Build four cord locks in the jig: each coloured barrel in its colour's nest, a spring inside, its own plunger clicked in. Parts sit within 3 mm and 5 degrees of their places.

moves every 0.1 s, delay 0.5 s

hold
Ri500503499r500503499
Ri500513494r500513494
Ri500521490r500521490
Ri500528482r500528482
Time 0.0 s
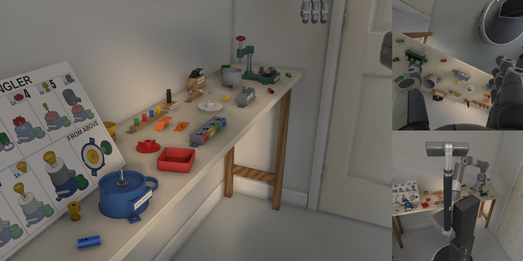C523 R601539609500600500494500400152t500408676i530590678m500590678r470590678e595439515

Ri500521485r500521485
Ri500512490r500512490
hold
Ri500508494r500508494
Rt500501500i500507494m500499500r500507494
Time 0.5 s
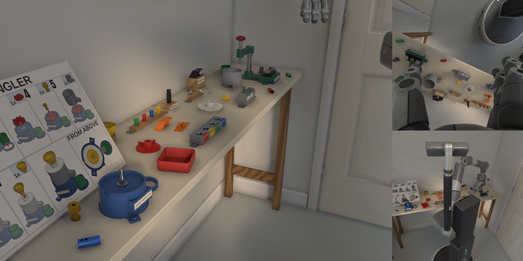C523 R601539609500600500494500400152t500408676i530606671m500590678r470606671e595439515

R500499500t500509500m500491500
R500497500t500512500i500503497m500488500r500503497
R500496500t500511500m500489500
Rt500509499m500490499
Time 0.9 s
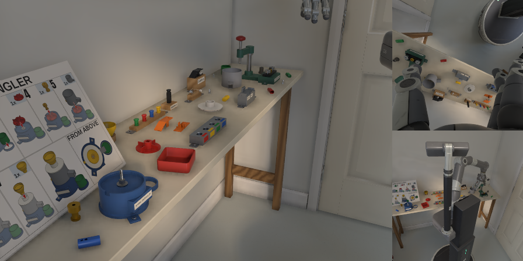C523 R601539609500600500494500400152t500407676i530618663m500590678r470618663e595439516

Rt500508499m500489499
Rt500507500m500489500
Rt500507500m500488500
Rt500507500m500488500
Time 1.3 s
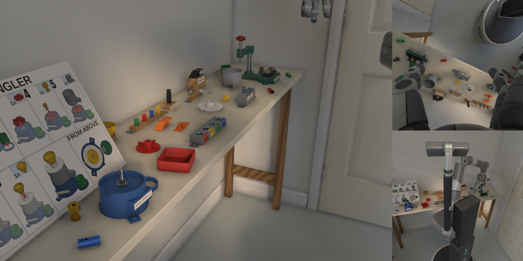C523 R601539609500600500494500400140t500416677i530624658m500580679r470624658e595439515

Rt500507500m500488500 B501500500
Rt500508500m500488500 B509500500
Rt500508500m500488500 B523500500
Rt500509499m500488495 B538500500
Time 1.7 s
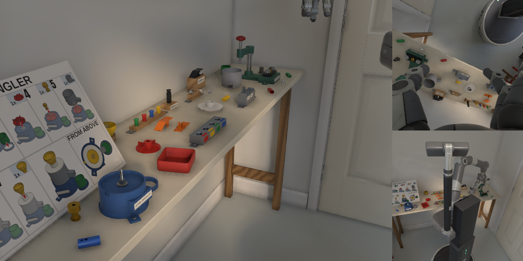C523 R601538609500600500494500400119t500425676i530625657m500568678r470625657e595438515

Rt500509500m500488490 B548500500
Rt500510499m500487483 B552500501
Rt500510500m500489486 B549500501
Rt500510500m500489491 B539500500
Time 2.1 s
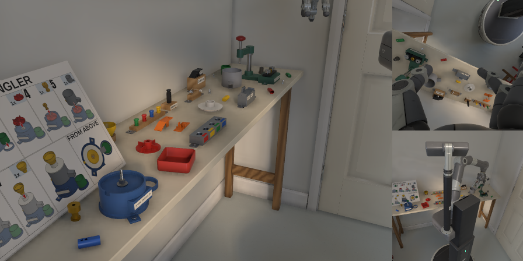C523 R599538609500600500494500400097t500433676i530625657m500553678r470625657e593438515

Rt500512494m500490497 B525500500
Rt500512489m500494499 B510500500
Rt500512485m500495500
Rt500513486m500497500
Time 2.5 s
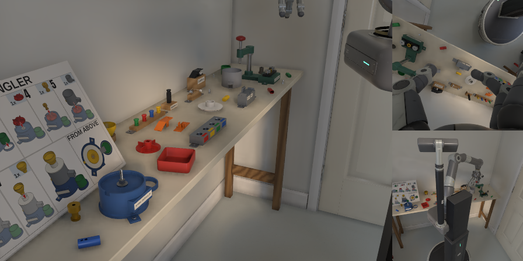C523 R577538610500600500494500400071t500443676i530625657m500537665r470625657e574438516

Rt500510491
Rt500508496
Rt500506499
Rt500505500
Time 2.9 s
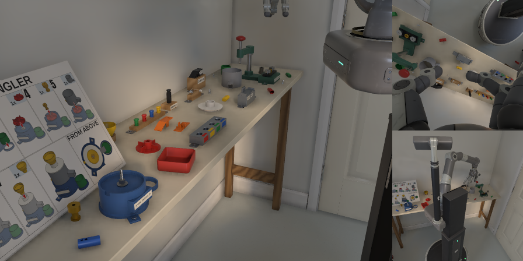C523 R567538611500600500494500400046t500457669i530625657m500527660r470625657e562438517

hold
Rt500504500i500498502m500497499r500498502
Rt500502500i500501500m500499500r500501500
R501501500500499500500i500499501m500496499r500499501
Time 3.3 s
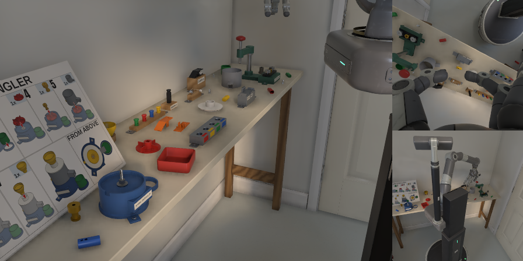C523 R568538611500600500494500400032t500469657i530625657m500524660r470625657e562438517

R501508502500493500500t500499500i500500499m500501500r500500499
R502517505500486500500t500500501m500501501
R503526509500479500500i500504497r500504497
R504532511500474501500t500501500i500505496r500505496
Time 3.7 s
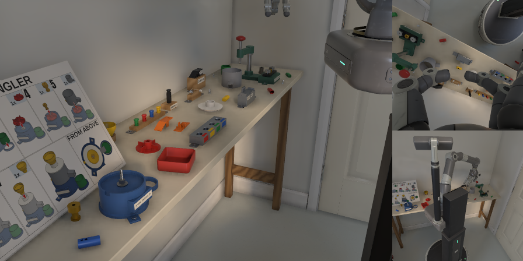C523 R568538611500600500494500400026t500473657i530624657m500523659r470624657e562438517

R505536512500470501500
R505537512501469501500i500501499r500501499
R505538512501469501500
R505538512501469500500
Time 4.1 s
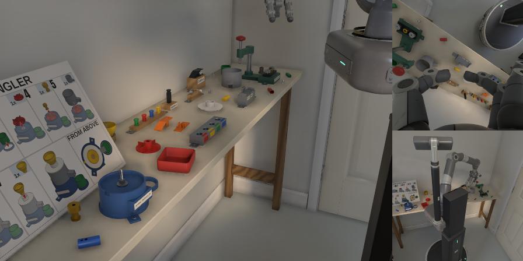C523 R569544612500600500509500400026t500473658i530620661m500523660r470620661e563440519

R505538512501469500500
R505538512501469501500e515519521
R505538512501469501500e517520521
R506537512501469501500
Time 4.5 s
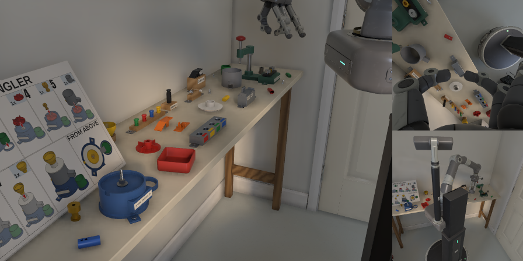C523 R571560618499600499552500415026t500474658i530625657m500523660r470625657e566446528

R505538512501469501500
R505540512501469501500
R505542511501472501500
R504542509502477500500
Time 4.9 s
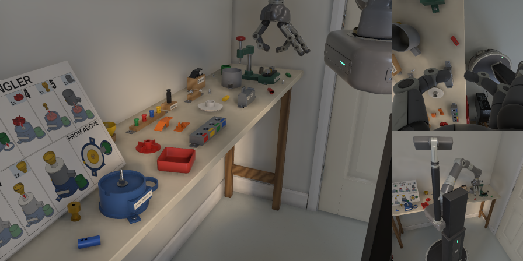C523 R573577623499600499586500449026t500474658i530624657m500523660r470624657e571455538

R502535505501487500500
R500526501
R500513500
hold
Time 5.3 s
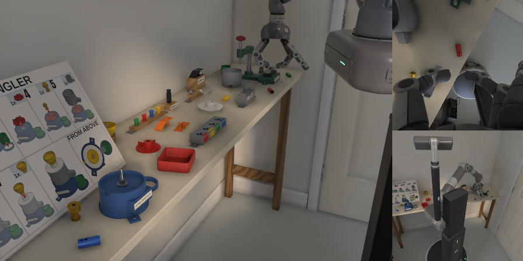C523 R575595628498600499600501495026t500474658i530624657m500523660r470624657e577467547

hold
hold
R501507498501500500500
R502515496
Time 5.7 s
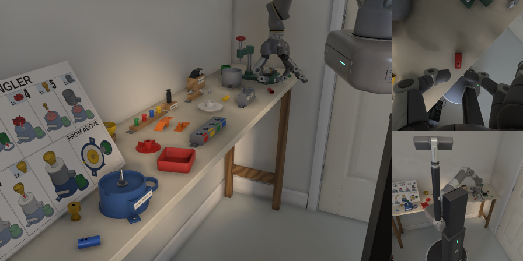C523 R576609630499600499599502512026t500474658i530624657m500523660r470624657e580479552

R502519496
R501518499
R500515500
R500510500
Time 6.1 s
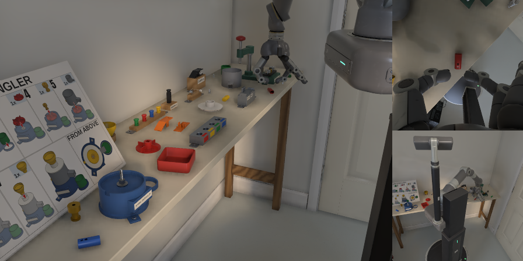C523 R576609630498600500599502511026t500474658i530624657m500523660r470624657e580479553

R500505499
hold
hold
hold
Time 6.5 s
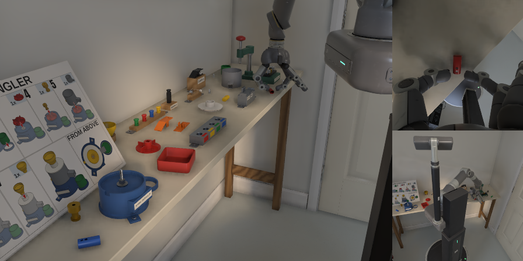C523 R577617629499600500599501511026t500474658i530624657m500523660r470624657e580483554

Rt500504500m500496500
Rt500505500m500495500
Rm500495500
Rt500504500m500495500
Rt500503500m500495500
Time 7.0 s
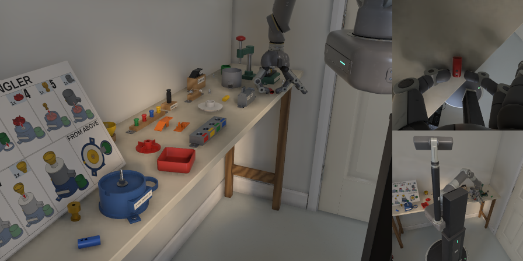C523 R577619629499600500599501511026t500474658i530624657m500523660r470624657e580485554

Rt500503500m500495500
Rt500499499m500498499
Rt500501498i500496503m500495497r500496503
Rt500504497i500493506m500492495r500493506
Rt500505497i500493506m500492495r500493506
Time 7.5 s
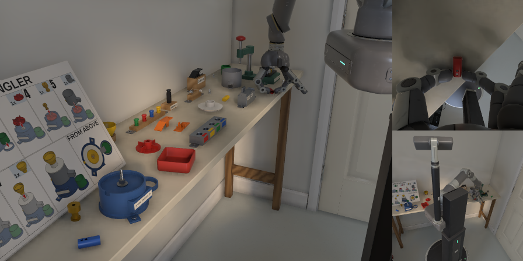C523 R577619629499600500599501511016t500479658i530624657m500518660r470624657e580485554

Rt500506497i500492506m500492496r500492506
Ri500492506m500493497r500492506
Ri500492506r500492506
Ri500492505m500493498r500492505
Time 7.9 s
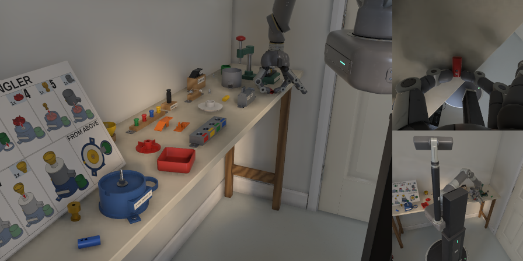C523 R577619629498600500599501511013t500479658i530622659m500515660r470622659e580485554

Rt500506498i500492505r500492505
R500498500i500492505r500492505
R500488500i500492505m500492497r500492505
R499477498499501502500
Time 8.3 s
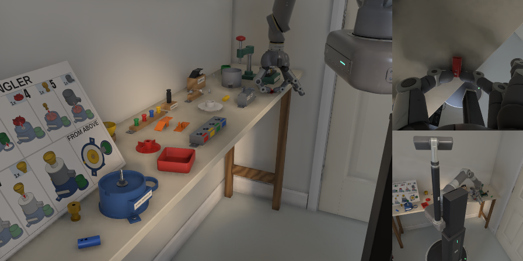C523 R577619629498600500599502511010t500480657i530613666m500513658r470613666e580485554

R493476484496508510500
R487482468492516517500e532473497
R484487461488520521500
R482491459485521522500
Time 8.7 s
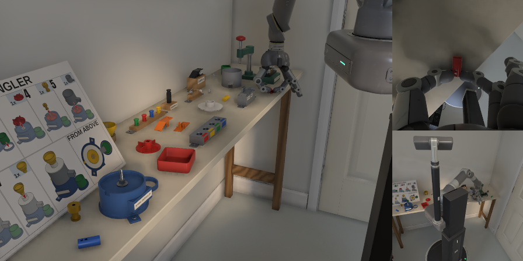C523 R577618629498600500599502511010t500481657i530604672m500514659r470604672e580485554

R481495458483520522500
R481496458481520522500
R482495458479519521500
R482496458477517521500
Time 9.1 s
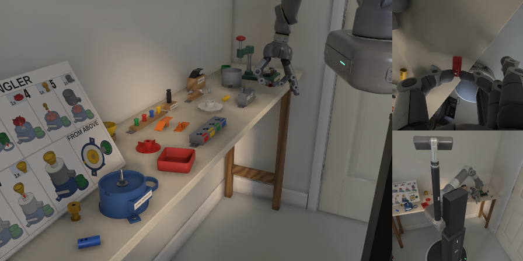C523 R572609620481598494598519494009t500481657i530599675m500513659r470599675e586475552

R480497458476516520500e533521505
R480497457475514520500
R481496457473512519500
R480497457472511519500e510532508
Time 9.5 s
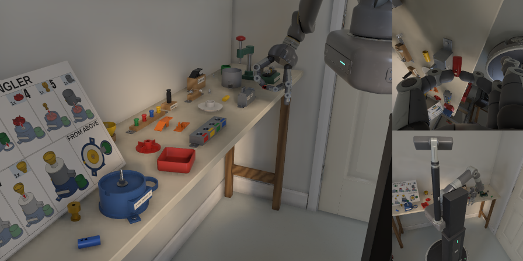C523 R563606602447583483580542458009t500481657i530599675m500513659r470599675e602471552

R480498458471509518500e504537509
R479499457471507518500e499541509
R480501458471504517500
R482505462473502515500
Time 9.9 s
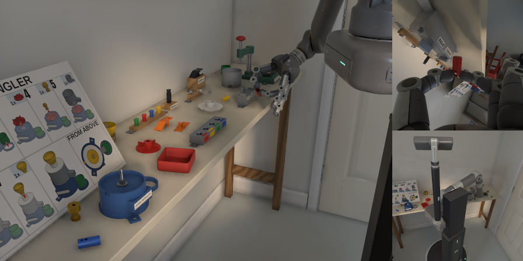C523 R554603583421555473554541427009t500481657i530599675m500513659r470599675e615478553

R488514475482501510500
R495521489492500505500
R499515496498500502500
hold
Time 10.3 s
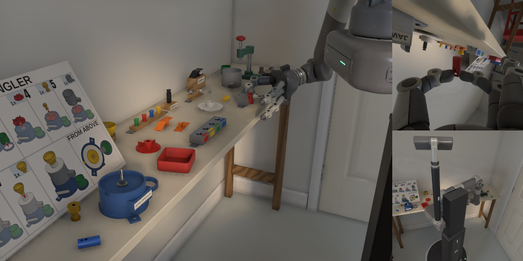C523 R544601565407519468535517408009t500481657i530599675m500513659r470599675e618492556

R500500500
hold
R500502500
R500508500
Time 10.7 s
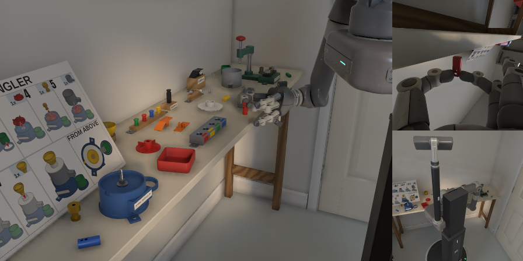C523 R540607556406500467533500406009t500481657i530599675m500513659r470599675e619511558

R501513500500500499500
R500512500
R500508500
R500505500
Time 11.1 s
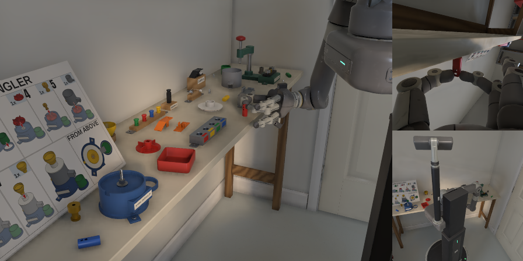C523 R540608556406500467533501406009t500481657i530599675m500513659r470599675e619512558

hold
hold
hold
R500500499t500503498m500496498
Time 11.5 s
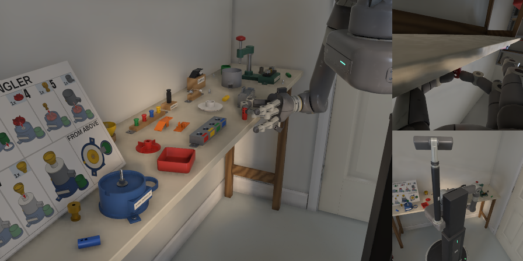C523 R540612556406500467533500406010t500481658i530599675m500514660r470599675e618516558

R500499499t500500499m500499500
R500498500t500498500m500501500
R500496500t500497500m500503500
R500488500t500496500m500504500
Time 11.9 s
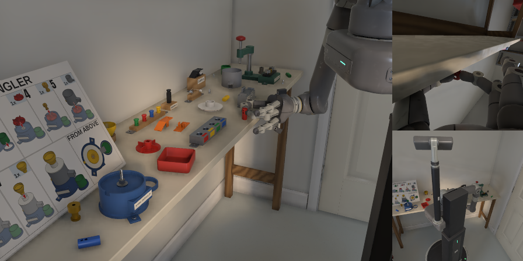C523 R540613556406500467533500406010t500481658i530599675m500514660r470599675e618517558

R500479500501500500500t500492500i500507496m500510500r500507496
R500474500508499496500t500494500i500514491m500510500r500514491
R500474500517499492500i500514491r500518488e496444498
R500482500524497488500i500514490r500517487e492437494
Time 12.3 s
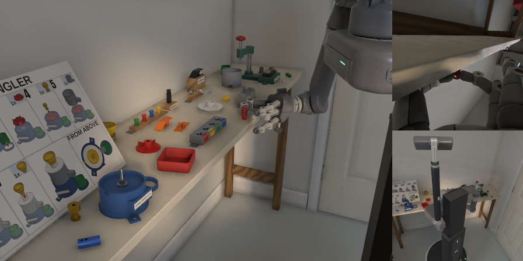C523 R540613556406501467533500406011t500479658i530599675m500514660r470599675e618517558

R500491500528495486500i500514490r500513490
R499496500529493485500i500511491r500508493
R499499500528491485500r500505496
R499499500527489484500i500504497
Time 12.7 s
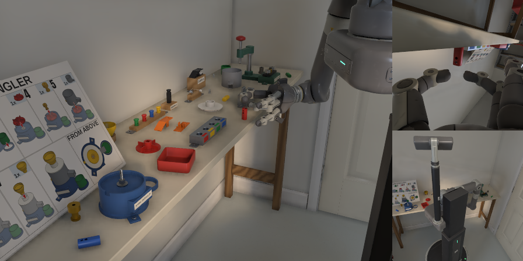C523 R540604556406508467533507406027t500473658i530607670m500523660r470607670e618506558

R499499500526487484500
R498499500525486483500
R498500500524485483500
R498500500522483482500e467467475
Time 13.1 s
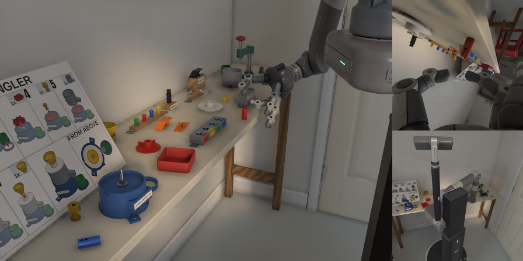C523 R540601556414540470545536418030t500472657i530622659m500526660r470622659e612480554

R498500499520481482500
R497500499519480481500
R497501499518480481500
R497502499515480481500e452486471
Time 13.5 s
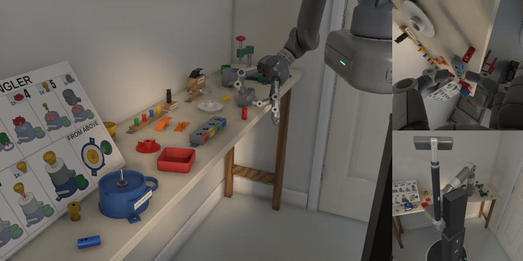C523 R540601556433570477570549447030t500472658i530625657m500526660r470624657e599460546

R498502499513480480500e452492472
R497503500511480481500e450497471
R496504500509481482500e448503470
R498508500507485484500e454509475
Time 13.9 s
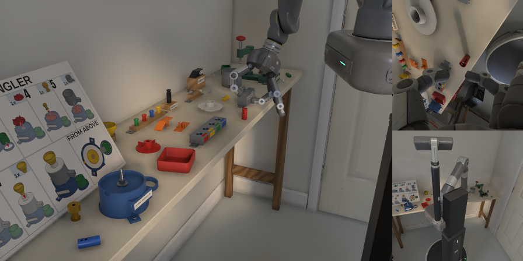C523 R540602556461591486592537485030t500472658i530625657m500526660r470624657e583448535

R499513500505490489500
R500513500502495493500
R501507500
hold
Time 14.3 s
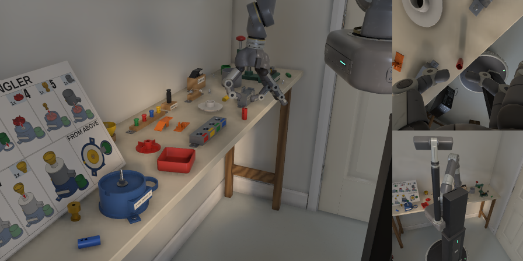C523 R540603556490599496598511519030t500472658i530625657m500526660r470624657e563443524

hold
hold
R501510498500499500500
R503519497500499501500
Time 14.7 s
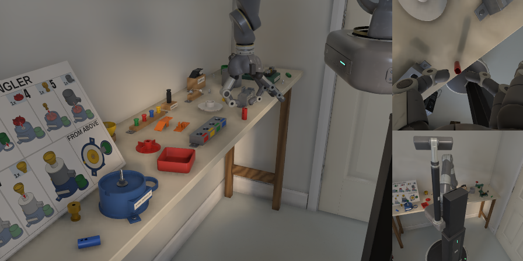C523 R539607556505600501594495532030t500472658i530625657m500526660r470624657e548448517

R502518498
R501512500
R500506500
hold
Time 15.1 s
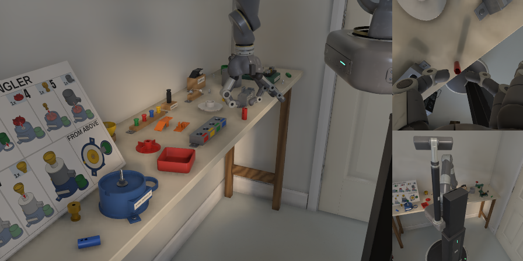C523 R539608556505600501594495533030t500472658i530625657m500526660r470624657e547448517

hold
hold
Rt500505500m500495500
hold
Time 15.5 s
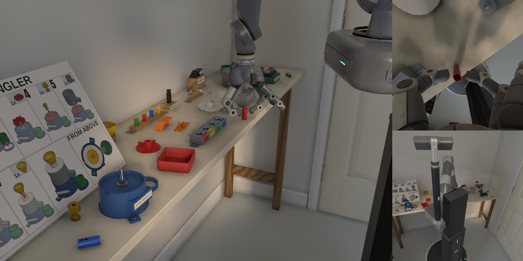C523 R540615556504600501594496533030t500472658i530625657m500526660r470624657e547453521

hold
Rt500503500m500495500
Rt500503500m500495500
Rm500495500
Rt500503500m500495500
Rt500504500m500495500
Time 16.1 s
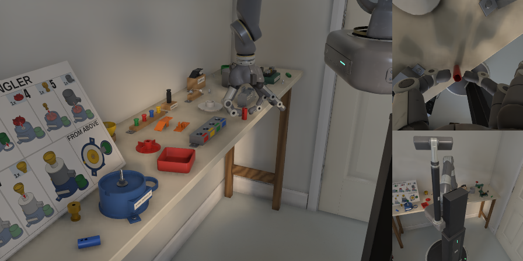C523 R540615556504600501594496533023t500475657i530625657m500522660r470624657e547453521

Rt500504500m500495500
Rt500500499m500498499
Rt500501498i500497502m500496497r500495504
Rt500503497i500492506m500493495r500493506
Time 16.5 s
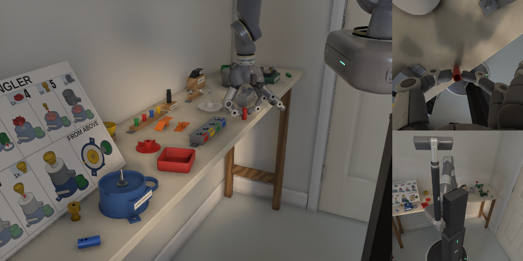C523 R540615556504600501594496533015t500478658i530625657m500517660r470624657e547453521

Ri500493506r500493506
Rt500505498i500492506m500493497r500492506
Ri500492506r500492506
Ri500492506r500492506
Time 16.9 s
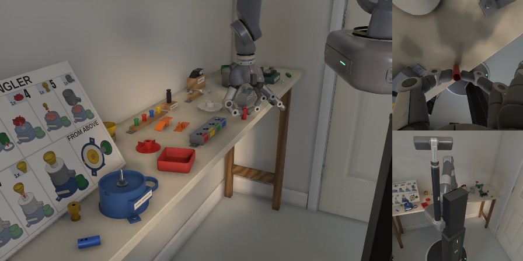C523 R540615556504600501594496533012t500479658i530625657m500515661r470624657e547453521

Ri500492505r500492505
R500494499i500492505r500492505
R499483499i500492505r500492505
R492477490500505500500i500492505r500492504
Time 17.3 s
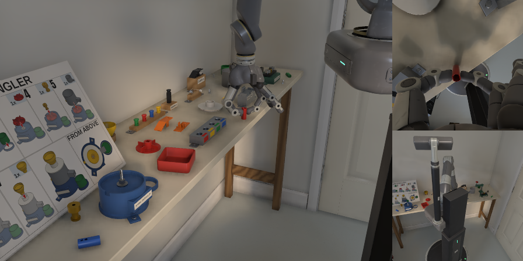C523 R540615556504600501594496533011t500480657i530616664m500514659r470616664e547453521

R480480475500513500500i500492504
R470485462500518500500
R465487457500520500500r500495502
R465489456500522499500i500497501
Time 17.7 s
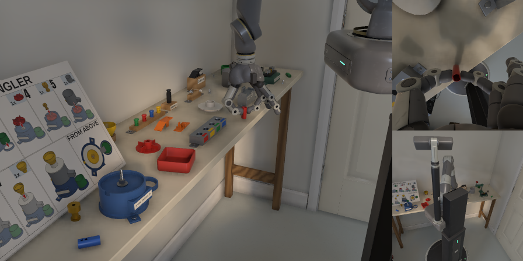C523 R540613556504600501594496533011t500480657i530606670m500514659r470606671e547453521

R465490456500522499500e480495455
R465491455500521500500e485496456
R465491456500522500500e486498454
R466494458499521500500e486502456
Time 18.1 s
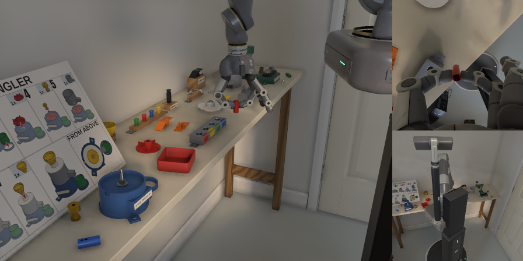C523 R530605544504600501599496513011t500480657i530598675m500514659r470599674e543446508

R468500460499519500500e486507462
R477510471500514500500e486511476
R489520487500506500500e486515496
R498520499e490513508
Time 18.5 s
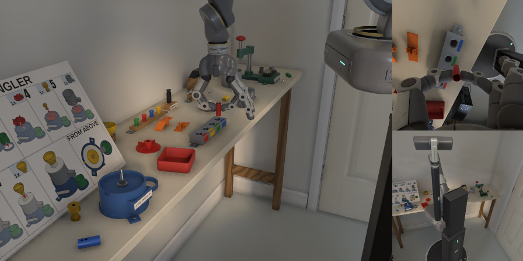C523 R514600524504600500598496479011t500480657i530595676m500514659r470595676e533443488

R501510502
hold
hold
R500500500500500500500
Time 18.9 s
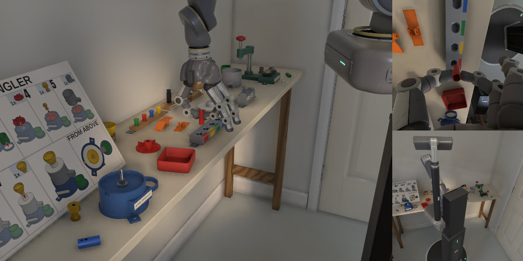C523 R502602509504600498589495455011t500480657i530595676m500514659r470595676e527446471

R499500501500502500500
R498500500500506500500
R498500500500509500500
R498500500500509499500
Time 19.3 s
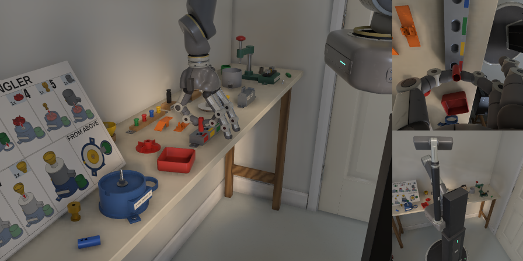C523 R502606510504600498589495455011t500480657i530595676m500514659r470595676e524449473

R499500500500509499500
R499500500500509500500
R498501500499509500500
R498503500499508499500
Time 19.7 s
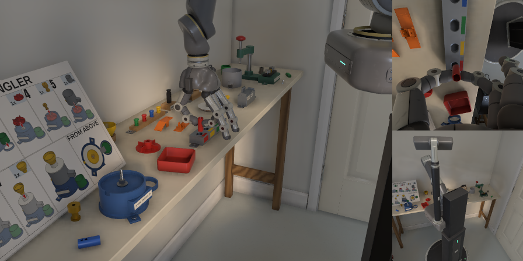C523 R502606510504600498587495450011t500480657i530595676m500514659r470595676e524450473

R499506500500505499500
R500507500
R500507500
R500507500
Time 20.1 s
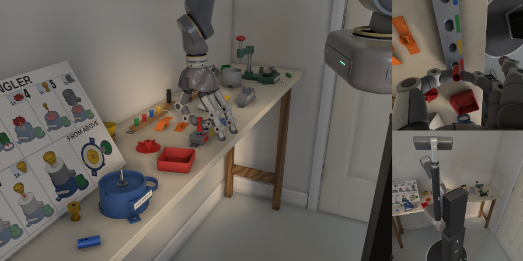C523 R501606510504600497579495438011t500480657i530595676m500514659r470595676e523451470

R500507500
R500507500
R500506500
hold
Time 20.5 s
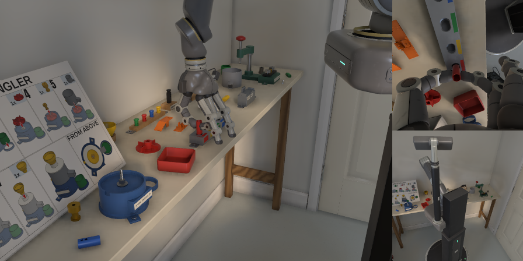C523 R501609510505600496574494434011t500480657i530595676m500514659r470595676e521453470

hold
hold
R500499500t500502499m500496498
R500499500t500501500m500499500
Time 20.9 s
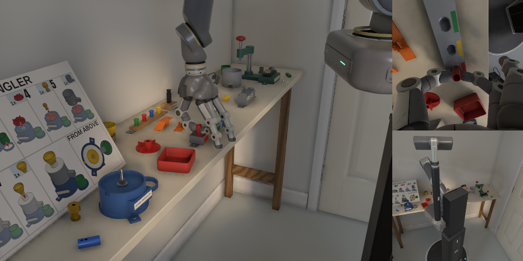C523 R501612510505600496575494434011t500480657i530595676m500514659r470595676e520455471

R500498500t500498500m500501500
R500495500t500497500m500503500
R500487500t500495500m500504500
R501477500t500493501i500508496m500508500r500508496
R501462497500498500500t500496500i500518490r500516491e520473489
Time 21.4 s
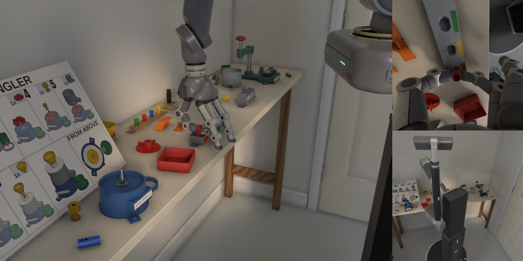C523 R501612510505600496575494434011t500480657i530595676m500514659r470595676e519456472

R500453493500493500500t500499500i500520488r500517491
R500460483499481501500i500519488r500516490
R500475473499471501500i500513490r500514490
R500486469499467501500i500509493r500511491
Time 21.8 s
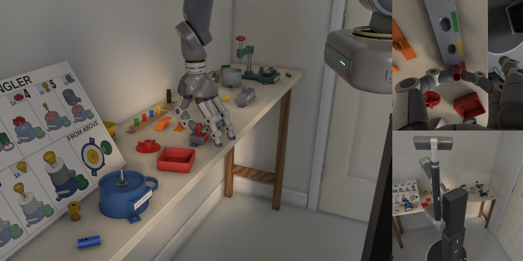C523 R500609510505600496575494434016t500477657i530595676m500517660r470595676e521454470

R499491468499466501500i500504496r500508493
R500494468499466501500
R500495469499466501500i500504496
R500497468498466501500i500503497r500501499
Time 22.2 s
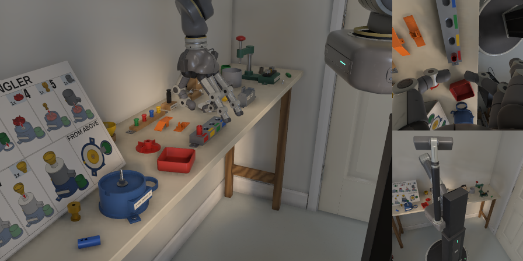C523 R501592506504600496583495445026t500474657i530615665m500523660r470613667e531441465

R499498468498466501500
R500499469499466501500
R500499469499467501500i500503497
R500499469499467501500
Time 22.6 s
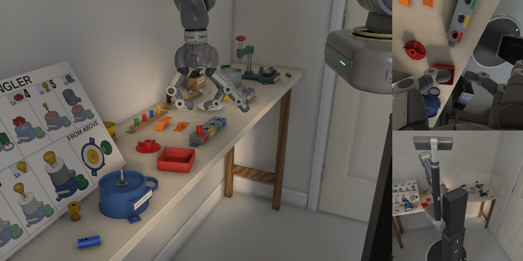C523 R500587492504600497600496493026t500474658i530621660m500524660r470623658e538434461

R499500469499467501500e504497499
R498500470499466501500i500503497
R496500471499466501500i500503497
R495500470499467501500i500503497
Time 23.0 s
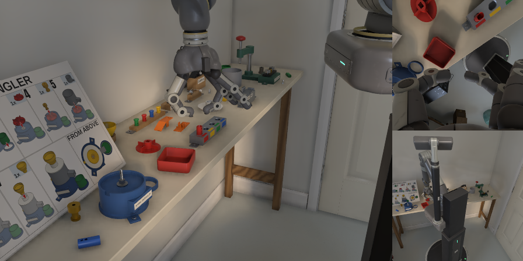C523 R500586478504600498589498545026t500474658i530620661m500524660r470624657e542431458

R495500471499467501500i500503497
R493500472499467501500
R492500473499467500500i500505496
R491500474499466500500
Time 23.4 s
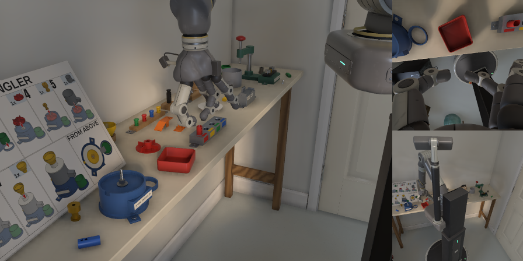C523 R499586464503600498555500584026t500474658i530618662m500524660r470624657e544430457

R490499474499466501500
R489500475499467501500i500505496
R488500475499467501500i500505496
R486500475499467500500
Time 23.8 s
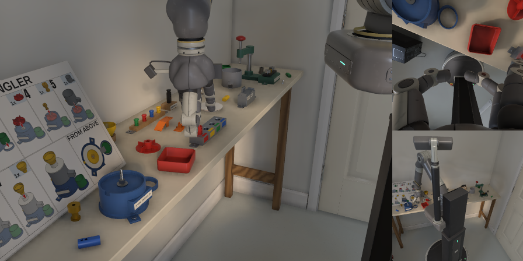C523 R497586451502600499505501600026t500474658i530616665m500524660r470624657e543431454

R485500476499467500500
R484500477499466501500
R484500477500466501500e488510503
R482500477500467501500e487511503
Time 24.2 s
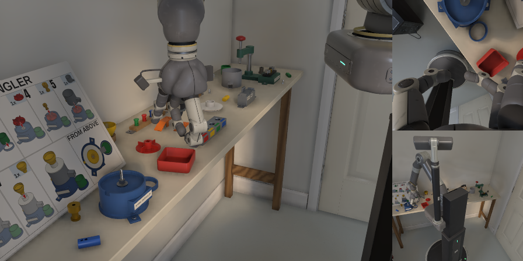C523 R492586440502600499454502589026t500474658i530621660m500524660r470624657e541433453

R480500479499467500500e487512502
R480500479499466500500e487513501
R479500479500466501500e486514501
R478500480500466501500e486516501
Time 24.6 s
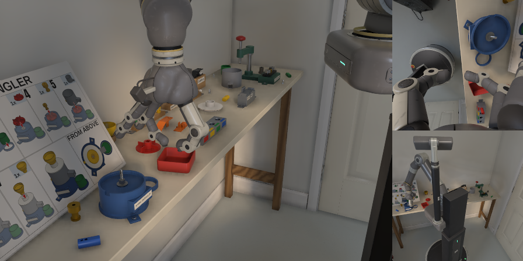C523 R485586429502600500416502554026t500474658i530625657m500524660r470624657e536436452

R477500481500467500500
R476500481500467500500
R476501480499466501500
R477502480499466501500
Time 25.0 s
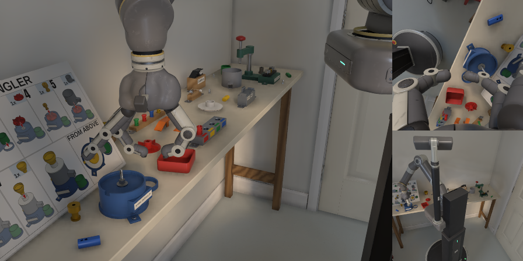C523 R477586420502600500400502505026t500474658i530625657m500524660r470624657e530442453

R477502480500466500500
R477503480500466500500
R476505480500466501500
R476508481500466501500
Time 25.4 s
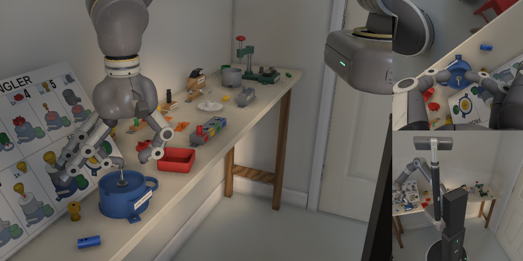C523 R466586411501600501411502454026t500474658i530625657m500524660r470624657e524450453

R478513482500468500500
R483526485500474500500
R488538490500483501500
R494539495500492501500
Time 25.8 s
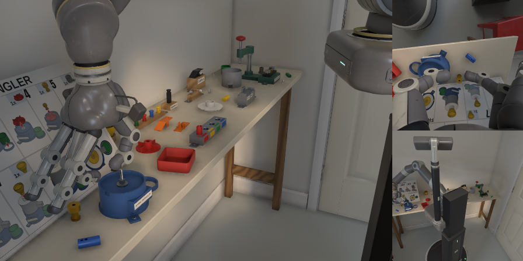C523 R456587402501600501446502416026t500474658i530625657m500524660r470624657e517460452

R498531499500497501500
R500516501
R500504501
R500500500
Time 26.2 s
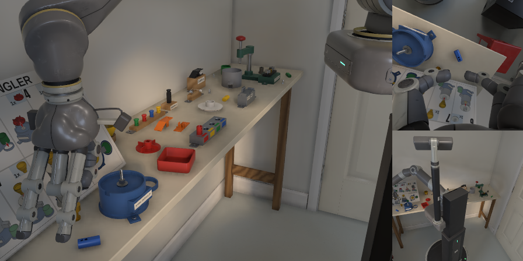C523 R446594395501600502491502400026t500474658i530625657m500524660r470624657e511473447

hold
R501501500
R505504501500495500500
R507509503500491500500
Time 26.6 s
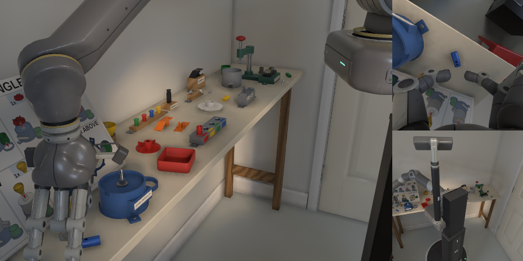C523 R445607393501600502499502400026t500474658i530625657m500524660r470624657e508483444

R506516502499493500500
R503521501499497500500
R501519500
R500513500
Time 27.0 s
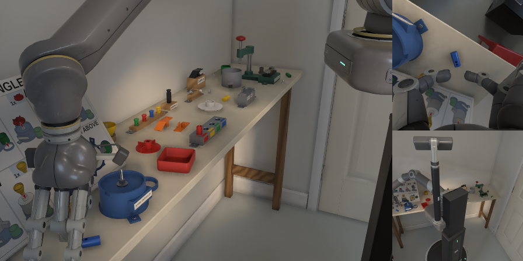C523 R445607393500600502499502400026t500474658i530625657m500524660r470624657e508483444

R501506500
hold
R500500500
hold
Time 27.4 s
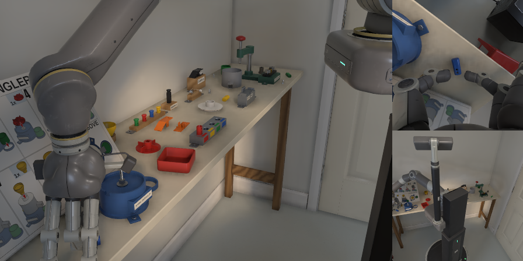C523 R447614394500600501508501400026t500474658i530625657m500524660r470624657e507486445

Rt500504500m500496500
Rt500505500m500495500
Rm500495500
Rt500503500m500495500
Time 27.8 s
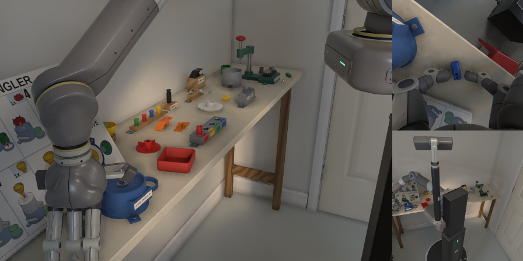C523 R447618394500600501508501400026t500474658i530625657m500524660r470624657e507488444

Rt500503500m500495500
Rm500495500
Rt500503500m500495500
Rt500504500m500495500
Rt500499500m500499500
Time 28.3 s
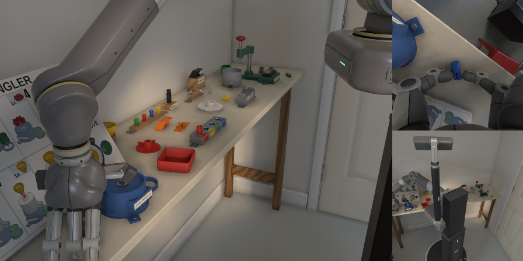C523 R447618394500600501508501400017t500479657i530625657m500519660r470624657e507489444

Rt500502498i500497502m500496497r500498502
Rt500504497i500493506m500492495r500495505
Rt500506497i500493506m500491495r500493506
Rt500506497i500492506r500492506
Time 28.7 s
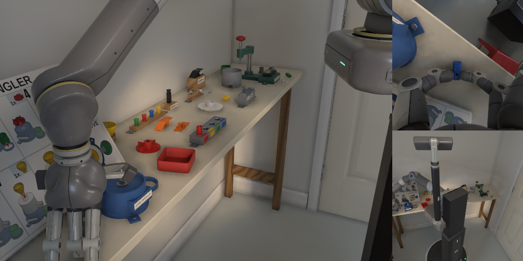C523 R447618394500600501508501400011t500481658i530625657m500514660r470624657e507488444

Rt500507496i500492506m500490495r500492506
Ri500492506r500492506
Ri500492505r500492505
Ri500492505r500492505
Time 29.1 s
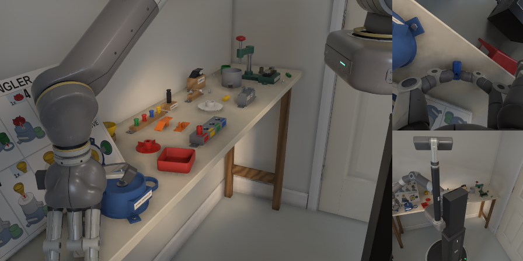C523 R447618394500600501508501400010t500480658i530621660m500514660r470622659e507488444

R500498500i500492505r500492505
R500488501i500492505r500492505e501492504
R500475501i500492505r500492505e503483506
R500459500i500494503r500492504e506473506
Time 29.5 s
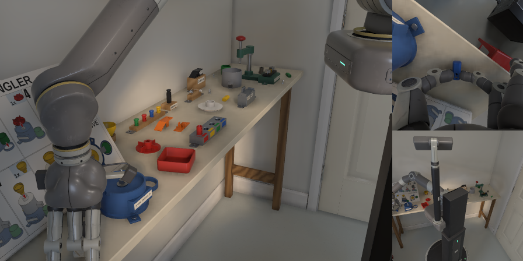C523 R447618394500600501508501400010t500480658i530612667m500514660r470613667e507488444

R503450503e510465509
R509452517499499502500r500495502e513456522
R518460533497498503500i500498501r500495502
R524472545496498504500
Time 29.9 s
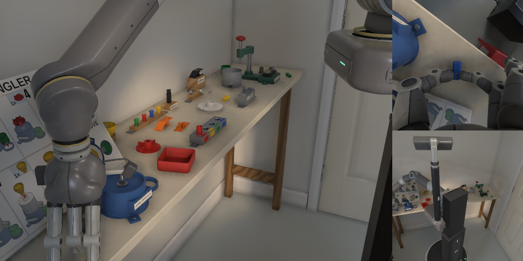C523 R447614394500600501508501400010t500480658i530602673m500514660r470604672e507487445

R528483550495498505500
R529491552495498505500
R529494553495498505500
R530497554495498505500
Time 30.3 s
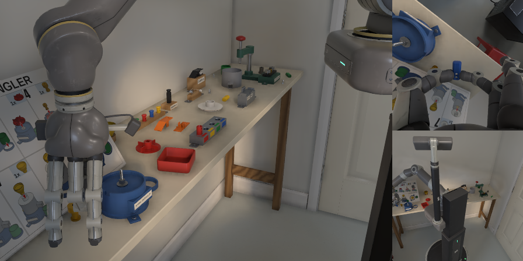C523 R450594399497600500509500400010t500480658i530598675m500514660r470597675e511471451

R530499553495498505500
R530501553495498505500
R529501553495498506500
R529501554495498508500
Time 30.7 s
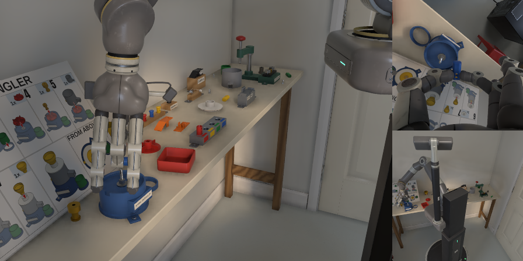C523 R462587421488599492513494401010t500480658i530596676m500514660r470594676e522451470

R530501553496498510500
R531501553496498511500
R530501552496498512500
R530501553496499513500
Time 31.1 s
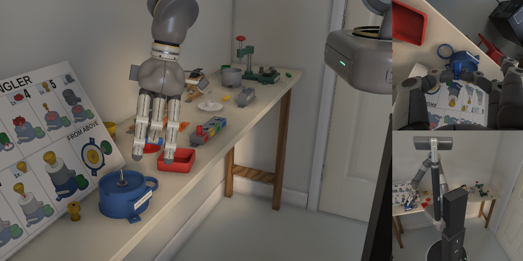C523 R476587444480597484517487402010t500480658i530596676m500514660r470594676e535441486

R530501553496499514500
R530502553496499515500e526511544
R530502553496499517500
R530502554496500518500
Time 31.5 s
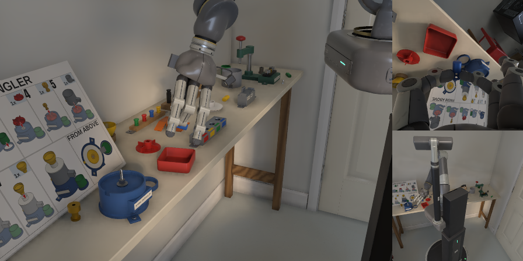C523 R489587467465591477522484404010t500480658i530596676m500514660r470594676e549434497

R529502553496500519500
R529502553496500521500
R530503554496501522500
R530504554496501522500
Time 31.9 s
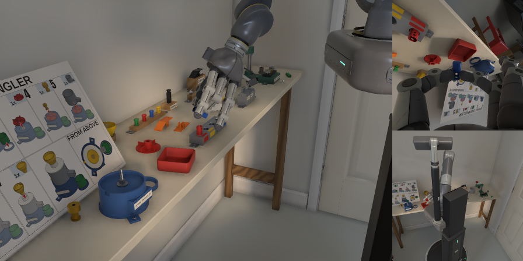C523 R502587490447580471527484405010t500480658i530596676m500514660r470594676e560435511

R530505553497501523500
R529507553497501523500
R529509553496502523500
R528513553496502523500
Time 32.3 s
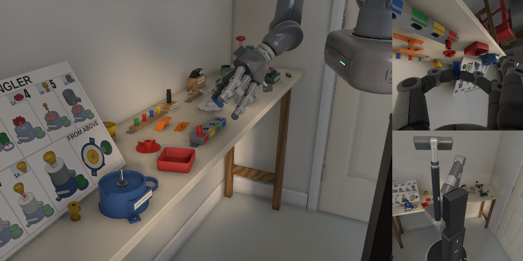C523 R515587513426559467532487406010t500480658i530596676m500514660r470594676e576446533

R526518550497502521500e539571517
R519531537498502516500e524569511
R509542523499502510500e513569507
R502540511499501505500
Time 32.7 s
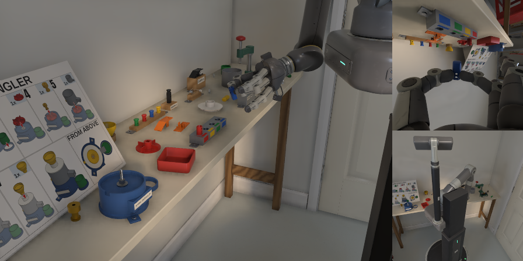C523 R529589536410529466534494406010t500480658i530596676m500514660r470594676e598467550

R499531504
R497517501
R498505500
hold
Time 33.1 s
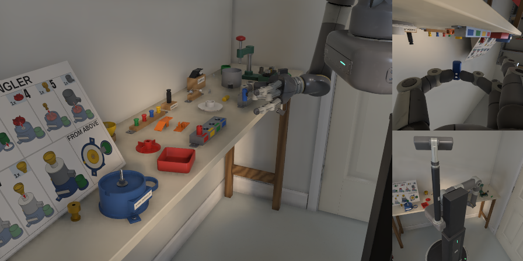C523 R540598554406502467533499406010t500480658i530596676m500514660r470594676e615497558

hold
hold
hold
R498506501
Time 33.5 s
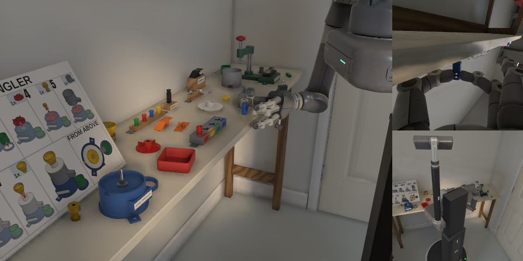C523 R540609556405499467533500405010t500480658i530596676m500514660r470594676e616514558

R497512501
R497512501
R499507501501501500500
R500503500
hold
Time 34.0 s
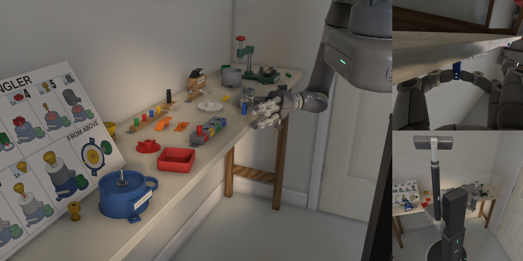C523 R540609556405500468532500405010t500480658i530596676m500514660r470594676e616513558

hold
Rt500504498m500495498
R500499500t500499500m500499500
R500498500t500498500m500502500
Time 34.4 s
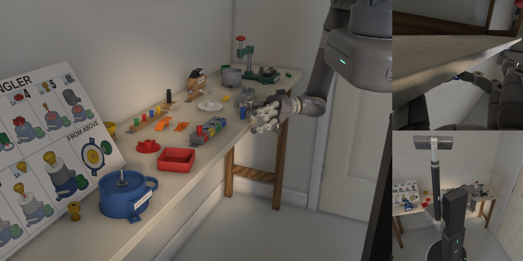C523 R539614556405500468532500405010t500480658i530596676m500514660r470594676e615518558

R500495500t500497500m500503500
R500488500t500495500i500504498m500507500r500504498
R500480500499500499500t500492500i500516491m500511500r500515492
R500476499493501494500t500494500i500517490r500517491
R500477499487502488500i500516490r500521487
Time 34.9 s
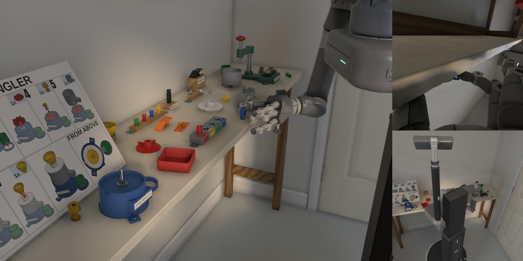C523 R539614556405500468532500405010t500480658i530596676m500514660r470594676e615518558

R500484499483504484500i500514490r500517488
R500491499480506482500i500512490r500513490
R500495500479508482500
R500497500479509482500i500504496r500504497
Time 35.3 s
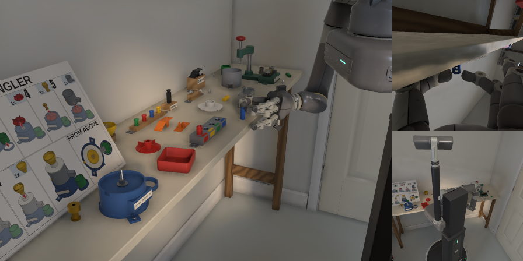C523 R539609556405500469531500405020t500476658i530600674m500519660r470598674e615512558

R500498499479510482500i500505496
R500498499480511483500i500505496r500501499
R500498500480513484500i500505496
R500498500481514484500
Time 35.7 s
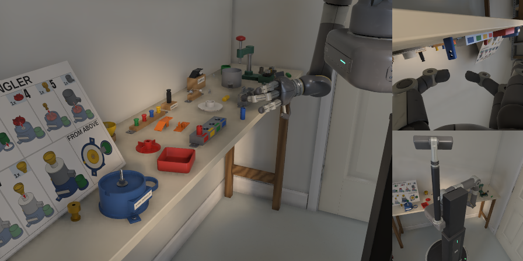C523 R539602556405514473521469407030t500472658i530620661m500526660r470620660e611495558

R500499499481515485500r500503497
R499499499481516486500
R499499499481518486500
R499499499482519487500
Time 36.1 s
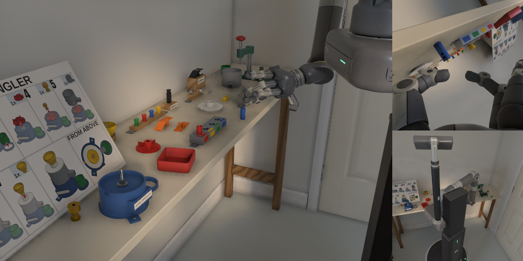C523 R539601556407532481495438421031t500472658i530623659m500526660r470625657e606481556

R499499499482519488500
R499499500482520489500e493480487
R499499500482521489500
R500499499482522490500
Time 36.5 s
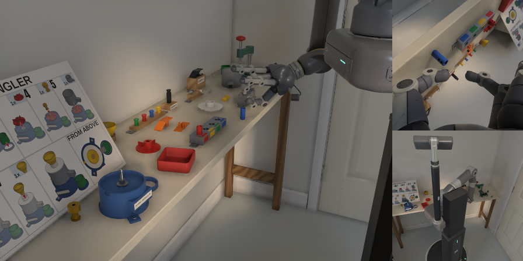C523 R539601556413548490463423448031t500472658i530624657m500526660r470622660e600470552

R499499499482523491500
R499500499483523491500
R499499500483524491500
R499499499483525492500
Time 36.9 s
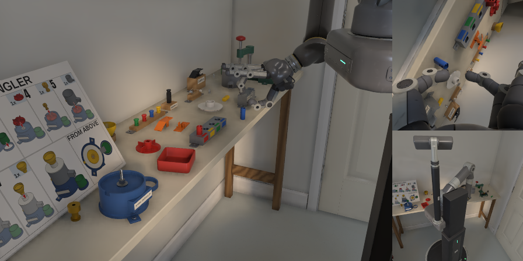C523 R539601556421562499439422486031t500472658i530625657m500526660r470622659e596460546

R499499500484525493500
R499500500485526493500
R499500500485526493500
R499499500485526493500
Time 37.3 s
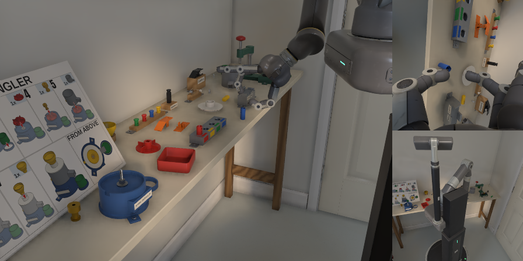C523 R539601556432573506431434531031t500472658i530625657m500526660r470622659e592452541

R499499500485527493500
R499499501486528493500
R499500501487528493500
R498500500487528494500
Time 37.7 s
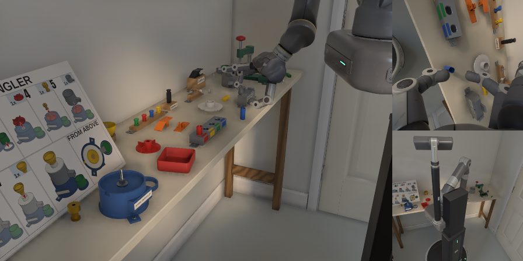C523 R539601556444582511446454570031t500472658i530625657m500526660r470622659e589447536

R499500500488529494500
R500500501489529493500
R498500501490529493500
R498500500490530492500
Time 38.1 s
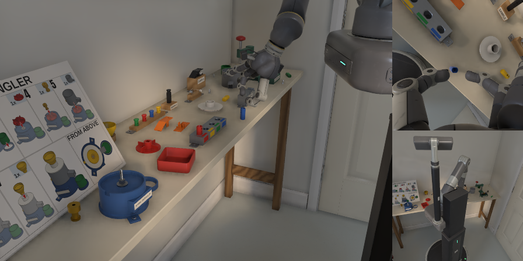C523 R539601556458590512478478595031t500472658i530625657m500526660r470622659e589444533

R499500501491530492500
R498500500493530492500
R499501501495530492500
R499501501496530491500e470502489
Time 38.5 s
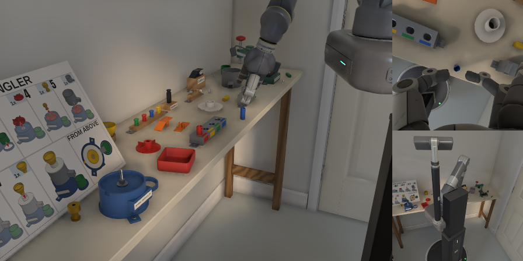C523 R539601557472595510521497598031t500472658i530625657m500526660r470622659e588443532

R499502500496530491500
R499504500497528492500
R499509500499519494500
R499512500500510496500
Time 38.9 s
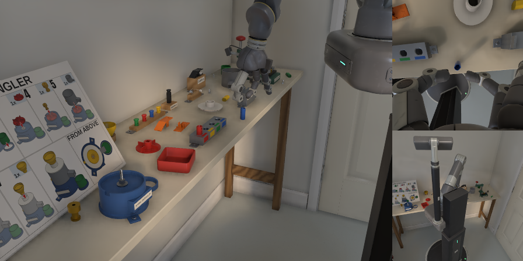C523 R539602557486599505563504577031t500472658i530625657m500526660r470622659e578442529

R500509501500504498500
hold
hold
hold
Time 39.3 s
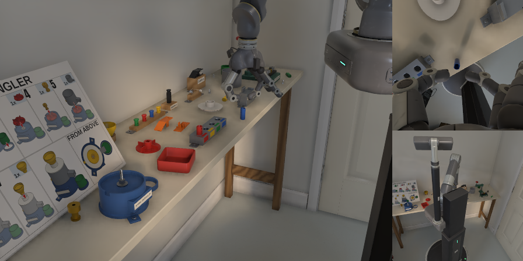C523 R539603557501600502591499541031t500472658i530625657m500526660r470622659e566444525

R500510500
R500519500500499500500
R500518500
R500511500
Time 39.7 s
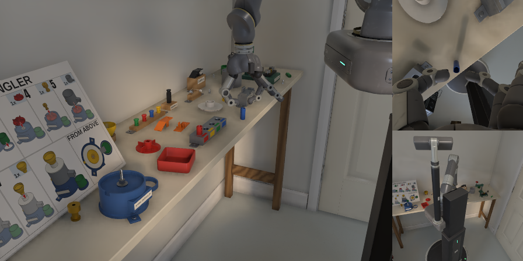C523 R539606557505600501595495531031t500472658i530625657m500526660r470622659e561447526

R500505500
hold
hold
hold
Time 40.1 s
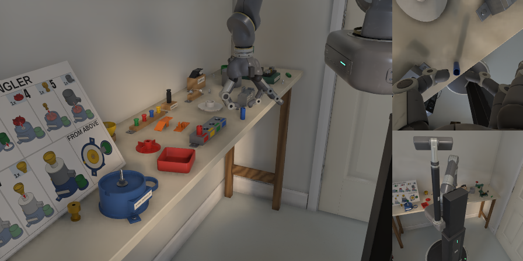C523 R539610557505600501595495532031t500472658i530625657m500526660r470622659e559450527

Rt500504500m500496500r500502498
Rt500505500m500495500
Rt500505500m500495500
Rt500504500m500495500r500503497
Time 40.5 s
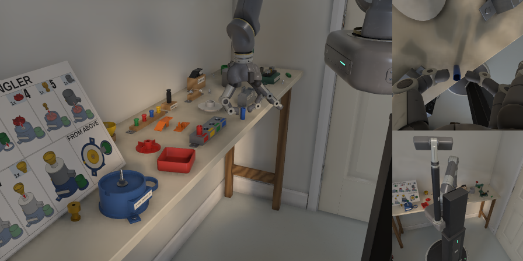C523 R539614557505600501594495532031t500472658i530625657m500526660r470622659e558452529

Rt500503500m500495500
Rt500503500m500495500
Rt500503500m500495500
Rt500504500m500495500
Rt500504500m500495500
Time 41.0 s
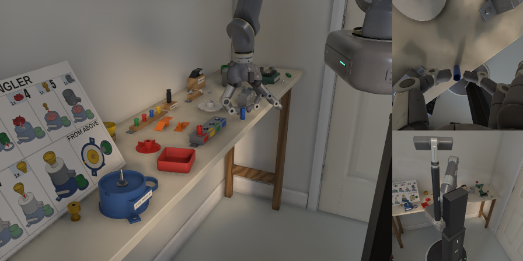C523 R539614557505600501594495532022t500476658i530625657m500521660r470621660e558452529

Rt500500499m500498499
Rt500501498i500497502m500496497r500502498
Rt500503497i500493506m500493495r500498502
Rt500504497i500493506r500494505
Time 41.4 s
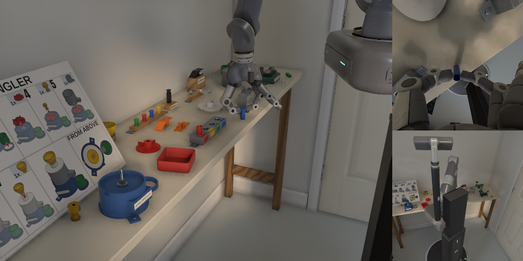C523 R539614557505600501594495532013t500479659i530625657m500515660r470621661e558452529

Rt500505498i500492506m500493497r500492506
Ri500492506r500492506
Ri500492506r500493505
Ri500492505m500493497r500494504
R500498500i500492505
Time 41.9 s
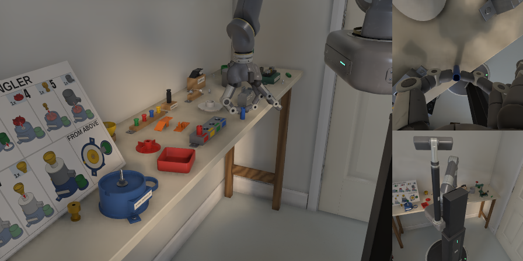C523 R539614557505600501594495532011t500480658i530621660m500514659r470619662e558452529

R499487499500501500500i500492505r500497502
R496476496500504500500i500492505r500497502
R485474487500516501500i500492504
R474478478500528501500i500495502
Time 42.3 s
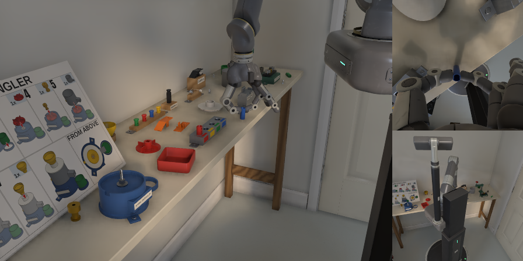C523 R539614557505600501594495532010t500480658i530612667m500514660r470610669e558452529

R468481474500533500500e481488472
R467484473499534499500i500497501e480491472
R468489475499534500500e478496473
R470497477500531500500e478501477
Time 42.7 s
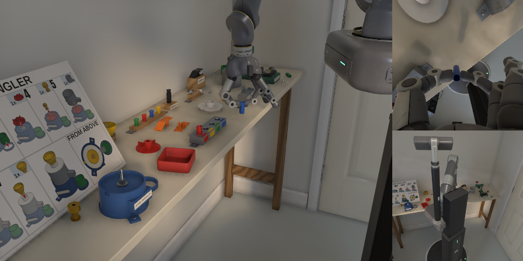C523 R537607556504600501596496527010t500480658i530602673m500514660r470606671e559448526

R481511486500518500500
R494523495500506500500
R501518501
hold
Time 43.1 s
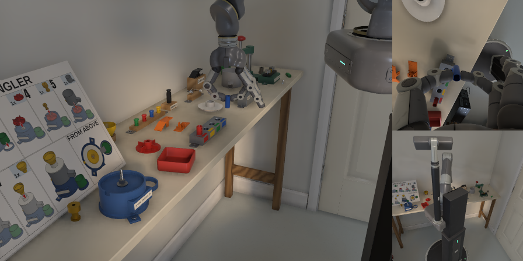C523 R523599545504600499597496476010t500480658i530597675m500514660r470605672e552442513

hold
hold
R501506501499500499500
R501511501
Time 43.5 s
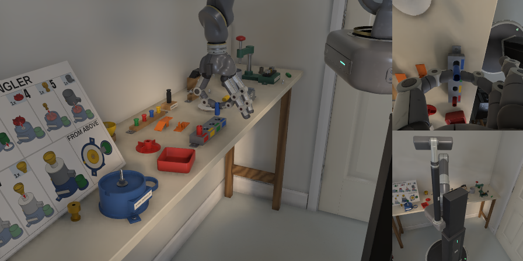C523 R516604539504600498589495454010t500480658i530596676m500514660r470605672e543445509

R500512501
R500509500
R501508499
R500507500
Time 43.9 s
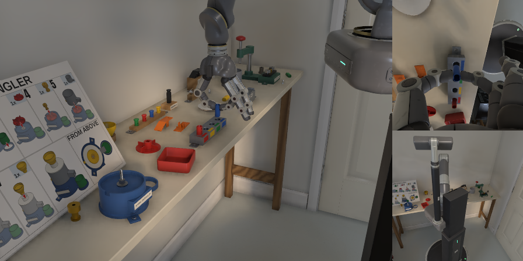C523 R516605540504600498589496455010t500480658i530596676m500514660r470605672e543446509

R500505500
hold
hold
R500500500t500503499m500494498
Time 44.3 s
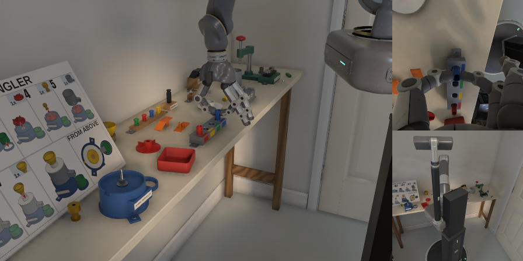C523 R517610540505600497589495455010t500480658i530596676m500514660r470605672e541450512

R500499500t500501499m500498499
R500498500t500499500m500501500
R500496500t500498500m500502500
R500487500t500497500m500503500
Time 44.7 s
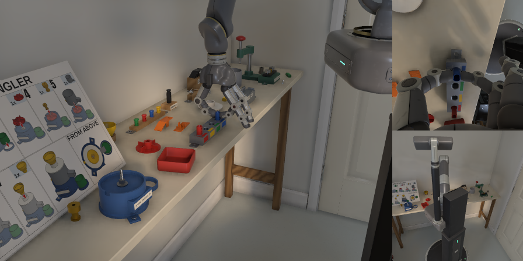C523 R517611540505600497589495455010t500480658i530596676m500514660r470605672e540452512

R500478500500498500500t500495500m500504499
R500471498501491500500t500494500i500514493m500508500r500510493
R500470497502482500500t500497500i500517491r500514489
R499477496503473500500i500517490m500505500r500514490
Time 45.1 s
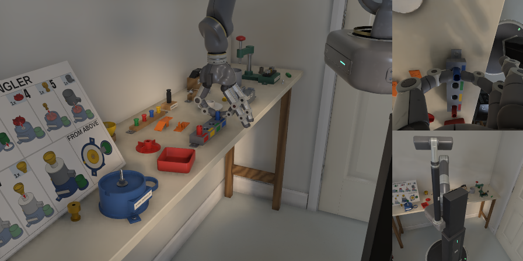C523 R517611540505600497589495455012t500479658i530596676m500515660r470605672e540451512

R499485494504468499500i500515490r500511491
R499490494504467498500i500513490r500508494
R500491494504467498500i500510492
R500491495504467497500r500503497e505492491
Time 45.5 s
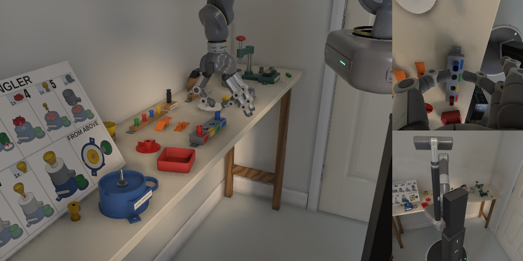C523 R517600540504600499593496464023t500475658i530602673m500521660r470609670e543445508

R500492495504467496500i500503497
R499493494504467496500r500501499
R499494494504467495500i500501499
R499493494504467494500
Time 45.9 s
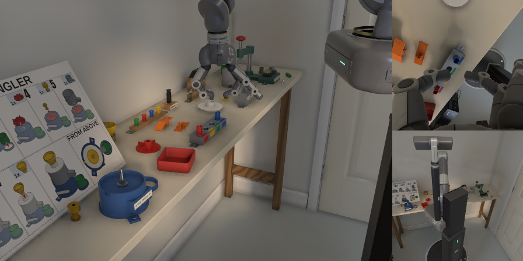C523 R516594537504600507599495511026t500474658i530621661m500524660r470622659e547438502

R499493494504467494500
R500494495504468493500
R500494495503468492500
R499494494503468492500e504496495
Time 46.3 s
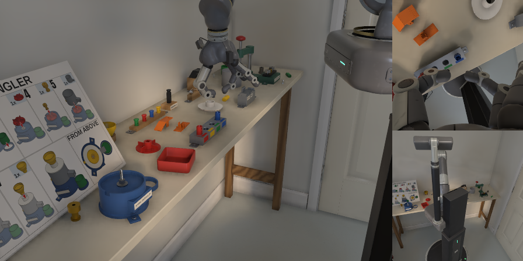C523 R516590535504599515580487558026t500474658i530624657m500524660r470624657e548435497

R500494494502468491500e505496496
R500493495502468491500e505496496
R499493495501468491500e505495497
R500494495501468490500e505496499
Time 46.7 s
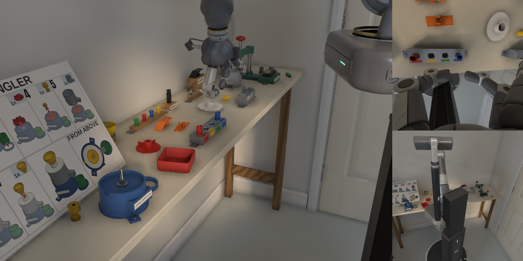C523 R516588533504597523540477589026t500474658i530625657m500524660r470625657e548432491

R500494495500468490500
R500494496500468490500
R499493495499468490500
R500494495499468490500
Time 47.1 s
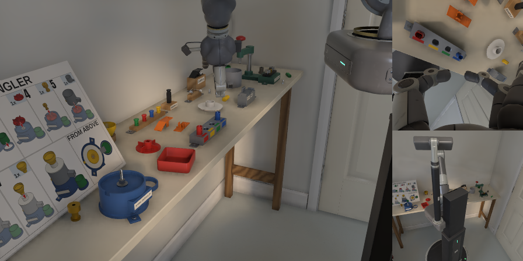C523 R515584531504596528489472595026t500474658i530625657m500524660r470625657e550430489

R500494495499468490500
R500493495498468490500
R499493495497468490500
R500494496497468490500
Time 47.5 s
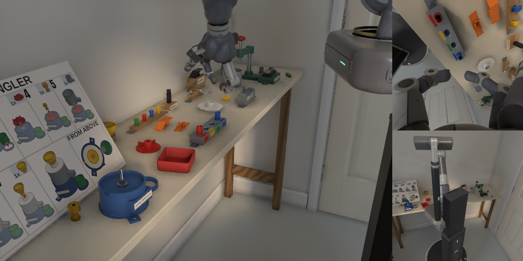C523 R515582529504595531440478577026t500474658i530625657m500524660r470625657e553428489

R500494496496468491500
R499493495496468491500
R500493496496468491500
R500494496495467492500e514499513
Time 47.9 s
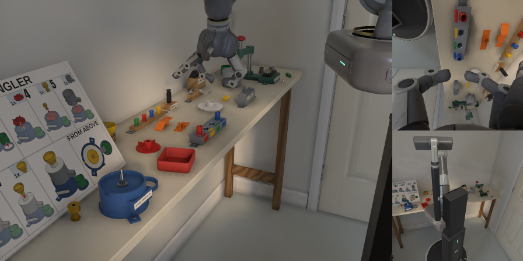C523 R515579526503595530408491539026t500474658i530625657m500524660r470625657e557426490

R499494496494467493500
R500494497494468493500
R499494496494467494500
R499494496494467495500
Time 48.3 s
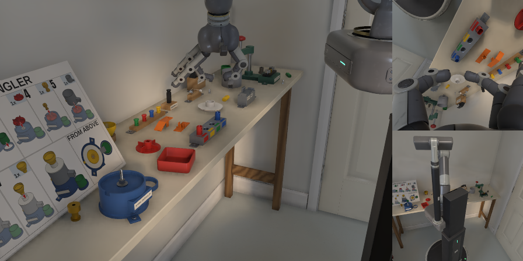C523 R515576524503596526401506490026t500474658i530625657m500524660r470625657e562425492

R500493496494467495500
R500493496494467496500
R499494496494467496500
R500494496495466497500
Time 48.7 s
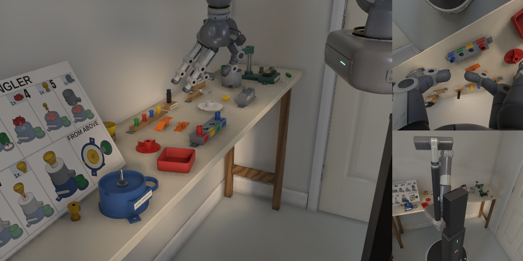C523 R515573522502598519419513443026t500474658i530625657m500524660r470625657e568424497

R500494496495466498500e515504515
R500494496494468499500e515505517
R499494497494470499500e512505515
R499495497496475499500e509504512
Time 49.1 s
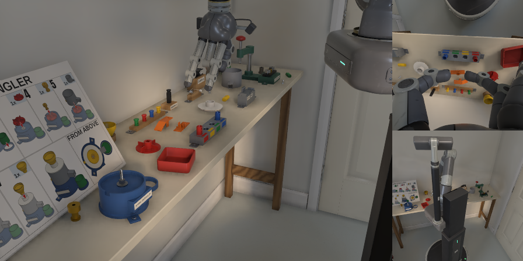C523 R514570520501599511459510409026t500474658i530625657m500524660r470625657e574424502

R499497498498482500500
R500499499498490500500
R500500499499497500500
R500500500
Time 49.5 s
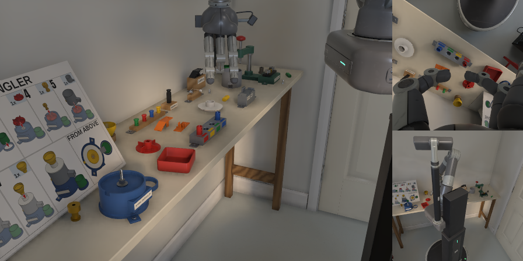C523 R514567518500600503508503400026t500474658i530625657m500524660r470625657e580426508

hold
R499500499
R491504497504500502500
R482508493509500504500
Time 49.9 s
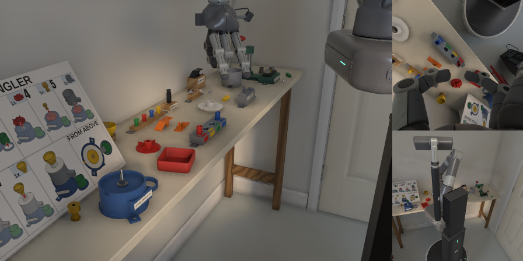C523 R514566517500600499531499405026t500474658i530625657m500524660r470625657e583427512

R474511489512500506500e474500487
R469512487514500507500e470505491
R467514487514500508500e466509494
R464515486514500509500e463510492
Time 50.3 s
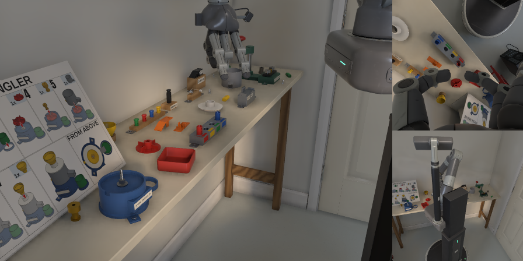C523 R513567517500600500531500405026t500474658i530625657m500524660r470625657e583427512

R463515485513500510500
R459516484509499511500
R454518484504498512500
R452520485497498513500e472525510
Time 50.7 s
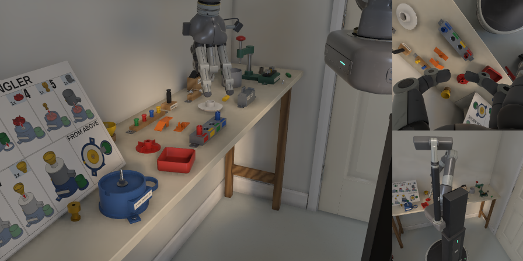C523 R502572513492598519530520407026t500474658i530625657m500524660r470625657e572428507

R453520486491497513500e481527521
R455519487487496513500e489528528
R457517488485495513500e494532534
R464514490487496511500
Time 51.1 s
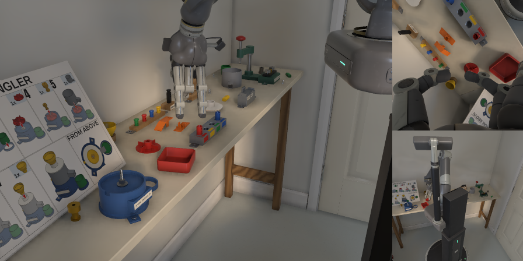C523 R484579507478592533526539412026t500474658i530625657m500524660r470625657e555433504

R473510493490496508500
R485505496494497505500
R495502500497499503500
R499500500
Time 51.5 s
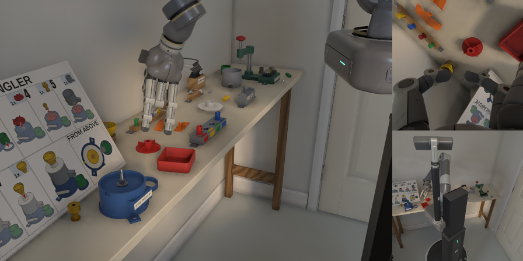C523 R463588501460590520523531408026t500474658i530625657m500524660r470625657e545445511

hold
hold
hold
R498496501501498497500e497493490
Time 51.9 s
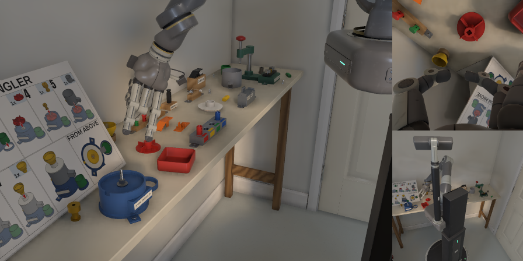C523 R453591498451587507525522406026t500474658i530625657m500524660r470625657e544455520

R495490502502496494500e495486482
R493487501502495493500e496487483
R493487501502495492500e499494493
R493486501502494492500
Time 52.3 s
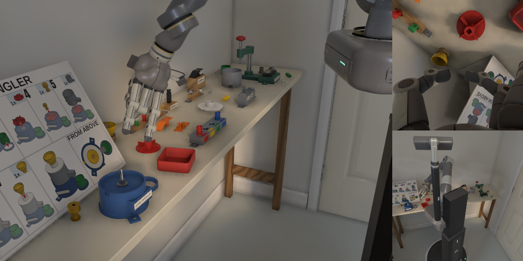C523 R453591498450587506525521405026t500474658i530625657m500524660r470625657e545456522

R494486501501493491500
R494487500501493491500
R494487501501494491500
R493485501501493490500
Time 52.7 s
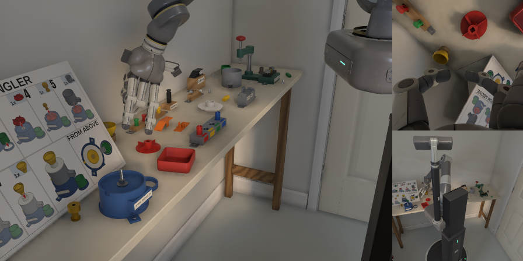C523 R451587499457590506532521408026t500474658i530625657m500524660r470625657e543452517

R490480502501490487500
R487475503501487485500
R487475502501487485500
R489478501500489486500
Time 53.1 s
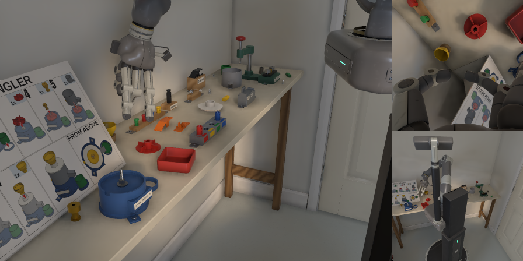C523 R449581499469595504543518412026t500474658i530625657m500524660r470625657e544453519

R493484501500492490500
R496493501500496495500
hold
hold
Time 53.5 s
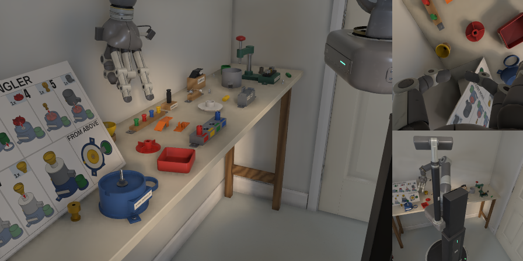C523 R445572501488599501560508420026t500474658i530625657m500524660r470625657e540457519

hold
R510500498
R522500496
R533499494
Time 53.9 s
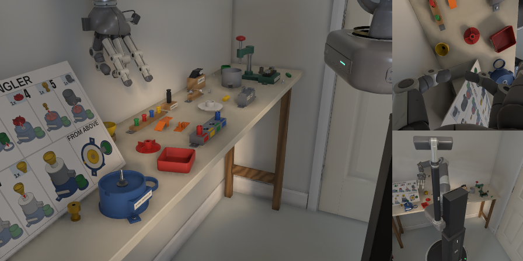C523 R442566501500600499568499427026t500474658i530625657m500524660r470625657e533461514

R538499492e525480508
R533500492500500500500e522483507
R525500495e516487504
R513500497e508493501
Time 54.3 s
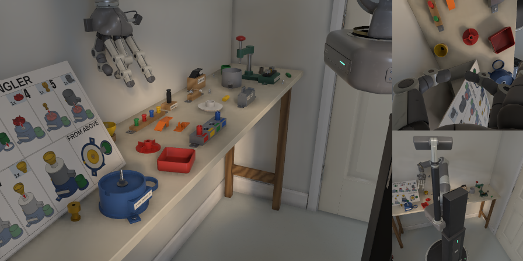C523 R445567500500600500568500427026t500474658i530625657m500524660r470625657e534460515

R504500499e502499500
Re500501501
hold
hold
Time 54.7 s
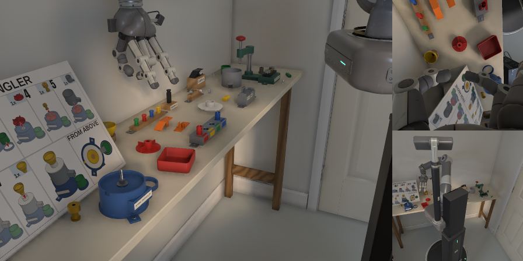C523 R460566497499600501568501427026t500474658i530625657m500524660r470625657e544452517

B500500504
B500500511
B500500520
R500500499 B500500528
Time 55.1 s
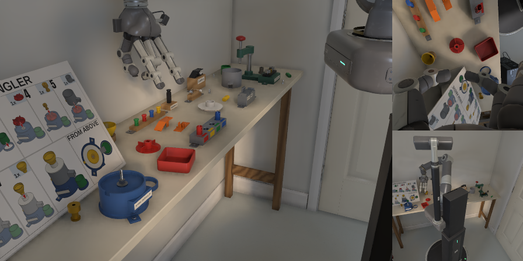C523 R462566496500600500568500427026t500474658i530625657m500524660r470625657e546450518

R500500498 B500500536
B500500542
B500500549
B500500555
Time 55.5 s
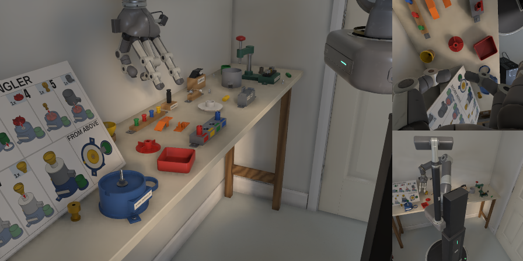C523 R461566493500600500569500428026t500474658i530625657m500524660r470625657e545450517

B500500561
R500500499 B500500566
B500500570
B500500574
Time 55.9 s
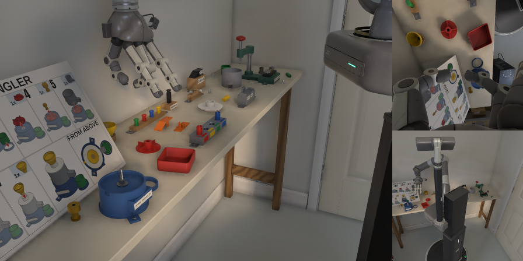C523 R459567475500600500577500437026t500474658i530625657m500524660r470625657e540450509

B500500577
B500500580
B500500581
B500500582
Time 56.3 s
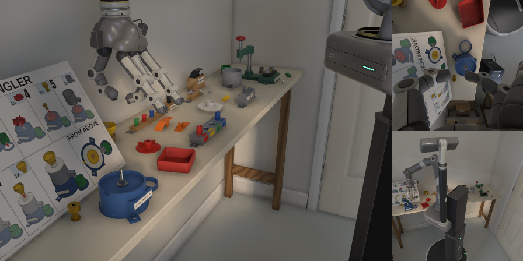C523 R459567444500600500588500453026t500474658i530625657m500524660r470625657e532450494

B500500581
B500500580
B500500579
B500500577
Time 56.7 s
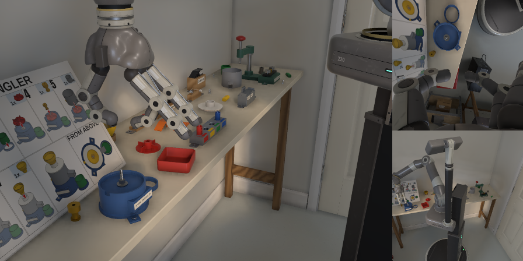C523 R468567407500600500597500475026t500474658i530625657m500524660r470625657e527450474

B500500573
B500500568
B500500564
B500500559
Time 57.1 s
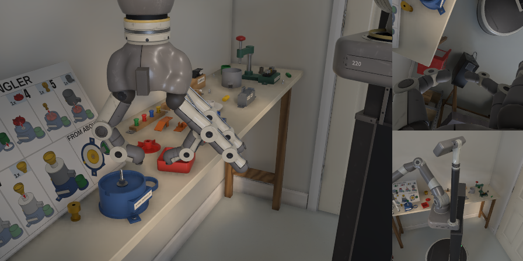C523 R486567373500600500600500500026t500474658i530625657m500524660r470625657e527450452

B500500553
B500500547
B500500540
R499500501 B500500532
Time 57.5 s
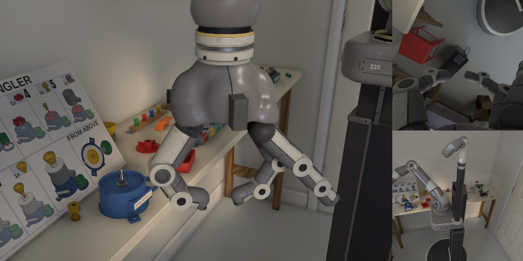C523 R508567346500600500598500522026t500474658i530625657m500524660r470625657e531450432

B500500524
B500500517
R499500500 B500500509
B498500502
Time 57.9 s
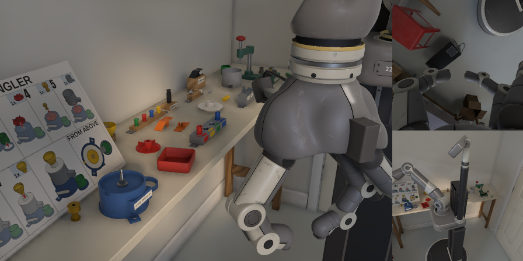C523 R528567331500600500593500537026t500474658i530625657m500524660r470625657e537450418

B491500499
R500499501 B482500499
B472500500
B463500500
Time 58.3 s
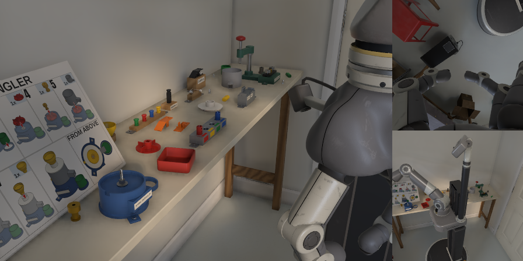C523 R537567325500600500590500543026t500474658i530625657m500524660r470625657e541450412

B455500500
B449500501
B443500501
B438500501
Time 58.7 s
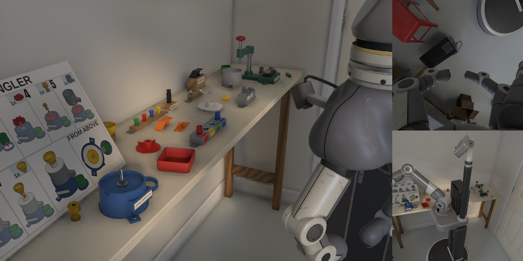C523 R538567330500600500590500543026t500474658i530625657m500524660r470625657e542450416

B434500500
B432500500
B432500501
B433500501
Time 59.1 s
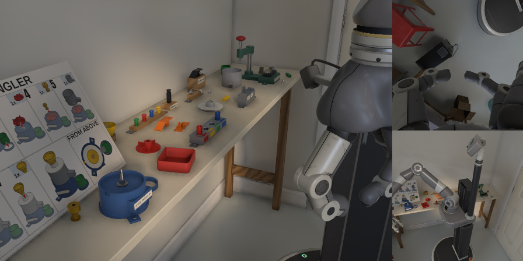C523 R546567350500600500590500543026t500474658i530625657m500524660r470625657e549450433

B436500501
B439500500
B444500500
B450500501
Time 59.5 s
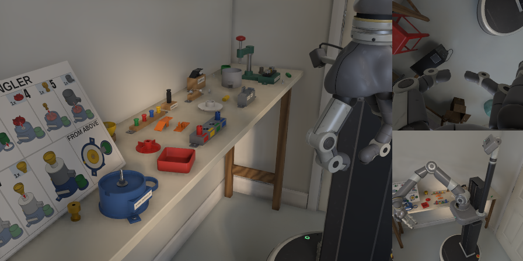C523 R556566377500600500590500543026t500474658i530625657m500524660r470625657e559450460

B457500501
B466500500
B475500500
B484500500
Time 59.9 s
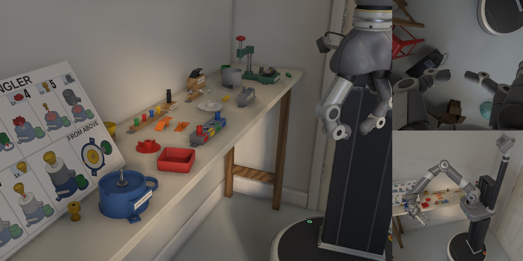C523 R566566403500600500590500543026t500474658i530625657m500524660r470625657e569450487

B493500500
B499500496
B500500488
B500500478
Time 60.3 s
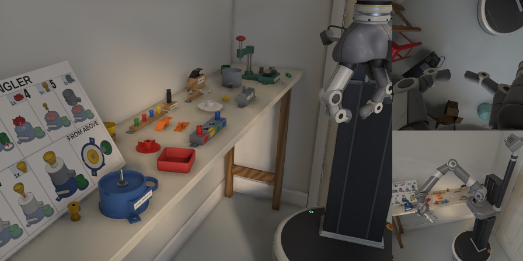C523 R573566420500600500590500543026t500474658i530625657m500524660r470625657e576450505

R499499502 B500500469
R499500501 B500500461
R499501500500501500500 B500500454
B500500447
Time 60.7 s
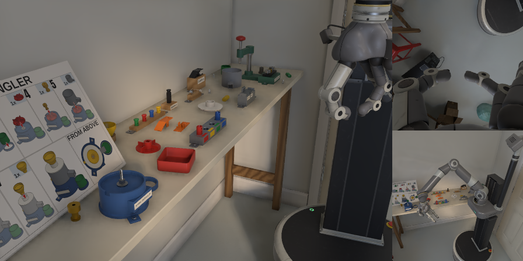C523 R573567423500600500590500543026t500474658i530625657m500524660r470625657e577450509

B500500440
R499499501 B500500434
B500500429
B500500425
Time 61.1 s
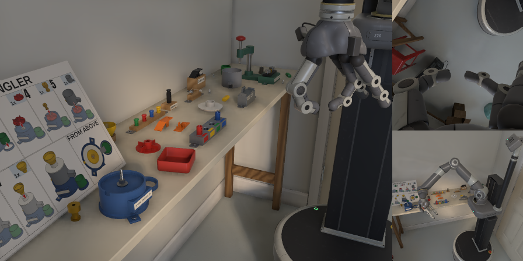C523 R559567432500600500594500533026t500474658i530625657m500524660r470625657e573450516

B500500422
B500500421
B500500420
B500500420
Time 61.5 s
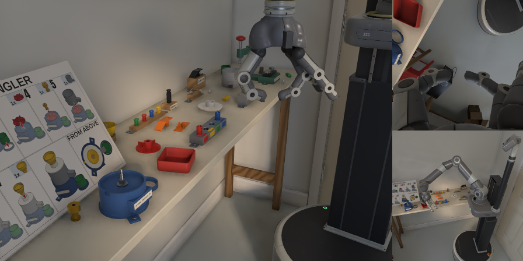C523 R536566452500600500599500514026t500474658i530625657m500524660r470625657e567450531

B500500421
B500500424
B500500427
B500500432
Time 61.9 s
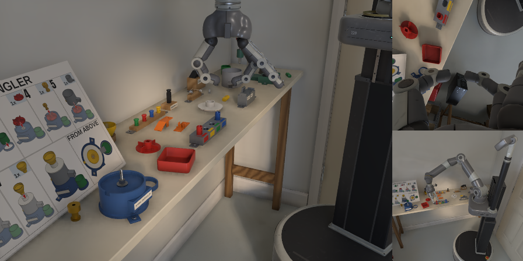C523 R514566482500600500600500490026t500474658i530625657m500524660r470625657e563450552

B500500437
B500500443
B500500449
R501500499 B500500457
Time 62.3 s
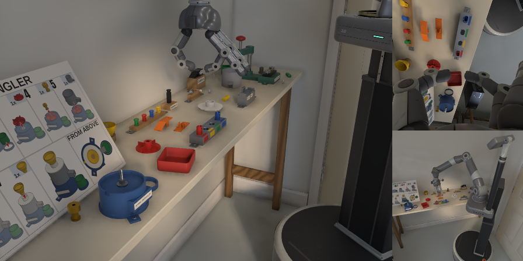C523 R500566517500600500594500467026t500474658i530625657m500524660r470625657e564450573

B500500466
R500500499 B500500474
B500500482
R500500498 B500500492
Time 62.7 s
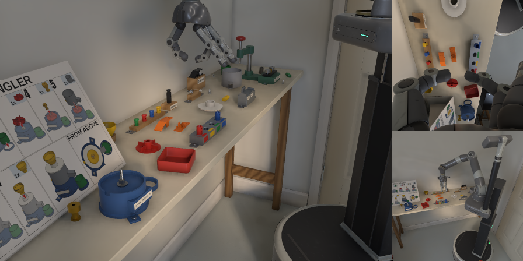C523 R495566546500600500586500450026t500474658i530625657m500524660r470625657e568450590

hold
R500500499
hold
hold
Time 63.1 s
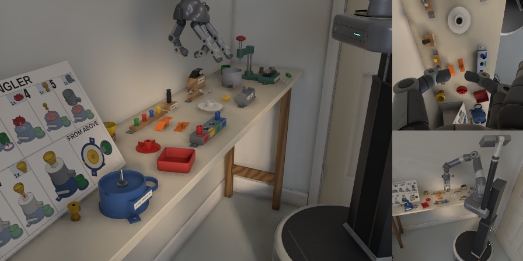C523 R494566562500600500581500441026t500474658i530625657m500524660r470625657e572450599

hold
R503499506500507500500
R507499513500515500500
R511498521500522500500
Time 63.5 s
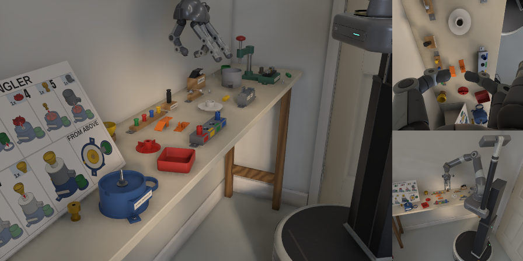C523 R494567562500600500580500441026t500474658i530625657m500524660r470625657e573450600

R514498526500528500500
R515497529500532500500
R516497529500533500500
R516497530500533500500e518489507
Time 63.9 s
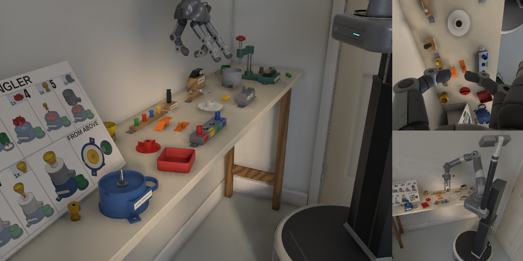C523 R495566564500600500576500435026t500474658i530625657m500524660r470625657e573450600

R516498530500533500500
R516498530499533500500
R516497530499532500500
R516497530500532499500
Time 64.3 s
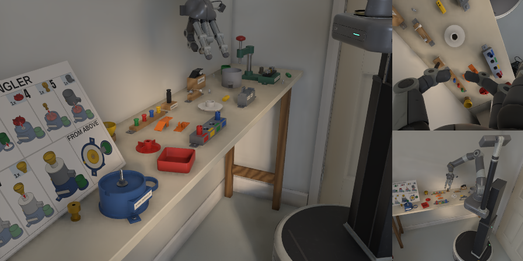C523 R501565576499600501541501409026t500474658i530625657m500524660r470625657e580444602

R515497530500533499500
R515498530500533500500
R516498530500533500500
R517497530500533500500
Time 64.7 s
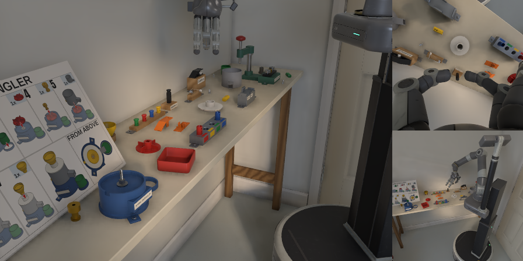C523 R509564589499600500490500400026t500474658i530625657m500524660r470625657e588439604

R516497530500533500500e512494500
R515498530500533500500e511496501
R516498530500533499500e509496500
R516497529500532499500e508496499
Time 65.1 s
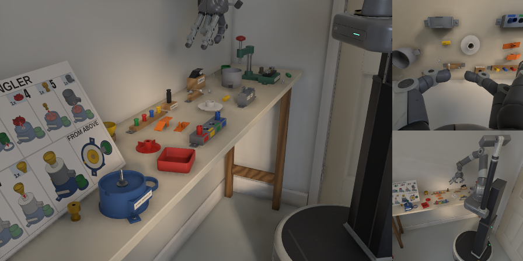C523 R516563602499600500443500418026t500474658i530625657m500524660r470625657e594435604

R516497530500532500500e508496499
R516497530500533500500e507496500
R515497530500533500500e506497501
R515498530500533500500e505498501
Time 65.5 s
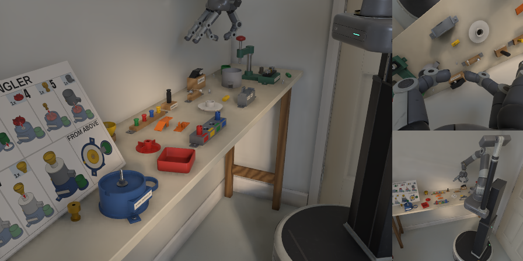C523 R523562615499600500410499457026t500474658i530625657m500524660r470625657e600432603

R516498530500533500500e505499500
R516497529500532500500e504499501
R516497529500532499500e503500502
R516498530500533499500e502501502
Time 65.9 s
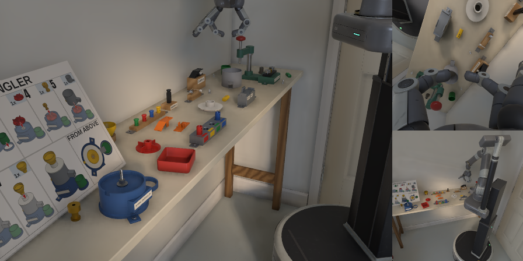C523 R530561628500600500400500507026t500474658i530625657m500524660r470625657e603430603

R516498530500533500500e502501503
R515497530501533500500e502501503
R516497530501533500500
R516498529500532500500
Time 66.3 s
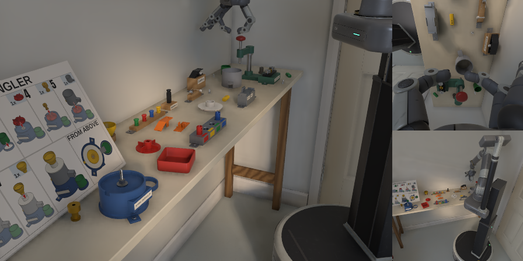C523 R537560642499600500416500554026t500474658i530625657m500524660r470625657e605430604

R515497530500532500500
R516498530500533500500
R516498530500533500500
R516498530500533500500
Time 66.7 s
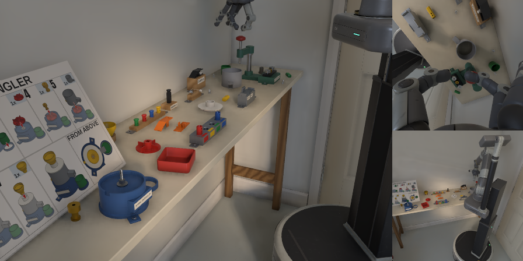C523 R545559655500600500454500589026t500474658i530625657m500524660r470625657e606430605

R515497530501533499500
R515497529501532499500e499506509
R515498529500532500500
R517498530500533500500
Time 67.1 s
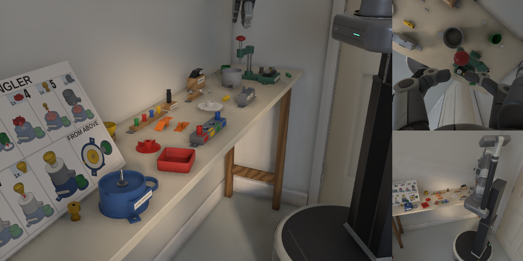C523 R552558668499600499504501600026t500474658i530625657m500524660r470625657e606432607

R516498530501533500500
R515497529501533500500
R516497529500532500500
R516497530500532500500
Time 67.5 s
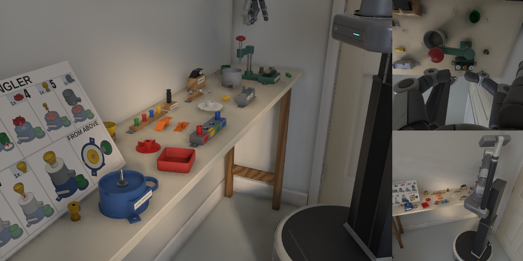C523 R559557681500600500552500585026t500474658i530625657m500524660r470625657e605435611

R516498530500533500500
R515498529501532500500
R514498527501530500500
R511498522500524500500e500512511
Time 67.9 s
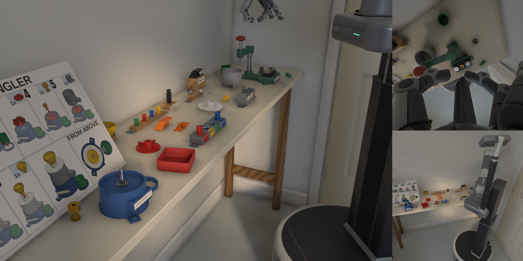C523 R566555694500600500587500548026t500474658i530625657m500524660r470625657e604439615

R509499516500517500500e502509509
R505499508501509500500
hold
hold
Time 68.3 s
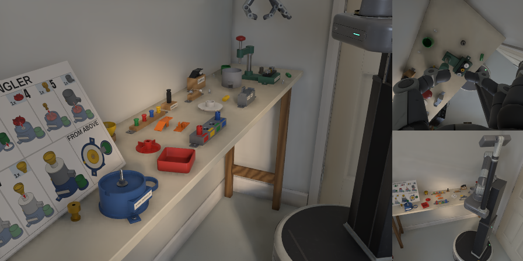C523 R573555707500600500600500501026t500474658i530625657m500524660r470625657e602445621

hold
R508510497500498500500
R516521494500496500500
R524532491500494500500
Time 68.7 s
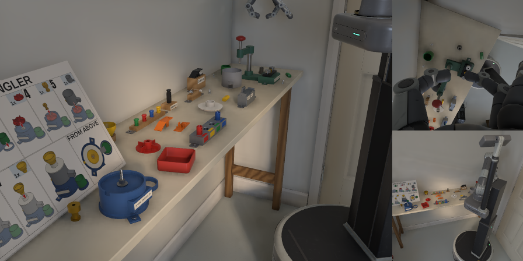C523 R576554713499600500598501478026t500474658i530625657m500524660r470625657e602449625

R531540489500492500500
R534546487500492500500
R535547486500492501500e517505512
R534547486500492501500e519507514
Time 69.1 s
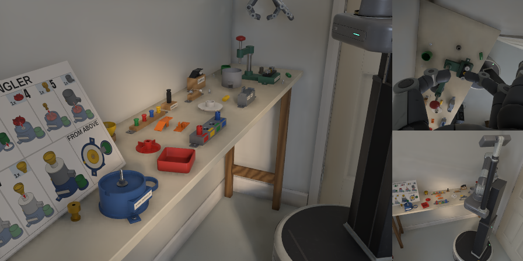C523 R578557712500600500598500481026t500474658i530625657m500524660r470625657e602448624

R535546487500492500500e518510515
R531547487500492500500
R526547489500494500500
R516540494500497500500
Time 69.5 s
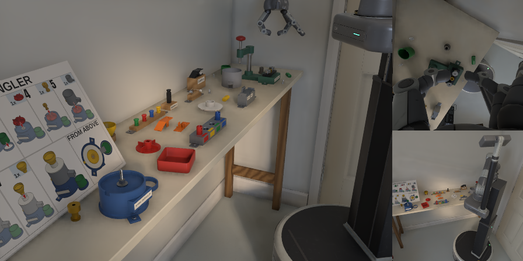C523 R592575707499600500600501492026t500474658i530625657m500524660r470625657e606449627

R505530498
R500516500501500500500
hold
hold
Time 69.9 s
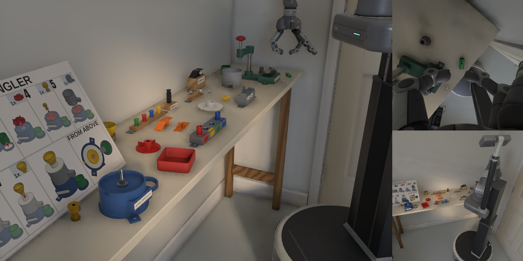C523 R606597701499600499600501505026t500474658i530625657m500524660r470625657e614454634

hold
R499507500
R499515500
R500518500
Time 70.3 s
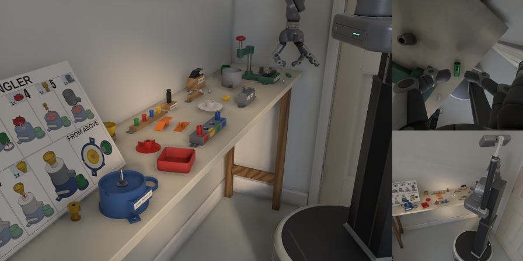C523 R608608700499600499600501507026t500474658i530625657m500524660r470625657e616461639

R500517500
R500514500
R500510500
hold
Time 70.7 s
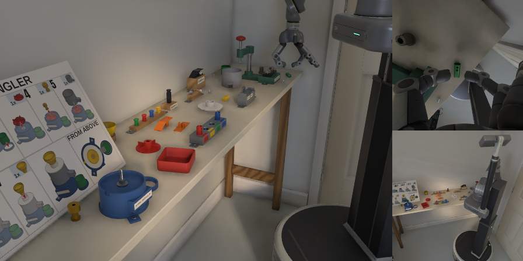C523 R608610700499600499600501506026t500474658i530625657m500524660r470625657e615462639

R500501499
hold
R500500500
Rt500504500m500496500
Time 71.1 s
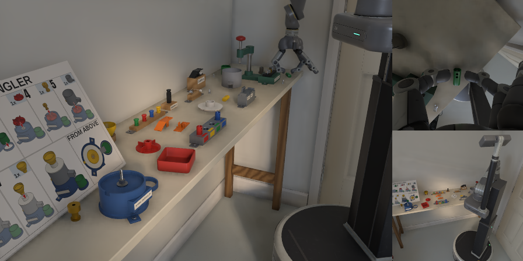C523 R608617700499600499600501506026t500474658i530625657m500524660r470625657e615467642

Rt500505500m500495500
hold
Rt500504500m500495500
Rt500503500m500495500
Rt500503500
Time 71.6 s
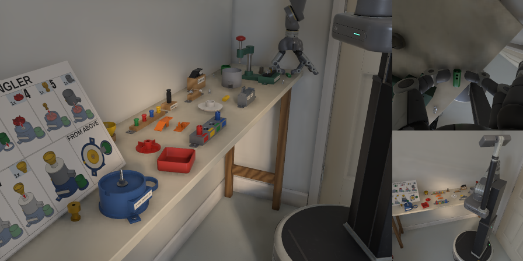C523 R608617700499600500600501506026t500474658i530625657m500524660r470625657e615468642

Rt500503500m500495500
Rt500504500m500495500
Rt500504500m500495500
Rt500501498i500499501m500497498r500499501
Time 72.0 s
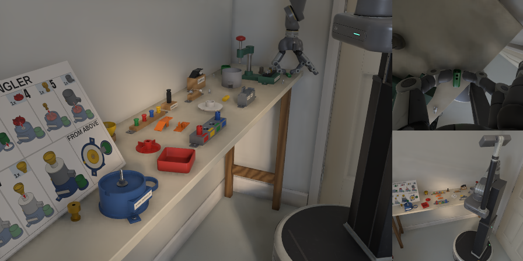C523 R608617700499600500600501506017t500479658i530625657m500519660r470625657e615468642

Rt500503497i500494505m500494496r500494505
Rt500505496i500493506m500490494r500493506
Ri500493506r500493506
Rt500507497i500492506m500490495r500492506
Ri500492506r500492506
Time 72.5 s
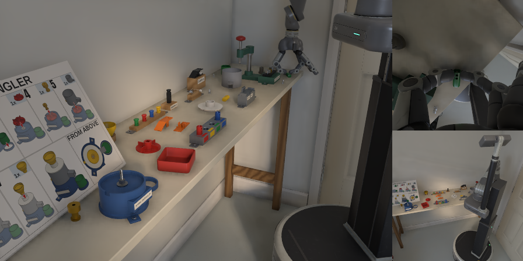C523 R608617700499600500600501506010t500481659i530625657m500515661r470625657e615468642

Rt500507496i500492506r500492506
Ri500492505r500492505
R500498500i500492505r500492505
R500488500
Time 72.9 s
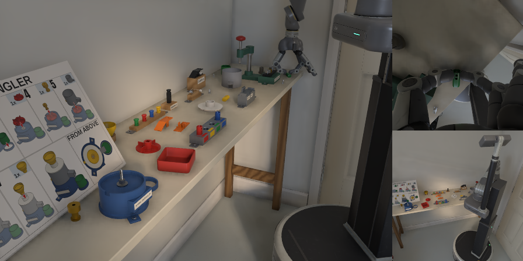C523 R608617700499600500600501506010t500481658i530618663m500514660r470618663e615468642

R500475500i500493504r500493504
R500461500e506472486
R498452498501499501500e507466481
R490452488504499502500i500496502r500496502e502459472
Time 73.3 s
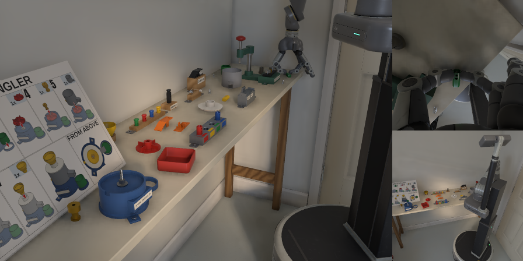C523 R608617700499600499600501506010t500481659i530608670m500514660r470608670e615468642

R479458475508499502500e497455464
R469470465512498503500e493458461
R463482460514498504500
R461491457515498504500
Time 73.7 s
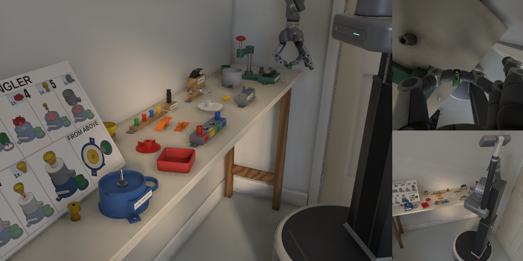C523 R608604700498600500600502507010t500481659i530601674m500514660r470601674e616461639

R461495456516498504500i500498500r500498500
R462498456516498504500
R462500457516498504500
R464501457516498504500i500498501r500498501
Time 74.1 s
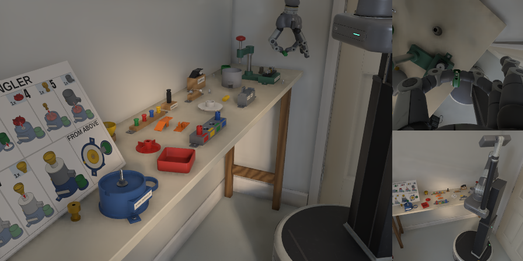C523 R598588689494599515599505510010t500481659i530598675m500514660r470598675e615442624

R465501456516498504500
R468501453517498504500
R470501450517498504500
R473502449517498504500
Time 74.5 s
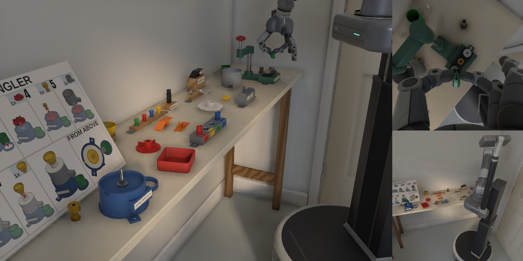C523 R580586670488592538599508514010t500481659i530596676m500514660r470596676e605433608

R477502450517498503500
R480502451517499503500e453530459
R482502450516499503500e457533454
R484503450515499503500e460535444
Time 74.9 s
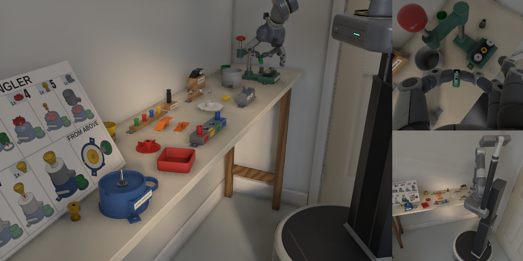C523 R565586650481579559598509519010t500481659i530594676m500514660r470594676e588434595

R486503449515499503500e466537436
R489503448516499503500e474539431
R491504447516499503500e482540427
R492505445516500503500e490541426
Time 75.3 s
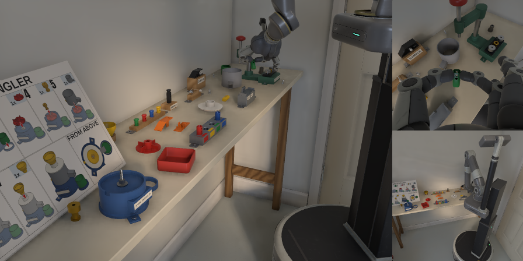C523 R555586629476561576597508523010t500481659i530594677m500514660r470594677e568444579

R492506442517500503500e498542427
R492507441517500503500e506544429
R492511441516500503500e513547432
R493516444516500503500e516550439
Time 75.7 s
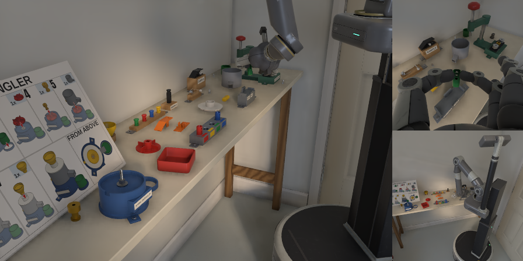C523 R550586607473541587596506527010t500481659i530594677m500514660r470594677e554458553

R495528456513500502500e512556456
R496538472508500501500
R497538488504500501500
R499531496
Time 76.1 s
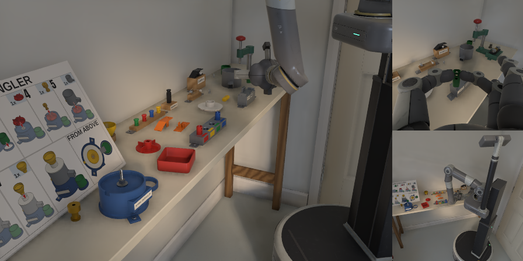C523 R546587582471517594596503529010t500481659i530594677m500514660r470594677e553475521

R500518500
R500506501
hold
hold
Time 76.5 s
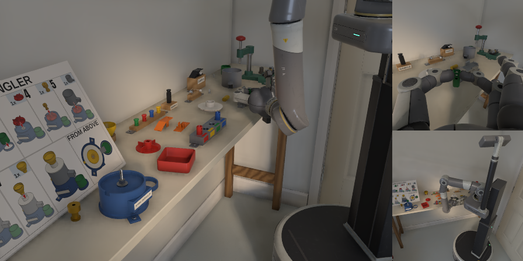C523 R544600565471500596596500529010t500481659i530594677m500514660r470594677e558498501

R499507499e496505504
R499514499499501500500
R499514500
R499509500
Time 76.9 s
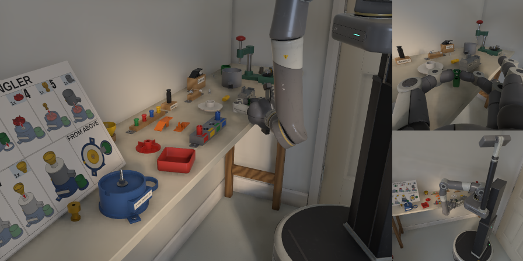C523 R544606565471500596596500529010t500481659i530594677m500514660r470594677e559508498

hold
hold
R500501500
hold
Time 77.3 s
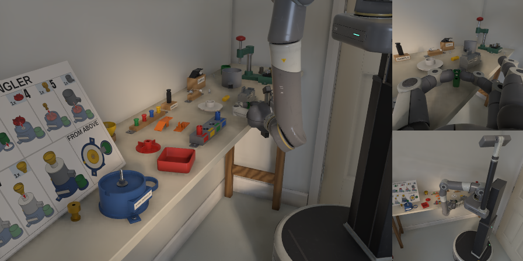C523 R543610565471500596596500529010t500481659i530594677m500514660r470594677e558510499

Rt500505497m500492496
Rt500502499m500497499
R500499500t500499500m500501500
R500498500t500498500m500502500
R500495500t500496500m500504500
R500487501t500492500i500509496m500509500r500509496
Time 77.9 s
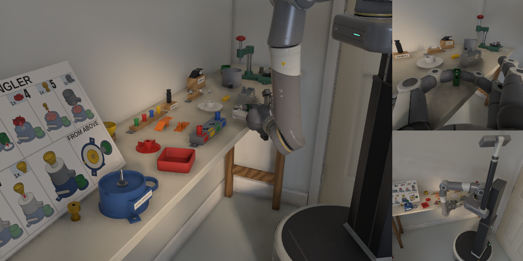C523 R543612565471501596596500529010t500481658i530594677m500514660r470594677e558513499

R500480501499500500500t500492500i500519490m500510500r500519490
R500475500492501504500i500523486r500523486e495460510
R500474500483501509500i500520487r500520487
R500482501476503512500i500512491r500512490
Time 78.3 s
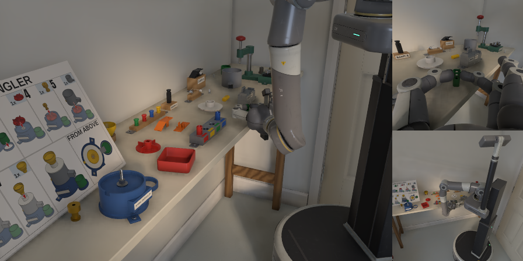C523 R543611565471501596596500529012t500480658i530594677m500515660r470594677e558512499

R500491500473505513500i500508493r500508493e495442532
R499496500471507514500i500505496r500505496e496447539
R499498501471509513500r500504497e499449543
R500499501471511512500t500501500i500502498
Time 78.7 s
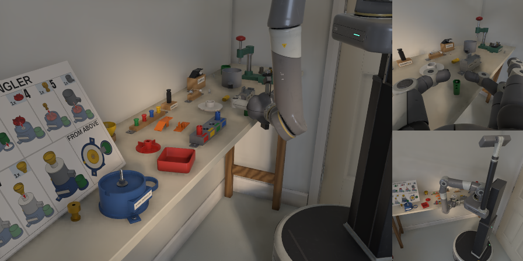C523 R543602565472508596596507528029t500473658i530613666m500525660r470613667e557501501

R500499501471513511500
R499499502472514509500e507459553
R499500502472515508500r500502498
R499500502472517507500
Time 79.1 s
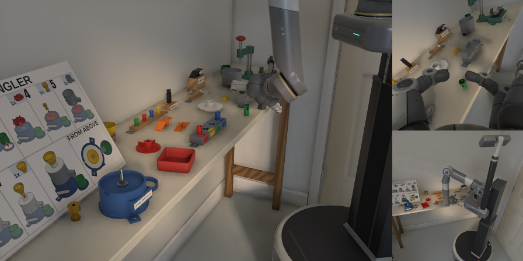C523 R543599565474541587593536511031t500472658i530624658m500526660r470624657e556476514

R499500502473518505500
R499500503474519504500e517476554
R499501504474521502500
R500502503474522500500
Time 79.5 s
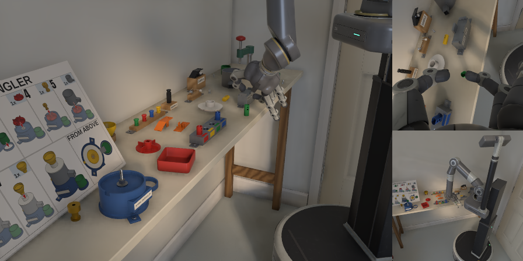C523 R543600565480570568583549474030t500472658i530624657m500526660r470623659e558456535

R499503502475522499500
R498503503478519497500
R498503503481517496500e509506549
R498507502485514497500
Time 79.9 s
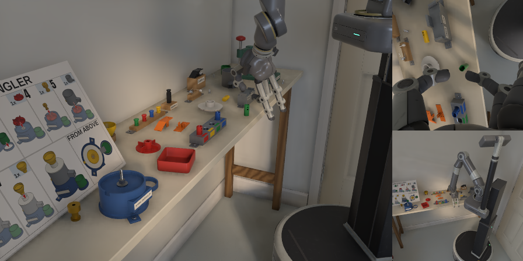C523 R543600565488591540566537435030t500472658i530624657m500526660r470623659e565443557

R499513501489510497500e498516530
R500514501494506498500e495515519
R500508500e497508509
R500502500499500500500e499502503
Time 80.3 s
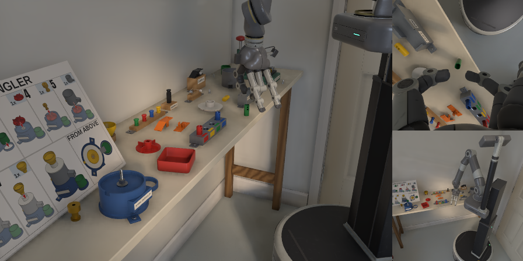C523 R543601565498600509541509409030t500472658i530624657m500526660r470623659e572440578

hold
hold
hold
R501510500
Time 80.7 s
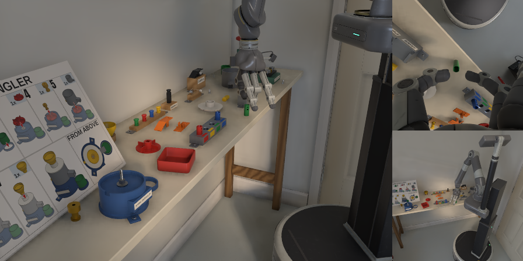C523 R543606565501600495529495404030t500472658i530624657m500526660r470623659e572445591

R501519501501500500500
R500519500
R500512500
R501505501
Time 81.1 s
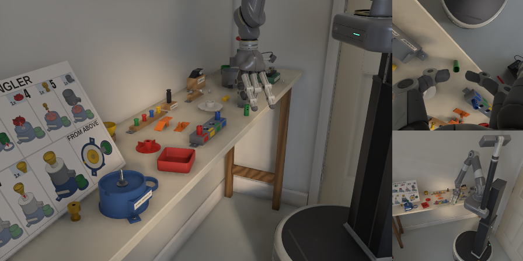C523 R543606565501600495529494404030t500472658i530624657m500526660r470623659e572446592

hold
hold
hold
R500500500t500505500m500494500r500502498
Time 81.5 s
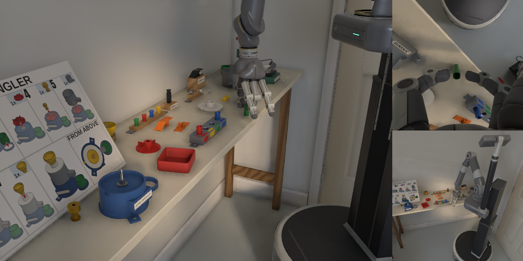C523 R543613565502600495529495404030t500472658i530624657m500526660r470623659e567450589

hold
hold
Rt500504500m500494500
Rm500494500
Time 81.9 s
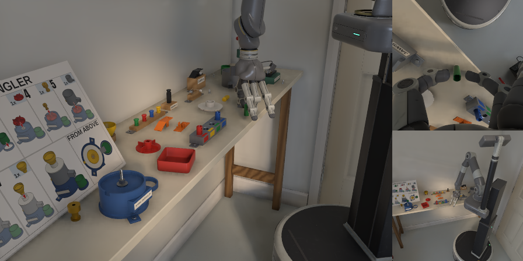C523 R543614565501600495529495404030t500472658i530624657m500526660r470623659e566450588

Rt500503500
Rt500504499m500494499
Rt500504499m500494499
Rt500500499m500498499r500502498
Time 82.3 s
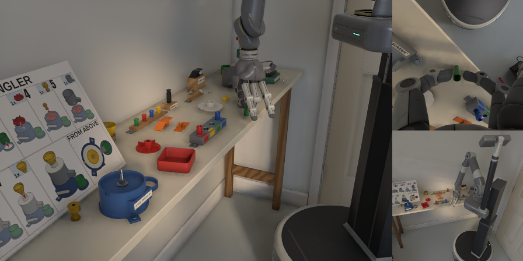C523 R543614565501600496529495404020t500477658i530624657m500520660r470622659e565450588

Rt500502498i500496504m500495497r500500499
Rt500503497i500493506m500493495r500496504
Ri500493506r500493506
Rt500505498i500492506m500492497r500492506
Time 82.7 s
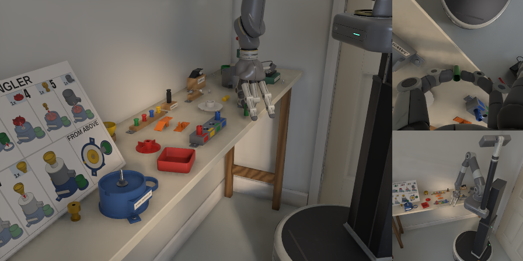C523 R543614565501600496529495404012t500479659i530624657m500515661r470622659e565450588

Ri500492506r500492505
Ri500492506r500494504
Ri500492505r500493504
Ri500492505m500492496r500492505
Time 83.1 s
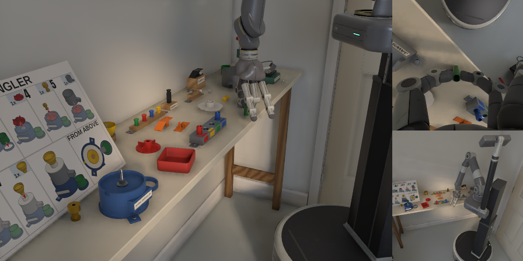C523 R543614566501600496529495404011t500480657i530620661m500514660r470618663e565450588

R500494500i500492505r500492505
R500484500i500492505r500493504
R498472498500498500500i500492504
R496462495500496500500
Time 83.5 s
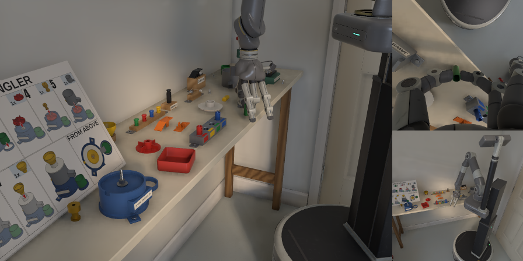C523 R543614565501600496529495404010t500480658i530611667m500513660r470610669e565450588

R488464486500491500500r500498501
R476476472500482500500i500496501r500498501
R466489462500476499500
R462497458500474499500e476523498
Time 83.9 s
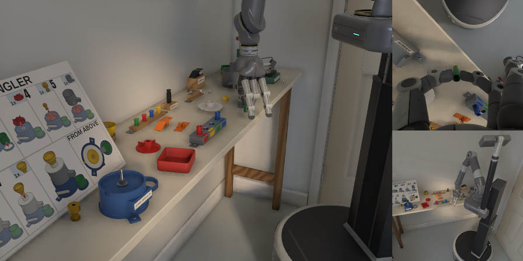C523 R543609565501600496529496404010t500480658i530602673m500513660r470601674e568448589

R463500458500473500500e473527494
R464500459500473500500e474527491
R467504461500475500500e474528489
R470512465499478501500
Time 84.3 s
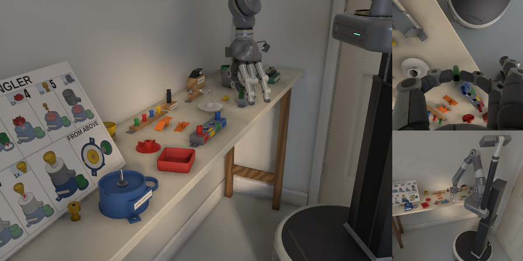C523 R535596557502600496548496412010t500480658i530596676m500513660r470599675e576442592

R479518476499485501500
R491522489
R498519498500499501500
hold
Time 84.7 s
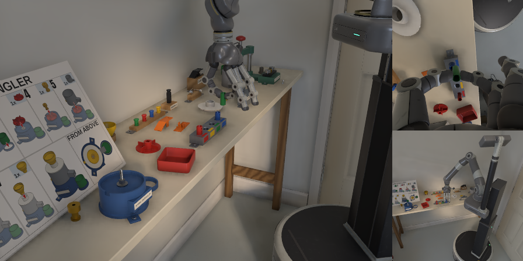C523 R519596539505600498579495439010t500480658i530594676m500513660r470598675e564453590

R500501501
hold
hold
hold
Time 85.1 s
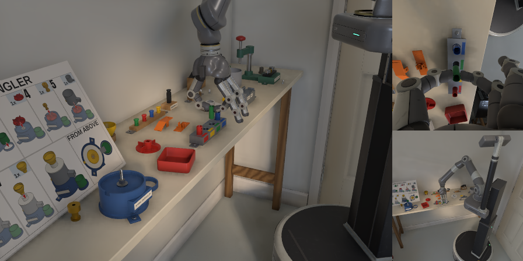C523 R511604530505600498589495454010t500480658i530594676m500513660r470598675e555465585

R501505500500500499500
R501510500
R500511500
R500509500
R501508500499500500500
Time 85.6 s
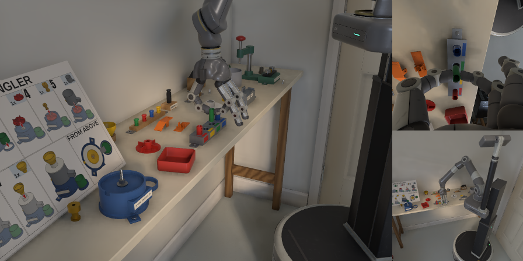C523 R511605531504600498589495454010t500480658i530594676m500513660r470598675e554466585

R500508500
R500505500
hold
hold
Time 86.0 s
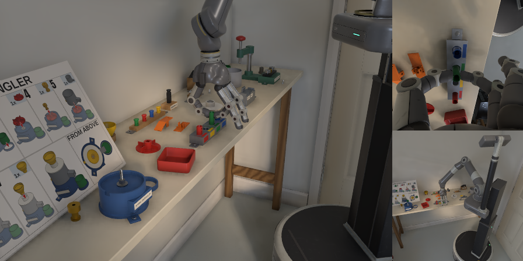C523 R511608531505600498589494454010t500480658i530594676m500513660r470598675e553468584

hold
Rt500503499m500494497r500499500
R500499500t500501500m500498499
R500497500t500499500m500501500r500501500
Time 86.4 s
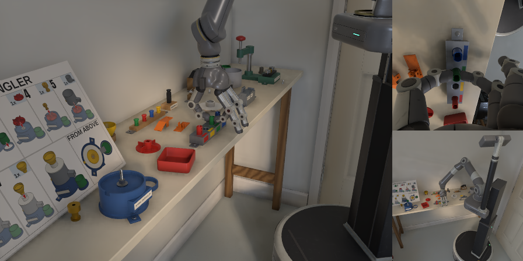C523 R512611531505600497589494454010t500480658i530594676m500513660r470598675e552471584

R500495500t500498500m500502500r500501500
R503487499t500496500m500503500
R506479497t500495500m500504500e508485503
R514478493i500514493m500506500r500513492e509483500
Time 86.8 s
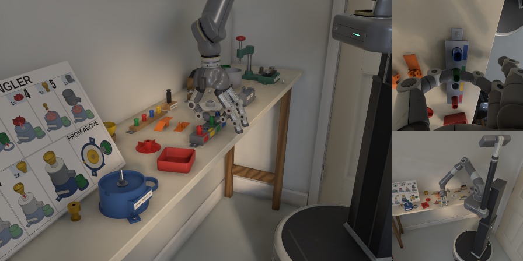C523 R512611530505600497589494454010t500480658i530594676m500513660r470597675e552471584

R520484491t500499500i500517491r500515491
R513492493t500501500i500521488r500516490
R504498497i500515490r500514490
Ri500512491r500511491
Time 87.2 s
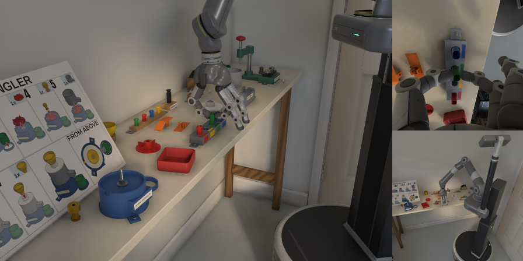C523 R512607530505600497589494454016t500477658i530594676m500516660r470598675e553468584

Ri500509493r500508493
Rt500501500
Rt500507505i500489509m500495503r500492506
Rt500530511i500451528m500495518r500460523
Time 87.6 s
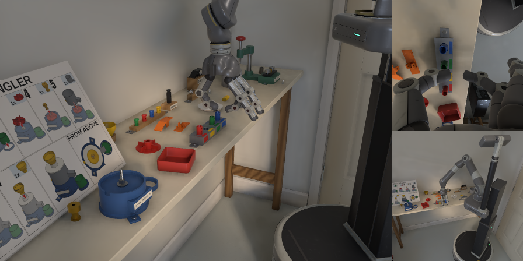C523 R518601527505600497589494454023t500475658i530613666m500521661r470614666e556461584

Rt500550509i500416532m500491526r500427529
Rt500564495i500406522m500495523r500412521
Rt500552488i500433508m500492511r500430508
Rt500538483
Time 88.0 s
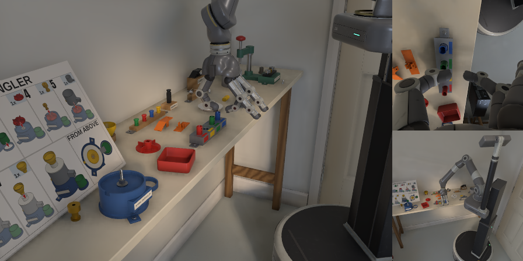C523 R518601527505600497589494454022t500476658i530623658m500521661r470619662e556462584

Rt500522485i500483498m500487500r500493500
Rt500510492i500487495m500475495r500501498
Rt500499496i500487481m500468481r500497486
Rt500483499i500494460m500472458r500492460
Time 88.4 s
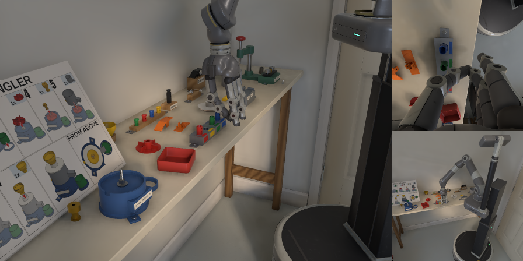C523 R518601527505600497589494454000t500516675i530540692m500530690r470545692e556462584

Rt500476501i500506450m500478446r500499446
Rt500475503i500512461m500480454r500505460
Rt500477508m500482463r500504478
Rt500490502m500496484r500506497
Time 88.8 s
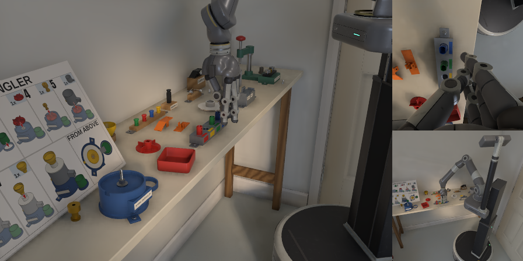C523 R518601527505600497589494454000t500523674i530511688m500538691r470518690e556462584

Rt500497500i500502498m500501494r500503496
R500498500m500500497
R500487500t500500501m500499498
R500476504t500500502m500499499
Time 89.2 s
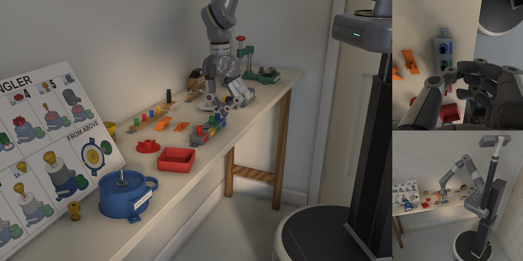C523 R518601527505600497589494454000t500504673i530511636m500517643r470511638e556462584

R502475521500500499500
R503481540499500497500m500499500
R503490553498500496500t500501500e520500543
R503498560497500495500t500501500m500499500
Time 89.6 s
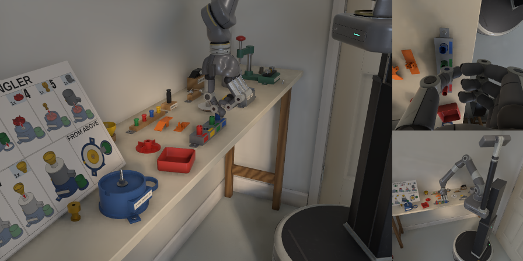C523 R518601527505600497589494454000t500498674i530514633m500517633r470514633e556461584

R504502561497500495500m500498499
R504503561498500496500t500501500
R504503560499500496500
R504503561499500495500e520512533
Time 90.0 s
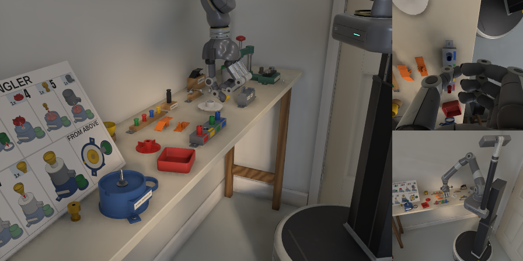C523 R519591539507600496589492454000t500498676i530514633m500516633r470514633e563455591

R504503561498500495500
R504504561498500496500
R504506559498500496500
R503509553499500496500e512517520
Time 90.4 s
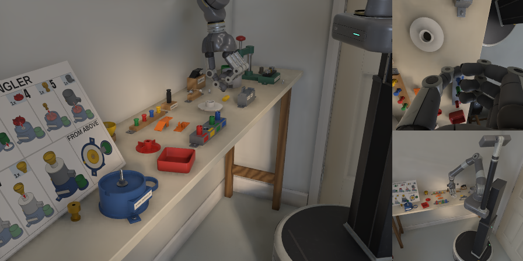C523 R521591566514599492588484455000t500499676i530514633m500514632r470514633e573458609

R502517533e504519514
R501522513
R500515501
hold
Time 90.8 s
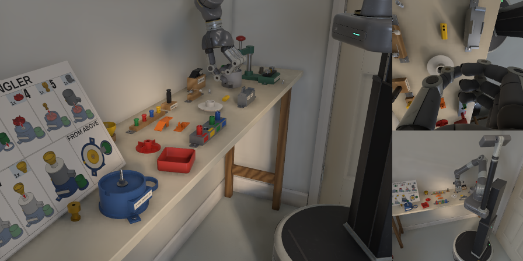C523 R524593592520597489587477456000t500500676i530514633m500514632r470514633e582463623

hold
R500500500500500500500
hold
R500500501
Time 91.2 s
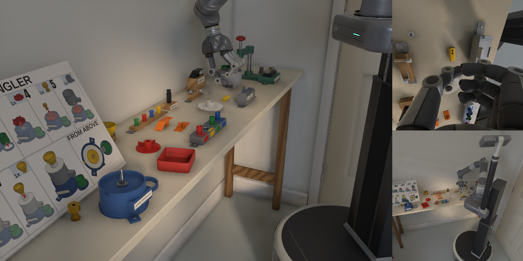C523 R525600605523596488586474456000t500500676i530514633m500514632r470514633e585471629

R504503506
R507508511
R506515510
R503519506
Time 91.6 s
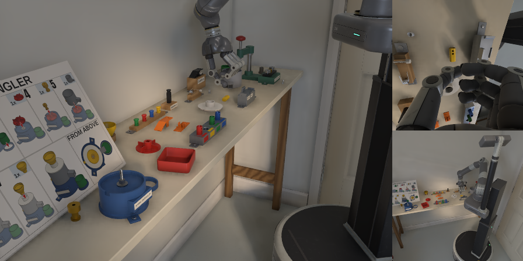C523 R525601605523597488586474456000t500500676i530514633m500514632r470514633e584472629

R501518503
R500514501
R500509500
R500506500
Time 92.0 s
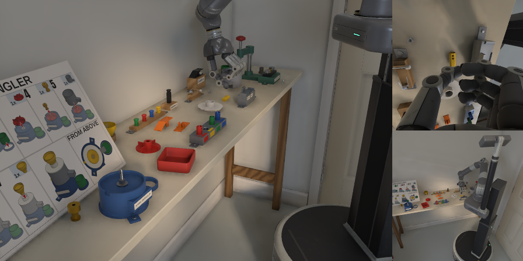C523 R527603608523597488586474456000t500500676i530514633m500514632r470514633e585473631

R500503499
hold
Rt500499501
R500501500
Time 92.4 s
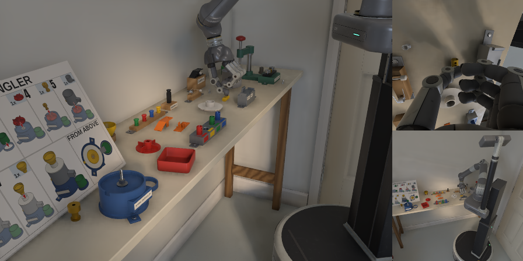C523 R527610609523596488586474456000t500500676i530514633m500514632r470514633e584478632

hold
R502501503
R503501508t500498502
R505501514
R506501519
R507501522t500497502
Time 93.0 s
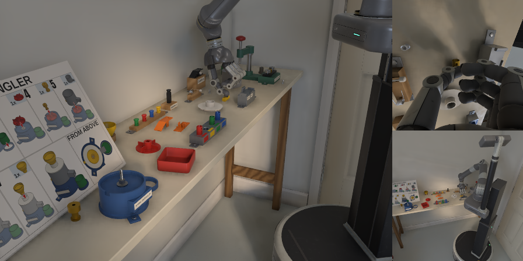C523 R527611609523597488586474456000t500501675i530514633m500514632r470514633e583479632

R507501523e513504510
R508501524t500496502
R510501524
R513501521
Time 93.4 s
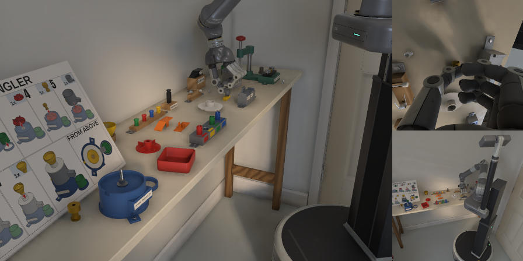C523 R529611613523597488586474456000t500502675i530514633m500514632r470514633e585479633

R516501517
R514500512t500499500
R509499507t500501499
R504497504
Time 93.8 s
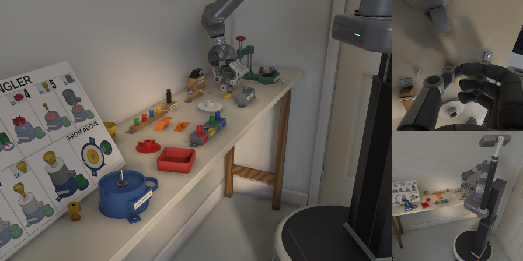C523 R532611623523597488586474456000t500501676i530514633m500514632r470514633e590480636

R501494501
R500489500
R500485500
R500481500
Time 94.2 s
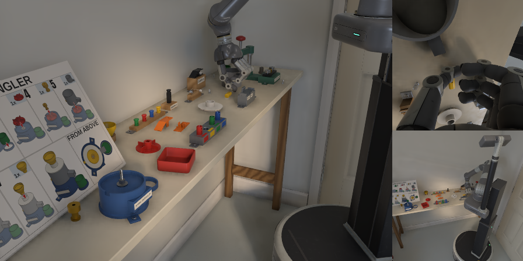C523 R538612629523597488586474456000t500498677i530514633m500514632r470514633e595479639

R501481500
R501487500
hold
R499500500
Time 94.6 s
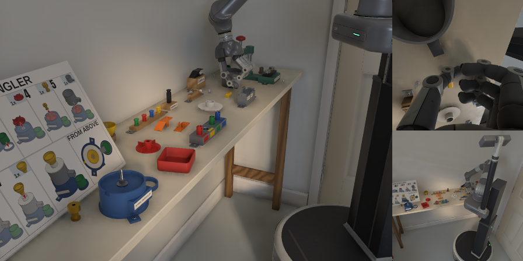C523 R538608630523597488586474456000t500499676i530514633m500514632r470514633e596477639

hold
R499500499
R494501491500499500500e496504500
R488502481500498500500
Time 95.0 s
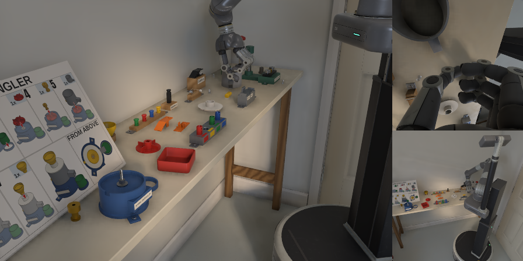C523 R539602630523597488586474456000t500499676i530514633m500514632r470514633e598471638

R482504471500496500500
R478504466500495500500
R480504469500496500500
R485503477500497500500
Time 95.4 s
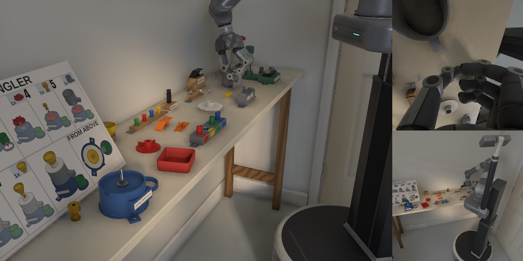C523 R538602629523597488586474456000t500499676i530514633m500514632r470514633e598471638

R493501488
hold
R500500500
hold
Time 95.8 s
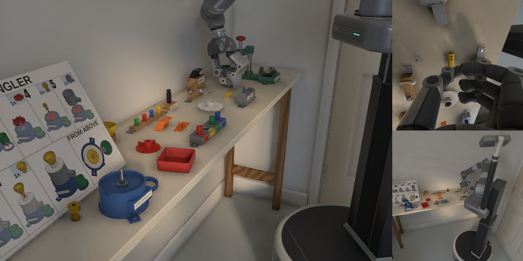C523 R530603617524597489589474461000t500499676i530514633m500514632r470514633e590474634

R500501500
R501507499
R501515499
R500519499
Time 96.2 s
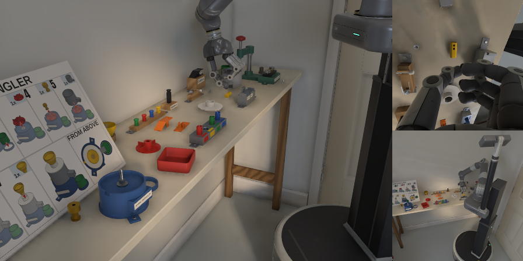C523 R527604612524597490589474463000t500499676i530514633m500514632r470514633e585474632

R499519500
R500514499e499512504
R501510500e501509504
R502505504e502503502
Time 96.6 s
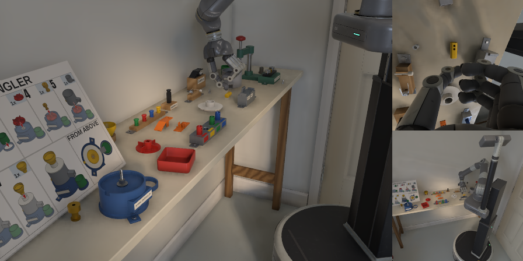C523 R527606612524597490589474463000t500499676i530514633m500514632r470514633e585475632

R503501506
R504499509
R506500511
R506500513
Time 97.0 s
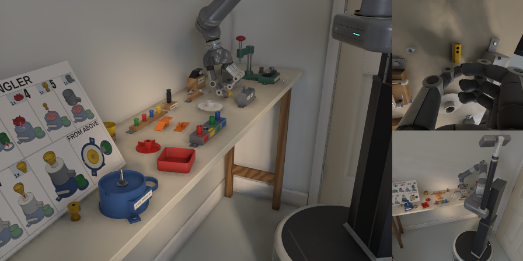C523 R527613612524596490589474463000t500499676i530514633m500514632r470514633e583481633

R506500512
R506500511
R505499509
R502496503
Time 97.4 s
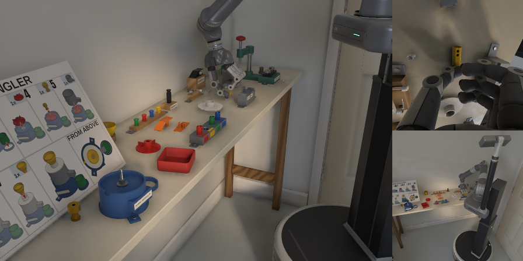C523 R528614615524597490589474463000t500499676i530514633m500514632r470514633e584482634

R499492496
R497486493
R497482494
R499477497
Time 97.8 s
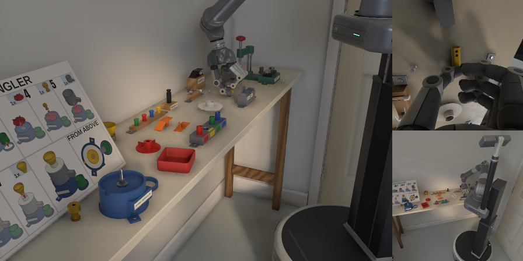C523 R531614620524597490589474463000t500499676i530514633m500514632r470514633e587482636

R500475499
R500484499e507492501
R500495500e504500503
Re501501501
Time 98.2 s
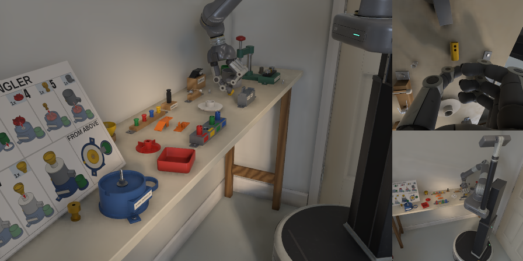C523 R531610619524597490589474463000t500499676i530514633m500514632r470514633e588479635

hold
R500498499
R500490499
R500483500
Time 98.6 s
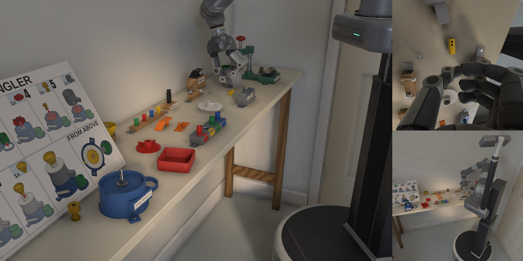C523 R531602618524597490589474463000t500499676i530514633m500514632r470514633e590473634

R500487500
hold
hold
hold
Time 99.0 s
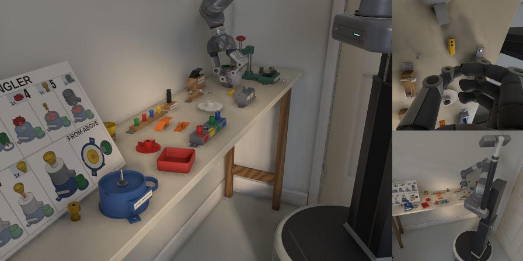C523 R531601618524597490589474463000t500499676i530514633m500514632r470514633e591473634

Ri500501500m500500501
Rt500487505i500508515m500505514r500508516
Rt500458510i500540539m500525538r500540539
Rt500432506i500583537m500556545r500582537
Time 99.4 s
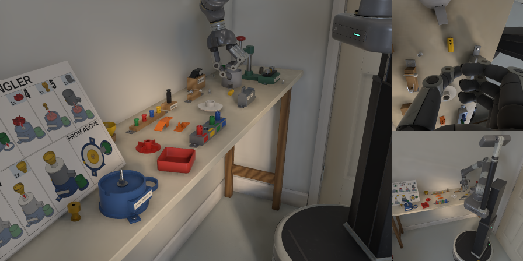C523 R530597618524597490589474463000t500499676i530514633m500514632r470514633e592469633

Rt500420496i500596513m500568531r500595513
Rt500442492i500575488m500550512r500574490
Rt500462490i500538482r500539482
Rm500511498
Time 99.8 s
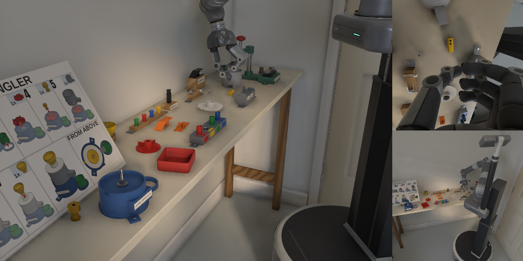C523 R530597618524597490589474463000t500495678i530517640m500516640r470517641e592469633

Ri500505496r500506495
R500498500t500502499i500502498m500499499
R500489500t500511499m500489499
R501479501500499501500
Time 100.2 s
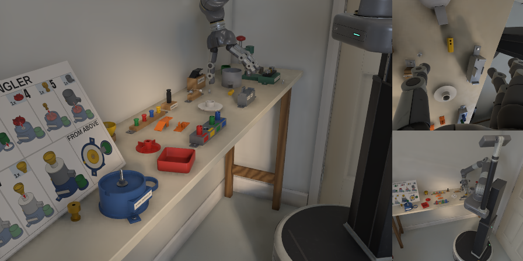C523 R530597618524597490589474463142t500419681i530616664m500584680r470615664e592470633

R502479505500497503500t500510499m500490499
R504486509500494506500t500508500m500489500
R506500515501491509500t500508500m500488500
R508512518502489510500t500507500m500488500
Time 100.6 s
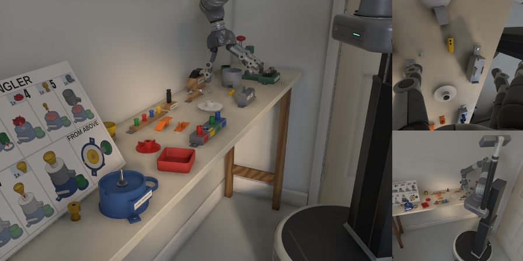C523 R530596618524597490589474463152t500410677i530624657m500588679r470625657e592469633

R509518519503489511500t500507499m500488500e526506515
R508519518503489511500t500507499m500488500
R507522515503490510500t500507499m500488500
R505524511503493507500t500508500m500488500
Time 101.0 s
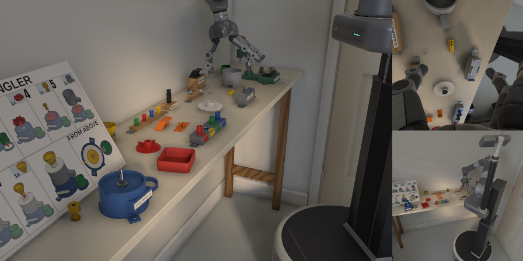C523 R531589621518598492593480469127t500422676i530625657m500573678r470625657e597463633

R502526505501496504500t500509500m500488497
R501524502t500510500m500488492
R500515500t500510500m500488487e497511504
Rt500510500m500488485e498504501
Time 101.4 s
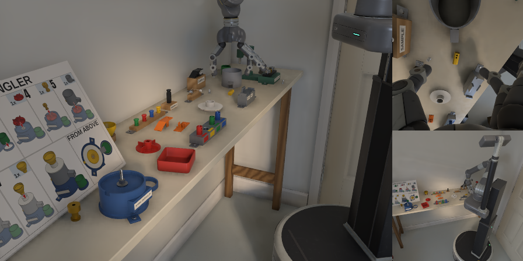C523 R535597630503600498599497485104t500431676i530625657m500558678r470625657e608465639

Rt500509500m500489489
Rt500511496m500489494
Rt500512490m500490498
Rt500512486m500495500
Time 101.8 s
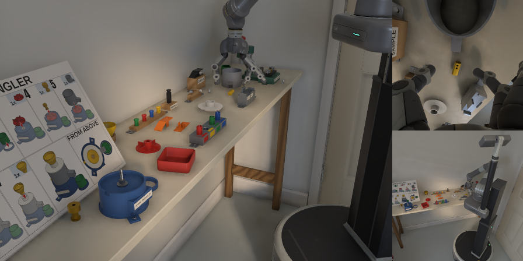C523 R536607632498600499600502491080t500440676i530625657m500543673r470625657e610471642

Rt500512485m500496500
Rt500511490
Rt500508495
Rt500506499
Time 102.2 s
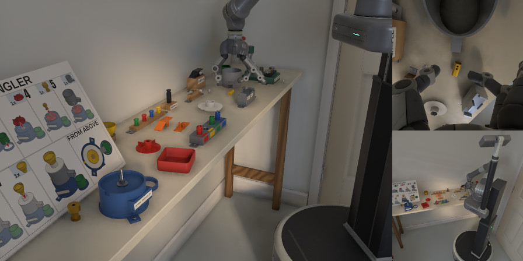C523 R536608632498600499600502491055t500451674i530625657m500529660r470625657e609472642

Rt500505500
Rt500505500
Ri500499501m500498499r500499501
R500503500t500500501i500500501m500499500r500499500
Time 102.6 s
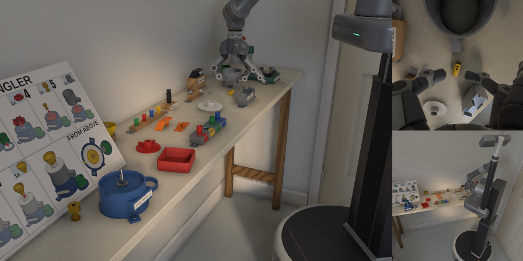C523 R536608632498600499600502491035t500466658i530625657m500524660r470625657e609472642

R501509501501501500500t500501500i500498502m500496499r500498502
R501515501t500499500i500500499m500500501r500501499
R500518500t500502500m500501501e495514504
R500518500i500504497
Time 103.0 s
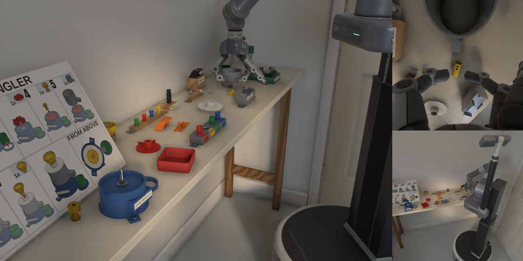C523 R536608632498600499600502491028t500472658i530625657m500524660r470625657e609472642

R500513500i500503497r500502498
R500508500t500501500i500505496m500501500
Ri500502498
Ri500501499
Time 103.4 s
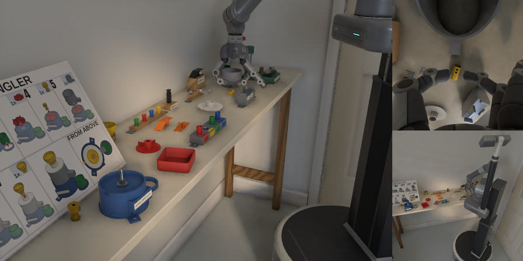C523 R536612632498600500599502490026t500473658i530621660m500522660r470625657e608474643

hold
hold
Rt500505500m500495500r500502498
hold
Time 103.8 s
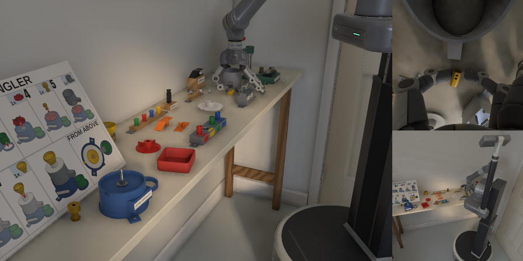C523 R536618632498600500599502490026t500474658i530624657m500523660r470623659e606479644

Rt500505500m500495500
Rt500504500m500495500
Rt500503500m500495500
Rt500503500m500495500
Rt500504500m500495500
Rt500504500m500495500
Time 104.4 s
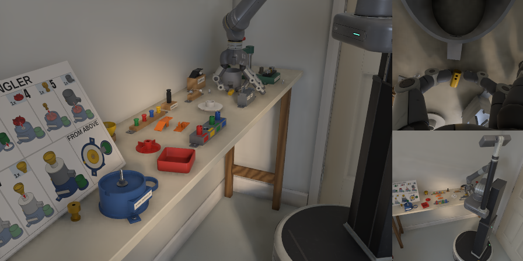C523 R536618632498600500599502490020t500477658i530625657m500521660r470623659e606479644

Rt500501498i500499501m500497498r500502498
Rt500503497i500494505m500493496r500499501
Rt500505496i500493506m500490494r500495504
Ri500492506r500492507
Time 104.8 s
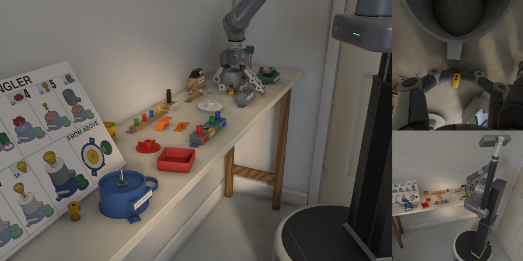C523 R536618632498600500599502490012t500480658i530625657m500515660r470622659e606479644

Rt500507496i500492506r500491507
Ri500492506m500490495r500492506
Ri500492505r500492505
Ri500492505r500494504
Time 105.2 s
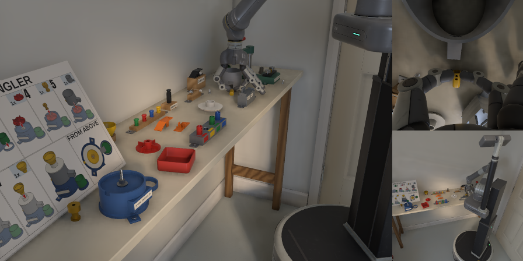C523 R536617632498600500599502490010t500481659i530623658m500514660r470622660e606479644

Ri500492505r500494504
R499497500i500492505r500492505
R499486500
R500473498501500501500i500492505
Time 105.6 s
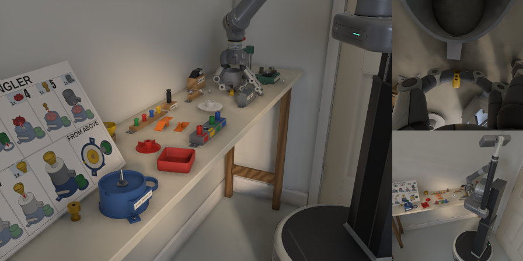C523 R536618632498600500599502490010t500481658i530614665m500514660r470614666e606479644

R501459494503499500500i500491504r500496502e508468489
R501458487507498498500e499465483
R502471476514496495500i500495502r500496502e477467473
R502484467519495493500e456470461
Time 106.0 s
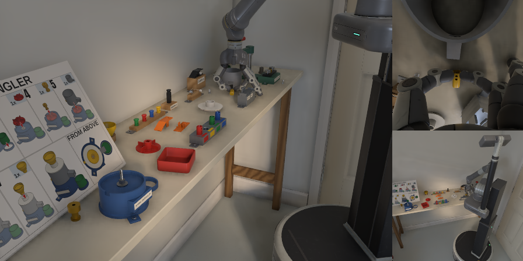C523 R536617632499600500599501490010t500481658i530607670m500514660r470609669e606478644

R502491464520495492500i500499501r500496502e447477455
R503496466520495493500e447488456
R503500469519495494500
R503501469519496494500
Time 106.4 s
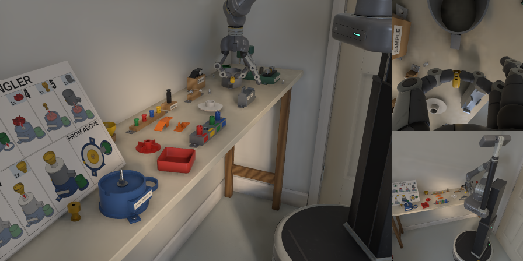C523 R536602629499600506600501491010t500481658i530597675m500514660r470602673e608466639

R503501468519495496500
R504501467519494498500e455511449
R504501468519495499500e457516447
R504502470519495501500e461518442
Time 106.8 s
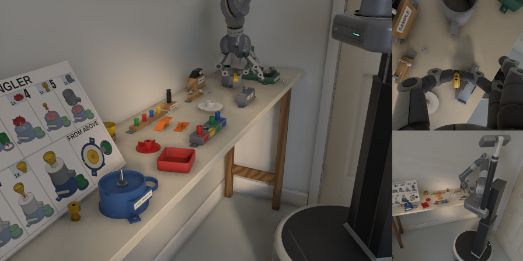C523 R537597616508594534600493498010t500481658i530595676m500514660r470598675e588456622

R504502470519493502500e465520438
R505502470519493503500e469524435
R505502472518493505500
R504503473518493507500
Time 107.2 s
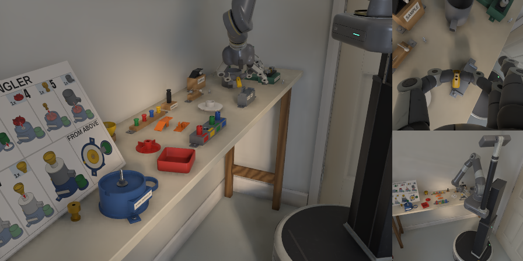C523 R539597602509580559599487503010t500481658i530595676m500514660r470598675e567458601

R504502473518492508500
R505503473518492508500e494535426
R505503473519493508500e500538428
R505505474519493507500e507544428
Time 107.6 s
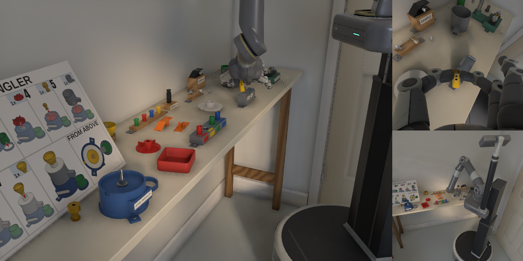C523 R540597590500560580599488509010t500481658i530595676m500514660r470598675e551466575

R504509473520493508500e515550426
R505513474520494508500e521557432
R503518483513496505500e517549457
R501523494505498501500e507533484
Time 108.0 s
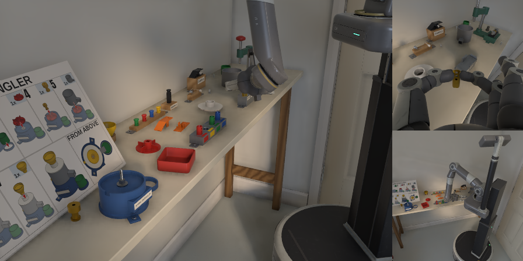C523 R542597578485536592598496518010t500481658i530595676m500514660r470598675e545479543

R500516501e500517498
hold
hold
hold
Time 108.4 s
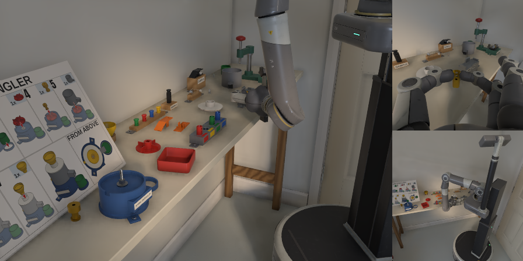C523 R543600567473504596596500527010t500481658i530595676m500514660r470598675e551500512

R500506500499500500500
R500512499
R500512499
R500508500
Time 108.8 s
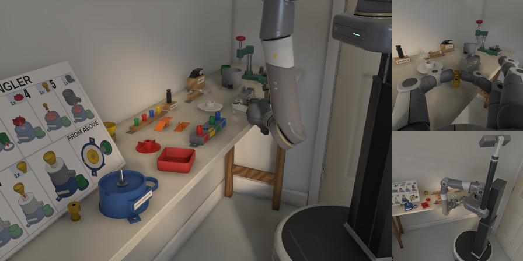C523 R543607565471499596596500529010t500481658i530595676m500514660r470598675e552509508

R500504501
hold
hold
hold
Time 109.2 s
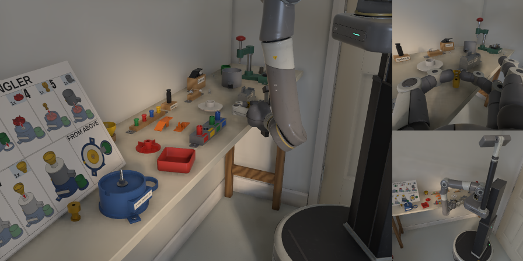C523 R543609565471500596596500529010t500481658i530595676m500514660r470598675e553511508

R500500500t500503498m500495497r500499500
R500499500t500501500m500499500r500499500
R500498500t500498500m500502500r500501500
R500495500t500497500m500503500r500501500
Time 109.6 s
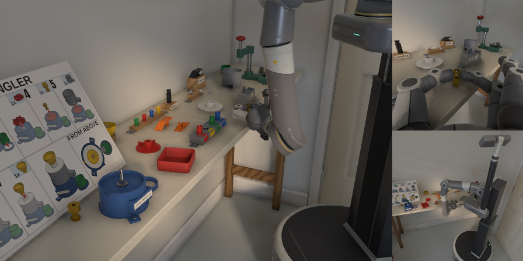C523 R543611565471500596596500529010t500481658i530595676m500514660r470598675e553514508

R500487500t500495500m500505500e497488502
R500480500498500501500t500491500i500514493m500511500r500512493
R500475500491501505500t500493500i500517491r500515491
R500474500483501509500i500517490r500516490e493446522
R500482501477503512500t500499500i500515490r500514490
R499492501473505513500i500513490r500512491
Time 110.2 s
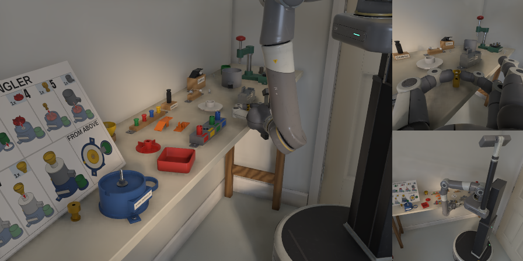C523 R543610565471500596596500529012t500480658i530595676m500515660r470598675e553512508

R499497500471507513500i500511491r500510492e497450544
R500498501471509513500
R500499502471511512500i500505496e503456554
R499499501471512511500
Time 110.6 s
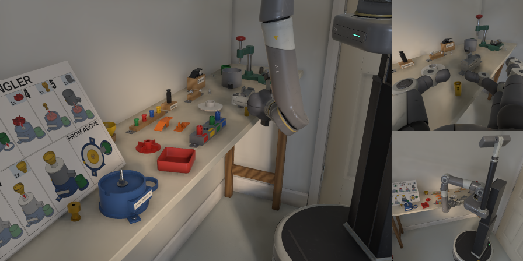C523 R543601565471512595595511528029t500472658i530609669m500525661r470611668e551496513

R499499502472514510500i500505496r500501499e510462560
R499500502472516508500i500502498
R499501502472517507500
R499501502473518506500
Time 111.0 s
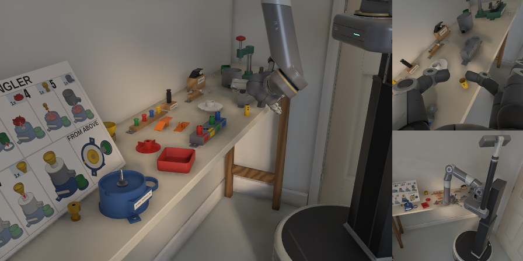C523 R543599565474545586592539507030t500472658i530620661m500526661r470623658e550473531

R499500502473519504500i500502498e526478559
R499501503473520502500i500503497
R500502504474521500500
R499503503475522498500r500502498e525497554
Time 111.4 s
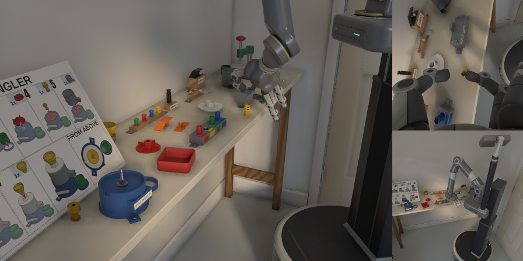C523 R543600565481573565581549469030t500472658i530625657m500526661r470624658e554457556

R498504502476522496500
R498506503478520496500
R498511503484515497500
R500515501491508497500
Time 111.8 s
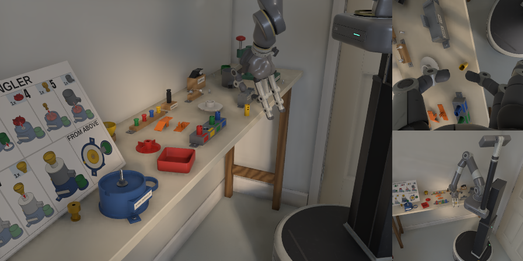C523 R543600565489593536563534430030t500472658i530622659m500526661r470623658e565447579

R500511500496503498500
hold
hold
hold
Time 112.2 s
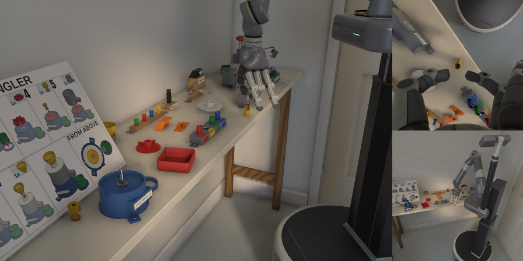C523 R543602565499600503536504407030t500472658i530622659m500526661r470623659e576448601

R500510500e494508501
R501519500e487514499
R501518500e488513498
R500512500e492508498
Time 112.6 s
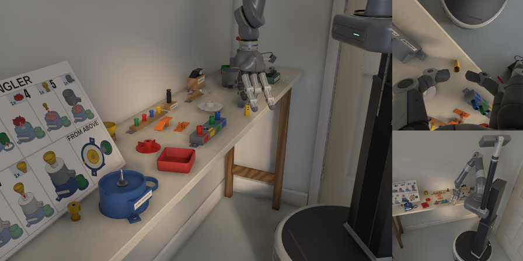C523 R543606565501600495529495404030t500472658i530622659m500526661r470623659e576453608

R501506499e496504498
Re499501499
hold
hold
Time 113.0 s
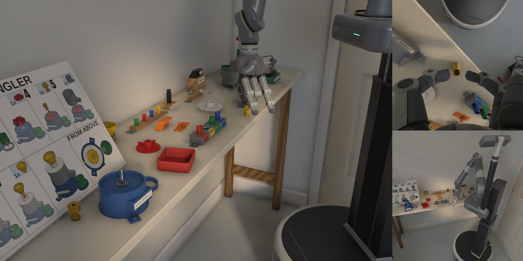C523 R543610565502600495529495404030t500472658i530622659m500526661r470623659e573456608

Rt500504500i500502498m500495500r500502498
Rt500505500
Rm500494500
Rt500504500i500503497m500494500
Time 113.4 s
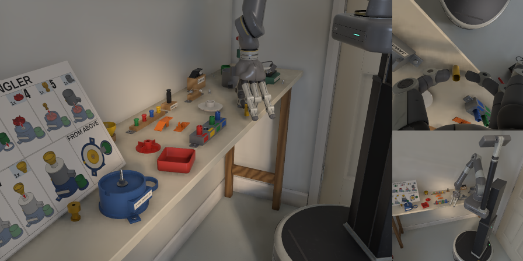C523 R543614565501600495529495404030t500472658i530622659m500526661r470623659e571458607

Rm500494500
Rt500503500m500494500
Rt500504499m500494499
Rt500504499m500494499
Rt500500499m500498499
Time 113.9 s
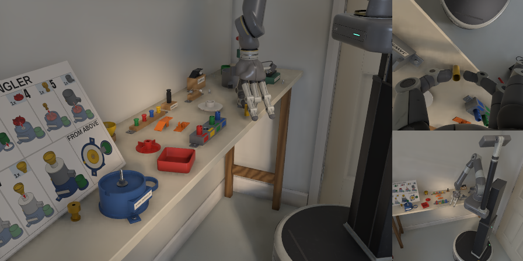C523 R543614565501600495529495404021t500477658i530621660m500521661r470622659e571458607

Rt500501498i500502498m500496497r500501499
Rt500503497i500498501m500493496r500497502
Rt500504497i500494505m500493496r500493506
Rt500505498i500493505m500493497r500492506
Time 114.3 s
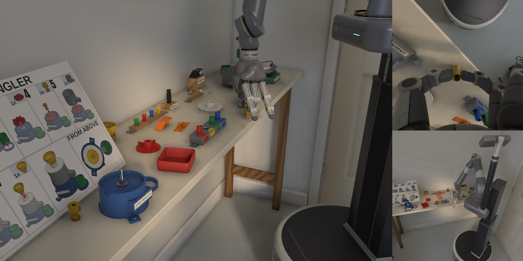C523 R543614565501600495529495404012t500479659i530621661m500515661r470622659e571458607

Ri500495504m500493497r500494505
Ri500495503r500495504
Ri500494504r500494504
hold
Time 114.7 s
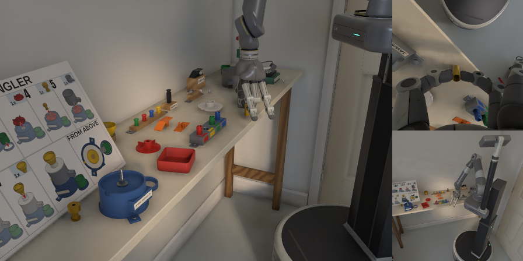C523 R543614565501600495529495404011t500479657i530617663m500513660r470618663e571458607

R500498500i500494503r500498501
R500487500
R499475499
R494463492500497500500i500495503e519478501
R487459483500491500500i500494503e517481499
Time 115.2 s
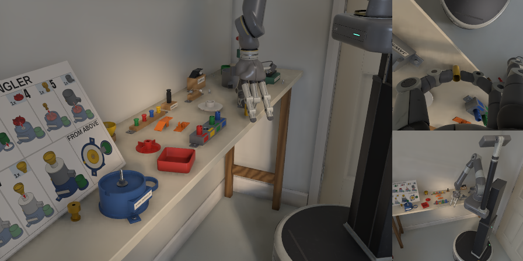C523 R543614565501600495529495404010t500480657i530609669m500513660r470610669e571458607

R475472470501484500500e498497493
R465487457501479500500e478515489
R461497451500476500500i500497501e467525484
R461500451500475500500e466527482
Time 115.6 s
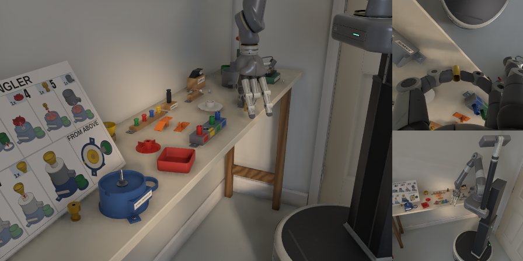C523 R543608565501600495529495404010t500480657i530603673m500513660r470603673e574454607

R462500452500475500500
R462500452500476500500
R463505454499477501500
R468511459499480501500e473535477
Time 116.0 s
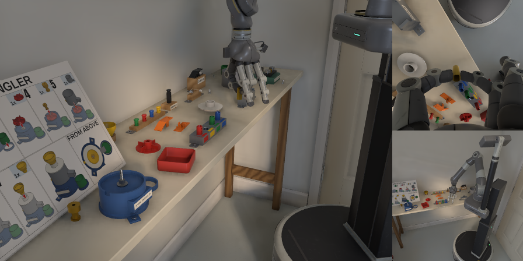C523 R533596553502600496549496413010t500480657i530597675m500513660r470603674e574452604

R481520476500488501500
R493525493
R500516501
R501505502
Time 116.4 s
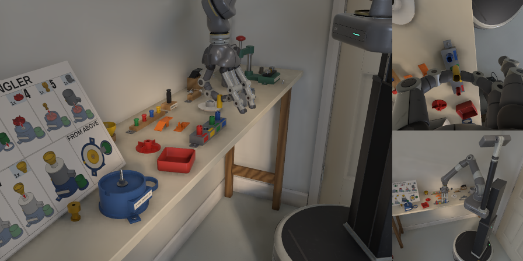C523 R515596532504600498578495438010t500480657i530595676m500513660r470603674e559465595

hold
R500500500
R500500500
R501505500499500499500
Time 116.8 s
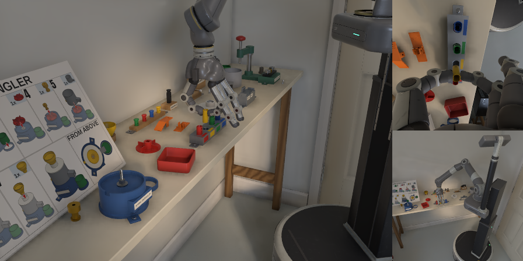C523 R506604520505600498589495455010t500480657i530595676m500513660r470603674e550477587

R501510499
R500511499499500499500
R500509499
R501508500
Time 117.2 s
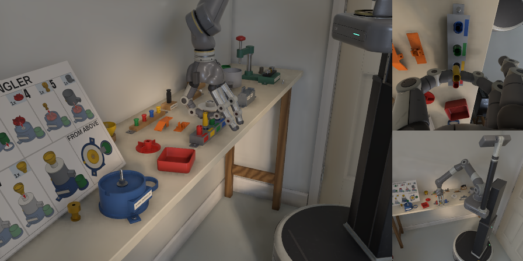C523 R506605521504600498589496454010t500480657i530595676m500513660r470603674e550478587

R500508501
R500505501
hold
hold
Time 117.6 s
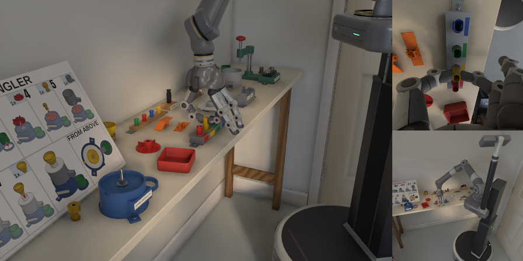C523 R506609520505600497589494454010t500480657i530595676m500513660r470603674e549480587

hold
hold
Rt500502499m500496498r500503498
R500499500t500501500m500499500r500501500
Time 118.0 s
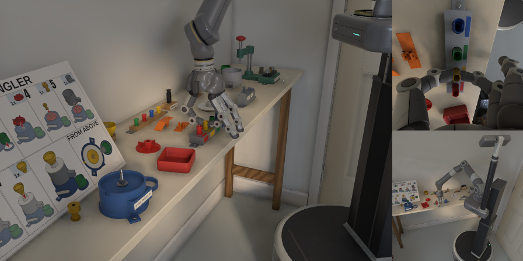C523 R507611520505600496589494454010t500480657i530595676m500513660r470603674e548482587

R500497500t500498500m500501500
R500495500t500497500m500503500
R500488500t500496500m500504500e503495504
R500479501500498500500t500495500i500508496m500507499r500506496
R501474507500490503500t500498500i500518490m500505500r500513491
R501474514500482505500i500520488r500513491
R502481521500474507500t500501500i500519488r500512491e516489527
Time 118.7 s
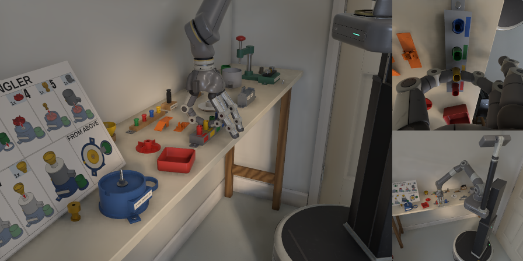C523 R507611520505600496589494454012t500479658i530595676m500514660r470603674e548482587

R501490525501469509500i500514490r500511491e516496531
R502496525502468509500i500509492e516499530
R502498524503468509500i500505496e516500528
R502499525504468509500r500503497e517501528
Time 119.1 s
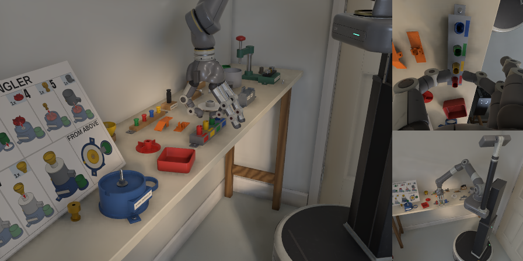C523 R507603522503600497592496460022t500475658i530602673m500520660r470608670e551477590

R502499525504469509500e517501526
R502499525506469509500i500504496r500501499e518502526
R502499525507468509500i500503497e519502525
R502500525508469509500i500503497e519502523
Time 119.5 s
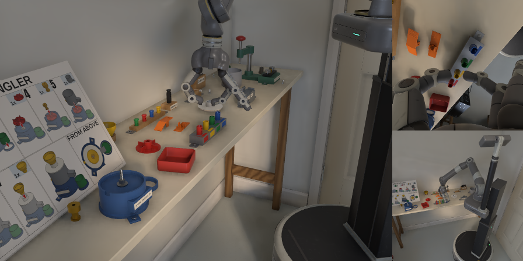C523 R507597532492600497600508504022t500476657i530622659m500521660r470622660e558474602

R502501525509469509500i500504496e519502522
R502501525510469509500i500504496e519501519
R501500525511470508500e520500519
R501500525512470507500e519500517
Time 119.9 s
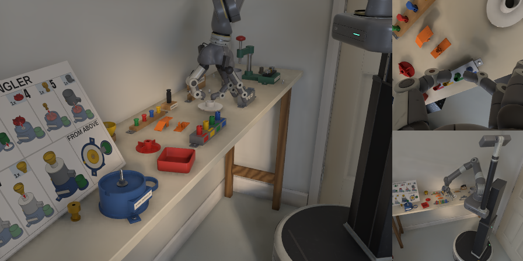C523 R508596543479598498584519551022t500476658i530622659m500521660r470624657e566474614

R502500525512470507500i500503497e519498514
R502501526513470506500e519495513
R502501526514470506500e518494510
R501500525514471505500i500503497e517492508
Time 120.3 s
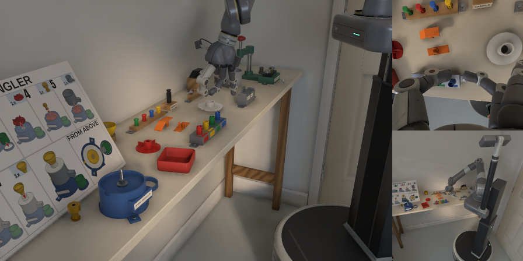C523 R508597554467594498547518586022t500476658i530622659m500521660r470625657e575475624

R501500526514471504500e516490505
R501500526515471504500e514487502
R501500526516470504500e512485500
R501500525516470503500i500503497e510483497
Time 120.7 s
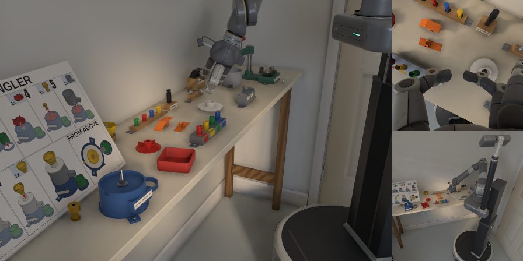C523 R509597565459591498501502600022t500476658i530622660m500521660r470625657e584474630

R501500526516471502500e507482494
R501500526516471501500e505481491
R501500526516471501500i500503497e502480488
R501500526516471501500e499480485
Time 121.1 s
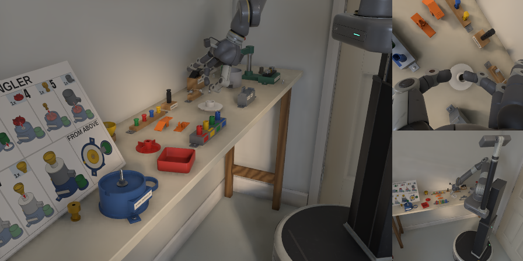C523 R510597577453588498457480588022t500476658i530621661m500521660r470625657e591469633

R500500526516471500500i500503497e496480483
R500500526515471499500i500506495e493481480
R500500526515471498500e491482479
R501500526516471498500
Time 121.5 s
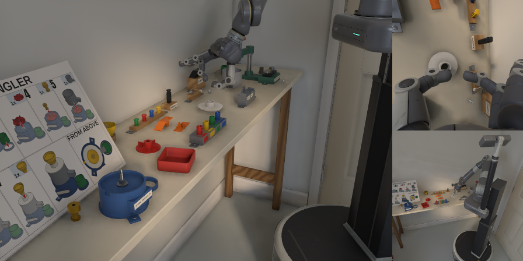C523 R510597588452587498425460553022t500476658i530619662m500521660r470625657e594462630

R501500525515470498500
R500500525514470498500
R500501526514470498500
R500501526514470498500
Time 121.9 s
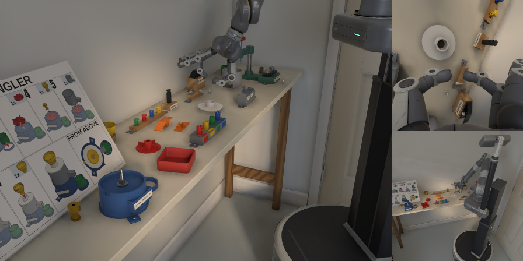C523 R510597599453588497412453504022t500476658i530618663m500521660r470625657e593453623

R501502526514470498500
R501503525513470499500
R500505525512471499500
R500511524511473498500
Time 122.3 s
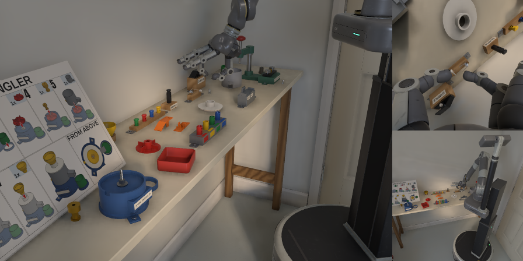C523 R511597611457590496421460454022t500476658i530624657m500521660r470625657e589448616

R500518520509476498500
R500524511506486500500
R500526503
R500516499
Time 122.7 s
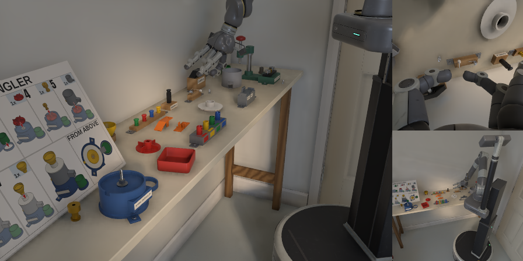C523 R511598622461592496452475416022t500476658i530624657m500521660r470625657e588449616

R500505499500501500500
hold
hold
R500510499
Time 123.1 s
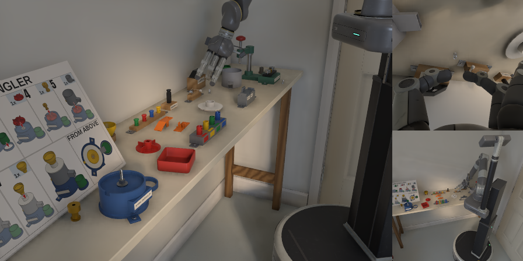C523 R512605631464593495483488402022t500476658i530624657m500521660r470625657e586457621

R500520498
R500521499
R500514500
R501506500
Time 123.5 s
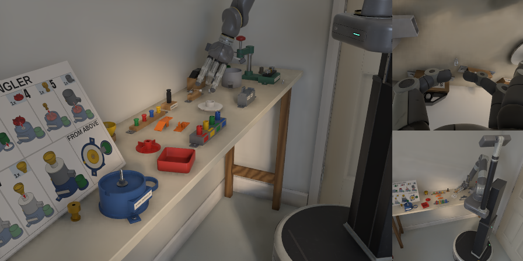C523 R512610630464593495483489402022t500476658i530624657m500521660r470625657e585460623

hold
R500500500
hold
Rt500504500m500496500
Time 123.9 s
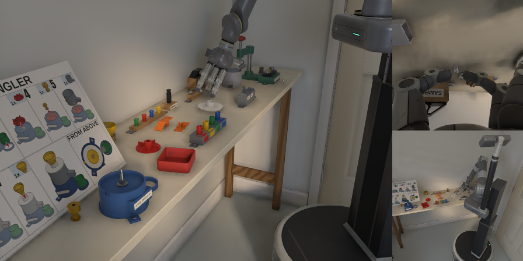C523 R512616630464593495483489402022t500476658i530624657m500521660r470625657e583465625

Rt500505500m500495500
hold
Rt500504500m500495500
Rt500503500m500495500
Rt500503500m500495500
Rt500504500m500495500
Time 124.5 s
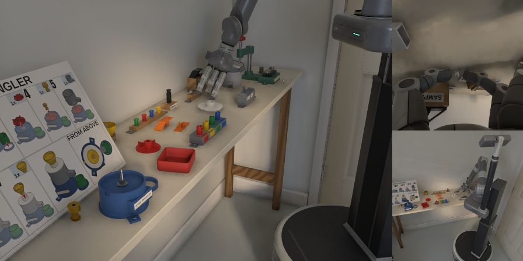C523 R512618630464593496483489402021t500476658i530624657m500521660r470625657e582466625

Rt500504500m500495500
Rt500500499m500498498r500499501
Rt500501498i500496503m500495496r500493506
Ri500492506
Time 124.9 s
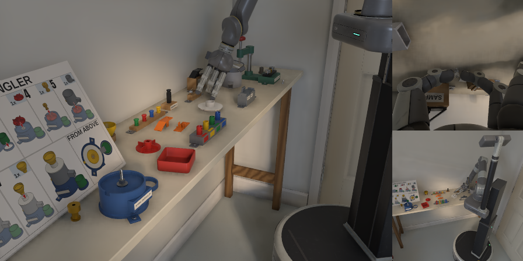C523 R512618630464593496483489402010t500481658i530624657m500514660r470625657e582466625

Rt500503499i500492507m500495498r500493506
Ri500492506r500492506
Ri500492506r500492506
Rt500503499i500494504r500492506
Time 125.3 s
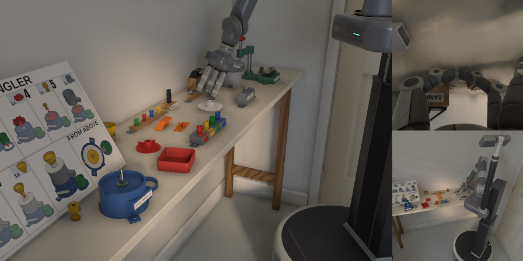C523 R512618630464593496483489402005t500483658i530624657m500512661r470625657e583466625

R500498500r500492505
R500488500
R500478496501498499500
R501476479501491498500i500505497r500496502
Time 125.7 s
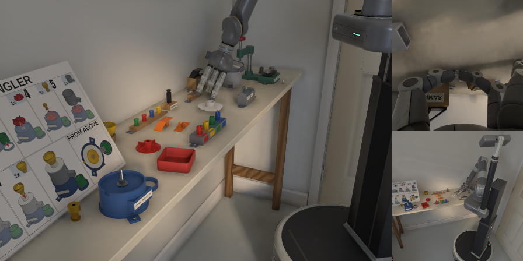C523 R512618630464593496483489402005t500483657i530617663m500511660r470617664e582466625

R502480459502483497500r500496502
R503485447502479497500e489480473
R503489442501477497500r500496502e487485473
R503492441501475497500e489490477
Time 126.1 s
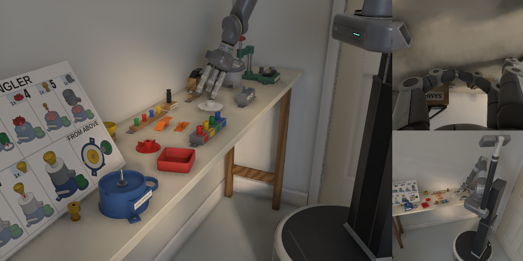C523 R512616630464593495483488402005t500483658i530606671m500511660r470607671e583465625

R503493442501475497500
R503493442500476498500
R503493442499476498500
R503493442498475499500
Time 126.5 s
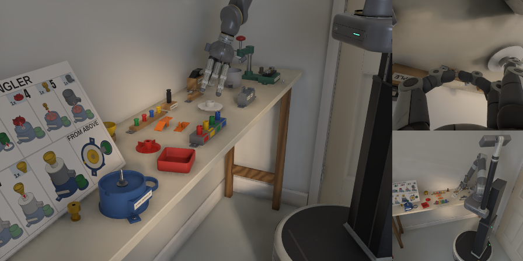C523 R513607615469595490504491400005t500483658i530609670m500511660r470603672e581455616

R503493442497475500500
R504493442497476500500
R504494442497476501500e488503487
R503495443496477502500
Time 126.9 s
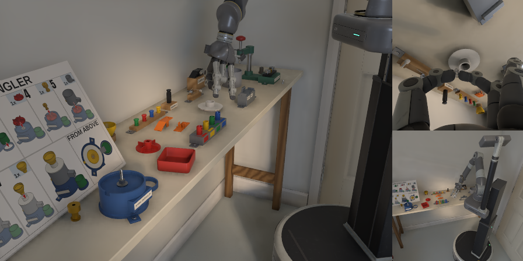C523 R514603589478596482540492409005t500483658i530610669m500511660r470600674e577451606

R502498448496479502500e488512498
R502507466497485501500
R501514483498493501500
R500511494
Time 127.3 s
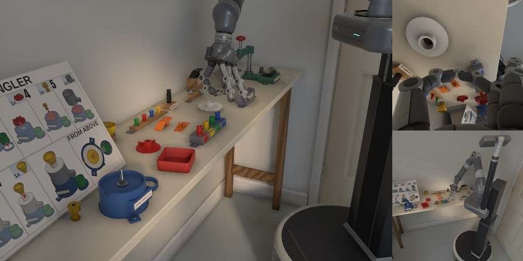C523 R515600563487595472571490431005t500483658i530610669m500511660r470600674e573450600

R500504499499500500500
hold
R500500500500500500500
hold
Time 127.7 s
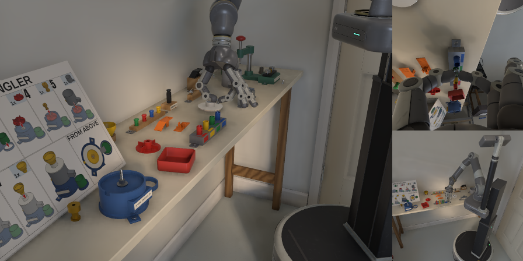C523 R516600541495594466589489456005t500483658i530610669m500511660r470600674e567455597

hold
R500504500
R500508500
R500508500
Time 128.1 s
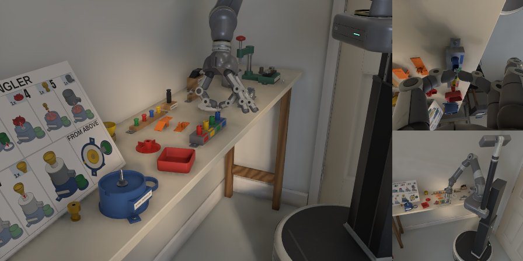C523 R516603540495593464590489458005t500483658i530610669m500511660r470600674e565457598

R500506500
hold
hold
hold
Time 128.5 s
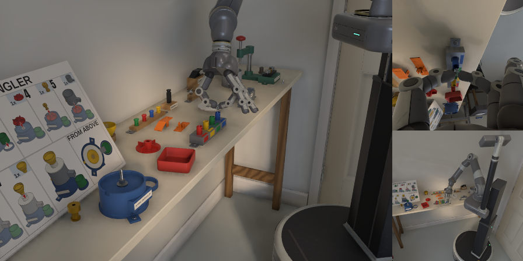C523 R516604539495593464590489458005t500483658i530610669m500511660r470600674e564458597

Rt500502500m500496498
Rt500501500i500501500m500499499
Rt500499500m500501500
Rt500497500m500502500
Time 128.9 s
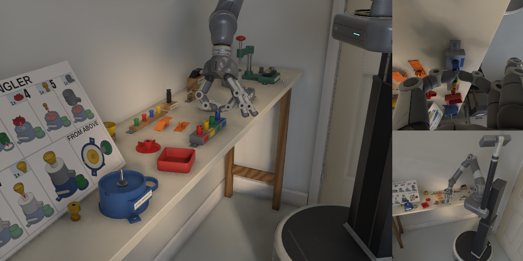C523 R516606539495593464590489458004t500484657i530610669m500511660r470600674e563460597

Rt500496500m500503500
Rt500495501i500499501m500504500
R500500500t500491502i500507495m500508500r500512493
Rt500490503i500510492r500516490
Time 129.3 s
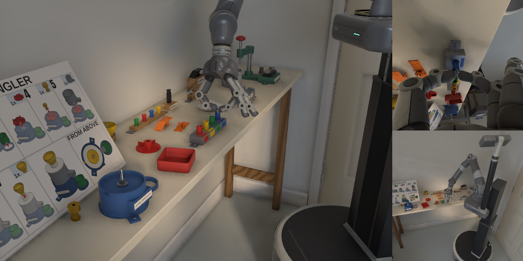C523 R516606539495593464590489458005t500484657i530610669m500512660r470600674e563460597

Rt500490502i500508494r500516490
Rt500495501r500514490
Rt500502500i500505496r500510492
R500498500i500505496r500507494
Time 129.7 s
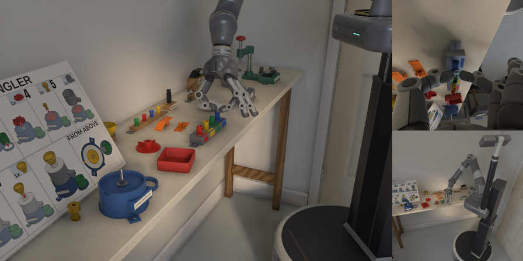C523 R516606539495593464590489458010t500481656i530610668m500515660r470600674e563460597

R500495500t500504500i500505496
R500488500i500505495
R502482503r500501499
R510480516501505498500
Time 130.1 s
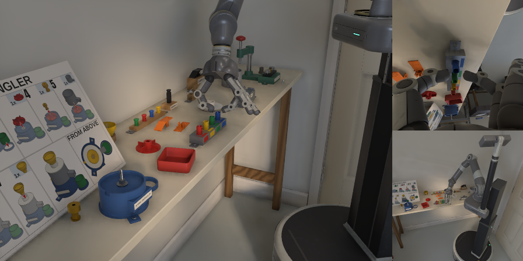C523 R516607539495593464590489458026t500472658i530617664m500521660r470617663e563460597

R518482530502511496500
R525488542502515494500
R529495547502517493500
R529500549502519493500
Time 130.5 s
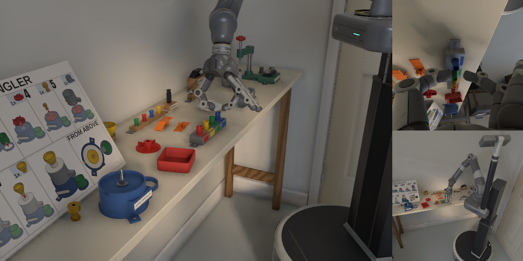C523 R516604539495593464590489458023t500475658i530622659m500522660r470624658e565458597

R529501549503519494500
R530501549503518494500
R530502549503518494500
R529502549503518494500
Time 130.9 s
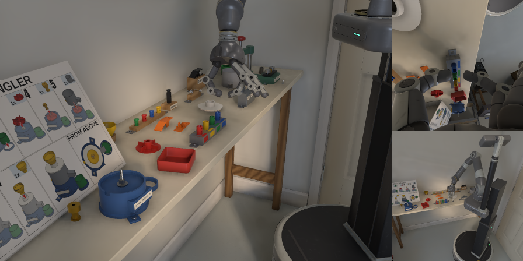C523 R523596551495594468582486445023t500476658i530624657m500522660r470624657e574449601

R529502548503518494500e517492504
R529502548504519495500
R529502548504519495500
R530501549503518495500
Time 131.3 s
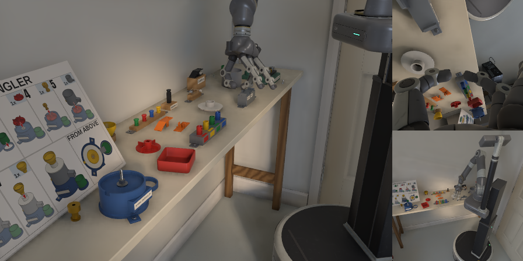C523 R537597573495596472562481424023t500476658i530624657m500522660r470624657e585443607

R530502550503518496500
R529502549504519496500
R529502548504519496500
R529502549503519496500
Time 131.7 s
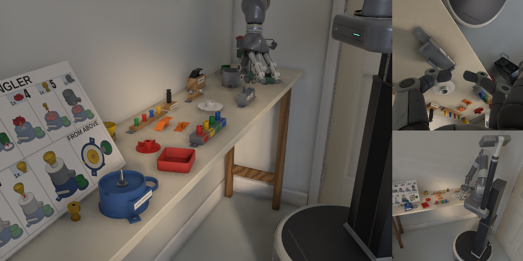C523 R550598594495597478536481409023t500476658i530625657m500522660r470624657e594440610

R530502549503519497500
R530502549504519497500
R529502548504519497500
R529503548504519498500
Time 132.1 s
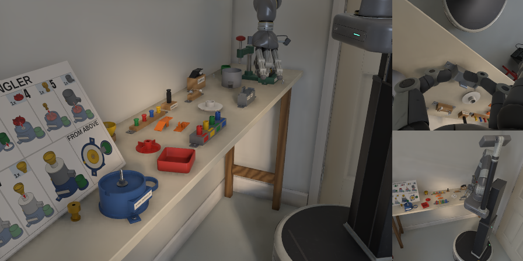C523 R564598616496598483507484402023t500476658i530625657m500522660r470624657e602439614

R529504548503519498500
R528508546503517498500e505511514
R524513540503515498500e501515515
R513520523502509499500e499517515
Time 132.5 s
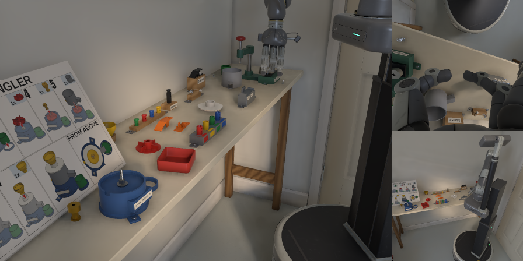C523 R577599638496599489477488403023t500476658i530625657m500522660r470624657e609440619

R504523507e496517513
R500515499
R499504499501500500500
hold
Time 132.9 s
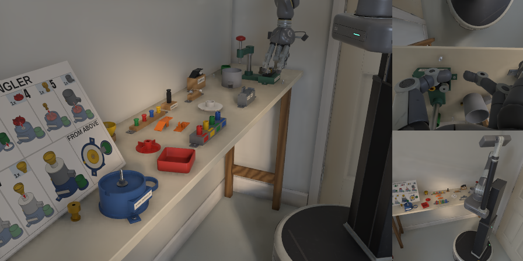C523 R590601659497600494450493413023t500476658i530625657m500522660r470624657e614444625

R500500499
R500501499
R502507501
R505513501
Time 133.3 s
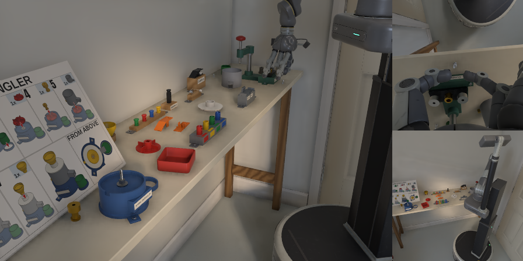C523 R594610665497600495443495418023t500476658i530625657m500522660r470624657e613451631

R504517501
R501516501
R499512499
R499508500501500500500
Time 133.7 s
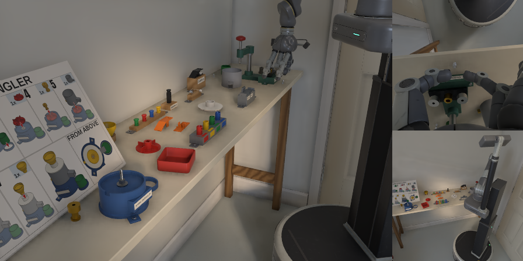C523 R594610665497600496443495418023t500476658i530625657m500522660r470624657e613450631

R500504500
hold
hold
hold
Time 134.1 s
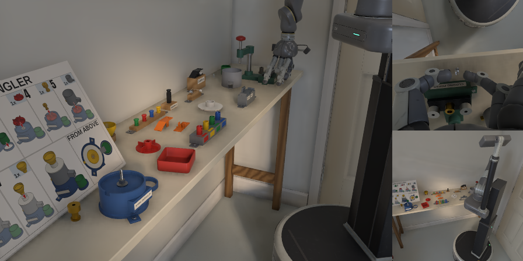C523 R595616665497600496443495418023t500476658i530625657m500522660r470624657e613456634

Rt500504500m500495500
Rt500505500
Rm500495500
Rt500504500m500494500
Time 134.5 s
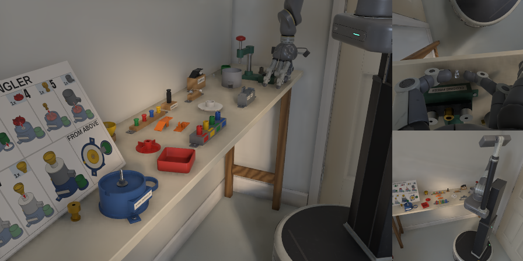C523 R595618665497600496443496418023t500476658i530625657m500522660r470624657e612457635

Rt500504500m500495500
Rm500494500
Rt500504499m500494499
Rt500500499m500499499
Rt500501498i500498502m500497498r500498502
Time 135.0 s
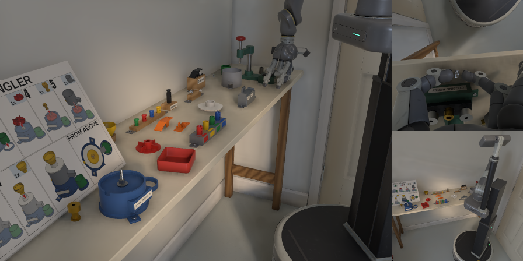C523 R595618665497600497443496418015t500479658i530625657m500517660r470624657e612457635

Rt500502498i500494505m500496497r500493506
Ri500493506
Rt500503499i500492506m500495498r500492506
Ri500492506r500492506
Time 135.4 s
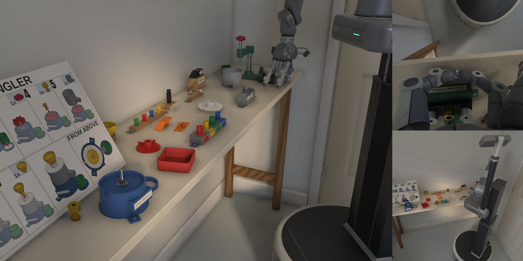C523 R595618665497600497443496418006t500482659i530625657m500512661r470624657e612457635

Ri500492506r500492506
Ri500492505r500492505
R500498500i500492505r500492505
R500488500i500492505r500493504
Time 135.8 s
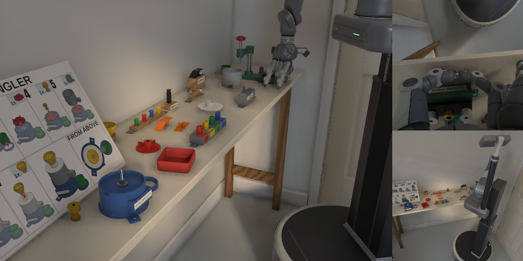C523 R595618665497600497443496418006t500483658i530620660m500511660r470620661e612457635

R500476499500499500500i500494504r500493504
R497463494500498500500i500494504r500494503
R493457487500496500500
R483466472500490500500
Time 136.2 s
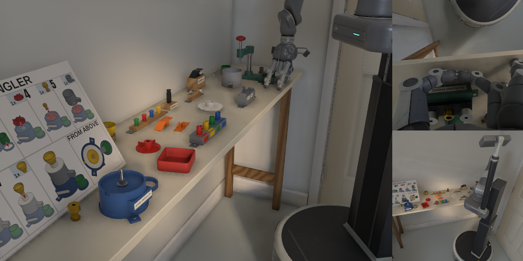C523 R595618665497600497443496418005t500483658i530611667m500511660r470611668e612457635

R474479458500485499500
R470489451500483499500
R470494449500482500500
R470497449500482500500
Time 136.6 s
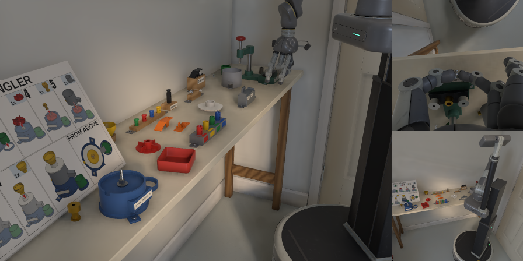C523 R595608664497600497444496417005t500483658i530603672m500511660r470602673e614449630

R470499449500482500500
R470500449500482500500
R470500449499482500500
R470500450499482500500e473498472
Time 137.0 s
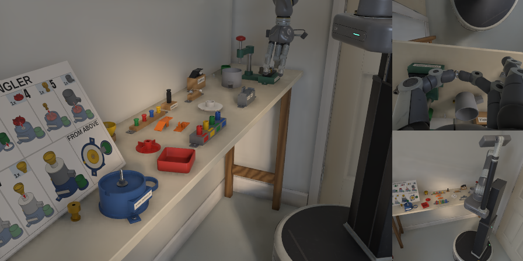C523 R585597648498600497462497408005t500483658i530601674m500511660r470600673e609438617

R470500450500482500500e472499469
R469500449500482500500e476500471
R470500449500482500500e478501472
R471500450500482500500
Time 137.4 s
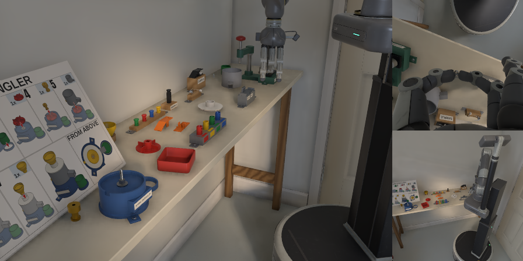C523 R571597626499600498489498401005t500483658i530601674m500511660r470600673e599435607

R470500450499482500500
R470500450499482500500
R470500450499482500500
R470500450500482500500
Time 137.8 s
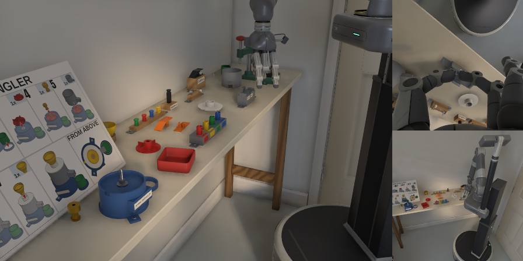C523 R557597604500600497517497401005t500483658i530601674m500511660r470600673e587434594

R470500449500482500500
R470501449499482500500
R470501450499482500500
R470501451499482500500
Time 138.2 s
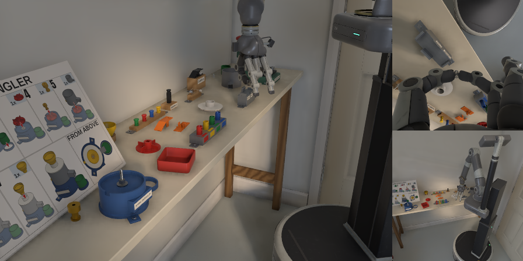C523 R544597582502600497543497410005t500483658i530601674m500511660r470600673e578435581

R471502450499482500500e484515475
R472503451499483500500e484517475
R474506456500485500500e484519480
R483514472500490500500
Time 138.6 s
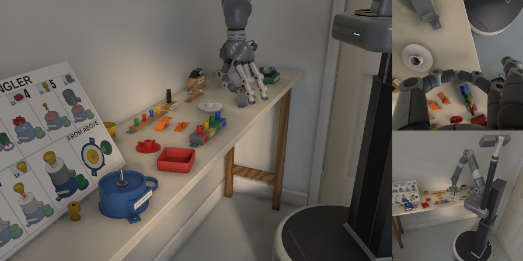C523 R530597559503600498567496426005t500483658i530601674m500511660r470600673e570439570

R493519489
R498513498499499501500
hold
hold
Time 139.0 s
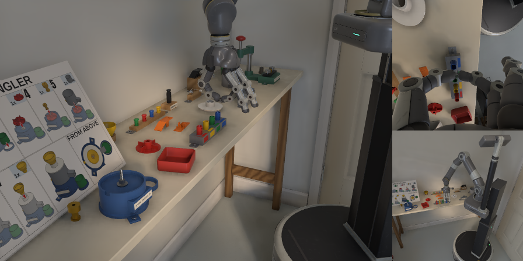C523 R517598537504600498584495447005t500483658i530601674m500511660r470600673e563446560

R500500500
hold
R499503502
R498506503
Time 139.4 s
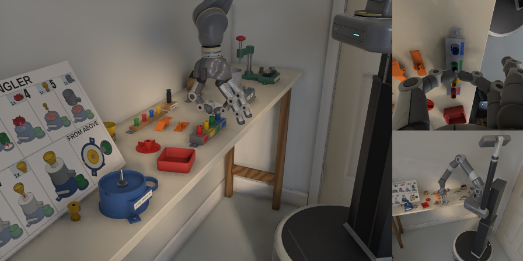C523 R512604530505600498589495455005t500483658i530601674m500511660r470600673e557453556

R498507502
R499506501
R500503500500501501500
hold
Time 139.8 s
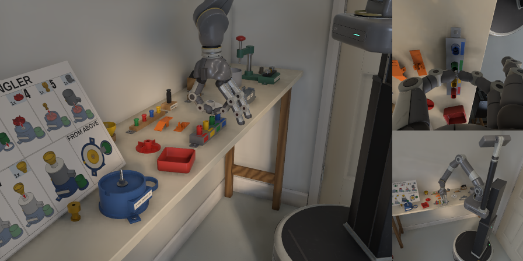C523 R512604530504600498589495455005t500483658i530601674m500511660r470600673e557453557

R500501500500500500500
hold
Rt500501500m500496498
R500500500m500499499
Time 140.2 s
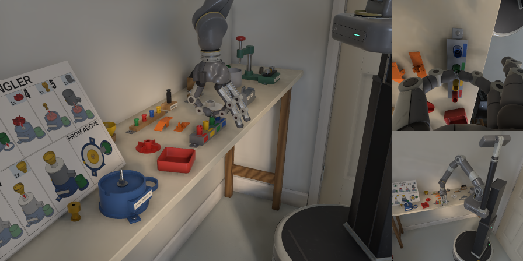C523 R511607530504600498589495455005t500483657i530601674m500511660r470600673e556455557

Rt500499500m500501500
R500498500t500498500m500502500
R501496500t500496500m500503500
R504492498t500495500m500504500
R509489496t500493500i500512493m500509500r500512493
R515490493t500496500i500516490m500507500r500515490
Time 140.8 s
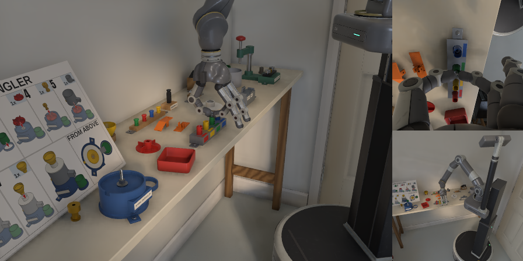C523 R511607530504600498589496454005t500483657i530601674m500511660r470600673e556455557

R517494491i500516489r500516490
R512498494i500513490r500513491
Ri500510492
Rr500507495
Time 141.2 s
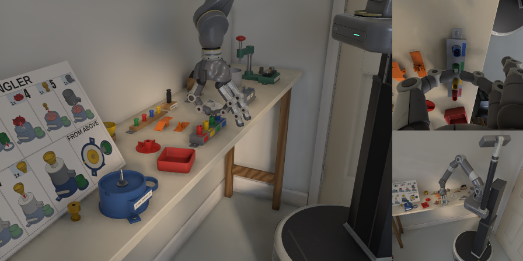C523 R512605530504600498589496454011t500480658i530601674m500515660r470600673e557453557

Ri500504497
Rt500500501
Rt500493508m500508507r500501499
Rt500473519i500501499m500529518
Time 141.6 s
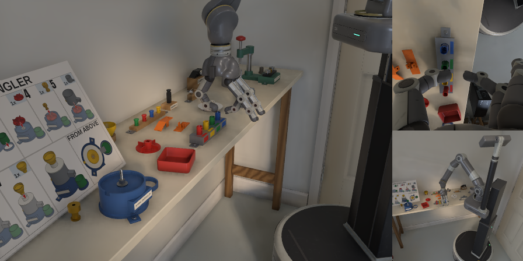C523 R518602527504600498589496454022t500476657i530617663m500521660r470617663e560449555

Rt500447520m500547519r500503497
Rt500443512m500555511
Ri500502498
Rt500473497m500525498
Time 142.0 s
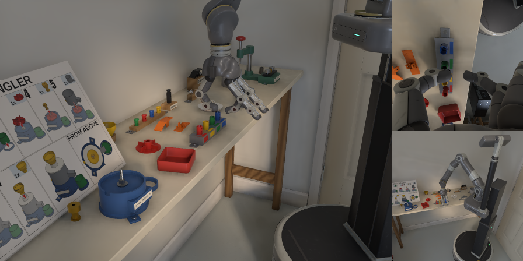C523 R518602527504600498589496454022t500476658i530624658m500521660r470623659e560449555

Rt500487497m500512498
hold
R500498500t500502499i500502498m500496499r500502498
R500488499t500511499m500488500
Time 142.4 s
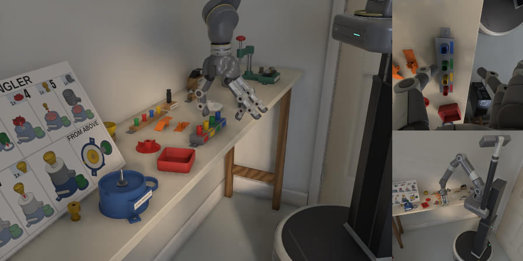C523 R518602527504600498589496454106t500435680i530623658m500564681r470623659e560449555

R500475500
R501465500t500510499m500489499r500503497
R501461502t500508500m500489500
R500462510500502500500t500508500m500489500
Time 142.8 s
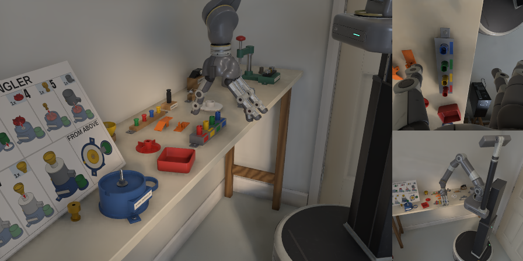C523 R518602527504600498589496454152t500409677i530623659m500590678r470622659e560449555

R500467520500505500500t500507500m500488500
R500476530500507500500t500507500m500488500
R500484538500509501500t500507500m500488500
R500489542500510501500t500507500m500488500
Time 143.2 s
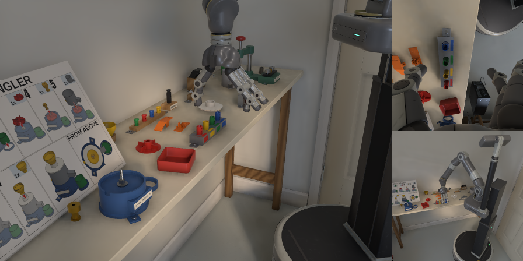C523 R518593527503600498589496454134t500420676i530622659m500577678r470621660e566443556

R501493542500510501500t500508499m500488500
R500496542500509501500t500509500m500488500
R500497542501510501500t500510500m500488500e508495511
R500498543501510501500t500510500m500488500e507496510
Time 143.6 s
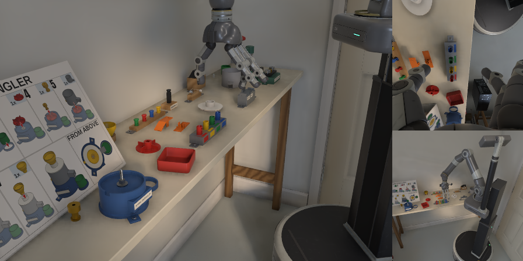C523 R518578535503600498586497449112t500428676i530622659m500563678r470621660e575434562

R500499542500510502500t500510500m500488500
R500500543500510502500t500509500m500488500
R500500543500509501500t500510500m500488500
R500500542500510501500t500511500m500488500
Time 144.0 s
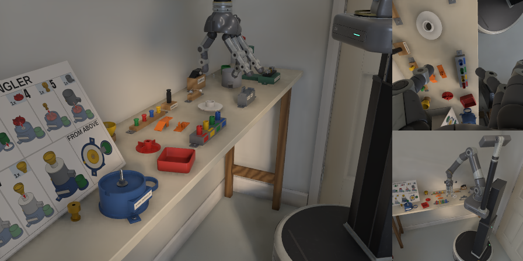C523 R519575554500600497577498437090t500436676i530622659m500549678r470621660e581430570

R500500542500510501500t500512500m500490500
R500500543500510502500t500512500m500495500
R500500543499510502500t500512500m500496500
R500500542499510501500t500513500
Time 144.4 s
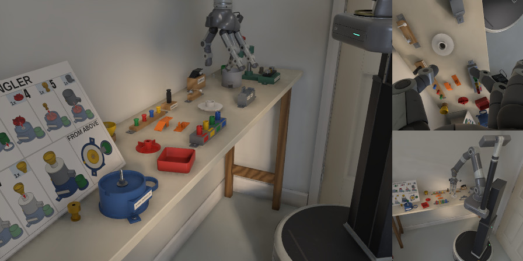C523 R519574572497600497566500425066t500446676i530622659m500535678r470621660e584429575

R501500542500510501500t500513500
R500500542500510502500t500502499m500498499
R501500543500510502500t500503499i500501499m500494498r500502498
R500499543499510502500t500504500i500503497m500500499r500504496
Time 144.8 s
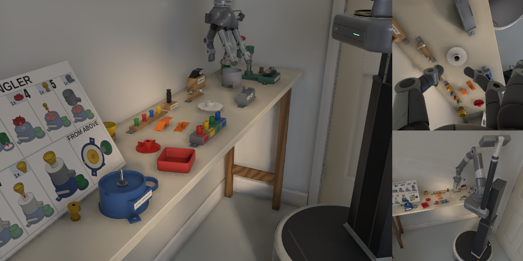C523 R519574591495600497554501416042t500458676i530622659m500524678r470621660e586430583

R500500542499509501500t500503500i500502498m500498500r500504497
R500500542499509501500t500505499i500500499m500496499r500501499
R500500543500510502500t500504499i500496503m500494499r500497503
R501500543500510502500t500503500i500504496m500503501r500503497e500509515
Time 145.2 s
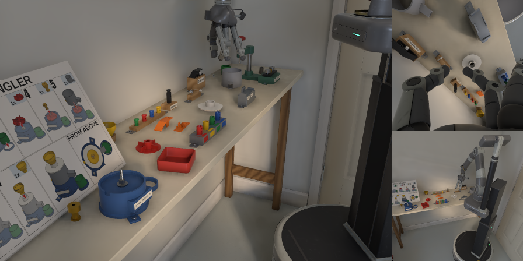C523 R519574610493600497541500409028t500471676i530622659m500522678r470621660e588432591

R501500542499510502500e499510515
R500500541499510501500i500511490e500512517
R500500542499510501500i500509492e501513518
R500501542499510502500i500505496r500505496e501514518
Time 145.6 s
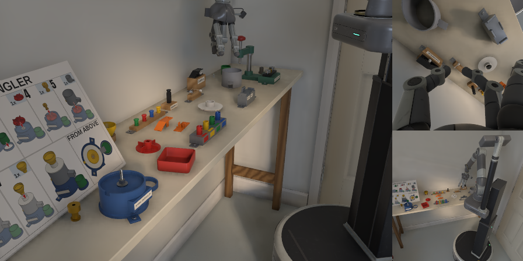C523 R519574629490599497527499404022t500473676i530620661m500519677r470622659e589436600

R500501543499510502500i500505496e500515519
R500502543499509502500r500503497e500517519
R501504542499509502500i500501499
R501506541499510502500i500501499
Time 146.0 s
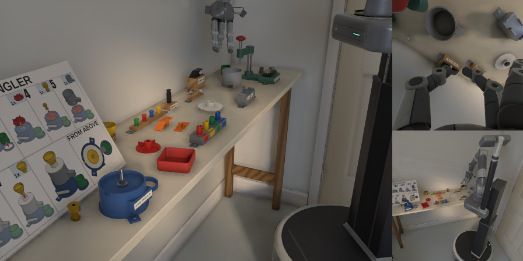C523 R520574648488599497512498401021t500476676i530619662m500520678r470621660e589441607

R500508541499510501500
R500513540499509501500
R500518538499508502500
R501526529499507502500
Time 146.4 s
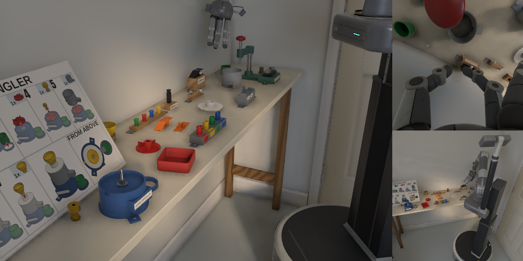C523 R520574667485599497497496400022t500476676i530624658m500521678r470625657e589448616

R501534519500505501500
R499539508
R499541501
R499536499
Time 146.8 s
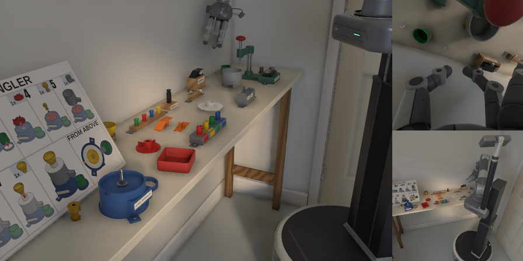C523 R520578685483598497482493402022t500476676i530623658m500521678r470625657e588459624

R500529499
R500516499
hold
R500499500
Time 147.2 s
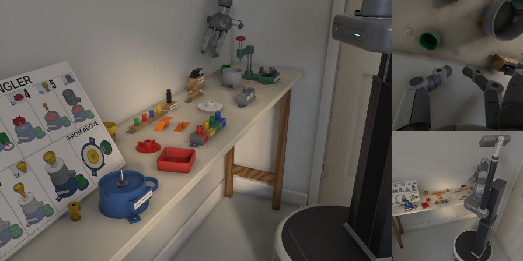C523 R521593694482598496475492404022t500476676i530623658m500521678r470625657e587473632

hold
R500501500
R499511499
R498520498
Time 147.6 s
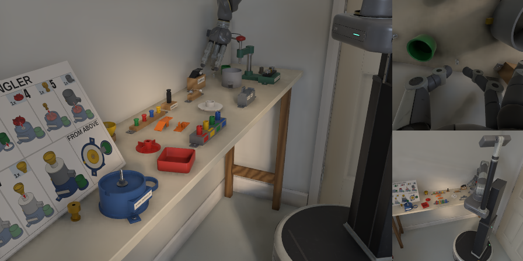C523 R521605694481598497475492403022t500476676i530623658m500521678r470625657e585480634

R498521498
R499514500
R501507500
R501502500500500500500
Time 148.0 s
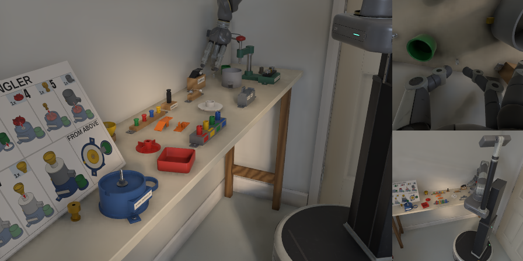C523 R521605694481598497475492403022t500476676i530623658m500521678r470625657e585480634

hold
hold
Rt500505500m500495500
hold
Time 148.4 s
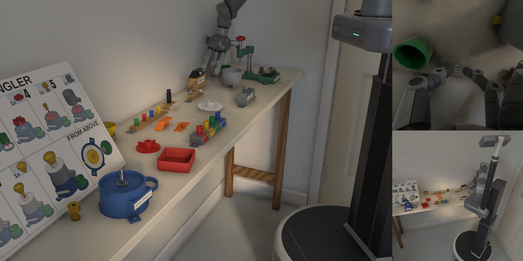C523 R520613694481598497475492403022t500476676i530623658m500521678r470625657e584486635

Rm500495500
Rt500505500m500495500
Rt500504500m500495500
Rt500504500m500495500
Rt500504500m500495500
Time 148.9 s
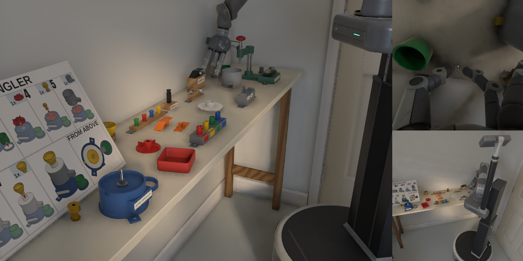C523 R520614694481598497475492403021t500476676i530623658m500521678r470625657e584487635

Rt500501500m500499499
Rt500503499i500500499m500495498r500497502
Rt500504498i500496504m500492496r500493506
Ri500493506r500493506
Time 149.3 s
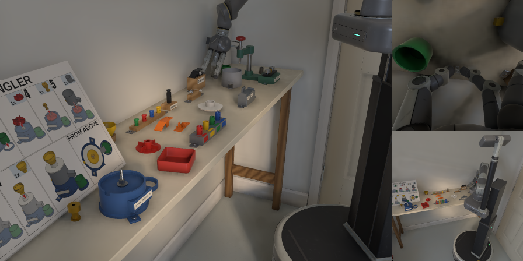C523 R520614694481598497475492403009t500482676i530623658m500514678r470625657e584487635

Rt500505498i500493505r500492506
Ri500494505r500492506
Ri500495504m500493498r500492506
Ri500494504r500492505
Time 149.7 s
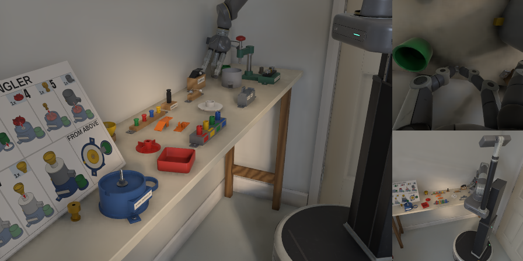C523 R520614694481598497475492403006t500483676i530623659m500513678r470624657e584487635

R499493500i500496502r500492505
R499482500i500498501r500492505
R500467500t500504499i500504497m500494498r500493504
R501453500t500502499i500508495m500496498r500498501
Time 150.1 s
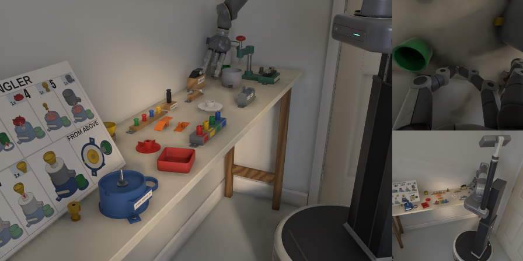C523 R520614694481598497475492403005t500484675i530614666m500512678r470615664e584487635

R500446496500499500500i500509494r500503498
R499444489500498500500i500509494r500506497
R498451476500495499500t500503499m500495498e503460480
R497462460500491498500t500504499r500502499e501460475
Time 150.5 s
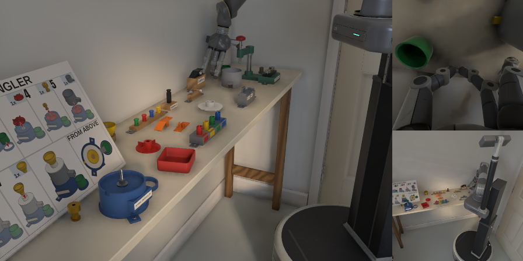C523 R520610694481598497475492403005t500484675i530605672m500512678r470606670e584484635

R496474449500488498500i500501499m500494498r500498501e502464474
R496483444500487499500t500505498i500499500r500497502e502468474
R496490441500487499500i500499501m500493497r500496502e501473476
R496494440500486498500t500504499m500494498r500496502
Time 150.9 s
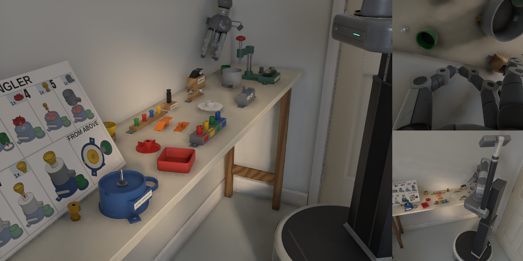C523 R520588692481598497477493403005t500483676i530612668m500512678r470606671e588468630

R496498441500486498500t500503499m500495498r500498501
R495499441499487499500i500504497r500502499
R496500441499487499500t500503499i500504497m500496499r500504498
R496500440500486499500i500505496r500505497
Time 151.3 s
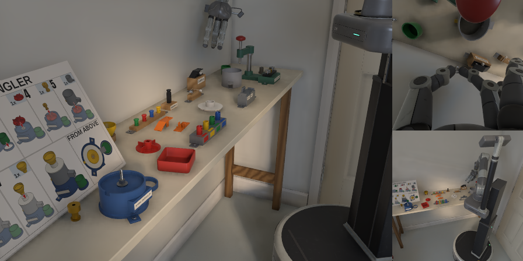C523 R518575671483598495493494400005t500483676i530611668m500512678r470606670e589451618

R496500441500486499500
R496499441499487499500i500505496r500503498
R496499441499487499500
R496500441499487499500
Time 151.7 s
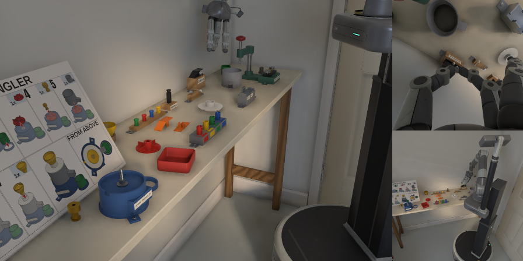C523 R516574645486599493513495401005t500483676i530611669m500512678r470604672e589442608

R496500441499487500500
R496500441499486500500e493495478
R496500441499486500500
R496500441499487500500
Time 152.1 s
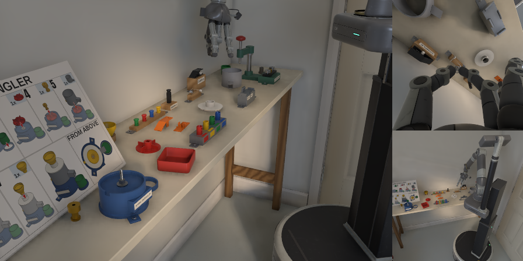C523 R514574619489599490533495406005t500483676i530612668m500512678r470608669e588437599

R496500442499487500500
R496500442499487500500
R496500441499487500500
R496501441499486500500
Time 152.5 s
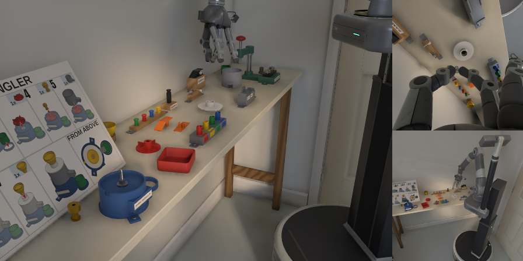C523 R512574593491599487552494415005t500483676i530612668m500512678r470609669e585434590

R496503441499486500500
R496506442498487501500
R496511443498488501500
R496517445498488501500
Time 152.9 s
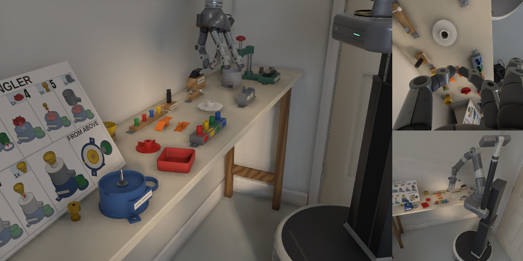C523 R510574567494599485568493427005t500483676i530612668m500512678r470609669e581433582

R497528456499490500500
R498541476499494500500
R499545491499498501500e476526492
R500537499m500495498e482521494
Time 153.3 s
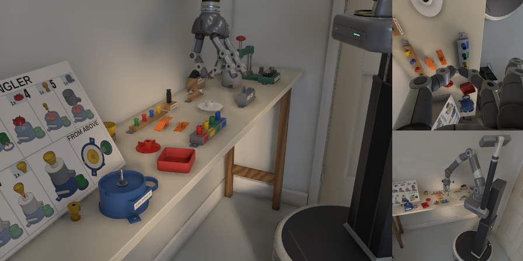C523 R508575540497598483582493443005t500483676i530612668m500512678r470609669e575436573

R501523500t500504499i500503497m500494498r500499500e490513498
R501509501i500502498m500493497r500497502e496505500
Ri500502499m500494498r500496502
Rt500503499i500504497m500495498r500499501
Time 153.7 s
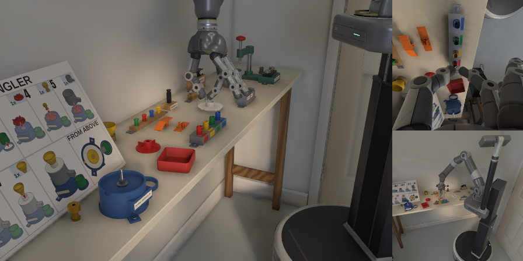C523 R506588522500598481589492455005t500483676i530612667m500512678r470609669e564446566

Ri500506496r500501499
R499503500r500503498
R499507501r500503498
R499509501
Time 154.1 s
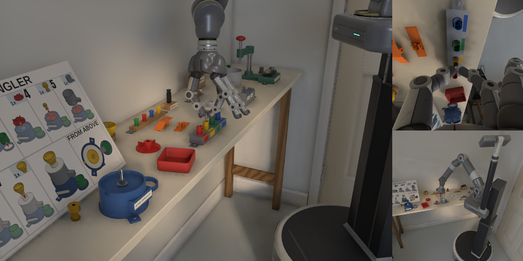C523 R506599521499598481589492456005t500484676i530610669m500512678r470608669e558452565

R500508500
R500505499i500502498
hold
R500500500
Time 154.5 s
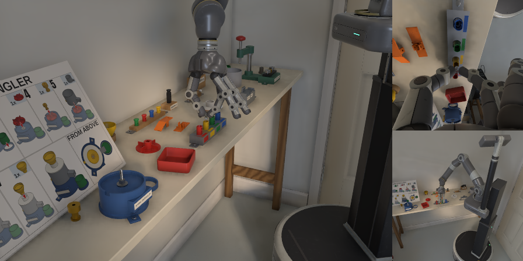C523 R506599521499598481589492456005t500484676i530615665m500512678r470607670e558452565

hold
hold
Rt500501499i500503498m500498499
R500499500t500499500i500501500m500499500
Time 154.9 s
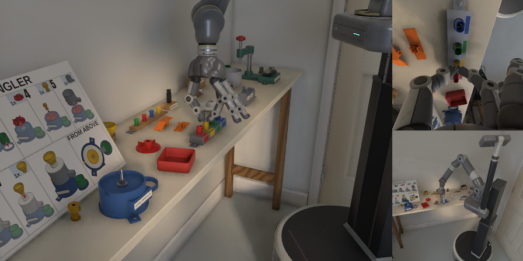C523 R506603521499598481589492456005t500484676i530614666m500512678r470609668e556455564

R500498500t500498500m500501500
R500495500t500497500m500503500
R500487500t500496500i500499501m500504500
R500477500t500493500i500503498m500509500r500504497
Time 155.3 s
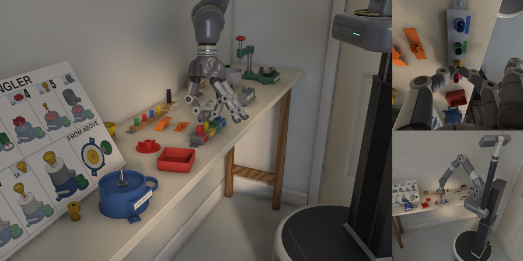C523 R506603521499598481589492456005t500484676i530611668m500512678r470609668e556455564

R501462500t500496500i500508494m500507500r500510493
R500449501t500497500i500508494r500511492
R500442501i500506495r500510493
R501441501i500506495r500507495
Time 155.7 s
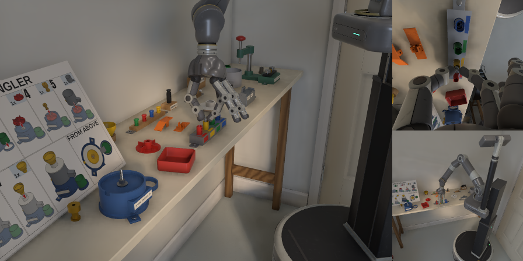C523 R506602521499598481589492456008t500482676i530611668m500513678r470609668e557454565

R502441504500503498500i500506495e533471499
R504442509500508497500r500502498
R509447518501518496500i500503497
R514455529502526494500
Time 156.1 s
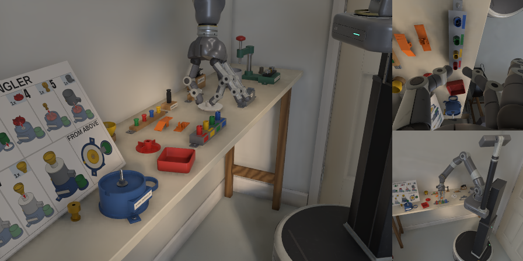C523 R506586521498598481589493456021t500477676i530617664m500521678r470617663e565444566

R517466534502531493500r500503497
R517476536502533493500i500503497
R517484537502534493500i500504496
R518489536502534493500
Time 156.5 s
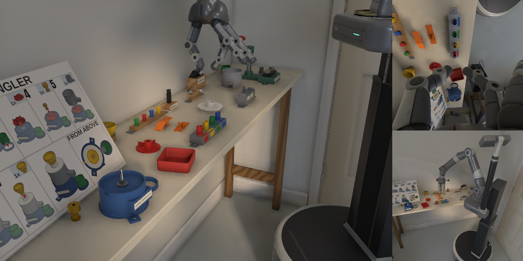C523 R507560523499598481587492451022t500476676i530623659m500521678r470623659e580431566

R518492536503533494500
R518494536503533494500i500503497
R518496535503533495500
R517497536503532495500
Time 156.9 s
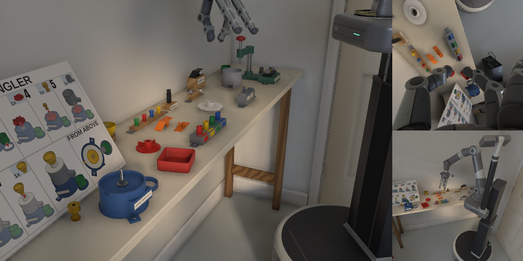C523 R514544537499599484556487418022t500476676i530622660m500521678r470622659e596421565

R517498536503532495500
R517500535503533495500
R516500535503533496500i500503497
R516500536503533497500
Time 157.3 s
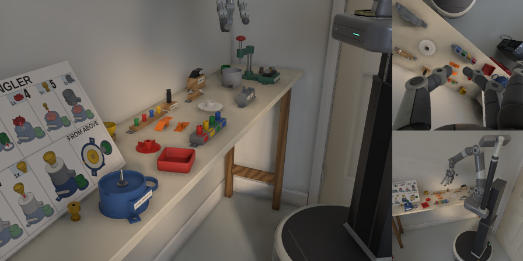C523 R522540553500599487506487401022t500476676i530622660m500521678r470622659e605417564

R515500538504533497500
R514500538504533497500i500503497
R512500537503533497500
R511500538503533497500
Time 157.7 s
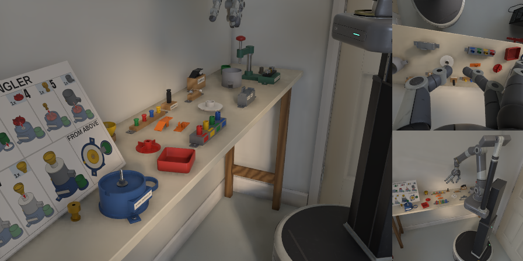C523 R530539569502600490456492410022t500476676i530621660m500521678r470622659e611416564

R511500539504533498500i500503497
R510500540504533498500
R509500540504533498500i500503497
R507500540504533499500i500507494
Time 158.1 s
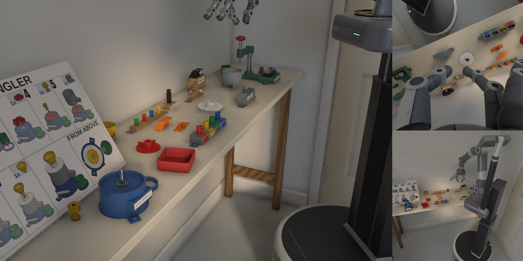C523 R537539585502600494417498444022t500476676i530620661m500521678r470622659e614415565

R506501541504533499500
R506500541504533500500
R505500541504533500500
R504500542504533500500
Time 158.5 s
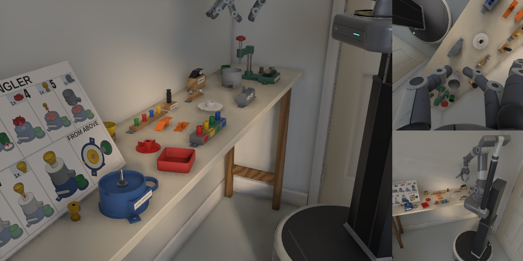C523 R542539602503600497400503492022t500476676i530618663m500521678r470622659e613415567

R503500543504533500500
R501500543505533501500
R500500543505533501500
R500500543505533501500
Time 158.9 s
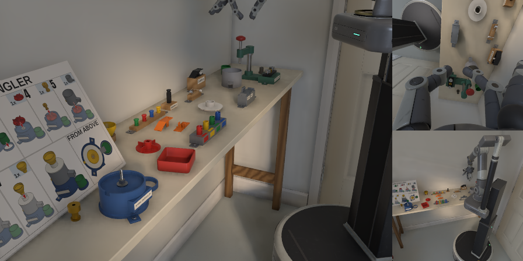C523 R546539621504600500409504542022t500476676i530624658m500521678r470622659e610417571

R499500545505533502500
R498500545505533502500
R498500546505532502500
R496501546505532503500
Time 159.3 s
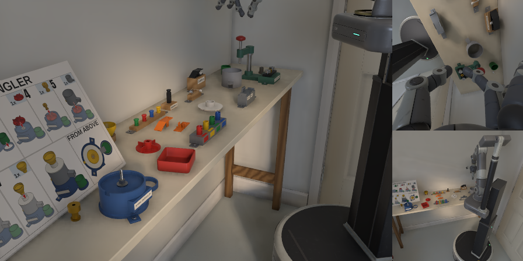C523 R547539640505600504442500582022t500476676i530625657m500521678r470622659e603420577

R496502546505533503500
R496503546505533503500
R496505546505533504500e482524523
R496507546506533504500e483526524
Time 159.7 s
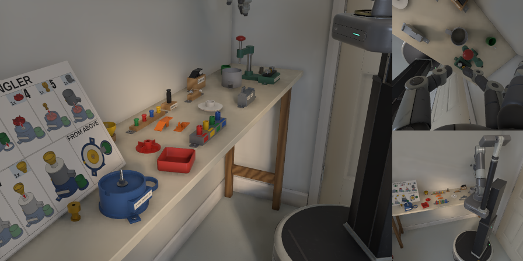C523 R547539659507600507490493599022t500476676i530625657m500521678r470622659e594426583

R496509546506532504500
R495512546506532504500
R496518546506533505500
R496524545505532505500
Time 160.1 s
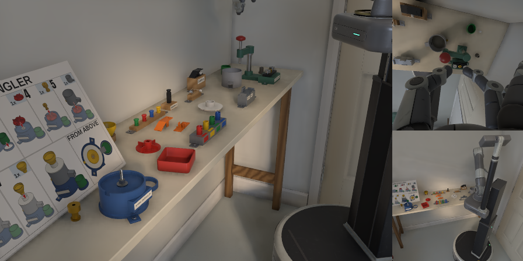C523 R546540680508599510540488591022t500476676i530625657m500521678r470622659e584435592

R497534543505529505500
R497544537505526505500
R497552525504518504500
R498557514503509502500
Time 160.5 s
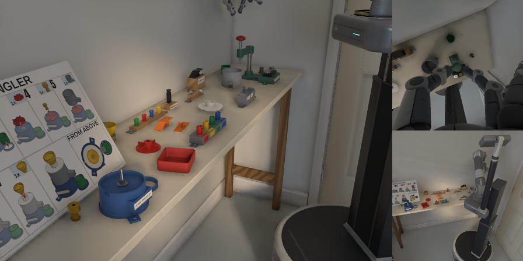C523 R544544701509599514580485558022t500476676i530625657m500521678r470622659e576449604

R499559505502503501500
R500560501
R501559499
R500556499501500501500
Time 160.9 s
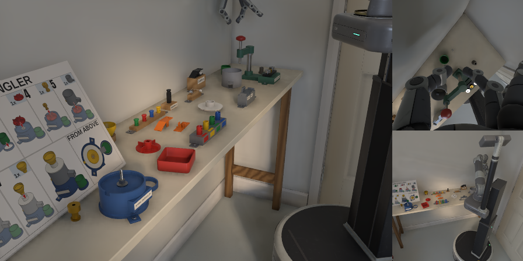C523 R543558719509598516598488516022t500476676i530625657m500521678r470622659e572470618

R500545499
R500532499
R500515499
R500505499
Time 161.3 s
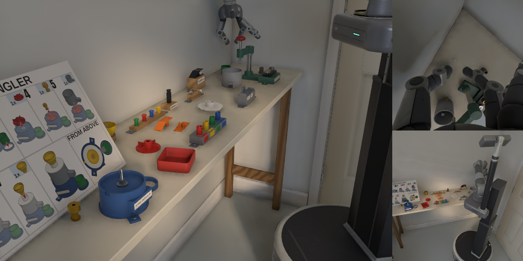C523 R542584723510598517599489507022t500476676i530625657m500521678r470622659e570486624

hold
hold
R501510500
R502520499
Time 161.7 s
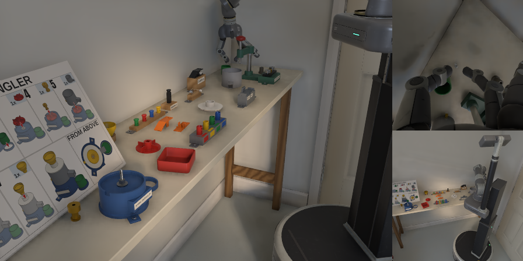C523 R542604723509598518599490506022t500476676i530625657m500521678r470622659e570498626

R502520499
R501513500
R500506500
hold
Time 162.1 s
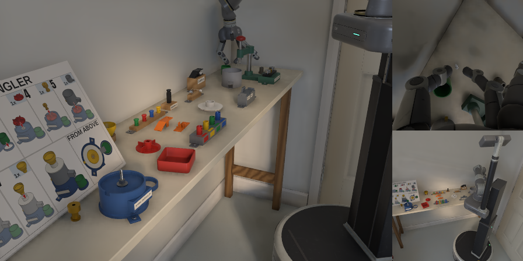C523 R542606723509598518599490506022t500476676i530625657m500521678r470622659e570498626

hold
hold
Rt500505500m500494500r500503497
hold
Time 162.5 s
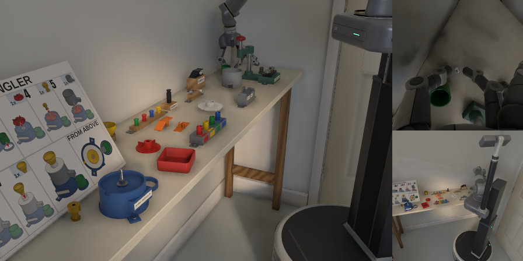C523 R543613723509598518599490506022t500476676i530625657m500521678r470622659e570503627

hold
Rt500505500m500494500r500503497
Rt500505500m500494500
Rt500505500m500494500
Rt500501500m500498499
Rt500502499i500499501m500494497r500502498
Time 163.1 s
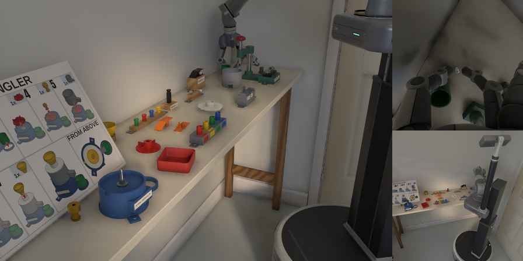C523 R543613723509598518599490506016t500479676i530625657m500518679r470622660e570503627

Rt500504498i500495505m500491496r500498501
Ri500491507r500495504
Rt500505498i500491507r500495504
Ri500492506r500497502
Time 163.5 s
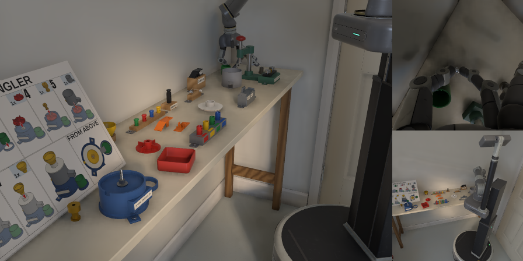C523 R543613723509598518599490506006t500483676i530625657m500513679r470621660e570503627

Ri500492506r500498501
Ri500492505
Ri500492505
R500494500
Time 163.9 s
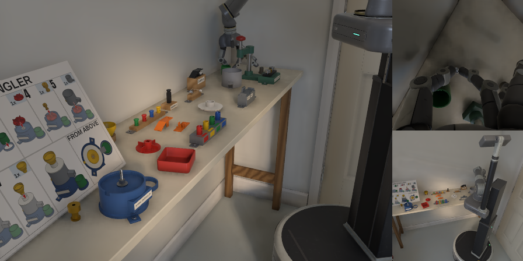C523 R543613723509598518599490506005t500484676i530620661m500512678r470616664e570503627

R500482500i500493504r500505497
R500467500
R500453500
R500445499
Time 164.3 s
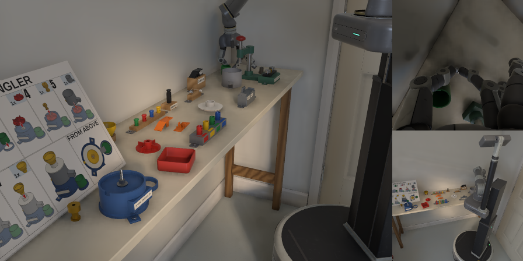C523 R543613723509598518599490506005t500484676i530610668m500512678r470607671e570503627

R500442499500499499500
R499442494499497499500
R497445484498493499500
R495452471497488498500
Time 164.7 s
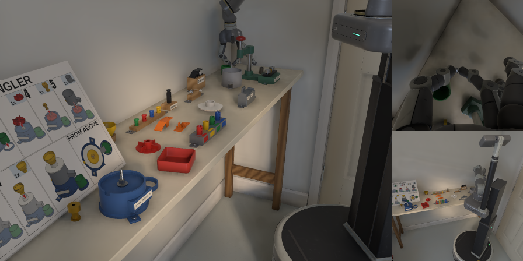C523 R543606723509598518599490507005t500484676i530603673m500512678r470608670e569498626

R493461459496483497500
R490471450495480497500
R490480445495478497500
R490486443495477497500
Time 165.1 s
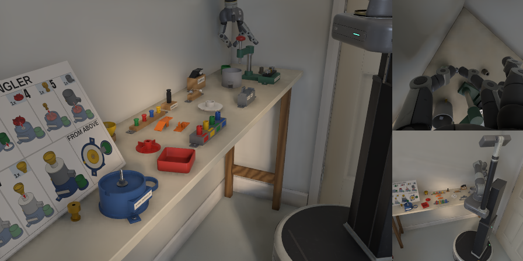C523 R543581722508598518599490509005t500484676i530601673m500512678r470610669e570481621

R489491442495476497500
R489495441495475498500
R489498441495475498500e513473476
R490498442495476498500
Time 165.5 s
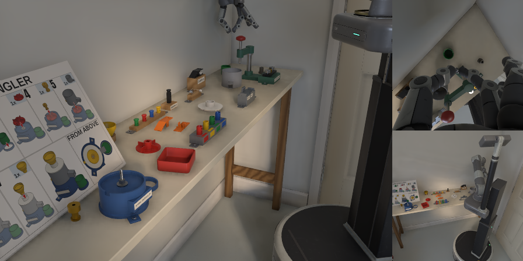C523 R539564705507599516594489532005t500484676i530601673m500512678r470610669e570461608

R489499442495476499500
R489500441495476499500
R490500441496476499500
R490500442496476500500
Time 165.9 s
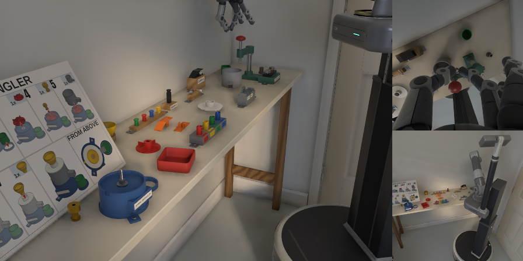C523 R535559680505599512576489564005t500484676i530601673m500512678r470610669e573446594

R489500442496475500500
R489500443496475500500
R490500443496476501500
R490500442496477501500
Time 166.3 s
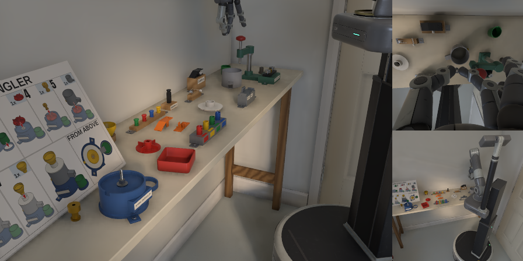C523 R530559654503600507546493588005t500484676i530601673m500512678r470610669e578436584

R490499442497476501500
R490500443497476502500
R489500442497476502500
R490500442497476502500
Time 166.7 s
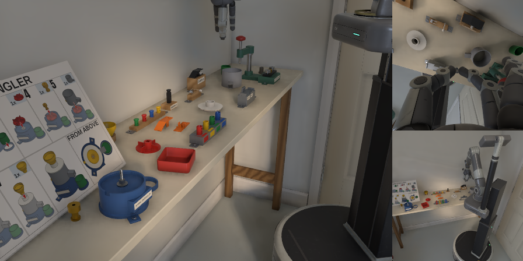C523 R524559628501600503510497600005t500484676i530601673m500512678r470610669e584430575

R490500442497476502500
R490500443497476503500
R489499443497476503500
R489500443497476503500
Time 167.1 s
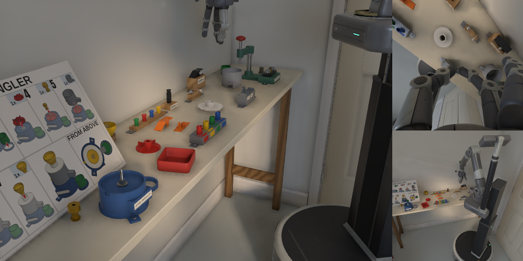C523 R519559603498600498473501596005t500484676i530601673m500512678r470610669e588426569

R490501442498476504500
R490502442498476504500
R490503442498476504500
R489506443498476505500
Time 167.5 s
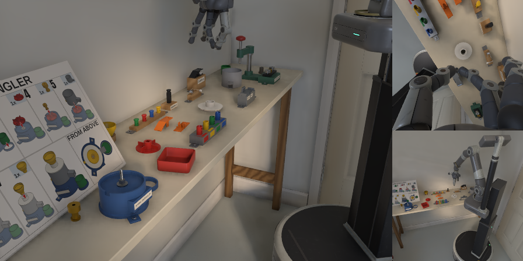C523 R514559577496600494439503579005t500484676i530601673m500512678r470610669e589424564

R490509444498477505500e486509494
R490515445498477505500
R490521448499478505500
R492532456499482505500
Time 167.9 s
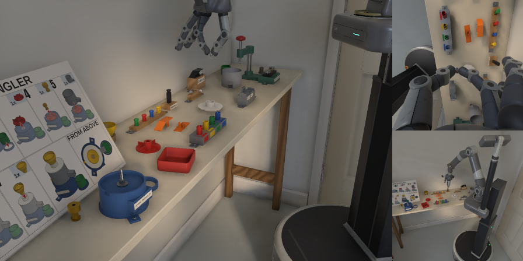C523 R509559551494599489414501551005t500484676i530601673m500512678r470610669e588425559

R495544469499488504500
R497552484499494502500
R499555495499498501500
R500549500
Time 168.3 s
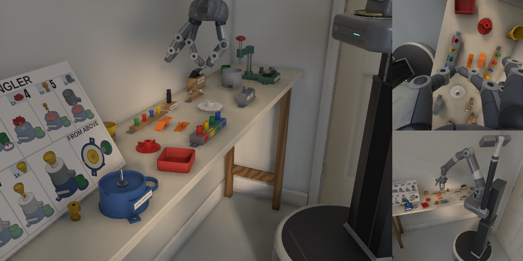C523 R505563526492599485402495517005t500484676i530601673m500512678r470610669e581429555

R500538502
R500524502
R500510502
hold
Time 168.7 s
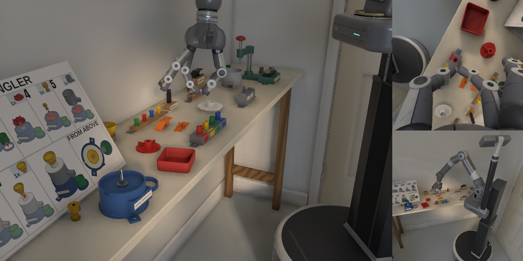C523 R502581511491598483401491497005t500484676i530601673m500512678r470610669e568440550

hold
Rt500506498i500499500m500493498r500501499
hold
R500501500
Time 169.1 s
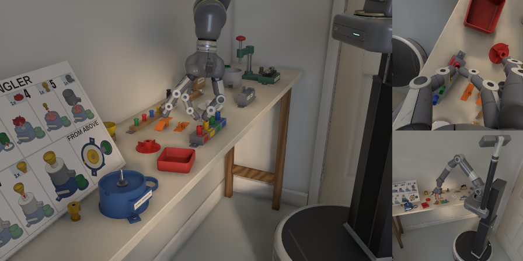C523 R502598511491598482401490496005t500484676i530601673m500512678r470610669e560450548

R499504500
R498508500
R498509500
R499507500
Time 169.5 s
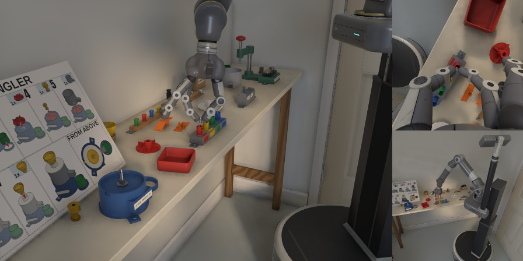C523 R502599511491598482401490497005t500484676i530601674m500512678r470610669e560450549

hold
R500501500
hold
hold
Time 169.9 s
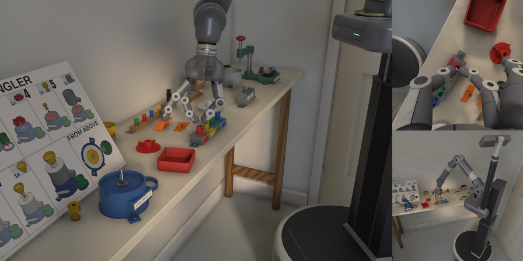C523 R501600511491598482401490497005t500485676i530600674m500513679r470606671e559452548

R500499501t500503499m500494498r500503498
Rt500501499m500498499r500501499
R500498500t500499500m500501500r500501500
R500495500t500498500m500502500
R500488500t500497500m500503500r500502499
R501481500500498500500t500495500m500504500
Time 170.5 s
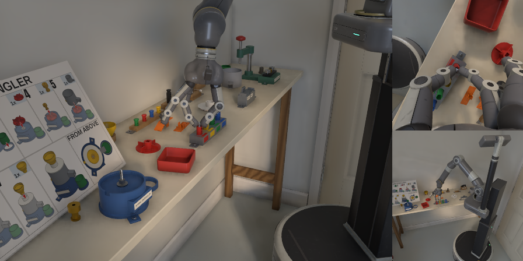C523 R501602511490598482401490497005t500485676i530600674m500513679r470606671e558453548

R502478502502489501500t500493500i500512493m500508499r500509494
R504481505503480502500t500495500i500518489m500506499r500511492
R505488506504474503500i500519487r500513490
R505495508504470503500i500514490r500510492
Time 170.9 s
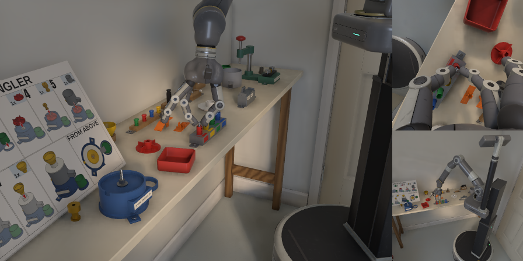C523 R501601511491598482401490497008t500483676i530600674m500514679r470605672e558452548

R505499507504468502500i500509493r500508493
R505500508504468502500r500505496
R503500509503469502500i500502498r500504496
R501501509503469502500i500501499r500504496
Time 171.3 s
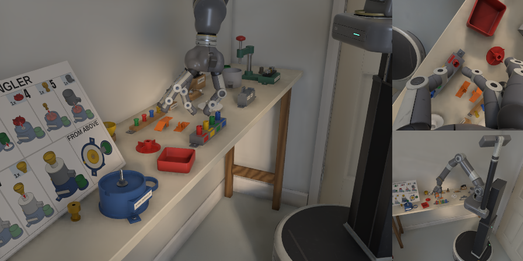C523 R502593512491598483403488480019t500478676i530609669m500520678r470612667e562447551

R496501511503468502500
R492501514503468502500
R488501517502469502500
R484500518502469502500
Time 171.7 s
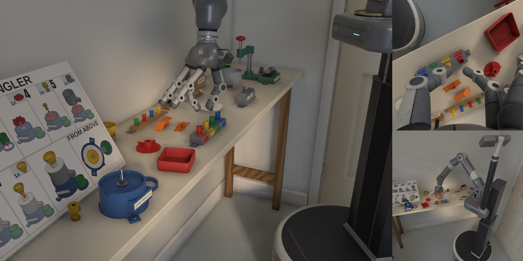C523 R504592516495599486423487437022t500477676i530624658m500522678r470621660e562446556

R480500520502468501500
R476501522502468501500
R471502524501468501500
R467501526501468501500
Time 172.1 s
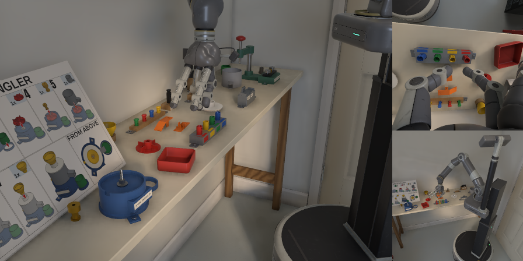C523 R503592521498599489463489408022t500477676i530624657m500522678r470625657e560449563

R463501528501469501500
R461501529501468501500
R460502530501468500500
R461504530501468500500
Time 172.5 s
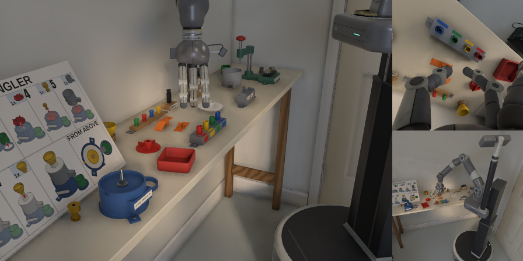C523 R495592530501600491511491401022t500477676i530625657m500522678r470625656e557456571

R462508528500470500500
R467513524500474500500
R480520514500484501500
R493523504
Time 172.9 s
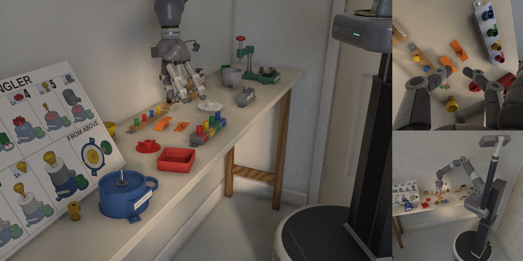C523 R479592542504600493557492418022t500477676i530625657m500522678r470625656e551468578

R499514500501499501500
R500504500
hold
hold
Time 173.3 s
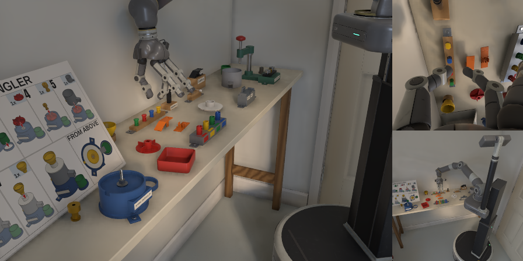C523 R463596555508600496587491451022t500477676i530625657m500522678r470625656e545485578

R499509500500500501500
R498518500500501501500
R499519500
R500512500
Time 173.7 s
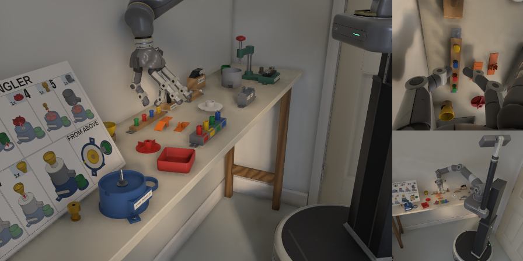C523 R461602556508600496589491455022t500477676i530625657m500522678r470625656e543491577

R500505500
hold
hold
hold
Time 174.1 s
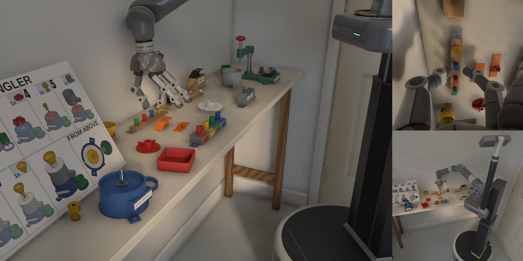C523 R461606556507600496589492455022t500477676i530625657m500522678r470625656e543494577

Rt500505500m500495500
hold
Rm500495500
Rt500505500m500495500
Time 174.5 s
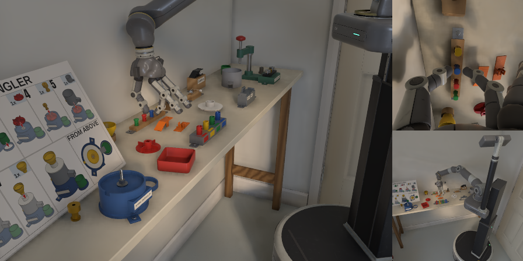C523 R461610556507600496589492454022t500477676i530625657m500522678r470625656e542496576

Rt500505500m500495500
Rt500501500m500499500
Rt500504498i500498502m500493497r500497502
Rt500508496i500493506m500486493r500493506
Rt500511495m500482492r500493506
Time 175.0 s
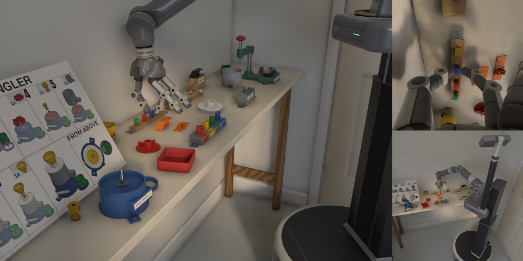C523 R461610556507600496589492454014t500480676i530625657m500517678r470625656e542496576

Ri500492506r500492506
Ri500492506r500492506
Ri500492506r500492506
Ri500492505r500492505
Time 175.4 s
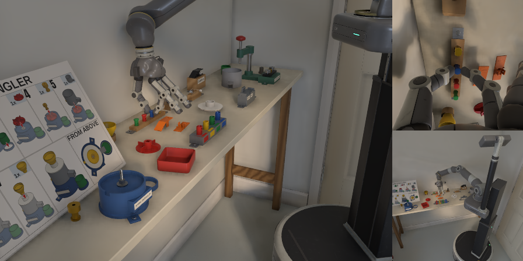C523 R461609556507600496589492454010t500482676i530624658m500516678r470623658e542496576

Ri500492505r500492505
Ri500492505r500492505
R500494500i500492505r500492505
R501484500i500492505r500492504
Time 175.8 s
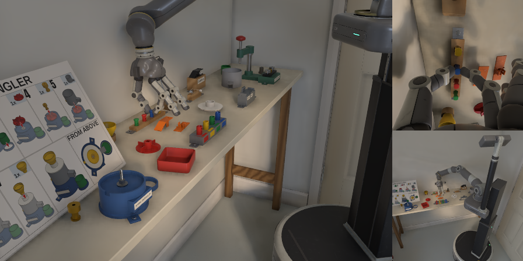C523 R461610556507600496589492454008t500483675i530614665m500515677r470614665e542496576

R508475498i500494503r500492504
R520471495r500493503
R534474491e516456517
R545481488i500497501
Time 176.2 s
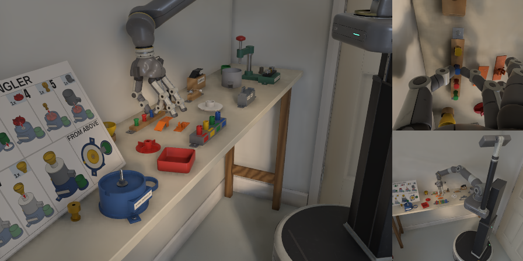C523 R461609556507600496589492454008t500483675i530605671m500515677r470605671e542496576

R551487486
R553489485
R553489485
R553490486
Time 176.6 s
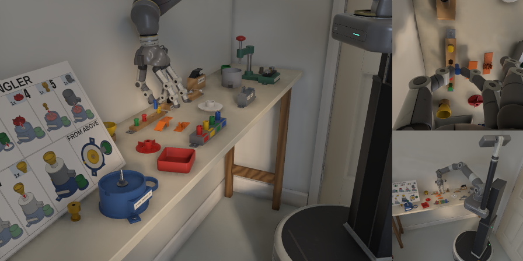C523 R466599554506600497589493454008t500483675i530598675m500515677r470596675e545485579

R551491486
R549491487
R540495489
R527503492
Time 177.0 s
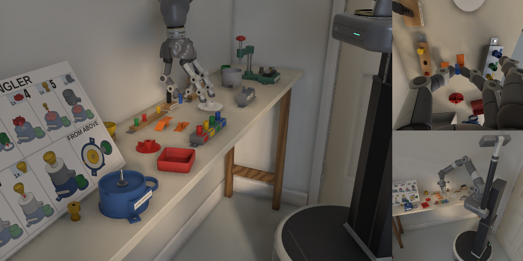C523 R489593548506600497589494454008t500483675i530595676m500515677r470595676e554465584

R513507496
R504504499
hold
hold
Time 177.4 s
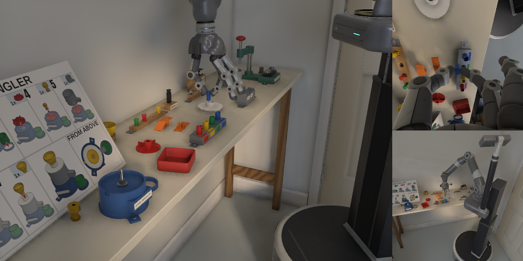C523 R511589542506600497589493454008t500483675i530595676m500515677r470595676e563451584

hold
R499509499t500516493i500501499m500475488r500502499
R499517499500500501500t500521490m500467483
R499519500t500522489i500501500m500467482r500501500
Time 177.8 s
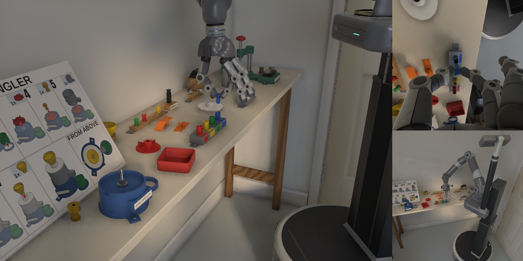C523 R516590540506600497589493454008t500483675i530595676m500515677r470595676e565449583

R500516501i500499501r500499501
R501513500t500522490
R500510500e495509502
R500509500
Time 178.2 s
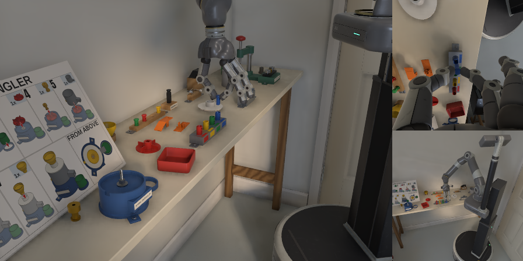C523 R516593540507600496589492454008t500483675i530595676m500514677r470595676e564450583

R501510500
R500509500
R500508500
R500506500
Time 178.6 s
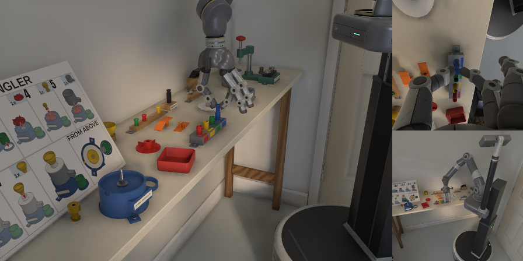C523 R516600540506600497589493454007t500484675i530595676m500514677r470595676e561454582

hold
hold
R501498500
R501492500
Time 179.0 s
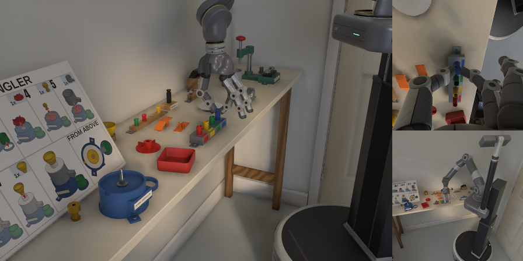C523 R516603540506600497589493454007t500484675i530595676m500514677r470595676e559457582

R500493499
hold
hold
hold
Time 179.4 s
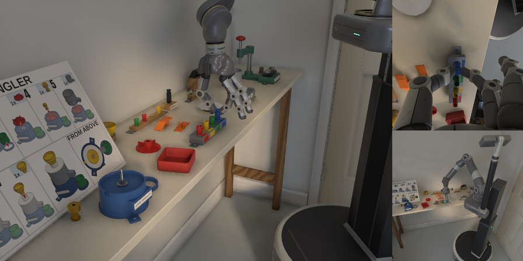C523 R516604540506600497589493454007t500484675i530595676m500514677r470595676e558457582

hold
R500504500
R500507500
R500506500
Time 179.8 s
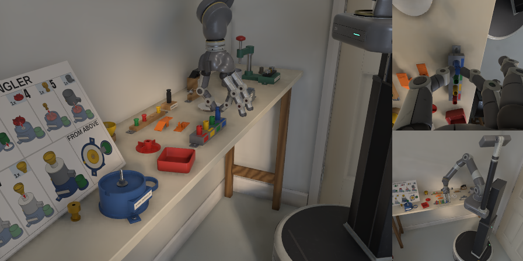C523 R516602540506600497589493454007t500484675i530595676m500514677r470595676e559456582

hold
hold
R500500500t500511496m500483493
Rt500501500m500499500
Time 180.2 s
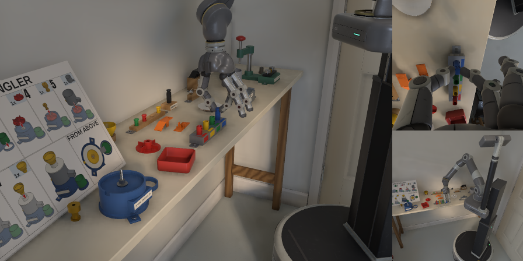C523 R516603540506600497589493454007t500484675i530595676m500514677r470595676e559456582

R501499500t500499500m500501500
R500496500t500497500m500502500
R500487500t500496499m500503499
R497478500500501500500
R479476499500508500500
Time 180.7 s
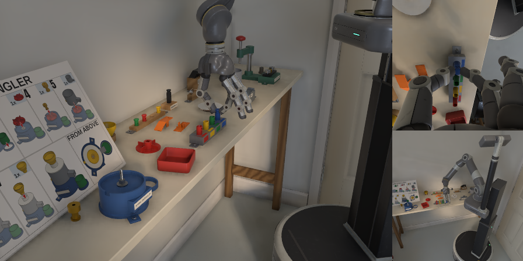C523 R516603540506600497589493454007t500484675i530595676m500514677r470595676e559457582

R459480497500516500500t500498500i500513493m500502500r500514493
R444490496500521499500t500498501i500517491m500502501r500519489
R439497496500523500500t500498501i500521487m500502501r500519489
R438500496500524500500t500498501i500516489r500515489
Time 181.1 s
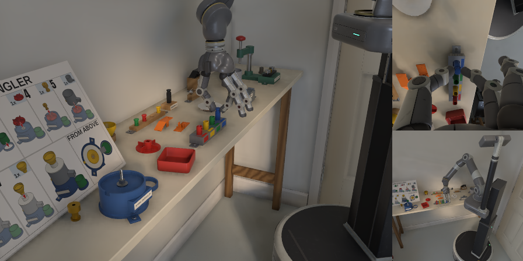C523 R516601540506600496589493454013t500481675i530595676m500517678r470595676e560455583

R439501496500523500500i500512490r500513490
R441501495500522501500i500509493
R444501496500522501500i500506495m500501500r500506495
R451503497500519501500
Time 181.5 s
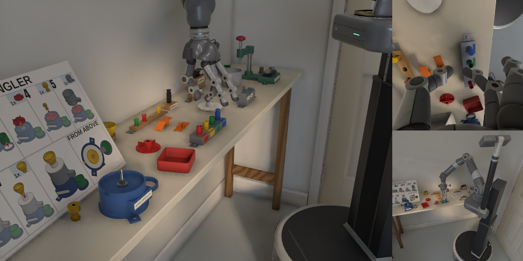C523 R500592539505600495577493437018t500478675i530604672m500520677r470605672e558457581

R459506498500515501500
R464508498500513501500i500501499r500501499
R473513498500510501500
R487523499500505501500
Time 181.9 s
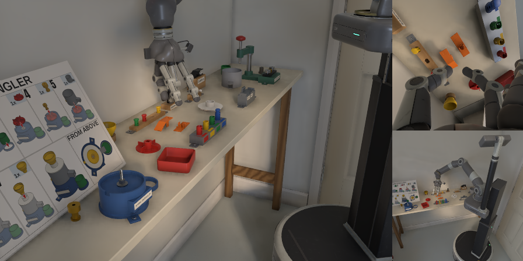C523 R473593538504600493550492414021t500477676i530621660m500521678r470622659e548472573

R497523500
R500511501
hold
hold
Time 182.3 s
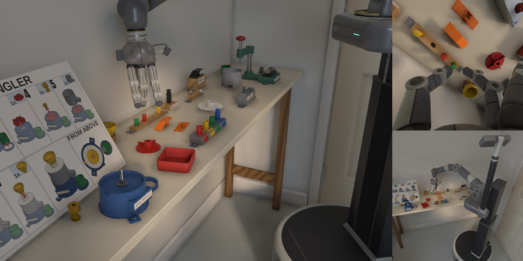C523 R454594537503600492527491404021t500477676i530623659m500522678r470624657e542490563

R500501500
R500506500
R500516500
R499520500501500501500
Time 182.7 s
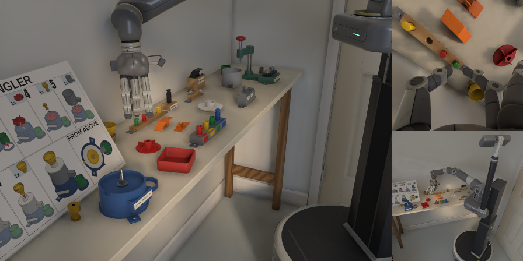C523 R451602536502600492523491403021t500477676i530623659m500522678r470625657e540499560

R499516500
R500509500
hold
hold
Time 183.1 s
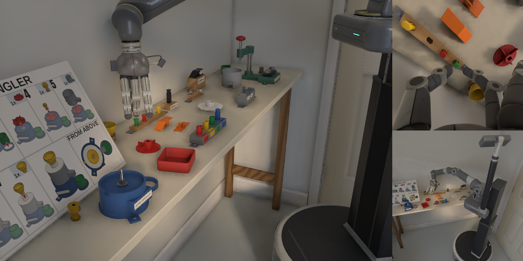C523 R451603536502600492523492403021t500477676i530623659m500522678r470625657e540499561

hold
Rt500504500m500495500
hold
Rt500505500
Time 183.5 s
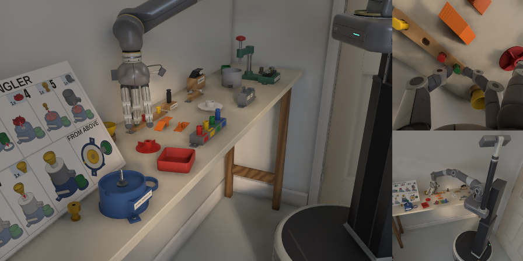C523 R451610536501600493523493403021t500477676i530623659m500522678r470625657e540504559

Rt500505500m500495500
Rt500499500m500499500
Rt500503498i500501499m500493497r500498502
Rt500507497i500497503m500487494r500493506
Rt500511496i500493506m500483493
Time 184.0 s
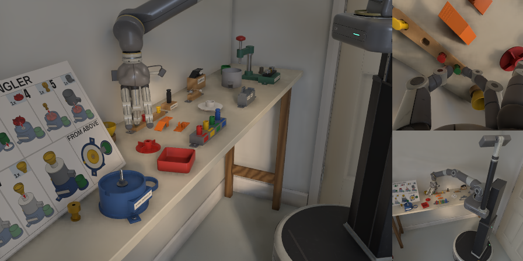C523 R451610536501600493523493403017t500479676i530623659m500519678r470625657e540504560

Rt500511496i500490508r500492506
Ri500491507m500485494r500492506
Ri500492506r500492506
Rr500492505
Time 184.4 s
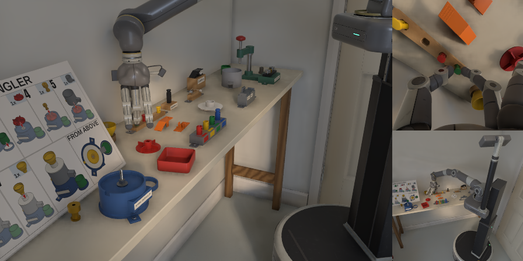C523 R451610536501600493523493403013t500480676i530623659m500516678r470624657e540504560

Ri500496502r500492505
R500494500r500492505
R500483500i500499501r500492505
R507475500i500494503r500492505
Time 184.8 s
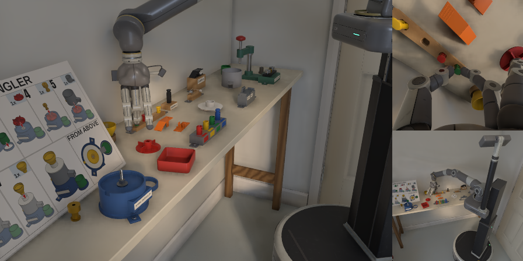C523 R451610536501600493523493403011t500481675i530613667m500515677r470614665e540504560

R518474499e506459516
R528476498i500496502r500496502e510453520
R536482497i500495502
R543488496i500495502
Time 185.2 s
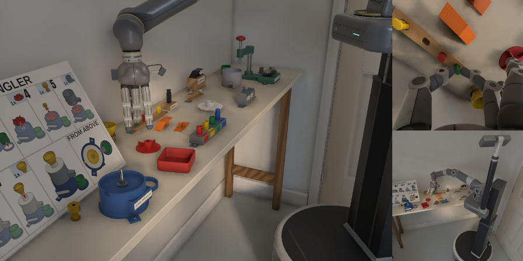C523 R451608536501600493523493403011t500481675i530607670m500515677r470605671e540503560

R548490495
R552490495i500495502r500498500
R556490496
R557490496
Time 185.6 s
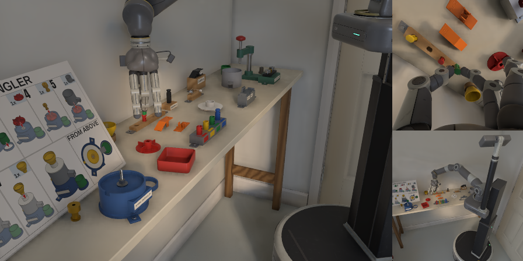C523 R460598536500600493523493403011t500481675i530602673m500515677r470598675e543486566

R556490495
R554491495
R544496496
R530504497
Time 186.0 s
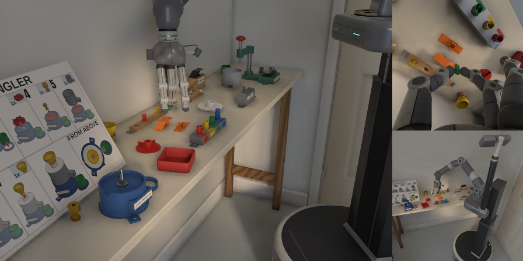C523 R481593533500600493523493403011t500481675i530596675m500515677r470596676e551466571

R516507499
hold
hold
R500500500
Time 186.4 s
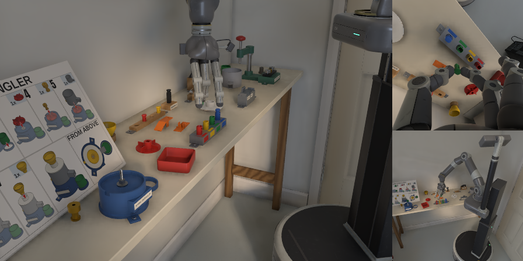C523 R505589531500600493523493403011t500481675i530595676m500515677r470595676e561449572

hold
R500505499500501499500t500517493i500502499m500476489r500501500
R499513499501501499500t500522490i500501500m500469484
R499518499m500468484
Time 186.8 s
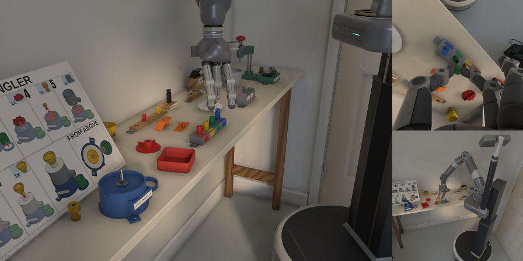C523 R511591531501600493523493403011t500481675i530595676m500515677r470595676e564446572

R499518499i500499500m500468483r500499501
R500515500r500498501
R501512501t500522490i500499500
R500510500
R500510499
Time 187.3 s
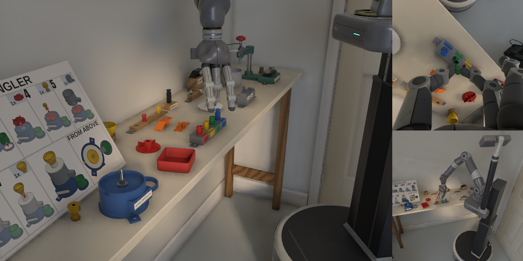C523 R511593530502600493522493403010t500482675i530596676m500515677r470596675e562449571

R500509500
R500509500
R500507500
hold
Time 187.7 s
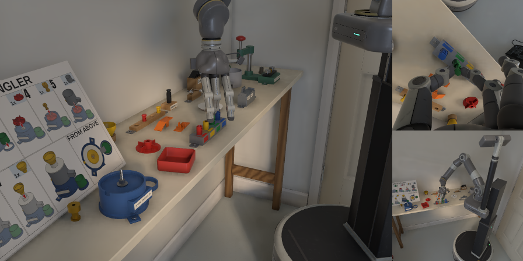C523 R511600530502600494522493403006t500484675i530595676m500513676r470595676e558453570

hold
R501498500
R501493500
R501493500
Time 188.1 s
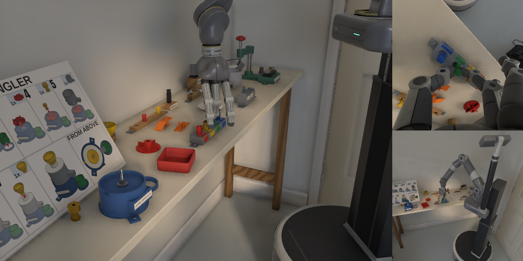C523 R511604530502600494522493403006t500484674i530595676m500513676r470595676e556455569

hold
R500499500
hold
hold
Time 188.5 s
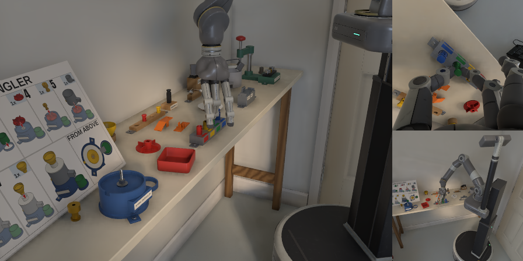C523 R511604530502600494522493403006t500484674i530595676m500513676r470595676e557455569

hold
hold
hold
R500502500
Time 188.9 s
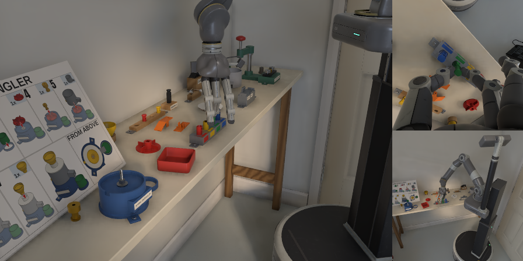C523 R511602530502600494522493403006t500484674i530595676m500513676r470595676e558454569

R500504500
hold
hold
hold
hold
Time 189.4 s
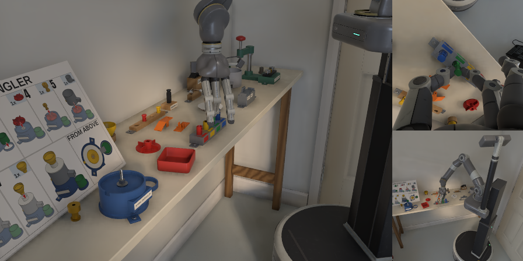C523 R511602530502600494522493403006t500484674i530595676m500513676r470595676e558454569

Rt500517492m500474488
Rt500507497m500489496
Rt500499500m500501500
Rt500498500m500501500
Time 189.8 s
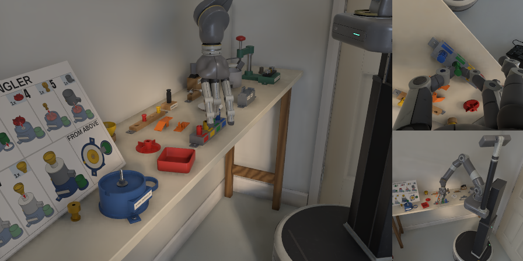C523 R511603530502600494522493403006t500484674i530595676m500513676r470595676e557454569

Rt500497500m500502499
Rt500497500m500502499
Rt500497500i500502499r500502499
hold
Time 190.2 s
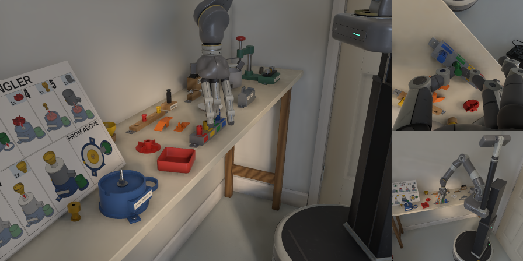C523 R511603530502600494522493403007t500484674i530595676m500514677r470595676e557454569

Rt500498501i500514493m500502501r500515492
Rt500497501i500517491m500503501r500519489
Ri500521488r500523486
Ri500517488r500516489
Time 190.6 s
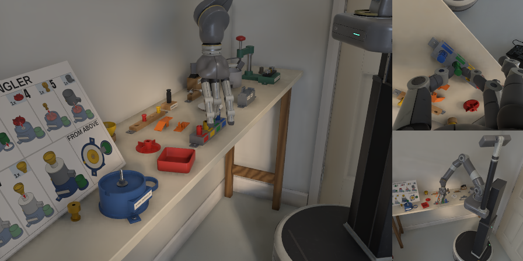C523 R511603530502600494522493403012t500481675i530595676m500517677r470595676e557454569

Ri500512491m500502501r500511491
Ri500507494r500506495
hold
R501499500499500500500r500505496
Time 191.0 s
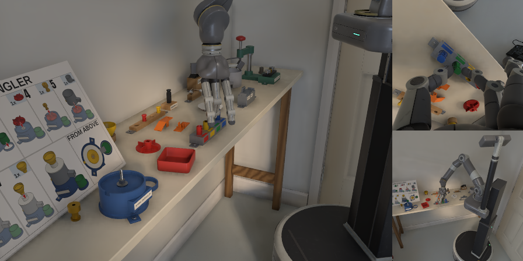C523 R511603530502600494522493403017t500479675i530606671m500519677r470606671e557454569

R501499500498500500500i500503497r500502498
Rr500501499
Rr500502498
hold
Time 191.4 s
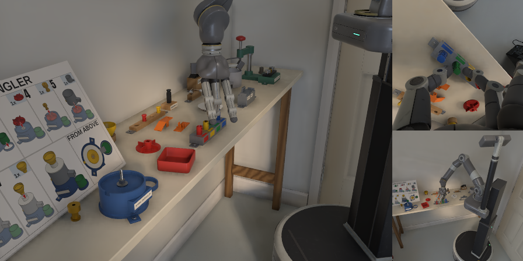C523 R511603530502600494522493403021t500477676i530623658m500521678r470621660e557454569

Rt500502500i500503497m500498500r500502498
Rt500504500m500495500
hold
Rt500504500i500503497m500495500
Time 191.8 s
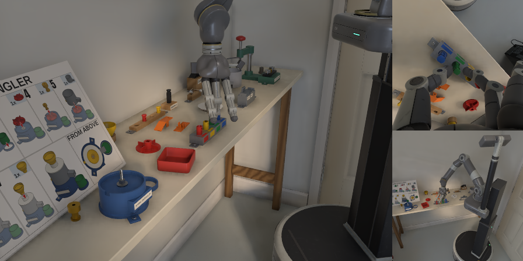C523 R511603530502600492522492403021t500477676i530622660m500521678r470623659e557454571

Rt500504500m500495500
Rt500502499i500503497m500495498
Rt500506497i500499500m500489495r500499500
Rt500510495i500496503m500483492r500495504
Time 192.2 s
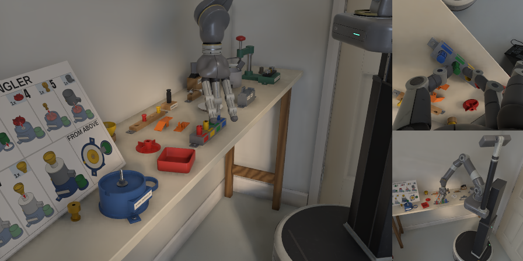C523 R511603530502600492522492403018t500478676i530622660m500520678r470622659e557454571

Rt500511496i500493505r500492506
Rt500511496i500494504r500493505
Ri500496503r500496503
Rr500499501
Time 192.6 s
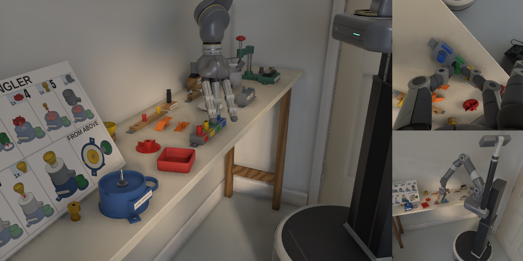C523 R511603530502600492522492403013t500481676i530621660m500516678r470622660e557454571

Ri500501499
Rt500512496i500501499m500482493
R500503500t500519492i500501499m500472486r500501499
R500506500t500522490m500468483
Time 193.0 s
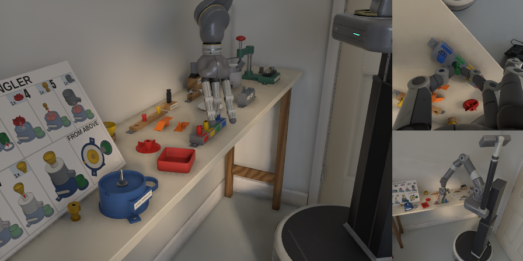C523 R511603530502600492522492403011t500481675i530608670m500515677r470608670e557454571

R500508500i500504497m500467483r500499500e496508502
R500511500m500467483r500497502
Rr500495503
R501506499i500505497m500467483r500494503
Rr500497502
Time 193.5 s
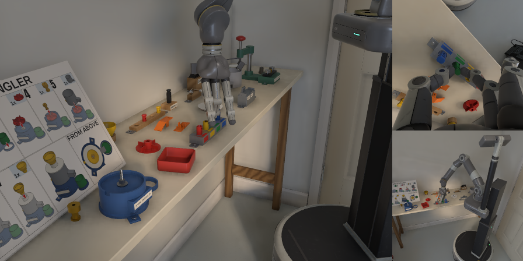C523 R511603530502600492522492403010t500482675i530604673m500515677r470608670e557455571

Ri500505497r500497501
Rr500496502
R501503499r500498501
R501500499r500497501
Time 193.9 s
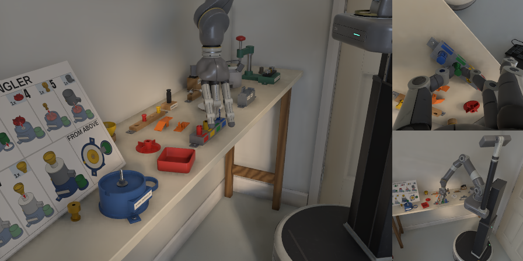C523 R511605531501600492522492403009t500483674i530603674m500515677r470605672e556456571

R501496499
R501493500
R500494500r500496501
hold
hold
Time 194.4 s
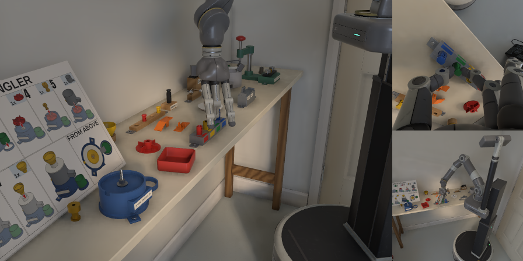C523 R511605530501600492522492403009t500483675i530608671m500515677r470600674e556456571

hold
R501503500
R501507500
R500506500
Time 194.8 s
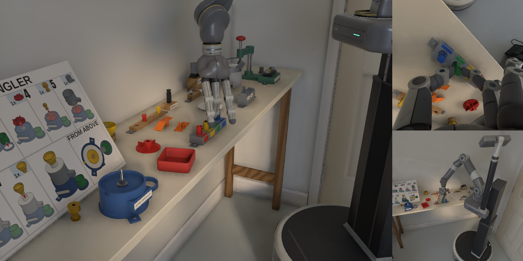C523 R511603530502600492522492403009t500483675i530608670m500515677r470597675e557455572

hold
hold
Rt500516493m500474488
R500499499t500505498m500491497
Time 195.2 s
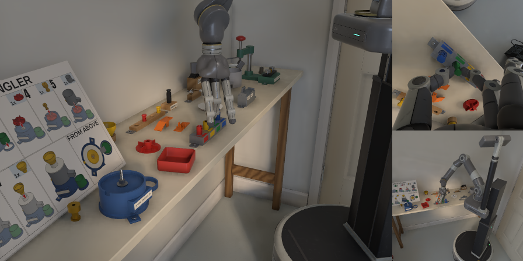C523 R511603530502600492522492403009t500483675i530608670m500515677r470594676e557455572

R500498499t500499500m500501500
R500496500t500498500m500502500
R500488500t500497500m500503500
R498481501500499500500m500501499
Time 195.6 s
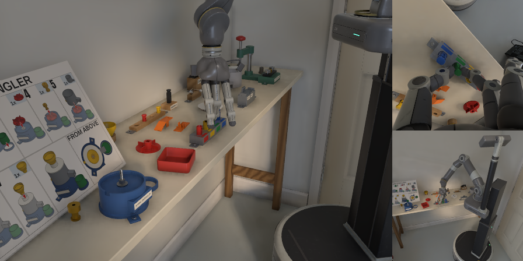C523 R511605530502600492522492403009t500483675i530608670m500515677r470594676e557456571

R484477505500493500500i500501499m500502499r500502499
R468478509500485500500i500503498r500506498
R454487513501479499500t500499500i500507495m500502500r500515492
R447496515501476500500t500498501i500514489m500502501r500517491
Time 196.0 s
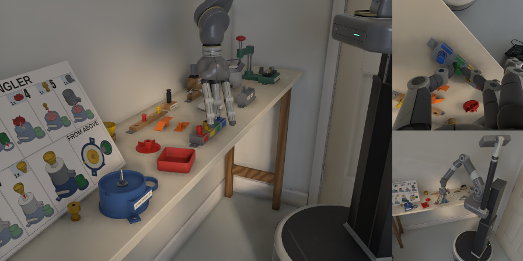C523 R511604530502600492522492403013t500481675i530608670m500517678r470594676e557456571

R444500515500475500500i500511491r500516490
R445500516500475500500i500507495r500514490
R448500515500476501500r500512491
R450501513500478501500t500499500i500505496r500509493
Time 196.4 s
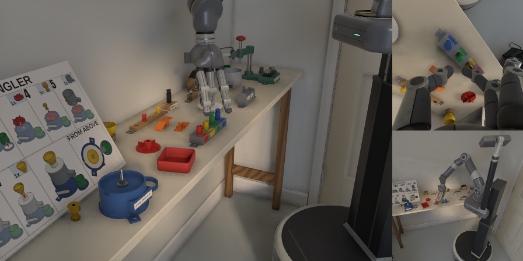C523 R504594532502600492533492406017t500479675i530607671m500519677r470596675e559454575

R455504512500480501500i500507494
R461509511500482501500r500502498
R468512509500486501500
R481518505500492501500i500502498r500501499
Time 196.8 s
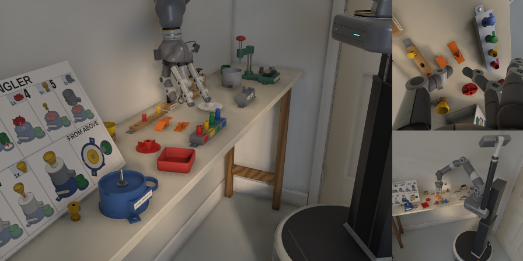C523 R480593540506600494565491425020t500477676i530615665m500521678r470615665e551469578

R494522501
R499514501
Ri500502498
R500499500i500503497
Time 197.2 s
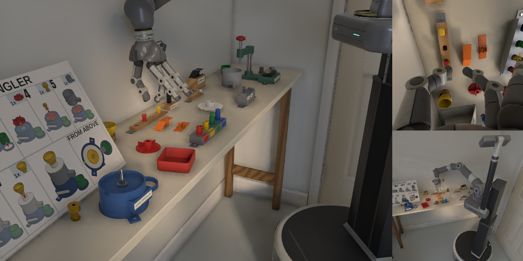C523 R461595545508600495585490449021t500476676i530622659m500521678r470624658e543488572

hold
R500503499
R499511499501500501500i500504496
R499518499501500502500
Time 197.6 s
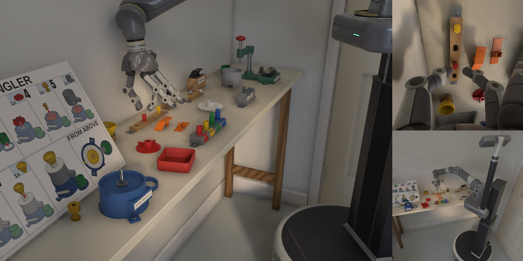C523 R456603547508600496589490455021t500476676i530622659m500521678r470625657e541498568

R499516499
R499510500
R500505500
hold
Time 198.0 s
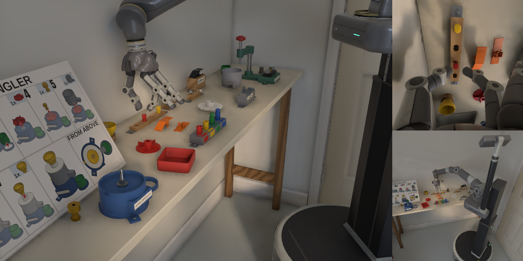C523 R456603547508600496589491455021t500476676i530622660m500521678r470625657e541498568

hold
hold
hold
Rt500505500i500503497m500495500
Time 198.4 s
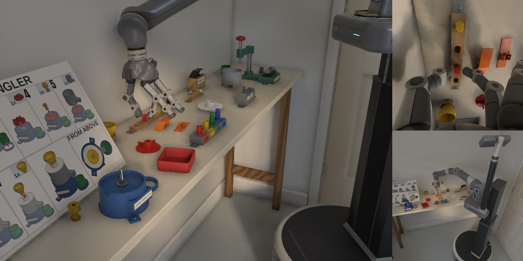C523 R456609546506600497589493455021t500476676i530622659m500521678r470625657e540502568

hold
hold
Rt500505500i500503497m500495500
Rt500505500m500495500
Rt500501500m500499500
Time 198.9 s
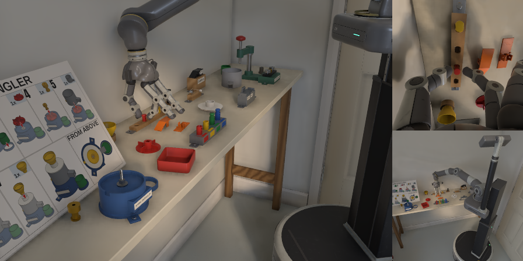C523 R456610546506600497589493455021t500476676i530622659m500521678r470625657e540502568

Rt500504498i500502498m500493497r500498502
Rt500508496i500499501m500486493r500493506
Rt500511495i500495504m500482492
Ri500492506m500484493r500492506
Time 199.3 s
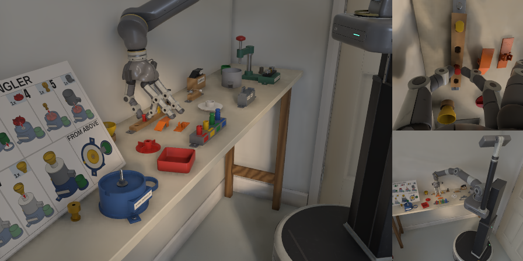C523 R456610546506600497589493455012t500481676i530621660m500516678r470625657e540502568

Rt500511496i500492506m500483493r500492506
Ri500492506r500492506
Ri500492505r500492505
R500497500i500495503r500492505
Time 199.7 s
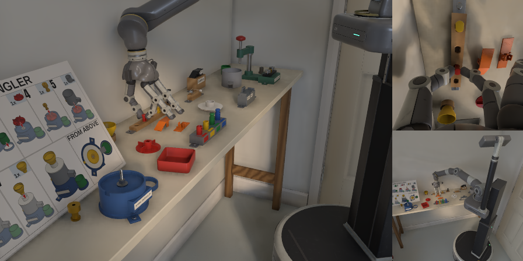C523 R456610546506600497589493455009t500482675i530619662m500515677r470621660e540502568

R500488500i500498501r500492505
R503478498i500496502r500492505
R513472491i500495503r500492505
R523472482
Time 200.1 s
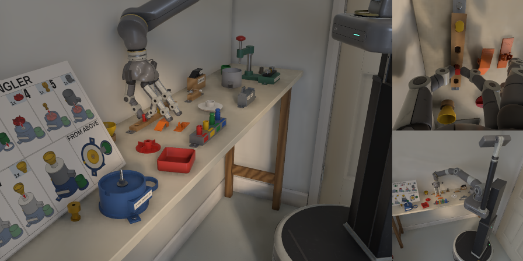C523 R456610546506600497589493455008t500483675i530611668m500515677r470612667e540502568

R534478474i500496502r500496502e510459509
R541485470
R543488468
R543489467i500498501r500499500
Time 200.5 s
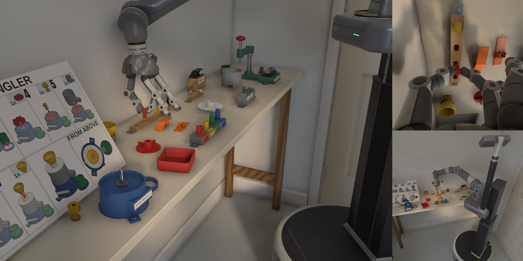C523 R457603545506600497589493455008t500483675i530605672m500515677r470603673e541497568

R544490466
R543490467i500497501r500498500
R541491470
R537493472
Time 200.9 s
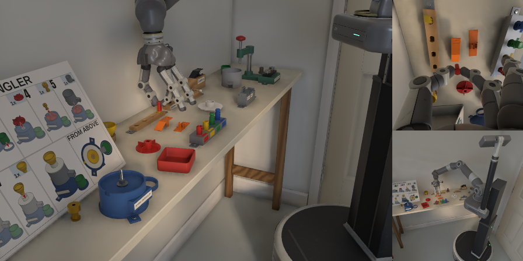C523 R472595534505600497589494454008t500483675i530600674m500515677r470597676e546479572

R527500479i500498501r500499501
R515505488
R506505496
hold
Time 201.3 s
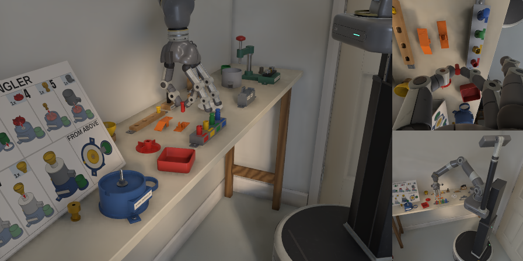C523 R491590519505600497589494454008t500483675i530597675m500515677r470596676e551465569

hold
R500500500
R500502500t500513495i500501499m500479491r500501499
R499510500t500521490m500468483r500502499
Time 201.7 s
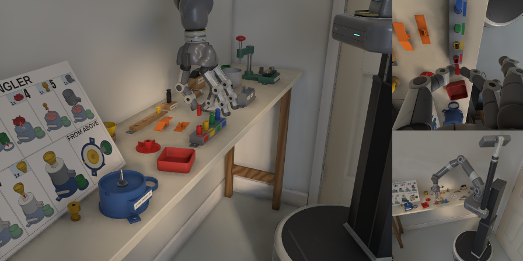C523 R501590511506600497589494454008t500483675i530595676m500515677r470595676e554459566

R499517500t500522489m500467482r500501499
R499518499m500467482
R500516500i500499500
R500513501t500521490
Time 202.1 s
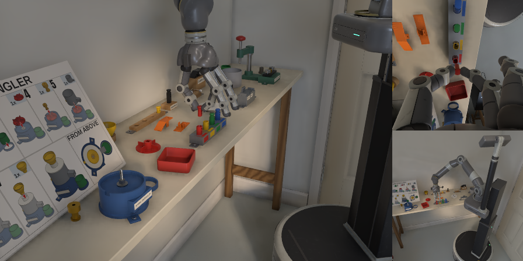C523 R501591511506600497589493454008t500483675i530595676m500515677r470594677e553460566

R500510501
R500509500
R500509499
R500509500
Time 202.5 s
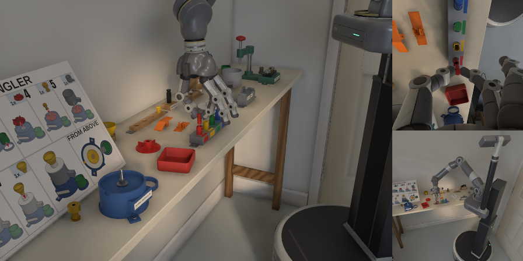C523 R501597510506600497589493454007t500484675i530596676m500514677r470595676e551464565

R500509500
hold
hold
R501498500e500499503
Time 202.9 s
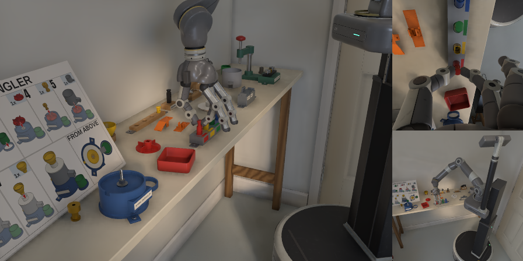C523 R501602511506600497589493455007t500484675i530594676m500514677r470595676e550467564

R501493500e502496504
R500493500e502496502
Re501498500
hold
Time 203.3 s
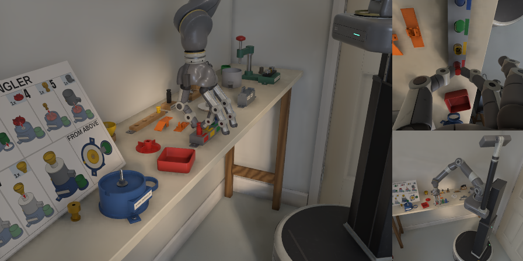C523 R501604511506600497589493454007t500484675i530594676m500514677r470595676e549468564

hold
hold
R500504500
R500507500
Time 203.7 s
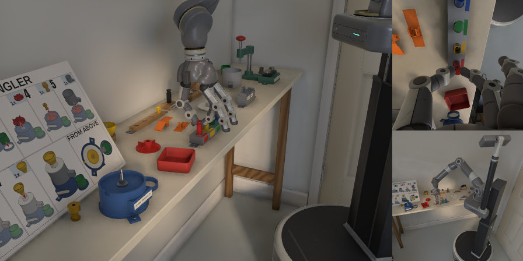C523 R501602511506600497589493455007t500484675i530594676m500514677r470595676e549467564

R500506500
hold
hold
hold
R501500500t500516493m500474488r500499500
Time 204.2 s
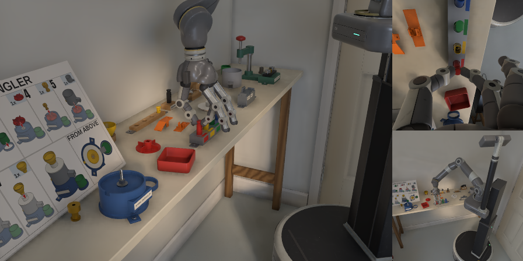C523 R501602511506600497589493455007t500484675i530594676m500514677r470595676e549467564

R501499500t500505498m500491497r500499500
R500498500t500499500m500501500r500501500
R500496500t500498500m500502500r500501500
R500487500t500497500m500503500
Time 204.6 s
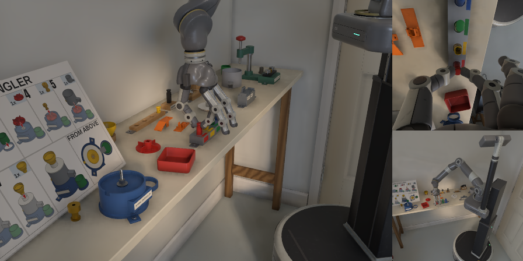C523 R501604511506600497589493454007t500484675i530594676m500514677r470595676e549468564

R498478503t500497500m500503500
R488476518t500497500i500502499r500502499
R477481535i500510495m500502500r500509495
R469489547t500497500i500519489m500502500r500517491
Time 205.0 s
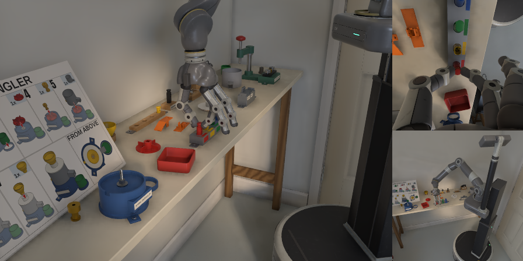C523 R501603511506600497589493455009t500483675i530594676m500516678r470595676e549468564

R467497552i500518490r500517490
R466501552t500498501i500519488r500516490
R466501552500500499500i500513491m500501500r500513490
R465501553i500509493r500510492e495522520
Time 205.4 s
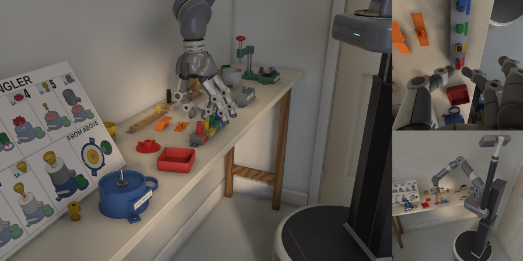C523 R499596514506600497589493455016t500480675i530595676m500519678r470596676e551463567

R466502552r500507494e495524518
R468506550i500504497
R471512545
R482520526500499500500i500502498
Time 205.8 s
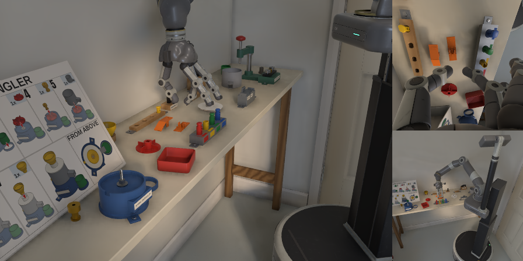C523 R485593536506600496589493455020t500477675i530615665m500521678r470613666e551467577

R494525509i500501499
R500517499501500501500
R500505498
hold
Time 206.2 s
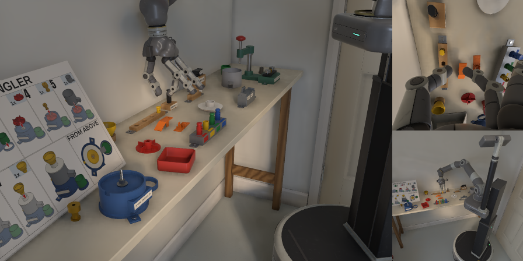C523 R470594559508600496589491455022t500476676i530622659m500521678r470624658e549478584

R500500500
R500502500
R500510500
R500517500500499501500
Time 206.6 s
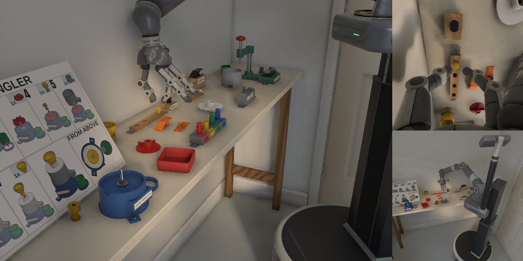C523 R466603566508600496589491456022t500476676i530624657m500521678r470624657e546487585

R500517500
R500512501
R501505500
R501502500
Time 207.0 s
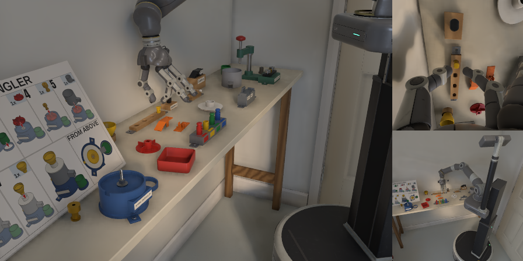C523 R466603566507600496589492455022t500476676i530624657m500521678r470624657e546487585

hold
hold
Rt500506500m500495500
hold
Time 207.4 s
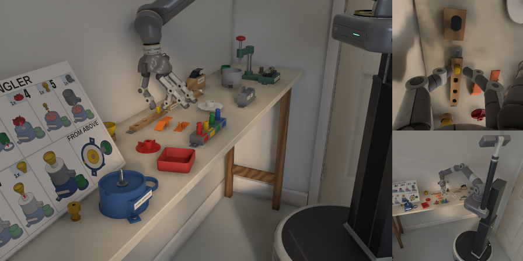C523 R466609566507600496590492456022t500476676i530624657m500521678r470624657e545491585

Rm500495500
Rt500506500m500495500
Rt500506500m500495500
Rt500503498i500499501m500495498r500499500
Rt500506497i500494505m500489495r500494505
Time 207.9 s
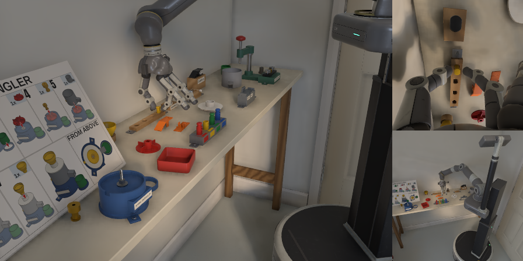C523 R466610566507600496590492456020t500477676i530624657m500521678r470624657e545491585

Rt500510495i500493506m500482492r500493506
Rt500511495i500493506r500492506
Rt500512495i500492506m500483493r500492506
Ri500492506r500492506
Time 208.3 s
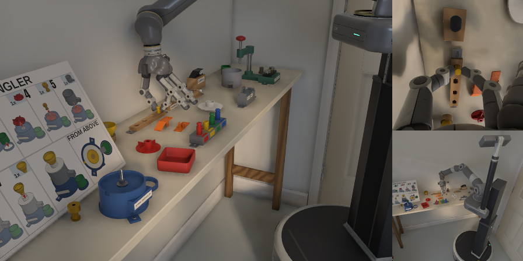C523 R466610566507600496590493456011t500483677i530624657m500517679r470624657e545491585

Ri500492506r500492505
Ri500492505r500492505
R500493500i500492505r500492505
R500483500r500492505
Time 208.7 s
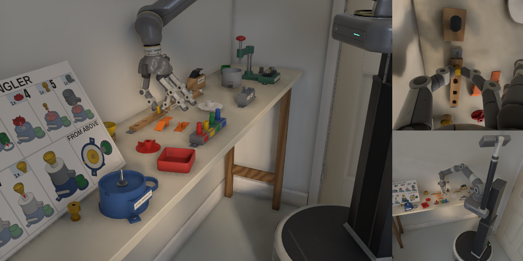C523 R466610566507600496590492456009t500483676i530619662m500515678r470618662e545491585

R506474494i500493504r500492505
R516470483r500492504
R526474471
R533481463500501499500i500497501e511467497
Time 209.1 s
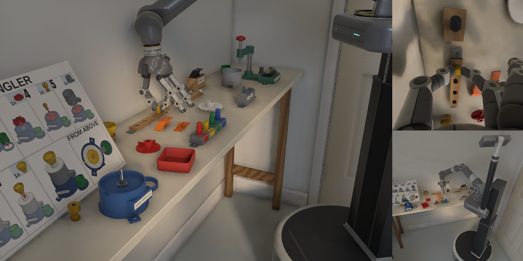C523 R466610566507600496590492456008t500483676i530610669m500515678r470608669e545491585

R537487459r500497501e510471495
R537490459i500498501
R538490458i500496501
R538489458
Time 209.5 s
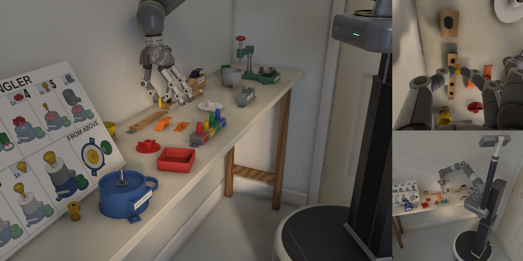C523 R469600563506600496590493456008t500483676i530601674m500515678r470599674e548482585

R537489459
R536491461500501500500
R530496468
R519503479
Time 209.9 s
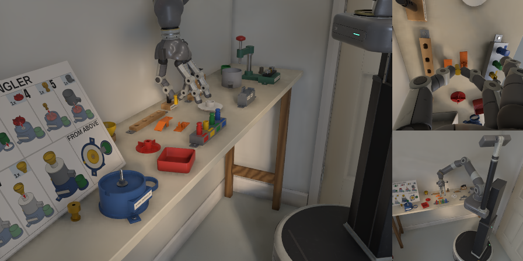C523 R484593545506600497589493455008t500483676i530598675m500515678r470595676e553468583

R510506489499500499500
hold
hold
hold
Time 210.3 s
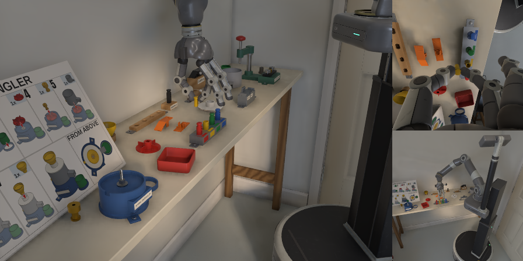C523 R500589527506600497589493455008t500483676i530594676m500515678r470594676e557457575

hold
R499509500t500517493i500502499m500474488r500502499
R499517500t500522489i500502500m500467482
R499520500i500501500m500466481r500501500
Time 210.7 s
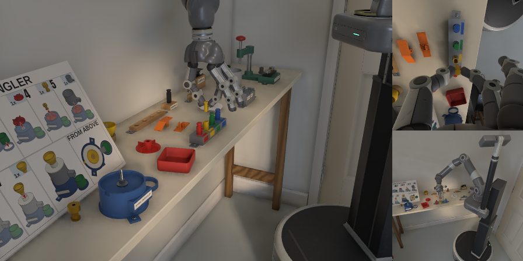C523 R506590521506600496589493454008t500483676i530594676m500515678r470594676e557456572

R500517500t500522489
R500513500500500500500i500498501r500499501
R500511500
R500510500
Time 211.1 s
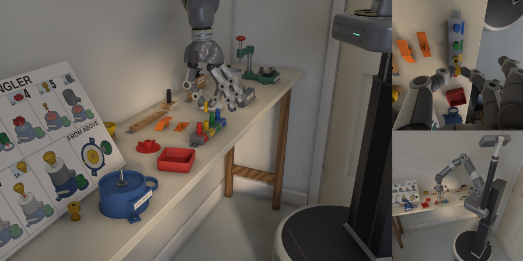C523 R506592521507600496589492454008t500484675i530595676m500515678r470594676e556457572

R501509500
R500509500
R500508500
R500505500
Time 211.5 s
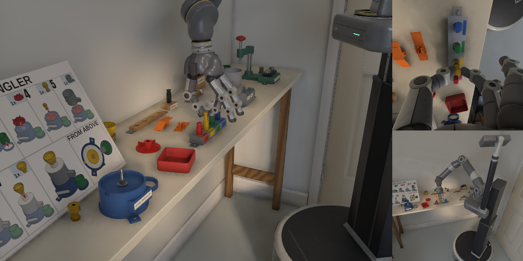C523 R506599521507600496589492454007t500484675i530596676m500515677r470596676e553462571

hold
hold
R501498500
R501492500
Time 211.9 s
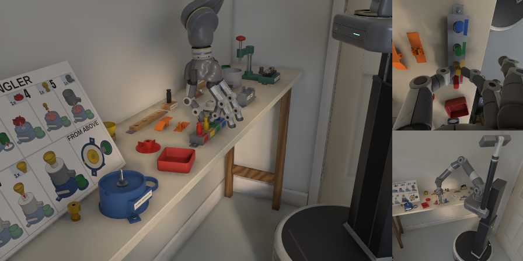C523 R506604521507600496589492454007t500484675i530595676m500515677r470595676e551464571

R500493500
R500496500
hold
hold
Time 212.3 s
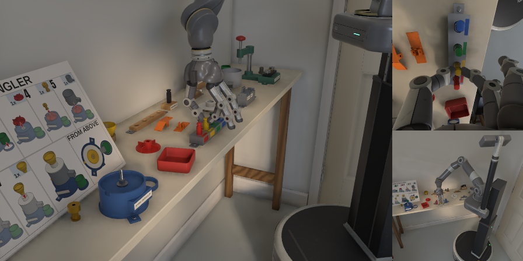C523 R506604521507600496589492454007t500485675i530595676m500515677r470595676e551465571

R500504500
R500507500
R500506500
hold
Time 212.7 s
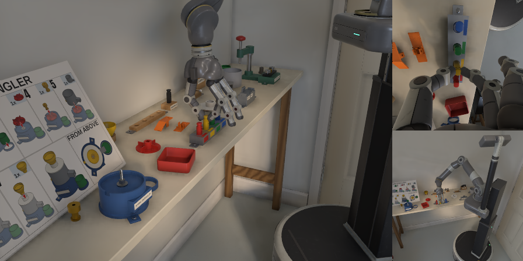C523 R506602521507600496589492454007t500485675i530595676m500515677r470595676e552463571

hold
hold
R500500500t500516493m500474487
R500499500t500506498m500490497
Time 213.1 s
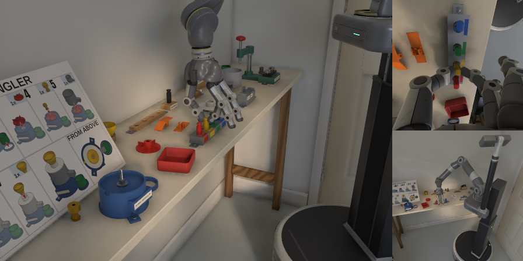C523 R506604521507600496589492454007t500485675i530595676m500515677r470595676e552464571

R500498500t500499500m500501500
R500496500t500498500m500502500
R500487500t500497499m500503499
R501477500t500496499m500503499
R505463501t500486500i500515492m500512500r500514492e515477508
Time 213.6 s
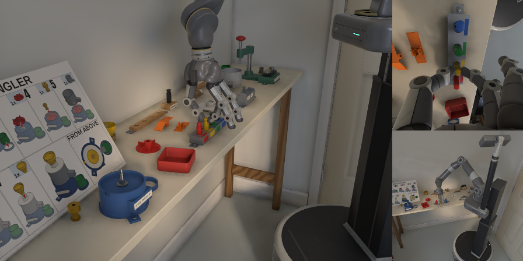C523 R506604521507600496589492454007t500484675i530595676m500515677r470595676e551464571

R511452503t500479501i500520489m500520501r500520488e523468510
R521451507501500501500t500479501i500520488m500520501r500521487e531461509
R530456508501500502500i500516489r500516489
R529466508501500501500i500512491r500511492
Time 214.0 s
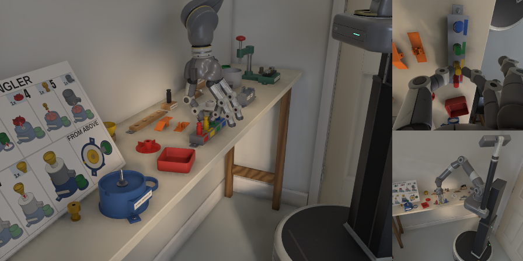C523 R506601521507600496589492454013t500482675i530595676m500518678r470595676e552462571

R522477506501500501500t500496500i500508493r500508494
R511489503i500504496r500505496
Ri500503497
Ri500503497r500501499
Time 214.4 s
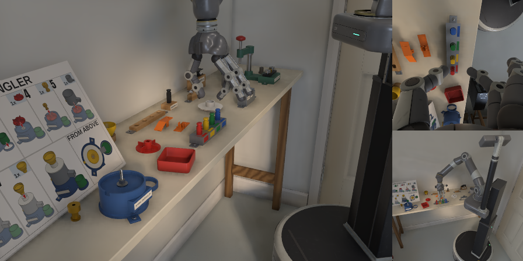C523 R511582522505600497589494454045t500466676i530612667m500534678r470612667e562449574

Ri500503497
Ri500503497
Ri500503497
Ri500503497
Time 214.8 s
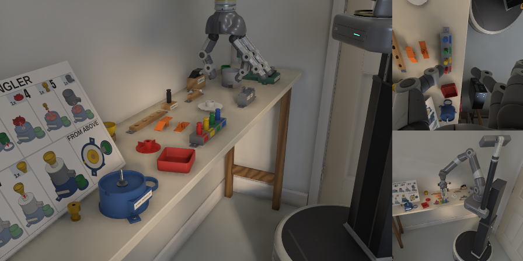C523 R520571525503600498589497454059t500458676i530621661m500540678r470624658e574437575

Rr500502498
Ri500506494
hold
hold
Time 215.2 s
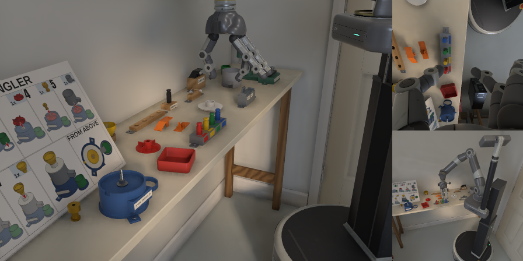C523 R520571524503600498589496454059t500458676i530619662m500540678r470623658e574438576

hold
hold
hold
hold
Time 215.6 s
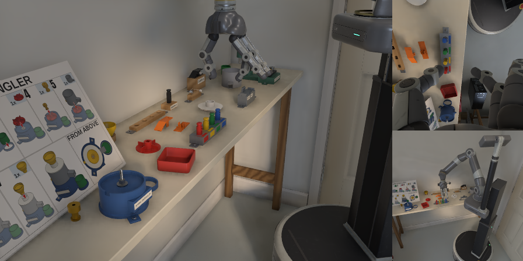C523 R520571524503600498589496454059t500458676i530618663m500540678r470623659e574438576

hold
hold
hold
hold
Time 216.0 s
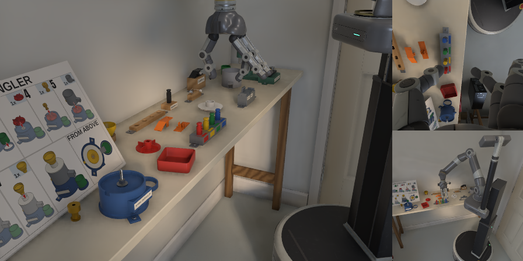C523 R520571524503600498589496454059t500458676i530618663m500540678r470623659e574438576

done
